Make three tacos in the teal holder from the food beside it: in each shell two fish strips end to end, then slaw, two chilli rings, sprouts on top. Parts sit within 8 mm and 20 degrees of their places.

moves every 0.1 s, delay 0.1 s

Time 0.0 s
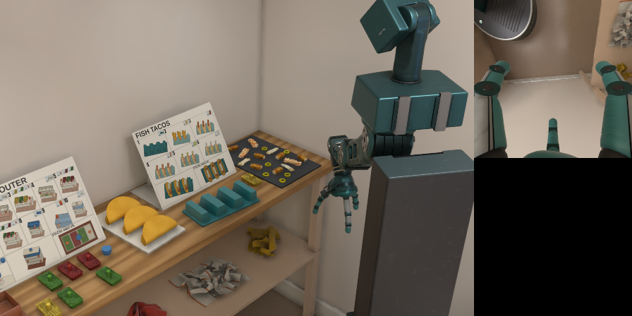C528 R592796704500600500480500598148t500416653i573542653m427542653e592714660

hold
R504503499501495500500t500506500i495497500m505497500
R511507498502486501500t500512500i490494500m510494500
R517511495502477502500t500511500i490494500m510494500
R522513494503472503500t500509500i491495500m509495500
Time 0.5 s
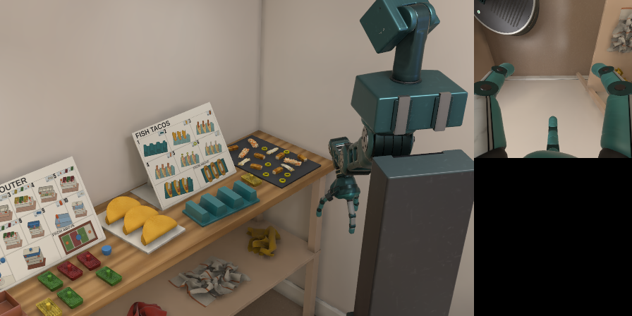C528 R595798704499600501467498594133t500425653i565538653m435538653e592717658

R524512490504469503500t500506500i491495500m509495500
R525507485504468502500t500505500i491495500m509495500
R524499477503468500500t500505500i491495500m509495500
R524490469502468499500t500507500i491495500m509495500
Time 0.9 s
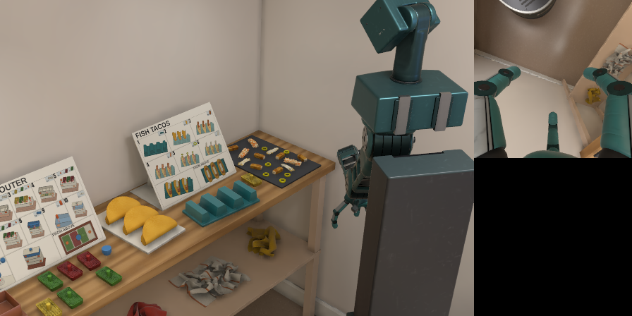C528 R605802699493600504429492570111t500433653i554531653m446531653e595730646

R523482462501470498500t500508500i490494500m510494500
R521475458500472498500t500508500i490494500m510494500
R518472456499474497500t500508500i490494500m510494500
R517471457499476497500t500508500i490494500m510494500
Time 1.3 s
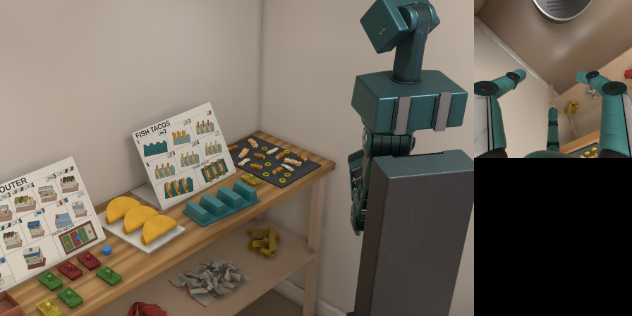C528 R615794683494600503406493535087t500443653i543525653m457525653e597743625

R516471458499476497500t500508500i489494500m511494500
R515471458499476497500t500509500i489494500m511494500
R513473462499479497500t500512500i490494500m510494500
R511478469499483497500t500512500i495497500m505497500
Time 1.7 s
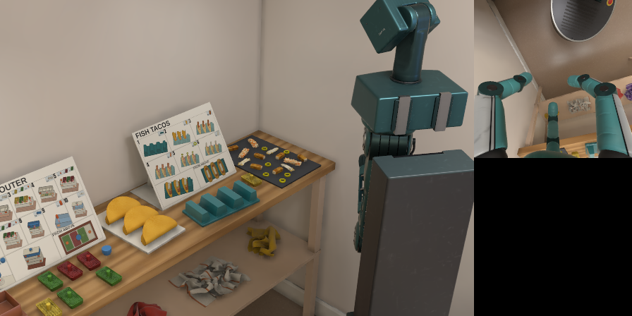C528 R623781665498600501400498501060t500454653i530517653m470517653e597749607

R507486480499488498500t500513499i497498499m503498499
R503494492t500503499i495497498m505497498
Rt500509497i486492495m514492495
Rt500505500i500500501m500500501
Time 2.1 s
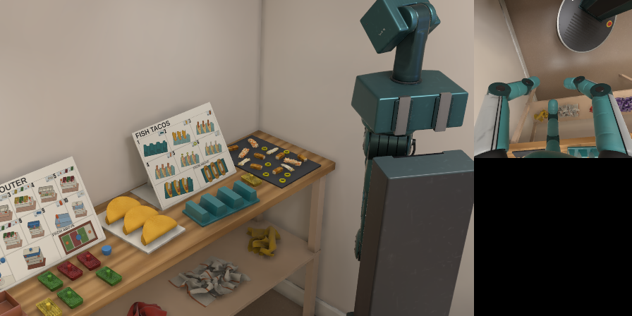C528 R626776658500600500401500487043t500466652i524514652m476514652e597751599

Rt500507499i495497499m505497499
Rt500512497i490494495m510494495
Rt500499501i505503501m495503501
B504500505
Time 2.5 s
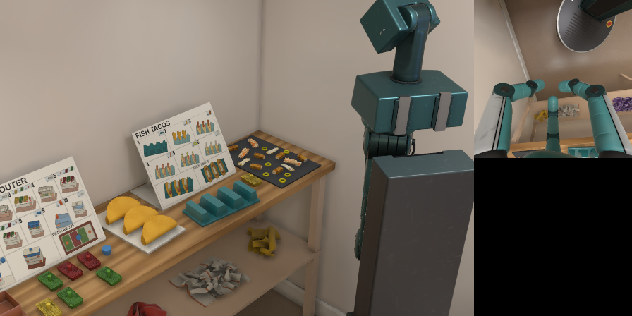C528 R625776658500600500401500488020t500477650i514508648m486508648e597750600

B510500514
B518500525
B525501534
B532501543
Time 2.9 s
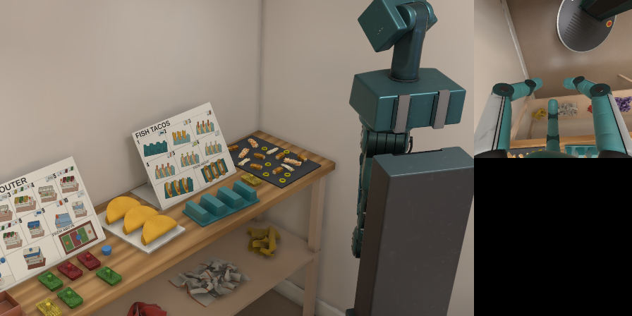C528 R620776664500600500401500483041t500471652i525514652m475514652e595750603

R498501502 B537502550
B543502557
B548503564
B552503570
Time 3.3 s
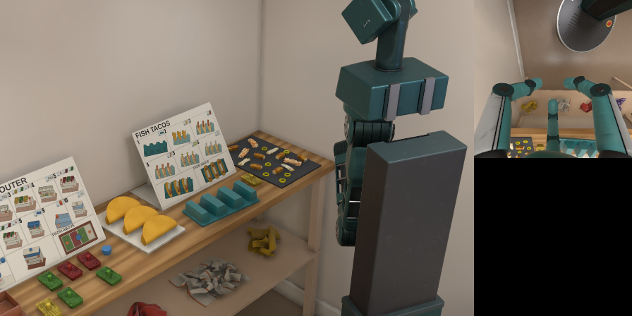C528 R601776682500600500405500468042t500471652i525515652m475515652e586750617

B555504575
B559504579
B561505581
R498500500 B562505583
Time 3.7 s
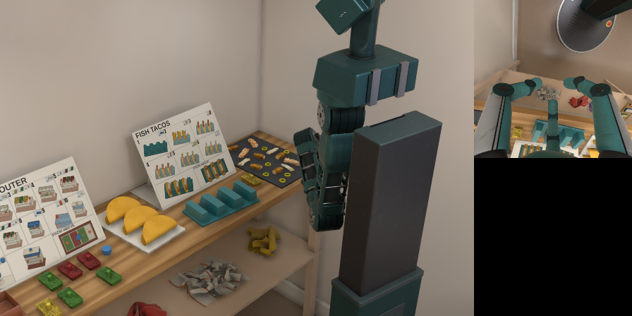C528 R573776700500600500413500450042t500471652i525515652m475515652e569750635

B562505583
B562505582
B561505581
B559505578
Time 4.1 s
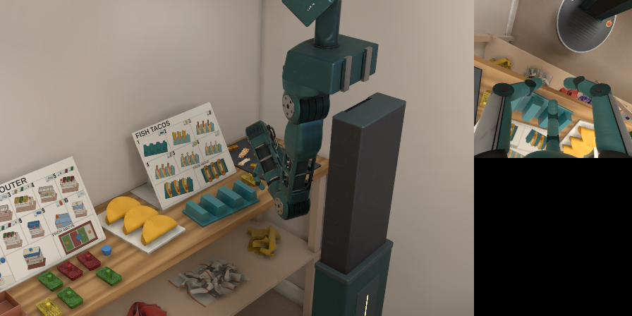C528 R528776716500600499430500428042t500471652i525515652m475515652e546750651

B555504573
B552504568
R501499499 B548503563
B543503557
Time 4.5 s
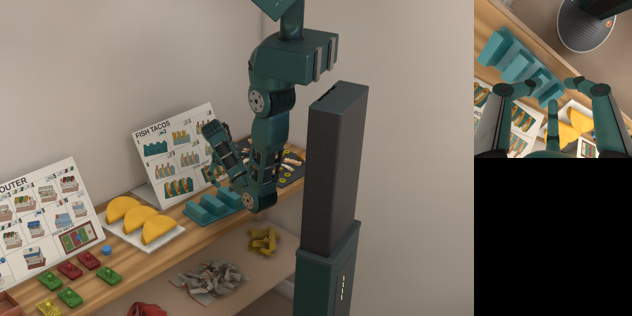C528 R491777720500600500447500415042t500471652i525515652m475515652e522750660

B536503549
B531502540
B524502529
B517501521
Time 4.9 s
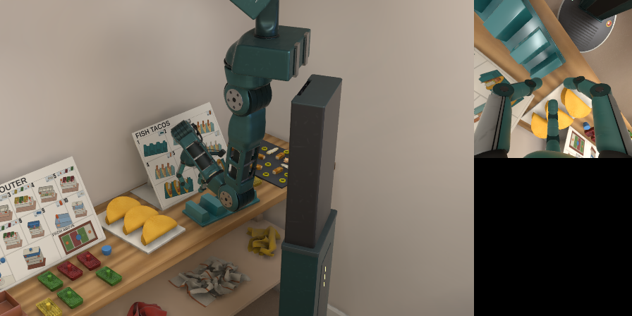C528 R467776718501600500460500409042t500471652i525515652m475515652e505750663

B510501514
R503499500
hold
hold
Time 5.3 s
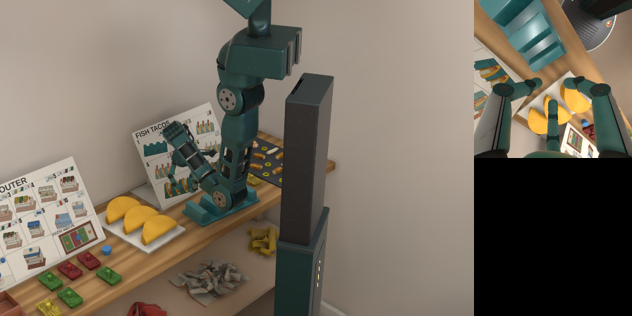C528 R462776717501600500462500407042t500471652i525515652m475515652e499750663

R501500500
hold
hold
hold
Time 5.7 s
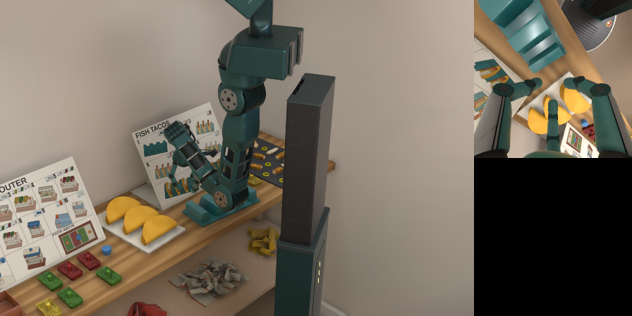C528 R463776717500600500463500407042t500471652i525515652m475515652e500750663

hold
hold
B500500500
hold
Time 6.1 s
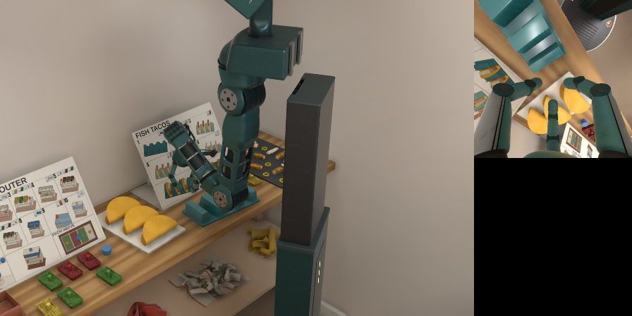C528 R462776717500600500463500407042t500471652i525515652m475515652e500750663

hold
hold
hold
R497501498500494499500
R493502495500487497500
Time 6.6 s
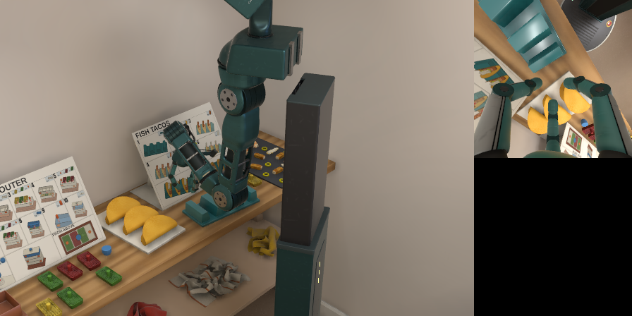C528 R462776717500600500463500407042t500471652i525515652m475515652e500750663

R488504492500481496500
R485505490500477495500
R483506487499475494500
R480506486498474494500
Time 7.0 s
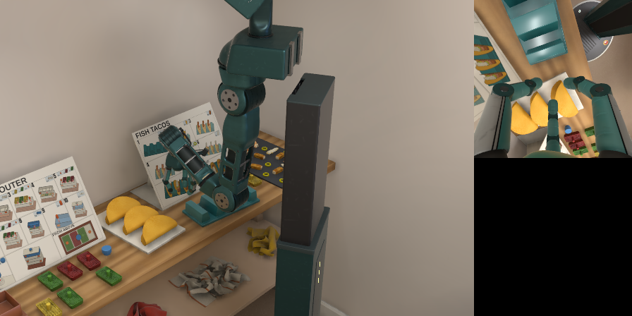C528 R457778713507600501492501400042t500471652i525515652m475515652e500751662

R478507485498474495500
R477508484497474495500
R476509483496474494500
R475509483496474494500
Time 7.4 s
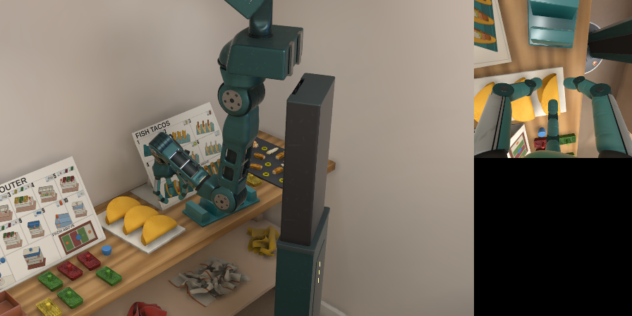C528 R449781706516599502530497405042t500471652i525515652m475515652e499751661

R475509483496475495500
R476509483495475495500
R477509484494476495500
R480509486494478495500
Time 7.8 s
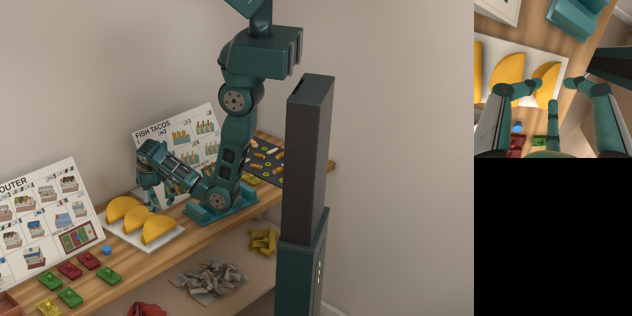C528 R439785699524597503562487422042t500471652i525515652m475515652e494750662

R482509488496483496500
R485508489497489498500
R491504494498495499500
R497501498
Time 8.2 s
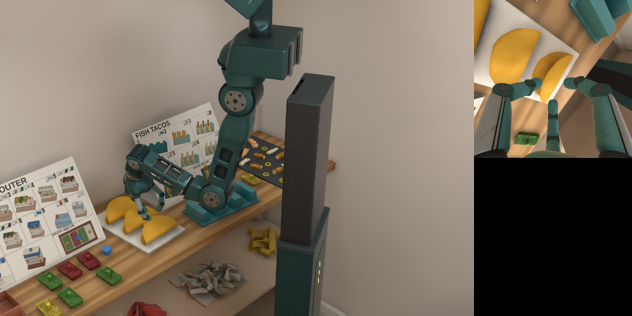C528 R432789694529596504576479439042t500471652i525515652m475515652e489749662

hold
R501500500
hold
hold
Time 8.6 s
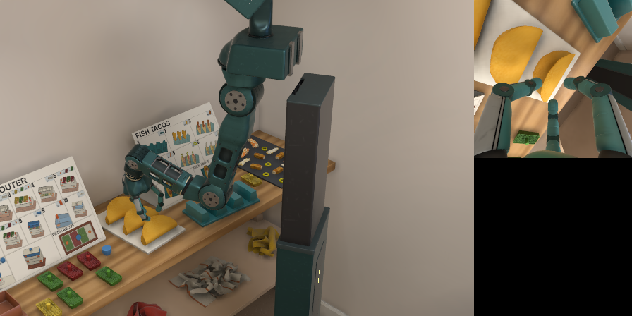C528 R432789694529596503576479439042t500471652i525515652m475515652e489749662

R504507501
R507514503
R508517503
R507516502t500503500i498499500m502499500
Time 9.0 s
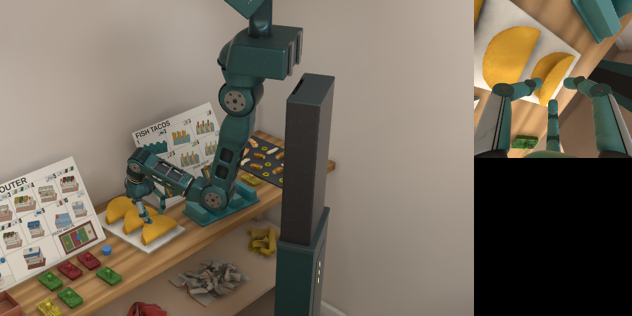C528 R434792694529596503576479439042t500471652i525515652m475515652e491749662

R506515500t500505500i496498500m504498500
R504513500t500505500
R502507500t500505500i496498500m504498500
Rt500505500i496498500m504498500
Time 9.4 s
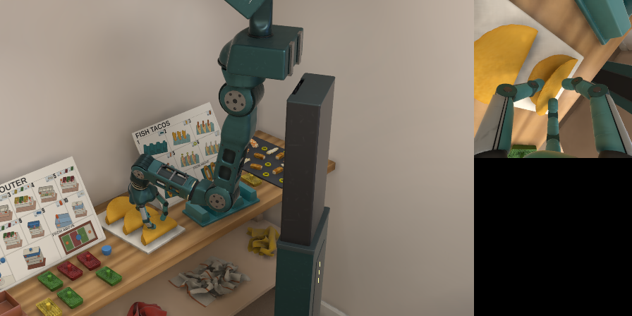C528 R436798695529596503576479439033t500476652i522513652m478513652e494750661

Rt500505500i496498500m504498500
Rt500501500i496498500m504497500
R501499500t500499500i496498500m505497500
R501498499i496498500m505497500
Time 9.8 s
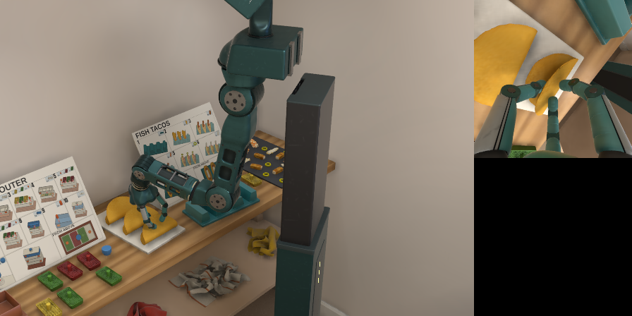C528 R436798695529596503576479439025t500479653i518510652m481511653e494750661

R502497498i496498500m505497500
R502497498i496497500m505497500
R502497498i496497500m505497500
R502497499i496497500m505497500
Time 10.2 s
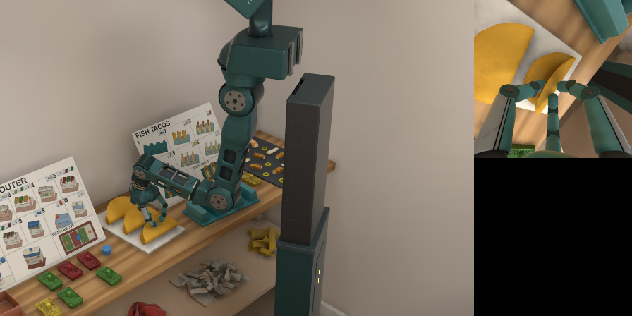C528 R437797694529596503576479439017t500478653i513508653m488507653e495750661

R502497499i495497500m505497500
R501497499i495497500m505497500
Ri495497500m505497500
Rt500501500i499499499m502499499
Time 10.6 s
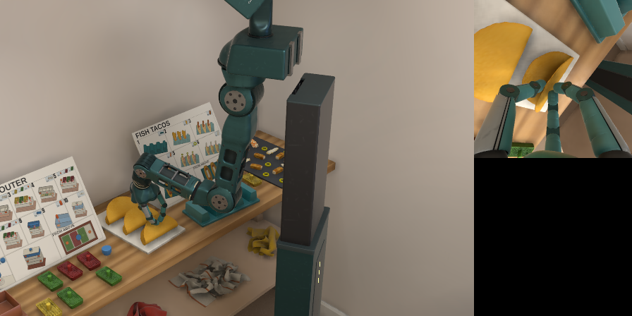C528 R437796694529596503576479439009t500478653i508505653m493504653e495750661

Rt500505498i494497496m506496496
Rt500503500i496498499m503498499
Rt500505500
hold
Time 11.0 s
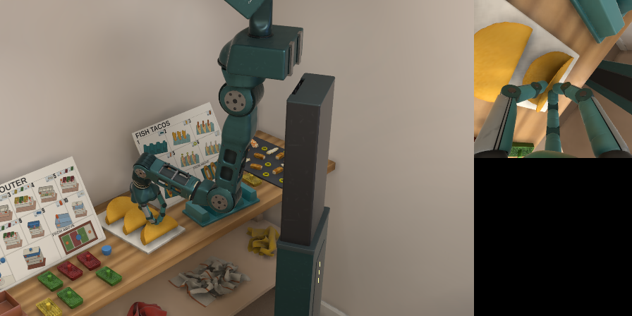C528 R437796694529596503576479439006t500482652i507504653m494504654e495750661

R500492500t500501500i497499499
R500482500t500503499i493496496m507496496
R501471500t500507497i488493493m512493493
R502466501501502500500t500509496i485492491m514492491
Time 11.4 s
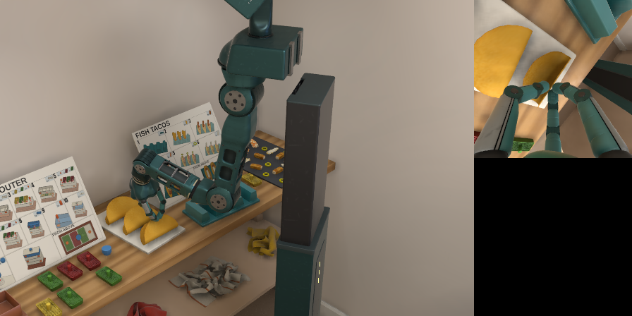C528 R437791694529596503576479439003t500485652i507504654m494503654e495750661

R508470507503510500500t500502501i497498499m502499499
R515480513506519499500t500500502i498499499
R520489518508524499500t500501502
R523494519509526499500t500504501
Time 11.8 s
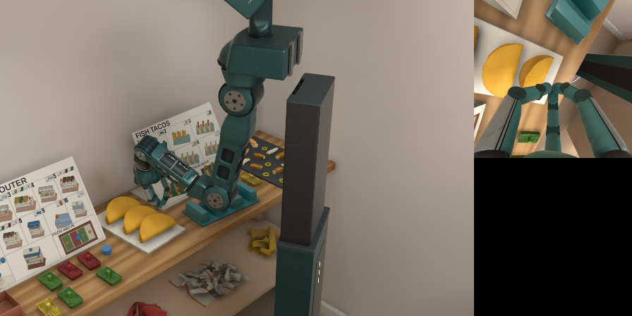C528 R442780697529596504564484425001t500489652i507504654m494504654e492750662

R526497521509526499500t500504500
R528498524509525498500t500505500
R530499526509525499500t500504498i493496496m507496496
R532501527509525499500i492495496
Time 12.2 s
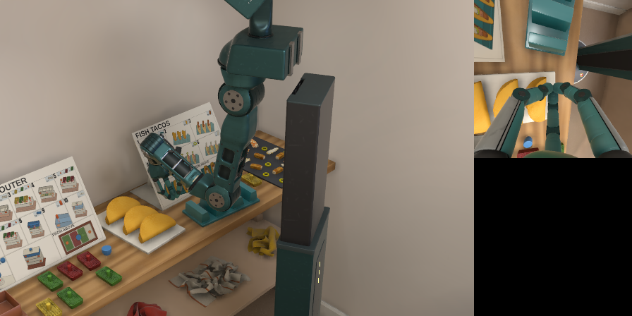C528 R452778707531595505531494405000t500492653i507504654m493504654e494750662

R534502529510525499500t500504498
R536503530510525499500t500504498m507496496
R536504530510525499500
R536505531510525499500
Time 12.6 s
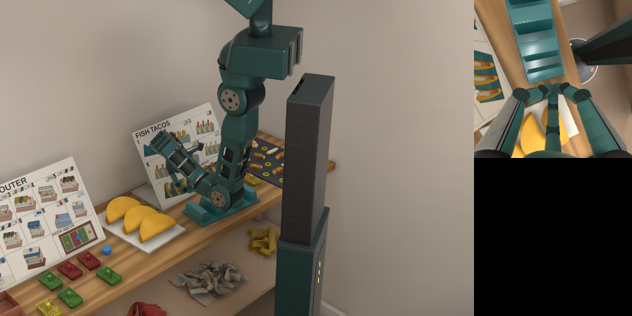C528 R467779720533594505494507400000t500492653i506504654m494504654e497750664

R536505531511525499500i493496496
R535506531511525499500
R534506530511524499500
R533506529510524500500
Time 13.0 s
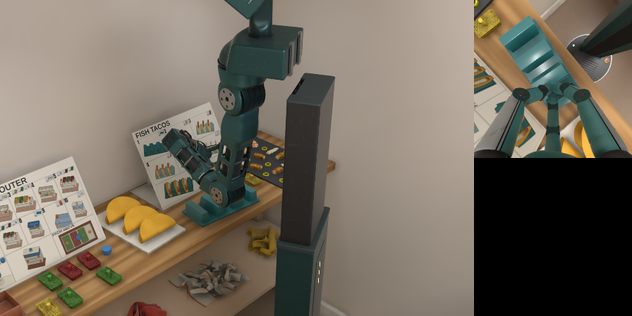C528 R481782733535593506459521411000t500492653i506504654m494504654e497750667

R532507528510524500500i494496496m506496496
R531508527510523499500
R528507524508517499500
R522506519505510500500
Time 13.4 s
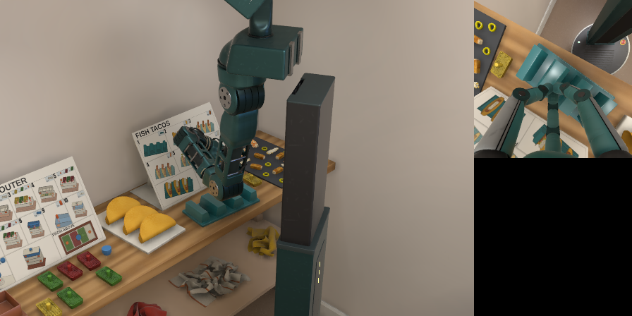C528 R495785745538592506432532434000t500492653i507504654m494504654e496749674

R513504512503504500500
R505501504
Ri494497496
R500500499500500500500m506497496
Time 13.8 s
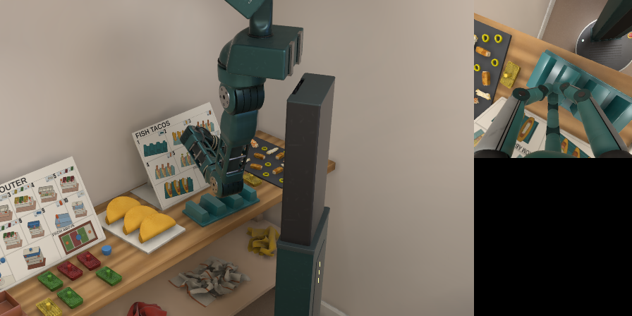C528 R500786749538592507428534439000t500492653i507504654m494504654e497748677

hold
hold
hold
R487500496496494502500t500502498i496498497m504498497
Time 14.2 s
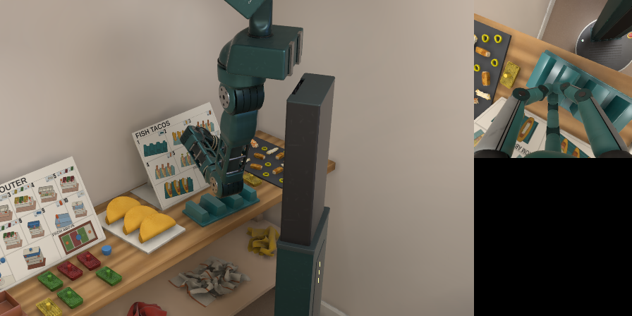C528 R500786749538592507428534439000t500492653i507504653m493504653e497748677

R473501490492488505500t500494500i504502499m496502499
R463502486489483507500t500484500i515509500m485509500
R458502484487480507500t500481500i520511500m480511500
R456502482486478507500t500485500
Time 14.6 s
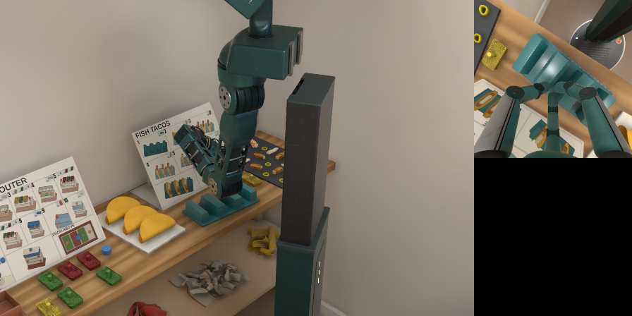C528 R488787744530595502439521423018t500482653i514508652m486508653e496748676

R457502482486478507500i508505500
R459502481486477506500m497502500
R460501480487477506500
R461501478488476506500
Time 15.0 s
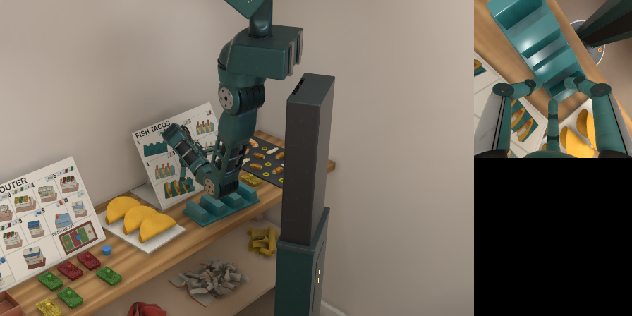C528 R470788736524597491467500405043t500471652i526515653m474515653e492748675

R463501477488476506500m501500500
R465501476488476505500i499500500
R466501475488476504500
R467501474489476504500
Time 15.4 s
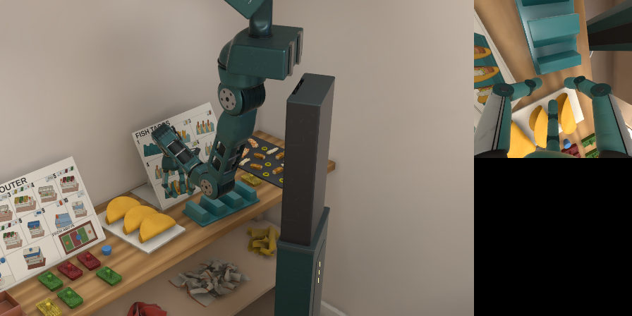C528 R455788725523596483503481402043t500471652i526515652m474515653e489747674

R468501474489476505500
R469501473490475505500
R470501472490475504500
R471501471490476504500
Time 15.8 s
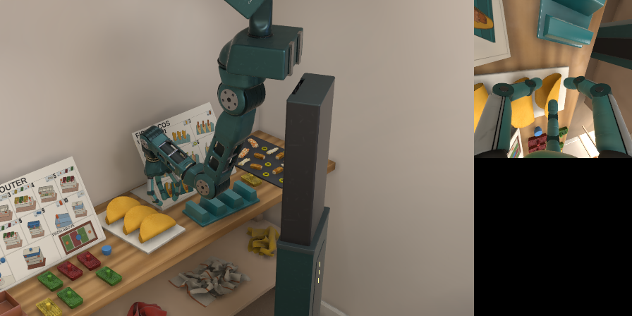C528 R442789713525594477538468413042t500471652i525515652m474515653e485746673

R472501473490477504500
R477502477492480503500
R482502481494484503500
R490501489496491502500
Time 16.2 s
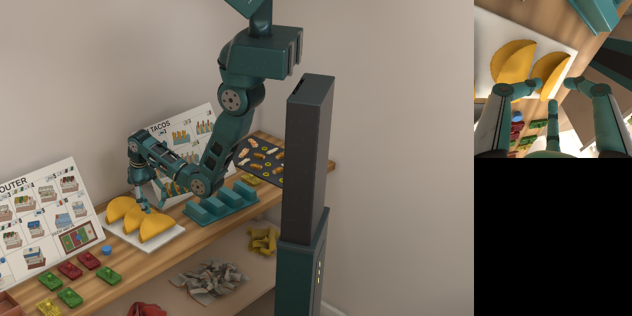C528 R431789702530592474564460434042t500471652i525515652m474515653e481745673

hold
R500499500
hold
hold
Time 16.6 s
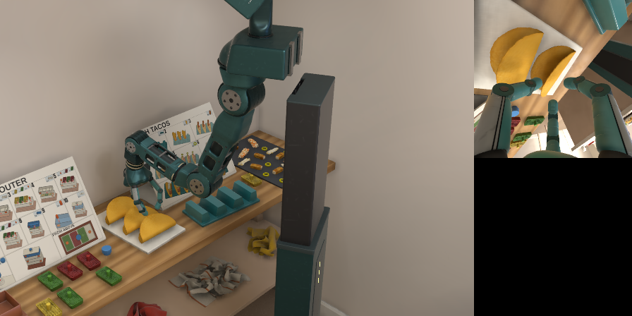C528 R430789700530591473568459439042t500471652i525515652m474515653e480745673

hold
R502507498
R504514497
R505517495
R504516495t500503500i498499500m503498500
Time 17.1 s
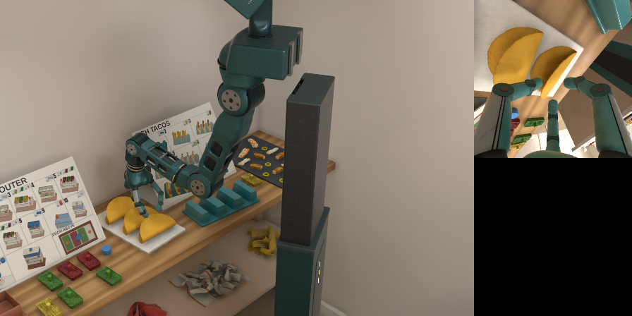C528 R430791700530591473568459439042t500471652i525515652m474515653e481745672

R504515495t500505500i496498500m505497500
R504512497t500505500i496498500
R502507498t500505500i496497500m505497500
Rt500505500i496497500m505497500
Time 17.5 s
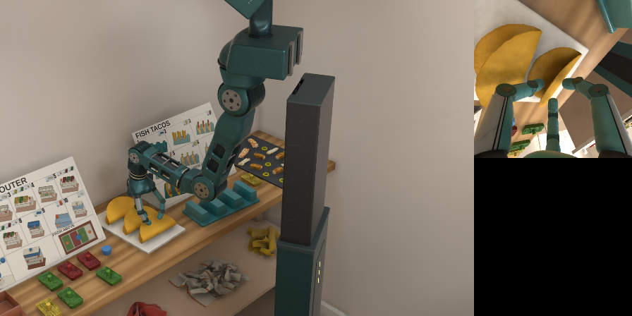C528 R432798698530591473568459439034t500475652i522513652m478513653e484747670

Rt500505500i496497500m505497500
Rt500505500i496497500m505497500
R501499500t500505500i496497500m505497500
Rt500505500i495497500m505497500
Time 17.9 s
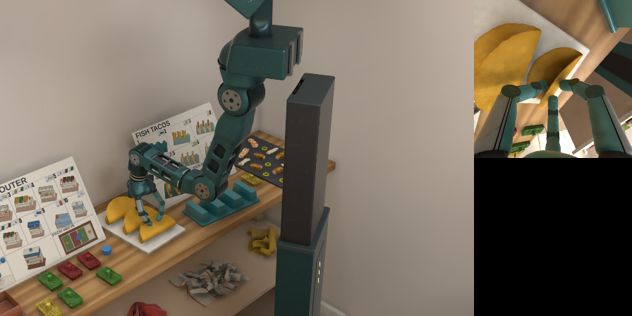C528 R432799697530591473568459439022t500481652i518510653m483510653e484747670

R501498500t500505500i495497500m505497499
R501498499t500505500i495497500m506497499
R502498498t500505500i495497500m505497500
R502497498t500500499i495497500m505497500
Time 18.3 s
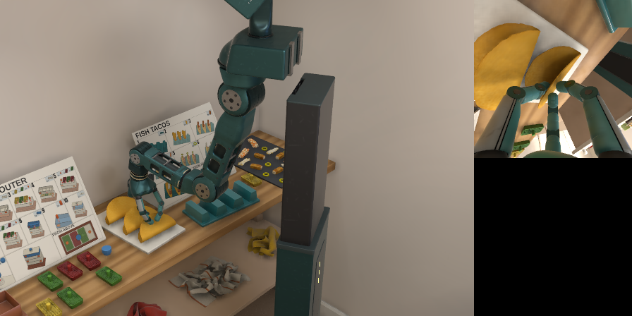C528 R433798697530591473568460439011t500487653i512507653m489507653e484747670

R502497499t500499499i494497499m506497499
R501497499i494496499m506497499
R501497499t500503499i497498498m503498498
R501498499t500507498i494496496m506496496
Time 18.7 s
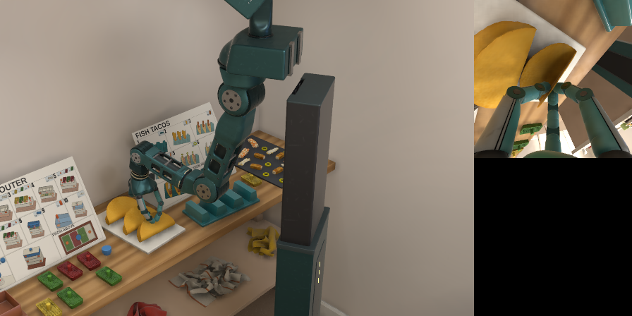C528 R434797697530591473568460439004t500486652i508504653m493504653e485747669

R501499499t500510496i490494493m510494493
Ri489494493m511494493
Rt500508496
hold
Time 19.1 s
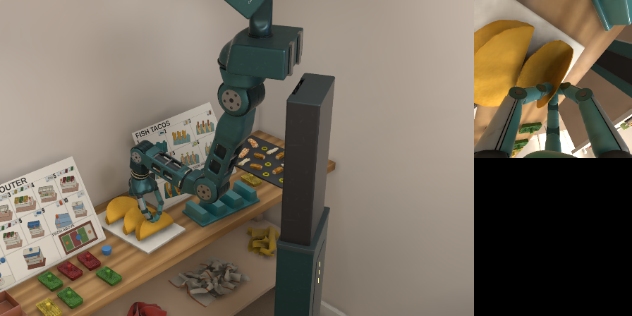C528 R434796696530591473568460439000t500489652i507504652m494503652e485747669

R500498500
R500489500
R500479500
R501470501500501500500
R503465502502503499500
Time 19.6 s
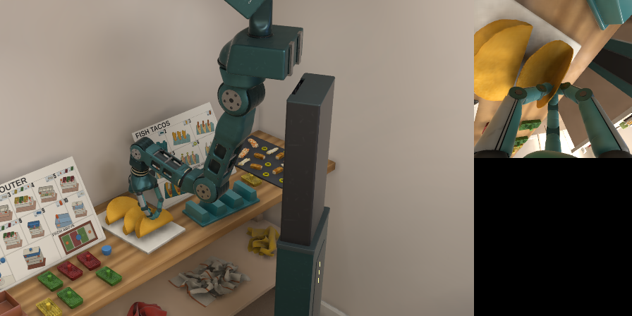C528 R434792696530592473568460439000t500489652i507504652m494503652e485747669

R510471507507510497500
R518482512511518495500
R523490516513522494500
R525494518514523494500
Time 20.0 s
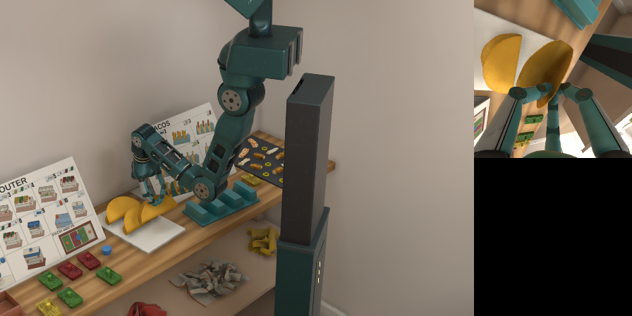C528 R438780699529593477557464426000t500489652i507504652m494503652e484747670

R527497520515522495500
R530499522515522496500
R533500524515522497500
R535501525515523497500
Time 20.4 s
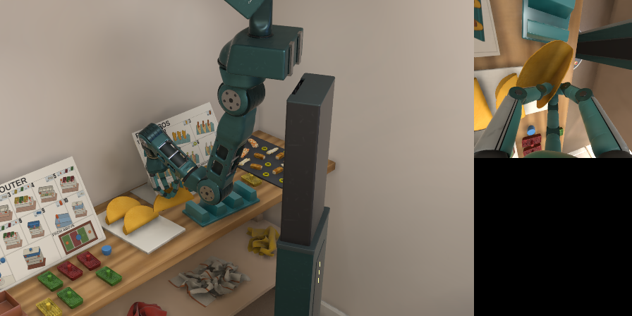C528 R449779708529595488527480406000t500489652i507504652m494503652e489748668

R536502526515523498500
R537503528515523499500
R538504528514523499500
R538505528514522500500
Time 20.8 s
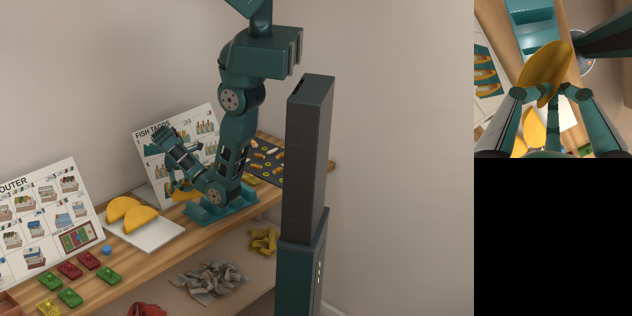C528 R464780720527596498493500400000t500489652i507504652m494503652e495750666

R538506528515522501500
R537506528515523501500
R535506526515523502500
R534507525515523503500
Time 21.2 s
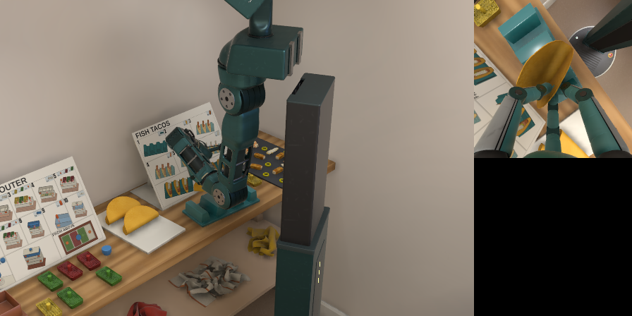C528 R480782733527596509461519410000t500489652i507504652m494503652e500750665

R534508525514522503500
R533508525513520503500
R529507521509514502500
R522506517506508502500
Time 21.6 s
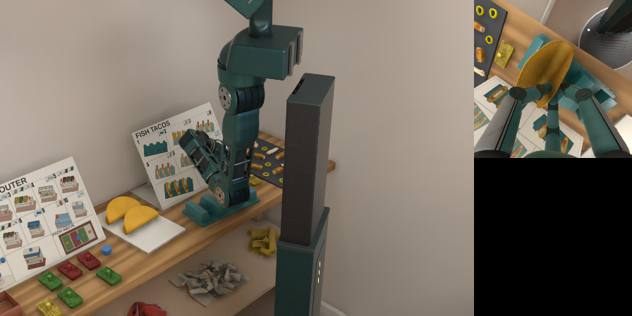C528 R492784743526595518436531429000t500489652i507504652m494503652e501750666

R512504510503504501500
R504501503
hold
hold
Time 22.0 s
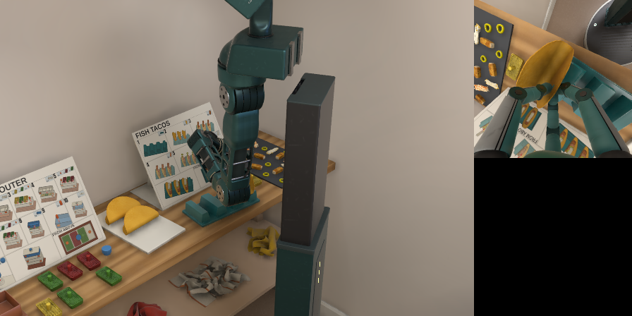C528 R500786749526594522428534440000t500489652i507504652m494503652e502750668

hold
hold
R500510500500499502500
R501520501499498504500
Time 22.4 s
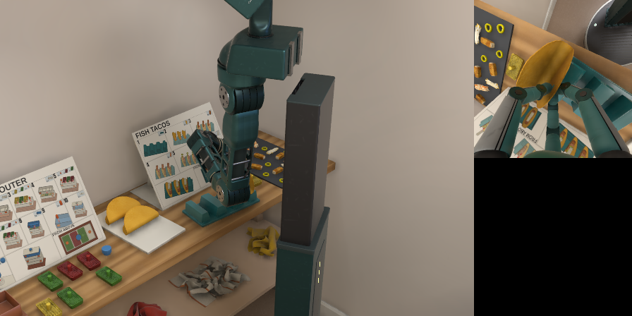C528 R500786749526594522428534439000t500489652i507504652m494503652e502750668

R502524501499499504500
R501522501500499503500
R500518500500499502500
R500513500t500506497i492495495m508495495
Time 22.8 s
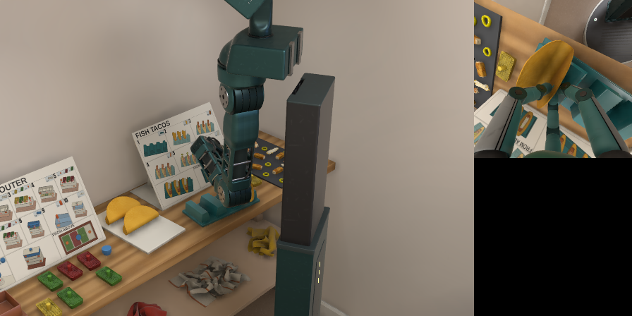C528 R500795749521595522428530438000t500489652i507504652m494503652e503750666

R500507500t500502499i497498498m503498498
R500503500t500499500i501500500m499500500
Rt500499500i501501500m499501500
Rt500498499i502501500m498501500
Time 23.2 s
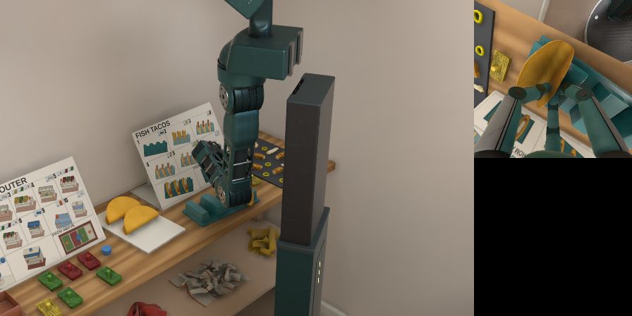C528 R500798749520595522428530437001t500488652i507504652m494504652e503750666

Rt500498499i503502500m497502500
Rt500495500i508505501m492504501
Rt500491501i512507501m487507501
Rt500494501i513508502m486508502
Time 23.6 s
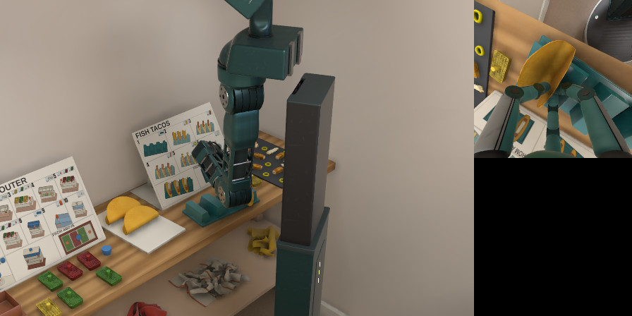C528 R500799749520595522428530437006t500485652i508505651m492505651e503750666

Rt500498501i513507503m487508502
Rt500501500i511506503m489506502
R498495497i510506503
R496483494t500498500i511506503m492505502
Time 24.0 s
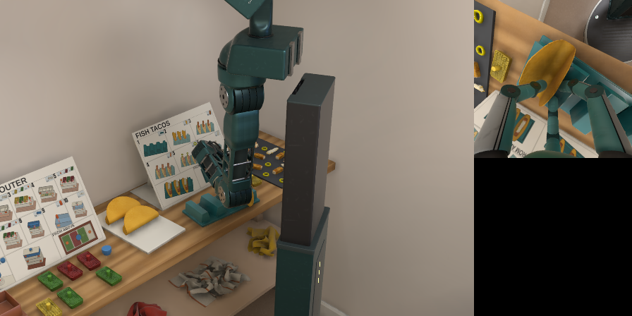C528 R500798749520595522428530437024t500480653i517510651m481511651e503750666

R488472490498497499500t500492500i512507502m494504501
R478468485495491498500t500491500i503502500m498501500
R469474481491485496500i499499499m501500500
R463484479488480495500
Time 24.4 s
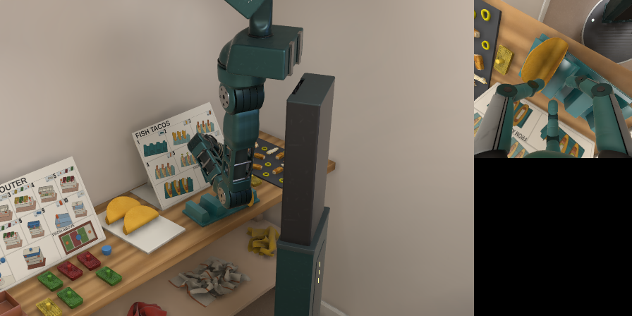C528 R495789745520596520432528433044t500473653i529517654m473516653e503751665

R458492479487477495500
R455495478486476496500
R453497478486475497500
R450498478486475498500
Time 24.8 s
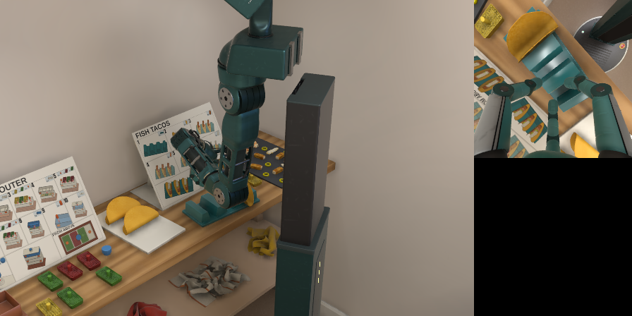C528 R478784735523597510459519411043t500471653i526515653m474515653e499750666

R449500478485476498500
R449501480485476499500
R449502482485476500500
R450502484485476501500
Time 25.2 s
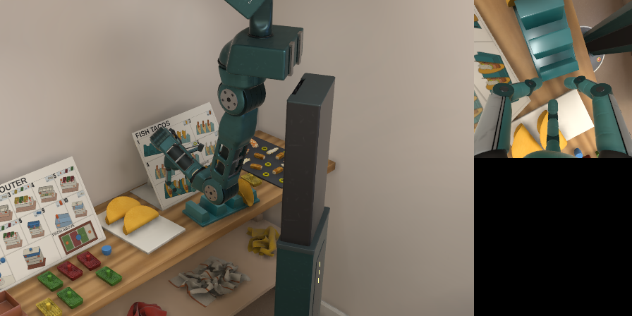C528 R458783725526597499494500400043t500471653i526515652m474515653e491748670

R453503486485477502500
R455504488485477503500
R458505490485477503500
R461505492485477504500
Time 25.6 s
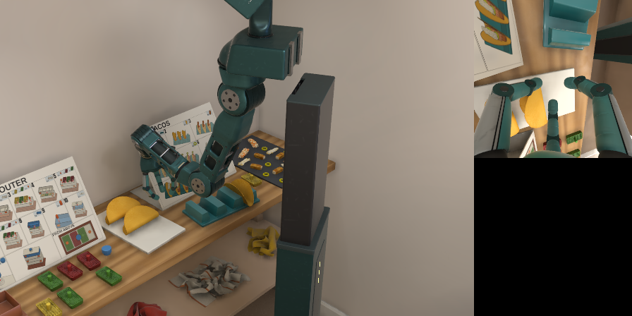C528 R438785718528595487528479406043t500471653i526515652m474515653e480745675

R464506494485477505500
R466506496486478506500
R468507496488482505500
R472507496492488504500
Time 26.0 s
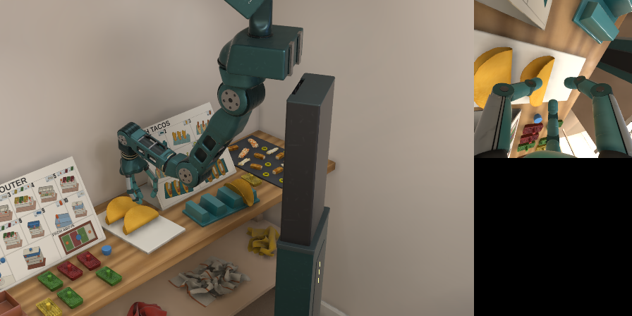C528 R422787714530592476558463427043t500471653i526515652m474515653e470739680

R480505496496494503500
hold
hold
hold
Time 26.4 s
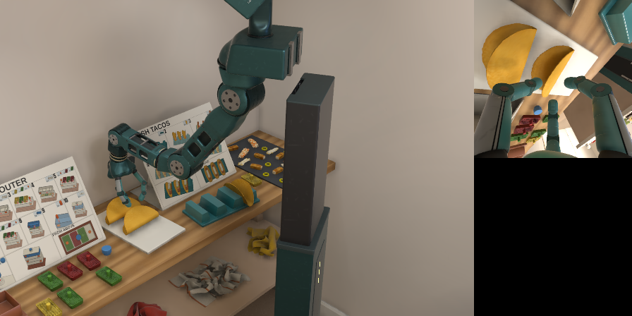C528 R414789713530591472567459438043t500471653i526515652m474515653e465735683

R501500501500500500500
hold
hold
hold
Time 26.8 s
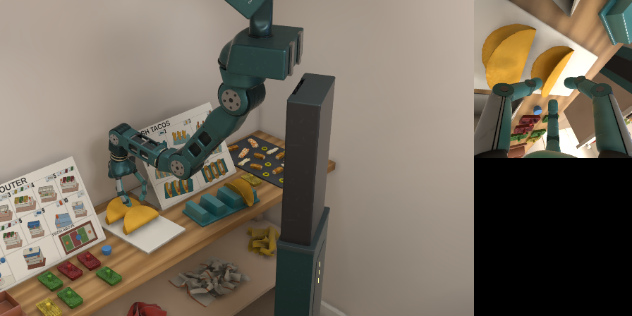C528 R414789713530591472567459438043t500471653i526515652m474515653e465735683

R500501499
R502507497
R504513495
R505516494
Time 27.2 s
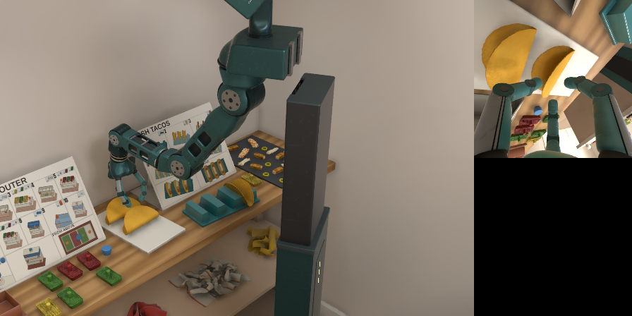C528 R414790712530591473567459438043t500471653i526515652m474515653e465735683

R505516495500501500500t500503500i498499500m503498500
R505515495t500505500i496497500m505497500
R504512496t500505500m505497500
R502507498t500505500i496497500m505497500
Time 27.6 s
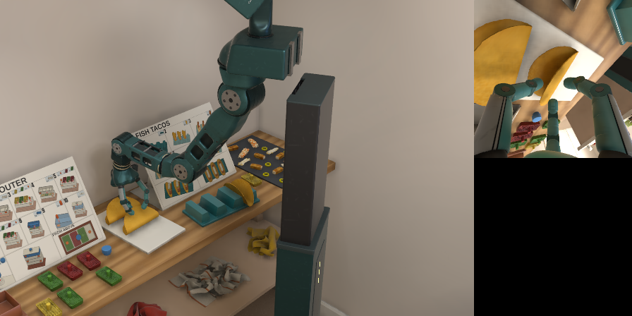C528 R417797710530591472566459437038t500473653i525514652m477513653e467737681

R501503499t500505500i496497500m505497500
Rt500505500i496497500m505497500
R500500500t500505500i496497500m505497500
R500499500t500505500i495497500m506497499
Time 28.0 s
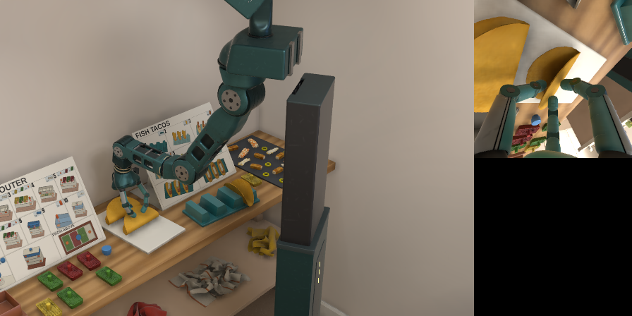C528 R417799709530591472566459437027t500479653i520512653m482510653e468738680

Rt500505500i495497500m506497499
R501498499t500505500i495497500m505497500
R501498499t500503500i495497500m505497500
R502498499t500499500i495497500m505497500
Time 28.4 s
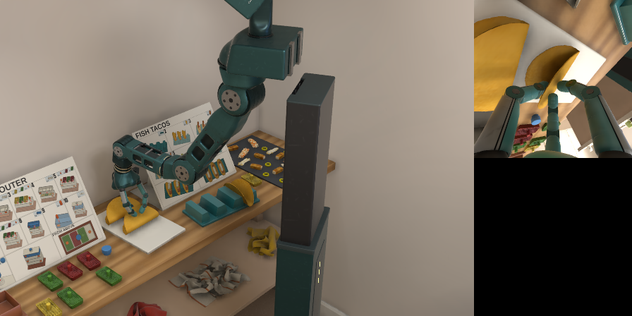C528 R417798709530591472566459437013t500485653i514508653m488507653e468738680

R502497498i495497500m506497500
R502497498i495497500m506497500
R501497498i495497499m504498499
R502497499t500503499i497498498m504498498
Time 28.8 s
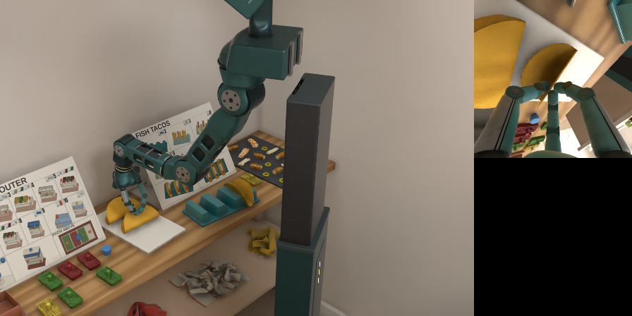C528 R418797709530591472566459437005t500485653i509505653m493504654e469739680

R502497499t500507498i493496496m508495495
Rt500505500i496498499m502499499
Rt500501500i498499499m503498499
Rt500503498i493496496m507496496
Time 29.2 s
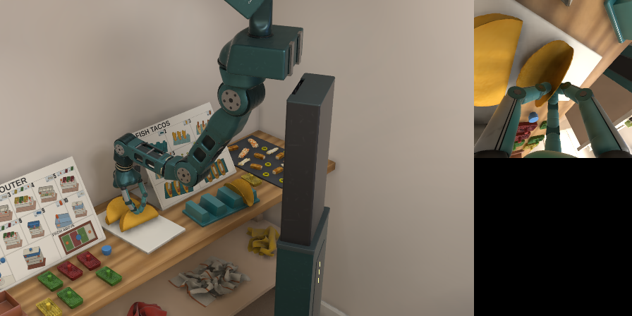C528 R419796708530591472566460437001t500488652i507504653m494503653e470739679

Rt500506496i489494493m512493492
R500499500t500507495i488493492m513492491
R500490500t500507497
R500479500i488493493
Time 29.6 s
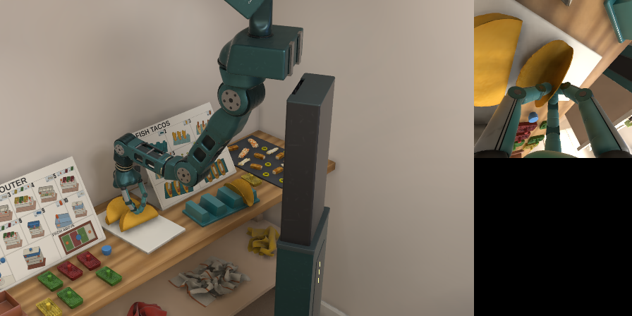C528 R419796708530591472566459437000t500489651i507504653m495503653e470739679

R500469500
R502466501501502499500
R510472503506510497500
R517481506511517495500
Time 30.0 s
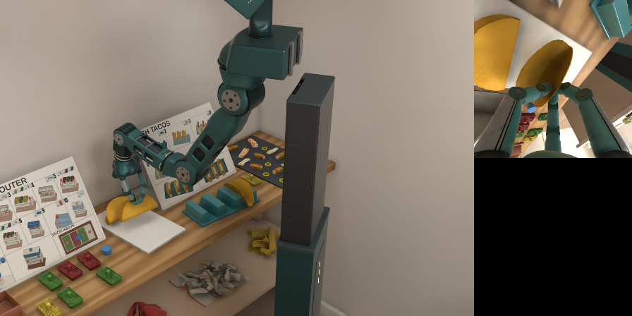C528 R419785709529592473566460436000t500489652i507504653m495503653e469738680

R522489507514521494500
R524494509515522495500
R527497510514522495500
R530499511514522496500
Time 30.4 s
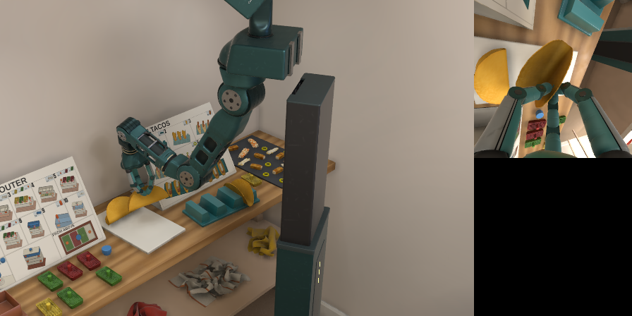C528 R427779712528594482542471414000t500489652i507504653m495503653e473741676

R533500512514523496500
R535501512514523497500
R536502513515522498500
R537503513515522498500
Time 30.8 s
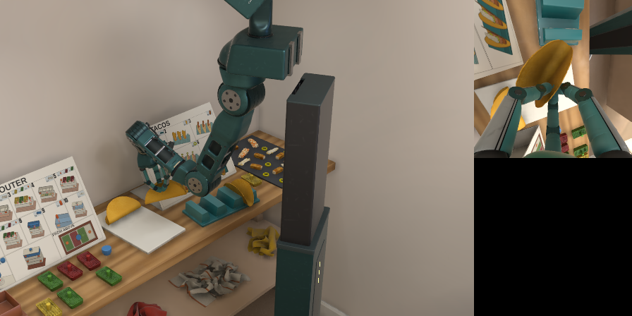C528 R441779718528596492510489401000t500489652i507504653m495503653e480745673

R537504514514522499500
R537505514514522500500
R538506514514523500500
R537506514514523501500
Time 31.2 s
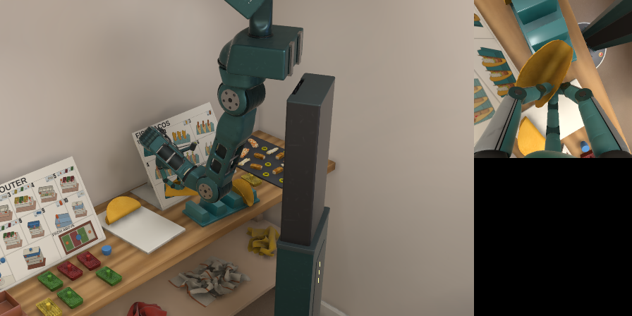C528 R456781724527596503477510403000t500489652i507504653m495503653e488748670

R536506513514522502500
R534506512514522502500
R534507512514522503500
R533508512513520503500
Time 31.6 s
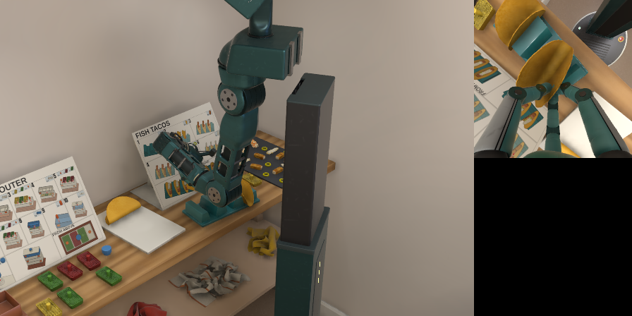C528 R471783730526596514447526420000t500489652i507504653m495503653e495750667

R529507511510515502500
R523506509506509501500
R513504505503504501500
R505502501501501500500
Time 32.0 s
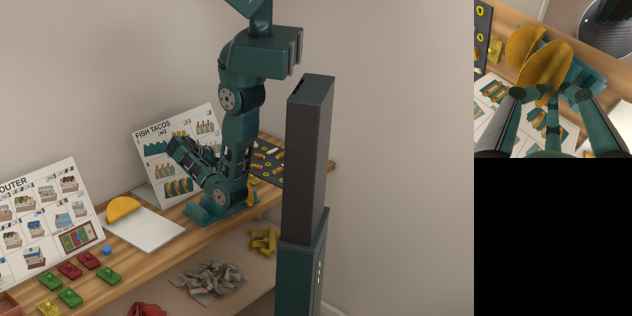C528 R483786736526594522429534438000t500489652i507504653m495503653e500750665

hold
hold
hold
hold
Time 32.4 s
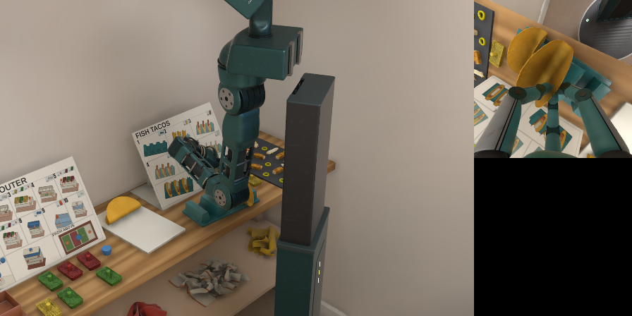C528 R485787736526594522428534439000t500489652i507504653m495503653e501750664

R500509501499499503500
R501518501497497505500
R501522501497497506500
R501521501498497505500
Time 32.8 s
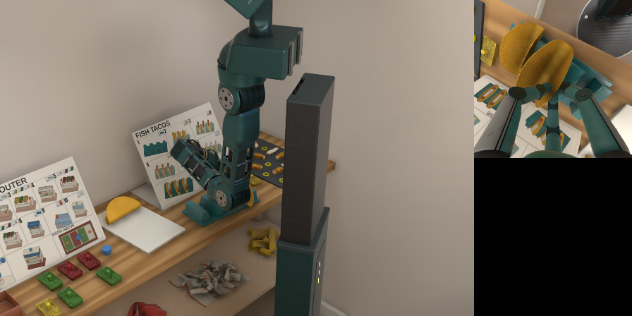C528 R485791736521596520429529436000t500489652i507504653m495503653e502751664

R501518500
R500513500t500505497i491495494m510494494
R500508500500500501500t500502499i497498498m503498498
Rt500499500i501500500m499500500
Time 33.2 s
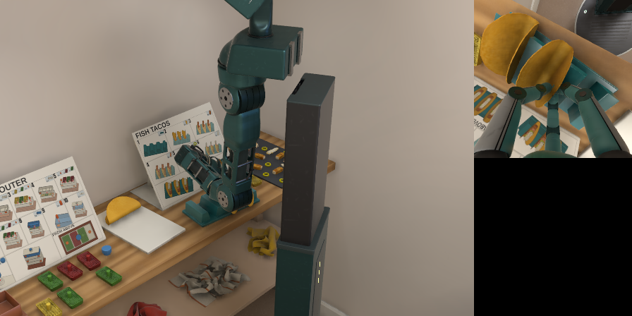C528 R485798736518597519429526435000t500489652i507504652m495503653e503751662

Rt500499500i501501500m499501500
Rt500498500i502501500m498501500
Rt500498500i502501500m498501500
Rt500494500i507504500m493504500
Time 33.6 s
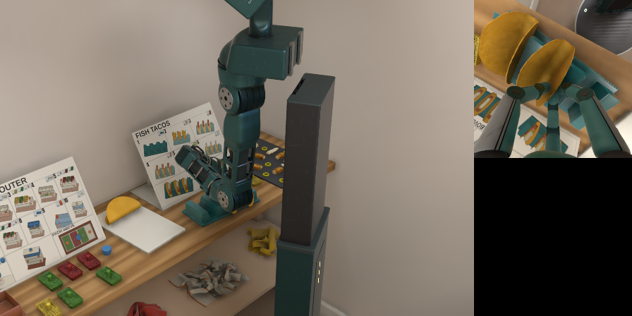C528 R485798737517597519429525435003t500486652i508505652m494504652e503751662

Rt500491500i512507500m486508500
Rt500494500i513507501m485509500
Rt500498500i511507501m486508500
R499499499t500501500i509505502m490506501
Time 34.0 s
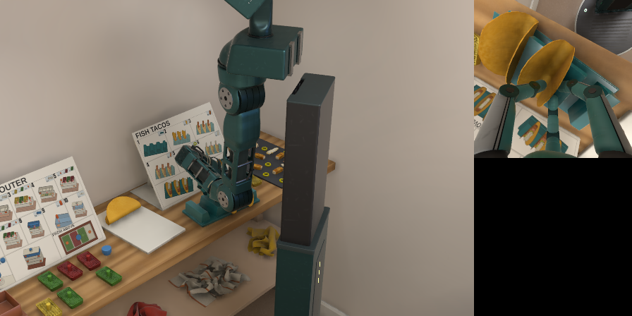C528 R485798737517597519429525435023t500479652i516509651m483510651e503751662

R497489497
R494477495499499499500t500494500i511506502m492505501
R485469491498495498500t500488500i509505500
R476469488495489498500t500487500i507504500m494503500
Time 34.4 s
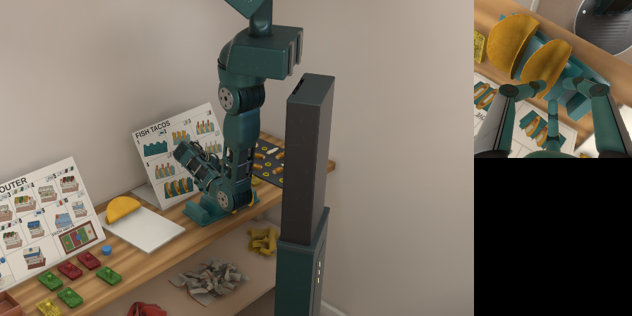C528 R483792735517597519430525434040t500476652i526515653m473516652e503751662

R467478487492483497500i503502500
R462487487490478496500m499501500
R457493487489476497500
R454496488489476498500
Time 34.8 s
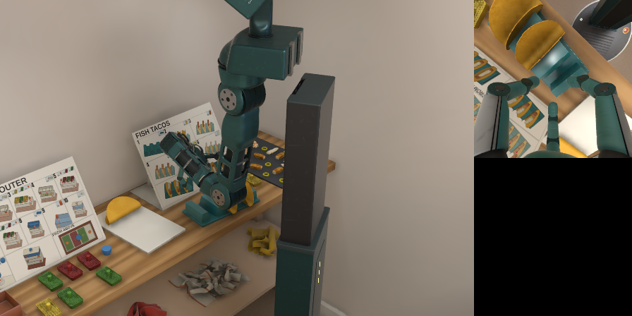C528 R469784729518597513451520415054t500465652i531518652m469518652e498750665

R451498489489475498500
R449498490489475498500
R448499492489476499500
R448501494489476500500
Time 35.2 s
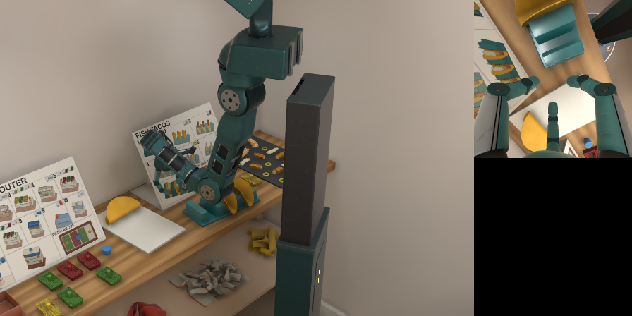C528 R448783723520598504485507401054t500465652i531518652m469518652e489748669

R450502497489475501500
R452503499489475502500
R454503501489476502500
R456504503489476503500
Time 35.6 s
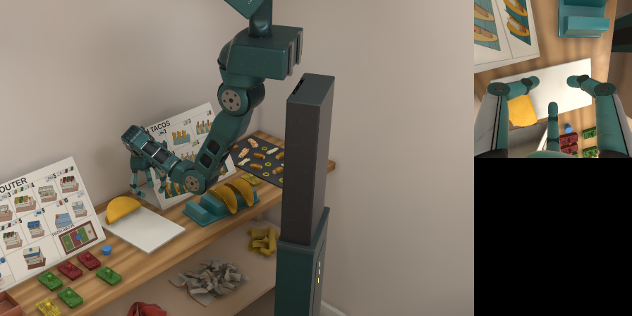C528 R428784721520598495521490403054t500465652i531518652m469518652e476743675

R459505505489476504500
R462505507490476504500
R464506508490477504500
R467506508490478505500
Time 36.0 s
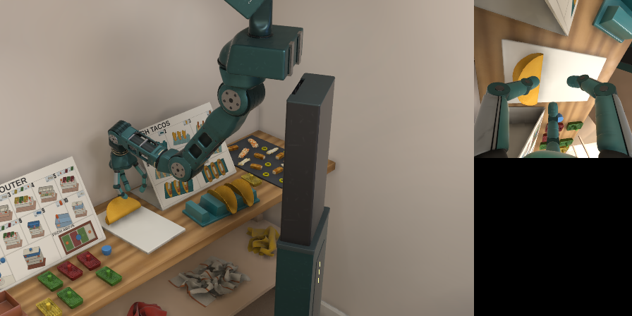C528 R410786722521597487554477419054t500465652i531518652m469518652e465736682

R471507507493484504500
R476506506496490503500
R486504503498496502500
hold
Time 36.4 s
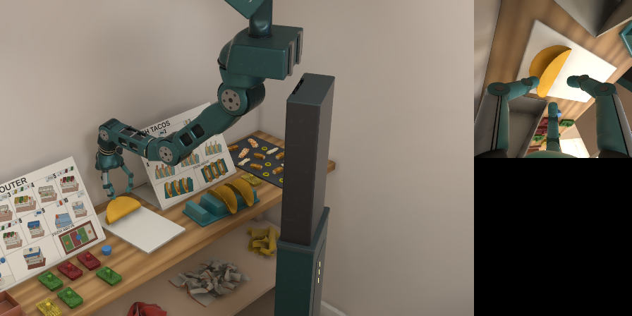C528 R399788724521596482570472435054t500465652i531518652m469518652e456726688

R500500500
hold
hold
hold
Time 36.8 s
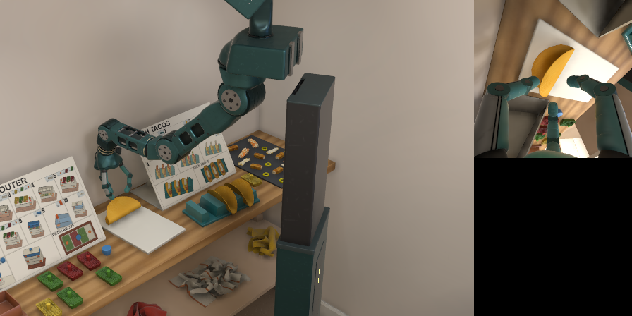C528 R398788724520596481571473435054t500465652i531518652m469518652e455725689

R501512501498500501500
R501522501497501502500t500502500i498499500m502499500
R501524501498501502500t500504500i496498500m504498500
R500520500i496498500
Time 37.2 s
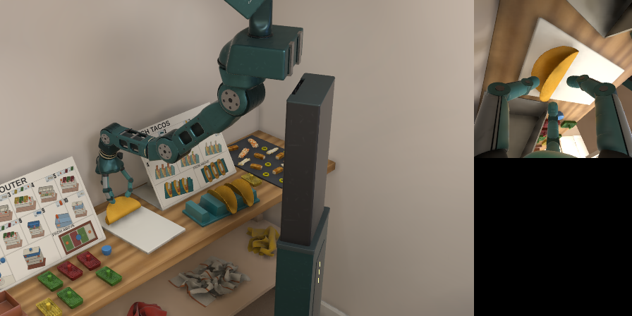C528 R398794725519596479570472435052t500466652i530517652m470517652e455724690

R500512500t500504500i496498500m504498500
R500504500t500504500i496498500m504498500
Rt500504500i496498500m504498500
Rt500504500i496498500m504498500
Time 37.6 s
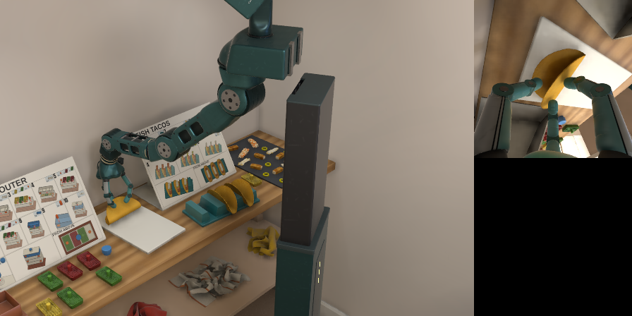C528 R398798725518596478571472435041t500472652i525514652m475515652e455723691

Rt500504500i496498500m504498500
Rt500504500i496498500m504498500
Rt500504500i496498500m504498500
Rt500504500i496497500m504498500
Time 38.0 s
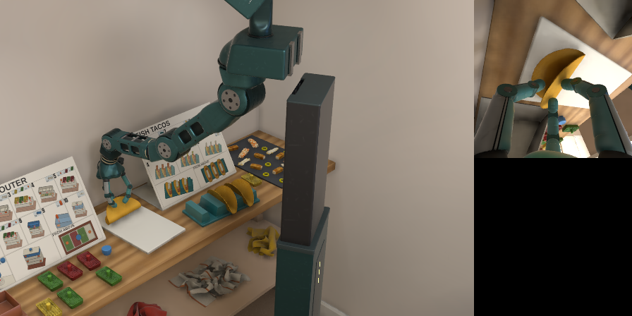C528 R398798725518596479571472435031t500477652i521512652m479512652e455724691

Rt500504500i496497500m504498500
R501500500t500504500i496497500m504498500
R501499499t500504501i495497500m504497500
R501498499t500504501i495497500m504497500
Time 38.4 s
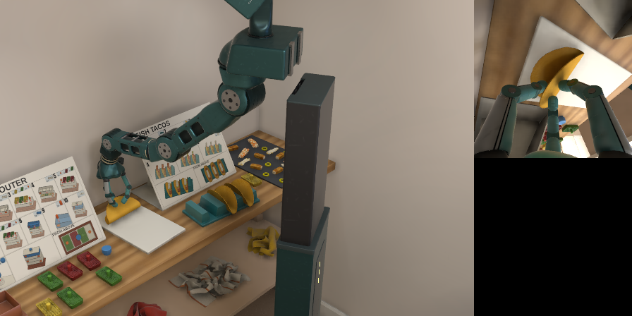C528 R399798725518596479571472435021t500482652i516509653m483510653e455724691

R501497498t500499500i495497500m505497500
R502497498i494497499m505497500
R502497498i494497499m505497499
R502497499i495497500m505497500
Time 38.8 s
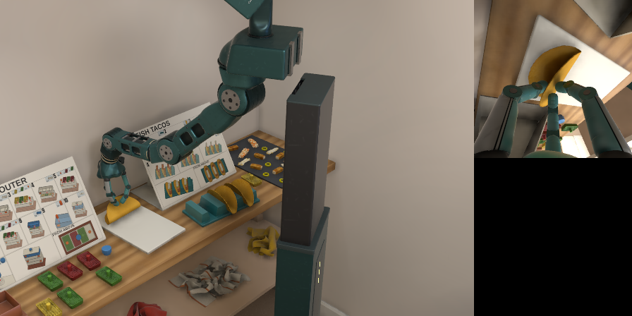C528 R399797724518596479571472435013t500481653i511506653m488507653e456725690

R502497499i495497500m505497500
R501498499i495497500
Rm505497500
Rt500504499i495497497m505497497
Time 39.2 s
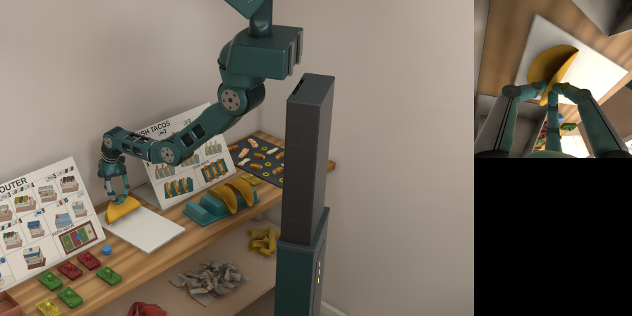C528 R400796724518596479571472435007t500481652i506504654m492505653e457727689

Rt500502500i498499499m504498499
Rt500501500i497498498m503498498
Rt500503499i493496496m508496496
R500501500t500506497i488493493m512493493
R500502500t500508496i486492491m514492491
R500503500
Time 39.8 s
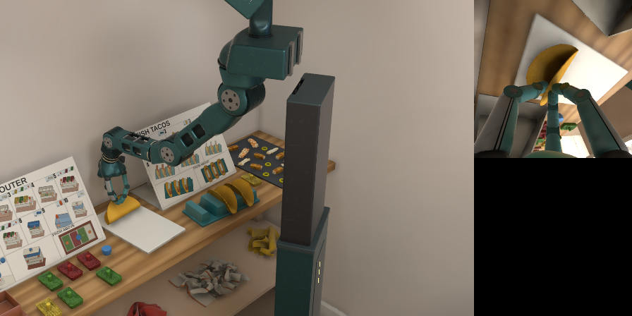C528 R400796723518596479571472435004t500483652i506503653m493504653e457726689

R500504500
hold
hold
hold
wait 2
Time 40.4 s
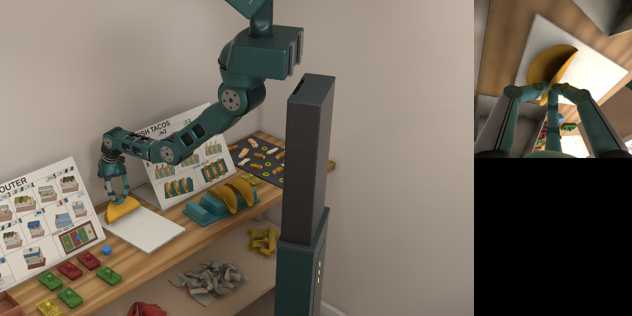C528 R400796724518596479571472435003t500484652i505503653m494504653e457726689

R501502499
R501501499
R501500499
R501499499
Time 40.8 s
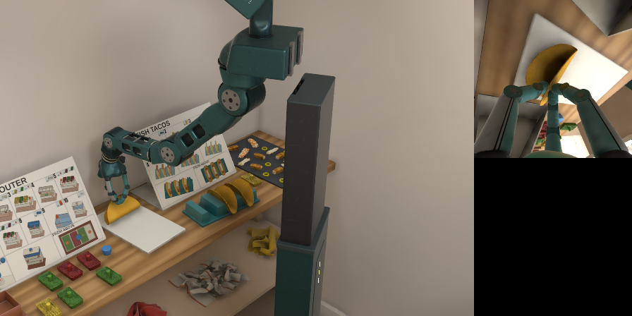C528 R400796723518596478571472435002t500484651i505503653m494504653e457727689

R502498499
R502498499i487492492
R501498499
R501497499
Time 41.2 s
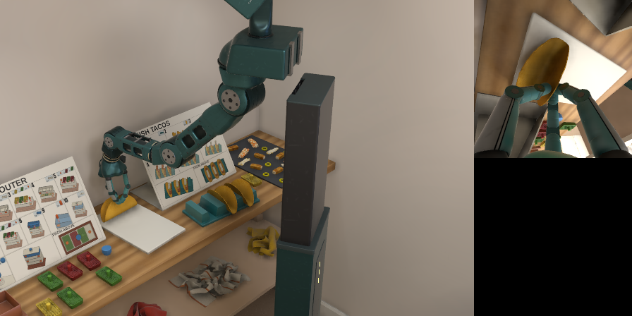C528 R401795723518596479571472435000t500488650i505503653m494504653e458728688

R501497499
R501497499
R501497499
R501497499
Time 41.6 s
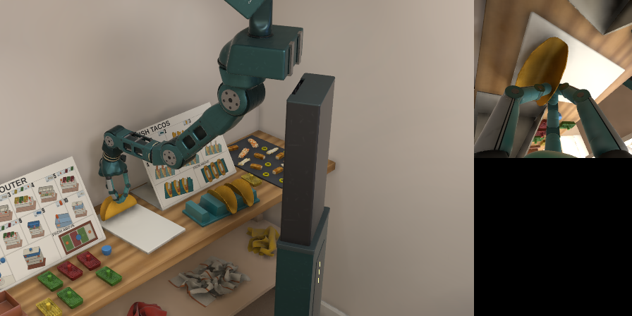C528 R401794723518596479571472435000t500488650i505503653m494504653e459728688

R501498499
hold
hold
hold
R502489498
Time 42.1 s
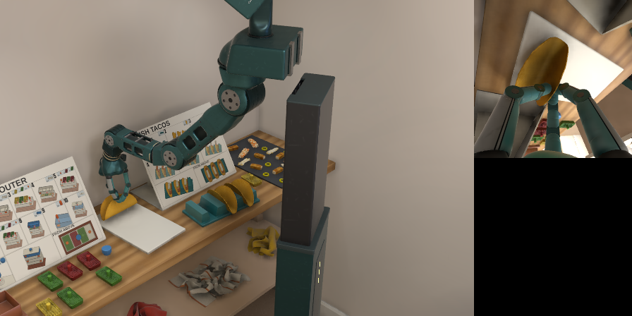C528 R402794722518596479571472435000t500488650i505503653m494504653e459729688

R506477495500501500500
R510469492502507499500
R514468492503513498500
R519476494503520498500
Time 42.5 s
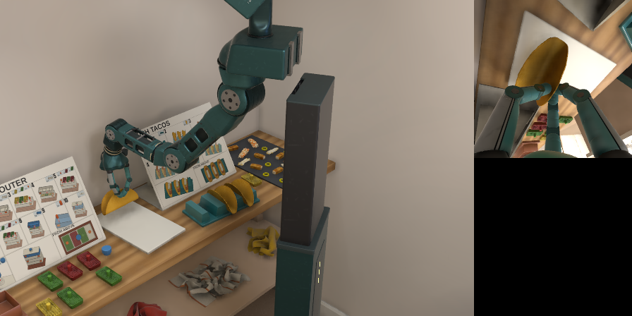C528 R404786721517596479568473432000t500488650i505503653m494504653e461732686

R523487498503524499500
R529497503504526499500
R533503506504526498500
R537506506504526498500
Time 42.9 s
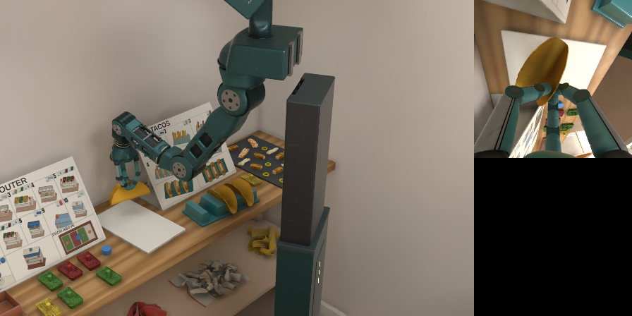C528 R413779720511597480542477412000t500488650i505503653m494504653e468737682

R539507504504526498500
R541507501505526498500
R541506499506526498500
R540505496506525498500
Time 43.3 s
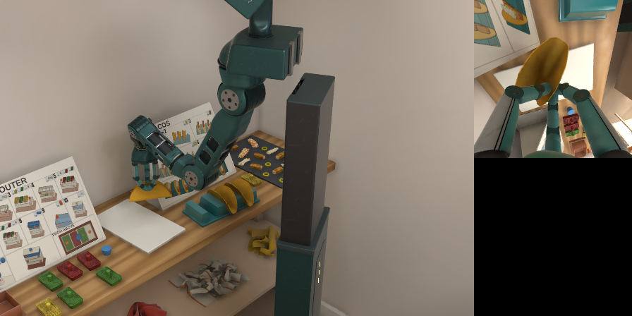C528 R429782722506598483506483402000t500488650i505503653m494504653e478743678

R539503495506525498500
R537502496506525498500
R535501497507525498500
R533501499508525498500
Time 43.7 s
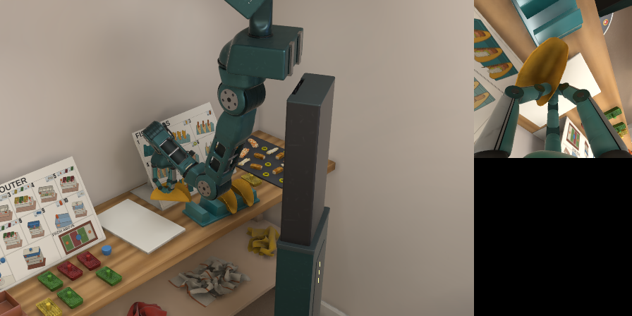C528 R446783721502600491469492405000t500488650i505503653m494504653e488747672

R532502501509524498500
R532503503509524498500
R532504504509523498500
R529505503508520498500
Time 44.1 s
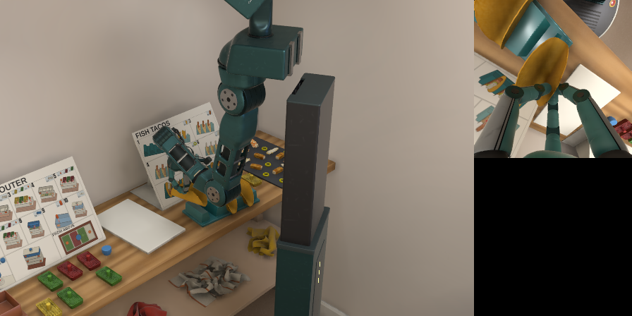C528 R459784722502600503437504422000t500488650i505503653m494504653e495749667

R524506502506516498500
R514504501504509499500
hold
R500500500500500499500
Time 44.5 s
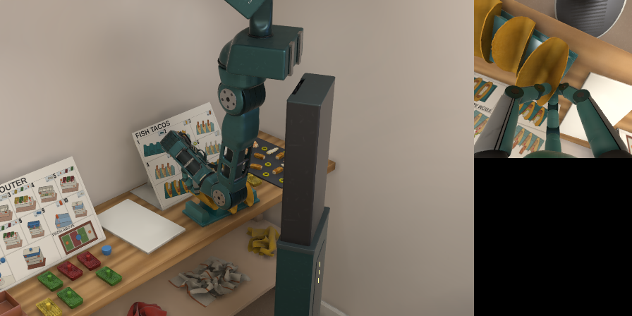C528 R469786724505599512421511440000t500488650i505503653m494504653e499750664

hold
hold
R500509500501500499500
R501518499502499499500
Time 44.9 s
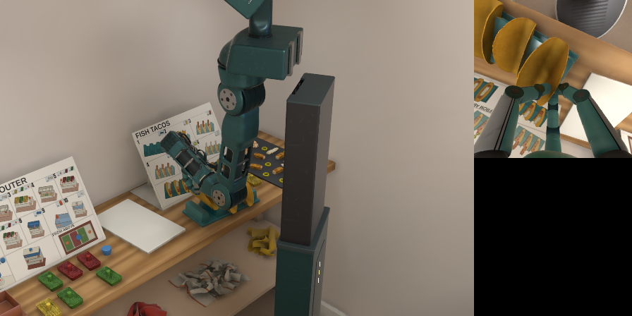C528 R469786724506599512421512440000t500488650i505503653m494504653e499750664

R501523498
R500521499501500500500
R500517499501500500500
R500513499t500502499i490494494m510494494
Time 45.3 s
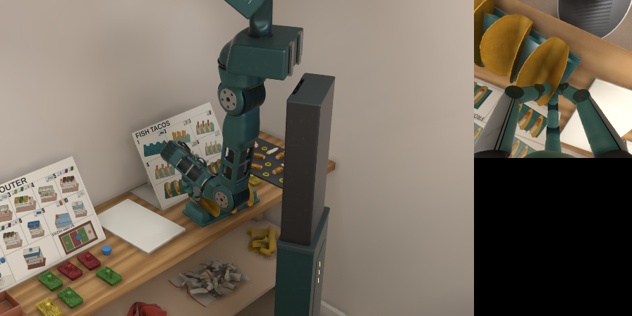C528 R470794724507599514422514440000t500488650i505503653m494504653e501751662

R500508500t500501500i497498498m504498498
Rt500499500i501500500m499500500
Rt500499500i501501500m499501500
Rt500498500i501501500m499501500
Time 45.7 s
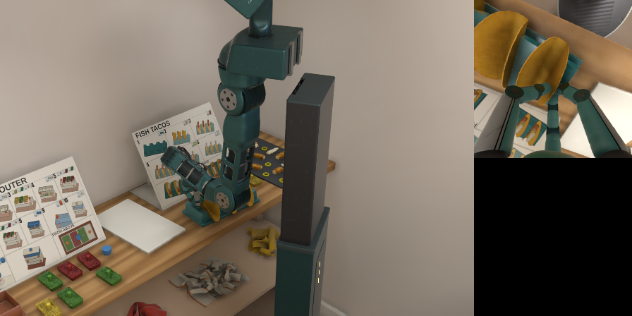C528 R470798724507599514422514439003t500487650i506504654m492504654e501751662

Rt500497500i502501499m498501499
Rt500493500i506503499m495503499
Rt500492501i511506499m491505499
Rt500494502
R500498500t500498502
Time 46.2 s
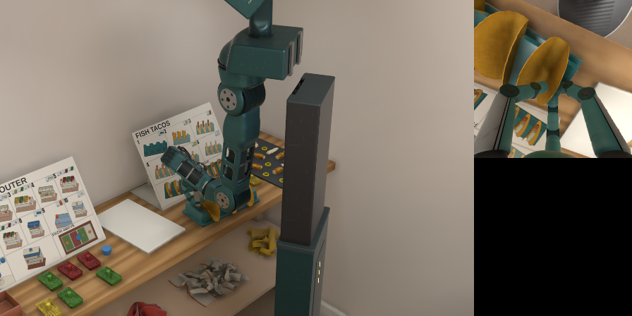C528 R470798724507599514422514439015t500480650i512507652m488507652e502751662

R499487498t500501501i502501500
R496475495500499500500t500497500i504503500m495503500
R486470488501494500500t500491500i509505500m491505500
R476472481501488499500t500489500i511506500m489506500
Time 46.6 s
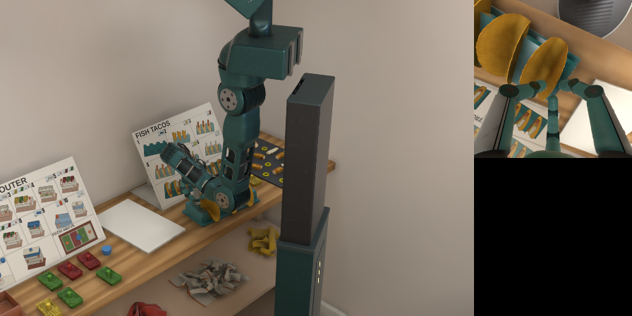C528 R469792723507599514422514439026t500478652i518510652m482510652e501751662

R467481472502482499500
R462490465502478500500
R462496460502475501500
R465497458502475501500
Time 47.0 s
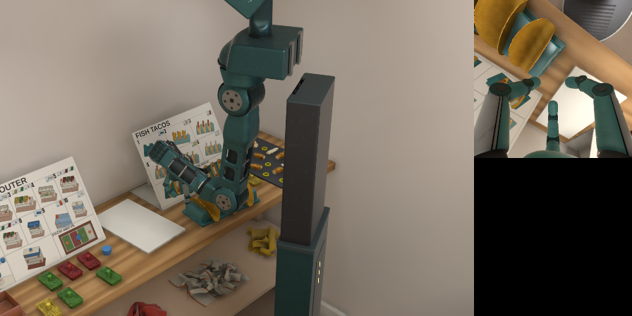C528 R457784712504598519439517423048t500467652i528516652m472516652e500751660

R468497455501476502500
R472497452501476502500
R476498450501476502500
R480498448500475502500
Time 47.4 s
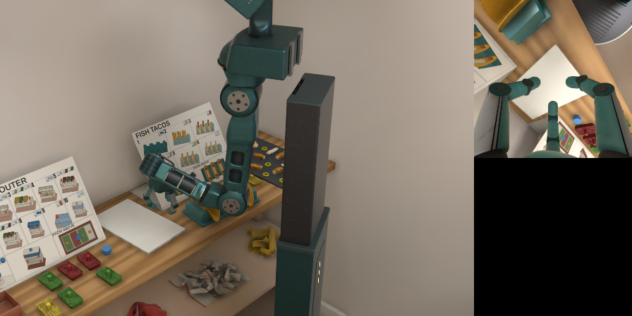C528 R443782693495597522469519407049t500467652i529517652m471517652e503751657

R485497447500475502500
R489497446500475502500
R493497445500475502500
R498496445500475502500
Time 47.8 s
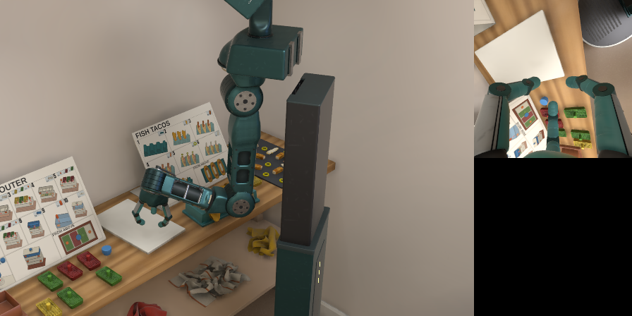C528 R437781670485597520503521402050t500467652i529517652m471517652e506751656

R503496445500475502500
R507496445499474502500
R512496446499474502500
R516496447499474502500
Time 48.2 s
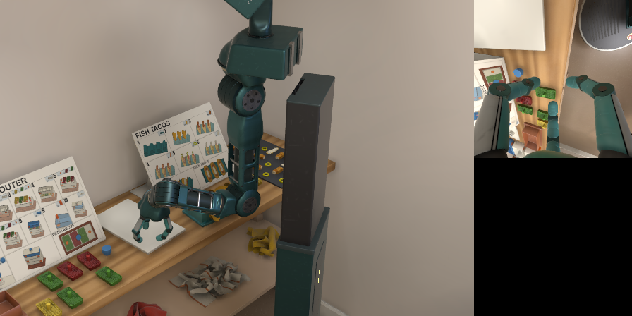C528 R438779647476596514537523410050t500467652i529517652m471517652e509751658

R520495449499474502500
R524494451499474502500
R529494454499474502500
R533495456498473502500
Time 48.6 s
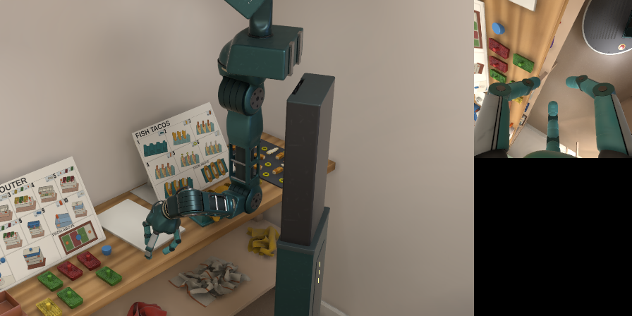C528 R446776625469595504567525430050t500467652i529517652m471517652e511751661

R536494459498473501500
R539493462498473501500
R542493466498473502500
R542493470498473502500
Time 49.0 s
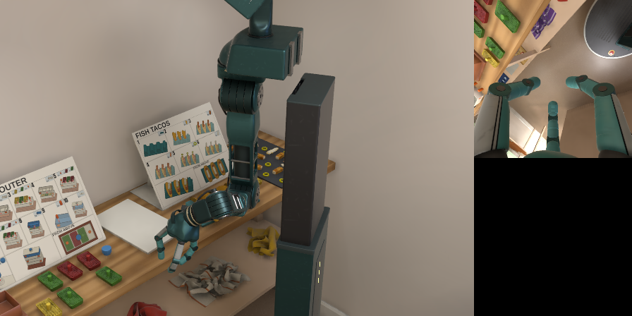C528 R462774608467594490588526460050t500467652i529517652m471517652e510751665

R537494478499477501500
R528495485499483501500
R516497492499490500500
hold
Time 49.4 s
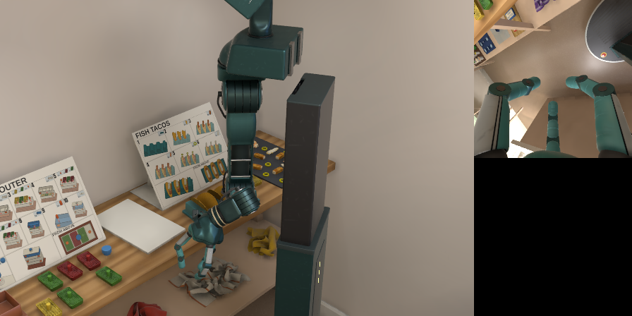C528 R477771598469593479595529489050t500467652i529517652m471517652e507750668

hold
hold
R500503500
R500509500e500509500
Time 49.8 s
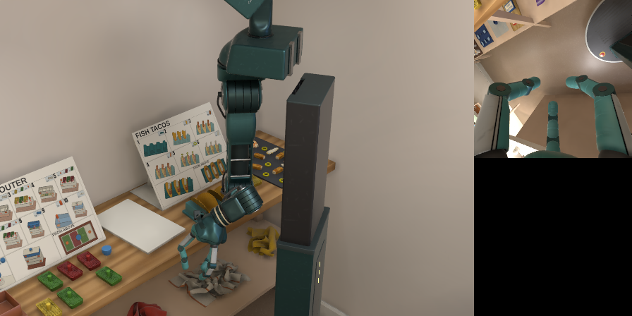C528 R479771598470593477595529492050t500467652i529517652m471517652e506750669

R500517500e500518500
R500520500e500523499
R500517500e500519499
R500510500e500512500
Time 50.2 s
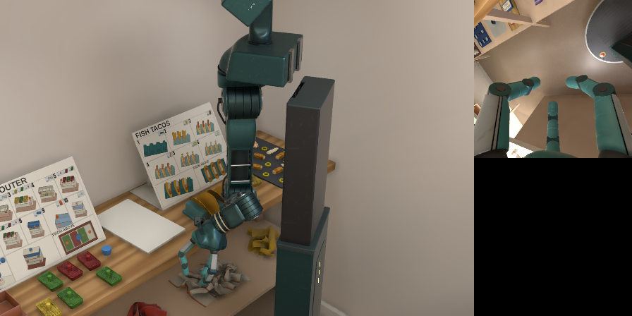C528 R479777598470593477596529492050t500467652i529517652m471517652e506756669

hold
hold
hold
R500501500
hold
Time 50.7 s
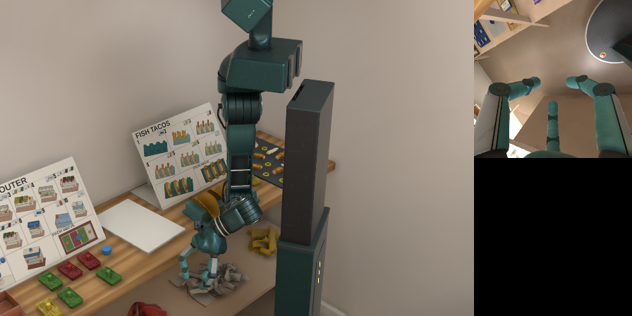C528 R479779598470593477596529492050t500467652i529517652m471517652e506759669

B500500499
B500500495
B500500489
B500500484
B500500479
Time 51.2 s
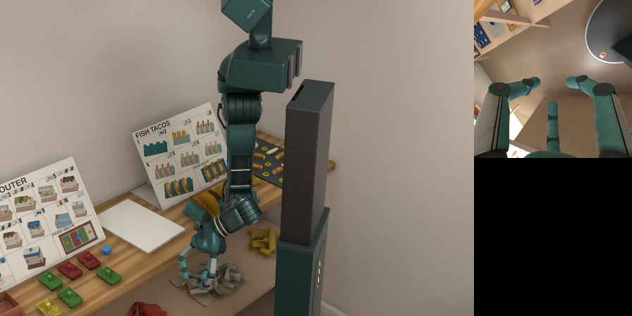C528 R478779598470593478595529491050t500467652i529517652m471517652e506759669

B500500474
B499500469
B499500464
R500500500 B500500459
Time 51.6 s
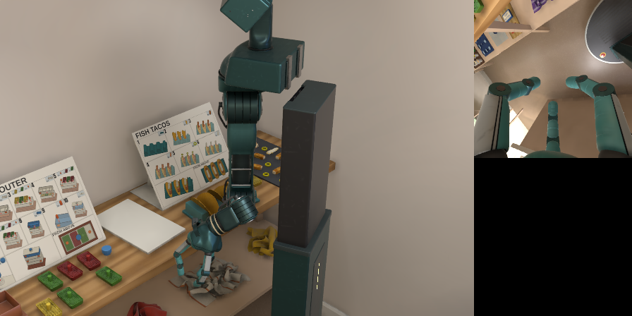C528 R474779602469593480595529484050t500467652i529517652m471517652e508759670

B500500455
R499500501 B500500451
B499500446
B499500442
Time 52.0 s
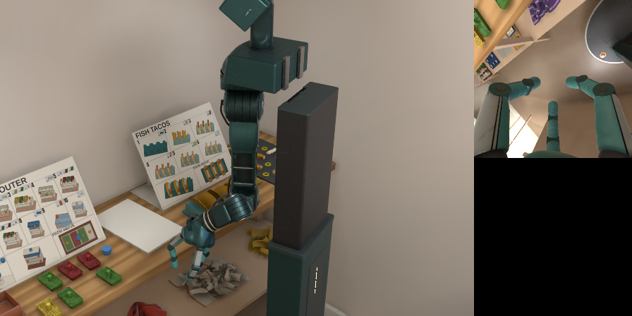C528 R469779609466593484592529472050t500467652i529517652m471517652e511759672

B499500438
B500500434
B500500431
B499500428
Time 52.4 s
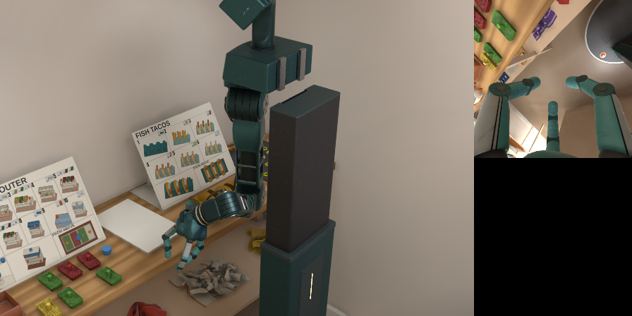C528 R463779620464593491585529456050t500467652i529517652m471517652e515759675

B499500425
B499500422
B500500420
B499500417
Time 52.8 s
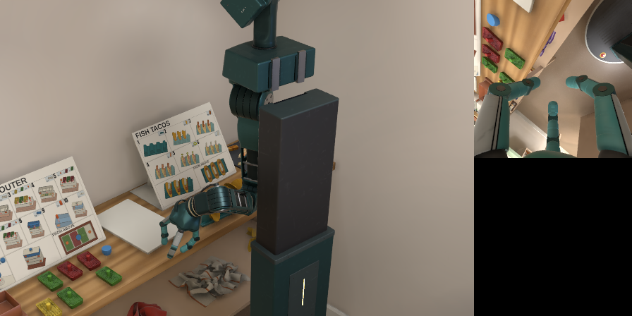C528 R458779635463593499574529439050t500467652i529517652m471517652e521759677

B499500415
R500500501500501500500 B499500414
R500500500 B500500413
B499500411
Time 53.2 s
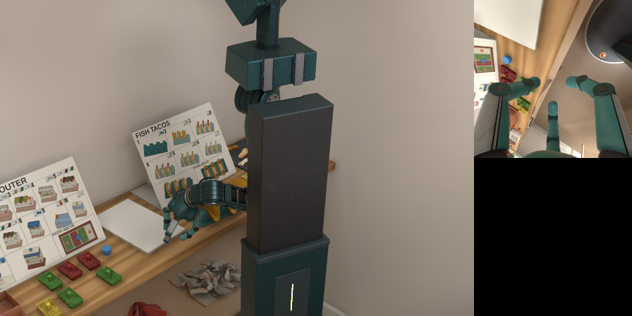C528 R456779652464593508556528422050t500467652i529517652m471517652e528759677

B499500410
B499500410
B499500409
B499500410
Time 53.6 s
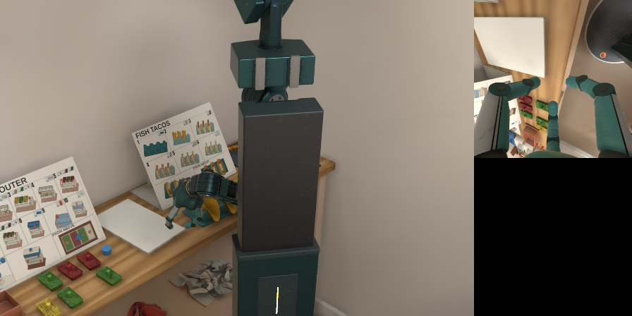C528 R459779670467593517534529410050t500467652i529517652m471517652e535759676

B499500410
B499500411
B499500412
B500500414
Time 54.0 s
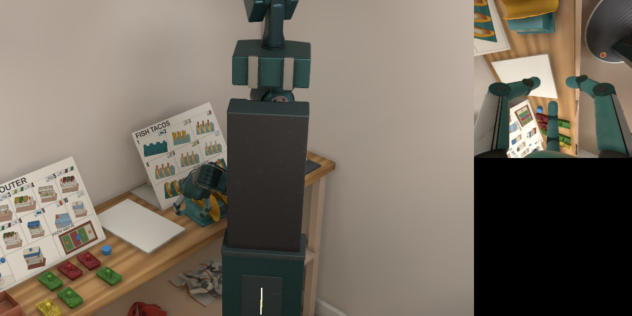C528 R467779687473593525509528405050t500467652i529517652m471517652e541759672

B500500416
B499500417
B499500420
B499500422
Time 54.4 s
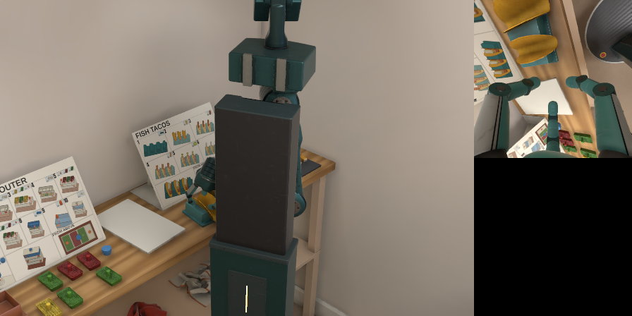C528 R476779699479593530488528405050t500467652i529517652m471517652e547759668

B499500426
B499500428
B500500432
B500500436
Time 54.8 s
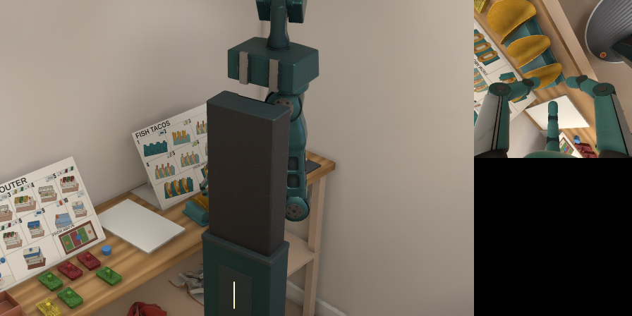C528 R490779710487593535465529411050t500467652i529517652m471517652e550759663

B499500440
B499500443
B499500447
B500500452
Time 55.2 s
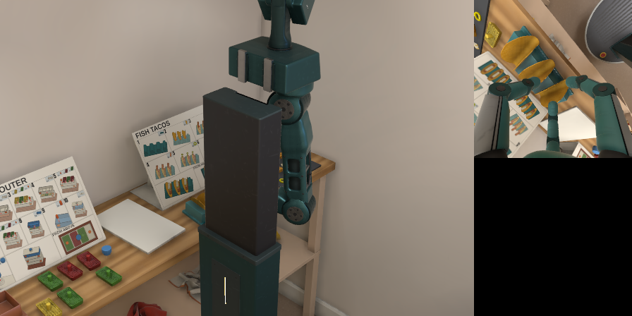C528 R502779715493593537450528418050t500467652i529517652m471517652e552759658

B500500457
R500500500 B500500461
B499500466
B499500471
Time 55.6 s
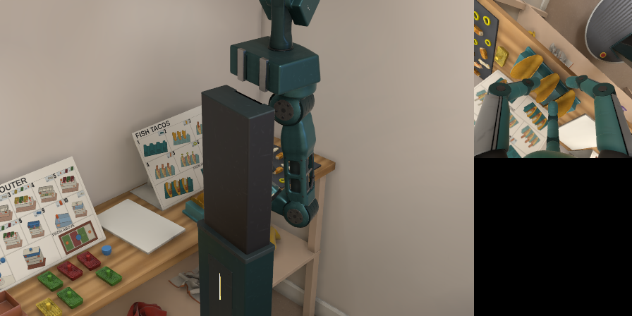C528 R511779718498593537439528426050t500467652i529517652m471517652e553759655

B500500476
R499500500500499500500 B500500481
B500500486
B500500491
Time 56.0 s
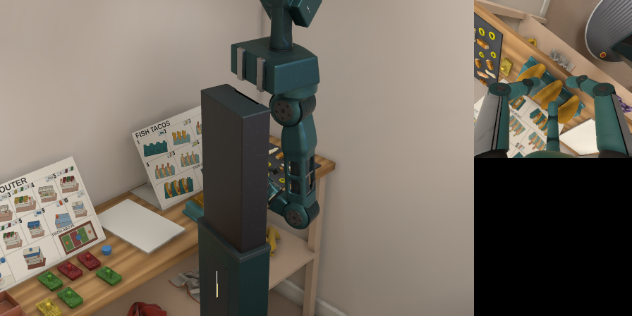C528 R515779719501593537434529430050t500467652i529517652m471517652e554759653

hold
B503500505
B510500516
B518501528
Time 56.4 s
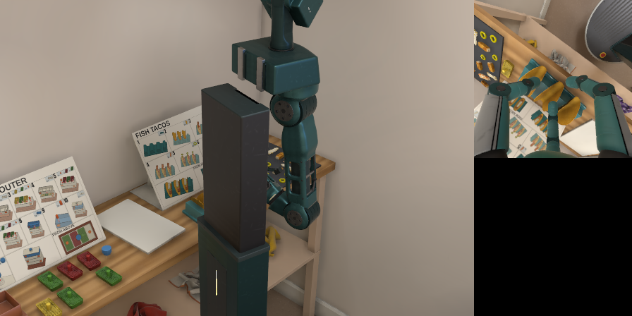C528 R516779719501593537434529431050t500467652i529517652m471517652e554759653

B526501538
R502500502 B532501547
B538502556
B543503565
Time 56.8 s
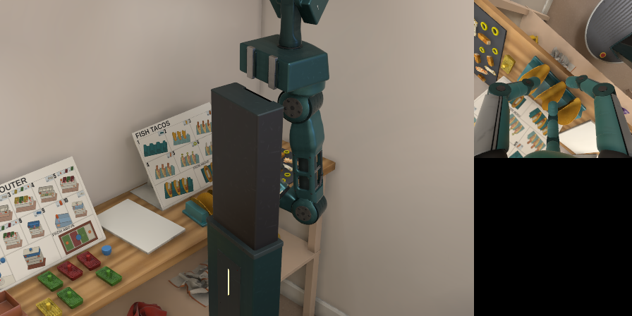C528 R517779723497593537441529424050t500467652i529517652m471517652e562759661

B548503571
B552504574
B554504579
B555504580
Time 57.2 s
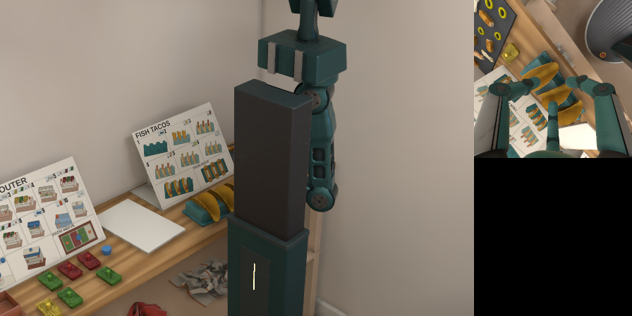C528 R517779732490593536458529414050t500467652i529517652m471517652e573759681

B556504581
B556504581
B554504578
B550504574
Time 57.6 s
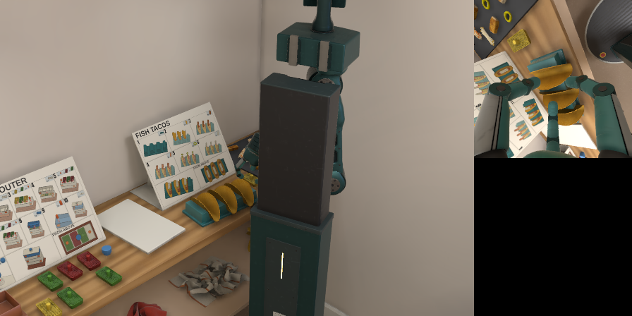C528 R516779743481593532479529406050t500467652i529517652m471517652e582759706

B547503568
B542503561
B537502553
B530502544
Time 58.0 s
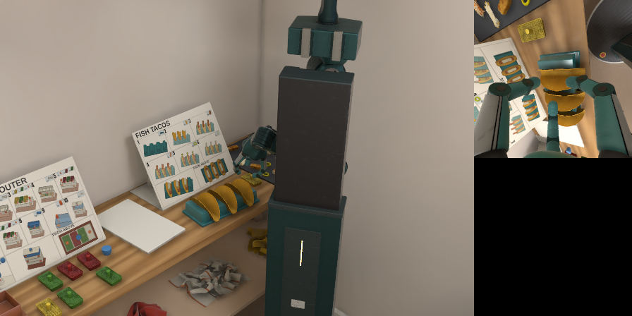C528 R513779751475593528499528404050t500467652i529517652m471517652e585759728

B524501533
B517501523
B509501513
hold
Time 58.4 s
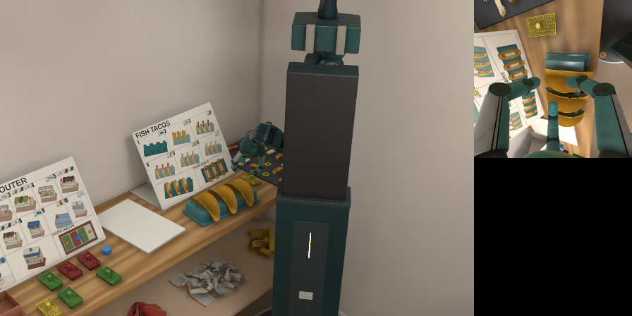C528 R510779756473593525509528405050t500467652i529517652m471517652e585759741

hold
hold
hold
hold
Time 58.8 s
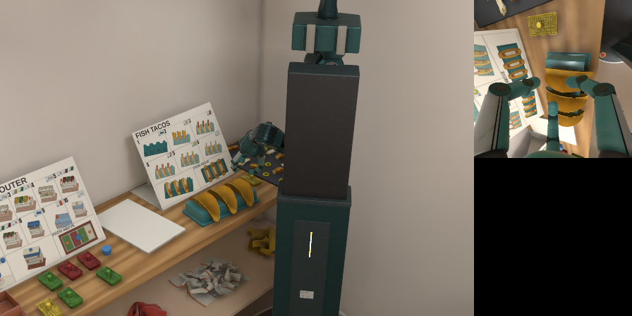C528 R510779755472593525510529405050t500467652i529517652m471517652e585759741

hold
B500500500
hold
hold
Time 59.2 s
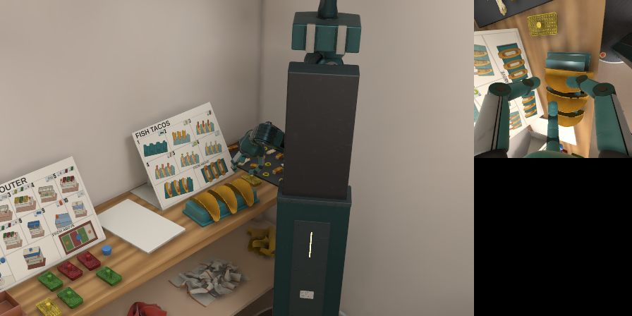C528 R510779756472593525510528405050t500467652i529517652m471517652e585759741

hold
hold
R492501500495506508500
R483502500489512516500
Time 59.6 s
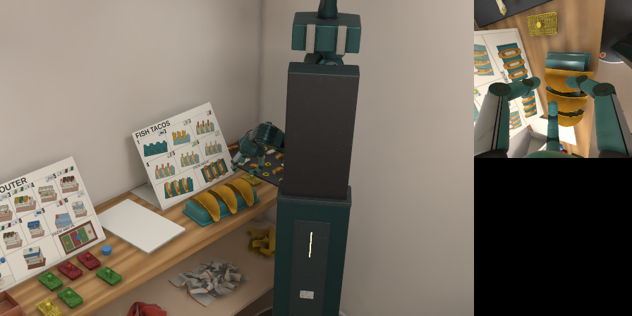C528 R510779755472593525510528405050t500467652i529517652m471517652e585759741

R477502501484518523500
R474500503481523527500
R474497509480526529500
R477494515481528528500
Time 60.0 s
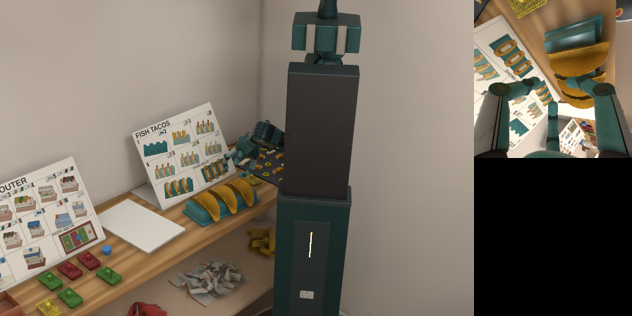C528 R501780755450586515481506402050t500467652i529517652m471517652e585759740

R482493522481530527500
R487493528482531526500
R493493534483532525500
R498494538484533524500
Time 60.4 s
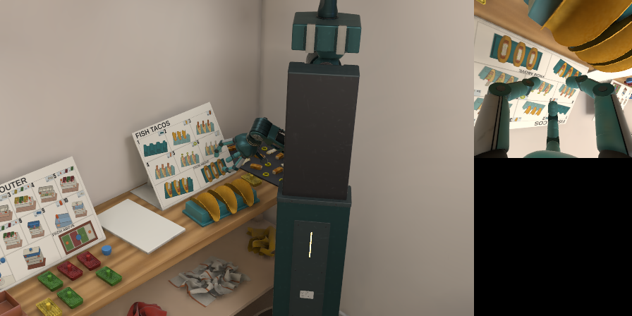C528 R491777764427566520448465422050t500467652i529517652m471517652e585759738

R503494542485534523500
R508495543485535522500
R514496543485536522500
R519498542486536522500
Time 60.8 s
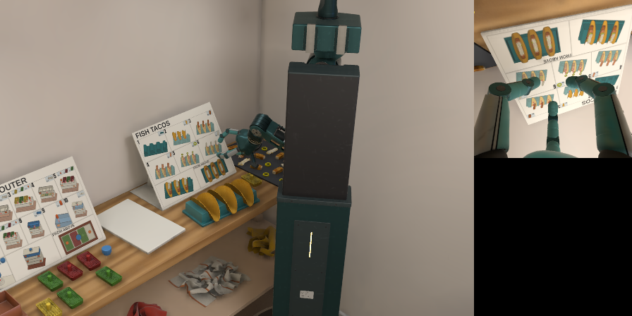C528 R492774782424548544437431465050t500467652i529517652m471517652e584759735

R524500541487536522500
R528502539487536521500
R532504536486536521500
R534505533487537521500
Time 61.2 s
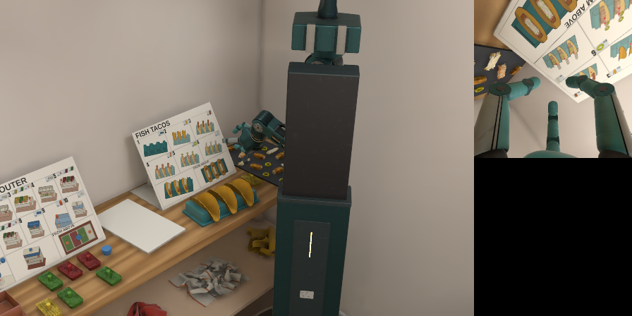C528 R501774800441538571456411511050t500467652i529517652m471517652e583759733

R537508529487537520500
R539510525487537520500
R541512521487537520500
R541514517487537520500
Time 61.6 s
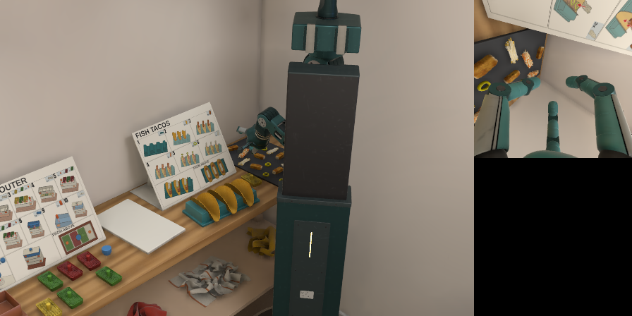C528 R517777814473541587499409542050t500467652i529517652m471517652e581759732

R541515512487538520500
R539516507487538520500
R537517502487537519500
R535517499487537519500
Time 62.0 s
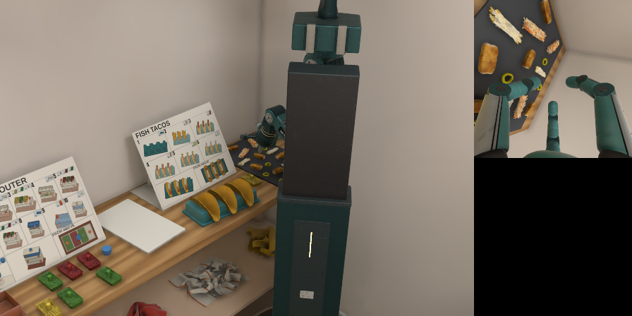C528 R535784819506556583548426546050t500467652i529517652m471517652e579759731

R531517495487537520500
R527518491487537520500
R521517487486536520500
R514515484485535521500
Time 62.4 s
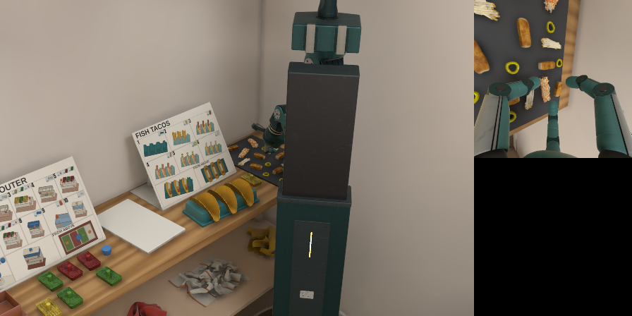C528 R549792817527575560585452521050t500467652i529517652m471517652e577759730

R505513483485535522500
R499511481484535523500
R494508481484533523500
R492505483484530522500
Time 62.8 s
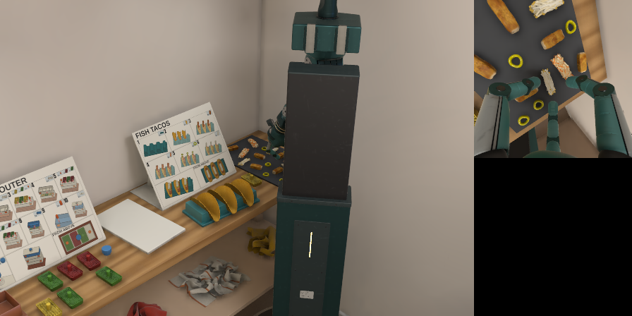C528 R552798809522594526597482481050t500467652i529517652m471517652e576760731

R491503486487524518500
R492500491490518513500
R495500495494510507500
hold
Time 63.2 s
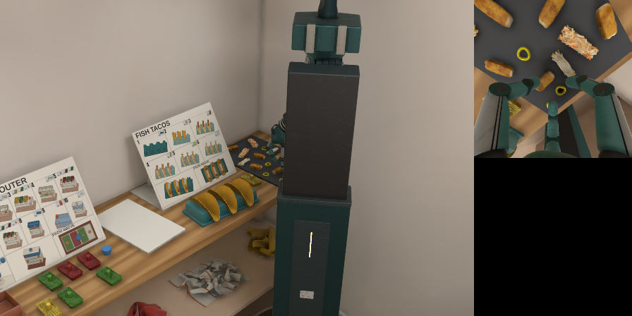C528 R548799802502600502586499449050t500467652i529517652m471517652e575760730

hold
hold
hold
R499502500500503500500
R497505499501507500500
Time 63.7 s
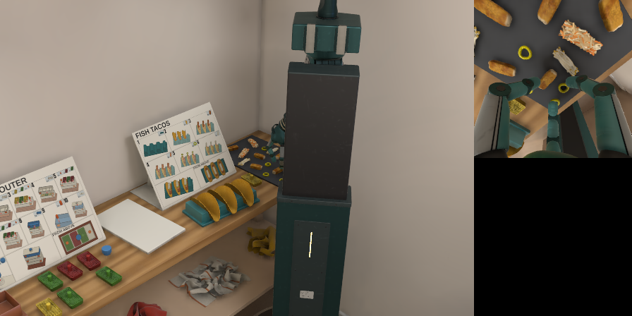C528 R548799802500600500584500446050t500467652i529517652m471517652e575760730

R496508499501511499500
R496510499500512499500
R497511499500509500500
R498512499500505500500t500501500i498499500m502499500
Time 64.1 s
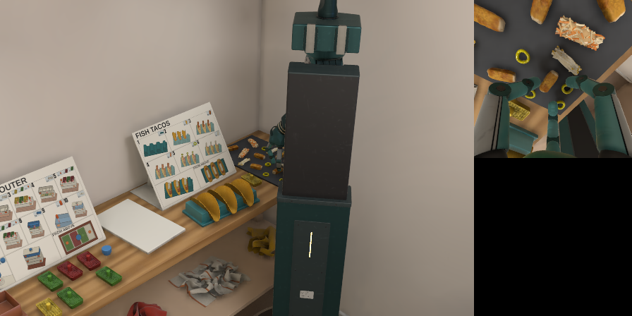C528 R546802802501600500576500435050t500467652i529517652m471517652e576759728

R499513500t500507500i493496500m507496500
R500512500500501500500t500511500i490494500m510494500
R500507500t500511500i490494500m510494500
Rt500501500i497498499m504498499
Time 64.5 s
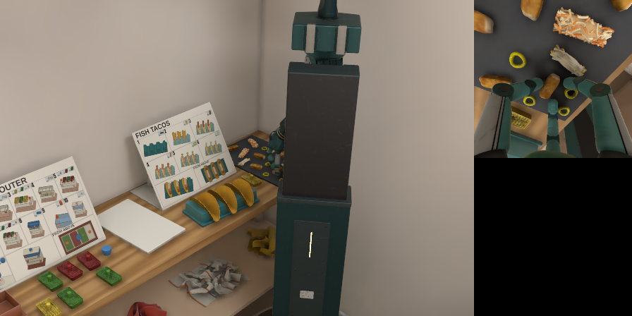C528 R546808801501600500573499432037t500474652i523514652m477514653e577759727

Rt500502499i496497498m505497498
Rm504498497
Rt500506498i495497498m505497498
Ri495497499
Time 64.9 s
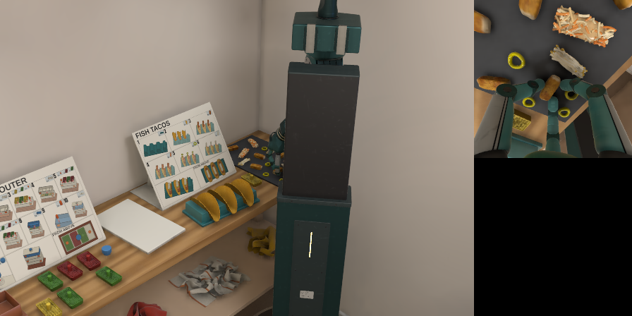C528 R546808801501600500573500432029t500475652i519511652m481511652e577759727

hold
hold
hold
R500487500
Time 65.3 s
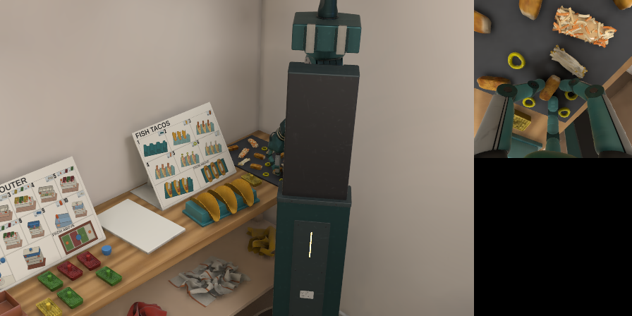C528 R546808801501600500573500432027t500476652i518510652m482510651e577759727

R502475502501498499500
R510473510507488490500
R520478518513477481500
R523482523515471476500
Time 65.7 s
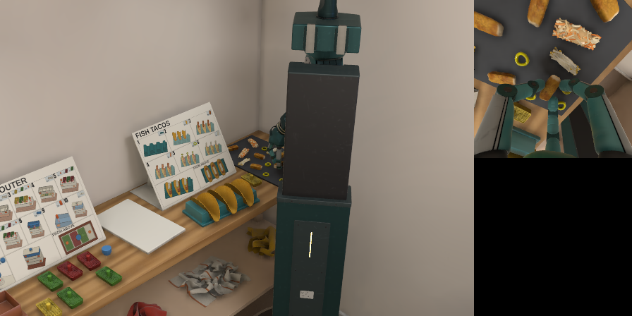C528 R548800803506600505577499437027t500476652i518510652m482510651e576759728

R522485526515469474500
R517485528515467474500
R512484528514466474500
R505482527514466474500
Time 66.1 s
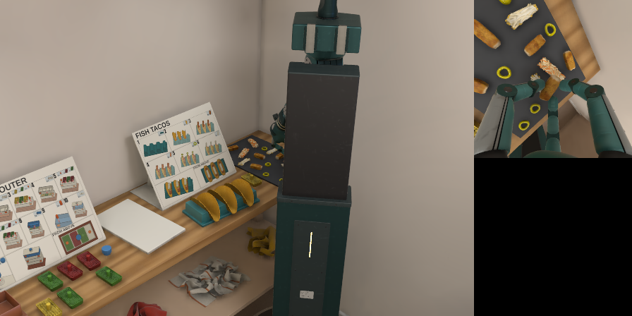C528 R557793815531588535594478474027t500476652i518510652m482510651e576760731

R500481526513466474500
R494481525512466474500
R489481524511466475500
R483482521510465475500
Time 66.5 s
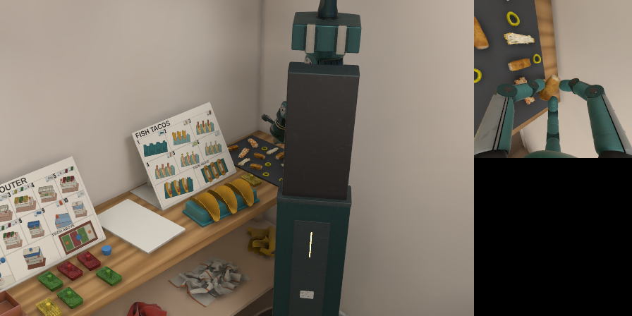C528 R557785827534565568583446511027t500476652i518510652m482510651e576760732

R479484518510464474500
R475486514509464474500
R473488511508465475500
R471491507507464475500
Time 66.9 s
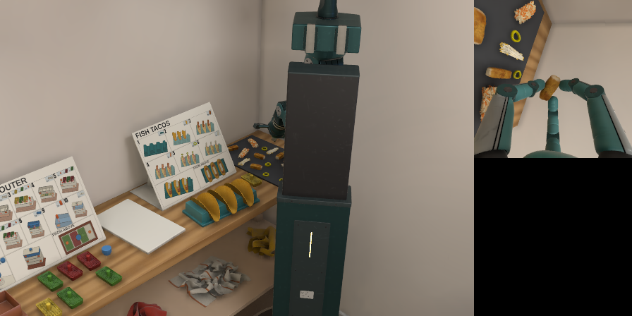C528 R548777835512544589545418535027t500476652i518510652m482510651e575760734

R469494503507464474500
R468498499506464474500
R469501495505464474500
R471505491504464473500
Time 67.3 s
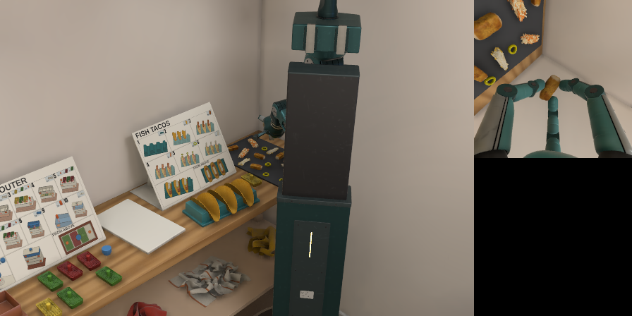C528 R534774837479536591492407535027t500476652i518510652m482510651e574760736

R473508487504464473500t500505499i496497498m503497499
R476511484503465473500i496497498m503497499
R479513482502465473500m502497499
R483516480501465473500i496497498m502497499
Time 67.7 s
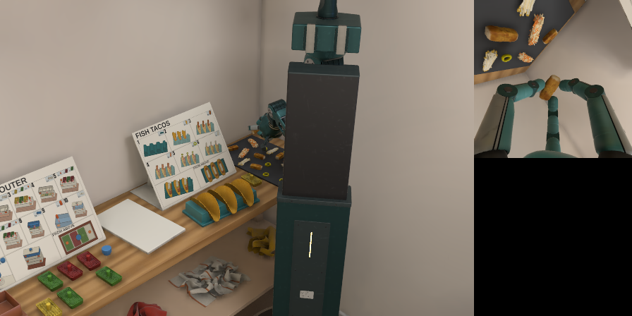C528 R522778831450544575444418512027t500476653i518510652m482510652e574760737

R487518479500465473500i497498498m504498498
R493520477500465472500
R498520477499465472500
R505520477498465472500
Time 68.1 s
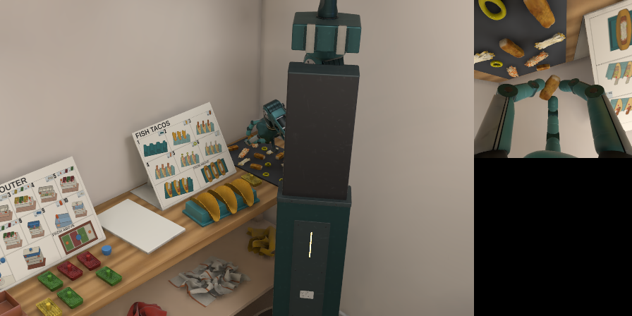C528 R516786821441566547420446475026t500475653i517510651m482510651e573760739

R511519478498466471500
R517518479497467470500
R521516480496467470500
R526514483495468470500
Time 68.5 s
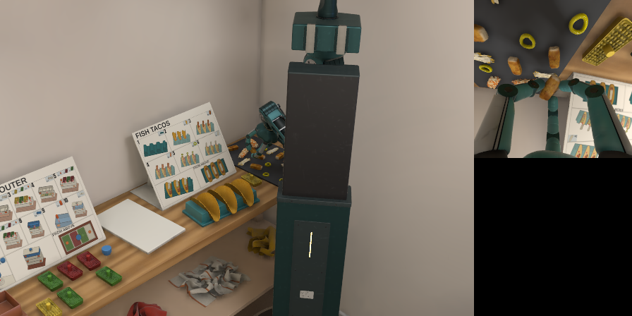C528 R521794811458589519426479436026t500475653i517510651m483510651e572760740

R529512485494470471500
R525508490495476477500
R519506493496483483500
R511504497498491490500
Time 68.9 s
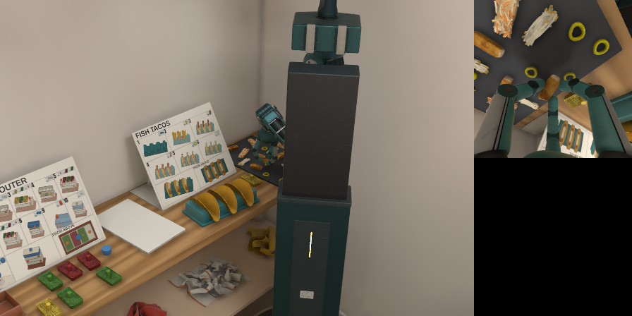C528 R533800805492600502455498411026t500475653i517510651m483510651e572760740

hold
R500500500
hold
hold
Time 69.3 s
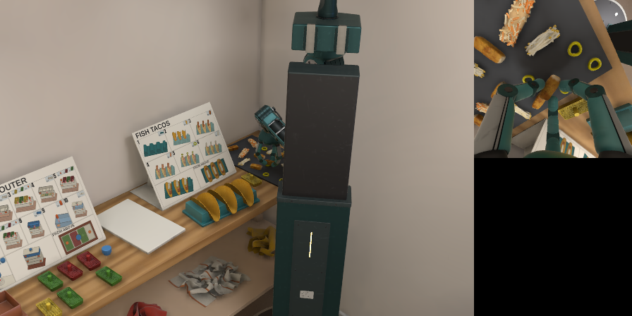C528 R536801804501600500462500407026t500475653i517510651m483510651e572760740

hold
R496505497500501500500
R493510495500502501500
R494513497
R497513499
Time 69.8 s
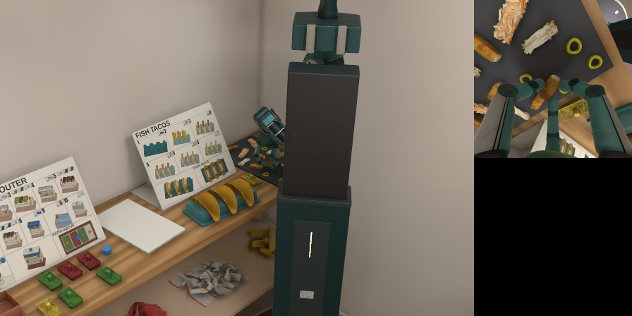C528 R535803803500600500461500408026t500475653i517510651m483510651e572760739

R500511500
R500508500i497498499m503498499
R500505500t500503499i499500500m501499500
R500503500t500500499i503502501m497502501
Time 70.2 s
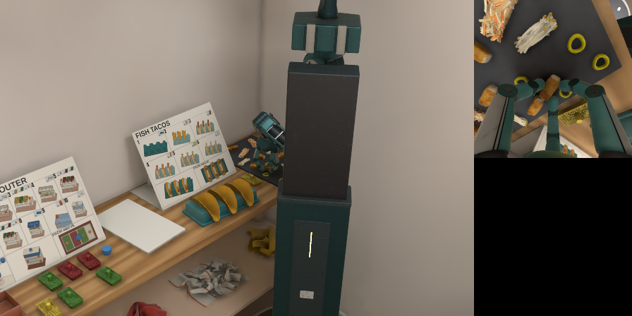C528 R534807803500600500460500408026t500475653i517510651m483510651e572760739

Rt500497500i506504501m494504501
Ri506504501m494504501
Rt500497500i505503501m495503501
Rt500499500i502501500m498501500
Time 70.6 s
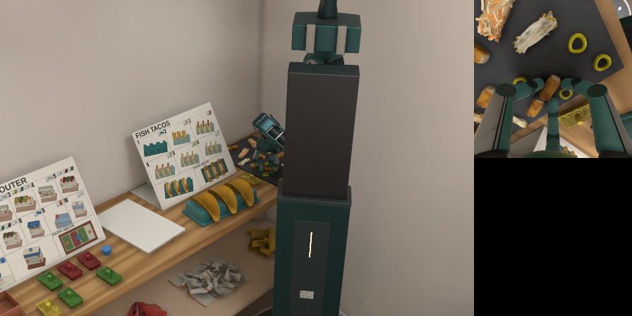C528 R534808802500600500460500408036t500473653i522513652m478513652e572760739

hold
hold
R500489500t500498500i502501500m498501500
R500479500502500500500t500492500i507504500m493504500
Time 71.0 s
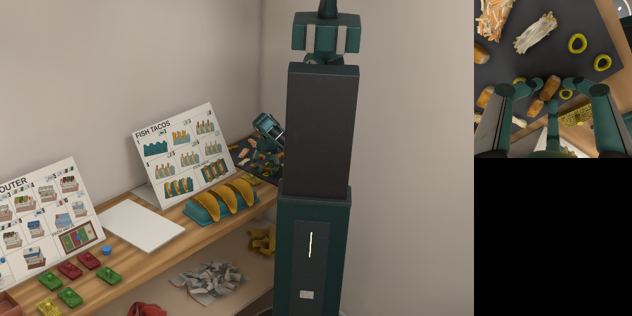C528 R534808802500600500460500408039t500472653i524514652m476514653e572760739

R499480501511500500500t500487500i512507500m488507500
R498487502519500500500t500484500i515508500m485508500
R498490503523500500500t500483500i516509500m484509500
R496490506523500498500t500482500i516509500m484509500
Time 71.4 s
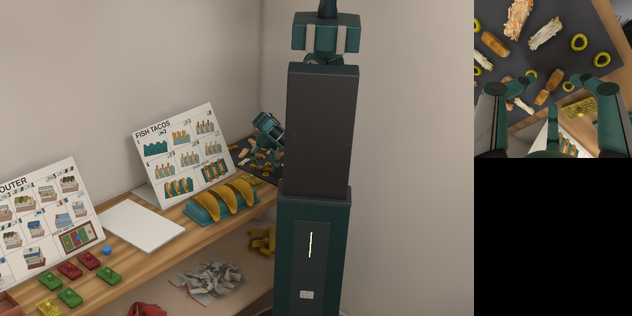C528 R534800804499598518460517410069t500456653i537521653m463521653e575760736

R494490511517501493500t500482500i516509500m484509500
R492491515510502488500t500482500i516509500m484509500
R492495514503502488500t500482500i515509500m485509500
R494499510498502491500
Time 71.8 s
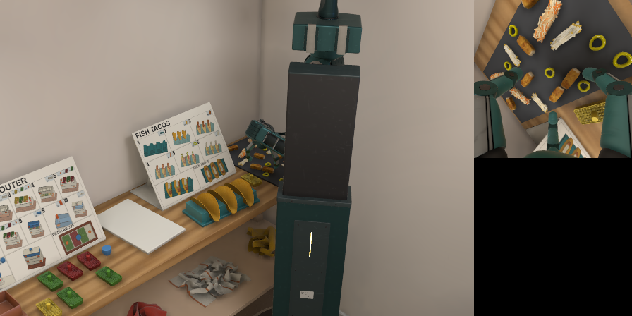C528 R532796809510591539462540416115t500433653i557533653m443533653e576760736

R498500505
Rm498501499
Rt500500499
Rt500501499
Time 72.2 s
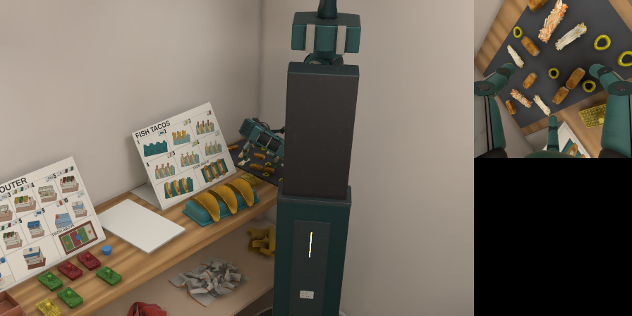C528 R531796811516592537463540416133t500424653i564537653m436537653e570760740

hold
R499500500500500499500
hold
hold
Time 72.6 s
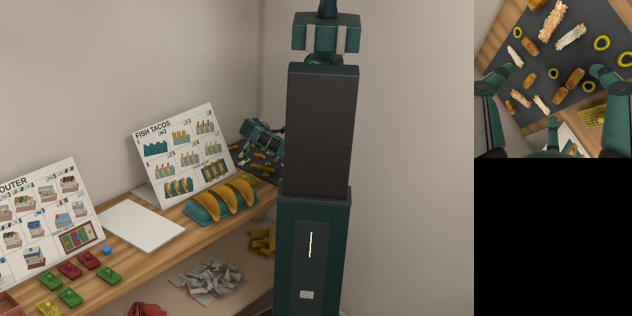C528 R531796811516591537464541416132t500425652i564537653m435537652e570760740

hold
hold
hold
R503507505
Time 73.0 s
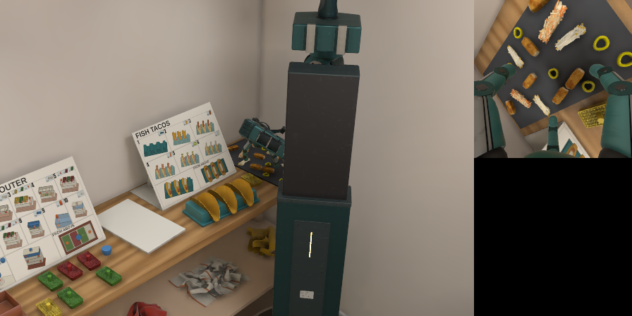C528 R531796811517591537464541416132t500425652i564537653m435537652e570760740

R505513509500501500500
R505516508500502500500
R503515506t500503500i499499499m503498500
R502514503t500509500i494496499m508496500
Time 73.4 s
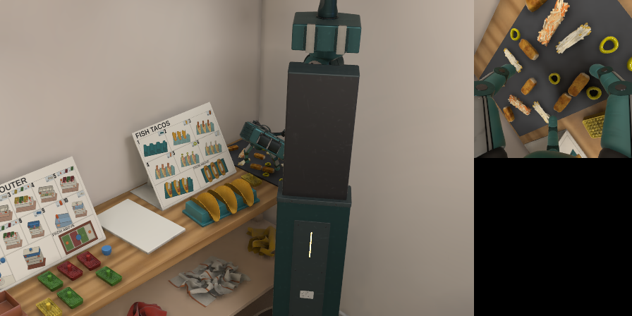C528 R532801813517591537462540417132t500425652i564537653m435537652e570760740

R501511501t500512500i490494499m511494500
R500506500i489494500m511494500
Rt500506500i490494500m498501500
Rt500504500i500500501
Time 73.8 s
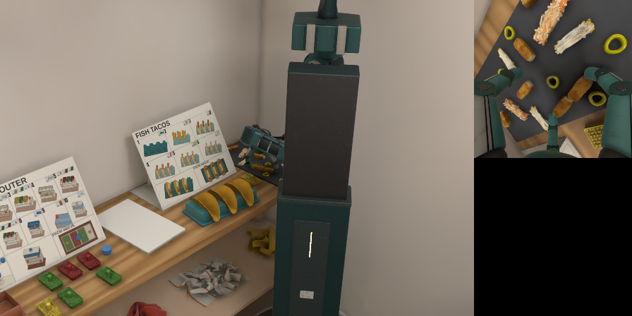C528 R533805814517591537462541417112t500437652i556533652m444532652e570760740

R500501500t500505500
Rt500495501i496498501m505497501
Rt500498501i490494500m509495501
R500500500500500500500m509495501
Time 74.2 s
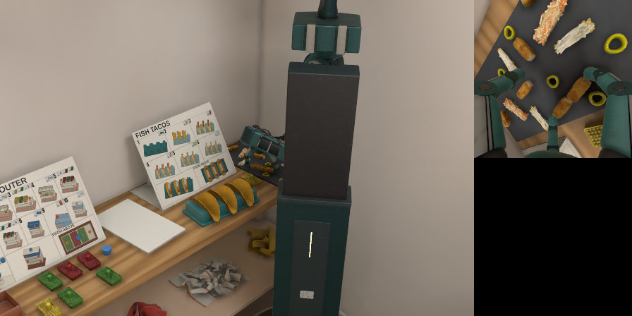C528 R532805814517591537462541417112t500438653i555532653m441534652e570760740

Rm509495501
R501500500
hold
hold
hold
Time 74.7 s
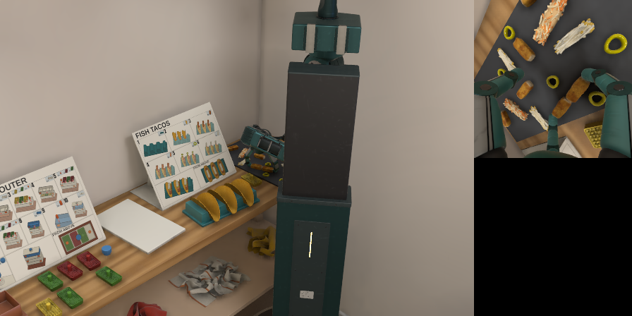C528 R533805814517591537462541417109t500438653i553530652m442533652e570760740

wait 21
R500488500
R498476500500501503500
R490475500502507516500
R483482499504514530500
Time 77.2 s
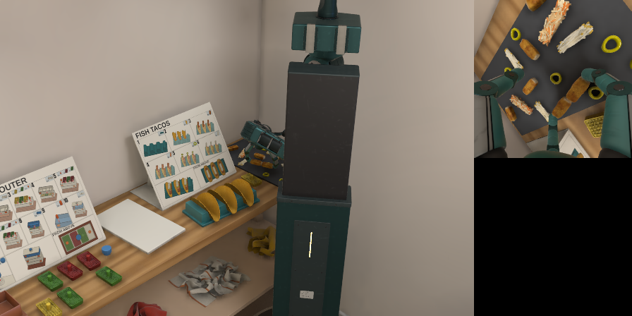C528 R532799814513592537459539417109t500438653i553530652m442533652e570760740

R478486498504518537500
R477487497502518539500
R476487496500519539500
R475488495498520538500
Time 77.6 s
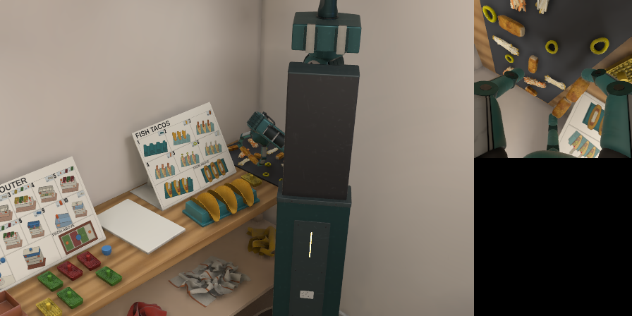C528 R521793813474587541426510433109t500438653i553530652m442533652e573760738

R474489494496520537500
R475490493493521537500
R476490492490522536500
R476491492488522535500
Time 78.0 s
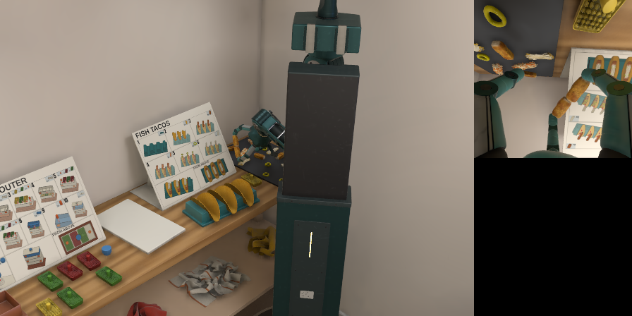C528 R510788810445569547417461460109t500438653i553530652m442533652e576760736

R476491492486522533500
R478492492483523532500
R479492491481523531500
R481493491479523529500
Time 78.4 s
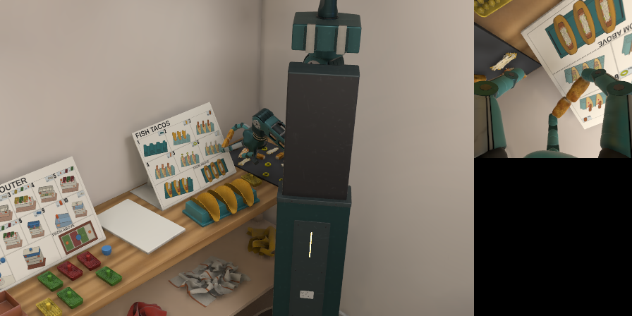C528 R500784806434551555439421499109t500438653i553530652m442533652e577760735

R483493490477524527500
R484493488475524525500
R485494486473524523500
R487495484472523522500
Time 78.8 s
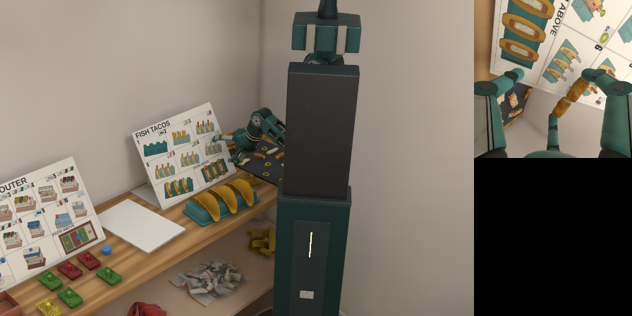C528 R493781801436547561479413545109t500438653i553530652m442533652e576760736

R490496481470523519500
R492497478467522517500
R494498474465521514500
R497500470464520511500
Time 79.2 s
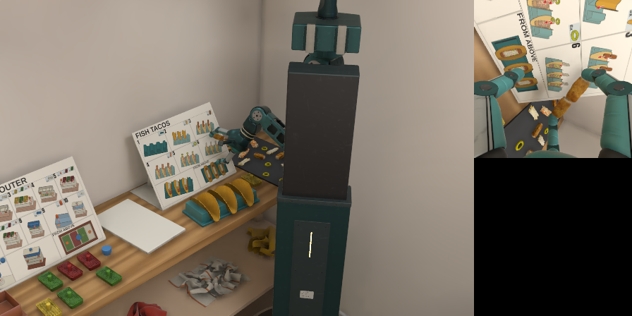C528 R489780793444559557520442579109t500438653i553530652m442533652e574760737

R499501465463518507500
R502504461461517504500
R506506457460516501500
R509508455460515498500
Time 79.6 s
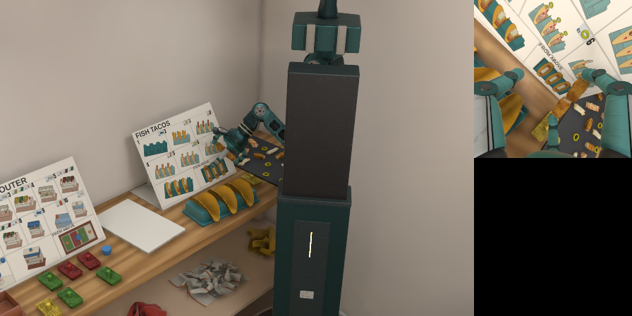C528 R489781776451581533546492588109t500438653i553530652m442533652e574760737

R513509454461514494500
R515511454462512491500
R515510458465510490500
R514509465471508491500
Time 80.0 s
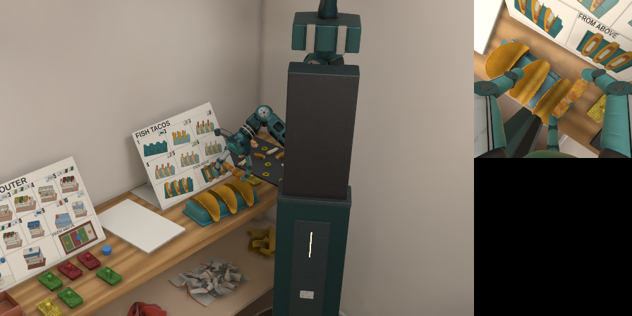C528 R496785756464593492564531570109t500438653i553530652m442533652e577760735

R509505479483505494500
hold
hold
hold
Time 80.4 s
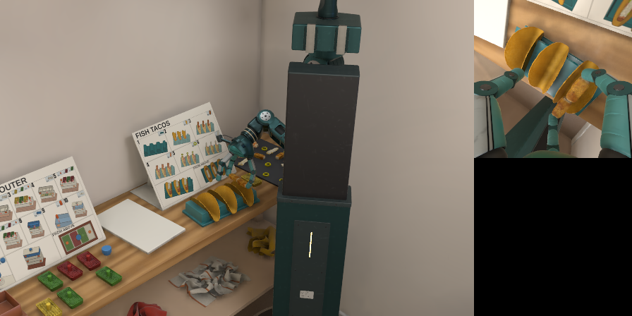C528 R499787748470592475571540559109t500438653i553530652m442533652e579760734

hold
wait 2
R500511501
R500521502
R500526502
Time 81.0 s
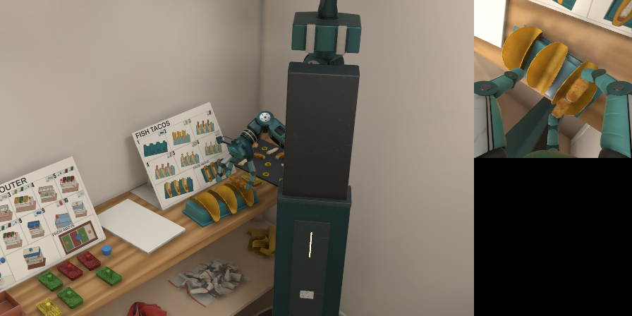C528 R499790749470592475571539559109t500438653i553530652m442533652e579760734

R500525502
R500522501
R501517500
R500512500
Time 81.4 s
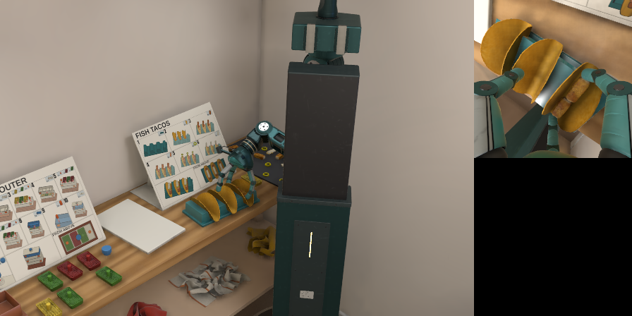C528 R499800749470592474571540559109t500438653i553530652m442533652e580759733

R500509500
R500506500
hold
Rt500498500i497498501m505497501
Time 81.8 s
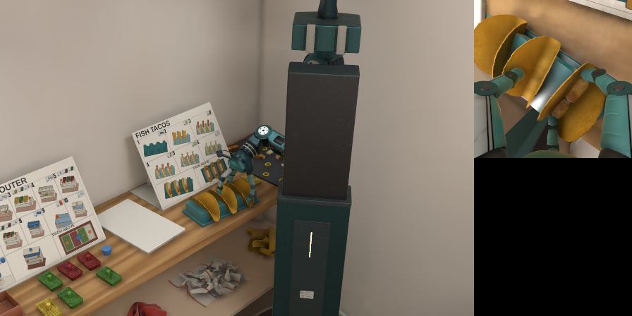C528 R499803749470592475571540559109t500438653i553530652m442533652e580759732

Rt500495500i503501501m501499501
Rt500493499i506504500m498501500
Rt500494499i506504500m498501500
Ri506503499
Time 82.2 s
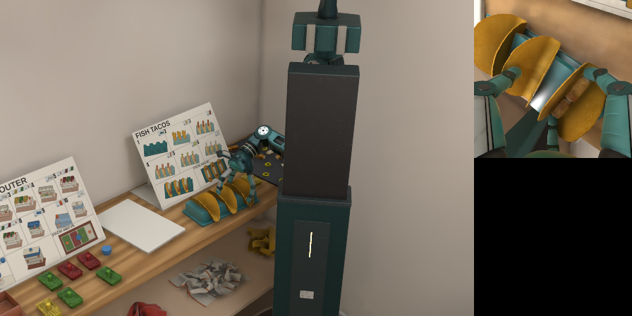C528 R499803749470592475571539559117t500433653i557533653m441534653e580759732

Rm498501500
hold
Ri500500499m498501499
Ri499499500
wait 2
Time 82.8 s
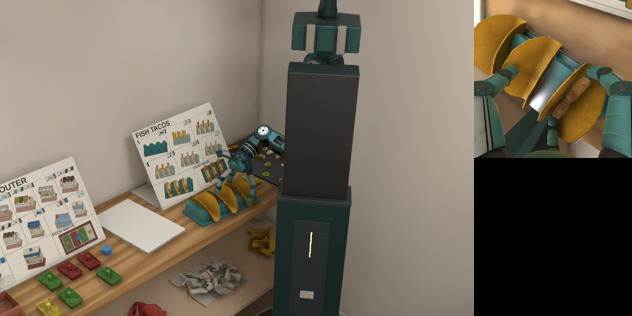C528 R499803749470592475571539559121t500431652i560535652m441534652e580759732

Rm497501500
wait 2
R500491500
R500480500
R500469500m500500499
R502464502500501500500t500503500i497498500m502499500
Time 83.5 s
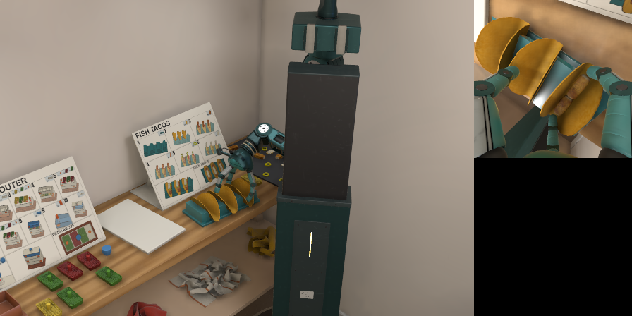C528 R499800749470592475571539559123t500431652i560535652m439535653e580759732

R511468512500508494500t500509500i492495500m507496500
R521477523500515488500t500512500i489494500m511493500
R529488531501520485500i489494500m511494500
R534495536503522484500t500505500i489494500m511494500
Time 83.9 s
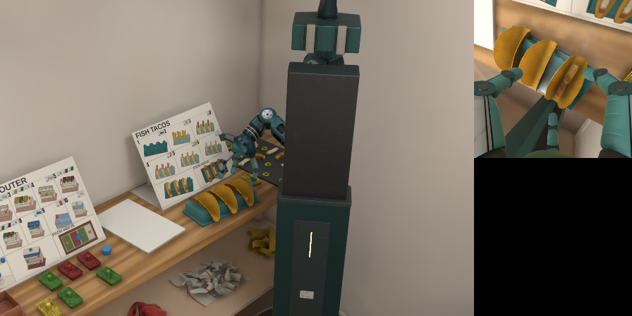C528 R504787754475594478580533551107t500439652i553531652m445532652e578760733

R537500539504521485500t500503500i489494500m511494500
R537502540504520486500t500505500i495497500m510494500
R538505541504519487500t500507500i496498500m504497500
R538506541505518488500t500508500i497498500m504498500
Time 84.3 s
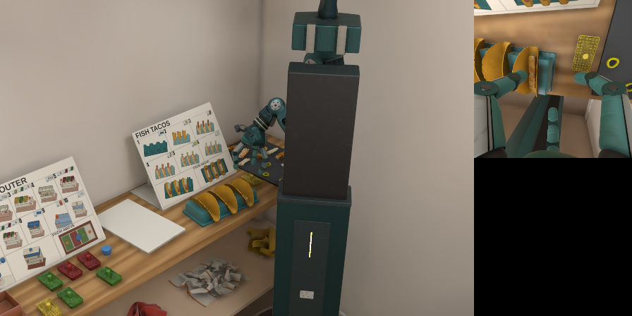C528 R518786770489599488596513525084t500445652i541524652m458524652e577760734

R538507541506517489500t500501500
R538507541506517490500t500503500i493496499m508495499
R539508540507516490500t500504500i499500500m501500500
R539508540507516490500t500504500i497498500m503498500
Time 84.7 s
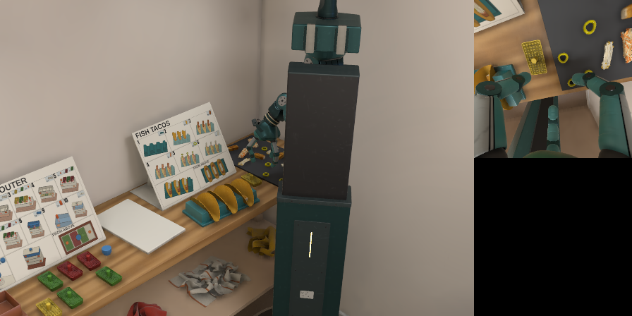C528 R534788788502600497600498499074t500451652i538522652m463522652e574760736

R538509541508516490500t500503500i502501501m497502501
R537509541509517491500
R538510541510517491500
R538510541510518491500
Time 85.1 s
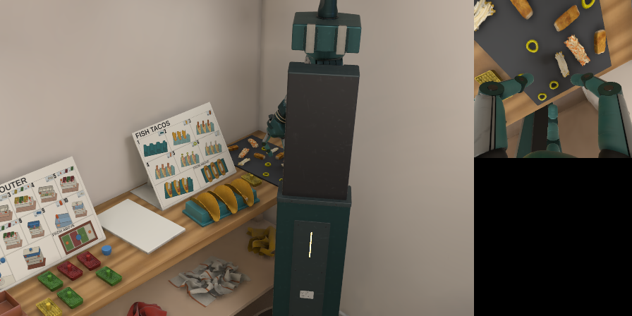C528 R550792806515599505596487475070t500455652i537521653m463522653e573760740

R537510540510517492500
R535510538510515493500
R530509532508510495500
R524507525505505496500
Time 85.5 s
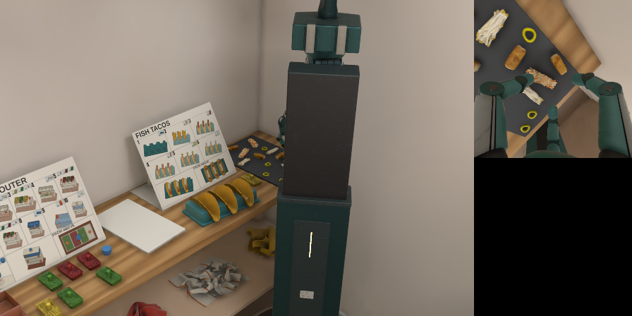C528 R565796823527596513585483450071t500455652i538522653m462522653e572760745

R514504514503502498500
hold
hold
R499500500
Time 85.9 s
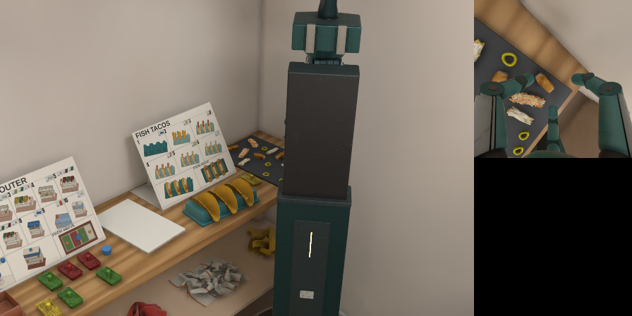C528 R571797829530594515582483445071t500455652i538522653m462522653e573759748

hold
hold
hold
R504505502500496500500
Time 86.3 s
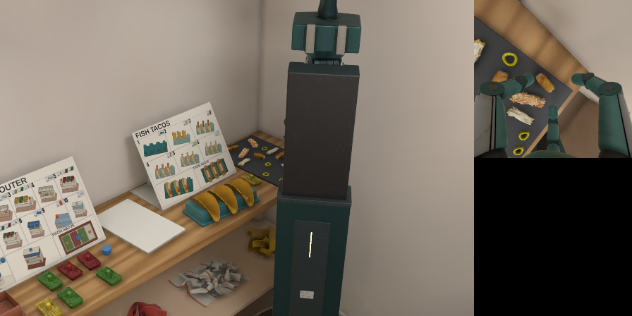C528 R571797829530594516582483445071t500455652i538522653m462522653e573759748

R507510504500492500500
R507514505500492500500
R505515504500495500500t500503500i497498500m503498500
R503515502500497500500t500508500i495497500m505497500
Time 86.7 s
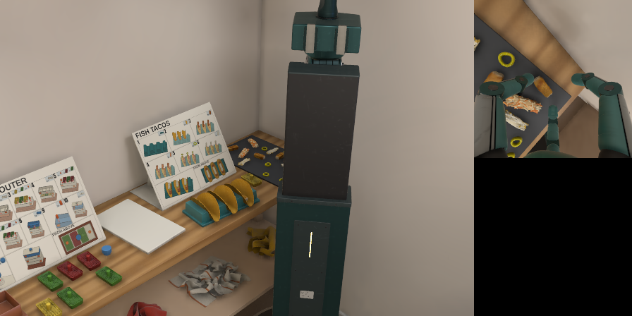C528 R573801831529594518586483452071t500455652i538522653m462522653e573759748

R501514500t500510500
R500508500t500505500i495497500m505497500
Rt500503500i496497500m505497500
R500500500i496498499m505497499
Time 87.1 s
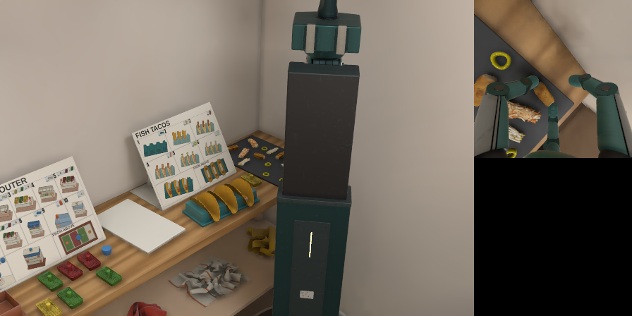C528 R574806832528594519587483454058t500464652i533519653m466519653e573759747

Rt500504499i495497498m505497498
Rt500507498i495497498m506496498
hold
Rt500506499
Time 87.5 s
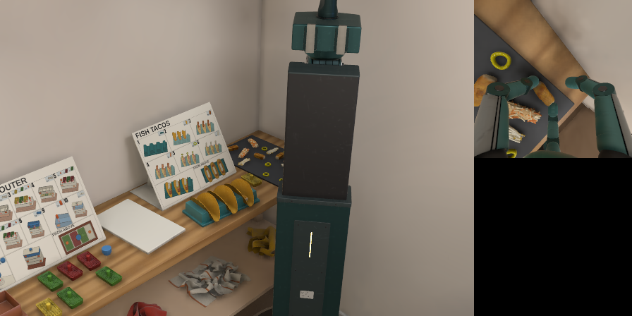C528 R574806832528594519587483454052t500465652i527516651m468518652e573759747

Rt500505499
hold
hold
R500487500
R498475499500499500500
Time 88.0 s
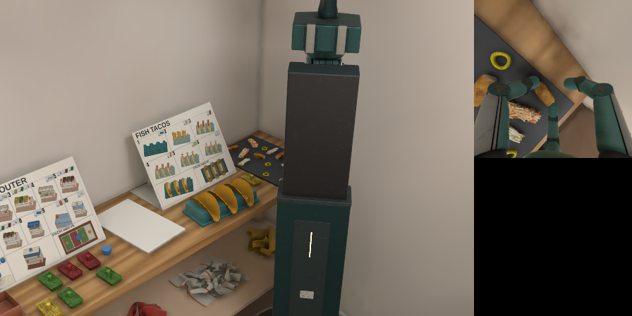C528 R574806831528594519587483454050t500465652i526515651m468518652e573759747

R489470495499491501500
R479474489499482501500
R468482483499477501500
R459492478499475501500
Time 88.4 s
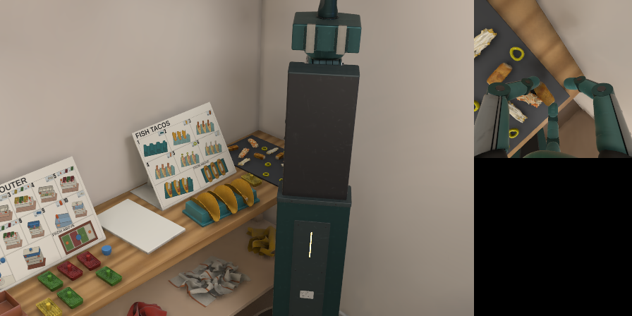C528 R570796829525594522592484466050t500466652i525515651m468518652e573759748

R454500476499474500500
R453505476500475500500
R454509477500476500500
R458511479501477500500
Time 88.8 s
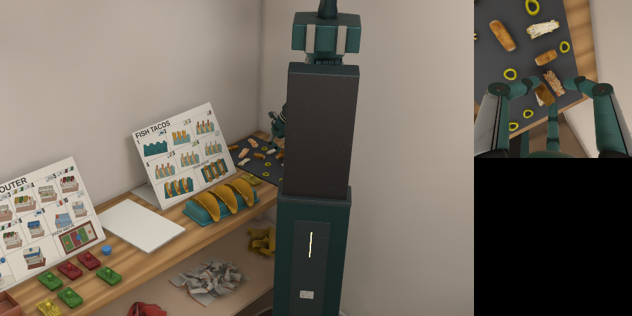C528 R551794819516594529599483501050t500466652i525515651m468518652e572760742

R468511483501483500500
R477509488500490500500
R488505494
R496502498500499501500m505495499
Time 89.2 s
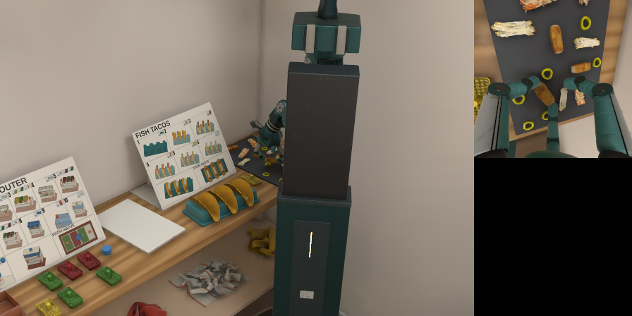C528 R537798812509594533595482525050t500466652i525515651m468518652e573760739

Rm505495499
Rm505495498
Rm506495498
Rm505495498
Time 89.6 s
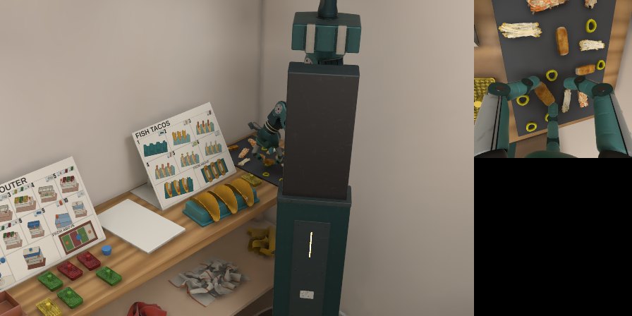C528 R536799811508594533595483526050t500466652i525515651m468518653e573760738

Rm505495499
Rm505495499
R500501500m505495499
R500508500m505495498
R499516500m505495498
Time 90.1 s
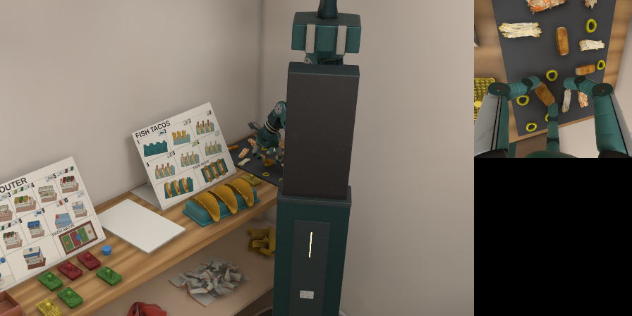C528 R536799811508594533595483526050t500466652i525515651m468518653e573760738

R499518500m505495498
R500514501t500503499m504496499
R500508500t500501500m501499500
R500503500t500499500i501500500m499500500
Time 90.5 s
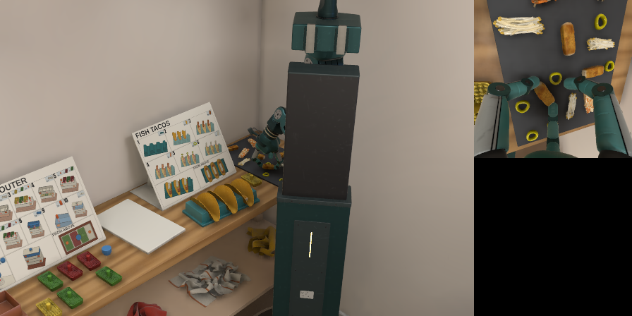C528 R536806811508594533595483526050t500465652i525515651m468518652e574760737

Rt500499500i501501500m499501500
Rt500498500i502501500m499501500
R500500500t500498500i503502500m498501500
Rt500496500i504502500m497502500
Rt500497500
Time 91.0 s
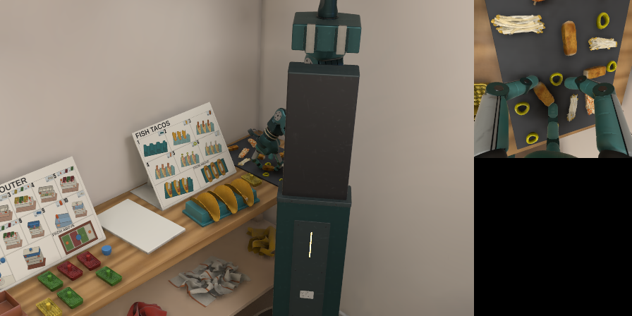C528 R536806811508594533595483526055t500463652i527516651m466520653e574760737

Ri505503501m499500500
Rm501499500
Ri504502501
R500498500
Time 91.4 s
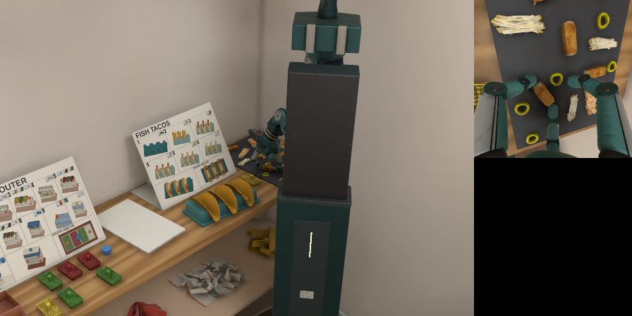C528 R536806811508594533595483526062t500460652i532519651m464521653e574760737

R500490500
R499481502499501500500t500503500i499499501m503498500
R496478509495506503500t500505500i497498501m505497500
R492481518490512506500t500505500i496498500
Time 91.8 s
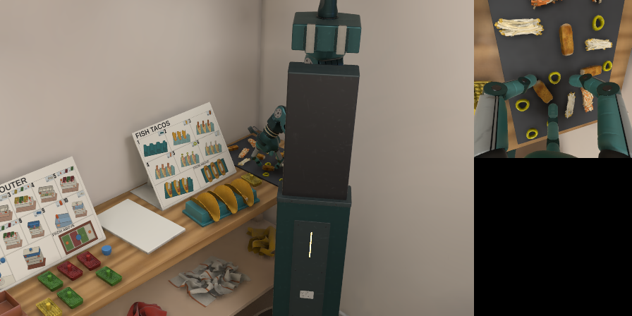C528 R536802812508594533595483526062t500460653i534520652m466520653e573760738

R489488527487516508500t500501500i499499500m501499500
R486495533486517508500t500504499i495497498m505497498
R486501533486516506500t500502500i498499500m502499500
R487503529488514505500t500502499i497498499m503498499
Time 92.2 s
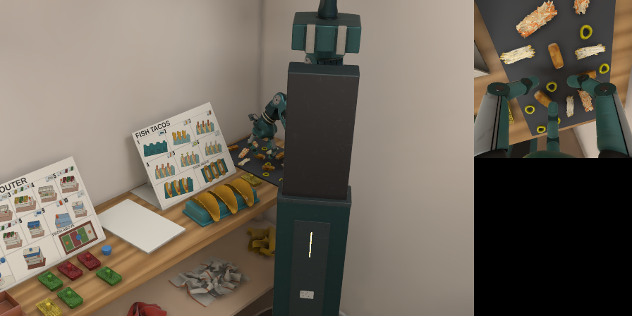C528 R531797821504599515600495508053t500465652i531518652m470517652e568758754

R490504522491510503500t500504499i495497499m505497499
R493505515495507502500t500500501i500500501m499500501
R496503508498504501500t500499501m498501501
hold
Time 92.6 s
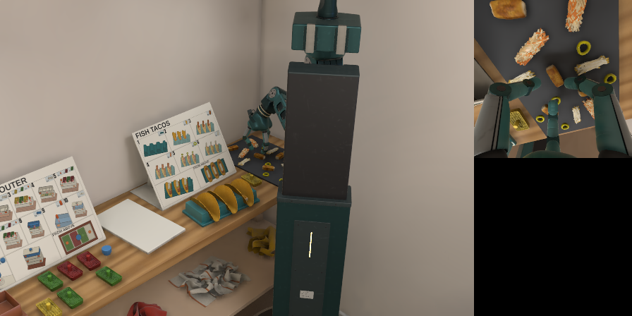C528 R526799830501600500600499492044t500469652i526515651m474515652e564754767

hold
hold
hold
R501508500500499500500
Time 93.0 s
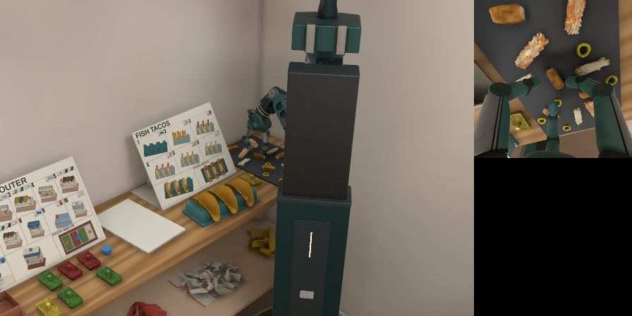C528 R526799831500600500600500491049t500467653i528516653m472516652e563754768

R501515500
R501517499500499500500
R500515500t500503500i497498500m502499500
R500513500t500509500i492495500m507496500
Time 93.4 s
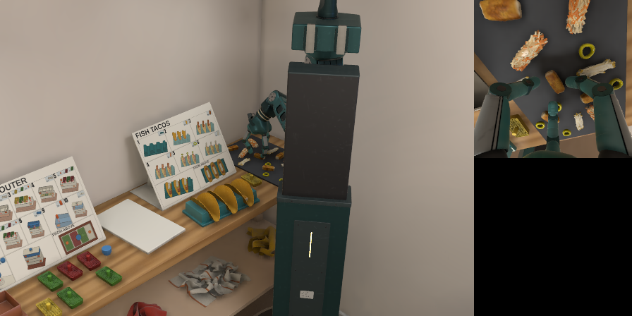C528 R526804831500600500600500492049t500467653i528516653m472516652e564754767

R500510500t500512500i489494500m510494500
R500506500t500502499i497498499m502499499
R500502500t500505498i493496497m507496497
hold
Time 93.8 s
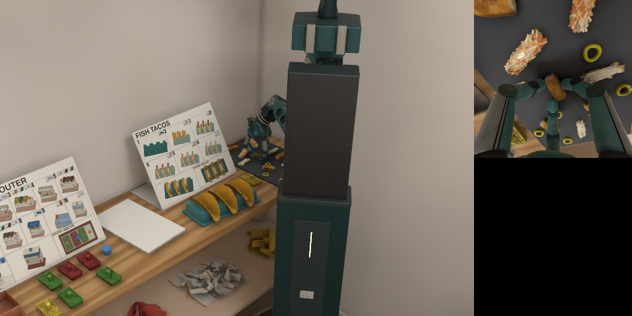C528 R526808831500600500600500492032t500476652i521512653m478513653e564754767

Rm505497499
hold
hold
hold
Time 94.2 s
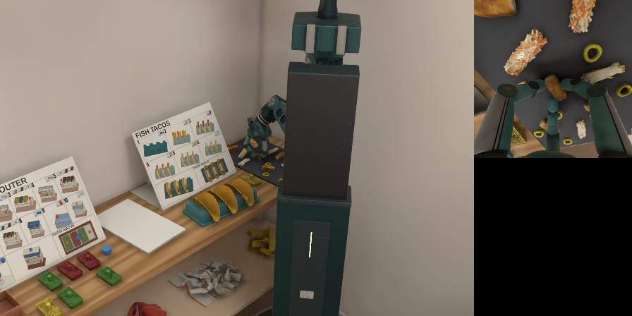C528 R526808831500600500600500492029t500477651i521512652m481511651e564754767

R500487500
R499476497500498500500
R497473485500490500500
R494480470500482500500
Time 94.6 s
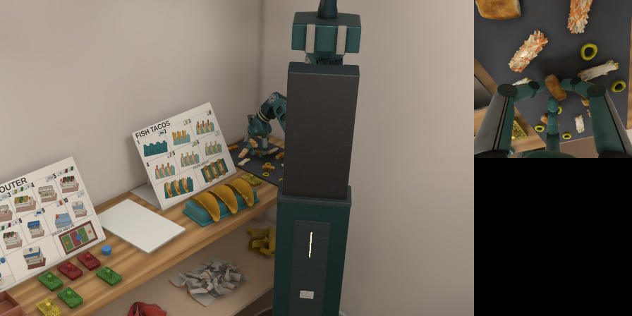C528 R526803831500600500600500493029t500477651i521512652m481511651e564754767

R492491460500479500500
R491501457499480500500
R493507464499484500500
R495508476499490500500
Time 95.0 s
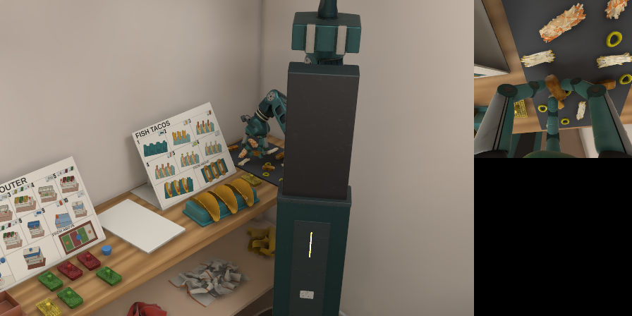C528 R523799816500600501598500520029t500477651i521512652m481511651e565757759

R497505488499495500500
hold
hold
hold
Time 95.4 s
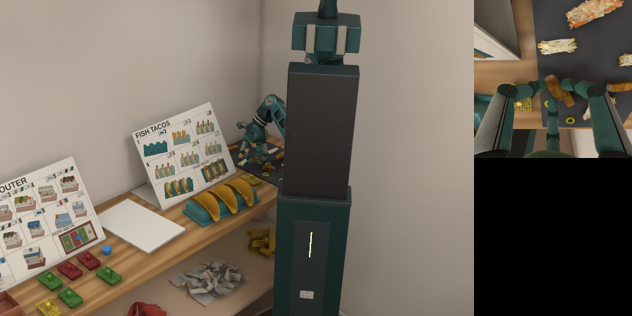C528 R522801809500600500596500530029t500477651i521512652m481511651e565758755

hold
R500506501
R499513501500499500500
R499515501
R500513500
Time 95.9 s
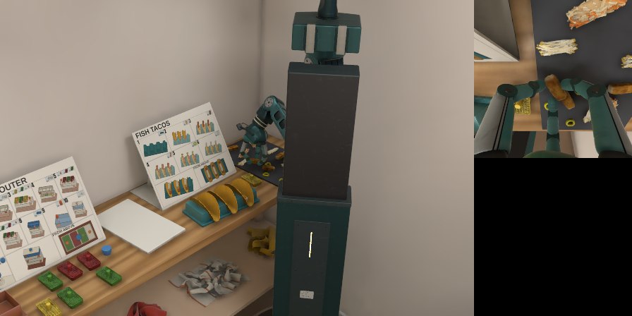C528 R522803809500600500595500530029t500477651i521512652m481511651e565758756

R500510500
R500508500
R500505500t500501500i497498499m501500500
Rt500497501i501500500m497502501
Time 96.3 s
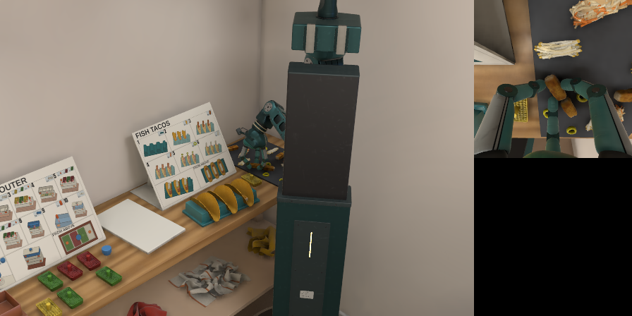C528 R522808809500600500595500530029t500477651i521512652m481511651e565758755

Rt500495501i503502500m495503501
Ri503502500m495503501
Rt500497500i503502500
Ri501501500
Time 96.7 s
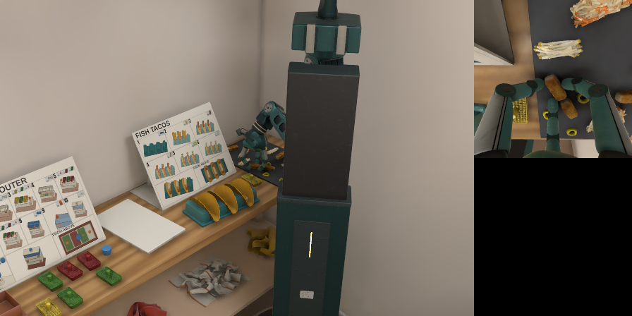C528 R522809809500600500595500530036t500473652i523513652m477513652e566758755

hold
hold
R500487500500501500500t500497500i503501500m497502500
R500475500499504500500t500491500i507504500m492504500
R501472500495513501500t500486500i512507500m488507500
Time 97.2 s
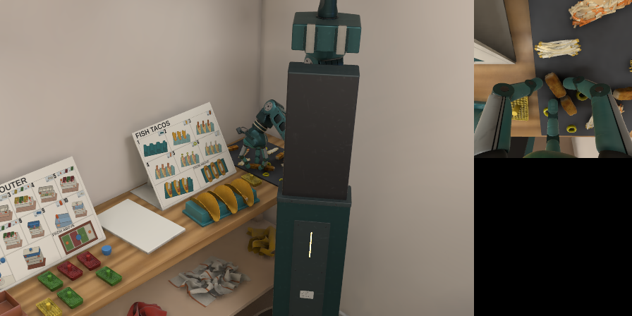C528 R522805809500600500596500529042t500470652i526515652m474515653e566758755

R503476499491521501500t500484500i515508500m485508500
R505479499490525501500t500483500i516509500m484509500
R505482498489526500500t500483500i516509500m484509500
R505487497489526499500t500483500i516509500m484509500
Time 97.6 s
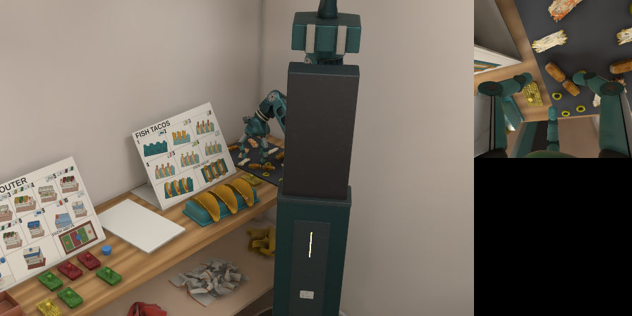C528 R523795809497599488600503499082t500450652i542524653m457525653e566757757

R505491497489526497500t500483500i516509500m484509500
R506497497488526496500t500484500i515509500m485509500
R506501498488525496500
R505506498488524495500
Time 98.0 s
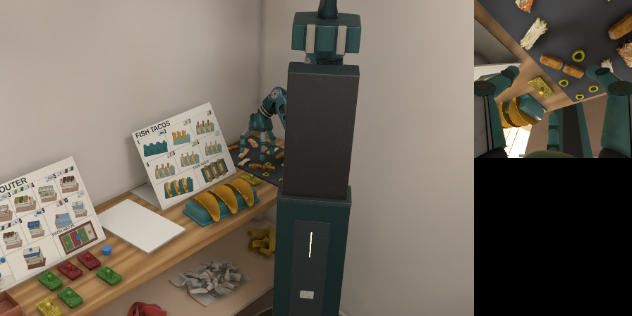C528 R525792807494596473592495462126t500428653i562536653m438536653e566757757

R504508498489522495500t500498500
R504509498492517495500
R504509497494512496500
R502506498497506498500
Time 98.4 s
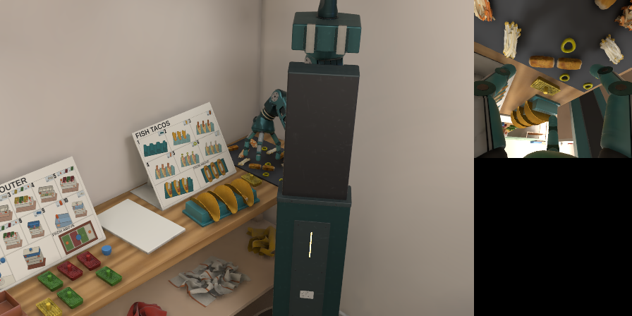C528 R527795806492592462577482439133t500425653i565537653m435537653e566757757

hold
hold
hold
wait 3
R499506494
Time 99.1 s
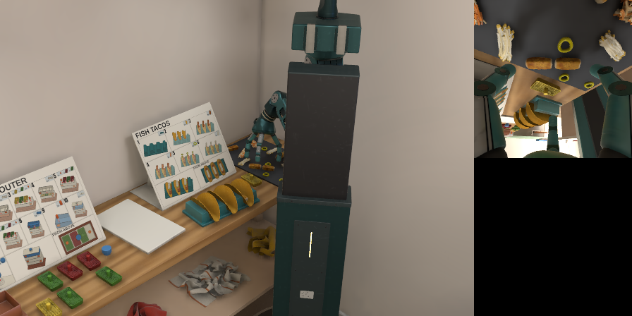C528 R527796805491591460575480437133t500425653i565537653m435537653e567757757

R498512489500501500500
R499515489
R499515493t500504500i498499500m501499500
R500514496t500510500i494496500m506497500
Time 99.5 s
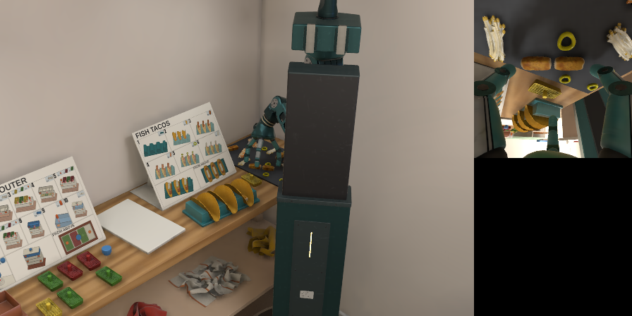C528 R527801802491591461574480436133t500425653i565537653m435537653e568758753

R500512499t500512500i490494500m509495500
R500507500t500509500i490495500m509495500
Rt500493500i490494500m509495500
Rt500493500i499500500m499500500
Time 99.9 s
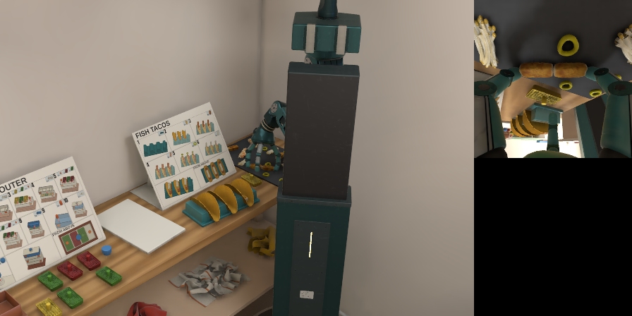C528 R527805801491591461574480436113t500435653i557533652m445532653e568759752

Rt500500501i497498500m502499500
Ri497498500m502499500
Rt500508500i493496500m506496500
Rt500508500i493496500m506497500
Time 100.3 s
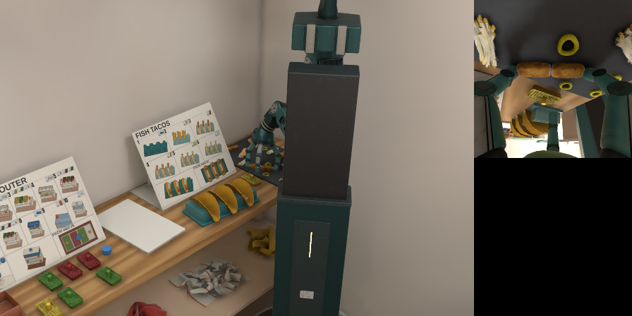C528 R527805801491591461574480436111t500431653i554531652m447530653e568759752

Ri492495500m505497500
R500500500t500506500
hold
Ri493496500
hold
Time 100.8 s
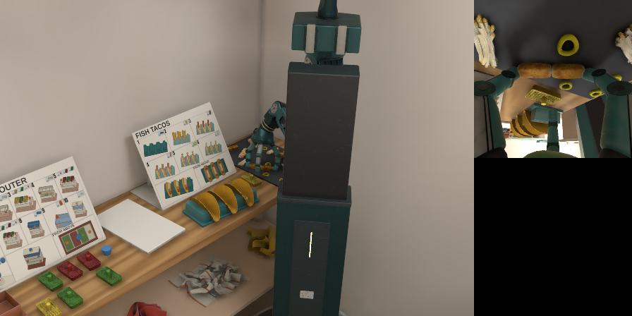C528 R527805801491591461574480436104t500433652i553531652m453527653e568759752

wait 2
R500486500
R502475500501498499500
R510476502509486495500
R518485504517472491500
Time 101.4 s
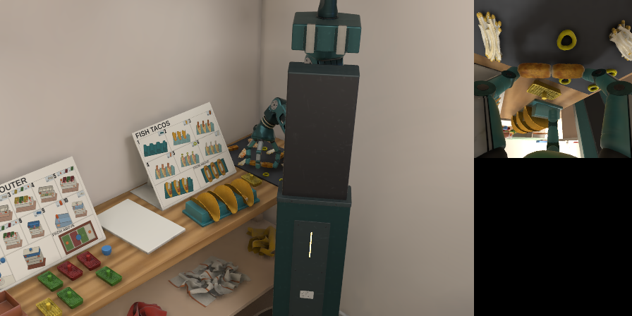C528 R527800801492592461575480437104t500433652i553531652m453527653e568758752

R518492508521464489500i492497501
R514496512521462488500i492497501
R508496515520462488500i492497501
R502494516520462489500i492497500
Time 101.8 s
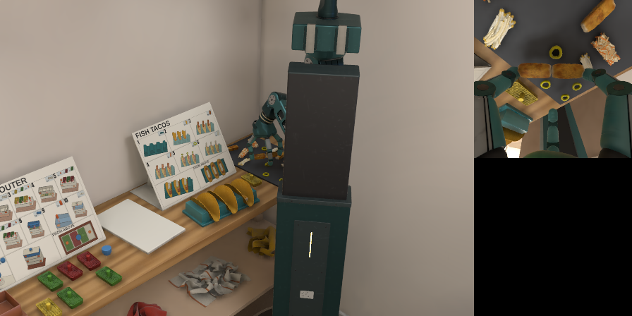C528 R535796806516598491594482472104t500433652i553531653m453527653e568759750

R494491515520461490500i492497500
R488488513519460490500i492497500
R481486510519460490500i492497500
R475485507519460490500i492497500
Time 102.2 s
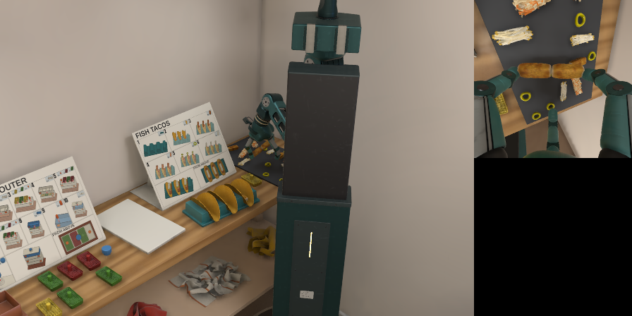C528 R533792813524592532593469519104t500433652i553530653m453527653e568759747

R469484503518459490500i492498500
R466483500517459490500i492498500
R463483496517460490500i492498500
R461483491517460491500i492498500
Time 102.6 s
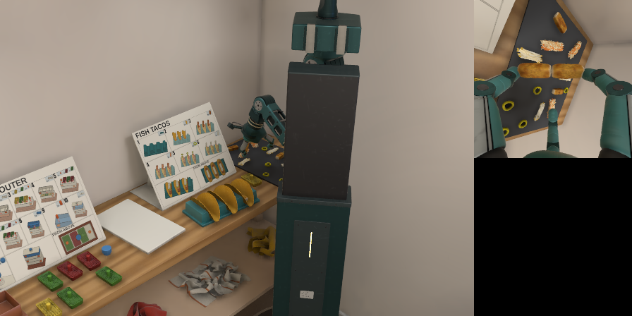C528 R520785815507576565564447556104t500433652i553530653m453527653e568759744

R458484485517459491500i492498500
R457484480517459491500i492498500
R458485474517459490500i492498500
R459487470516459490500i492498500
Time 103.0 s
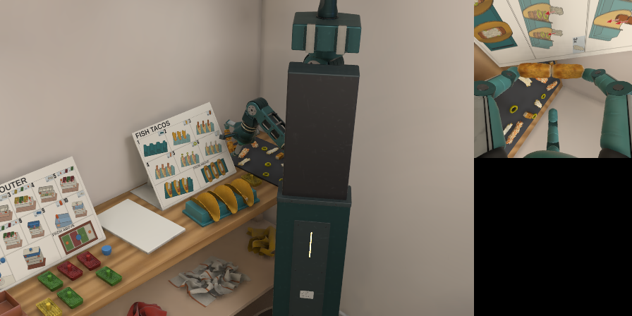C528 R502778809473559576518425564104t500433652i552530653m453527653e568760742

R460489466516459490500i492498500
R463491463516460490500i492498500
R467493458516461490500i492498500
R470495456516461490500i492498500
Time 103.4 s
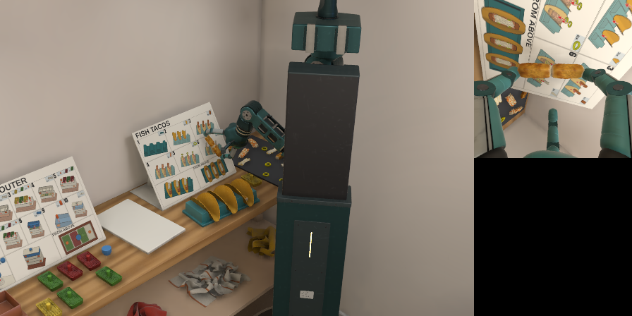C528 R485772795438548562474413541104t500433652i552530653m453527653e568760740

R474497453516460490500i492498500
R477499451516460490500i492498500
R483502449516460489500i492498500
R487504449517460489500i492498500
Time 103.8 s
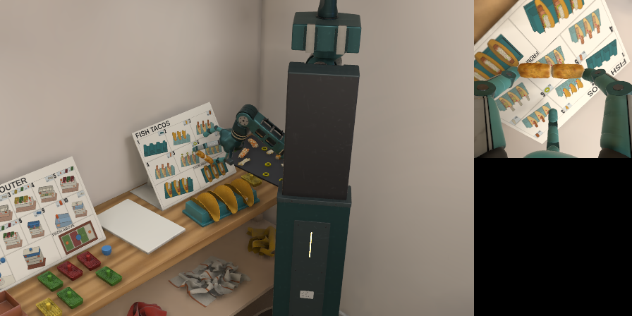C528 R473771774417547531449414497104t500433652i553530653m453527653e568760739

R493507450517460489500i492498500
R498509452517460488500i492499500
R504511456518460487500i492499500
R508512462518461487500i492499500
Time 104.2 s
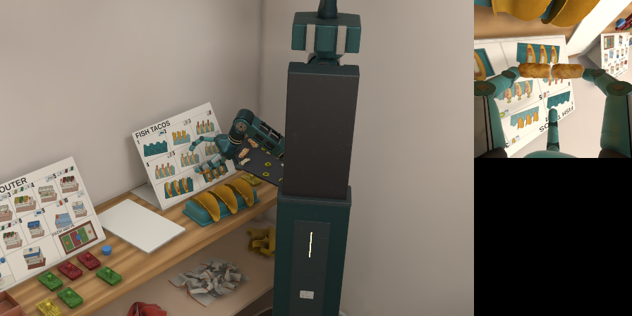C528 R470774751418558495453429447104t500433652i553530653m453527653e567760739

R513514470519462486500i492499500
R517515476519462486500i492499500
R519516483519463485500i492499500
R519516490519465485500i492499500
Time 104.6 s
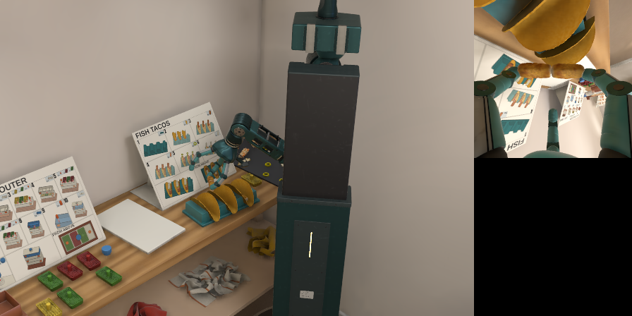C528 R477780737441576474483456412104t500433652i553530653m453527653e566760738

R515513497516471488500i492499500
R510511502511479491500i492499500
R504506502506489495500i492499500
R501502501i492499500
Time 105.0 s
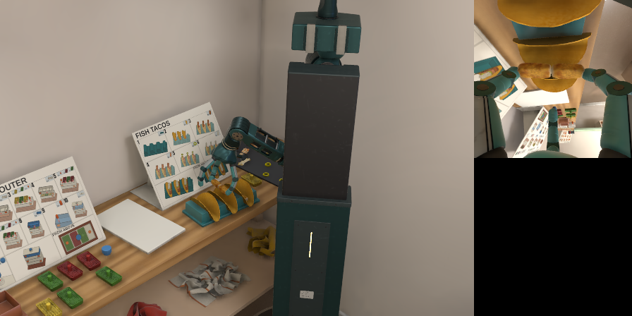C528 R484787735467591474518478404104t500433652i553530653m453527653e565759737

Ri492499500
Ri492499500
R501500500i492499500
Ri492499500
Ri492499500
Ri492499500
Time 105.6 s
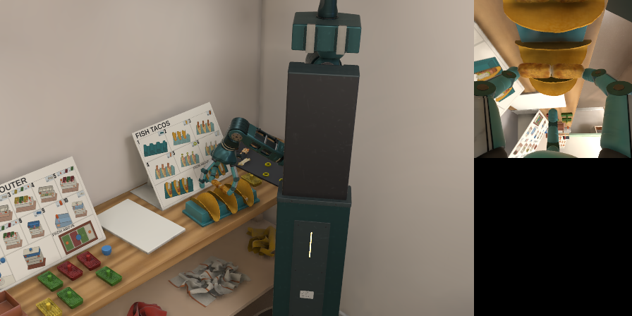C528 R484787736469592474520480404104t500433652i553530652m453527653e565759737

Ri492499500
R500502500i492499500
R501510499i492499500
R501520499i492499500
R501525499i492499500
R501525500i492499500
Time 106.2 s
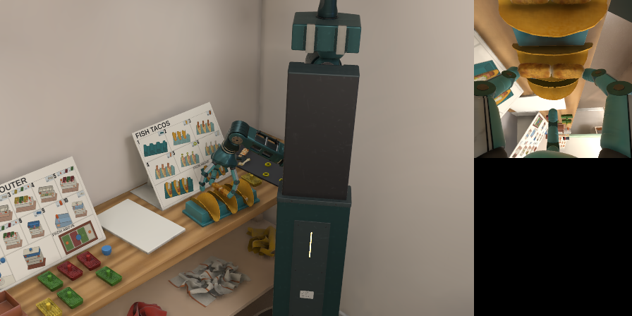C528 R484791735469592474520480404104t500433652i553531652m453527653e567760737

R501521500i492499500
R500516500i492499500
R500513500i492499500
R501510500i492499500
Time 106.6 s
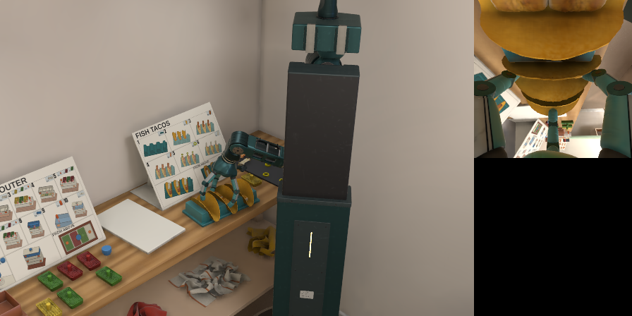C528 R484801735469592474520480404104t500433652i553531652m453527653e570760738

R500506499i491498501
Rt500504501i493499501
Rt500501500i498500500
Rt500499500i501500500m499500500
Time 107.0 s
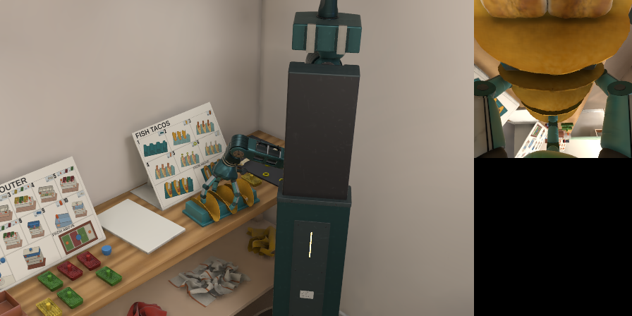C528 R485803735470592474520480404105t500434652i554531652m453527653e570760738

Rt500499500i501501500m499501500
Rt500498500i501501500m498501500
Rt500498500i502501500m497502500
Rt500495500i504503501m493504500
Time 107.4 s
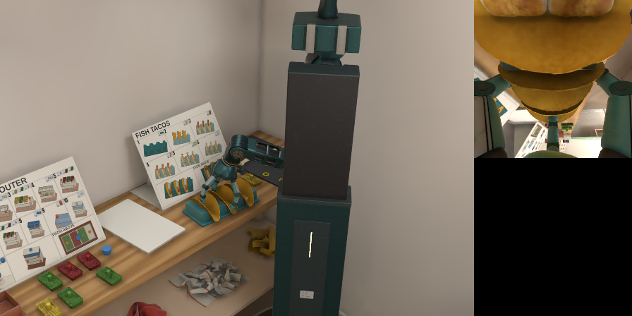C528 R485803735470592474520480404108t500432652i556532652m452528653e570760738

Ri507504501m489507500
Rt500499500i506504500
Rt500502500i502501500m494503499
Rt500503500i498499500m497502499
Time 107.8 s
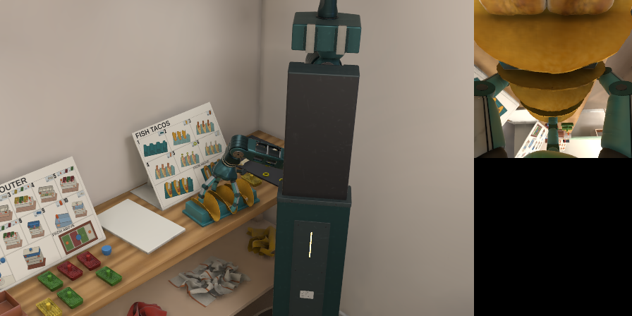C528 R485803735469592474520480404124t500427652i562536653m443533653e570760738

Rm497502499
hold
Rm497502499
hold
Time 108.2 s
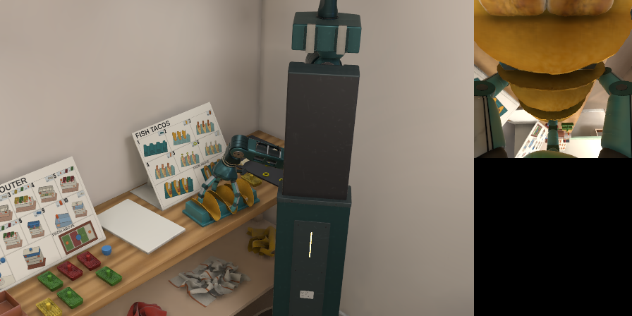C528 R485803735469592474520480404122t500430652i561535652m441534653e571760738

hold
hold
R500491500
R500481500
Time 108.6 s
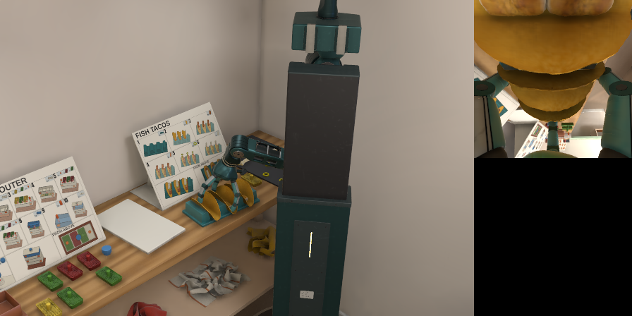C528 R485803735469592474520480404123t500430652i561535652m440535652e571760738

R499470500m500500501
R502465502501501499500t500503500i498499500m504498501
R512465512504508500500t500509500i493496500m509495500
R522470523506516502500t500511500i490494500m510494500
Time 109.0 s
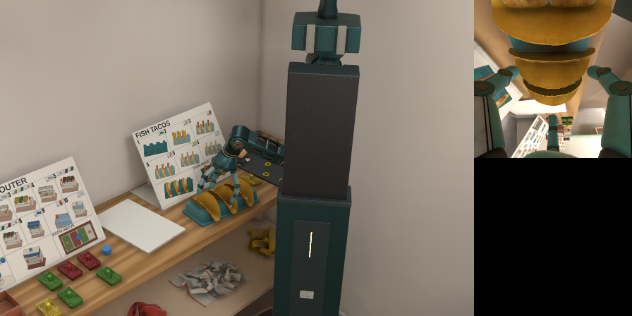C528 R485792736469592475519480404122t500431652i560535652m439535652e567760737

R527478532507522504500t500509500i490494500m510494500
R528486537508525505500t500505500i490494500m511494500
R527491542508526506500t500504500i490494500m511494500
R525494547507526506500t500505500i490494500m510494500
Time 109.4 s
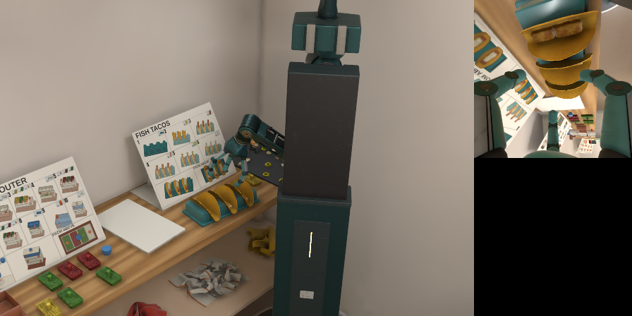C528 R494782748460591494492490401096t500442652i549528652m452528652e574760738

R522497550505524507500t500507500i496497500m504497500
R519499552504523507500t500508500i496498500m503498500
R516502553503522507500t500499500i499499500
R514504554502521507500t500503500i493496499m507496499
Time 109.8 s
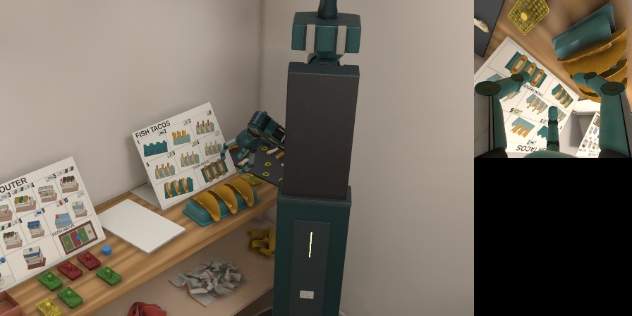C528 R503780770452586516459494409079t500450652i541523652m460523652e581759737

R510506554501520507500i499499500m501499500
R506507555501520507500t500505500
R503509554500520507500t500501500i501500500m499501500
R501511555499520507500t500504499i495497499m505497499
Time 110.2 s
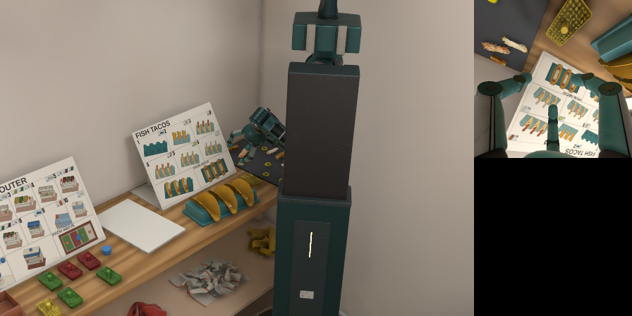C528 R507782793451581531435489425072t500453652i538522652m463521652e578760735

R498513555498519506500t500502500i501500500m499501500
R495514554497520506500t500502500
R492514553496520506500
R491515553496520506500
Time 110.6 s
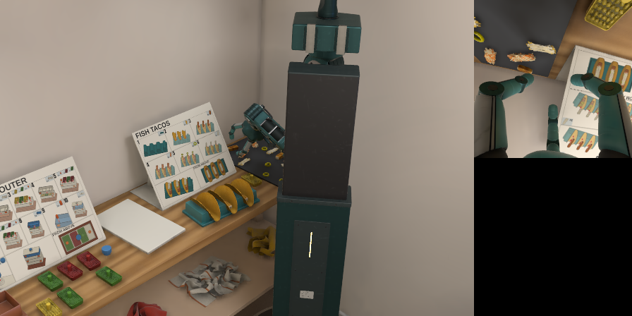C528 R506787816453578542418480446070t500455652i537521652m463521652e567759743

R490516552496519506500
R490516549497517505500
R493513541498512504500
R495510531499507502500
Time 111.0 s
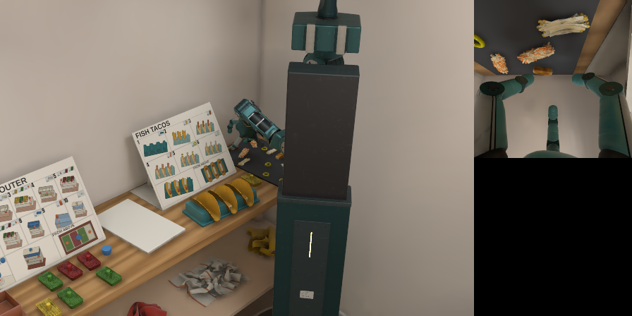C528 R502794837459577549409470472072t500456652i538522652m462522652e554755757

R498505517
hold
R501500500
hold
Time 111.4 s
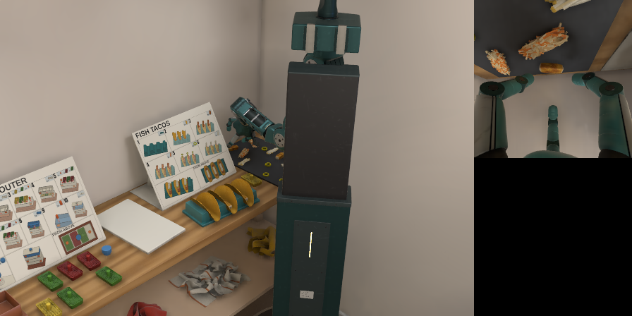C528 R500796846461577551408468478072t500456652i538522652m462522652e550753764

hold
hold
R498503504500504500500
R496506508500507501500
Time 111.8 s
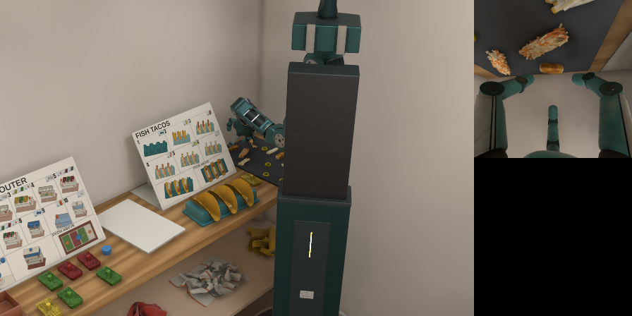C528 R500796846461577551408468478072t500456652i538522652m462522652e550753764

R495508511500510500500
R495510512500511500500
R496511510500509500500
R497512506500505500500t500503500i498499500m502499500
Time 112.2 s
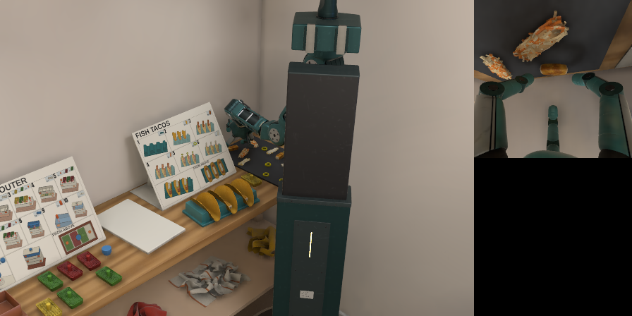C528 R498800851469577556406468491072t500456652i538522652m462522652e545749768

R499512502500502500500t500508500i493496500m507496500
R500511500t500501500i498499500m502499500
R501507500t500504499i494496499m506496499
R500502500t500504500i497498500m503498500
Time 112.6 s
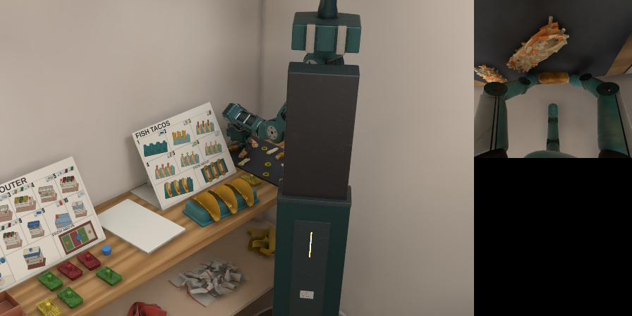C528 R498805852470577557405468494062t500461652i534520652m466520652e543748770

Ri496498500m504498500
Rt500499500i500500501m500500501
Rt500501499i495497499m503498499
Rt500503499i494497498m504498499
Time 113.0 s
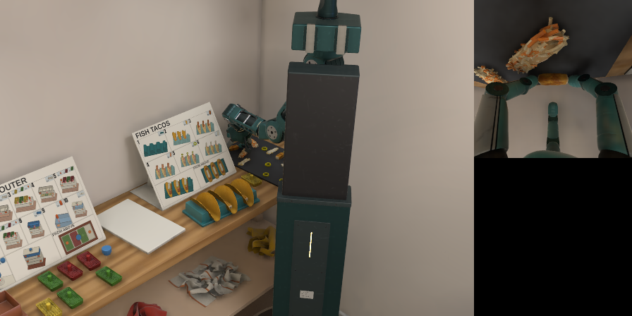C528 R498805852470577557406468494058t500462652i532519653m469518652e543748770

Rt500505499m505497498
hold
Rt500505499
Rm501499500
R500498500
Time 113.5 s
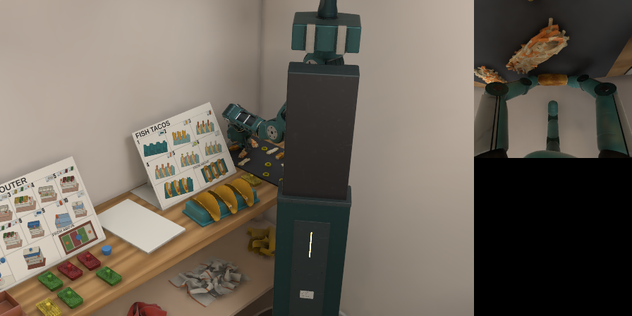C528 R498805852470577557406468494052t500463652i530518652m473515650e543748770

R500489500
R501479499500499500500
R505472493499493499500
R511473486498486498500
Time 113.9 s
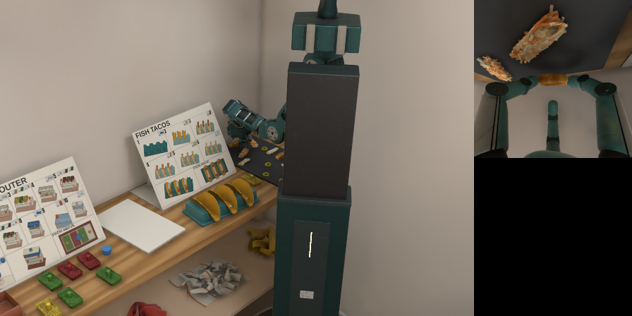C528 R498799851470577556406468493051t500464652i531518652m474515651e544748770

R518481477498480499500
R523491469498476499500
R527499463499475500500
R528504462500475501500
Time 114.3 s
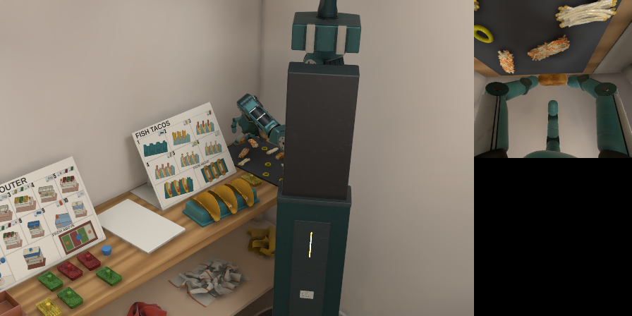C528 R506793841456579543411469466051t500464652i531518652m474515651e554754761

R526508464501477502500
R523510468502479502500
R518510475502485502500
R512508483501491501500
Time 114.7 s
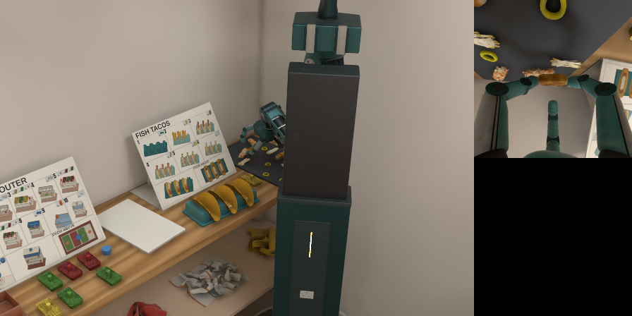C528 R516796826443577527427468439051t500464652i531518652m474515651e568759746

R506505491
hold
R500501500
hold
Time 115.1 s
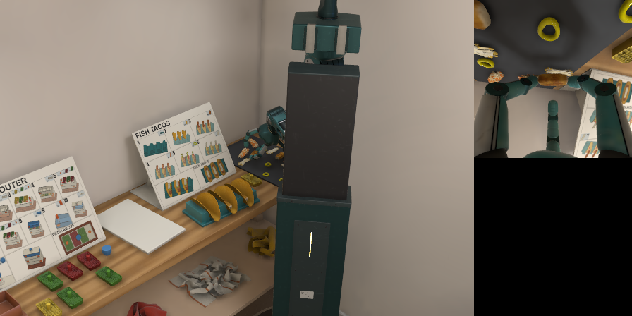C528 R519798822441577525431468435051t500464652i531518652m474515651e572760740

hold
hold
R500509500500500501500
R500517500
R501519500
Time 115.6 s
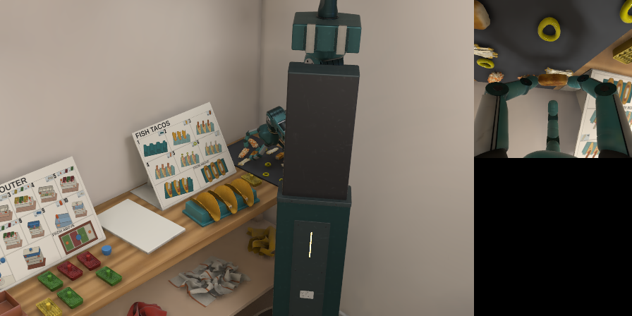C528 R519799823441577525431468435051t500464652i531518652m474515651e572760740

R501514500t500503499i497498499
R500508500t500501500i499499500
Rt500499500i501500500
R500500500t500498500i501501500m499501500
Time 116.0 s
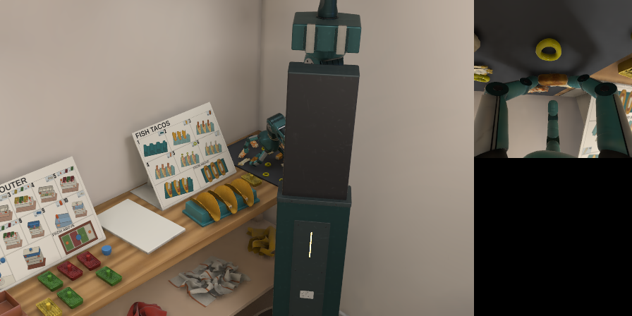C528 R519805823441576525431467436051t500463652i531518652m474515651e573760739

R500500500t500498500i502501500m498501500
Rt500498500i502501500m497502500
hold
Rm495503501
Rm495503501
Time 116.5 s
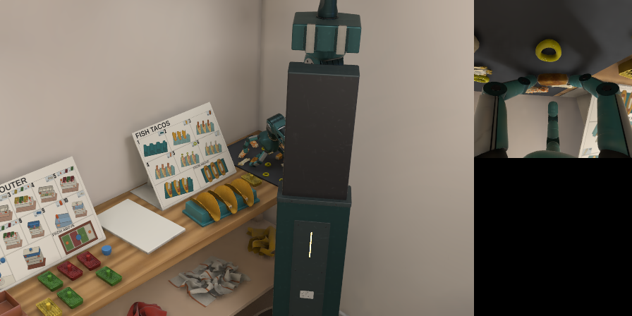C528 R519805823441576525431467435058t500460652i534519652m471517651e573760739

Rm495503501
Ri501501500m497502501
R500498500t500502501i498499501m501499501
R500489500t500504501i496498501m503498501
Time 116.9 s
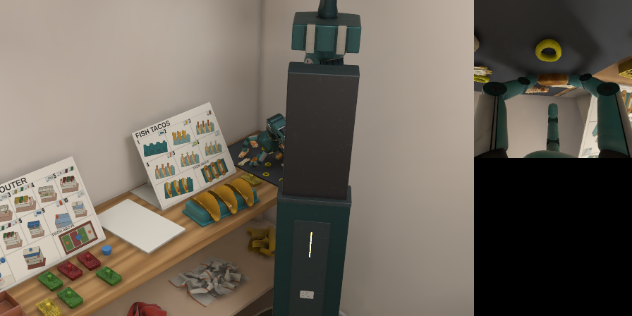C528 R519805823441576525431467435062t500460652i534520652m466520652e573760739

R502479500499500499500t500504500i496498500m504498500
R508476503495502493500t500502500m502499500
R516479507490505486500t500505498i494496498m506496498
R524486509487506482500t500502500i498499500m502499500
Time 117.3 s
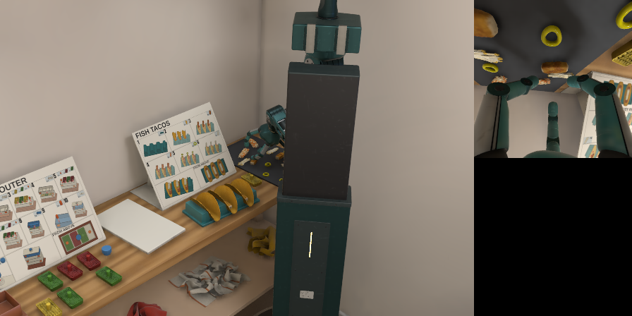C528 R520798823444579524429469437054t500464653i531518652m469518652e571760741

R530493511487507480500t500502500i497498500m503498500
R535500513487508479500t500504499i496498499m504498499
R538503513487508479500t500500501i501501500m499501500
R536505511488508480500t500499501
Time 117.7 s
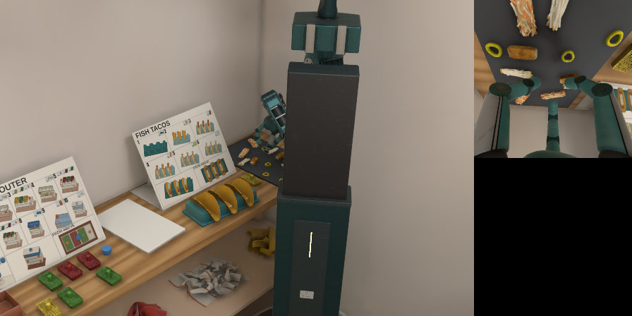C528 R535796828474596511415482451044t500469652i526515652m474515651e564758755

R531507510490507481500t500498501m497502501
R524508508493505486500
R518507506496503491500
R510505503
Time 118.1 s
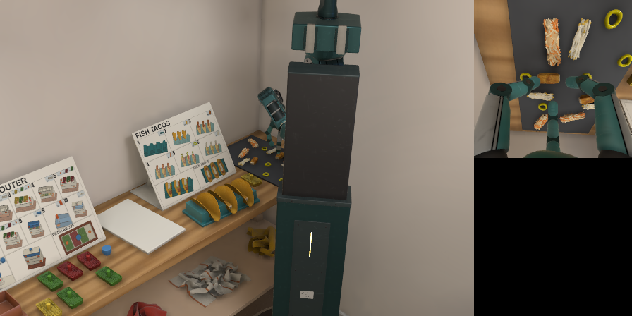C528 R548799832497600500408498460050t500467653i529517652m471517652e560754766

hold
hold
hold
hold
R500507500
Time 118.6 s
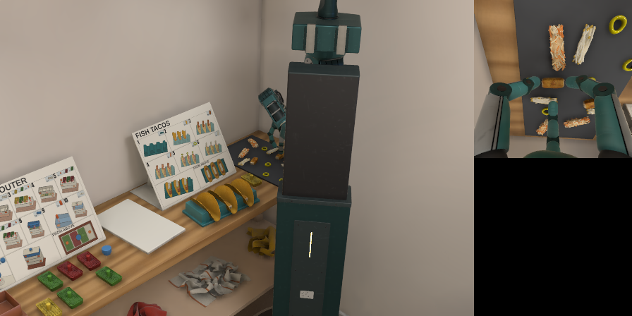C528 R549799832499600500408499461050t500467653i529517652m471517652e560754767

R500514500
R500517500
R499515500t500503500i499499501m502499500
R499513500t500509500i494496501m507496500
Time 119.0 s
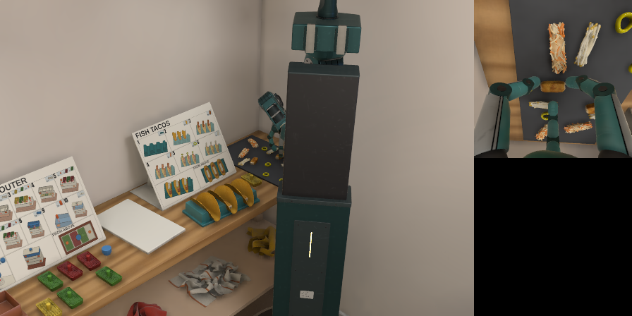C528 R549804833499600500408499461050t500467653i529517652m471517652e560754766

R500510500t500513500i490494500m510494500
R500506500t500503500i495497500m505497500
Rt500505498i494496498m506497498
R500500500t500505498i494496498m506497498
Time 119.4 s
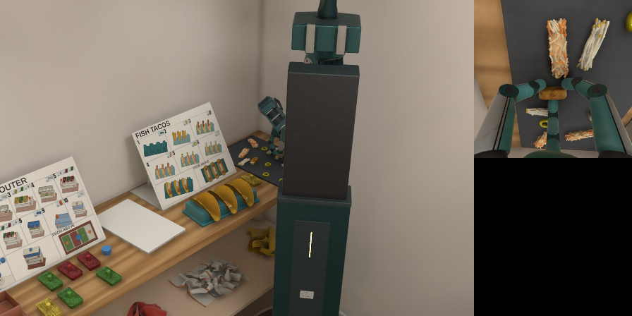C528 R549808832499600500408499461032t500477653i522513653m478512653e561754766

hold
R500500500500500499500t500503499m506497498
Ri498499499
Ri498499499
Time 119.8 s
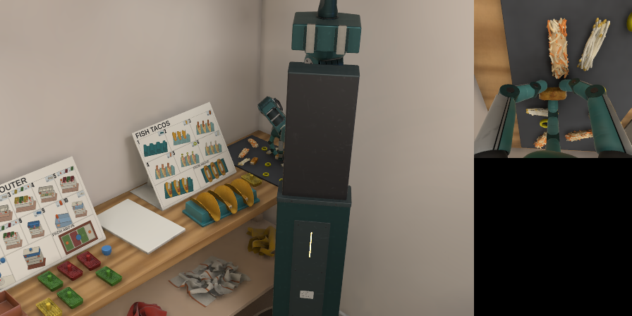C528 R549808832500600500408500461027t500480652i518511652m479512652e561754766

hold
Ri497500499
Ri497500499
R500498500i497500499
R500488500i497500499
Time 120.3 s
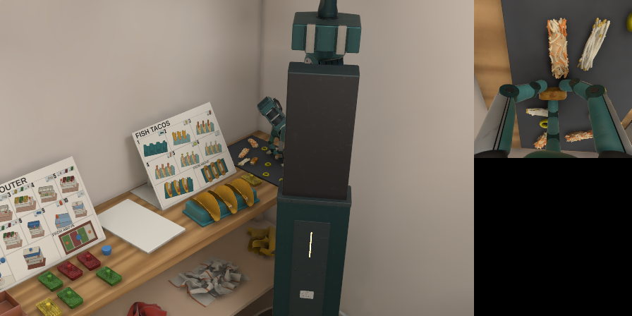C528 R549808832500600500408500461027t500480651i519511652m479512652e560754766

R498477500500499500500i497500499
R485475501500494500500i497500499
R469480502500488500500i497501499m507496497
R460490502500486500500i497501499
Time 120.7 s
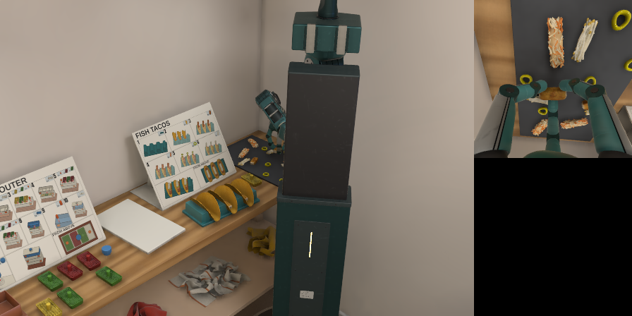C528 R545800833500600500410500455027t500480651i519511652m479512652e559754766

R459501502500487500500i497501499m506496497
R466506502500490500500i497501499
R477507501500494501500i497501499
R489504500i497501499
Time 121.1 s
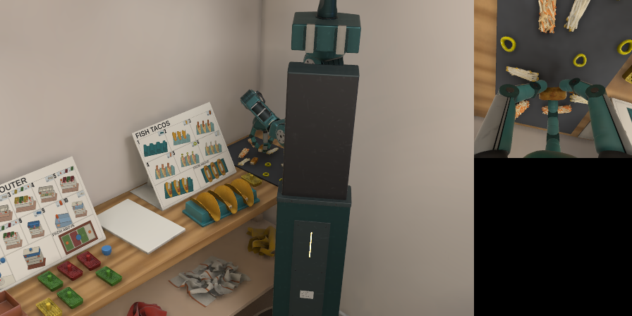C528 R529800833501600500419501441027t500479651i519511652m479512652e553751768

Ri497501500
Ri497501500
R500500500t500501500i497501500
Ri497501499
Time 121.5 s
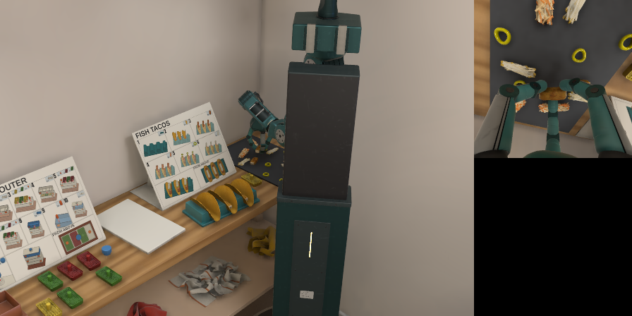C528 R528801833500600500420500440028t500479651i519511652m479512652e552751769

Ri497501499
Ri497501499
Ri497501499
R501501500i497501499
R501509500i497501499
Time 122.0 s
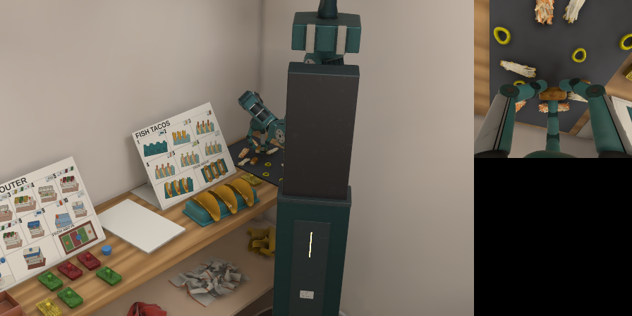C528 R528801833500600500420500440028t500479652i519511652m479512652e552751769

R500517500i497501499
R500518500i497501499
R500514500i498501499m505497498
R500508500t500501500i499500500m502499500
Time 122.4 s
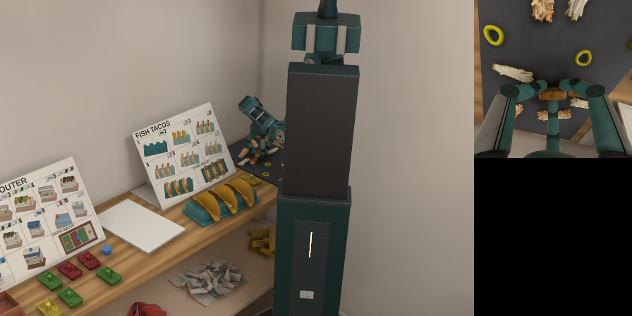C528 R528807833500600500420500440028t500479652i519511652m479512652e552751768

R500503500t500499500i501500500m499500500
Rt500498500i501501500m499501500
Rt500497500i502501500m499501499
Rt500497500i503502500m498501499
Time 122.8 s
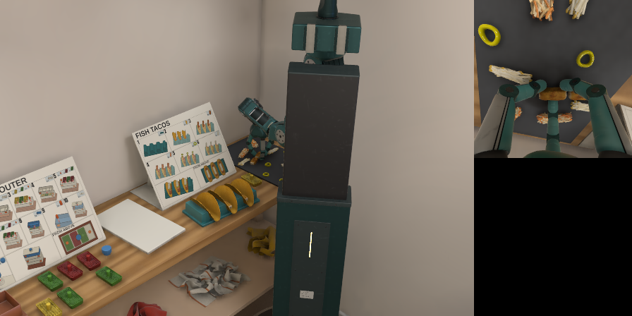C528 R528808833500600500420500440031t500478652i520511652m477513652e552751768

Rt500497500
Rt500497500
Ri502501500
Rt500498501i501501501m500500501
Ri501501501
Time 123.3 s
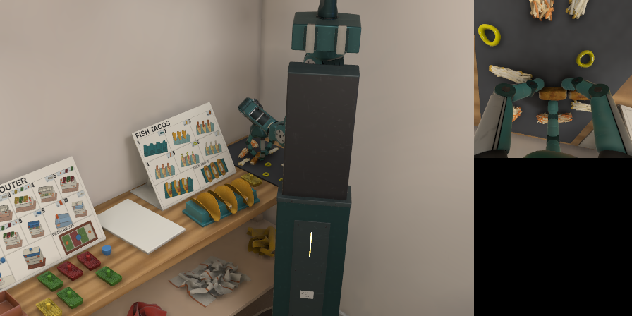C528 R528808833500600500420500440038t500473652i523513652m476514652e552751768

R500498500t500496501i504502501m498501501
R500489499t500491500i508505500m493504500
R499479499501499502500t500486500i513507500m488507500
R495476497504499510500t500483500i515509500m485509500
R492479494508500518500t500482500i516509500m484509500
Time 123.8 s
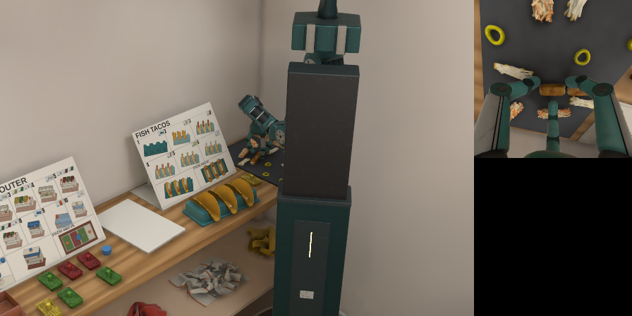C528 R528804833499600501420499440054t500464653i531518653m470518653e552752768

R489484492509500521500t500482500i516509500m484509500
R488488492509500519500t500483500i516509500m484509500
R489494495507500515500t500483500i516509500m484509500
R491499497504500511500t500483499i515509499m485509499
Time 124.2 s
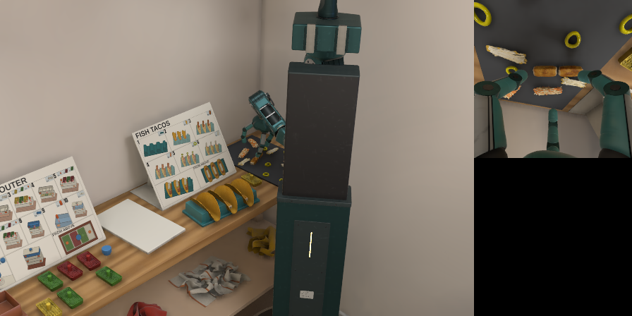C528 R523797830472595512422485439099t500441653i550529653m450529653e560756759

R495501498502500506500t500488499
hold
R500500500i502501500m498501500
Rt500501500
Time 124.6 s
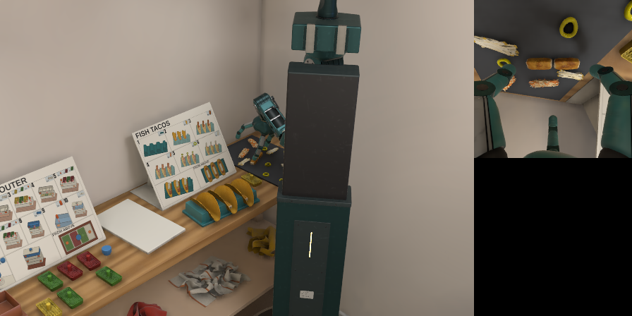C528 R520796829463591516424480438132t500424652i564537652m436537652e562757755

hold
hold
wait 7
R494506502
R489512504
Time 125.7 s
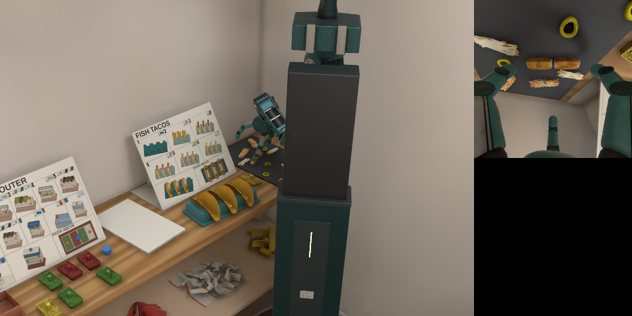C528 R520796829463591516424480438133t500425652i565538652m435537652e562757756

R490515504
R494516502t500503500i497498500m503498500
R497514501t500509500i492496500m507496500
R499512500t500512500i489494500m511494500
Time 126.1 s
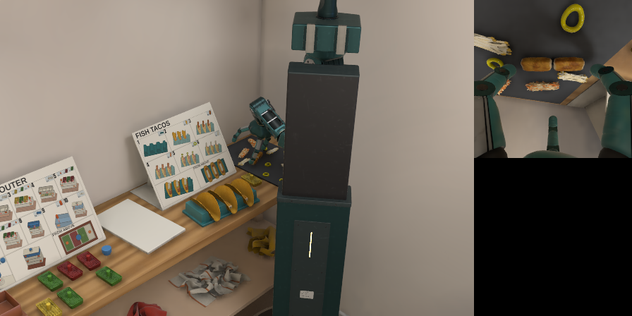C528 R516802831463591516424480438132t500426652i564537652m436537652e561757757

Ri489494500m511494500
Rt500506500i490494500m510494500
R500501500t500496501i496498501m502499501
R500501500t500498501i495497501m501499501
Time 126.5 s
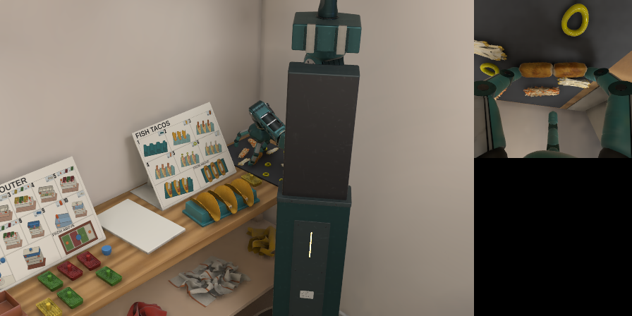C528 R516805831463591516424480438109t500435652i556532652m448530652e561757756

Rt500502501i492495501m505497500
Rt500508500i493496500
Rt500509500i494496500
Rt500507500i494496500m502499500
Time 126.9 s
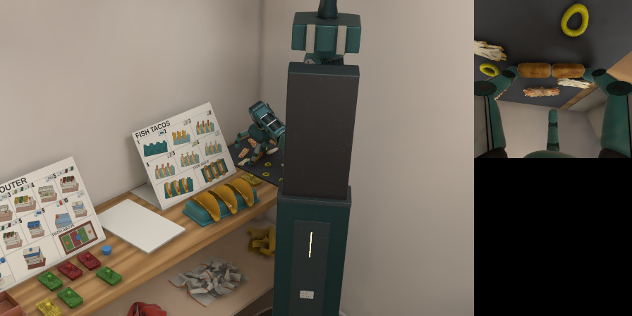C528 R516805831463591516424480438106t500433653i553531653m453527653e561757756

Ri494495500
Ri493494500
Ri494494500
Ri494494500
Ri494494500
R500493500i494494500
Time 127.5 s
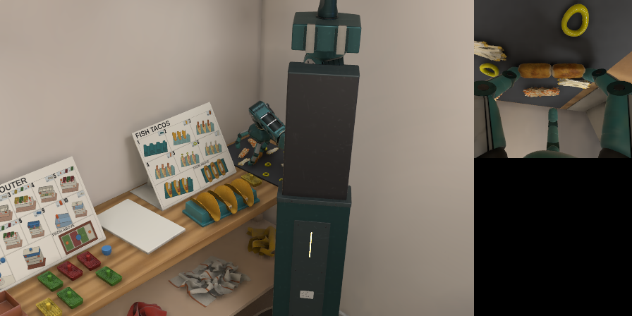C528 R516805831463591516424480438103t500434653i553531652m454526653e561757756

R500480500i494494500
R496470493502497501500i495494500
R490466479504491502500i495493500
R485468466505486503500i495493500
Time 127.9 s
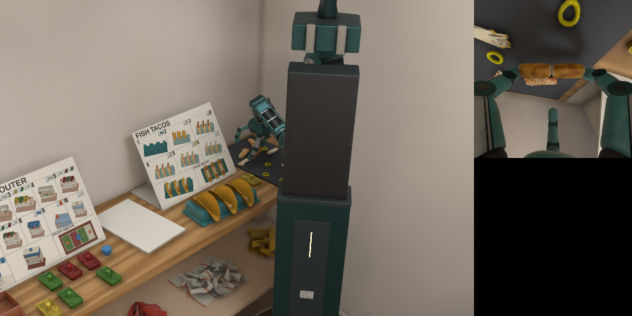C528 R515796829461591516426480435103t500434653i553531652m454526653e561757756

R481473458506483504500t499505500i495493500
R479480454506483503500i495493500
R478484452506484502500t499506500i495493500
R478487452504485502500t499506501i495493501
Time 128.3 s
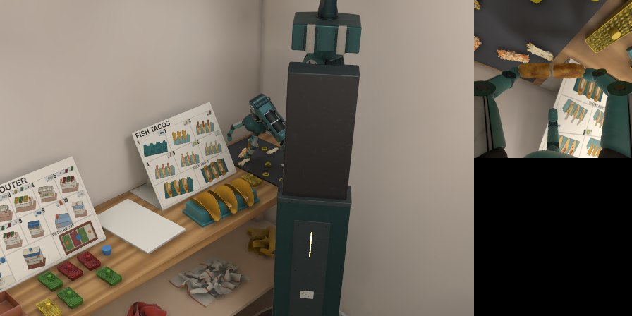C528 R507786810454588514444484419103t500434652i553531652m454526653e565759746

R477489452503485501500t499506501i495493501
R476492452503486500500i495493501
R476494451502487499500t499505500i494493500
R476496450501487499500t499505500i494493500
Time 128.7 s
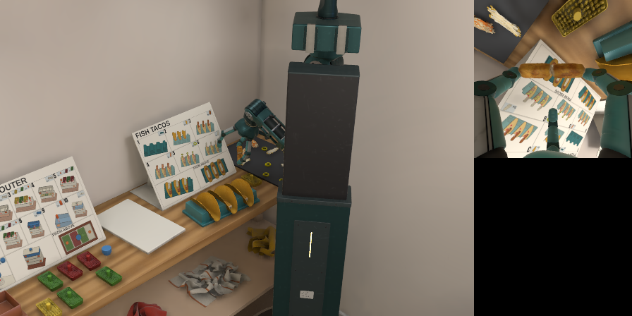C528 R498781790451587510462489408103t500434653i554531653m454526653e570760740

R476497450500486498500t499505500i494493500
R476499451499486498500t499506501i495493500
R476501451498486497500t499506501i495493500
R476503451498486496500t499506501i495493500
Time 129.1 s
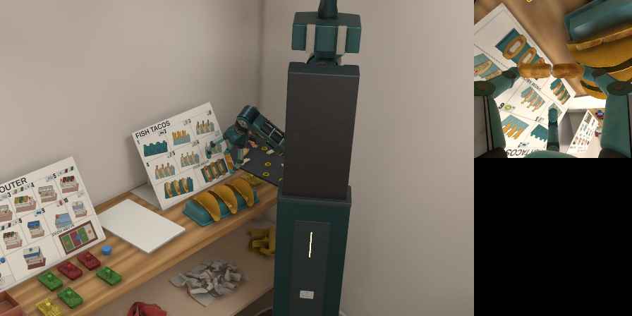C528 R489780768453588501480491402103t500434652i553531652m454526653e570760739

R475503451497485496500t499506500i495493500
R475505451496485495500t499506500i495493500
R475507451495484495500i495493500
R476508452495484495500i495493500
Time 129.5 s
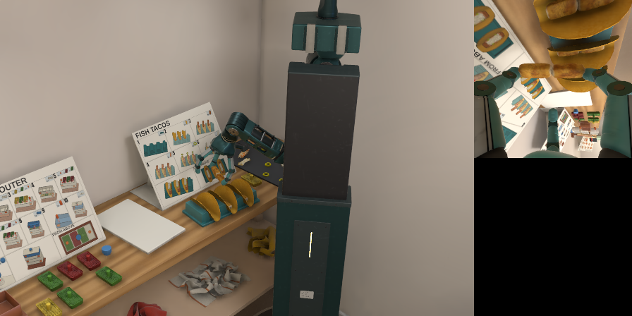C528 R479782747460591489500488401103t500434652i554531652m454526653e562759738

R476509454495485496500i494493500
R479509459495489497500i494493500
R484508466496493499500i495493500
R490505477498496500500i495493500
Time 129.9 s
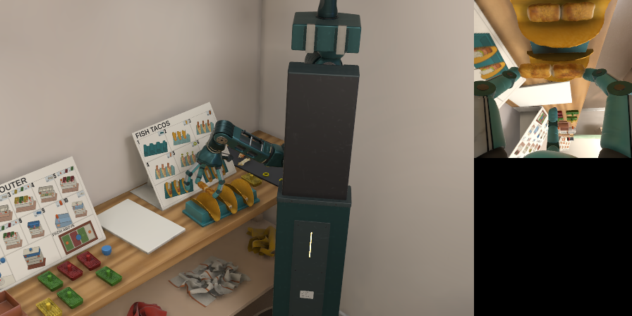C528 R471786727469592476518481403103t500434652i553531652m454526653e552757735

R495502490i495493500
Rt499505501i495493501
Rt499505501i495493501
R501500501i495493500
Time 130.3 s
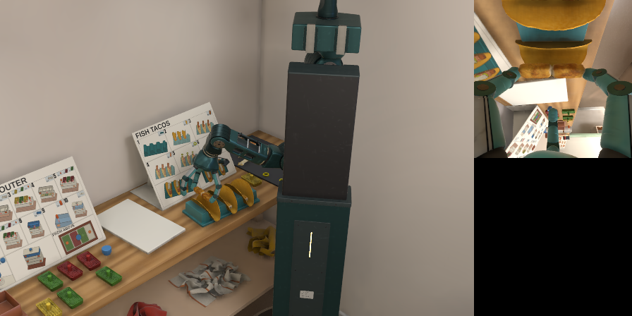C528 R469787723469592475520480404103t500434652i554531652m454526653e550756733

Rt499506500i495493500
Rt499506500i495493500
Rt499506500i495493500
Rt499505500i495493500
Ri495493500
R500505500i495493500
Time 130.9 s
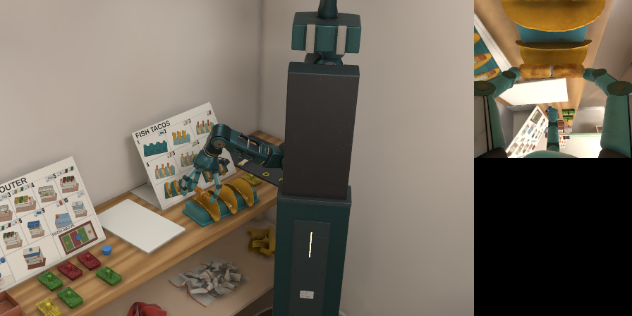C528 R469787723469592474520480404103t500434652i553531652m454526653e550756733

R500515500t499506501i495493500
R501523499t499506501i495493500
R501526499t499506501i495493500
R501524500i495493500
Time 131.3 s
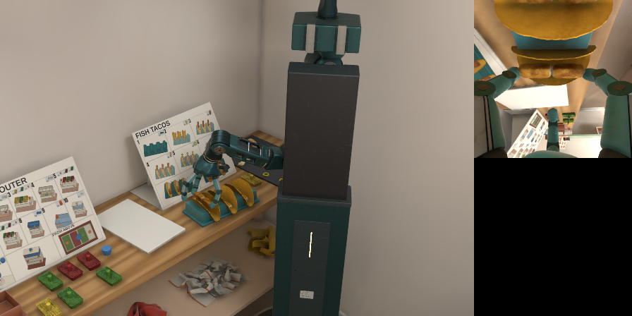C528 R469794723469592475520480404103t500434652i553531652m454526653e552757733

R500519500t499506500i495493500
R500514500t499506500i495493500
R500511500t499506500i495493500
R500508500t499505501i494493501
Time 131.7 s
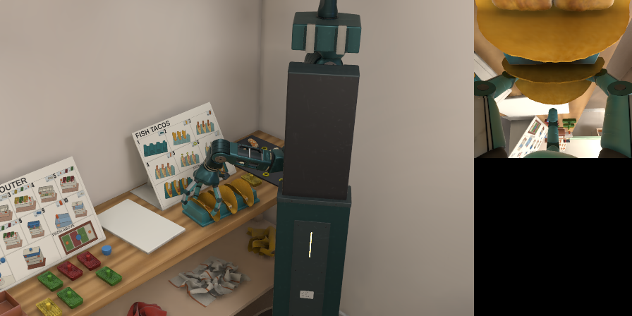C528 R469802723470592474520480404103t500435652i554531652m454526653e554758734

Rt499505501i493492501
R499502499500501500500t500502500i497496500
Rt500500499i499500500
Rt500499500i501501500m499501500
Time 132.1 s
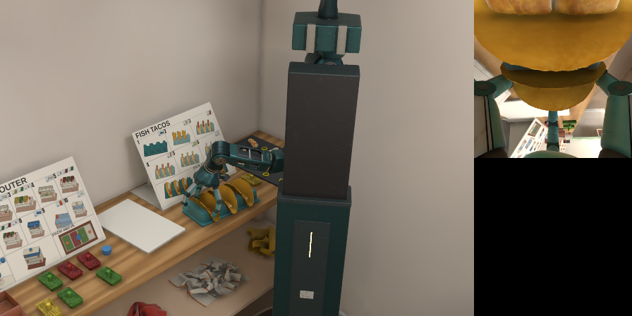C528 R469803723470592475520480404104t500434652i554531652m454526653e554758734

Rt500499500i502501500m498501500
Rt500498500i502501500m497502500
Rt500498500i502501500m497502500
Rt500493500i507504500m489506500
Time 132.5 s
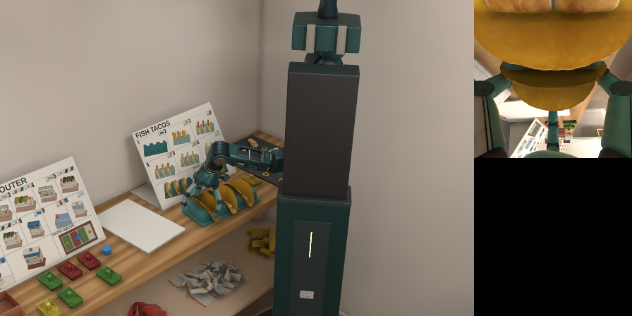C528 R469803723470592475520480404109t500432652i557533652m452527653e554758734

Rt500496500i508504501m488507500
Rt500500501
Rt500503500i499500500
Rt500503500i496498500
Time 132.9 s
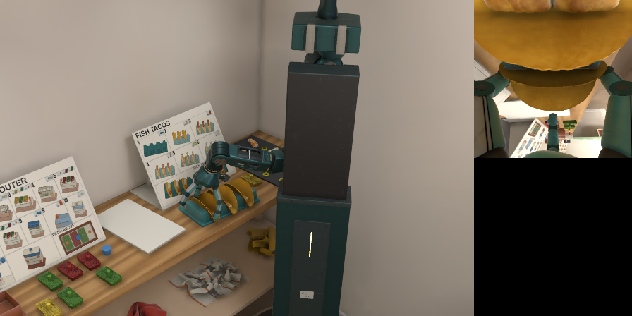C528 R469803723470592475520480404124t500430653i563536652m440534653e554758734

hold
Ri498499500
hold
hold
R500491500
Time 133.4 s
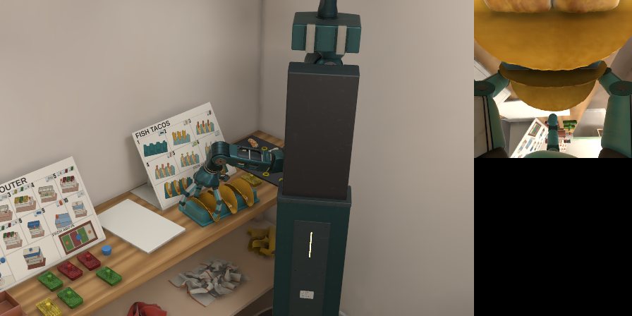C528 R469803723470592475520480404122t500431652i560535652m440535653e554758734

R500482500
R500472500
R503466500t500502500i497498500m502499500
R517466501t500504500i495497500m504498500
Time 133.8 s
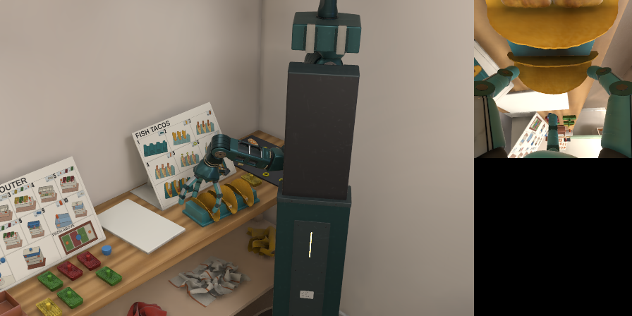C528 R469795723469592475520480404122t500431652i560535652m440535653e553757734

R533472503t500504500i495497500
R545480509t500503500i495497500m504498500
R550486514501501501500t500503500m504498500
R550490520504506504500
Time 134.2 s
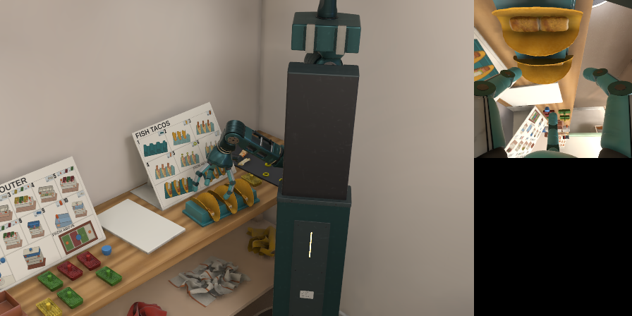C528 R483784726469592475520480404111t500435652i554531652m444532653e559759735

R547493523507511507500t500503500
R542497524510516510500t500499500i498499500m501499500
R537499526511519512500t500503500i493496500m506496500
R534499531510520514500t500500501i499499500m501500500
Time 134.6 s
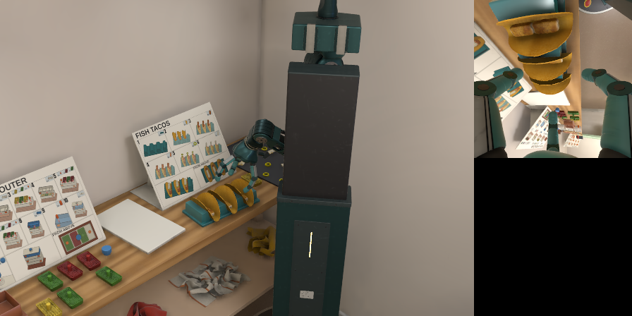C528 R502781737455589492503493400106t500437652i552530652m447531653e581759740

R533500536507521514500t500502500i502501500
R530502542504521512500
R525504546501519508500
R519505546497517504500
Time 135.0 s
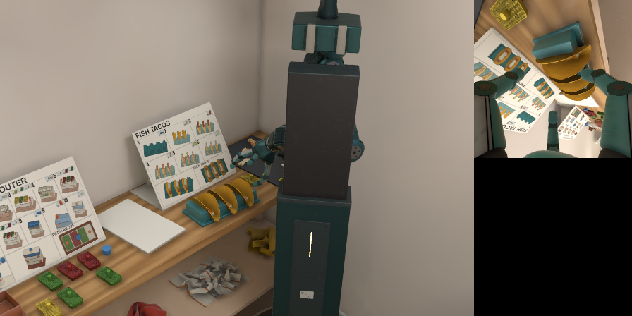C528 R514781754440578515475499403104t500439652i552530652m448530653e602754749

R514506545494516500500
R508506544493515497500
R504506544491513494500
R501507547489513491500
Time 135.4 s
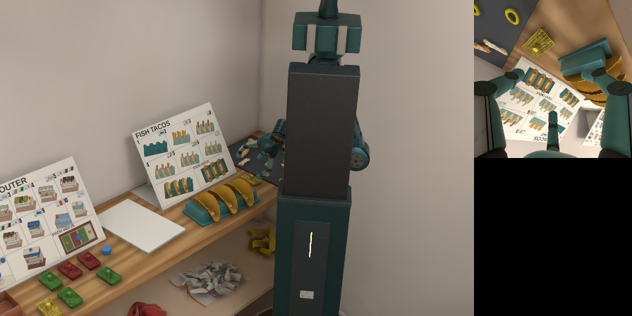C528 R519783773445581521454491412104t500439652i553530652m448530653e606753732

R498508552488514488500
R495509554487515486500
R493509554487514485500
R491509553489512486500
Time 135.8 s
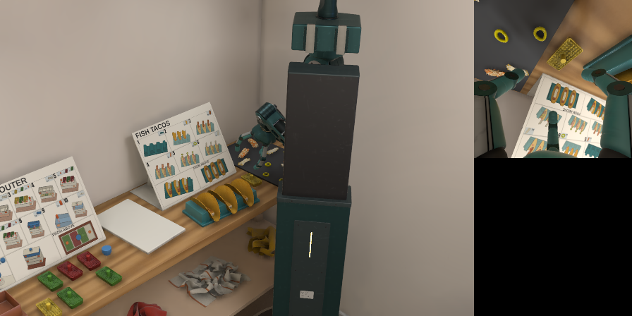C528 R518787791461591515437486423104t500439652i553530652m448530653e579760734

R489509552492509490500
R488510552496505494500
R488511551499502497500
R487511551
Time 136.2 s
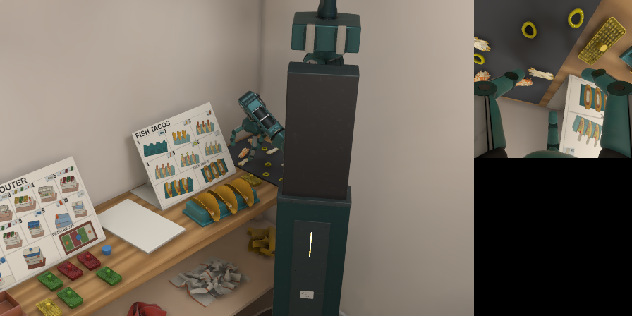C528 R513792816477597507426487434104t500439652i553530652m448530653e558757754

R486511550
R487511546
R490509538
R494506527
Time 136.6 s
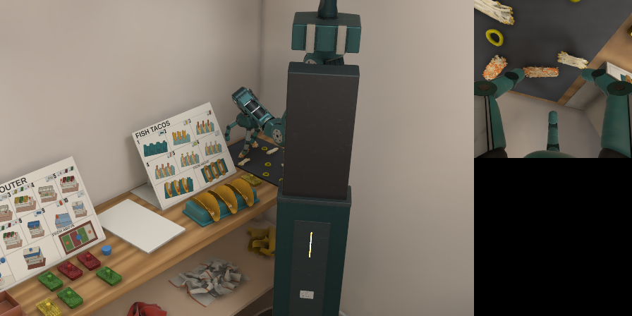C528 R507797836478597507426488434104t500439652i553530652m448530653e549750768

R498503514
hold
hold
hold
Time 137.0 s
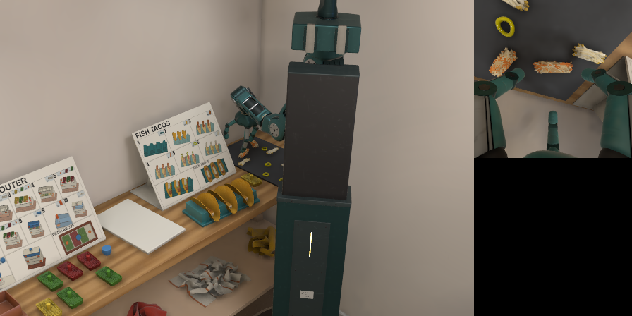C528 R506798841477597508426488434104t500439652i553530652m448530653e546747773

hold
R499500500
hold
hold
R497507501500501500500
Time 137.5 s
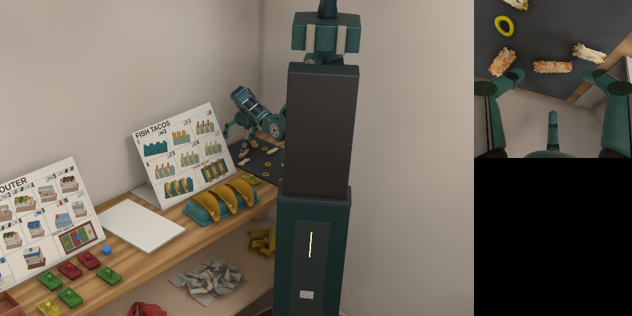C528 R506798841477597508426488434104t500439652i553530652m448530653e546747773

R494514502500502500500
R495516502500502500500
R497515502t500503500i497498500m502499500
R499513501t500508500i492496500m507496500
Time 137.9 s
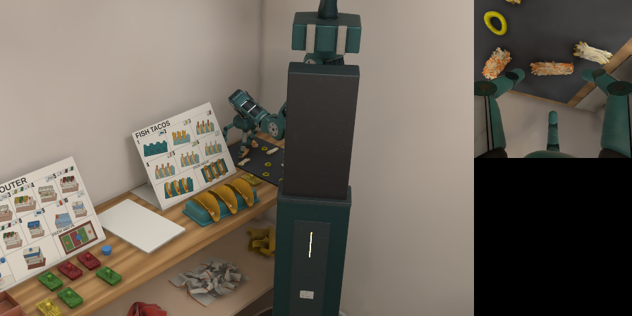C528 R504802842477597508424488436104t500439652i553530652m448530653e545747774

R500511500t500512500i490494500m510494500
Rt500501500i497498500m502499500
Rt500501500i496498500m503499500
R500502500
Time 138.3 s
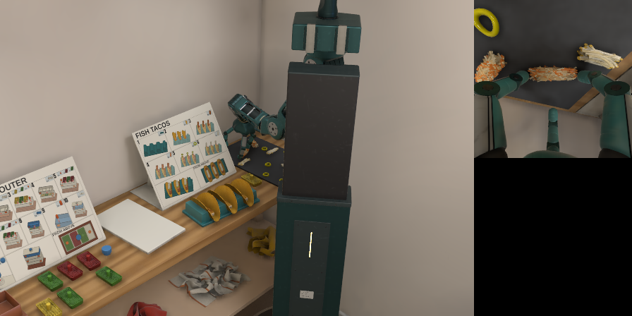C528 R504806842477597509424488436089t500446652i547527652m455526653e545746774

Rt500505500i494497500m504497500
Rt500505500m504498500
hold
Ri494496500
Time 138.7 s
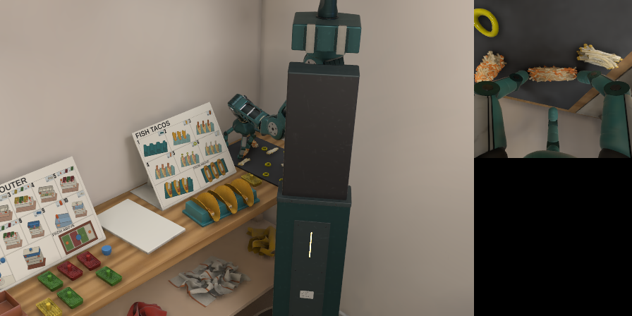C528 R504807842478597508424488436087t500446652i546527652m457525653e545746774

hold
hold
R500488500
R502475498500499500500
R507468490500490499500
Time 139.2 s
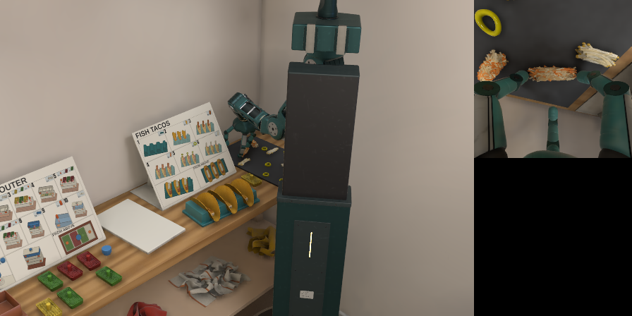C528 R504803842478597509424488436086t500446652i545526652m459524653e545746774

R513469478500481498500
R513474463500476498500
R510480452499475498500
R505487446499477499500
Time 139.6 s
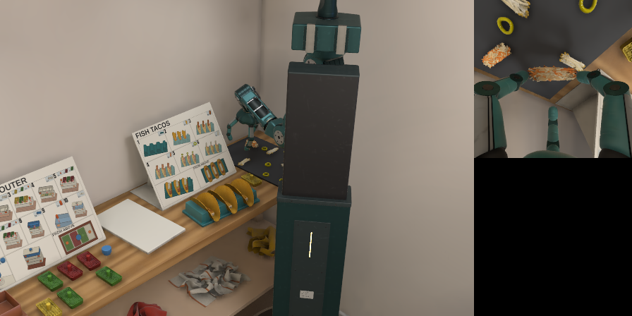C528 R509791831478598503444490418086t500446652i545526652m459524653e550751767

R501490445499480499500
R498493444499482499500
R496494444499483500500
R494495444499484501500
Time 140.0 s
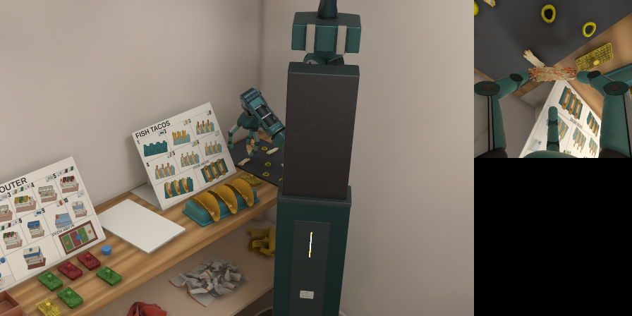C528 R510787808480598497469490406086t500446652i545526652m459524653e558757753

R492496444498484501500
R491497445498485500500
R489498445499485501500
R488499445499485501500i495496500
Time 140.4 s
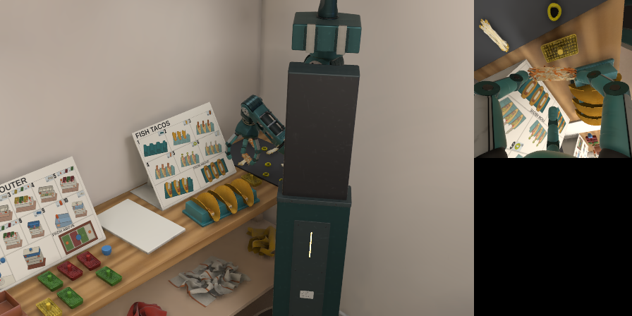C528 R507785784481598492490490401086t500446652i545526652m459524653e565759743

R487500445498485501500i495496500
R487502446498486501500i495496500
R487503448499487502500i495496500
R490503456499491502500i495496500
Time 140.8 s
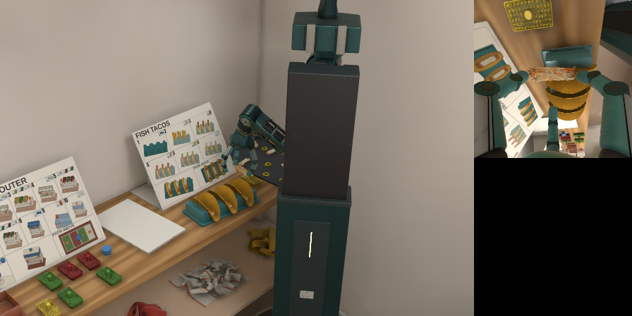C528 R503786761482597487511489401086t500446652i546526652m459524653e571760739

R492503467498495501500i495495500
R496503482i495495500
R498501494499499500500i495495500
Ri495495500
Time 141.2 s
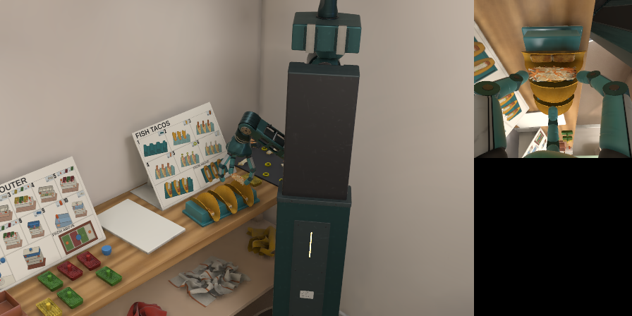C528 R501787750482597485518488402086t500446652i545526653m459524653e572760738

R500500500i496495500
Ri496495500
Ri496495499
Ri495495499
Ri495495499
R500502500i496495500
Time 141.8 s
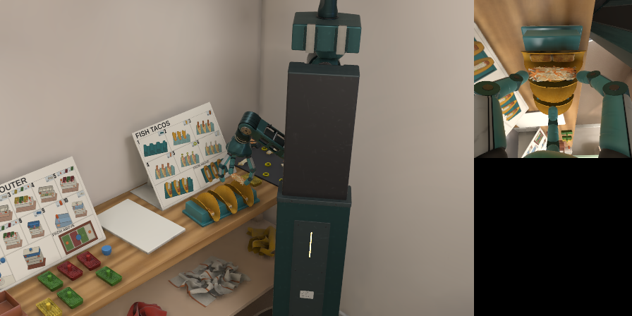C528 R501787750482597485518488402086t500446652i545526653m459524653e573760738

R500512500i496495500
R500521499i496495500
R500524499i496495500
R500521500i496495500
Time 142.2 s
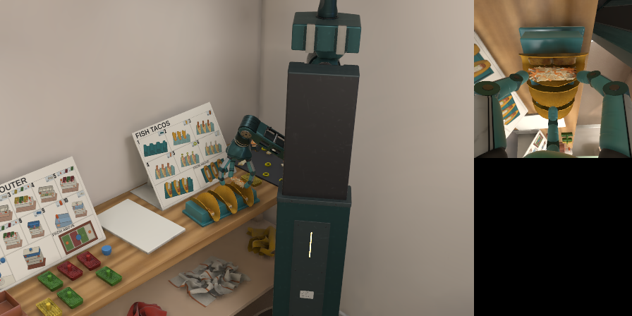C528 R501791749482597484518488402086t500446652i546526653m459524653e575760738

R500516500i496495500
R500512500t500504500i497496500
R500507500t500501500i499499500
Rt500499500i501500500m499500500
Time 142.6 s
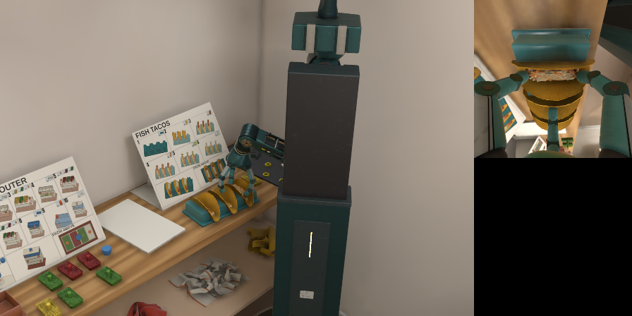C528 R501799749482597484518488402086t500446652i546526653m459524653e577760738

Rt500498500i501501500m499501500
R500500500t500498500i502501500m498501500
Rt500497500i502501500m497502500
Rt500495500i505503500m493504500
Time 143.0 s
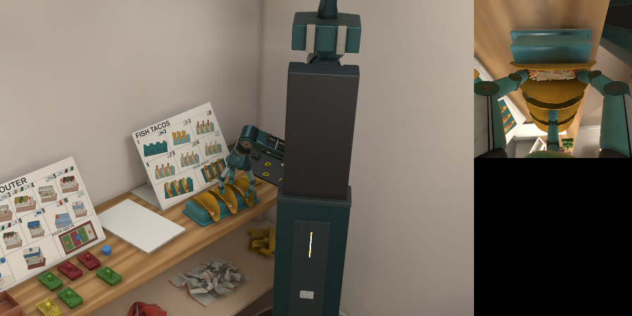C528 R501799749482597485518488402089t500444653i547527653m458524653e578760738

Rt500497500i503502500m492505500
hold
hold
hold
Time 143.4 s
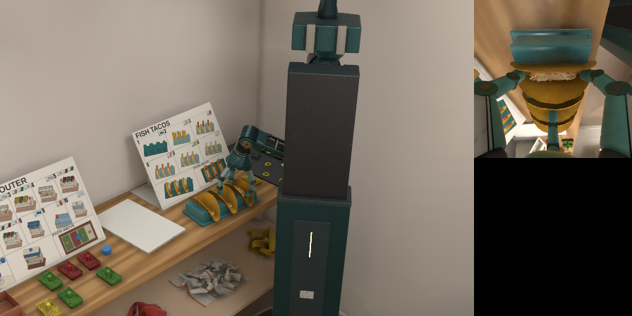C528 R501800749482597485518488402100t500440653i551529653m450529653e578760738

R500488500
R500474502t500499500i502501500m498501500
R501464508500501500500
R503462517500502500500
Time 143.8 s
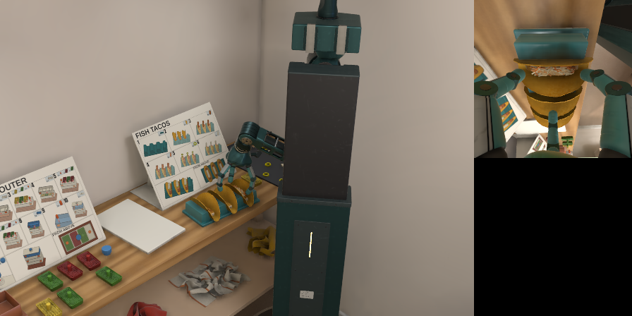C528 R501794750481597485518488402102t500440653i551529653m449530653e576760738

R506469532500504500500
R508479545500505499500
R509488553500505499500
R509494555500504499500
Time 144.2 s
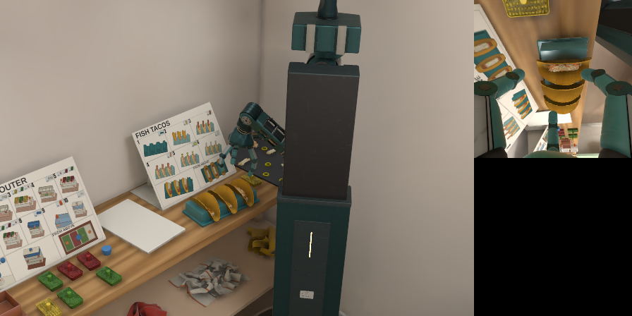C528 R502781762480597485513488402104t500440653i552530653m448530653e569760739

R509498555501504500500
R509501555501504500500
R510504554501504500500
R510505554501504500500
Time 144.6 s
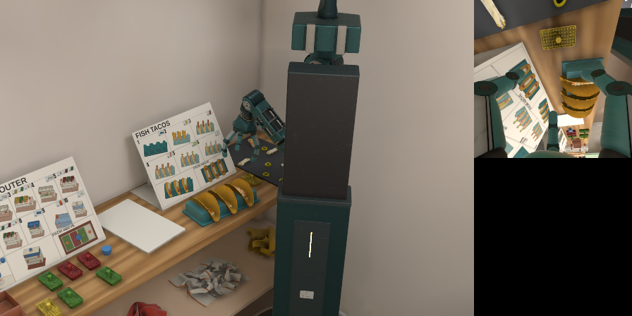C528 R506780785480597486507487401104t500440653i552530653m448530653e563759745

R509507554501504500500
R509509554501504500500
R509511554501504500500
R509512554501504500500
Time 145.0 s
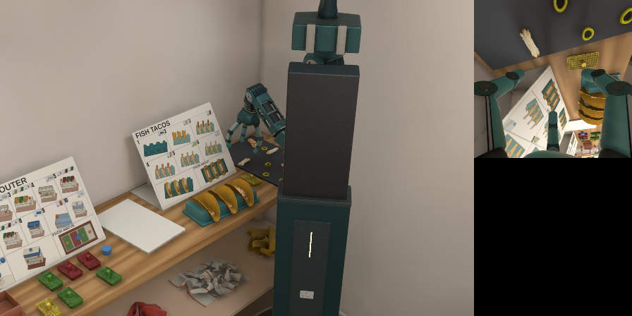C528 R509783808479597487502487401104t500440653i552530653m448530653e559757755

R508513554501504500500
R508514553501504500500
R508516552501504500500
R508517552501504500500
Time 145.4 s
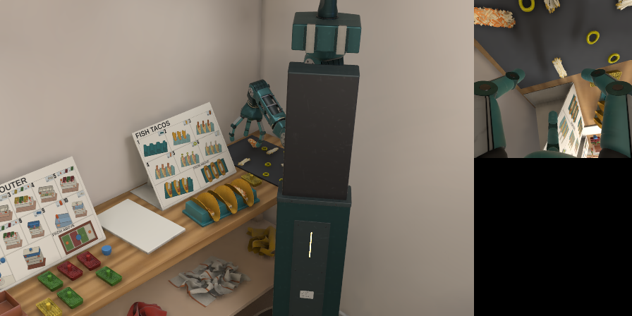C528 R512788831479597488496487401104t500440653i552530653m448530653e556753767

R508517551501504500500
R508516549501503500500
R506514541502502500500
R504510531
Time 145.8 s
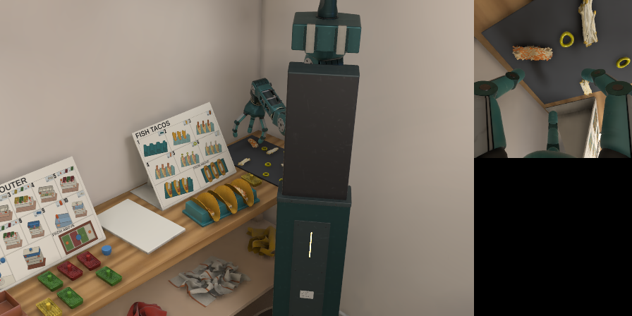C528 R516795853478597489491487401104t500440653i552530653m448530653e554745782

R502506517501501500500
hold
hold
hold
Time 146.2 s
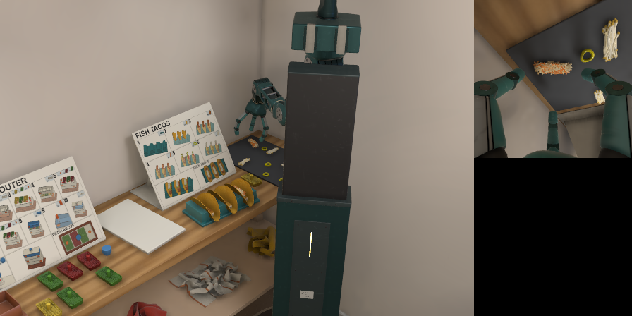C528 R517798862478597490490487401104t500440653i552530653m448530653e553740789

hold
hold
R496507498
R493513496
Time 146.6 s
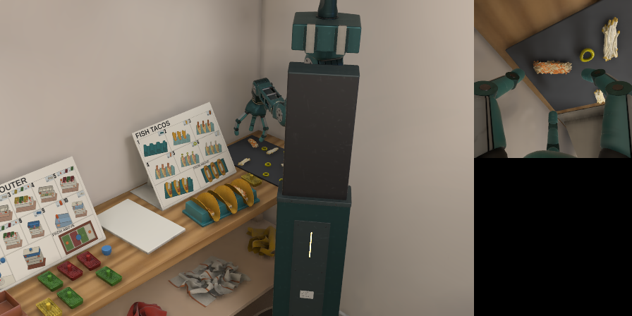C528 R517798861478597490490488401104t500440653i552530653m448530653e553740788

R494516496
R496515498t500504500i499499500m502499500
R498514500t500509500i494496500m507496500
R500511500t500511500i491495500m510494500
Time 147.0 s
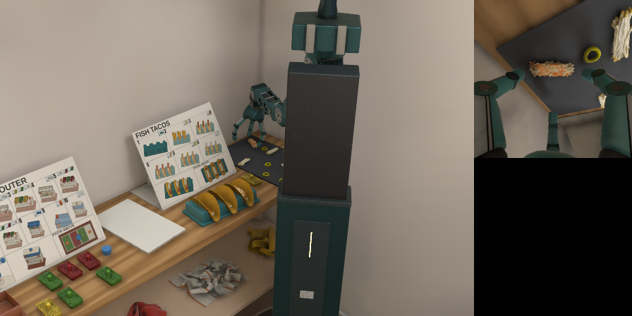C528 R514804860478597490490488401103t500440653i552530653m448530653e552740788

R500506500t500503500i496498500m504498500
Rt500499500i497498500m502499500
R500502499m501499500
Rt500504499i494497499m504497499
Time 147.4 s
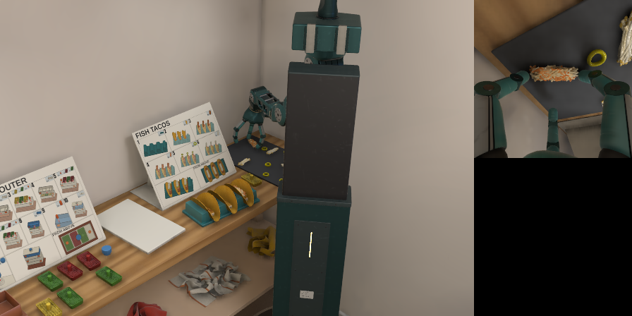C528 R514806860478597490490488401090t500447653i548528653m455526653e551740788

hold
Rt500506500i494497500m504498500
Rt500505500
R500500500
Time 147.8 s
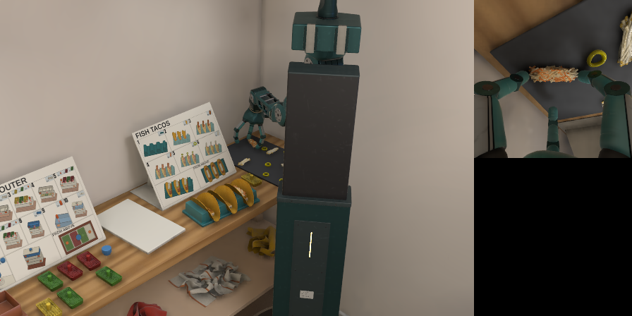C528 R514807860478597490490488401086t500447652i547527652m460523652e551740788

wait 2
R500488500
R500476497
R501471483500499500500
R502475465500497500500
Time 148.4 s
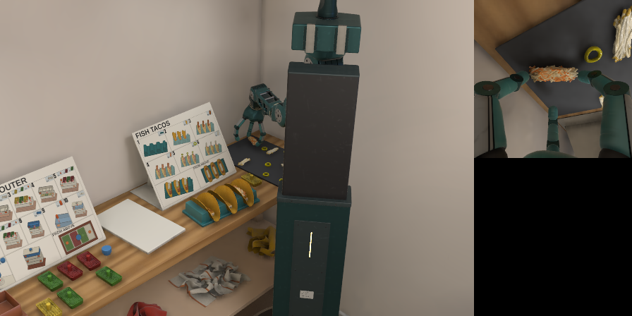C528 R514802860478597490490488401085t500447652i547527653m460523652e552741787

R501481453500496500500
R499485448500496500500
R496489447499496500500
R495492447499496500500
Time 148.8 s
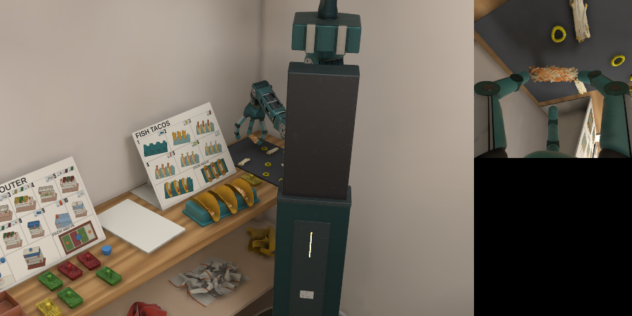C528 R515793842478597491494489401085t500447652i547527653m460523652e556750773

R493493447499496500500
R492493447499496500500
R490494447499496500500i495496500
R489495447499497500500i495495500
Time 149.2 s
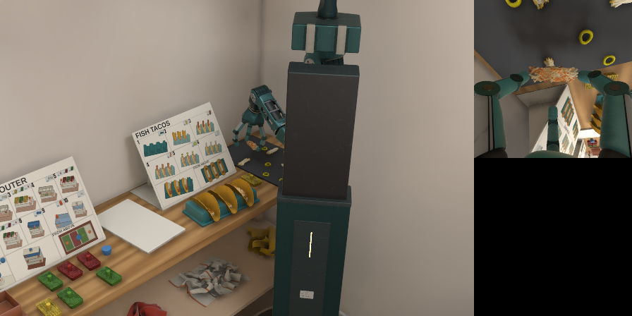C528 R513790823479597490499489401085t500447652i547527653m460523652e560756758

R487495447499497500500i495495500
R486495448499496500500i495495500
R485496448499496500500i495495500
R484497449499497500500i495495500
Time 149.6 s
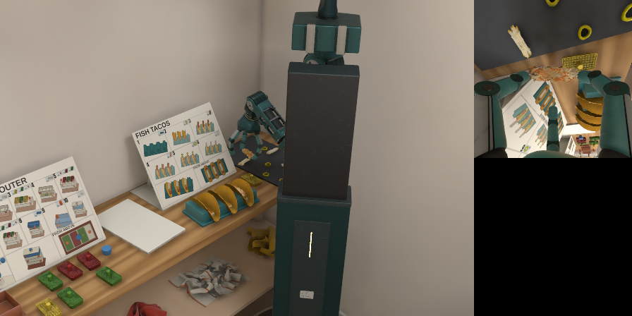C528 R509787798479597488504489401085t500447652i547527653m460523652e564759746

R482497449499497500500i495495500
R481497450499496500500i495495500
R480498450499496500500i495495500
R479499450499496500500i495495499
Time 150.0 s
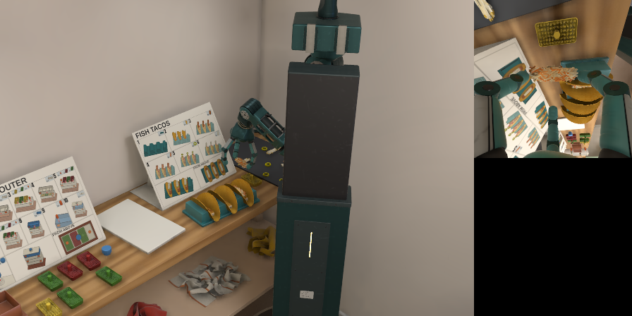C528 R502786776480597488509489401085t500447652i547527653m460523652e567760741

R477499451499496500500i495495499
R476500452499496500500i495495500
R476501453499496500500i495495500
R478502455499497500500i495495500
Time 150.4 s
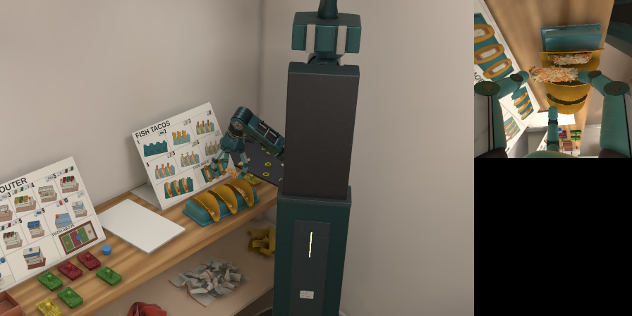C528 R493785755481597486514489402085t500447652i547527653m460523652e564759739

R482503462499498500500i495495500
R487503471i495495500
R493502484i495495500
R497500495499499501500i495495500
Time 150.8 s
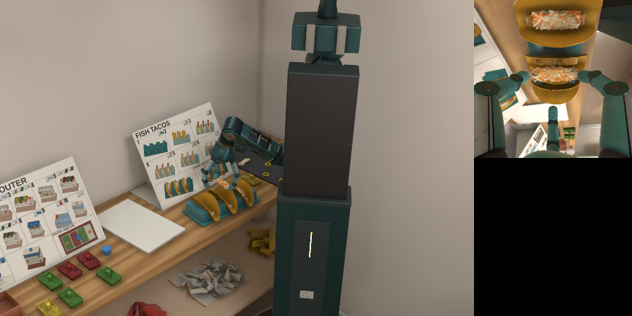C528 R487787740482597486517489402085t500447652i547527653m460523652e558759736

Ri496495500
Ri496494500
Ri496494500
Ri496494500
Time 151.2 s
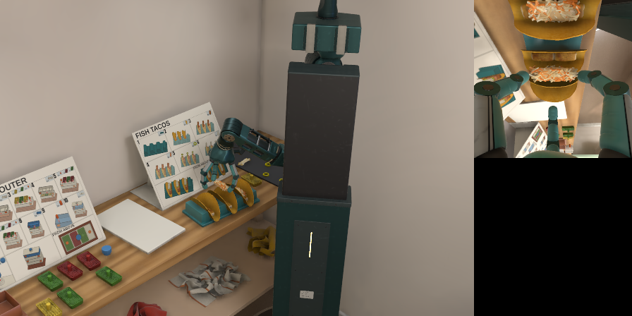C528 R485787737481597485518488402085t500447652i547527653m460523652e558758736

Ri496494500
Ri496494499
R501502500i496494499
R500512500i496494500
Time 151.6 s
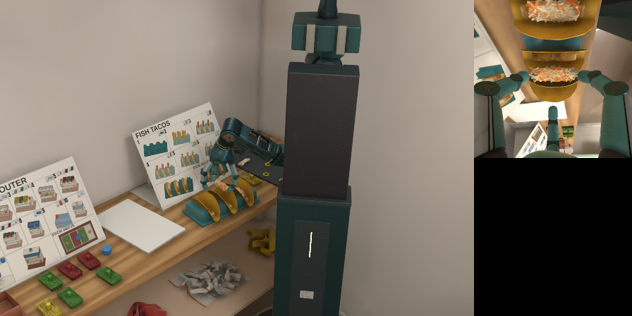C528 R485787737481597485518488402085t500447652i547527653m460523652e558758736

R500522500i496494500
R500525500i496494500
R500521500i496494500
R500516500i496494500
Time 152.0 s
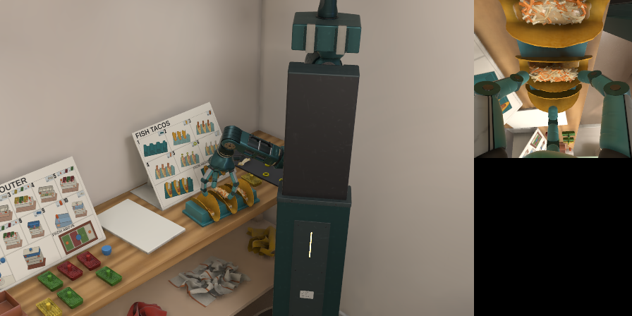C528 R485795737481597485518488402085t500447652i547527653m460523652e561759736

R500512500t500503500i497496500
R500508500t500501500i499499500
Rt500499500i501500500
Rt500499500i501501500m499501500
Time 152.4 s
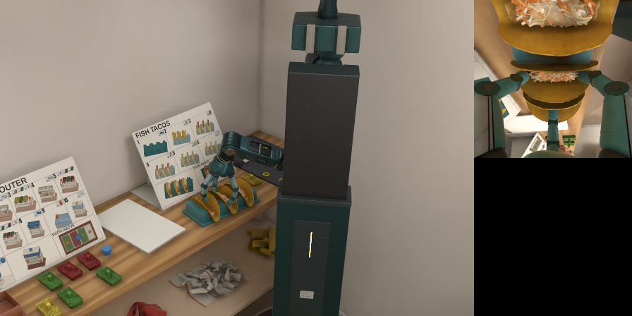C528 R485800737481597485518488402086t500447652i547527653m460523652e563759737

Rt500498500i502501500m498501500
Rt500497500i502501500m497502500
Rt500495500i505503500m493504500
Ri504502500m490506500
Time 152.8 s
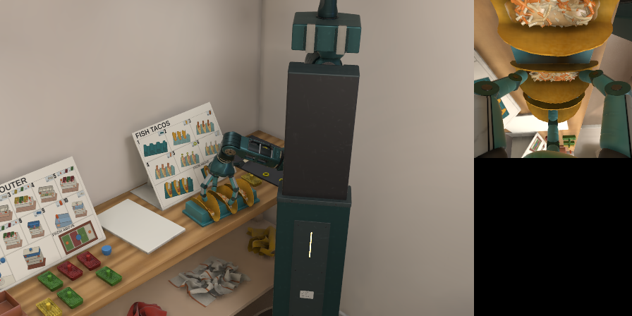C528 R485800737481597485518488402091t500444652i549529653m458524652e563759737

Rt500498500i501501500
hold
hold
R500488500
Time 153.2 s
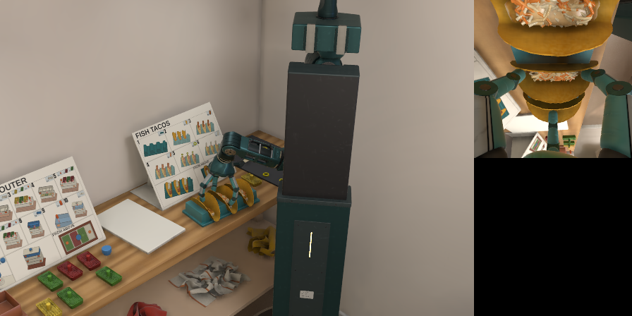C528 R485800737481597485518488402102t500441652i552530653m449529653e563759737

R501475501500501499500t500498500i501500500m498501500
R507466507503503499500
R514466515506506500500t500499500
R525477525509510500500
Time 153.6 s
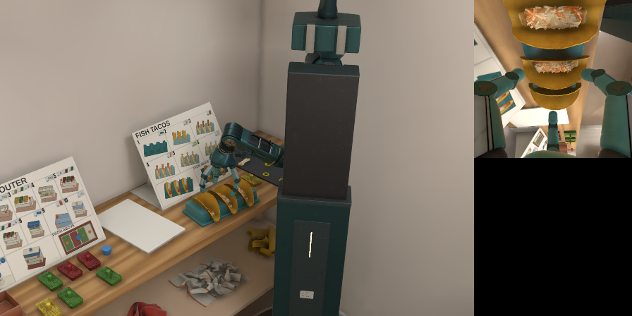C528 R487789739481597488515491402104t500439652i552530653m448530653e560759736

R534490534512513499500
R539499539512513499500
R539502541511512500500
R538504541509511499500
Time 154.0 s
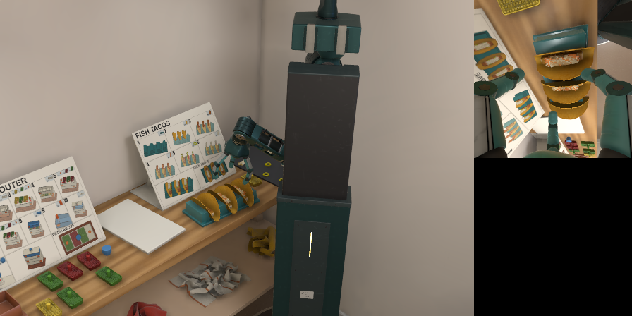C528 R501785754480598506498506400104t500439652i552530653m447530653e568760737

R537505540507510498500
R537506540505510498500
R538507540505510498500
R538507540504509498500
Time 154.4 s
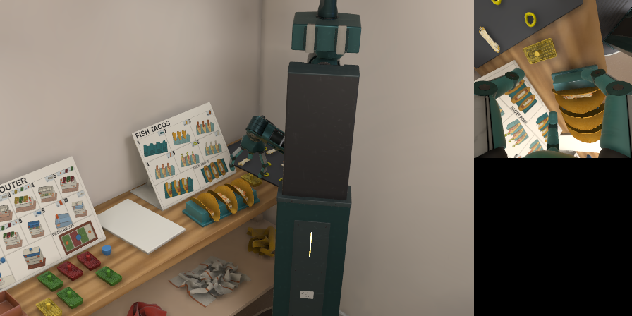C528 R516787772484597518483515403104t500439652i552530653m447530653e582759737

R537507540503508497500
R537508541502509496500
R537509541502509495500
R537509541501509495500
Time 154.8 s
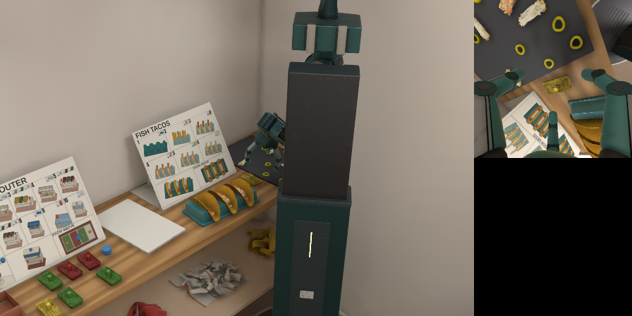C528 R532790790490597522472519406104t500439652i552530653m447530653e587758731

R536509540501509495500
R537509541500510494500
R537509542500510493500
R536509541500510493500
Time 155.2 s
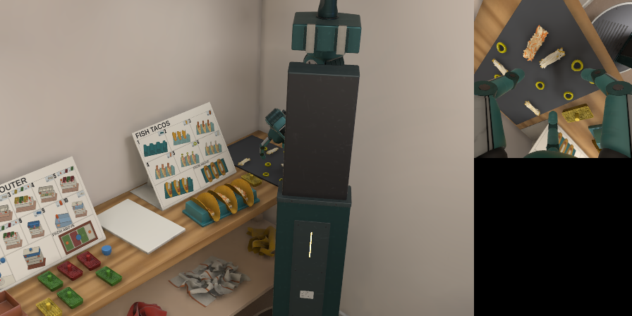C528 R547794807501597522461521410104t500439652i552530653m447530653e582759729

R534509539500509493500
R529508533500506495500
R522506526500503497500
R512503515
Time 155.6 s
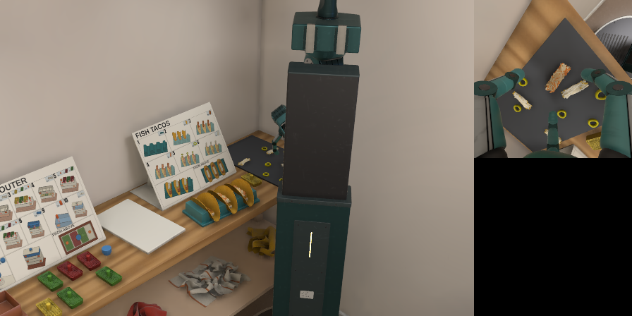C528 R560797822510597521453523415104t500439652i552530653m447530653e574760736

R504501505
hold
hold
hold
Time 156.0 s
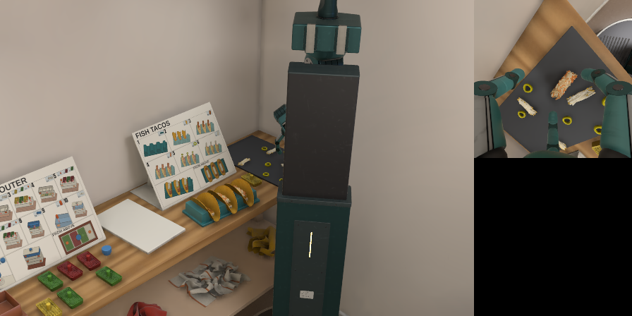C528 R562798824511597521453524415104t500439652i552530653m447530653e573760738

hold
R501507504500502499500
R502513507500504499500
R502516506500504500500
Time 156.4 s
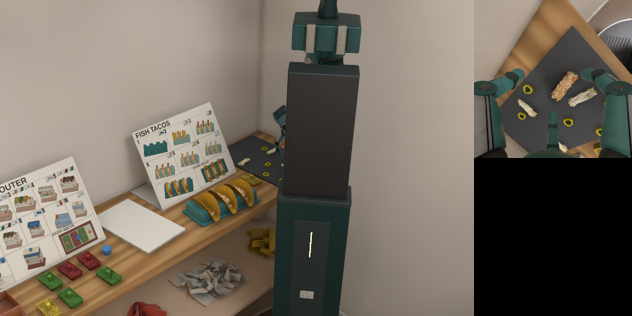C528 R563800825513597521452524416104t500439652i552530653m447530653e573760739

R502515503t500504500i498499500m502499500
R501513501t500509500i493496500m507496500
R500510500t500512500i490494500m510494500
R500506500t500499500i499499500m502499500
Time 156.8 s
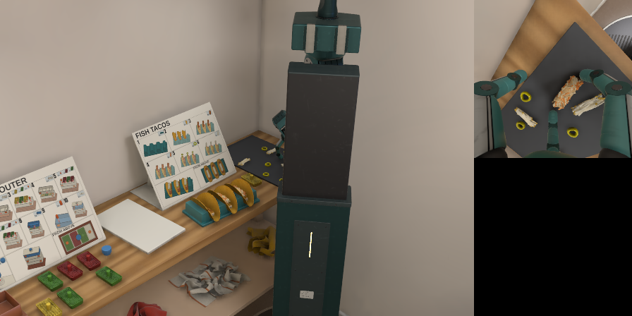C528 R563806827513597521449524417094t500446652i549528653m451528653e573760740

Rt500499500i497498500m503498500
hold
Rt500505500i494496500m506496500
hold
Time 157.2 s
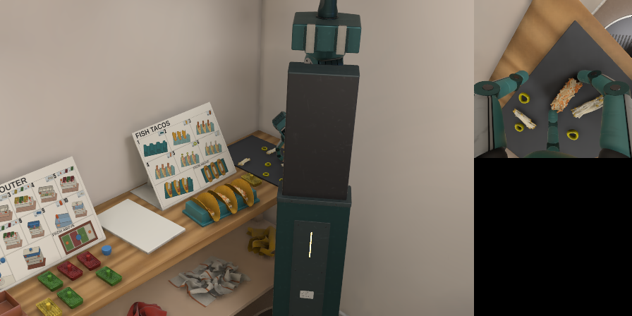C528 R563807827513597521449524417092t500446653i547527653m453527652e573760740

hold
hold
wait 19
R500498500
R500487500500501500500
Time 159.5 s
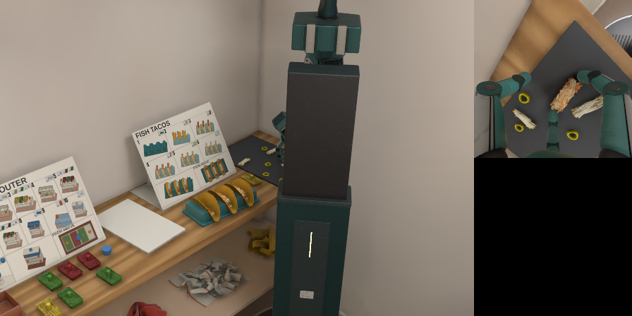C528 R563807827513597521449524417088t500450653i546527653m454527653e573760740

R497476499501503503500
R484474495503512514500
R470479489506522526500
R460483486507527533500
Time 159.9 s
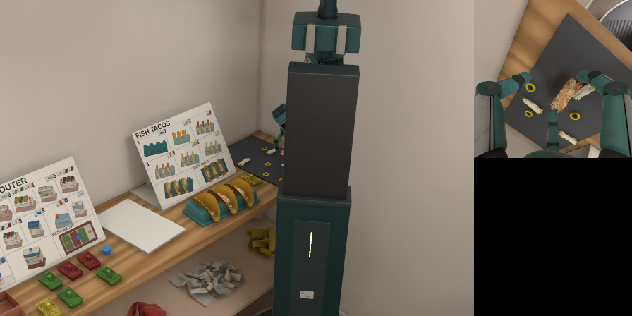C528 R558798825502597523437519425088t500450653i546527653m454527653e572760740

R456486483506528535500
R454489482504527536500
R453490481502527536500
R452490481500527536500
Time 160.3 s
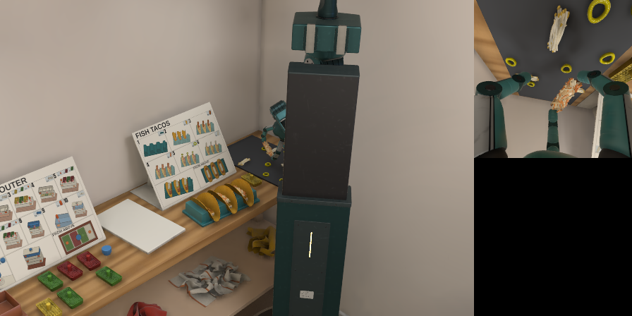C528 R539792818466587536411484456088t500450653i546527653m454527653e574760736

R451491481498528536500
R453491480496528536500
R454491480493528535500
R455492479489529533500
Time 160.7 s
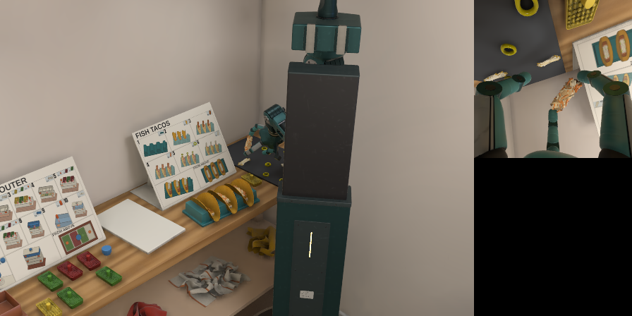C528 R519787810445565552421439494088t500450653i546527653m454527653e578760732

R456493478486529531500
R458494476483529529500
R458496473479530527500
R459497468476530523500
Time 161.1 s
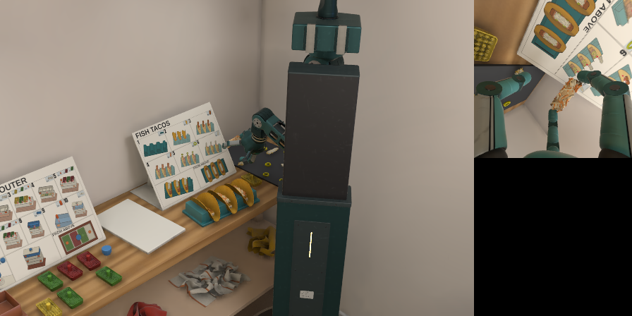C528 R501784800446554564460416537088t500450653i546527653m454527653e578760735

R461499463474530520500
R464500458472529516500
R466500454471527512500
R471499452471525508500
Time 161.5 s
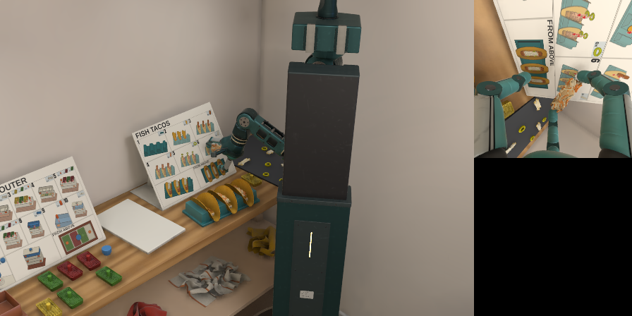C528 R486783784459566563506433574088t500450653i546527653m454527653e569760739

R475499450471525506500
R479500448471524504500
R482500447471522502500
R486501447471521501500
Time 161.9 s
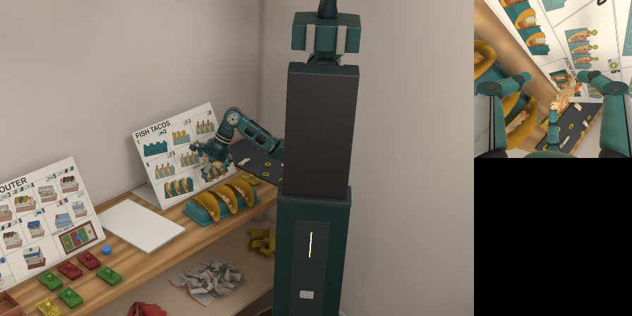C528 R478784762474586544539468586088t500450653i546527653m454527653e558758741

R487503447471521500500
R488505447470520500500
R489505449470519501500
R490505455471517503500
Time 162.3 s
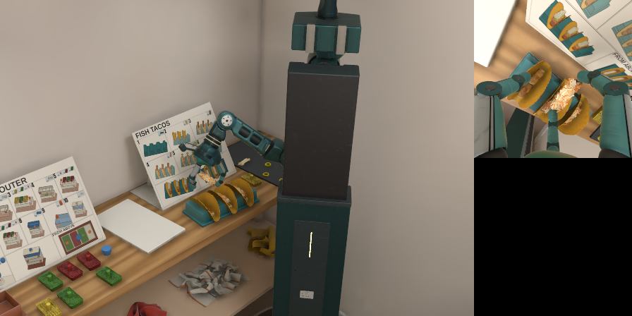C528 R473785738484598511564502577088t500450653i546527653m454527653e553757740

R491505462475513503500
R495503478484508502500
hold
R499500500
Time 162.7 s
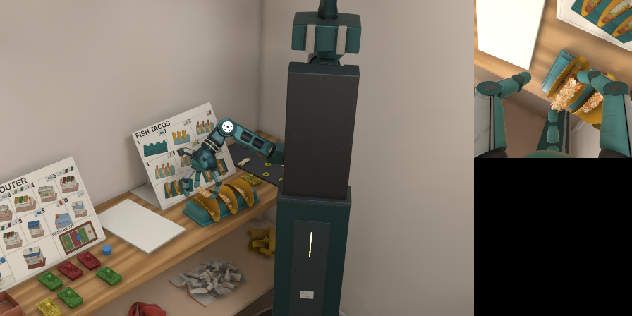C528 R471787725482597485575524562088t500450653i546527653m454527653e556758739

hold
hold
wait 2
R501512500
R501523501500500501500
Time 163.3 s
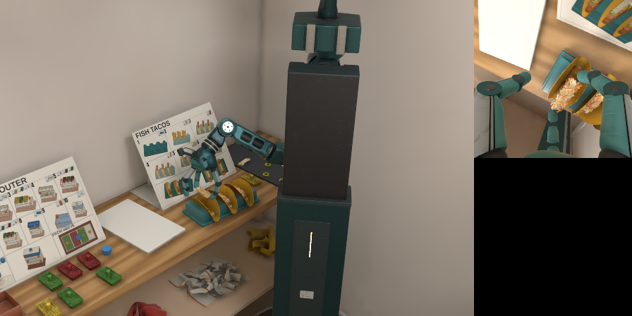C528 R470787725481597484575524562088t500450653i546527653m454527653e556758739

R501526500
R500521500
R500516500
R501513500
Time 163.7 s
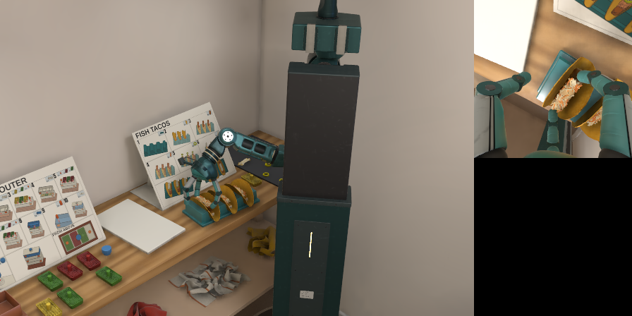C528 R471797725481597484575525562088t500450653i546527653m454527653e559759739

R501508500t500498500i497498500m503498500
R500503500t500493500i502501500m498501500
Rt500491500i504503500m495503500
Rt500493500i505503500
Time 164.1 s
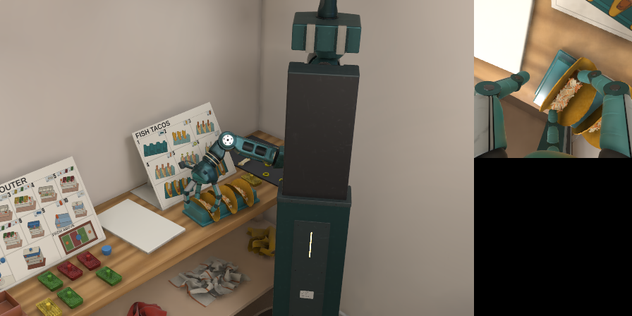C528 R471800725481597484575525562093t500446653i548528653m452528653e560759739

hold
hold
hold
R500488500
R501475501t500503500i499499500m502499500
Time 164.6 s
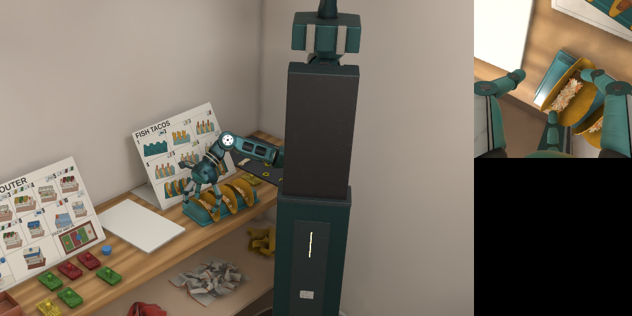C528 R471800725481597484575525562102t500441653i552530653m449530653e560759739

R504465504500502500500t500509500i494496500m507496500
R509462510501506499500t500512500i491495500m510494500
R519468521501512499500i490494500m510494500
R529478532501517499500t500510500i490494500m510494500
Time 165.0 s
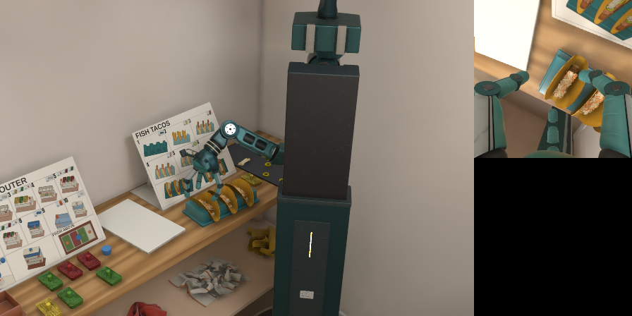C528 R472787727480597486577524559088t500449653i547527653m454526653e559759739

R535489538500518499500t500511500i490494500m510494500
R537495539500517499500t500512500i489494500m511494500
R537501539501516499500t500511500i489494500m510494500
R536504539501515500500t500506500i495497500m505497500
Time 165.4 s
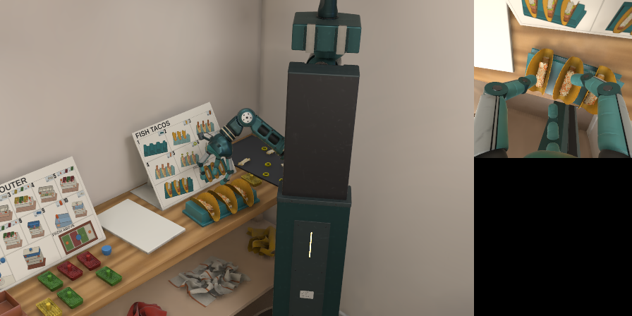C528 R485780742478597491589524539061t500462653i535520653m467519653e570760739

R535507539501514500500t500504500i495497500m504498500
R535510539501514500500t500504498i495497498m505497498
R535512539501513500500t500501500i497498500m502499500
R536513539501513500500
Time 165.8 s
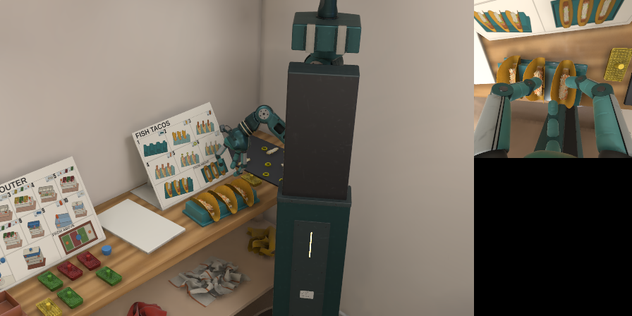C528 R499783759476597496595524519044t500470652i527516653m474515652e581759733

R535515539500513500500
R534517538500513500500
R534519538501513501500
R534520537501514501500
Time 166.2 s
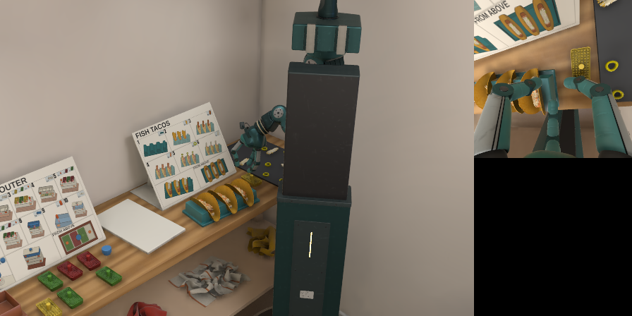C528 R514788775475597500597525501043t500470653i526515653m474515653e582758725

R533520536500513501500
R531519535500512501500
R526516529501508500500
R520512522501505500500
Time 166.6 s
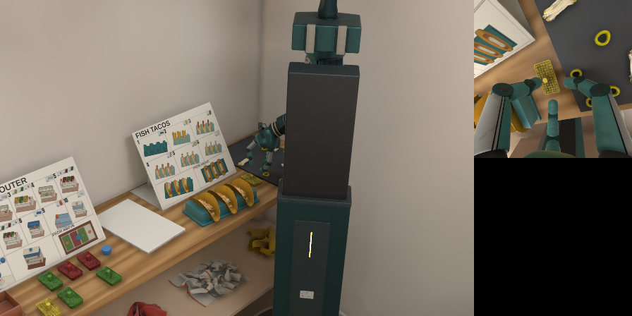C528 R527796791472596504595528483043t500470653i526515653m474515653e578758723

R511506512
R504502504
hold
hold
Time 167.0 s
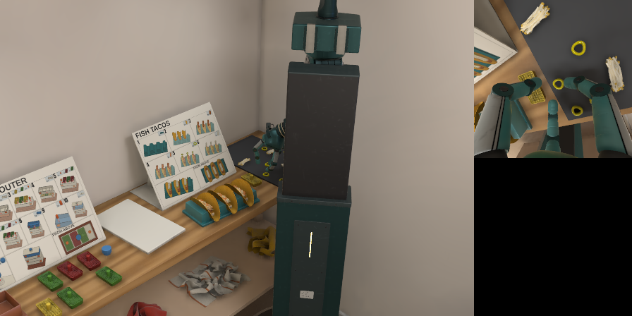C528 R532799797472596506594528479043t500470653i526515653m474515653e575759725

hold
hold
R496507502
R493514503
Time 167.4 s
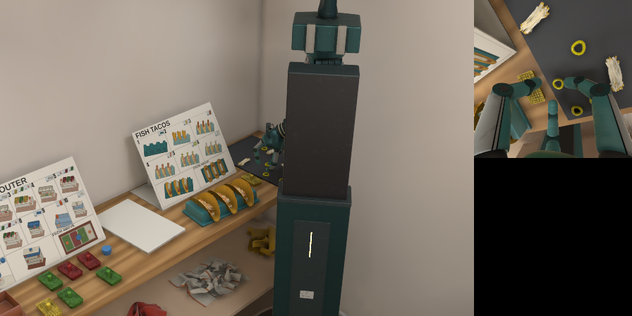C528 R532800797473596507594528479043t500470653i526515653m474515653e575759725

R493516502
R496515501t500503500i497498500m503498500
R499513501500500500500t500509500i492495500m508496500
R500511500t500513500i489494500m511494500
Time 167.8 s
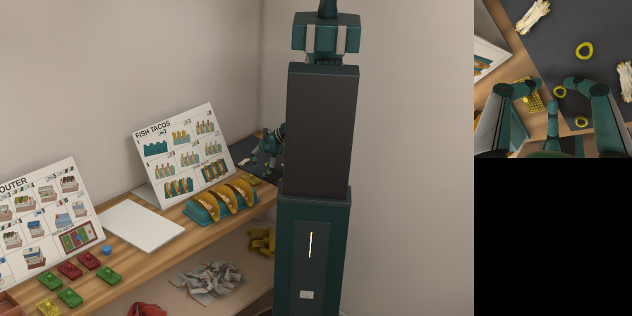C528 R530806798473596506594528479040t500472653i524514653m475514653e576759726

R500506500t500503499i495497498m504498498
R500503499t500502499i496497498m504498498
hold
hold
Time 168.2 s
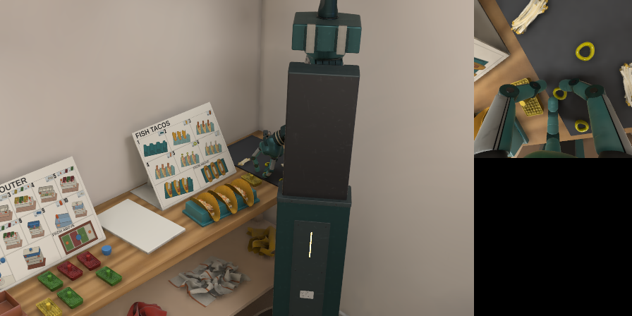C528 R530808798473596507594528479025t500479652i518510652m481511652e576759726

hold
hold
hold
hold
R500490500
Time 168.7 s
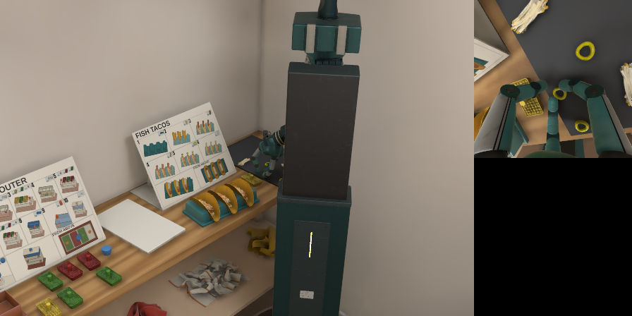C528 R530808798473596507594528479025t500480652i518510652m481511652e576759726

R499477498499499499500
R492468491500493498500
R484466480500487496500
R476471471500484495500
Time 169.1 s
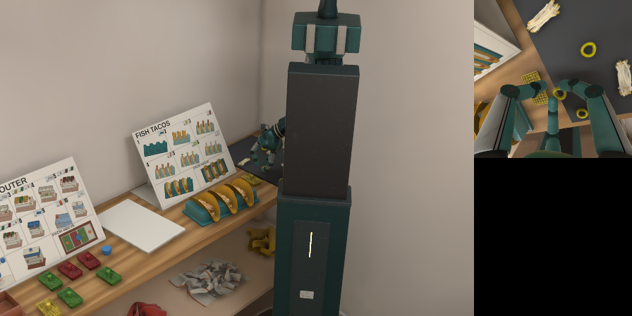C528 R528798795475597505596526486025t500480652i518510652m481511652e576759727

R471478465499483495500
R469485461498483496500
R468488460498483497500
R467492460498483497500
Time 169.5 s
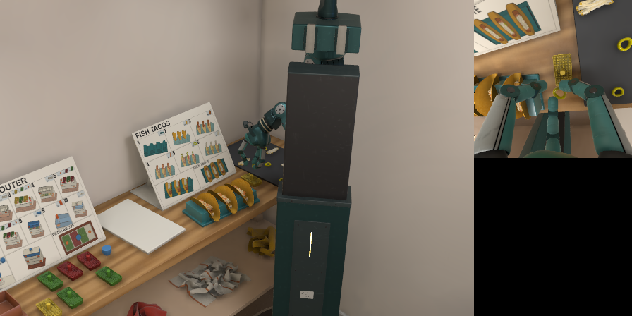C528 R516790780482598499598518509025t500480652i518510652m481511652e578759730

R467494460498484497500
R469497461498484497500
R471500463497485498500
R476503471497489499500
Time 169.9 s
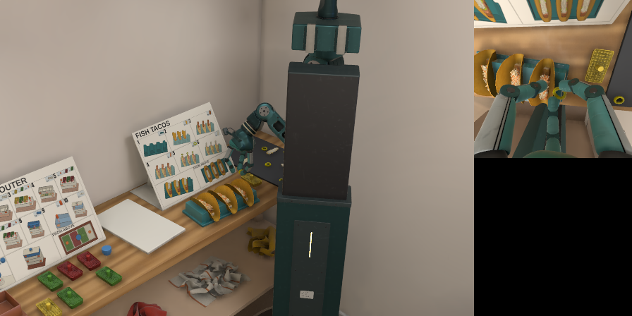C528 R504788763488599494594514532024t500480652i518510652m481511652e577760735

R483504479498493500500
R491504489
hold
hold
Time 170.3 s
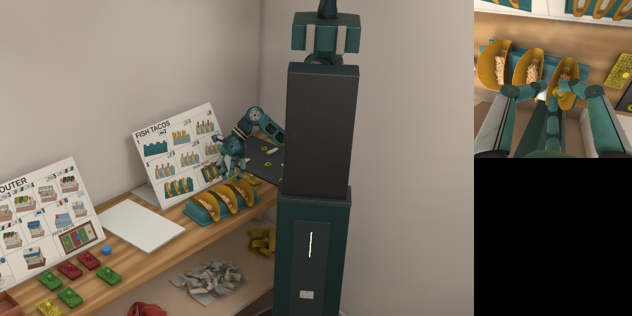C528 R498789755489599491591513539024t500480652i518510652m481511652e574760738

hold
R500500500
hold
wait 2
R500507500
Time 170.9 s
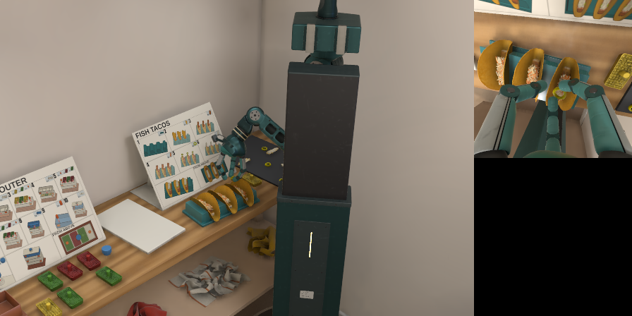C528 R498789755489599491591514539024t500480652i518510652m481511652e574760738

R499515500
R500517501
R502515501
R503512502
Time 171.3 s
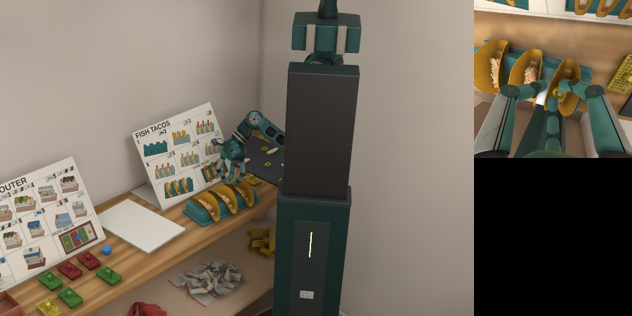C528 R498794755489599491591514539024t500480652i518510652m481511652e575760737

R503509502
R501506502t500499500i499499500m501499500
Rt500496500i502501500m498501500
R500501500t500495500i504502500m497502500
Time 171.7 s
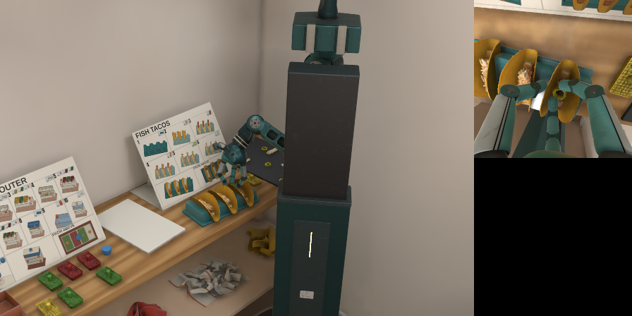C528 R499798756489599490591514539025t500480652i518510652m481511652e576760736

Ri504503500m497502500
Rt500498501
hold
hold
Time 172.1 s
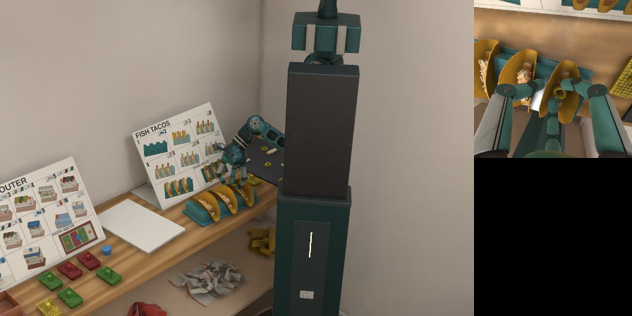C528 R499798756489599491591514539034t500475652i522513652m478513652e576760736

hold
hold
R499486499
R500473501500501500500t500497499i502501500m498501500
R506471512501509500500t500495499i504502500m496502500
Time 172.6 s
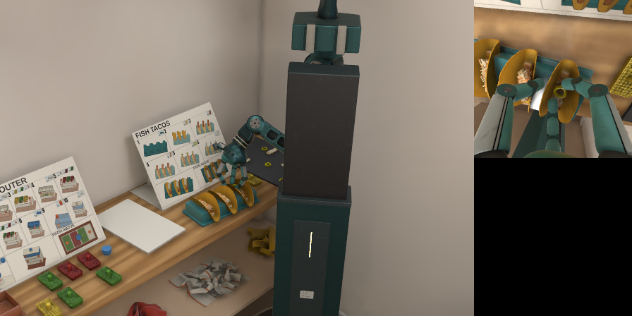C528 R499796755489599490591514539034t500475653i522513652m478513652e576760736

R516478526501518499500t500496500
R523489537501524499500
R528499544502525499500
R529506547502523499500
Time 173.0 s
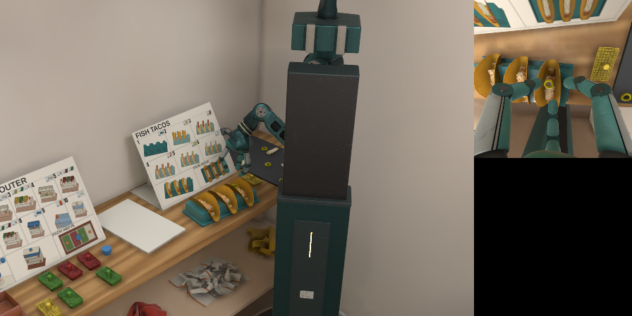C528 R504787765488599494597513519043t500470652i526515652m474515652e576760736

R529509548502522500500
R529512548502521500500
R529513548502520500500
R528514548502520500500
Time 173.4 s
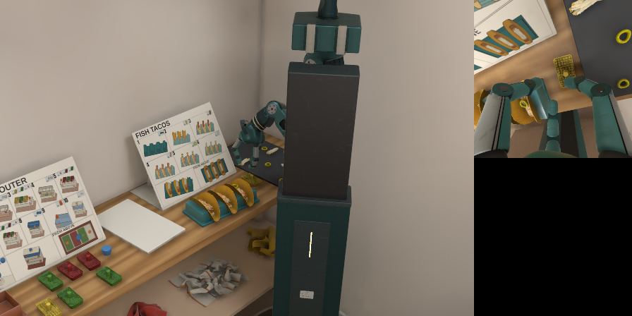C528 R515790785486599500598514487043t500470653i526515652m474515652e577760733

R528514548503520501500
R528515547503520501500
R527514544502519501500
R522512536501514501500
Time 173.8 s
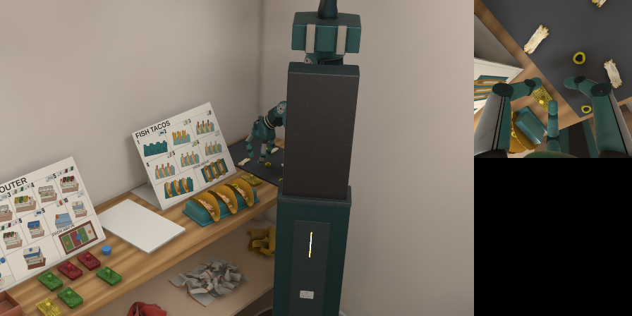C528 R526796806485599506590516459043t500470653i526515652m474515652e574760736

R516509527501508501500
R508506514
R503502505501501499500
hold
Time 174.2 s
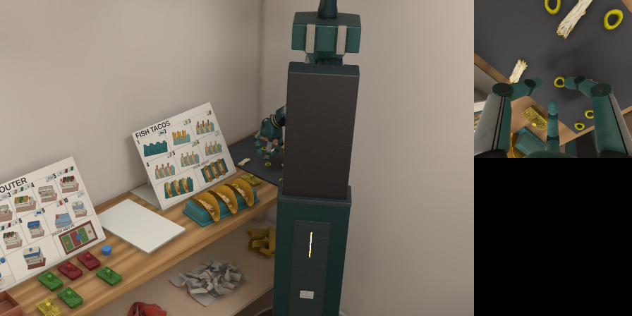C528 R533800817485598509583517447043t500470653i526515652m474515652e573760741

hold
hold
hold
R498507502
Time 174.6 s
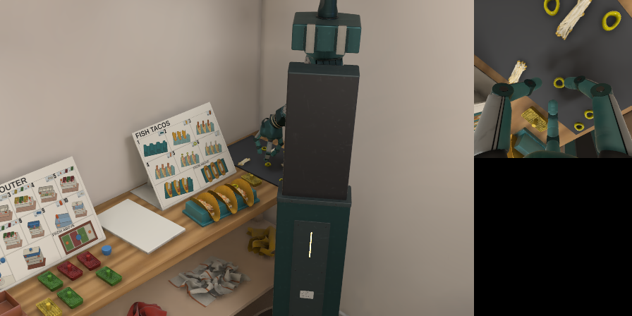C528 R533800817486599509583517447043t500470653i526515652m474515652e573760741

R497514503
R497517502
R499515501t500503500i498499500m502499500
R500513500t500509500i493496500m507496500
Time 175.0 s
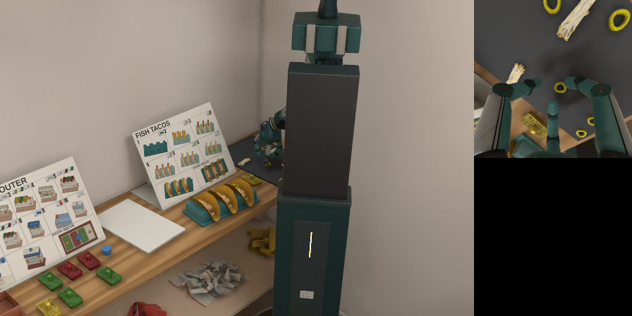C528 R532804818486599509583517447043t500470653i526515652m474515652e573760741

R500511500t500512500i490494500m510494500
R500507500t500505500i490495500m509495500
Rt500505500i496497500m504498500
Rt500502499i497499499m502499499
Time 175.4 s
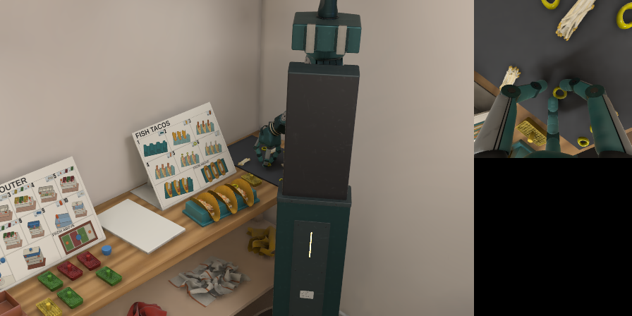C528 R532808819486599509583517447025t500480653i519511653m481511653e573760740

Ri497499498m502499498
hold
hold
hold
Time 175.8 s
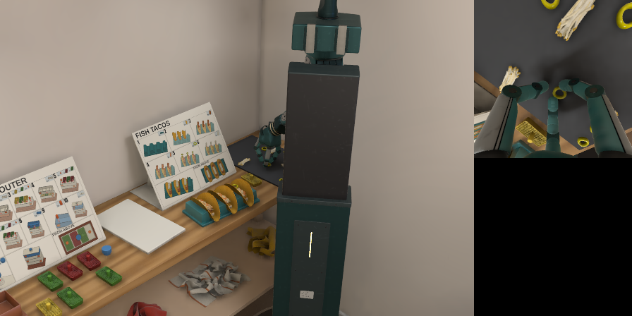C528 R532808819486599509583517447024t500482652i518511652m481511652e573760740

hold
hold
R500490499
R499478498500499500500
R496471491500492500500
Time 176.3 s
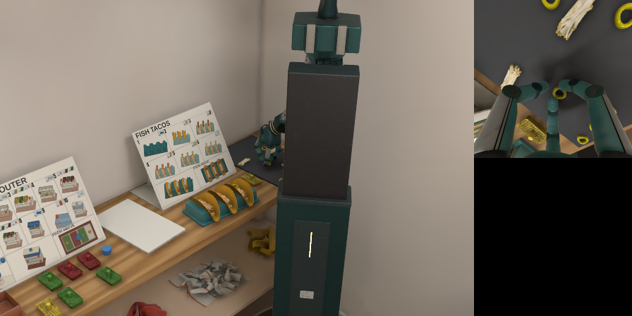C528 R532806818486599509583517447023t500482652i518510652m481511652e573760740

R493473482500483499500
R490478475500477498500
R488484471500475498500
R486487466500474499500
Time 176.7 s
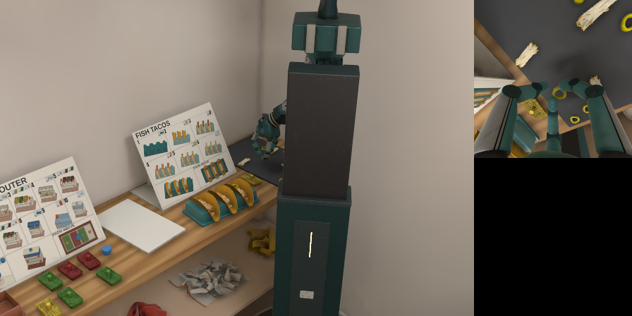C528 R529795810486599507594516470023t500482652i518510652m481511652e573760741

R484489462500474499500
R483490458500474499500
R482491455500474500500
R481492454500474500500
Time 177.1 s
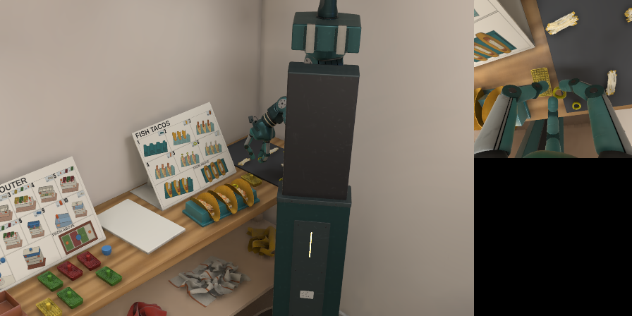C528 R523791793486599502599514507023t500482652i518510652m481511652e573760738

R481494453500474500500
R481495453499474501500
R480496453499475501500
R481497454499474501500
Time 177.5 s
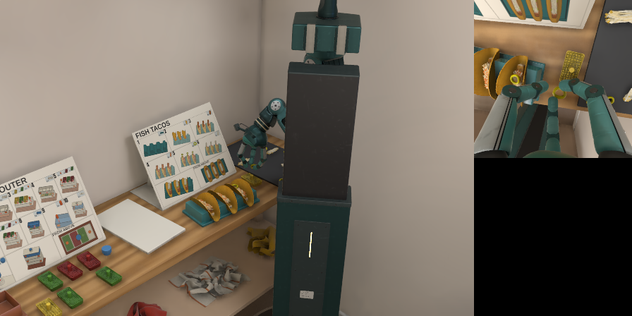C528 R516788774485599498589514543023t500482652i518510652m481511652e576760734

R482499455500474502500
R482501457500475502500
R483502460499478502500
R486503467499485502500
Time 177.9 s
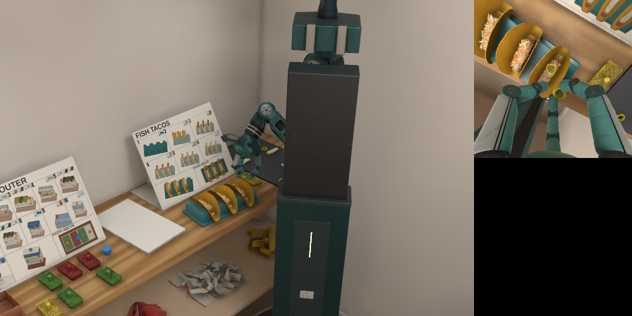C528 R509788755485599493568515572023t500482652i518510652m481511652e577760735

R490504475499491501500
R494503486
R498501495
hold
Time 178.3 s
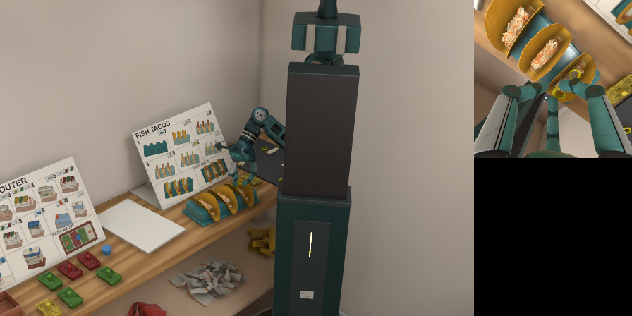C528 R505789746486599491559516579023t500482652i518510652m481511652e578760736

hold
hold
hold
R499508500
R499515500
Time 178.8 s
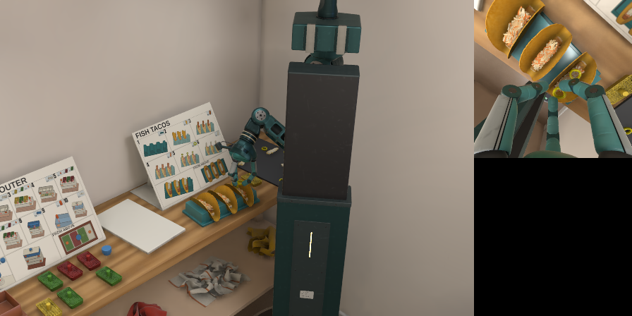C528 R505789746485598491559516579023t500482652i518510652m481511652e578760735

R500517500
R501514501
R503512502
R503509502
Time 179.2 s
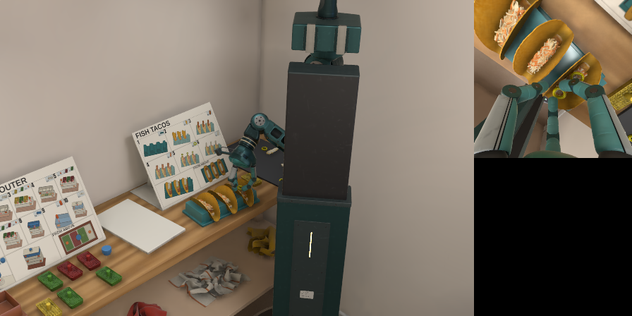C528 R505795746485598491559516579023t500482652i518510652m481511652e579760734

R502506501t500498500i499500500m501499500
Rt500495500i502501500m498501500
R500501500t500493501i504502501m497502501
Rt500494501
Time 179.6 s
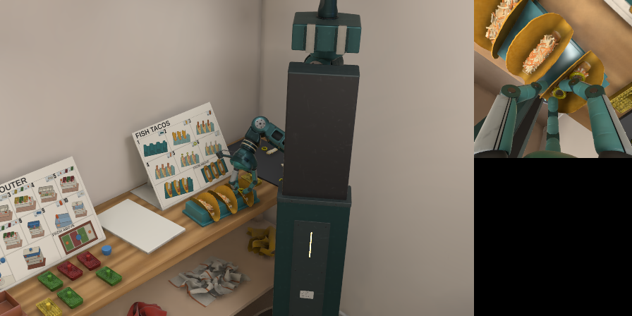C528 R506798746485598491559516579026t500480652i519511652m481511652e580759734

hold
hold
hold
hold
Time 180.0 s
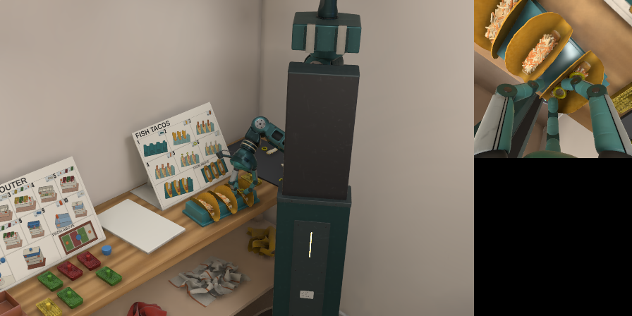C528 R506798746485598491559516579033t500475652i522512653m479512653e580759734

Rt500498500
hold
hold
hold
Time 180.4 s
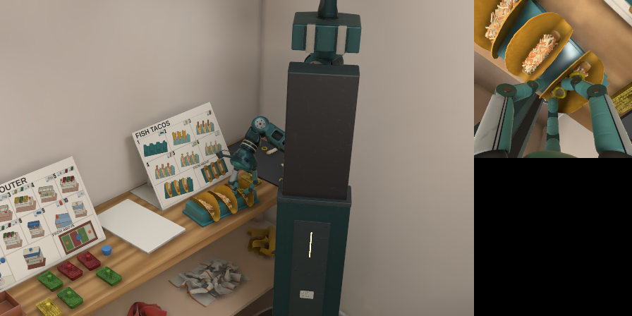C528 R506798746485598491559516579033t500475652i522513653m478512653e580759734

R499487499
R500475500500501500500t500496501i503502500m497502500
R509472508499508500500t500495501i505503500m495503500
R521478518499517499500t500497500m496502500
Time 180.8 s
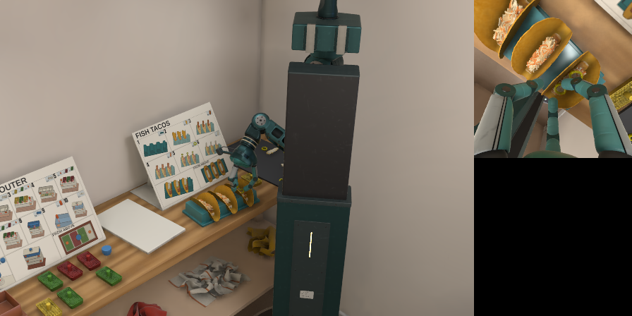C528 R506793746485598491559517579036t500473652i522513653m478513653e579760734

R532490528499522499500
R538501533499523499500
R541509535499522499500
R540513535499520498500
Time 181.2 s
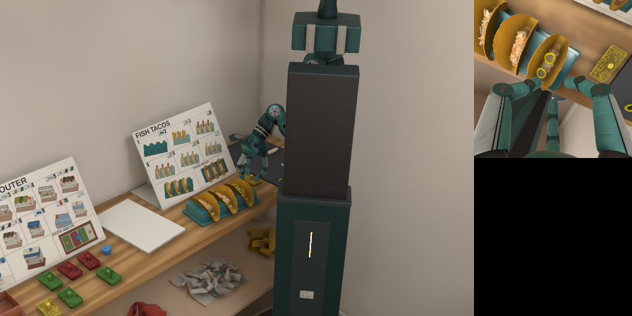C528 R517788757483598493579518559044t500470653i527515653m474515653e583759728

R540516536499519498500
R539517535499519499500
R539517534499520499500
R536517531499518498500
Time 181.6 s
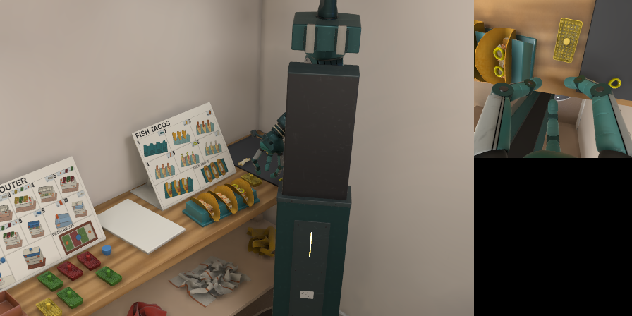C528 R533793772482598495592518533044t500470653i527515653m474515653e579758720

R529515526500513499500
R521511519500508499500
R512506510
hold
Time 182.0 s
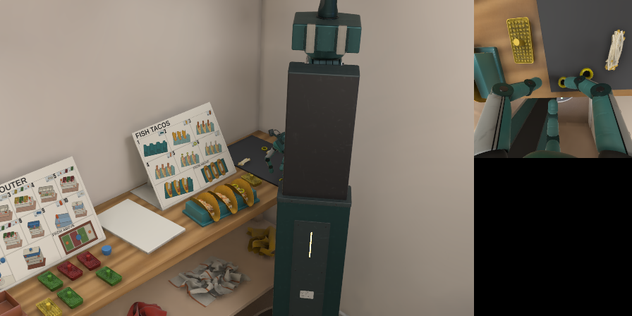C528 R545799784482598498597519514044t500470653i527515653m474515653e573759723

hold
hold
hold
R497507501
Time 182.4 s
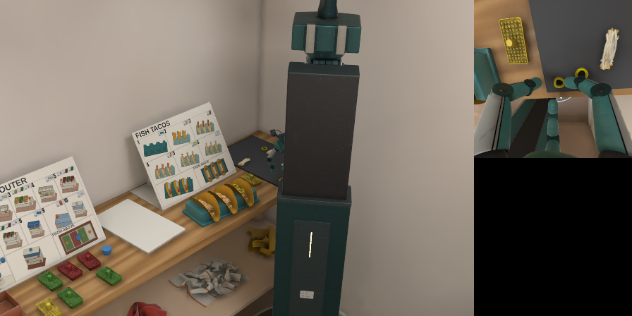C528 R547800784482598498598518513044t500470653i527515653m474515653e573759723

R495514502
R496517501
R498515501t500503500i497498500m503498500
R499513500t500509500i492495500m508495500
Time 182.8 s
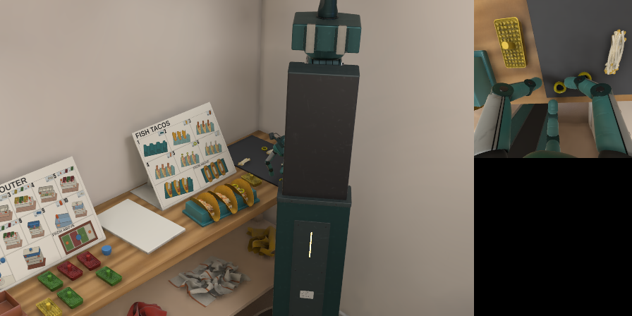C528 R545803785483598498598517513044t500470653i527515653m474515653e574759723

R500511500t500512500i489493500m511494500
Rt500502499i496498498m504498498
R500503499t500502499i496497498m504498498
R500503499
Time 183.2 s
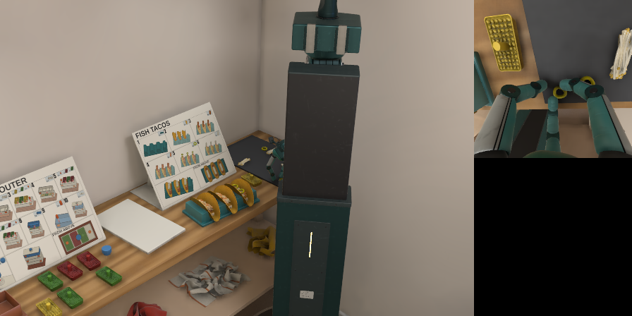C528 R545808785483598498598518513026t500480652i519511653m481511653e574758723

hold
hold
hold
hold
hold
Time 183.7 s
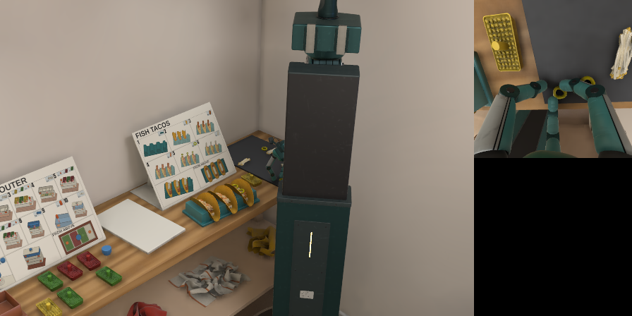C528 R545808785483598498598517513025t500480652i519511652m482511651e574758723

R500490499
R498478498
R488470493500498499500
R477469486499496499500
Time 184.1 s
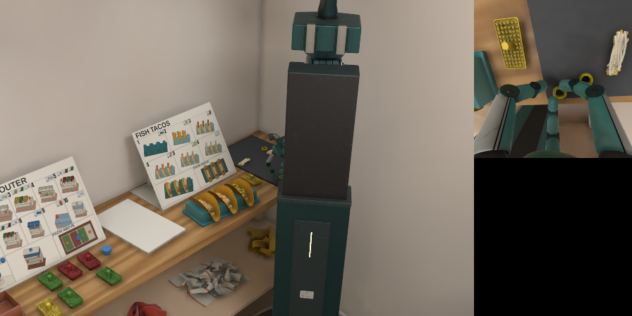C528 R544803784483599498598517513025t500480652i518511652m482511652e574759723

R468474479499494499500
R462480475499494500500
R458486473499494500500
R457489473499494500500
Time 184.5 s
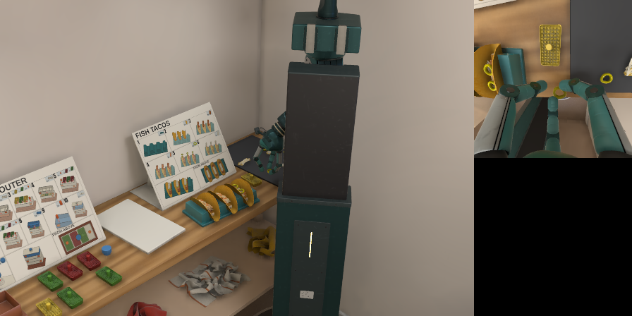C528 R533793776485599496597515520025t500480652i518511652m482511652e578758722

R457491473499495500500
R457492473499495500500
R456494473499495500500
R456495473499495500500
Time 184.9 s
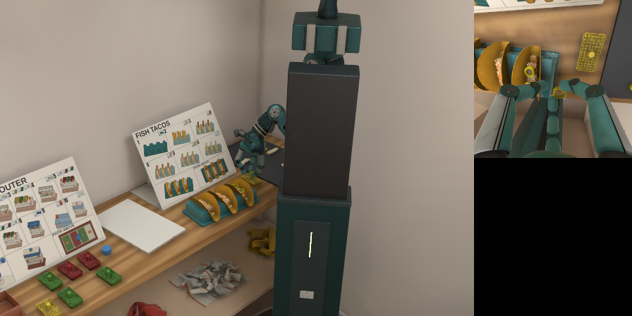C528 R513789763487599494595514529025t500480652i518511652m482511652e582759729

R456496472499495501500
R456498473499495501500
R457500474499495500500
R460502476499495500500
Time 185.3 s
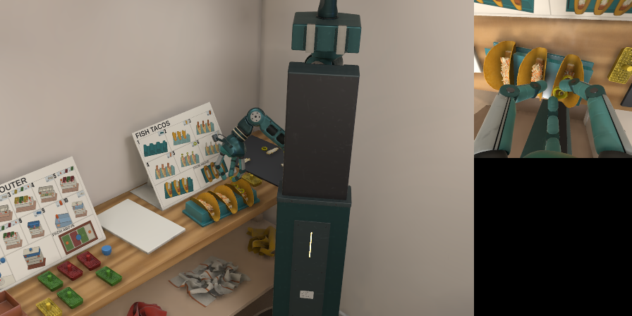C528 R495787751488599492593513535025t500480652i518511652m482511652e575760737

R468503480
R477504485499498500500
R487503492
hold
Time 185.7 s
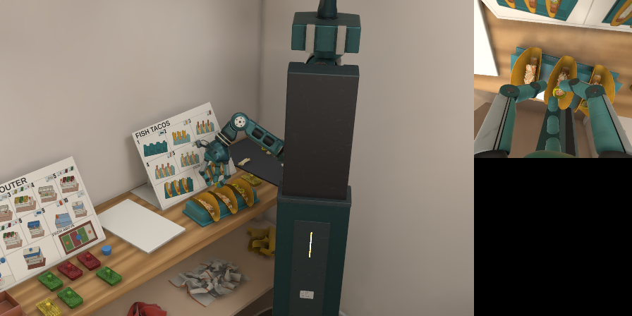C528 R483789742490599491591513540025t500480652i518511652m482511652e565759740

R500500501
hold
hold
hold
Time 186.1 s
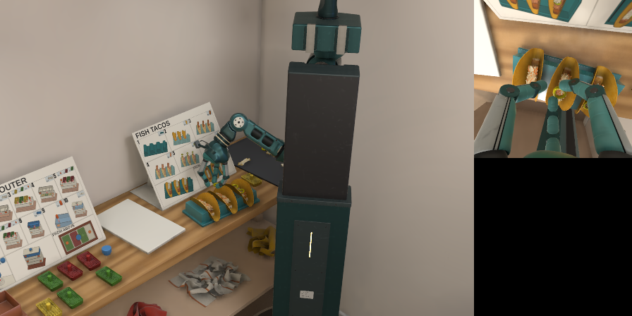C528 R483789742489599491591513539025t500480652i518511652m482511652e564759740

hold
R501508501
R501515501
R502517501
R502515501500500501500
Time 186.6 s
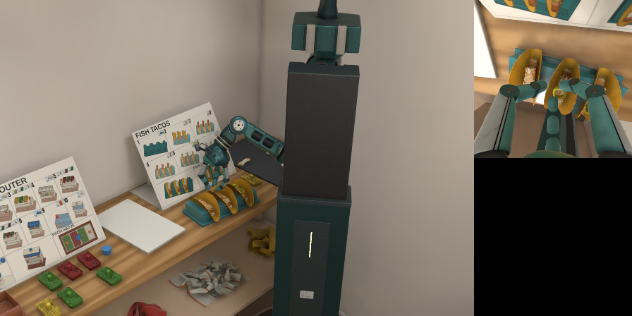C528 R483793743489599491591513539025t500480652i518511652m482511652e565759740

R502512502
R503509502
R502506502t500499500i499500500m501499500
R501503501t500497500i502501500m498501500
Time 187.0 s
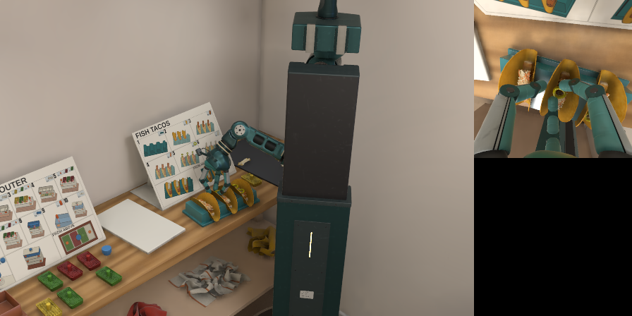C528 R484798743489599491591514539025t500479652i518511652m482511652e568760739

Rt500495501i504502501m496502501
hold
hold
Rt500499500
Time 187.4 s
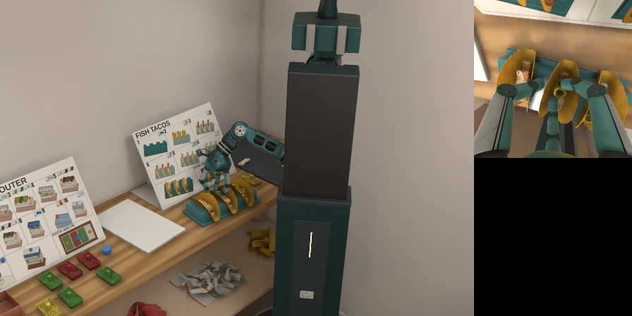C528 R484798744489599491591514539034t500474653i522513653m478513653e568760739

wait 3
R499487499
R500475501500502500500t500498500i502501500m498501500
R506472515500508499500t500496500i504503500m496502500
R514478530501515498500t500496500
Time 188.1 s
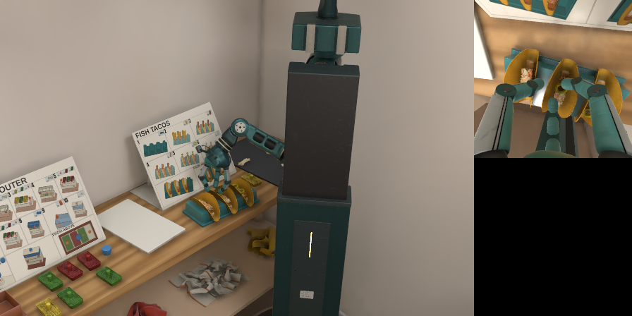C528 R484793744488599491591514539035t500474653i522513653m478513653e567760740

R520487542501519499500
R523495547502520499500
R524501549502519499500
R524503550502517499500
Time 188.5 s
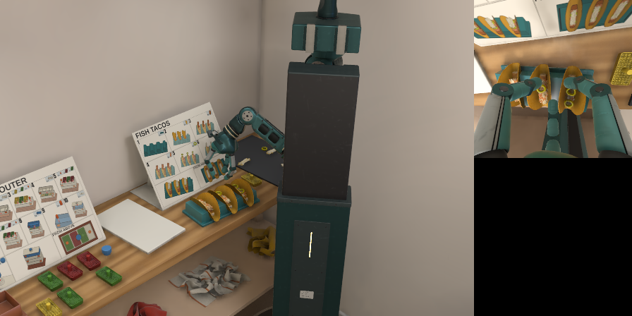C528 R491787759488599495598513515043t500470653i526515653m474515653e569760740

R523505550501516499500
R523506550501515499500
R523506550502514500500
R523506549502514500500
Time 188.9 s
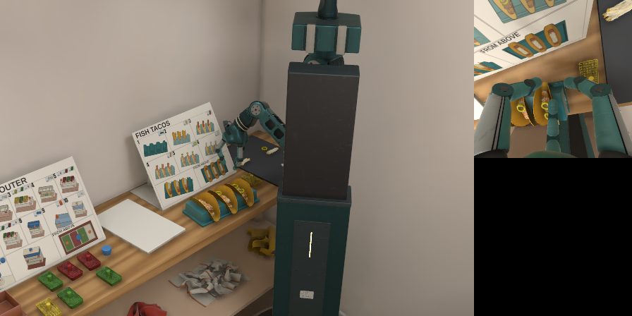C528 R500788781488599499599512492043t500470653i526515653m474515653e570760741

R523507550502514500500
R523507550502514500500
R524508549502514500500
R523508549502514500500
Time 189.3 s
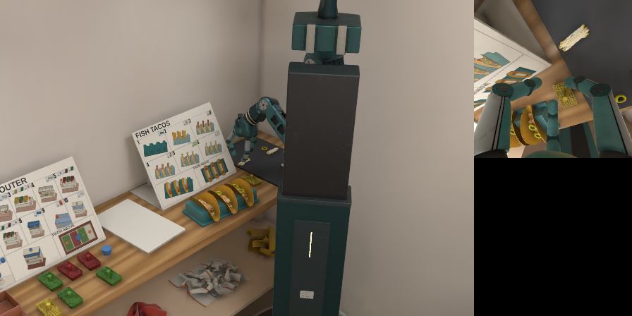C528 R509791802487599503595513472043t500470653i526515653m474515653e569759745

R523508549502514500500
R523508549502514501500
R523508549502515501500
R523508549501515501500
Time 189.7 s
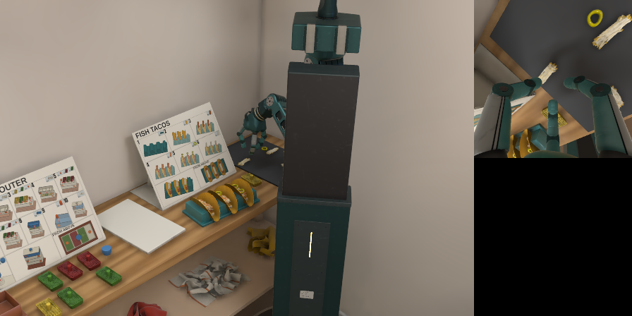C528 R518794823487599507587515453043t500470653i526515653m474515653e567758753

R522509548501514501500
R522509546502512501500
R518507539502509501500
R514505529501505500500
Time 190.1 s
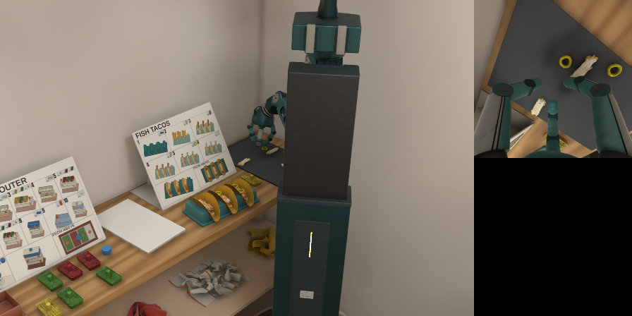C528 R527798843487599510576517437043t500470653i526515653m474515653e566755764

R507503516501502500500
hold
hold
hold
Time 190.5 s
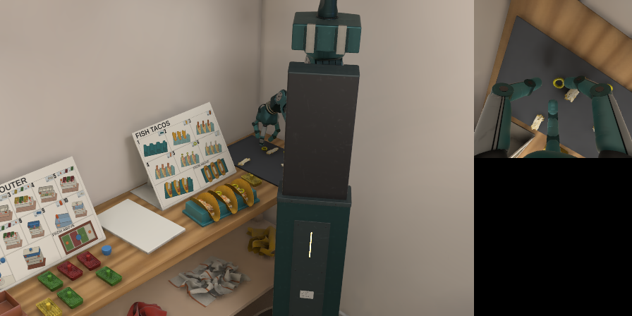C528 R531800852487598512573518434043t500470653i526515653m474515653e566754769

hold
hold
R499507502
R498514504
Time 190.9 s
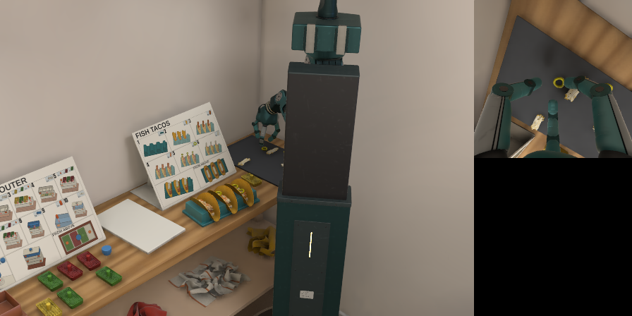C528 R531800852487598512573518434043t500470653i526515653m474515653e566754769

R498516503
R499515502t500503500i497498500m503498500
R499513501t500509500i492495500m508495500
R500510500t500512500i489494500m511494500
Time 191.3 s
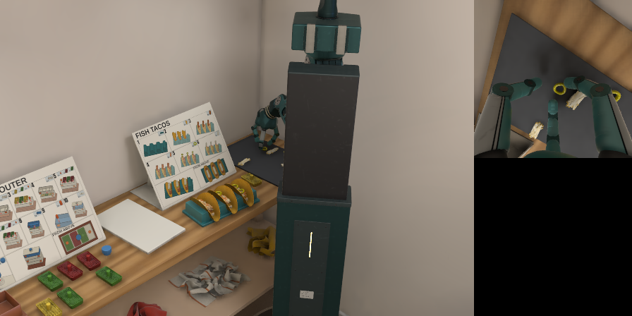C528 R530805853487598512573517434043t500470653i526515653m474515653e566753770

R500505500t500503499i496498498m504498498
Rt500503499i495497498m505497498
hold
hold
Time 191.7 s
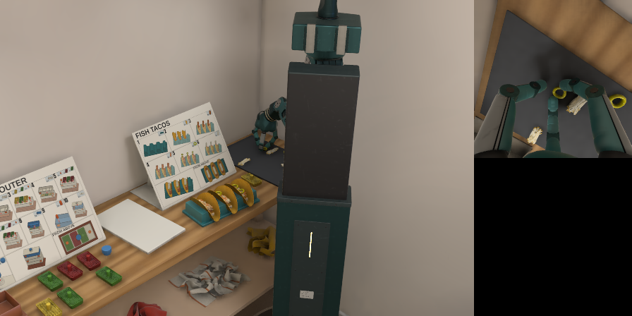C528 R530808853487598512573518434026t500479652i519511652m482511652e566753770

hold
hold
R500502500
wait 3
R500489500
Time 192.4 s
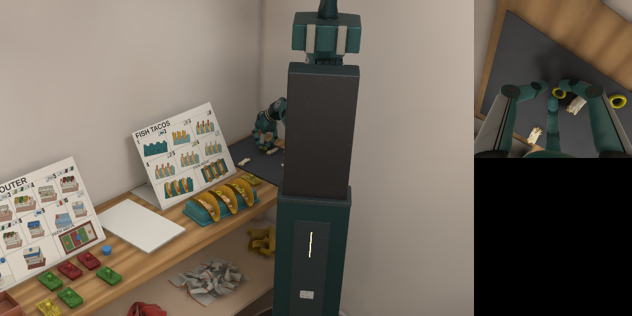C528 R530808853487598512573518434024t500481652i518510652m482510652e566753770

R499477498500499500500
R495471486500491499500
R490474471499482498500
R486479460500476498500
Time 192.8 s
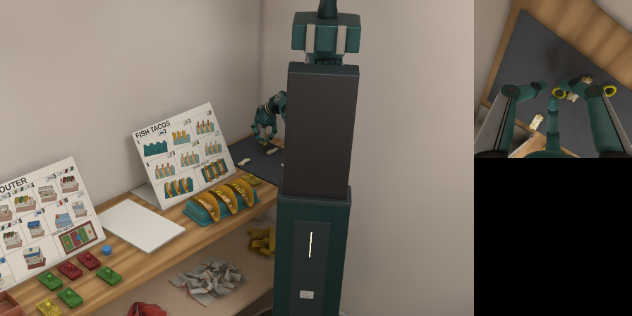C528 R529799849487599511578517440023t500481652i518510652m482510652e566754769

R483485456500474498500
R482490452499475498500
R482491451499476499500
R482492450499478499500
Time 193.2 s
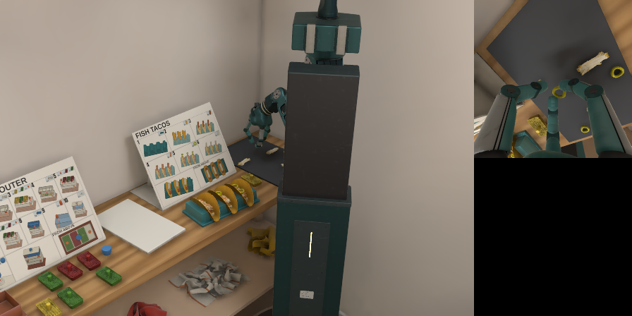C528 R522793830487599507595515471023t500481652i518510652m483510652e566756762

R481493449499479499500
R481494449499480500500
R481495449499480500500
R482495449499481500500
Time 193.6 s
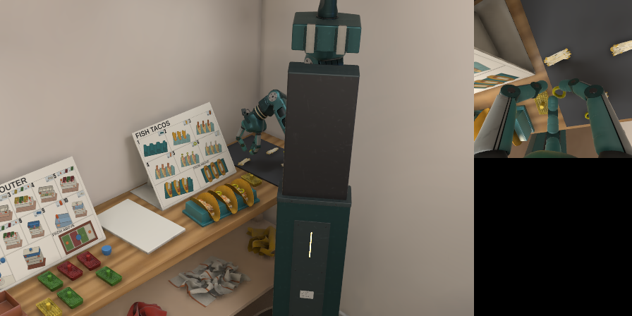C528 R516790811486599503599514497023t500481652i518510652m483510652e567758752

R482496450499481500500
R482496450500481501500
R481497450500482501500
R481497449499482501500
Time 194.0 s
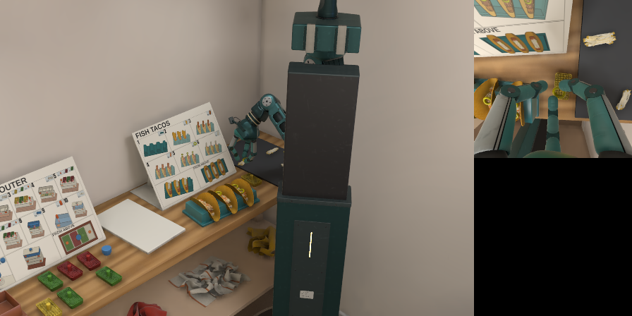C528 R508788787486599500595514528023t500481652i518510652m483510652e569759744

R481498449499481501500
R482498450499481501500
R482499450500480501500
R482500450500479502500
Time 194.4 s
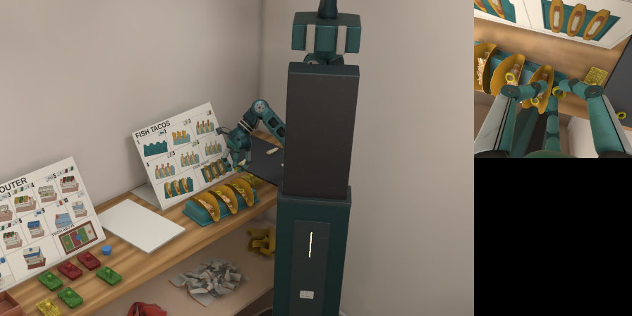C528 R501787765486599496584514552023t500481652i518510652m483510652e571760740

R481500450499479502500
R481501450499481502500
R482502453499484502500
R485503460499489502500
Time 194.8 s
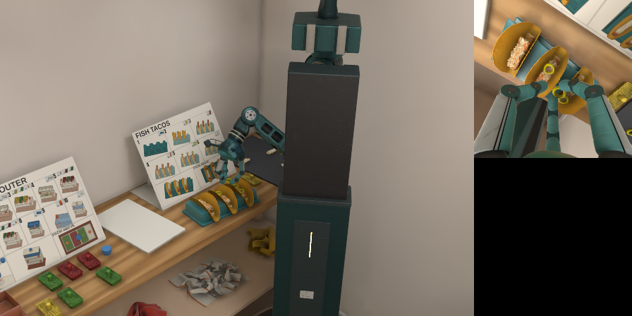C528 R494788744486599492565515574023t500481652i518510652m483510652e570760739

R489503470499494501500
R493502483
hold
hold
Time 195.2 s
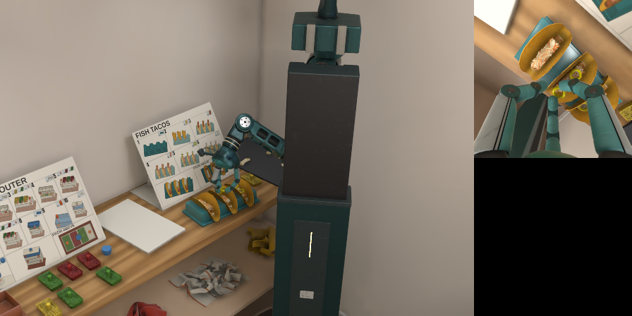C528 R490789733485599491559516579023t500481652i518510652m483510652e569760739

hold
hold
hold
R500502500
R500508500
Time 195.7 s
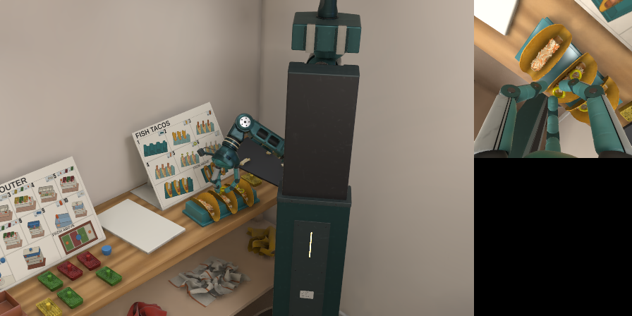C528 R490789733485598490559517579023t500481652i518510652m483510652e569760739

R500515500
R500517501
R502515501
R503512502
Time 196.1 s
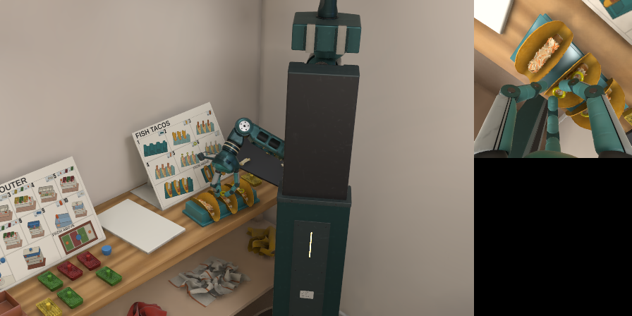C528 R490794733485598490559517579023t500481652i518510652m483510652e570760739

R503509502
R502505502t500498500i499499499m501499499
R501502501t500496501i502501500m498501500
R500501500t500494501i504502500m496503500
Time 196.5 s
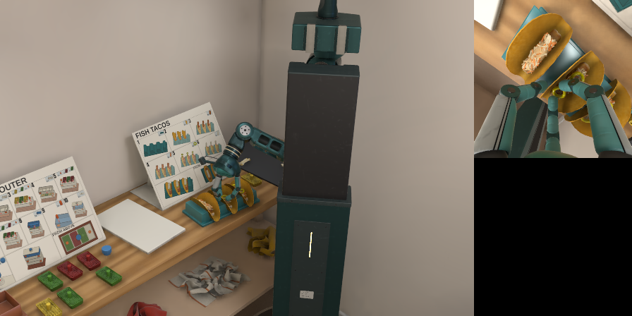C528 R491798734485598490559517579024t500480652i518510652m482510652e572760738

Ri504502500m496503500
hold
hold
hold
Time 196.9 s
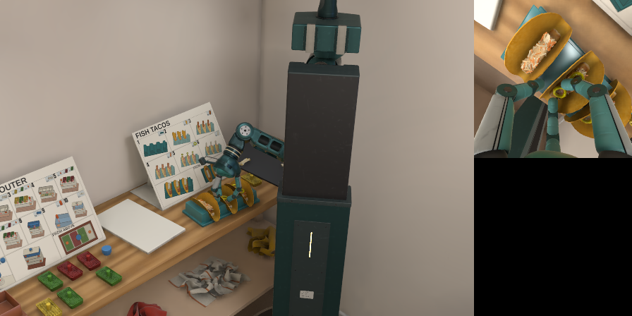C528 R491798734485598490559517579033t500475653i522513652m478513652e572760738

hold
hold
R499488499
R501476501500501500500t500497500i502501500m498501500
R509472509500507500500t500495500i504502500m496502500
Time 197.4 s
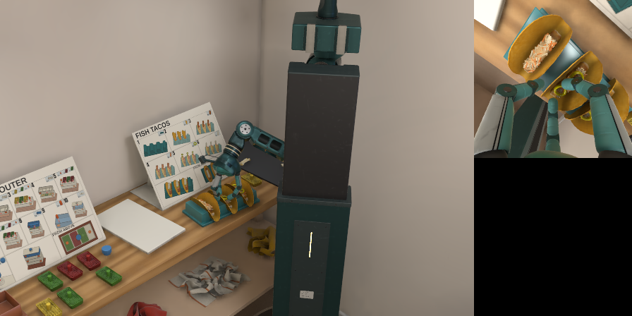C528 R491796734485598490559517579035t500475653i522513652m478513652e572760738

R520477520500514499500
R530487528499518499500
R536496534499520499500
R538502536499519498500
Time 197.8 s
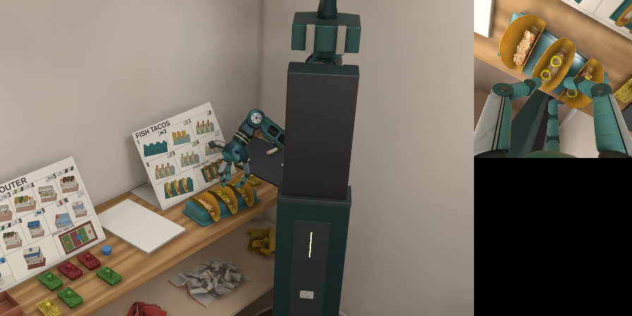C528 R500787743484598492574517565043t500470653i526515652m474515652e576760737

R537505536500517498500
R536507536500516499500
R537509536500516499500
R537509536500515499500
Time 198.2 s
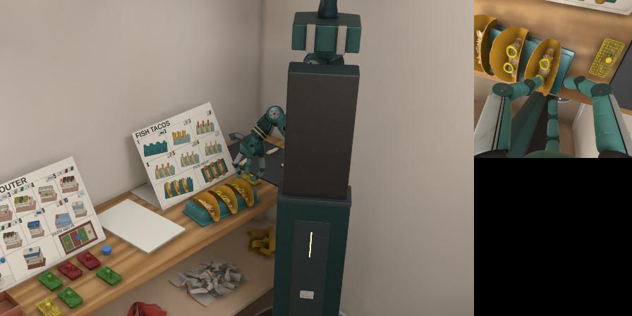C528 R515789759483598495588517544044t500470653i526515652m474515652e584759728

R537510536500514499500
R537511536500514499500
R537511536500515499500
R537511536500516499500
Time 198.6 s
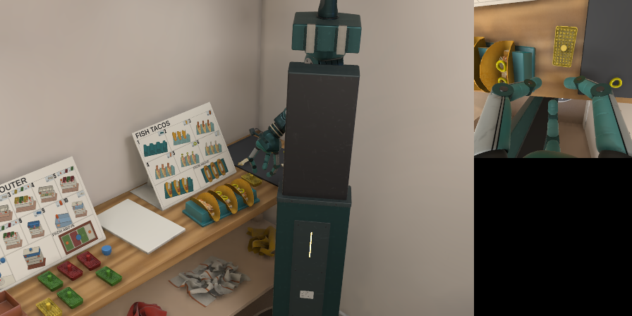C528 R530793774483598497595518525044t500470653i526515652m474515652e581758721

R537512536500515499500
R536512535500515499500
R534511533499513499500
R528510528500509499500
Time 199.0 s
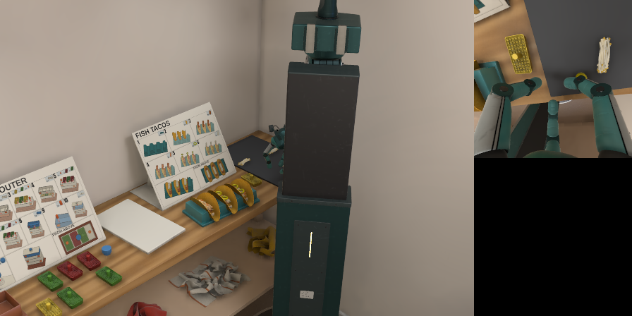C528 R545797789482598500598518503044t500470653i526515652m474515652e574759725

R521508521500505499500
R511504511
R504501504
hold
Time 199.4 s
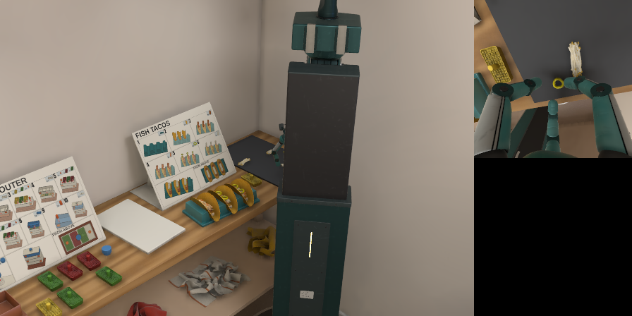C528 R552800797483598500598517496044t500470653i526515652m474515652e573760731

hold
hold
R497507500
R495514500
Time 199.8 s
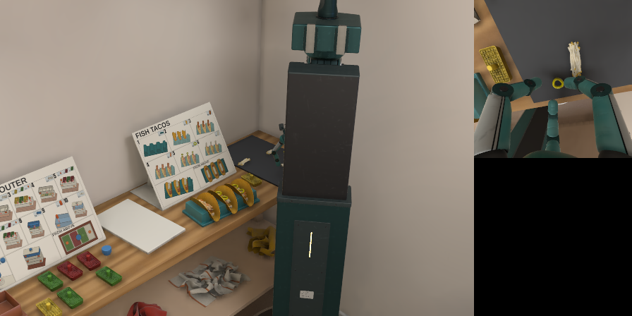C528 R552800797483599501598517496044t500470653i526515652m474515652e573760732

R495516500
R497515500t500503500i498499500m502499500
R499513499t500509500i493496500m507496500
R500511499t500513500i490494500m510494500
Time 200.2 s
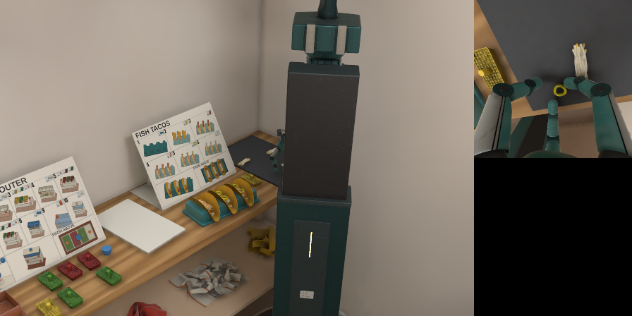C528 R550806797483599500598517496041t500471653i525515652m475515652e573760730

Rt500505500i493496500m507496500
R500502500t500503499i496498499m504498499
R500502500500501500500t500501499
Rt500502499
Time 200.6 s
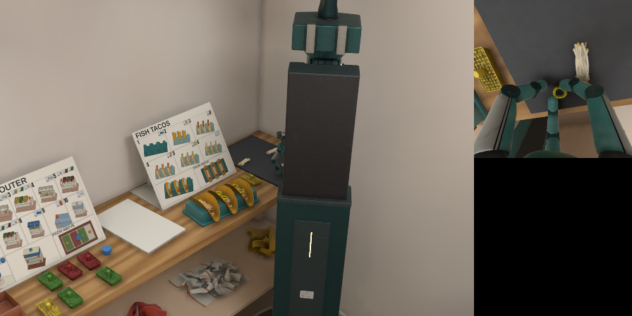C528 R550808796483599501598517496025t500480652i519511652m481511652e573759730

hold
hold
Ri498499499
hold
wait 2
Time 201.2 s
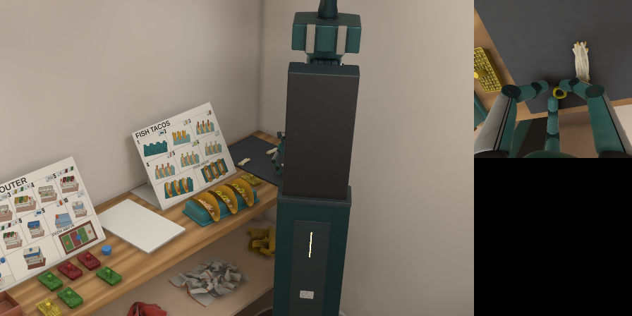C528 R550808796483599501598517496024t500482652i518510652m481511652e573759730

R500489501
R497476499500499501500
R486469491500497500500
R473472480500494499500
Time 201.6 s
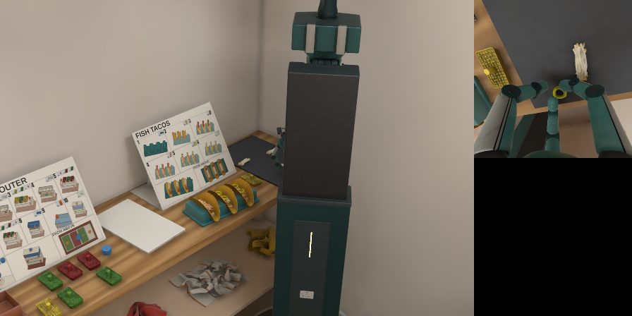C528 R549802796483598501598517497024t500482652i518510652m481511652e573760730

R464478472500492499500
R459483469499491500500
R457487467499492500500
R457490467499493500500
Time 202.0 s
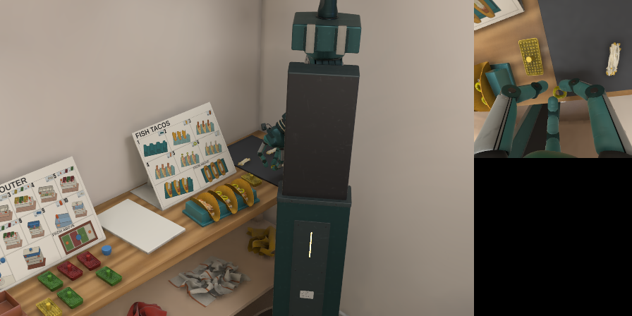C528 R534793784485599499599515508024t500482652i518510652m481511652e576759726

R457492467499493500500
R456493468499493500500
R456494468499494501500
R456495467499494501500
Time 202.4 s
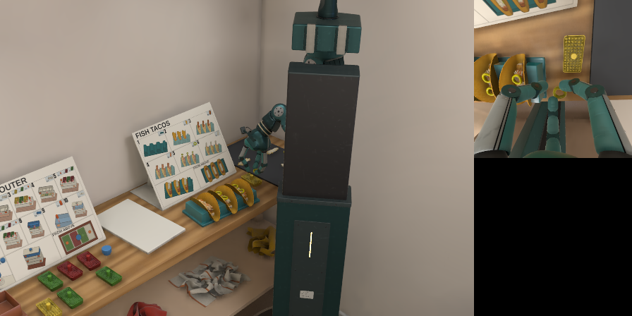C528 R517790769487599496598514518024t500482652i518510652m481511652e582759727

R456496467499494500500
R455496467499494500500
R455497467498494501500
R455497467499494501500
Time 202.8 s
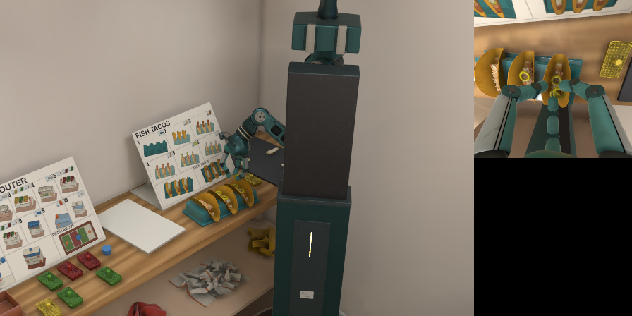C528 R499788755488599495596513526024t500482652i518510652m481511652e578760735

R455498467499494501500
R455499467499493500500
R456501468499493500500
R459502470499494500500
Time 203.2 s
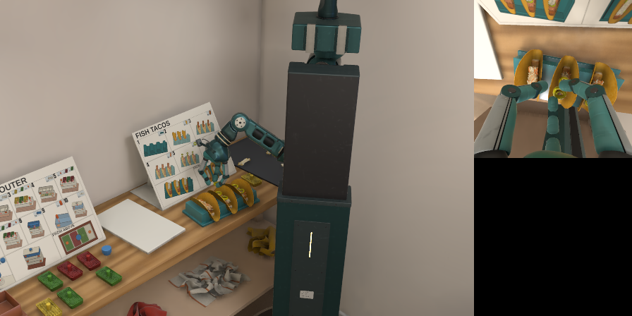C528 R481787740489599493593513535024t500482652i518510652m481511652e565759740

R466503475499496501500
R474503481499498501500
R486502489
hold
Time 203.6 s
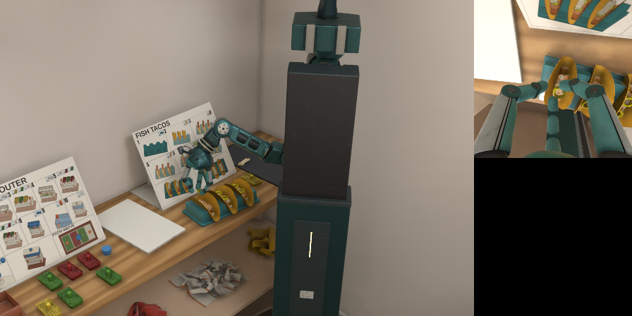C528 R468789730489599491591513539024t500482652i518510652m481511652e553757739

hold
hold
hold
hold
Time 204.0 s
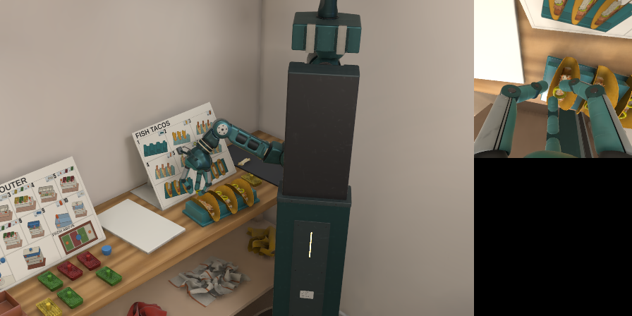C528 R468789730489599491591514539024t500482652i518510652m481511652e552757739

hold
R499508501
R498516501
R499518501
R501514501
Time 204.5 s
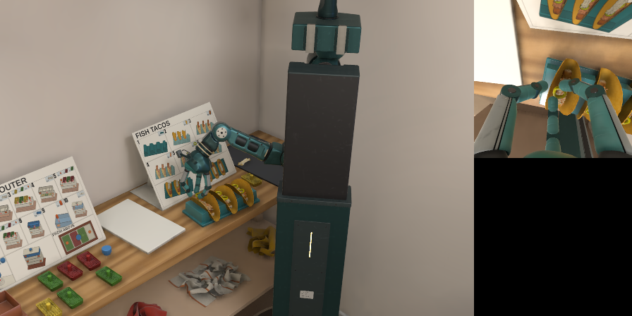C528 R467793730489599491591514539024t500482652i518510652m481511652e553757739

R503512502
R504510503
R503506502t500498500i499500500m501500500
Rt500495500i502501500m498501500
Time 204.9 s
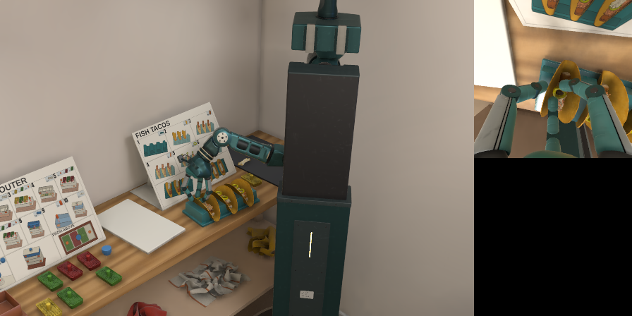C528 R468798731489599491591514539024t500481652i518510652m481511652e555758739

Rt500494501i504502501m497502501
Rt500495501i504502501
Rm498501500
hold
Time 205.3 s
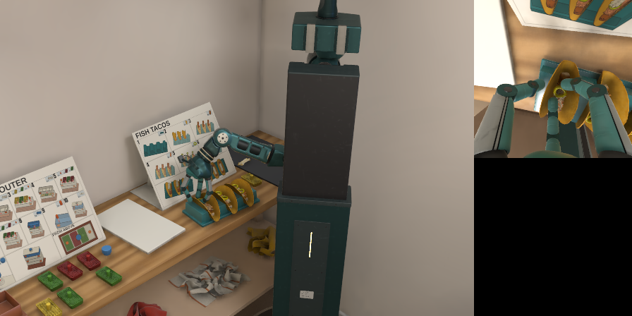C528 R468798731489599491591514539033t500475653i522513653m478512653e555758739

R500500500
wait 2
R499487499
R500475501500501500500t500497500i502501500m498501500
R510473512501506500500t500495500i504502500m496502500
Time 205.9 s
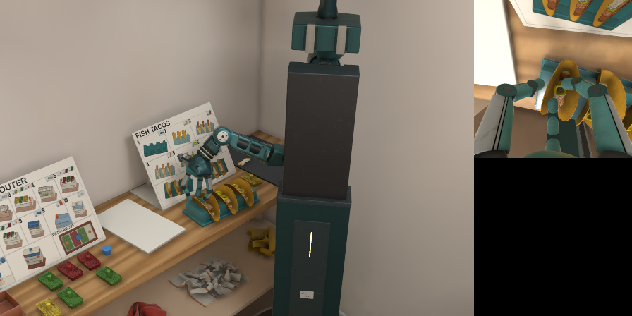C528 R468794731488599491591514539034t500474653i522513653m478513652e555758739

R523479526503513499500
R533487536504518499500
R536493540505521499500
R537498541505522499500
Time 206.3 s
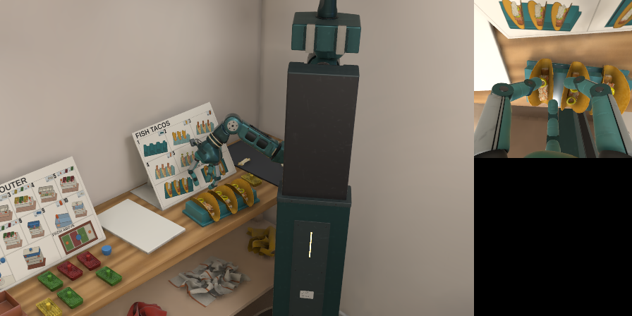C528 R478787743488599497597513521043t500470653i526515653m474515652e560759740

R536500541505521500500
R535502542505519501500
R536503542505518501500
R536503542505518501500
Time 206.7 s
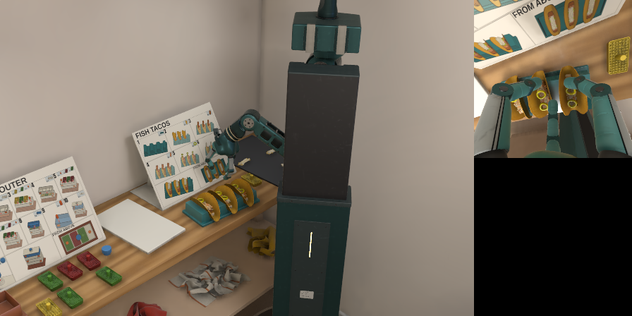C528 R492787761487599507599514493043t500470653i526515653m474515652e573760738

R536503541505517502500
R536504542505517502500
R535505542505517502500
R535505542505517503500
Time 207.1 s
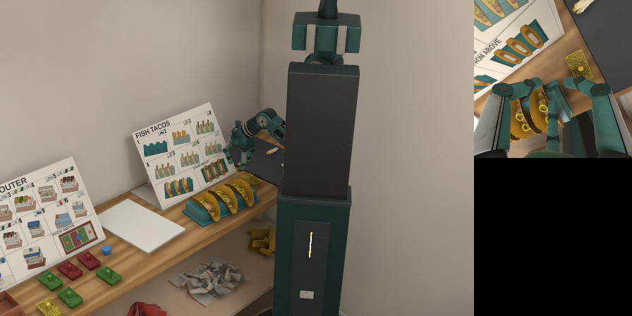C528 R507788779487598516594518469043t500470653i526515653m474515652e583759733

R535505542505517504500
R535506542505517504500
R535507542505517504500
R535508542505517504500
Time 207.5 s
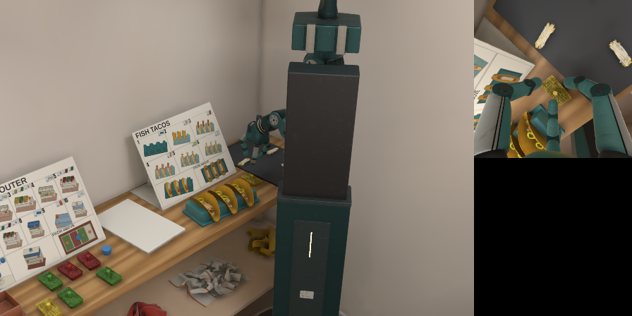C528 R521790797486596525582525449043t500470653i526515653m474515652e584758725

R535508543505518505500
R535508543505519506500
R534508543505520507500
R534509543505521508500
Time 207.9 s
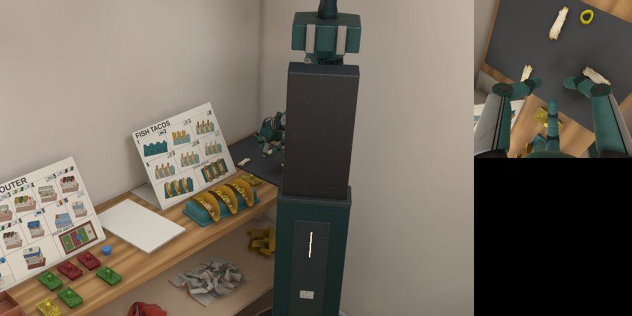C528 R535793815485593534564535431043t500470653i526515653m474515652e580758723

R535510542506522509500
R534510542506520509500
R532509540505518508500
R527508535504513505500
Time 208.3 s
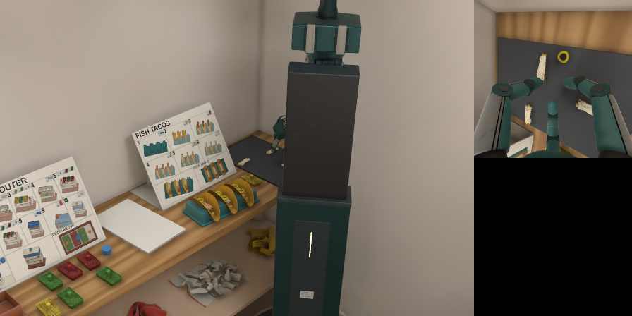C528 R549797833484588544536547419043t500470653i526515653m474515652e575759727

R521506526502507503500
R512504515
hold
hold
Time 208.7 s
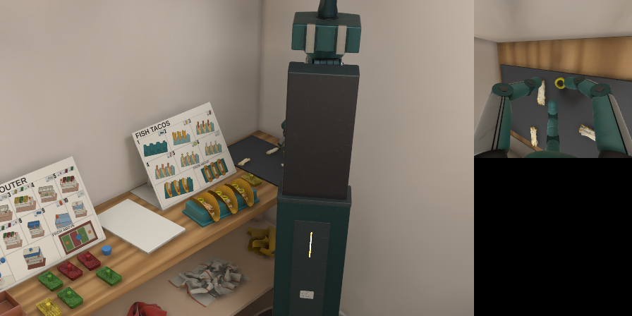C528 R556799842485587547526550417043t500470653i526515653m474515652e574760734

hold
hold
R500500500
hold
hold
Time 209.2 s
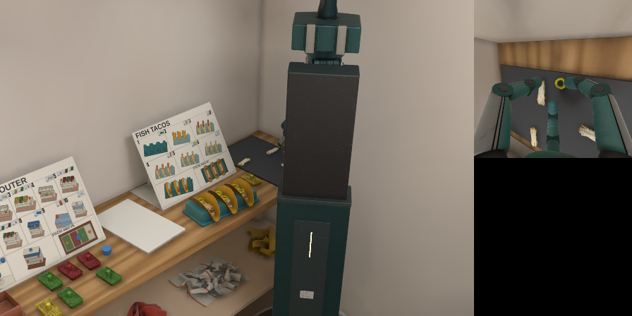C528 R556799842485587547526550417043t500470653i526515653m474515652e574760734

R499506506
R498512511
R498515511
R499515507t500503500i497498500m502499500
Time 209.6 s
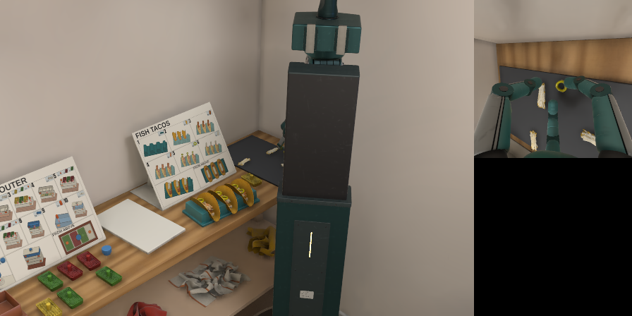C528 R555801844485587547526550417043t500470653i526515653m474515652e573760737

R499514503t500509500i492495500m507496500
R500512500t500512500i489494500m510494500
R500507499t500503499i498499499m502499499
Rt500503499i496497498m504498499
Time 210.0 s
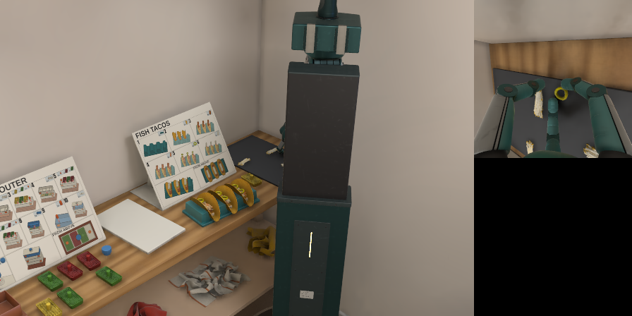C528 R555807846485587547526550417029t500478653i519511653m480512653e573760739

Rt500501499
Rm503498499
hold
hold
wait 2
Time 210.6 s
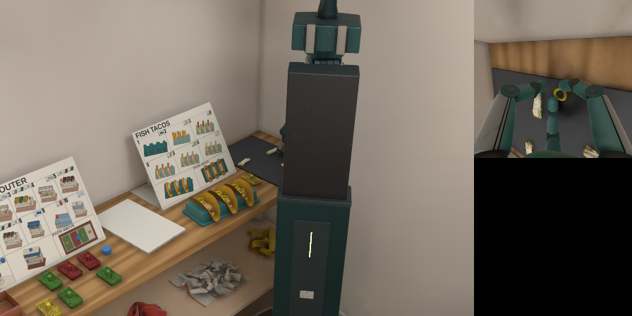C528 R555808846485587548526550417024t500480652i518510652m481511652e573760739

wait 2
R500489501
R498477499500499500500
R487472490498493499500
R474477479496487498500
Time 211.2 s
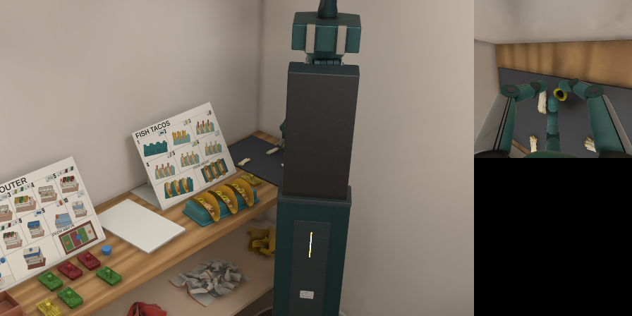C528 R554802846484587547528550418024t500480652i518510652m481511652e573760738

R463484473495482497500
R457491472495480497500
R454494473496480497500
R454495473497480498500
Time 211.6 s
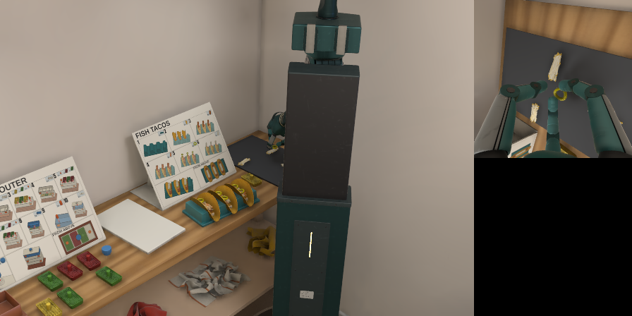C528 R538796834478590537550543425024t500480652i518510652m481511652e574760736

R454495472497480498500
R455494470498480498500
R457494468498481498500
R458495466498481498500
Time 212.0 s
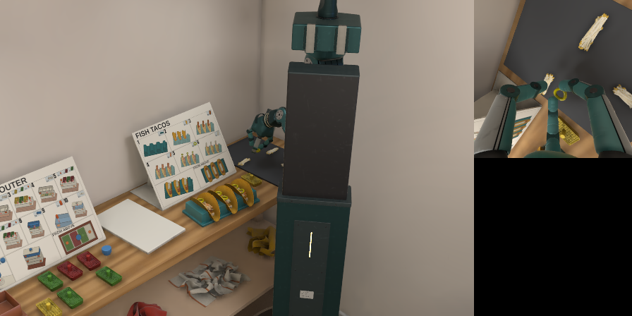C528 R520793821473592527571538441024t500480652i518510652m481511652e574760736

R459495465499481498500
R461494463499480499500
R463495461499480499500
R465495460499481498500
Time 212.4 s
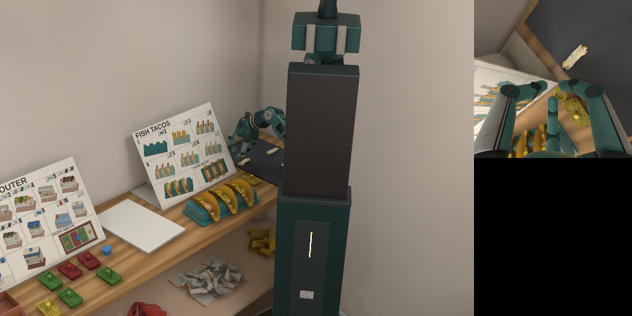C528 R504791805470594518586535462024t500480652i518510652m481511652e574760737

R466495458499481498500
R468495457499480498500
R470496455500480498500
R472496454500480498500
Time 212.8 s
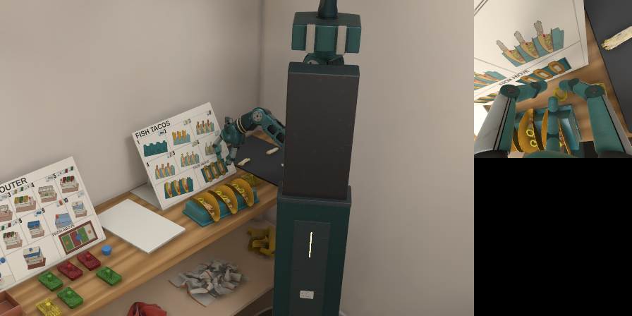C528 R490790786470595509594531488024t500480652i518510652m481511652e573760738

R475496453500479498500
R477495452500479498500
R479496450500479498500
R481497449500479498500
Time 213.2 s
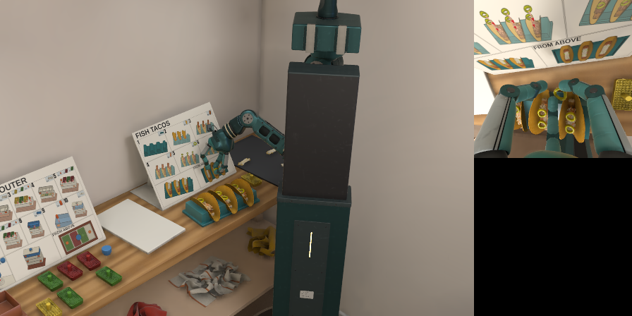C528 R481788766472596502595527517024t500480652i518510652m481511652e570760740

R484497449500478498500
R487497448500478498500
R491497447501477498500
R495499447501476498500
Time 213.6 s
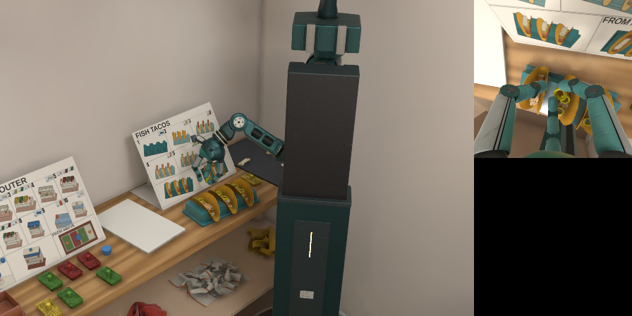C528 R475787744476597495586523546024t500480652i518510652m481511652e564759740

R498501451502475497500
R501504457502476496500
R500505470501481497500
R499506482500487498500
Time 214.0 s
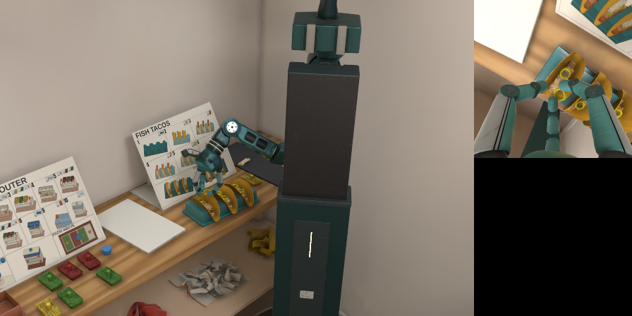C528 R475788724483598492566518573024t500480652i518510652m481511652e559759739

R499503492500493499500
hold
hold
hold
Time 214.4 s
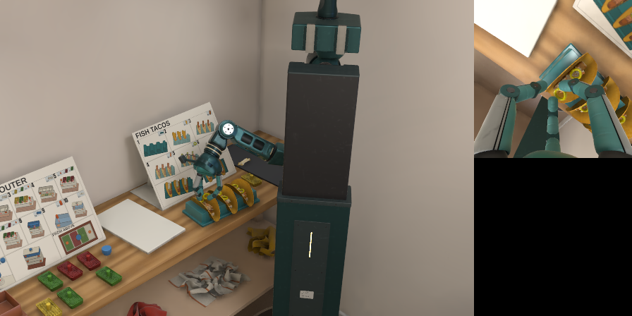C528 R475789721485598491559517579024t500480652i518510652m481511652e556758738

hold
hold
R500509501
R500516501
R501518501
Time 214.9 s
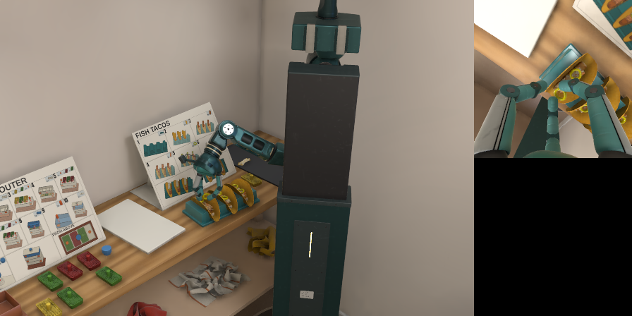C528 R475790721485598490559517579024t500480652i518510652m481511652e556758738

R501515501
R502512502
R502509502
R502506501t500499500i499500500m501500500
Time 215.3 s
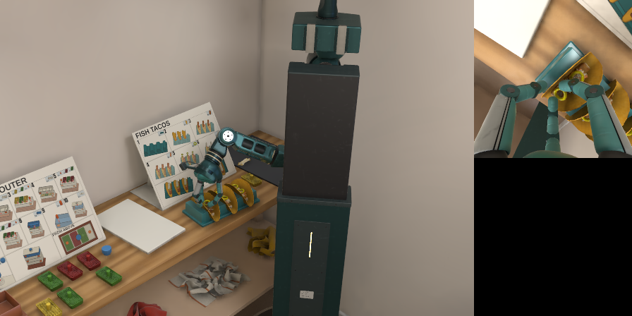C528 R476797722485598491559517579024t500480652i518510652m481511652e559759738

Rt500496500i502501500m498501500
Rt500494501i504502501m497502501
Ri504502501m497502501
hold
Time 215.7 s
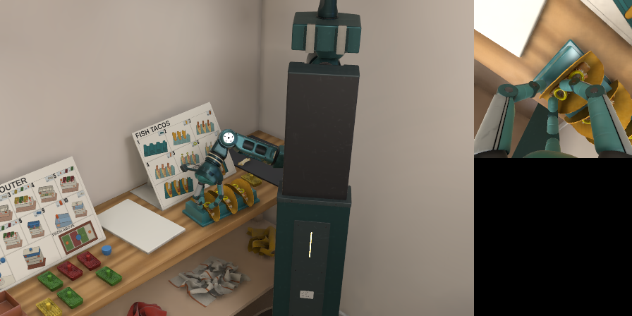C528 R476798722485598490559517579028t500478652i519511652m480511652e560759738

Ri502501500
hold
Rm498501500
R500501500
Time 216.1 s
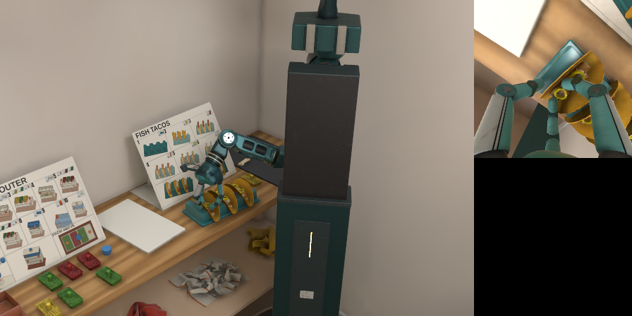C528 R476798722485598490559517579034t500474652i522513653m479512652e560759738

hold
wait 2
R500488500
R501475501500501500500t500497500i503501500m496502501
R510469508501506500500t500491500i507504500m493504500
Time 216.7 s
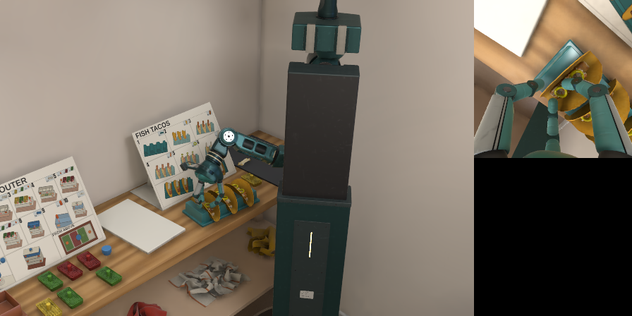C528 R476795722485598490559517579035t500474652i523513653m477513652e559759738

R522471518501512500500t500487500i512507500m489506500
R531477528501519501500t500484500i514508500m486508500
R534484535501523501500t500483500i516509500m485509500
R534490539501524502500t500487500i512507500m488507500
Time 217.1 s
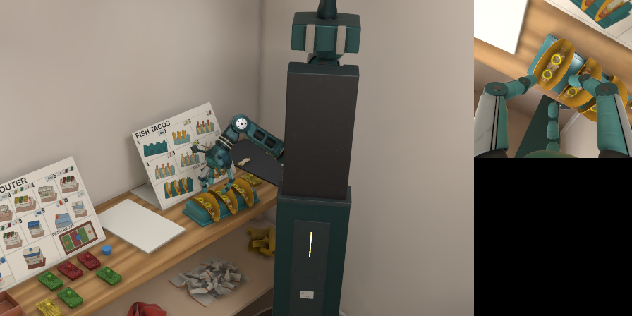C528 R485784731482598495574517565065t500458653i535520653m465520653e565759739

R532493542501523502500
R529496544501522502500
R527499546501521502500
R526501547501521503500
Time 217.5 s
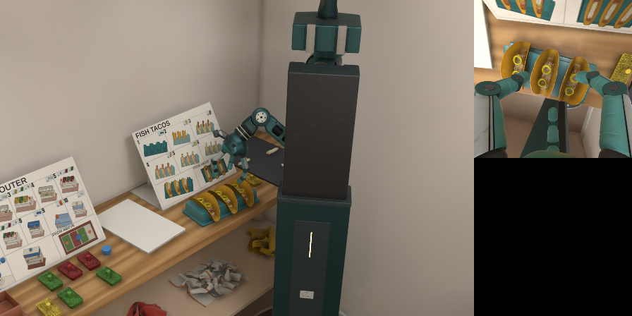C528 R498781749478598501590520538086t500448653i545526653m456526653e580760736

R523503548501521503500
R520505549501520504500
R518507550501520504500
R515509552501520504500
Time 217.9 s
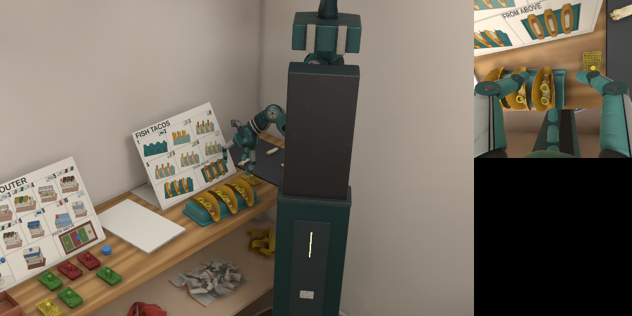C528 R506782769474596508596525510087t500448653i545526653m455526653e585759729

R512511552500521504500
R509513552500521505500
R506515552500521506500
R504516552500522507500
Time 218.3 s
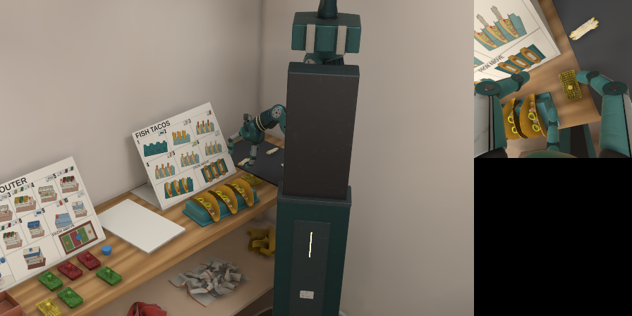C528 R510787791471594515593532482087t500448653i545526653m455526653e581759728

R502517552499523507500
R500518550499521507500
R499517547499519507500
R500514540500513505500
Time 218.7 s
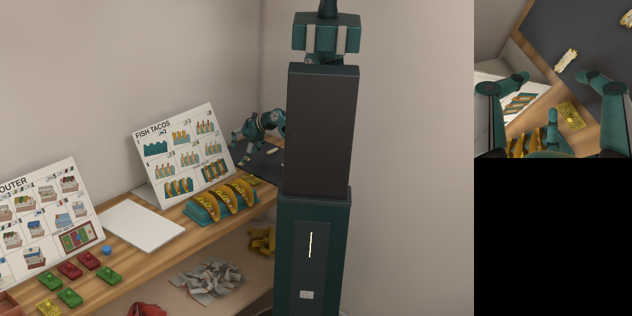C528 R510794812467592522579539454087t500448653i545526653m455526653e576760734

R501511531501508503500
R501506517
hold
hold
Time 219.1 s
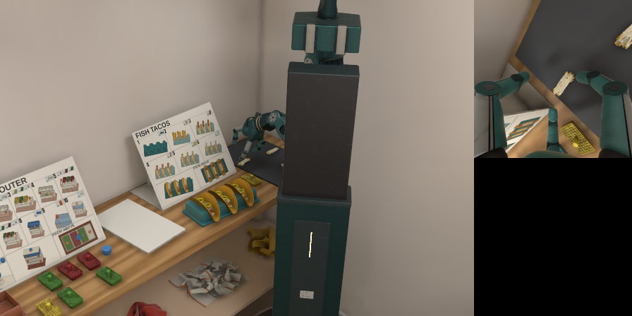C528 R510797822466591525573542446087t500448653i545526653m455526653e572760740

R500500500
hold
hold
hold
R496506504
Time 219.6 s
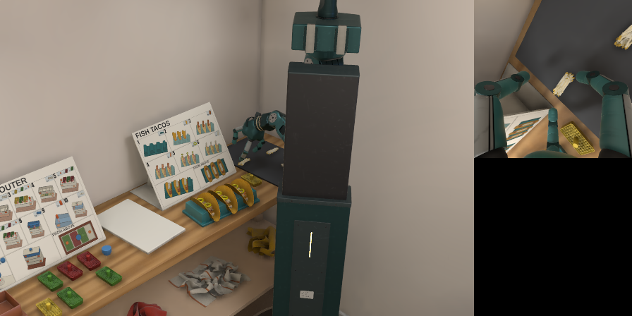C528 R510797823466590525573543446087t500448653i545526653m455526653e572760740

R492513507
R493516506
R496516504t500503500i498499500m502499500
R498514502t500508500i493496500m507496500
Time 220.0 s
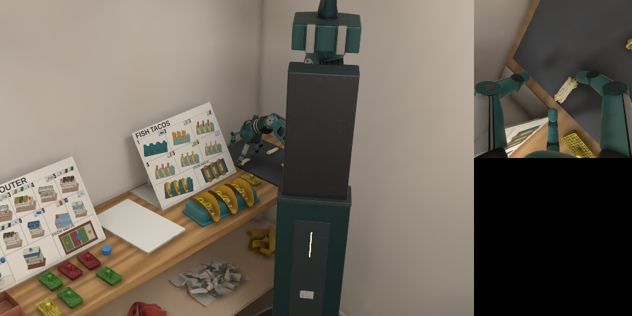C528 R508803825466591525573542446087t500448653i545526653m455526653e571760742

R500511501t500501500i499499500m501499500
R501506500t500504499i494497499m506497499
Rt500502500i498499500m502499500
Rt500505500i496497500m504498500
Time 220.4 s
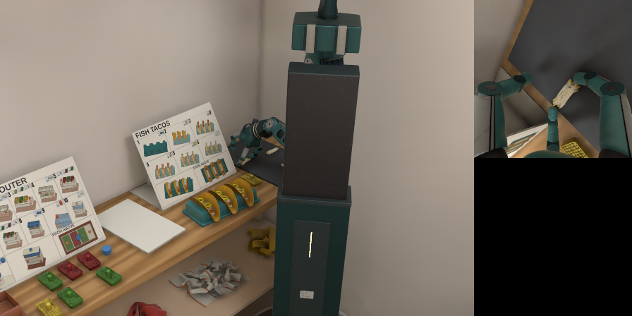C528 R508806825466590525573543446076t500453652i540523652m460523652e571760743

R500501500t500505500i501500500m499500500
Rt500501500i499499500m501499500
Rt500502499i494497499m506497499
hold
Rt500503499i494496499m506496499
Rt500502500
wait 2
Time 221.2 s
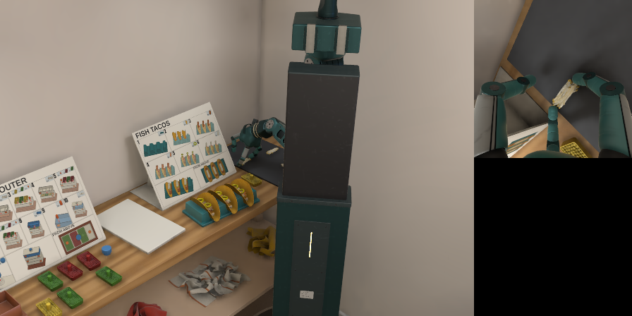C528 R508806825466591525573543446070t500460652i539523652m461523652e571760743

hold
R499488500
R499475498499498499500
R499464490499491498500
R498462480499483496500
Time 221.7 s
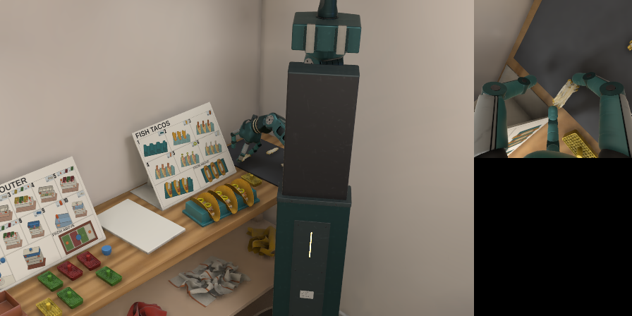C528 R507800824466591524575541448070t500461652i539523652m461523652e571760743

R497466470499477495500
R496471463498474495500
R495476457498473496500
R494479452498473498500
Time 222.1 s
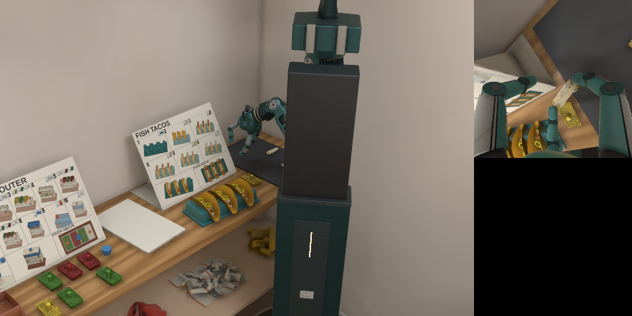C528 R507786811466593512590535474070t500461652i539523652m461523652e570760744

R494484449498473499500
R495489447497473499500
R494494446497473500500
R494497446498474502500
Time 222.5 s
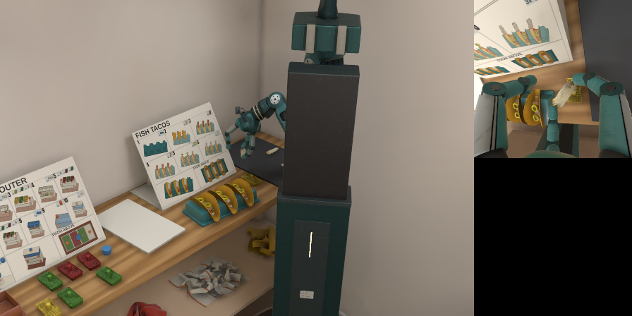C528 R505780789467594497594533509070t500461652i539523652m461523652e571760742

R494501446498474503500
R494505446497473503500
R494509449497474504500
R494511453498476505500
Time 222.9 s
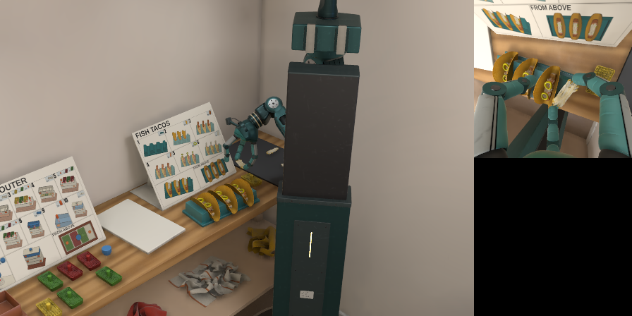C528 R503780769467593484585536538070t500461652i539523652m461523652e574760737

R496511461498483504500
R497510471498490503500
R499506484
hold
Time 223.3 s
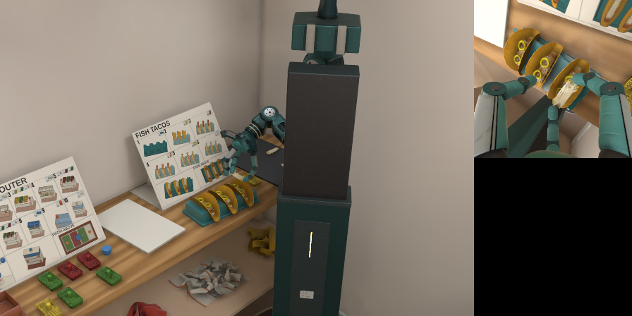C528 R502785752468591474571541557070t500461652i539523652m461523652e578760733

hold
hold
hold
R500508500
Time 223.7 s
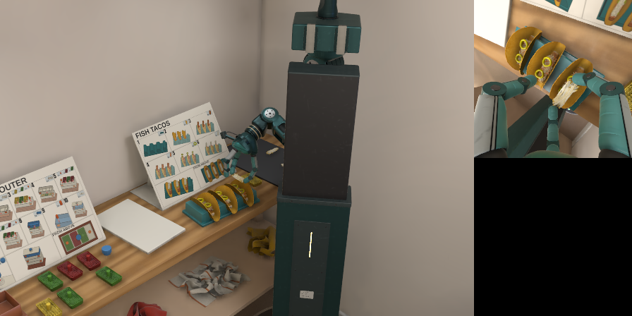C528 R502785751467591473570542558070t500461652i539523652m461523652e579760733

R500515500
R500517499
R500514500
R500511500
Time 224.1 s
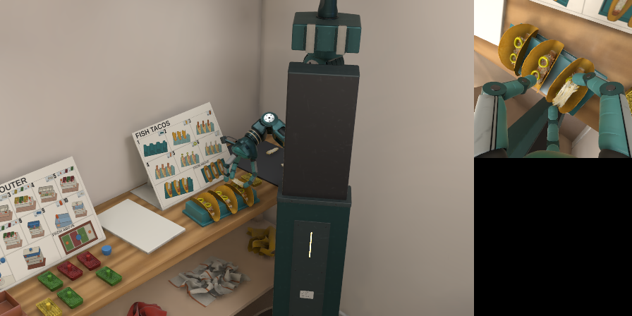C528 R502791751467591473570542558070t500461652i539523652m461523652e580759732

R500509501
R500506500t500497501i497498500m503498500
Rt500492501i501501500m499501500
Rt500490500i504503500m496503500
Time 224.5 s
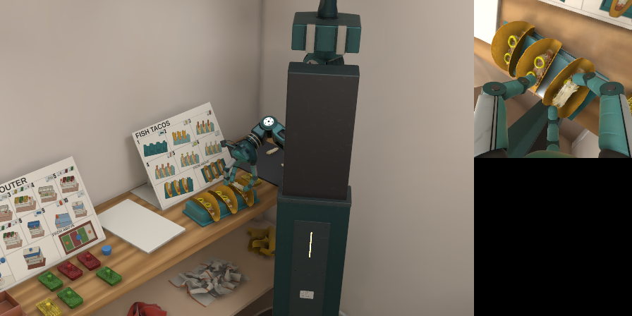C528 R502794751467591473570542557071t500459652i539523652m461523652e580759731

Rt500492500i505503500m495503500
hold
R500500500500499500500i502501500m498501500
hold
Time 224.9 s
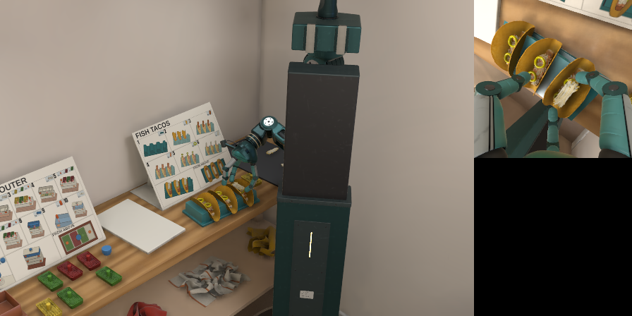C528 R502794751467591473570542558085t500450652i544525652m456525652e580759731

hold
R500488500
R500475503502500500500t500498500i501501500m499501500
R498471515509499502500
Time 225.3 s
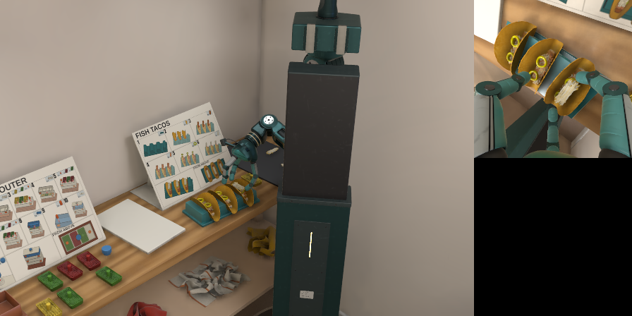C528 R502791751468591473570542558085t500449652i544526652m456526652e580759732

R495476529517497504500
R494485541525495505500
R494493548529493504500
R496497551531492503500
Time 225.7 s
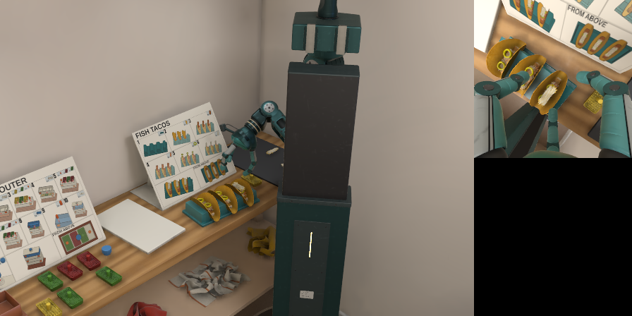C528 R500782765462593497564528572088t500448652i545526652m455526652e576760735

R497497552531491502500
R499494551531490501500
R500493551531489499500
R501492551531488498500
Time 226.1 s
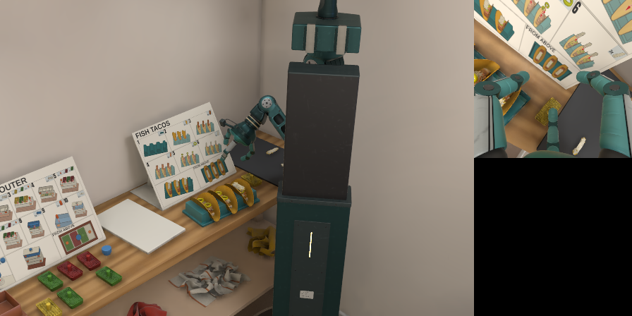C528 R498780787457584531552495585088t500448652i545526652m455526652e572760740

R503491551530487496500
R505490551531485493500
R506490550532483491500
R507491547531481488500
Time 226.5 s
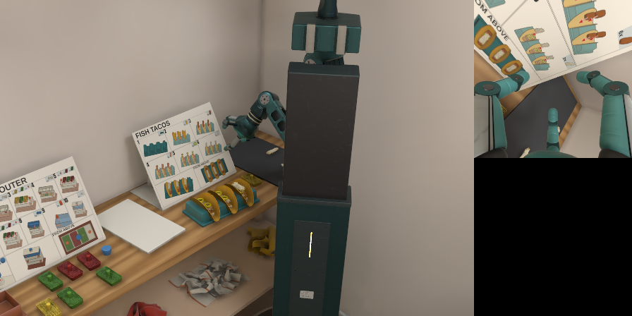C528 R499776810451567556532454583088t500448652i545526652m455526652e568759745

R509492545530480485500
R511495541528478482500
R513499537526477480500
R515503532523476478500
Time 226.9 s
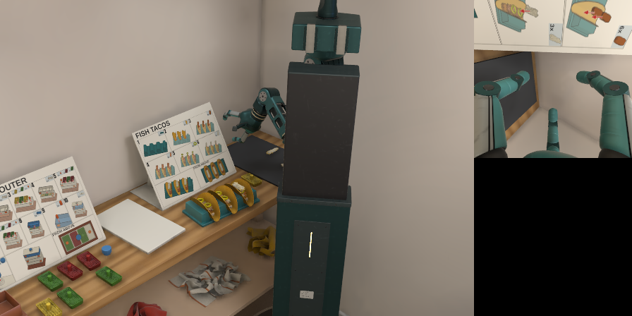C528 R502773829444552565496420560088t500448652i545526652m455526652e565758751

R518507529521475477500
R521511526518475475500
R524515522514475473500
R527518518511475471500
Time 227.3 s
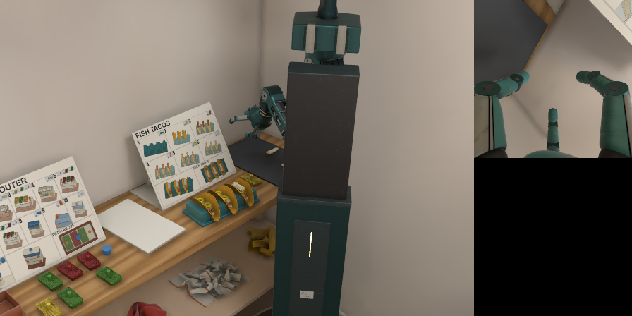C528 R510777841439553559452416525088t500448652i545526652m455526652e564757756

R531521515509475470500
R534522510505475470500
R536523505502475469500
R538524502500476470500
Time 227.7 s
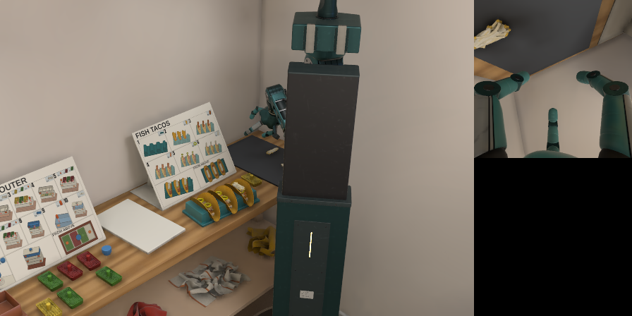C528 R523786846446572543418443491088t500448652i545526652m455526652e564756761

R538523500498479471500
R530521499497484478500
R521517498498490485500
R511510499499495492500
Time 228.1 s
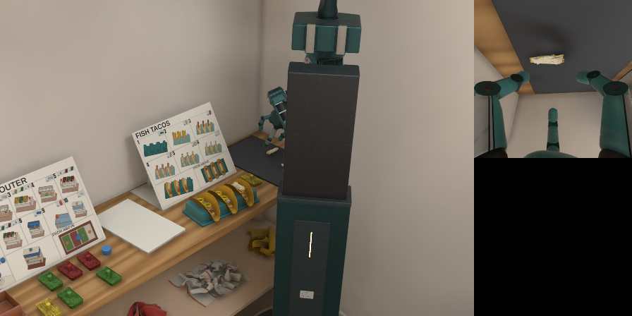C528 R538796847465589529409475467088t500448652i545526652m455526652e564755764

hold
hold
hold
hold
R495506503500502500500
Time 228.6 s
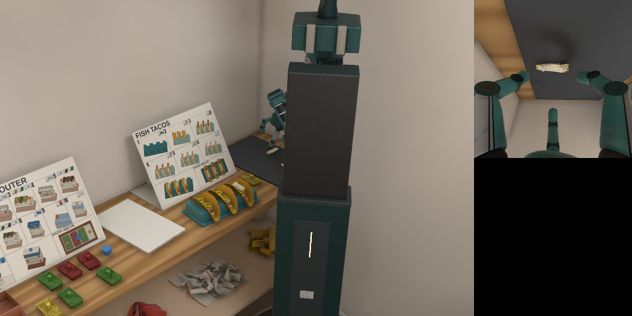C528 R540797846468591528409479465088t500448652i545526652m455526652e564755763

R492513506500503500500
R492516506
R495515504500501500500t500503500i498499500m503499500
R498513502500501500500t500508500i493496500m507496500
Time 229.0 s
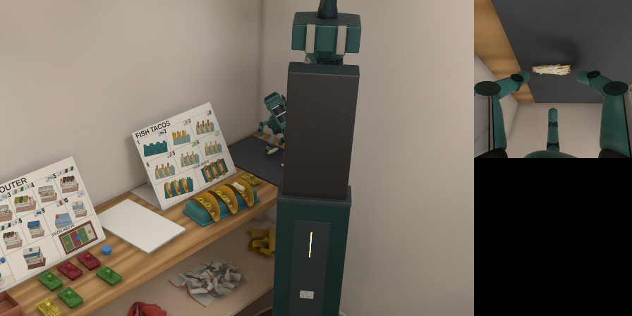C528 R537802848469591529408479467088t500448652i545526652m455526652e563755765

R499511501t500504500i497498500m503498500
R500507500t500504500i494497500m506497500
Ri498499500m502499500
Rt500505500i496498500m504498500
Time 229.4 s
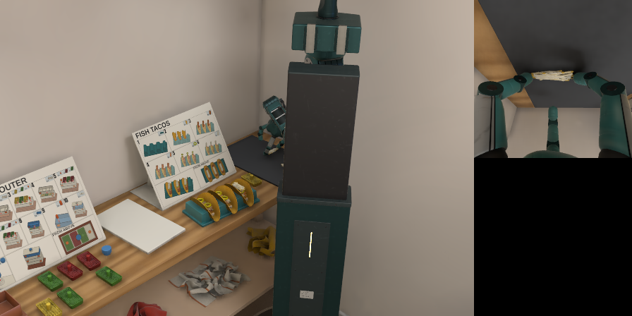C528 R537806849469591529408479468076t500453653i540523652m460523652e562755765

Rt500501500i499499500m501500500
Rt500504499i494497499m505497499
hold
Rt500504499i493496499m504497499
hold
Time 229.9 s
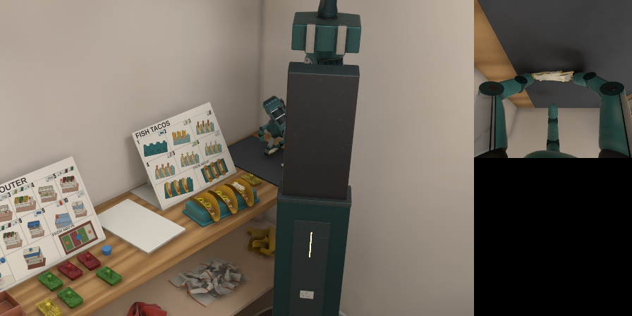C528 R537806849469591529408479468070t500455652i539523652m465520652e562755765

hold
R500487500
R499475497500498500500
R492469485499491498500
R485473469498482496500
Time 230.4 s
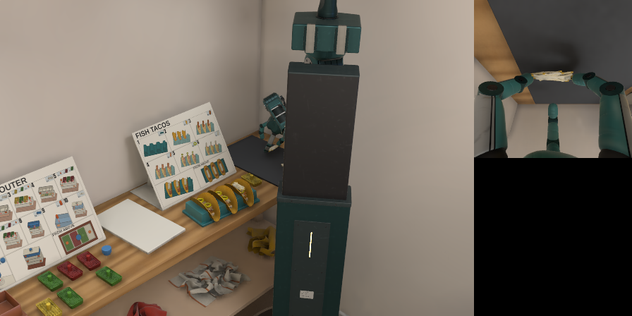C528 R536801848469591529408479467069t500454652i539522652m467519651e562755765

R479478459498477495500
R477483453498475495500
R476487452498476497500
R476490451498478498500
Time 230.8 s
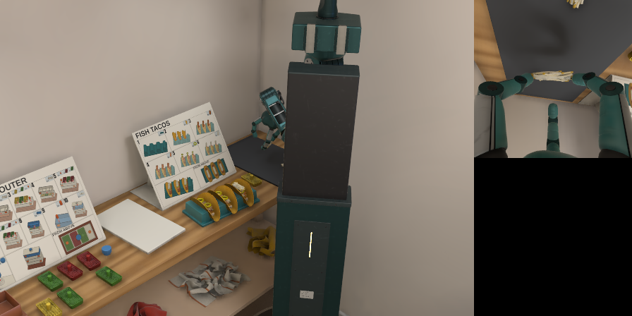C528 R529792832469593517420484442069t500454652i539522652m467519651e563757757

R475492451498480499500
R475493451498481499500
R476493451498482500500
R476494451498482500500
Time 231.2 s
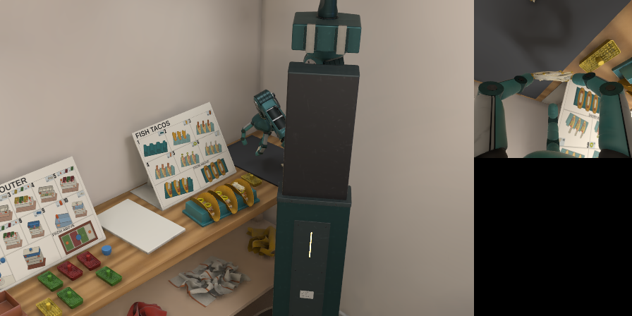C528 R520788811468595506441485421069t500454652i539522652m467519651e565759747

R475495450498482501500
R475496450498482501500
R475496451498483502500
R475496451498483502500
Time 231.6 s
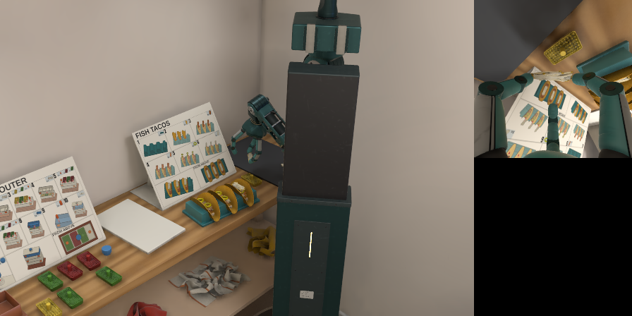C528 R510785789468595496463484409069t500454652i539522652m467519651e569760741

R475497450498482503500
R474498450498481503500
R474499450498481504500
R474500450498481505500
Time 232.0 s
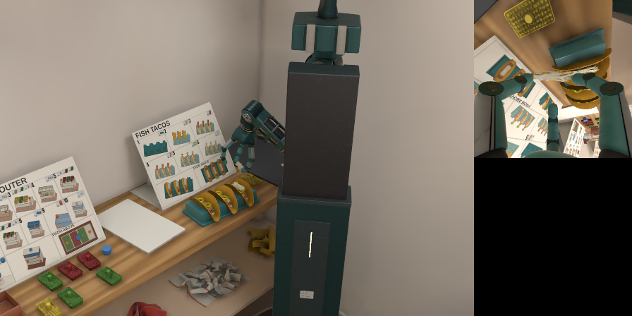C528 R500784768468594486488481402069t500454652i539522652m467519651e570760739

R475501451497482505500
R476502453498484504500
R480503460498489503500
R484503469499494502500
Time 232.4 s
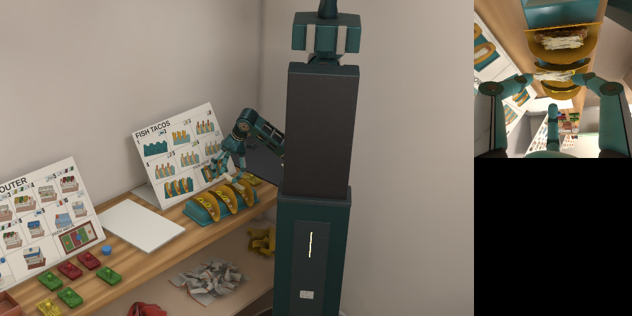C528 R491784747468592476515480403069t500454652i539522652m467519651e569760738

R490502483499498502500
hold
hold
hold
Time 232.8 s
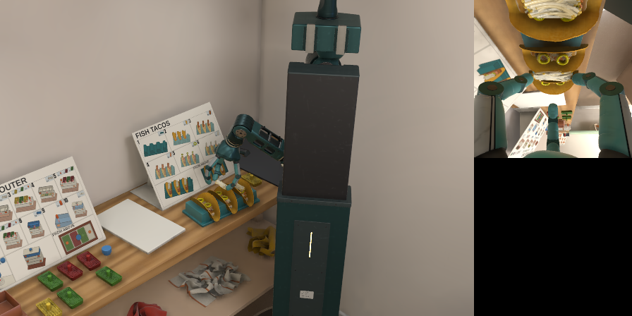C528 R487785738467591473520479404069t500454652i539522652m467519651e568760738

hold
hold
R500508499
R500515499
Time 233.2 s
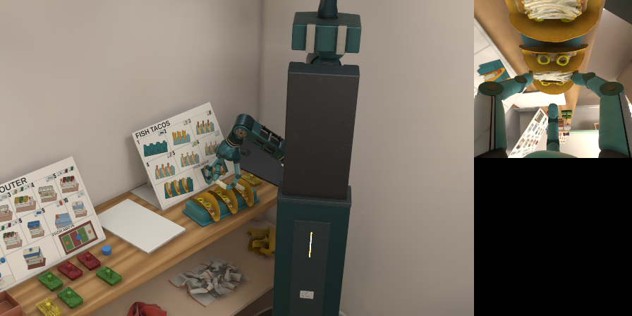C528 R487785738467591473520479404069t500454652i539522652m467519651e568760738

R500516500
R500513500
R500512500
R500510500i496497500
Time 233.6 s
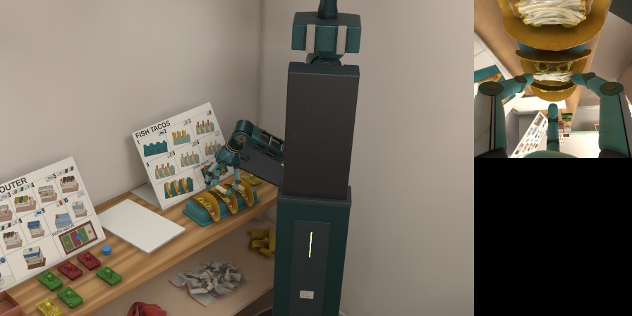C528 R487791738467591473520479404069t500454652i539522652m467519651e570760738

R500506500t500501500i499499500
Rt500499500i501500500m499500500
Rt500498500m499501500
R500500500t500498500i501501500m498501500
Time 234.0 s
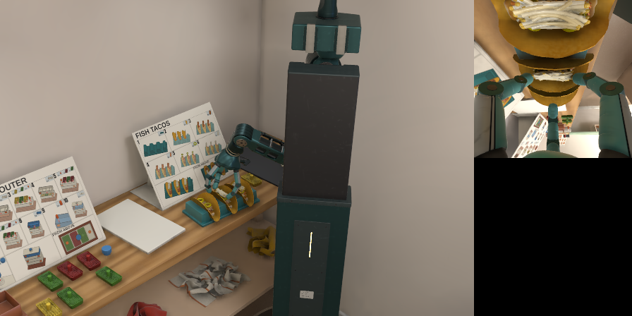C528 R487794738467591473520479404070t500454652i540523653m467519651e572760738

Rt500498500i502501500m497502500
Rt500496500i504502500m494504500
Rt500497500m492505501
Rm493504501
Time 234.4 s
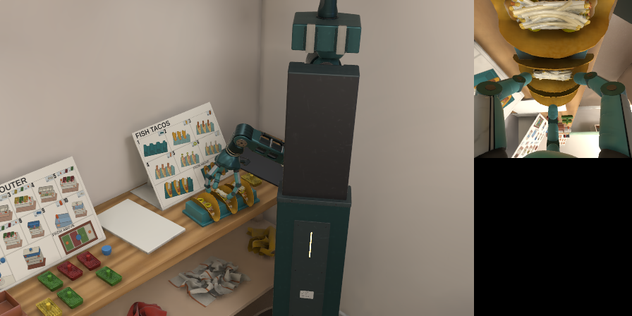C528 R487794738467591473520479404076t500451652i542524652m463521651e572760738

hold
hold
R500488500
R502476502t500499500i502501500m498501500
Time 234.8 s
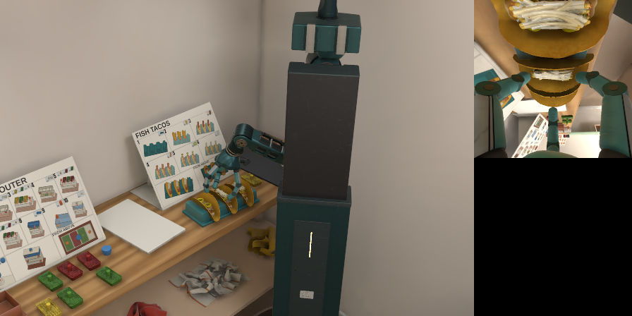C528 R487794738467591473520479404084t500449652i544525652m457525652e572760738

R511472511
R522477522t500499500
R531487532500501498500
R535496536501503496500
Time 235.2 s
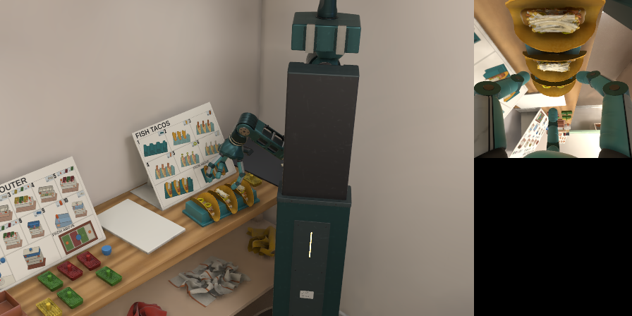C528 R490785741467590473520479404086t500448652i545526652m456526652e572760738

R537502537502508491500
R536505537504513487500
R535507537505517485500
R535508537506519484500
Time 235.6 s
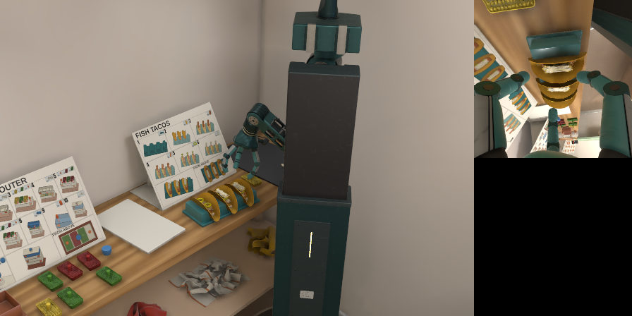C528 R504783757473593477511479403087t500448652i545526652m455526652e576760737

R536508537507520484500
R536509537509519484500
R536509537510519485500
R535510537510519486500
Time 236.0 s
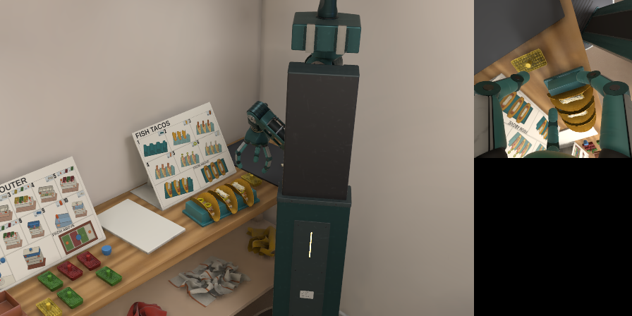C528 R521787775492599493477491403087t500448652i545526652m455526652e575760737

R535510537511520487500
R535511538512520488500
R534511537514520488500
R533511536515520488500
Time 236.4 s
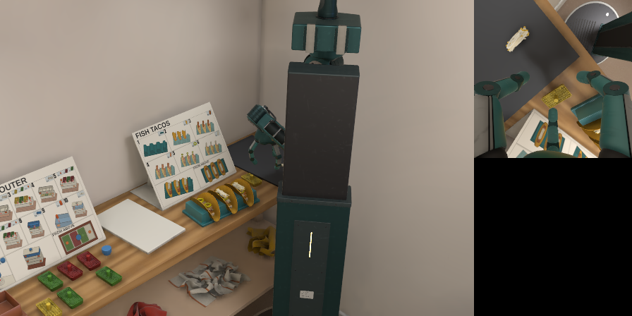C528 R534791789507600505454508412087t500448652i545526652m455526652e574760738

R531510534516519489500
R530510532516518491500
R525508527512513493500
R519506522508507496500
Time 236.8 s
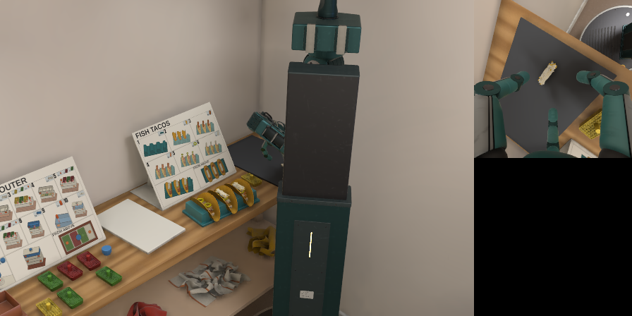C528 R550796806527594522433535435087t500448652i545526652m455526652e572760739

R510504512504503498500
R504502504
hold
hold
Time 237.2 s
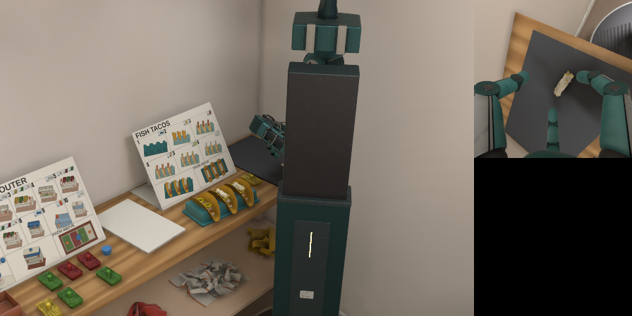C528 R555797812532591526430542442087t500448652i545526652m455526652e571760740

hold
R504506503
R508512506500499500500
R508516506
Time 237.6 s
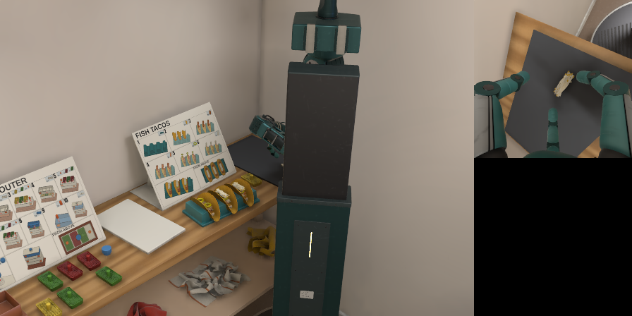C528 R556798812532591527430542442087t500448652i545526652m455526652e571760740

R505515504t500503500i498499500m503499500
R502514501t500509500i493496500m507496500
R500511500t500504500i497498500m502499500
R499506500t500504500i494497500m506497500
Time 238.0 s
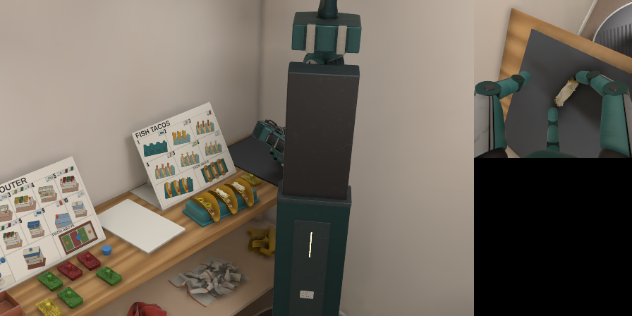C528 R558805814532591527431542441081t500451652i543525652m458524652e572760740

Rt500502500i498499500m502499500
R500501500t500505500i496498500m504498500
Rt500505500i501500500m499500500
Rt500502500i495497500m504497500
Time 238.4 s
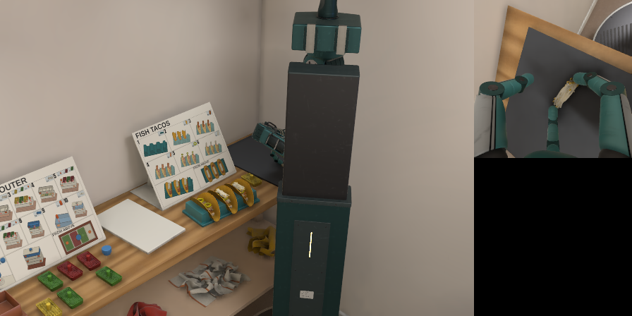C528 R558806814532591527431542441074t500456652i540523652m460523652e572760740

Rt500501499i494497499m505497499
Rt500502499i493496499m507496499
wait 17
R500488501501500500500
R496477501502500503500
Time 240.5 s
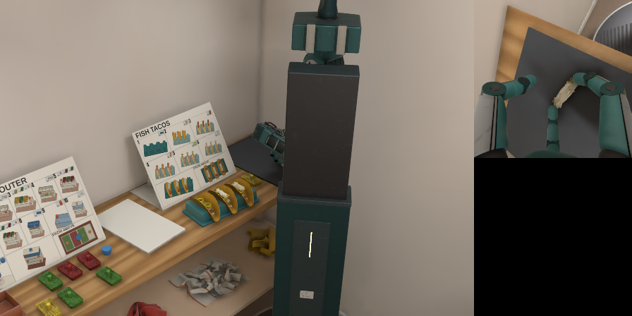C528 R558806814532591527431542441070t500461651i540523652m461522652e572760739

R480480502507504517500
R463491502512507531500
R453495500512509538500
R449494498510509539500
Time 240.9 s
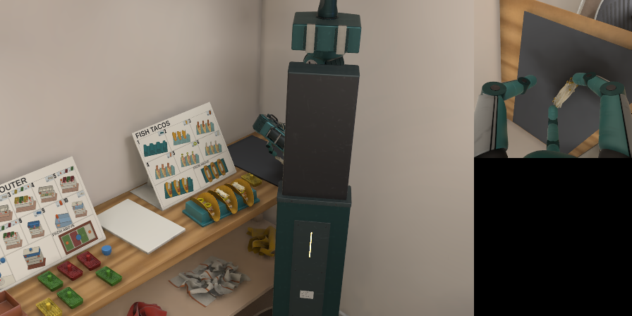C528 R549799815512593534419529449070t500461651i540523652m461522652e573760738

R448492495507510538500
R448492492504510537500
R450491488501510537500
R451489484499511537500
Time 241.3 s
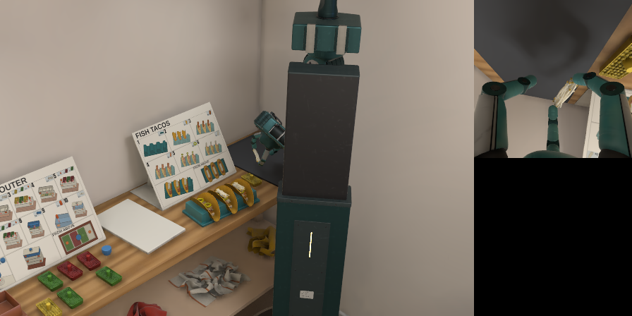C528 R527796812468584545409485462070t500461651i540523652m461522652e576760736

R452487481495513537500
R453486478491515537500
R455485477487517537500
R458485475483519536500
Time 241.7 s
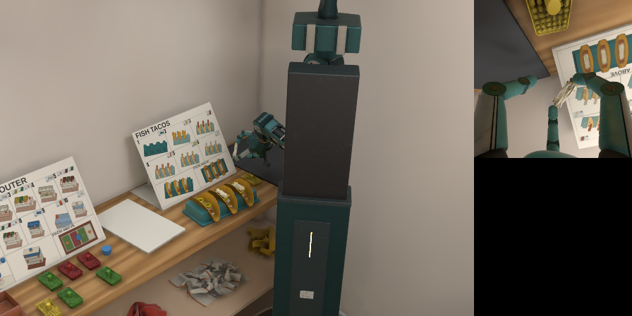C528 R506790804438561549424438482070t500461651i540523652m461522652e579760734

R462486476480521533500
R466487477477522531500
R469488479475522528500
R471489480472523526500
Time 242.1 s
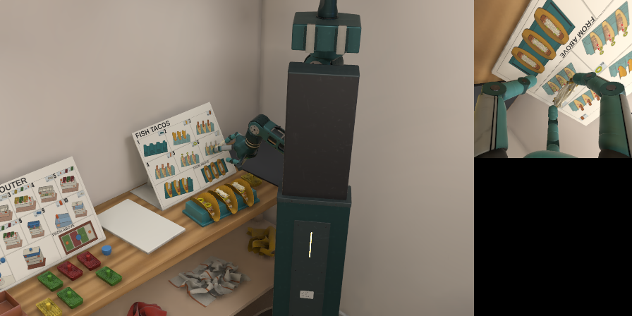C528 R489784794430544556462410523070t500461651i540523652m461522652e579760735

R471491480470523523500
R472494478467523519500
R472496475465522516500
R473497471464521513500
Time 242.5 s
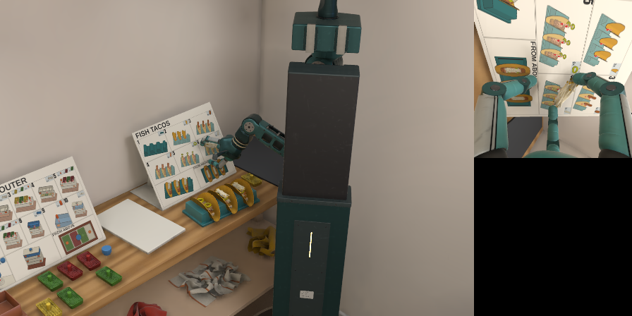C528 R478780785436548560506425566070t500461651i540523652m461522652e574760738

R476499466462520510500
R479501461461519507500
R482502455460517504500
R487503450460514501500
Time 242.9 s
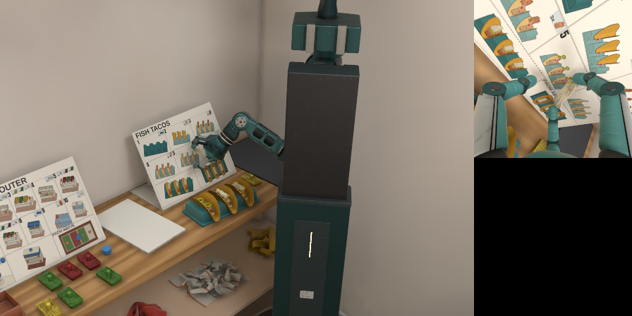C528 R468780770445569546538471588070t500461651i540523652m461522652e565759740

R493504448462512498500
R499505448463511495500
R505506448465510493500
R509506450466509492500
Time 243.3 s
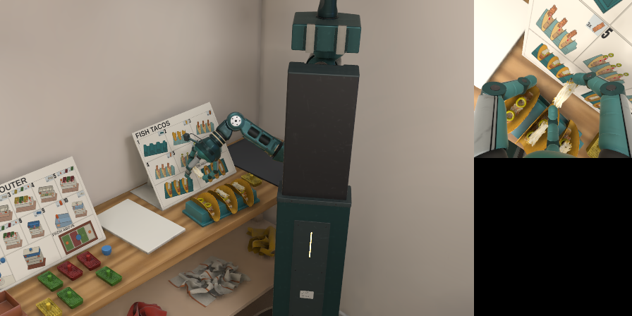C528 R465782748454588512555518582070t500461651i540523652m461522652e561759741

R512506455469508491500
R513505463474507491500
R509503478485504495500
R503501492494501498500
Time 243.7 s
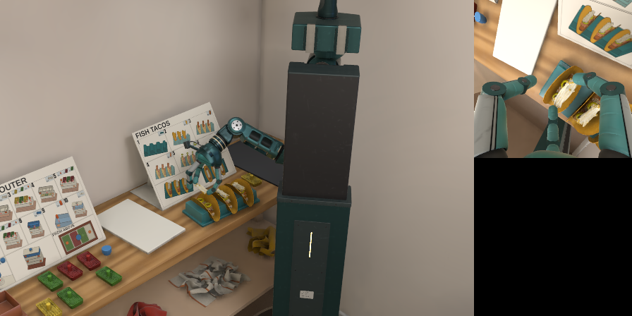C528 R471785728466591477568541561070t500461651i540523652m461522652e564759740

hold
hold
hold
hold
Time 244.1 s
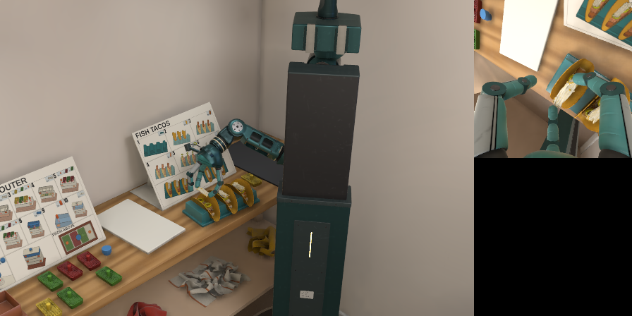C528 R472785726468591472570542558070t500461651i540523652m461522652e564759740

R501500500
R501501500
R502508500
R502515501
R502516501
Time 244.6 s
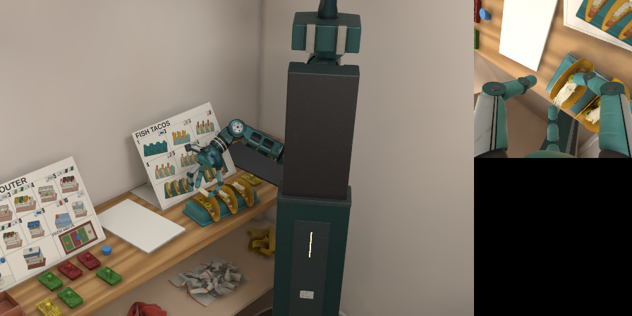C528 R472786726468591473570542558070t500461651i540523652m461522652e565759739

R501514501
R500512500
R500509500
R500505500t500497501i496498500m503498500
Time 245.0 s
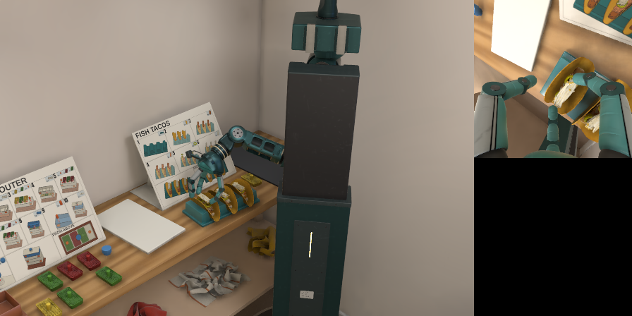C528 R472792726468591473570542558070t500461651i540523652m461522652e567760739

R500503500t500492501i501500500m498501500
Rt500489501i504502500m495503500
Ri504503500m495503500
hold
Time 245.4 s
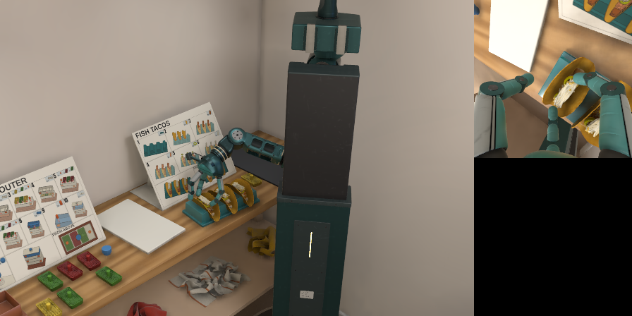C528 R472794726468591473570542558077t500453652i541524652m459524652e567760739

hold
hold
hold
R500489500
R501478500501500500500
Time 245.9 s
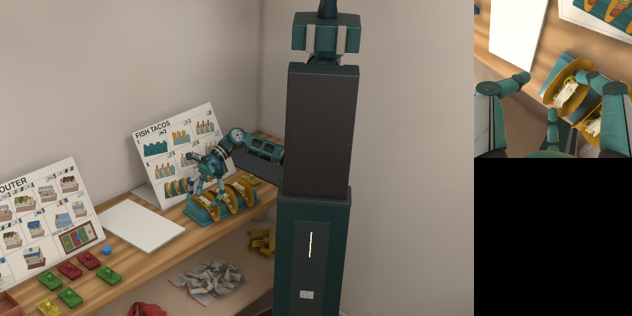C528 R472794726468591473570542558085t500450653i544525652m456525652e567760739

R504467499506501498500
R508462497511501496500
R514461495517502494500
R519464495520502493500
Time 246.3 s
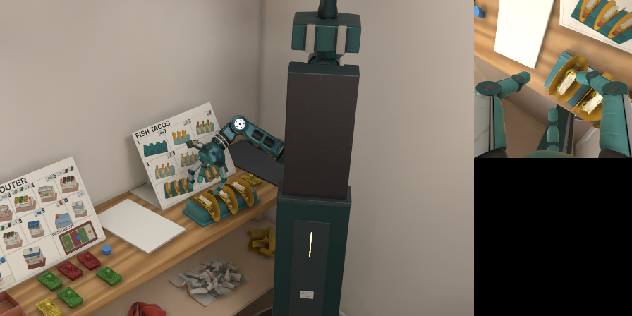C528 R475780726470594483572533561085t500449653i544525652m456525652e565759739

R520470495520503493500
R519479496518503493500
R516489496514502494500
R512496497510501496500
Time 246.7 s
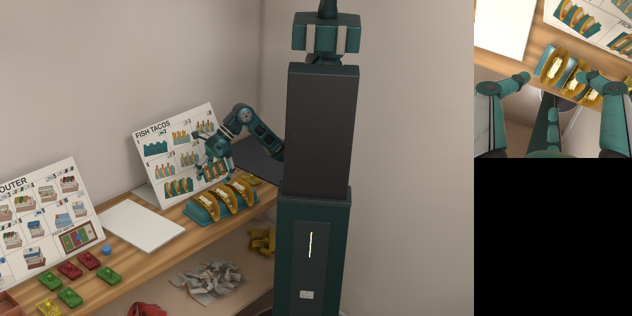C528 R483769725478597511576510564085t500449653i544525652m456525652e558759736

R507499499
hold
hold
hold
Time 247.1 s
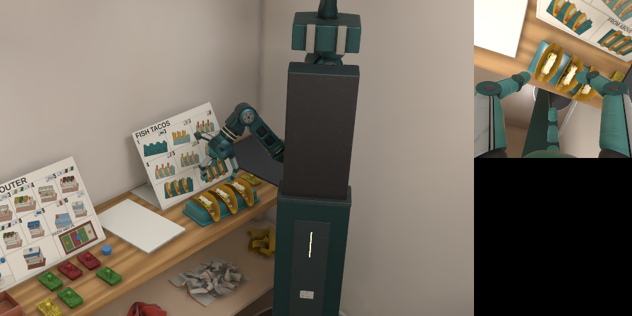C528 R486768725481597518577504564085t500449653i544525652m456525652e558758735

hold
hold
hold
hold
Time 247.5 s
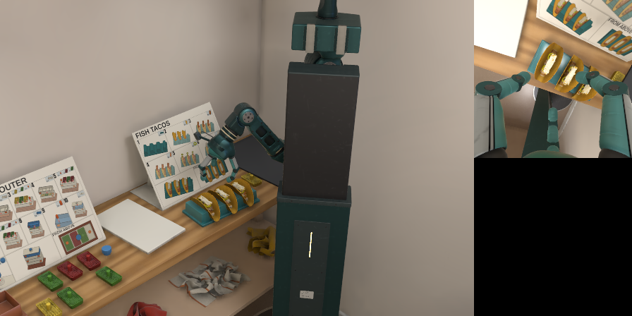C528 R486768725481597517577504564085t500449653i544525652m456525652e558758735

hold
hold
hold
hold
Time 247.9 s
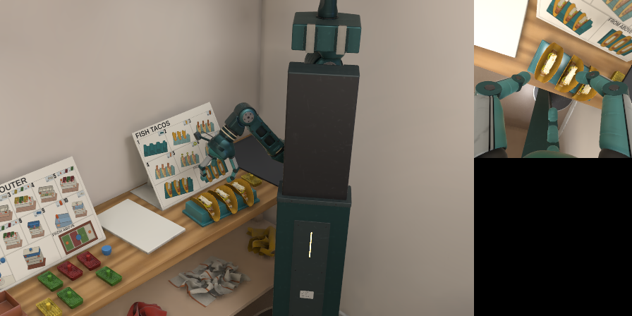C528 R486768725481597517576504564085t500449653i544525652m456525652e558758735

done
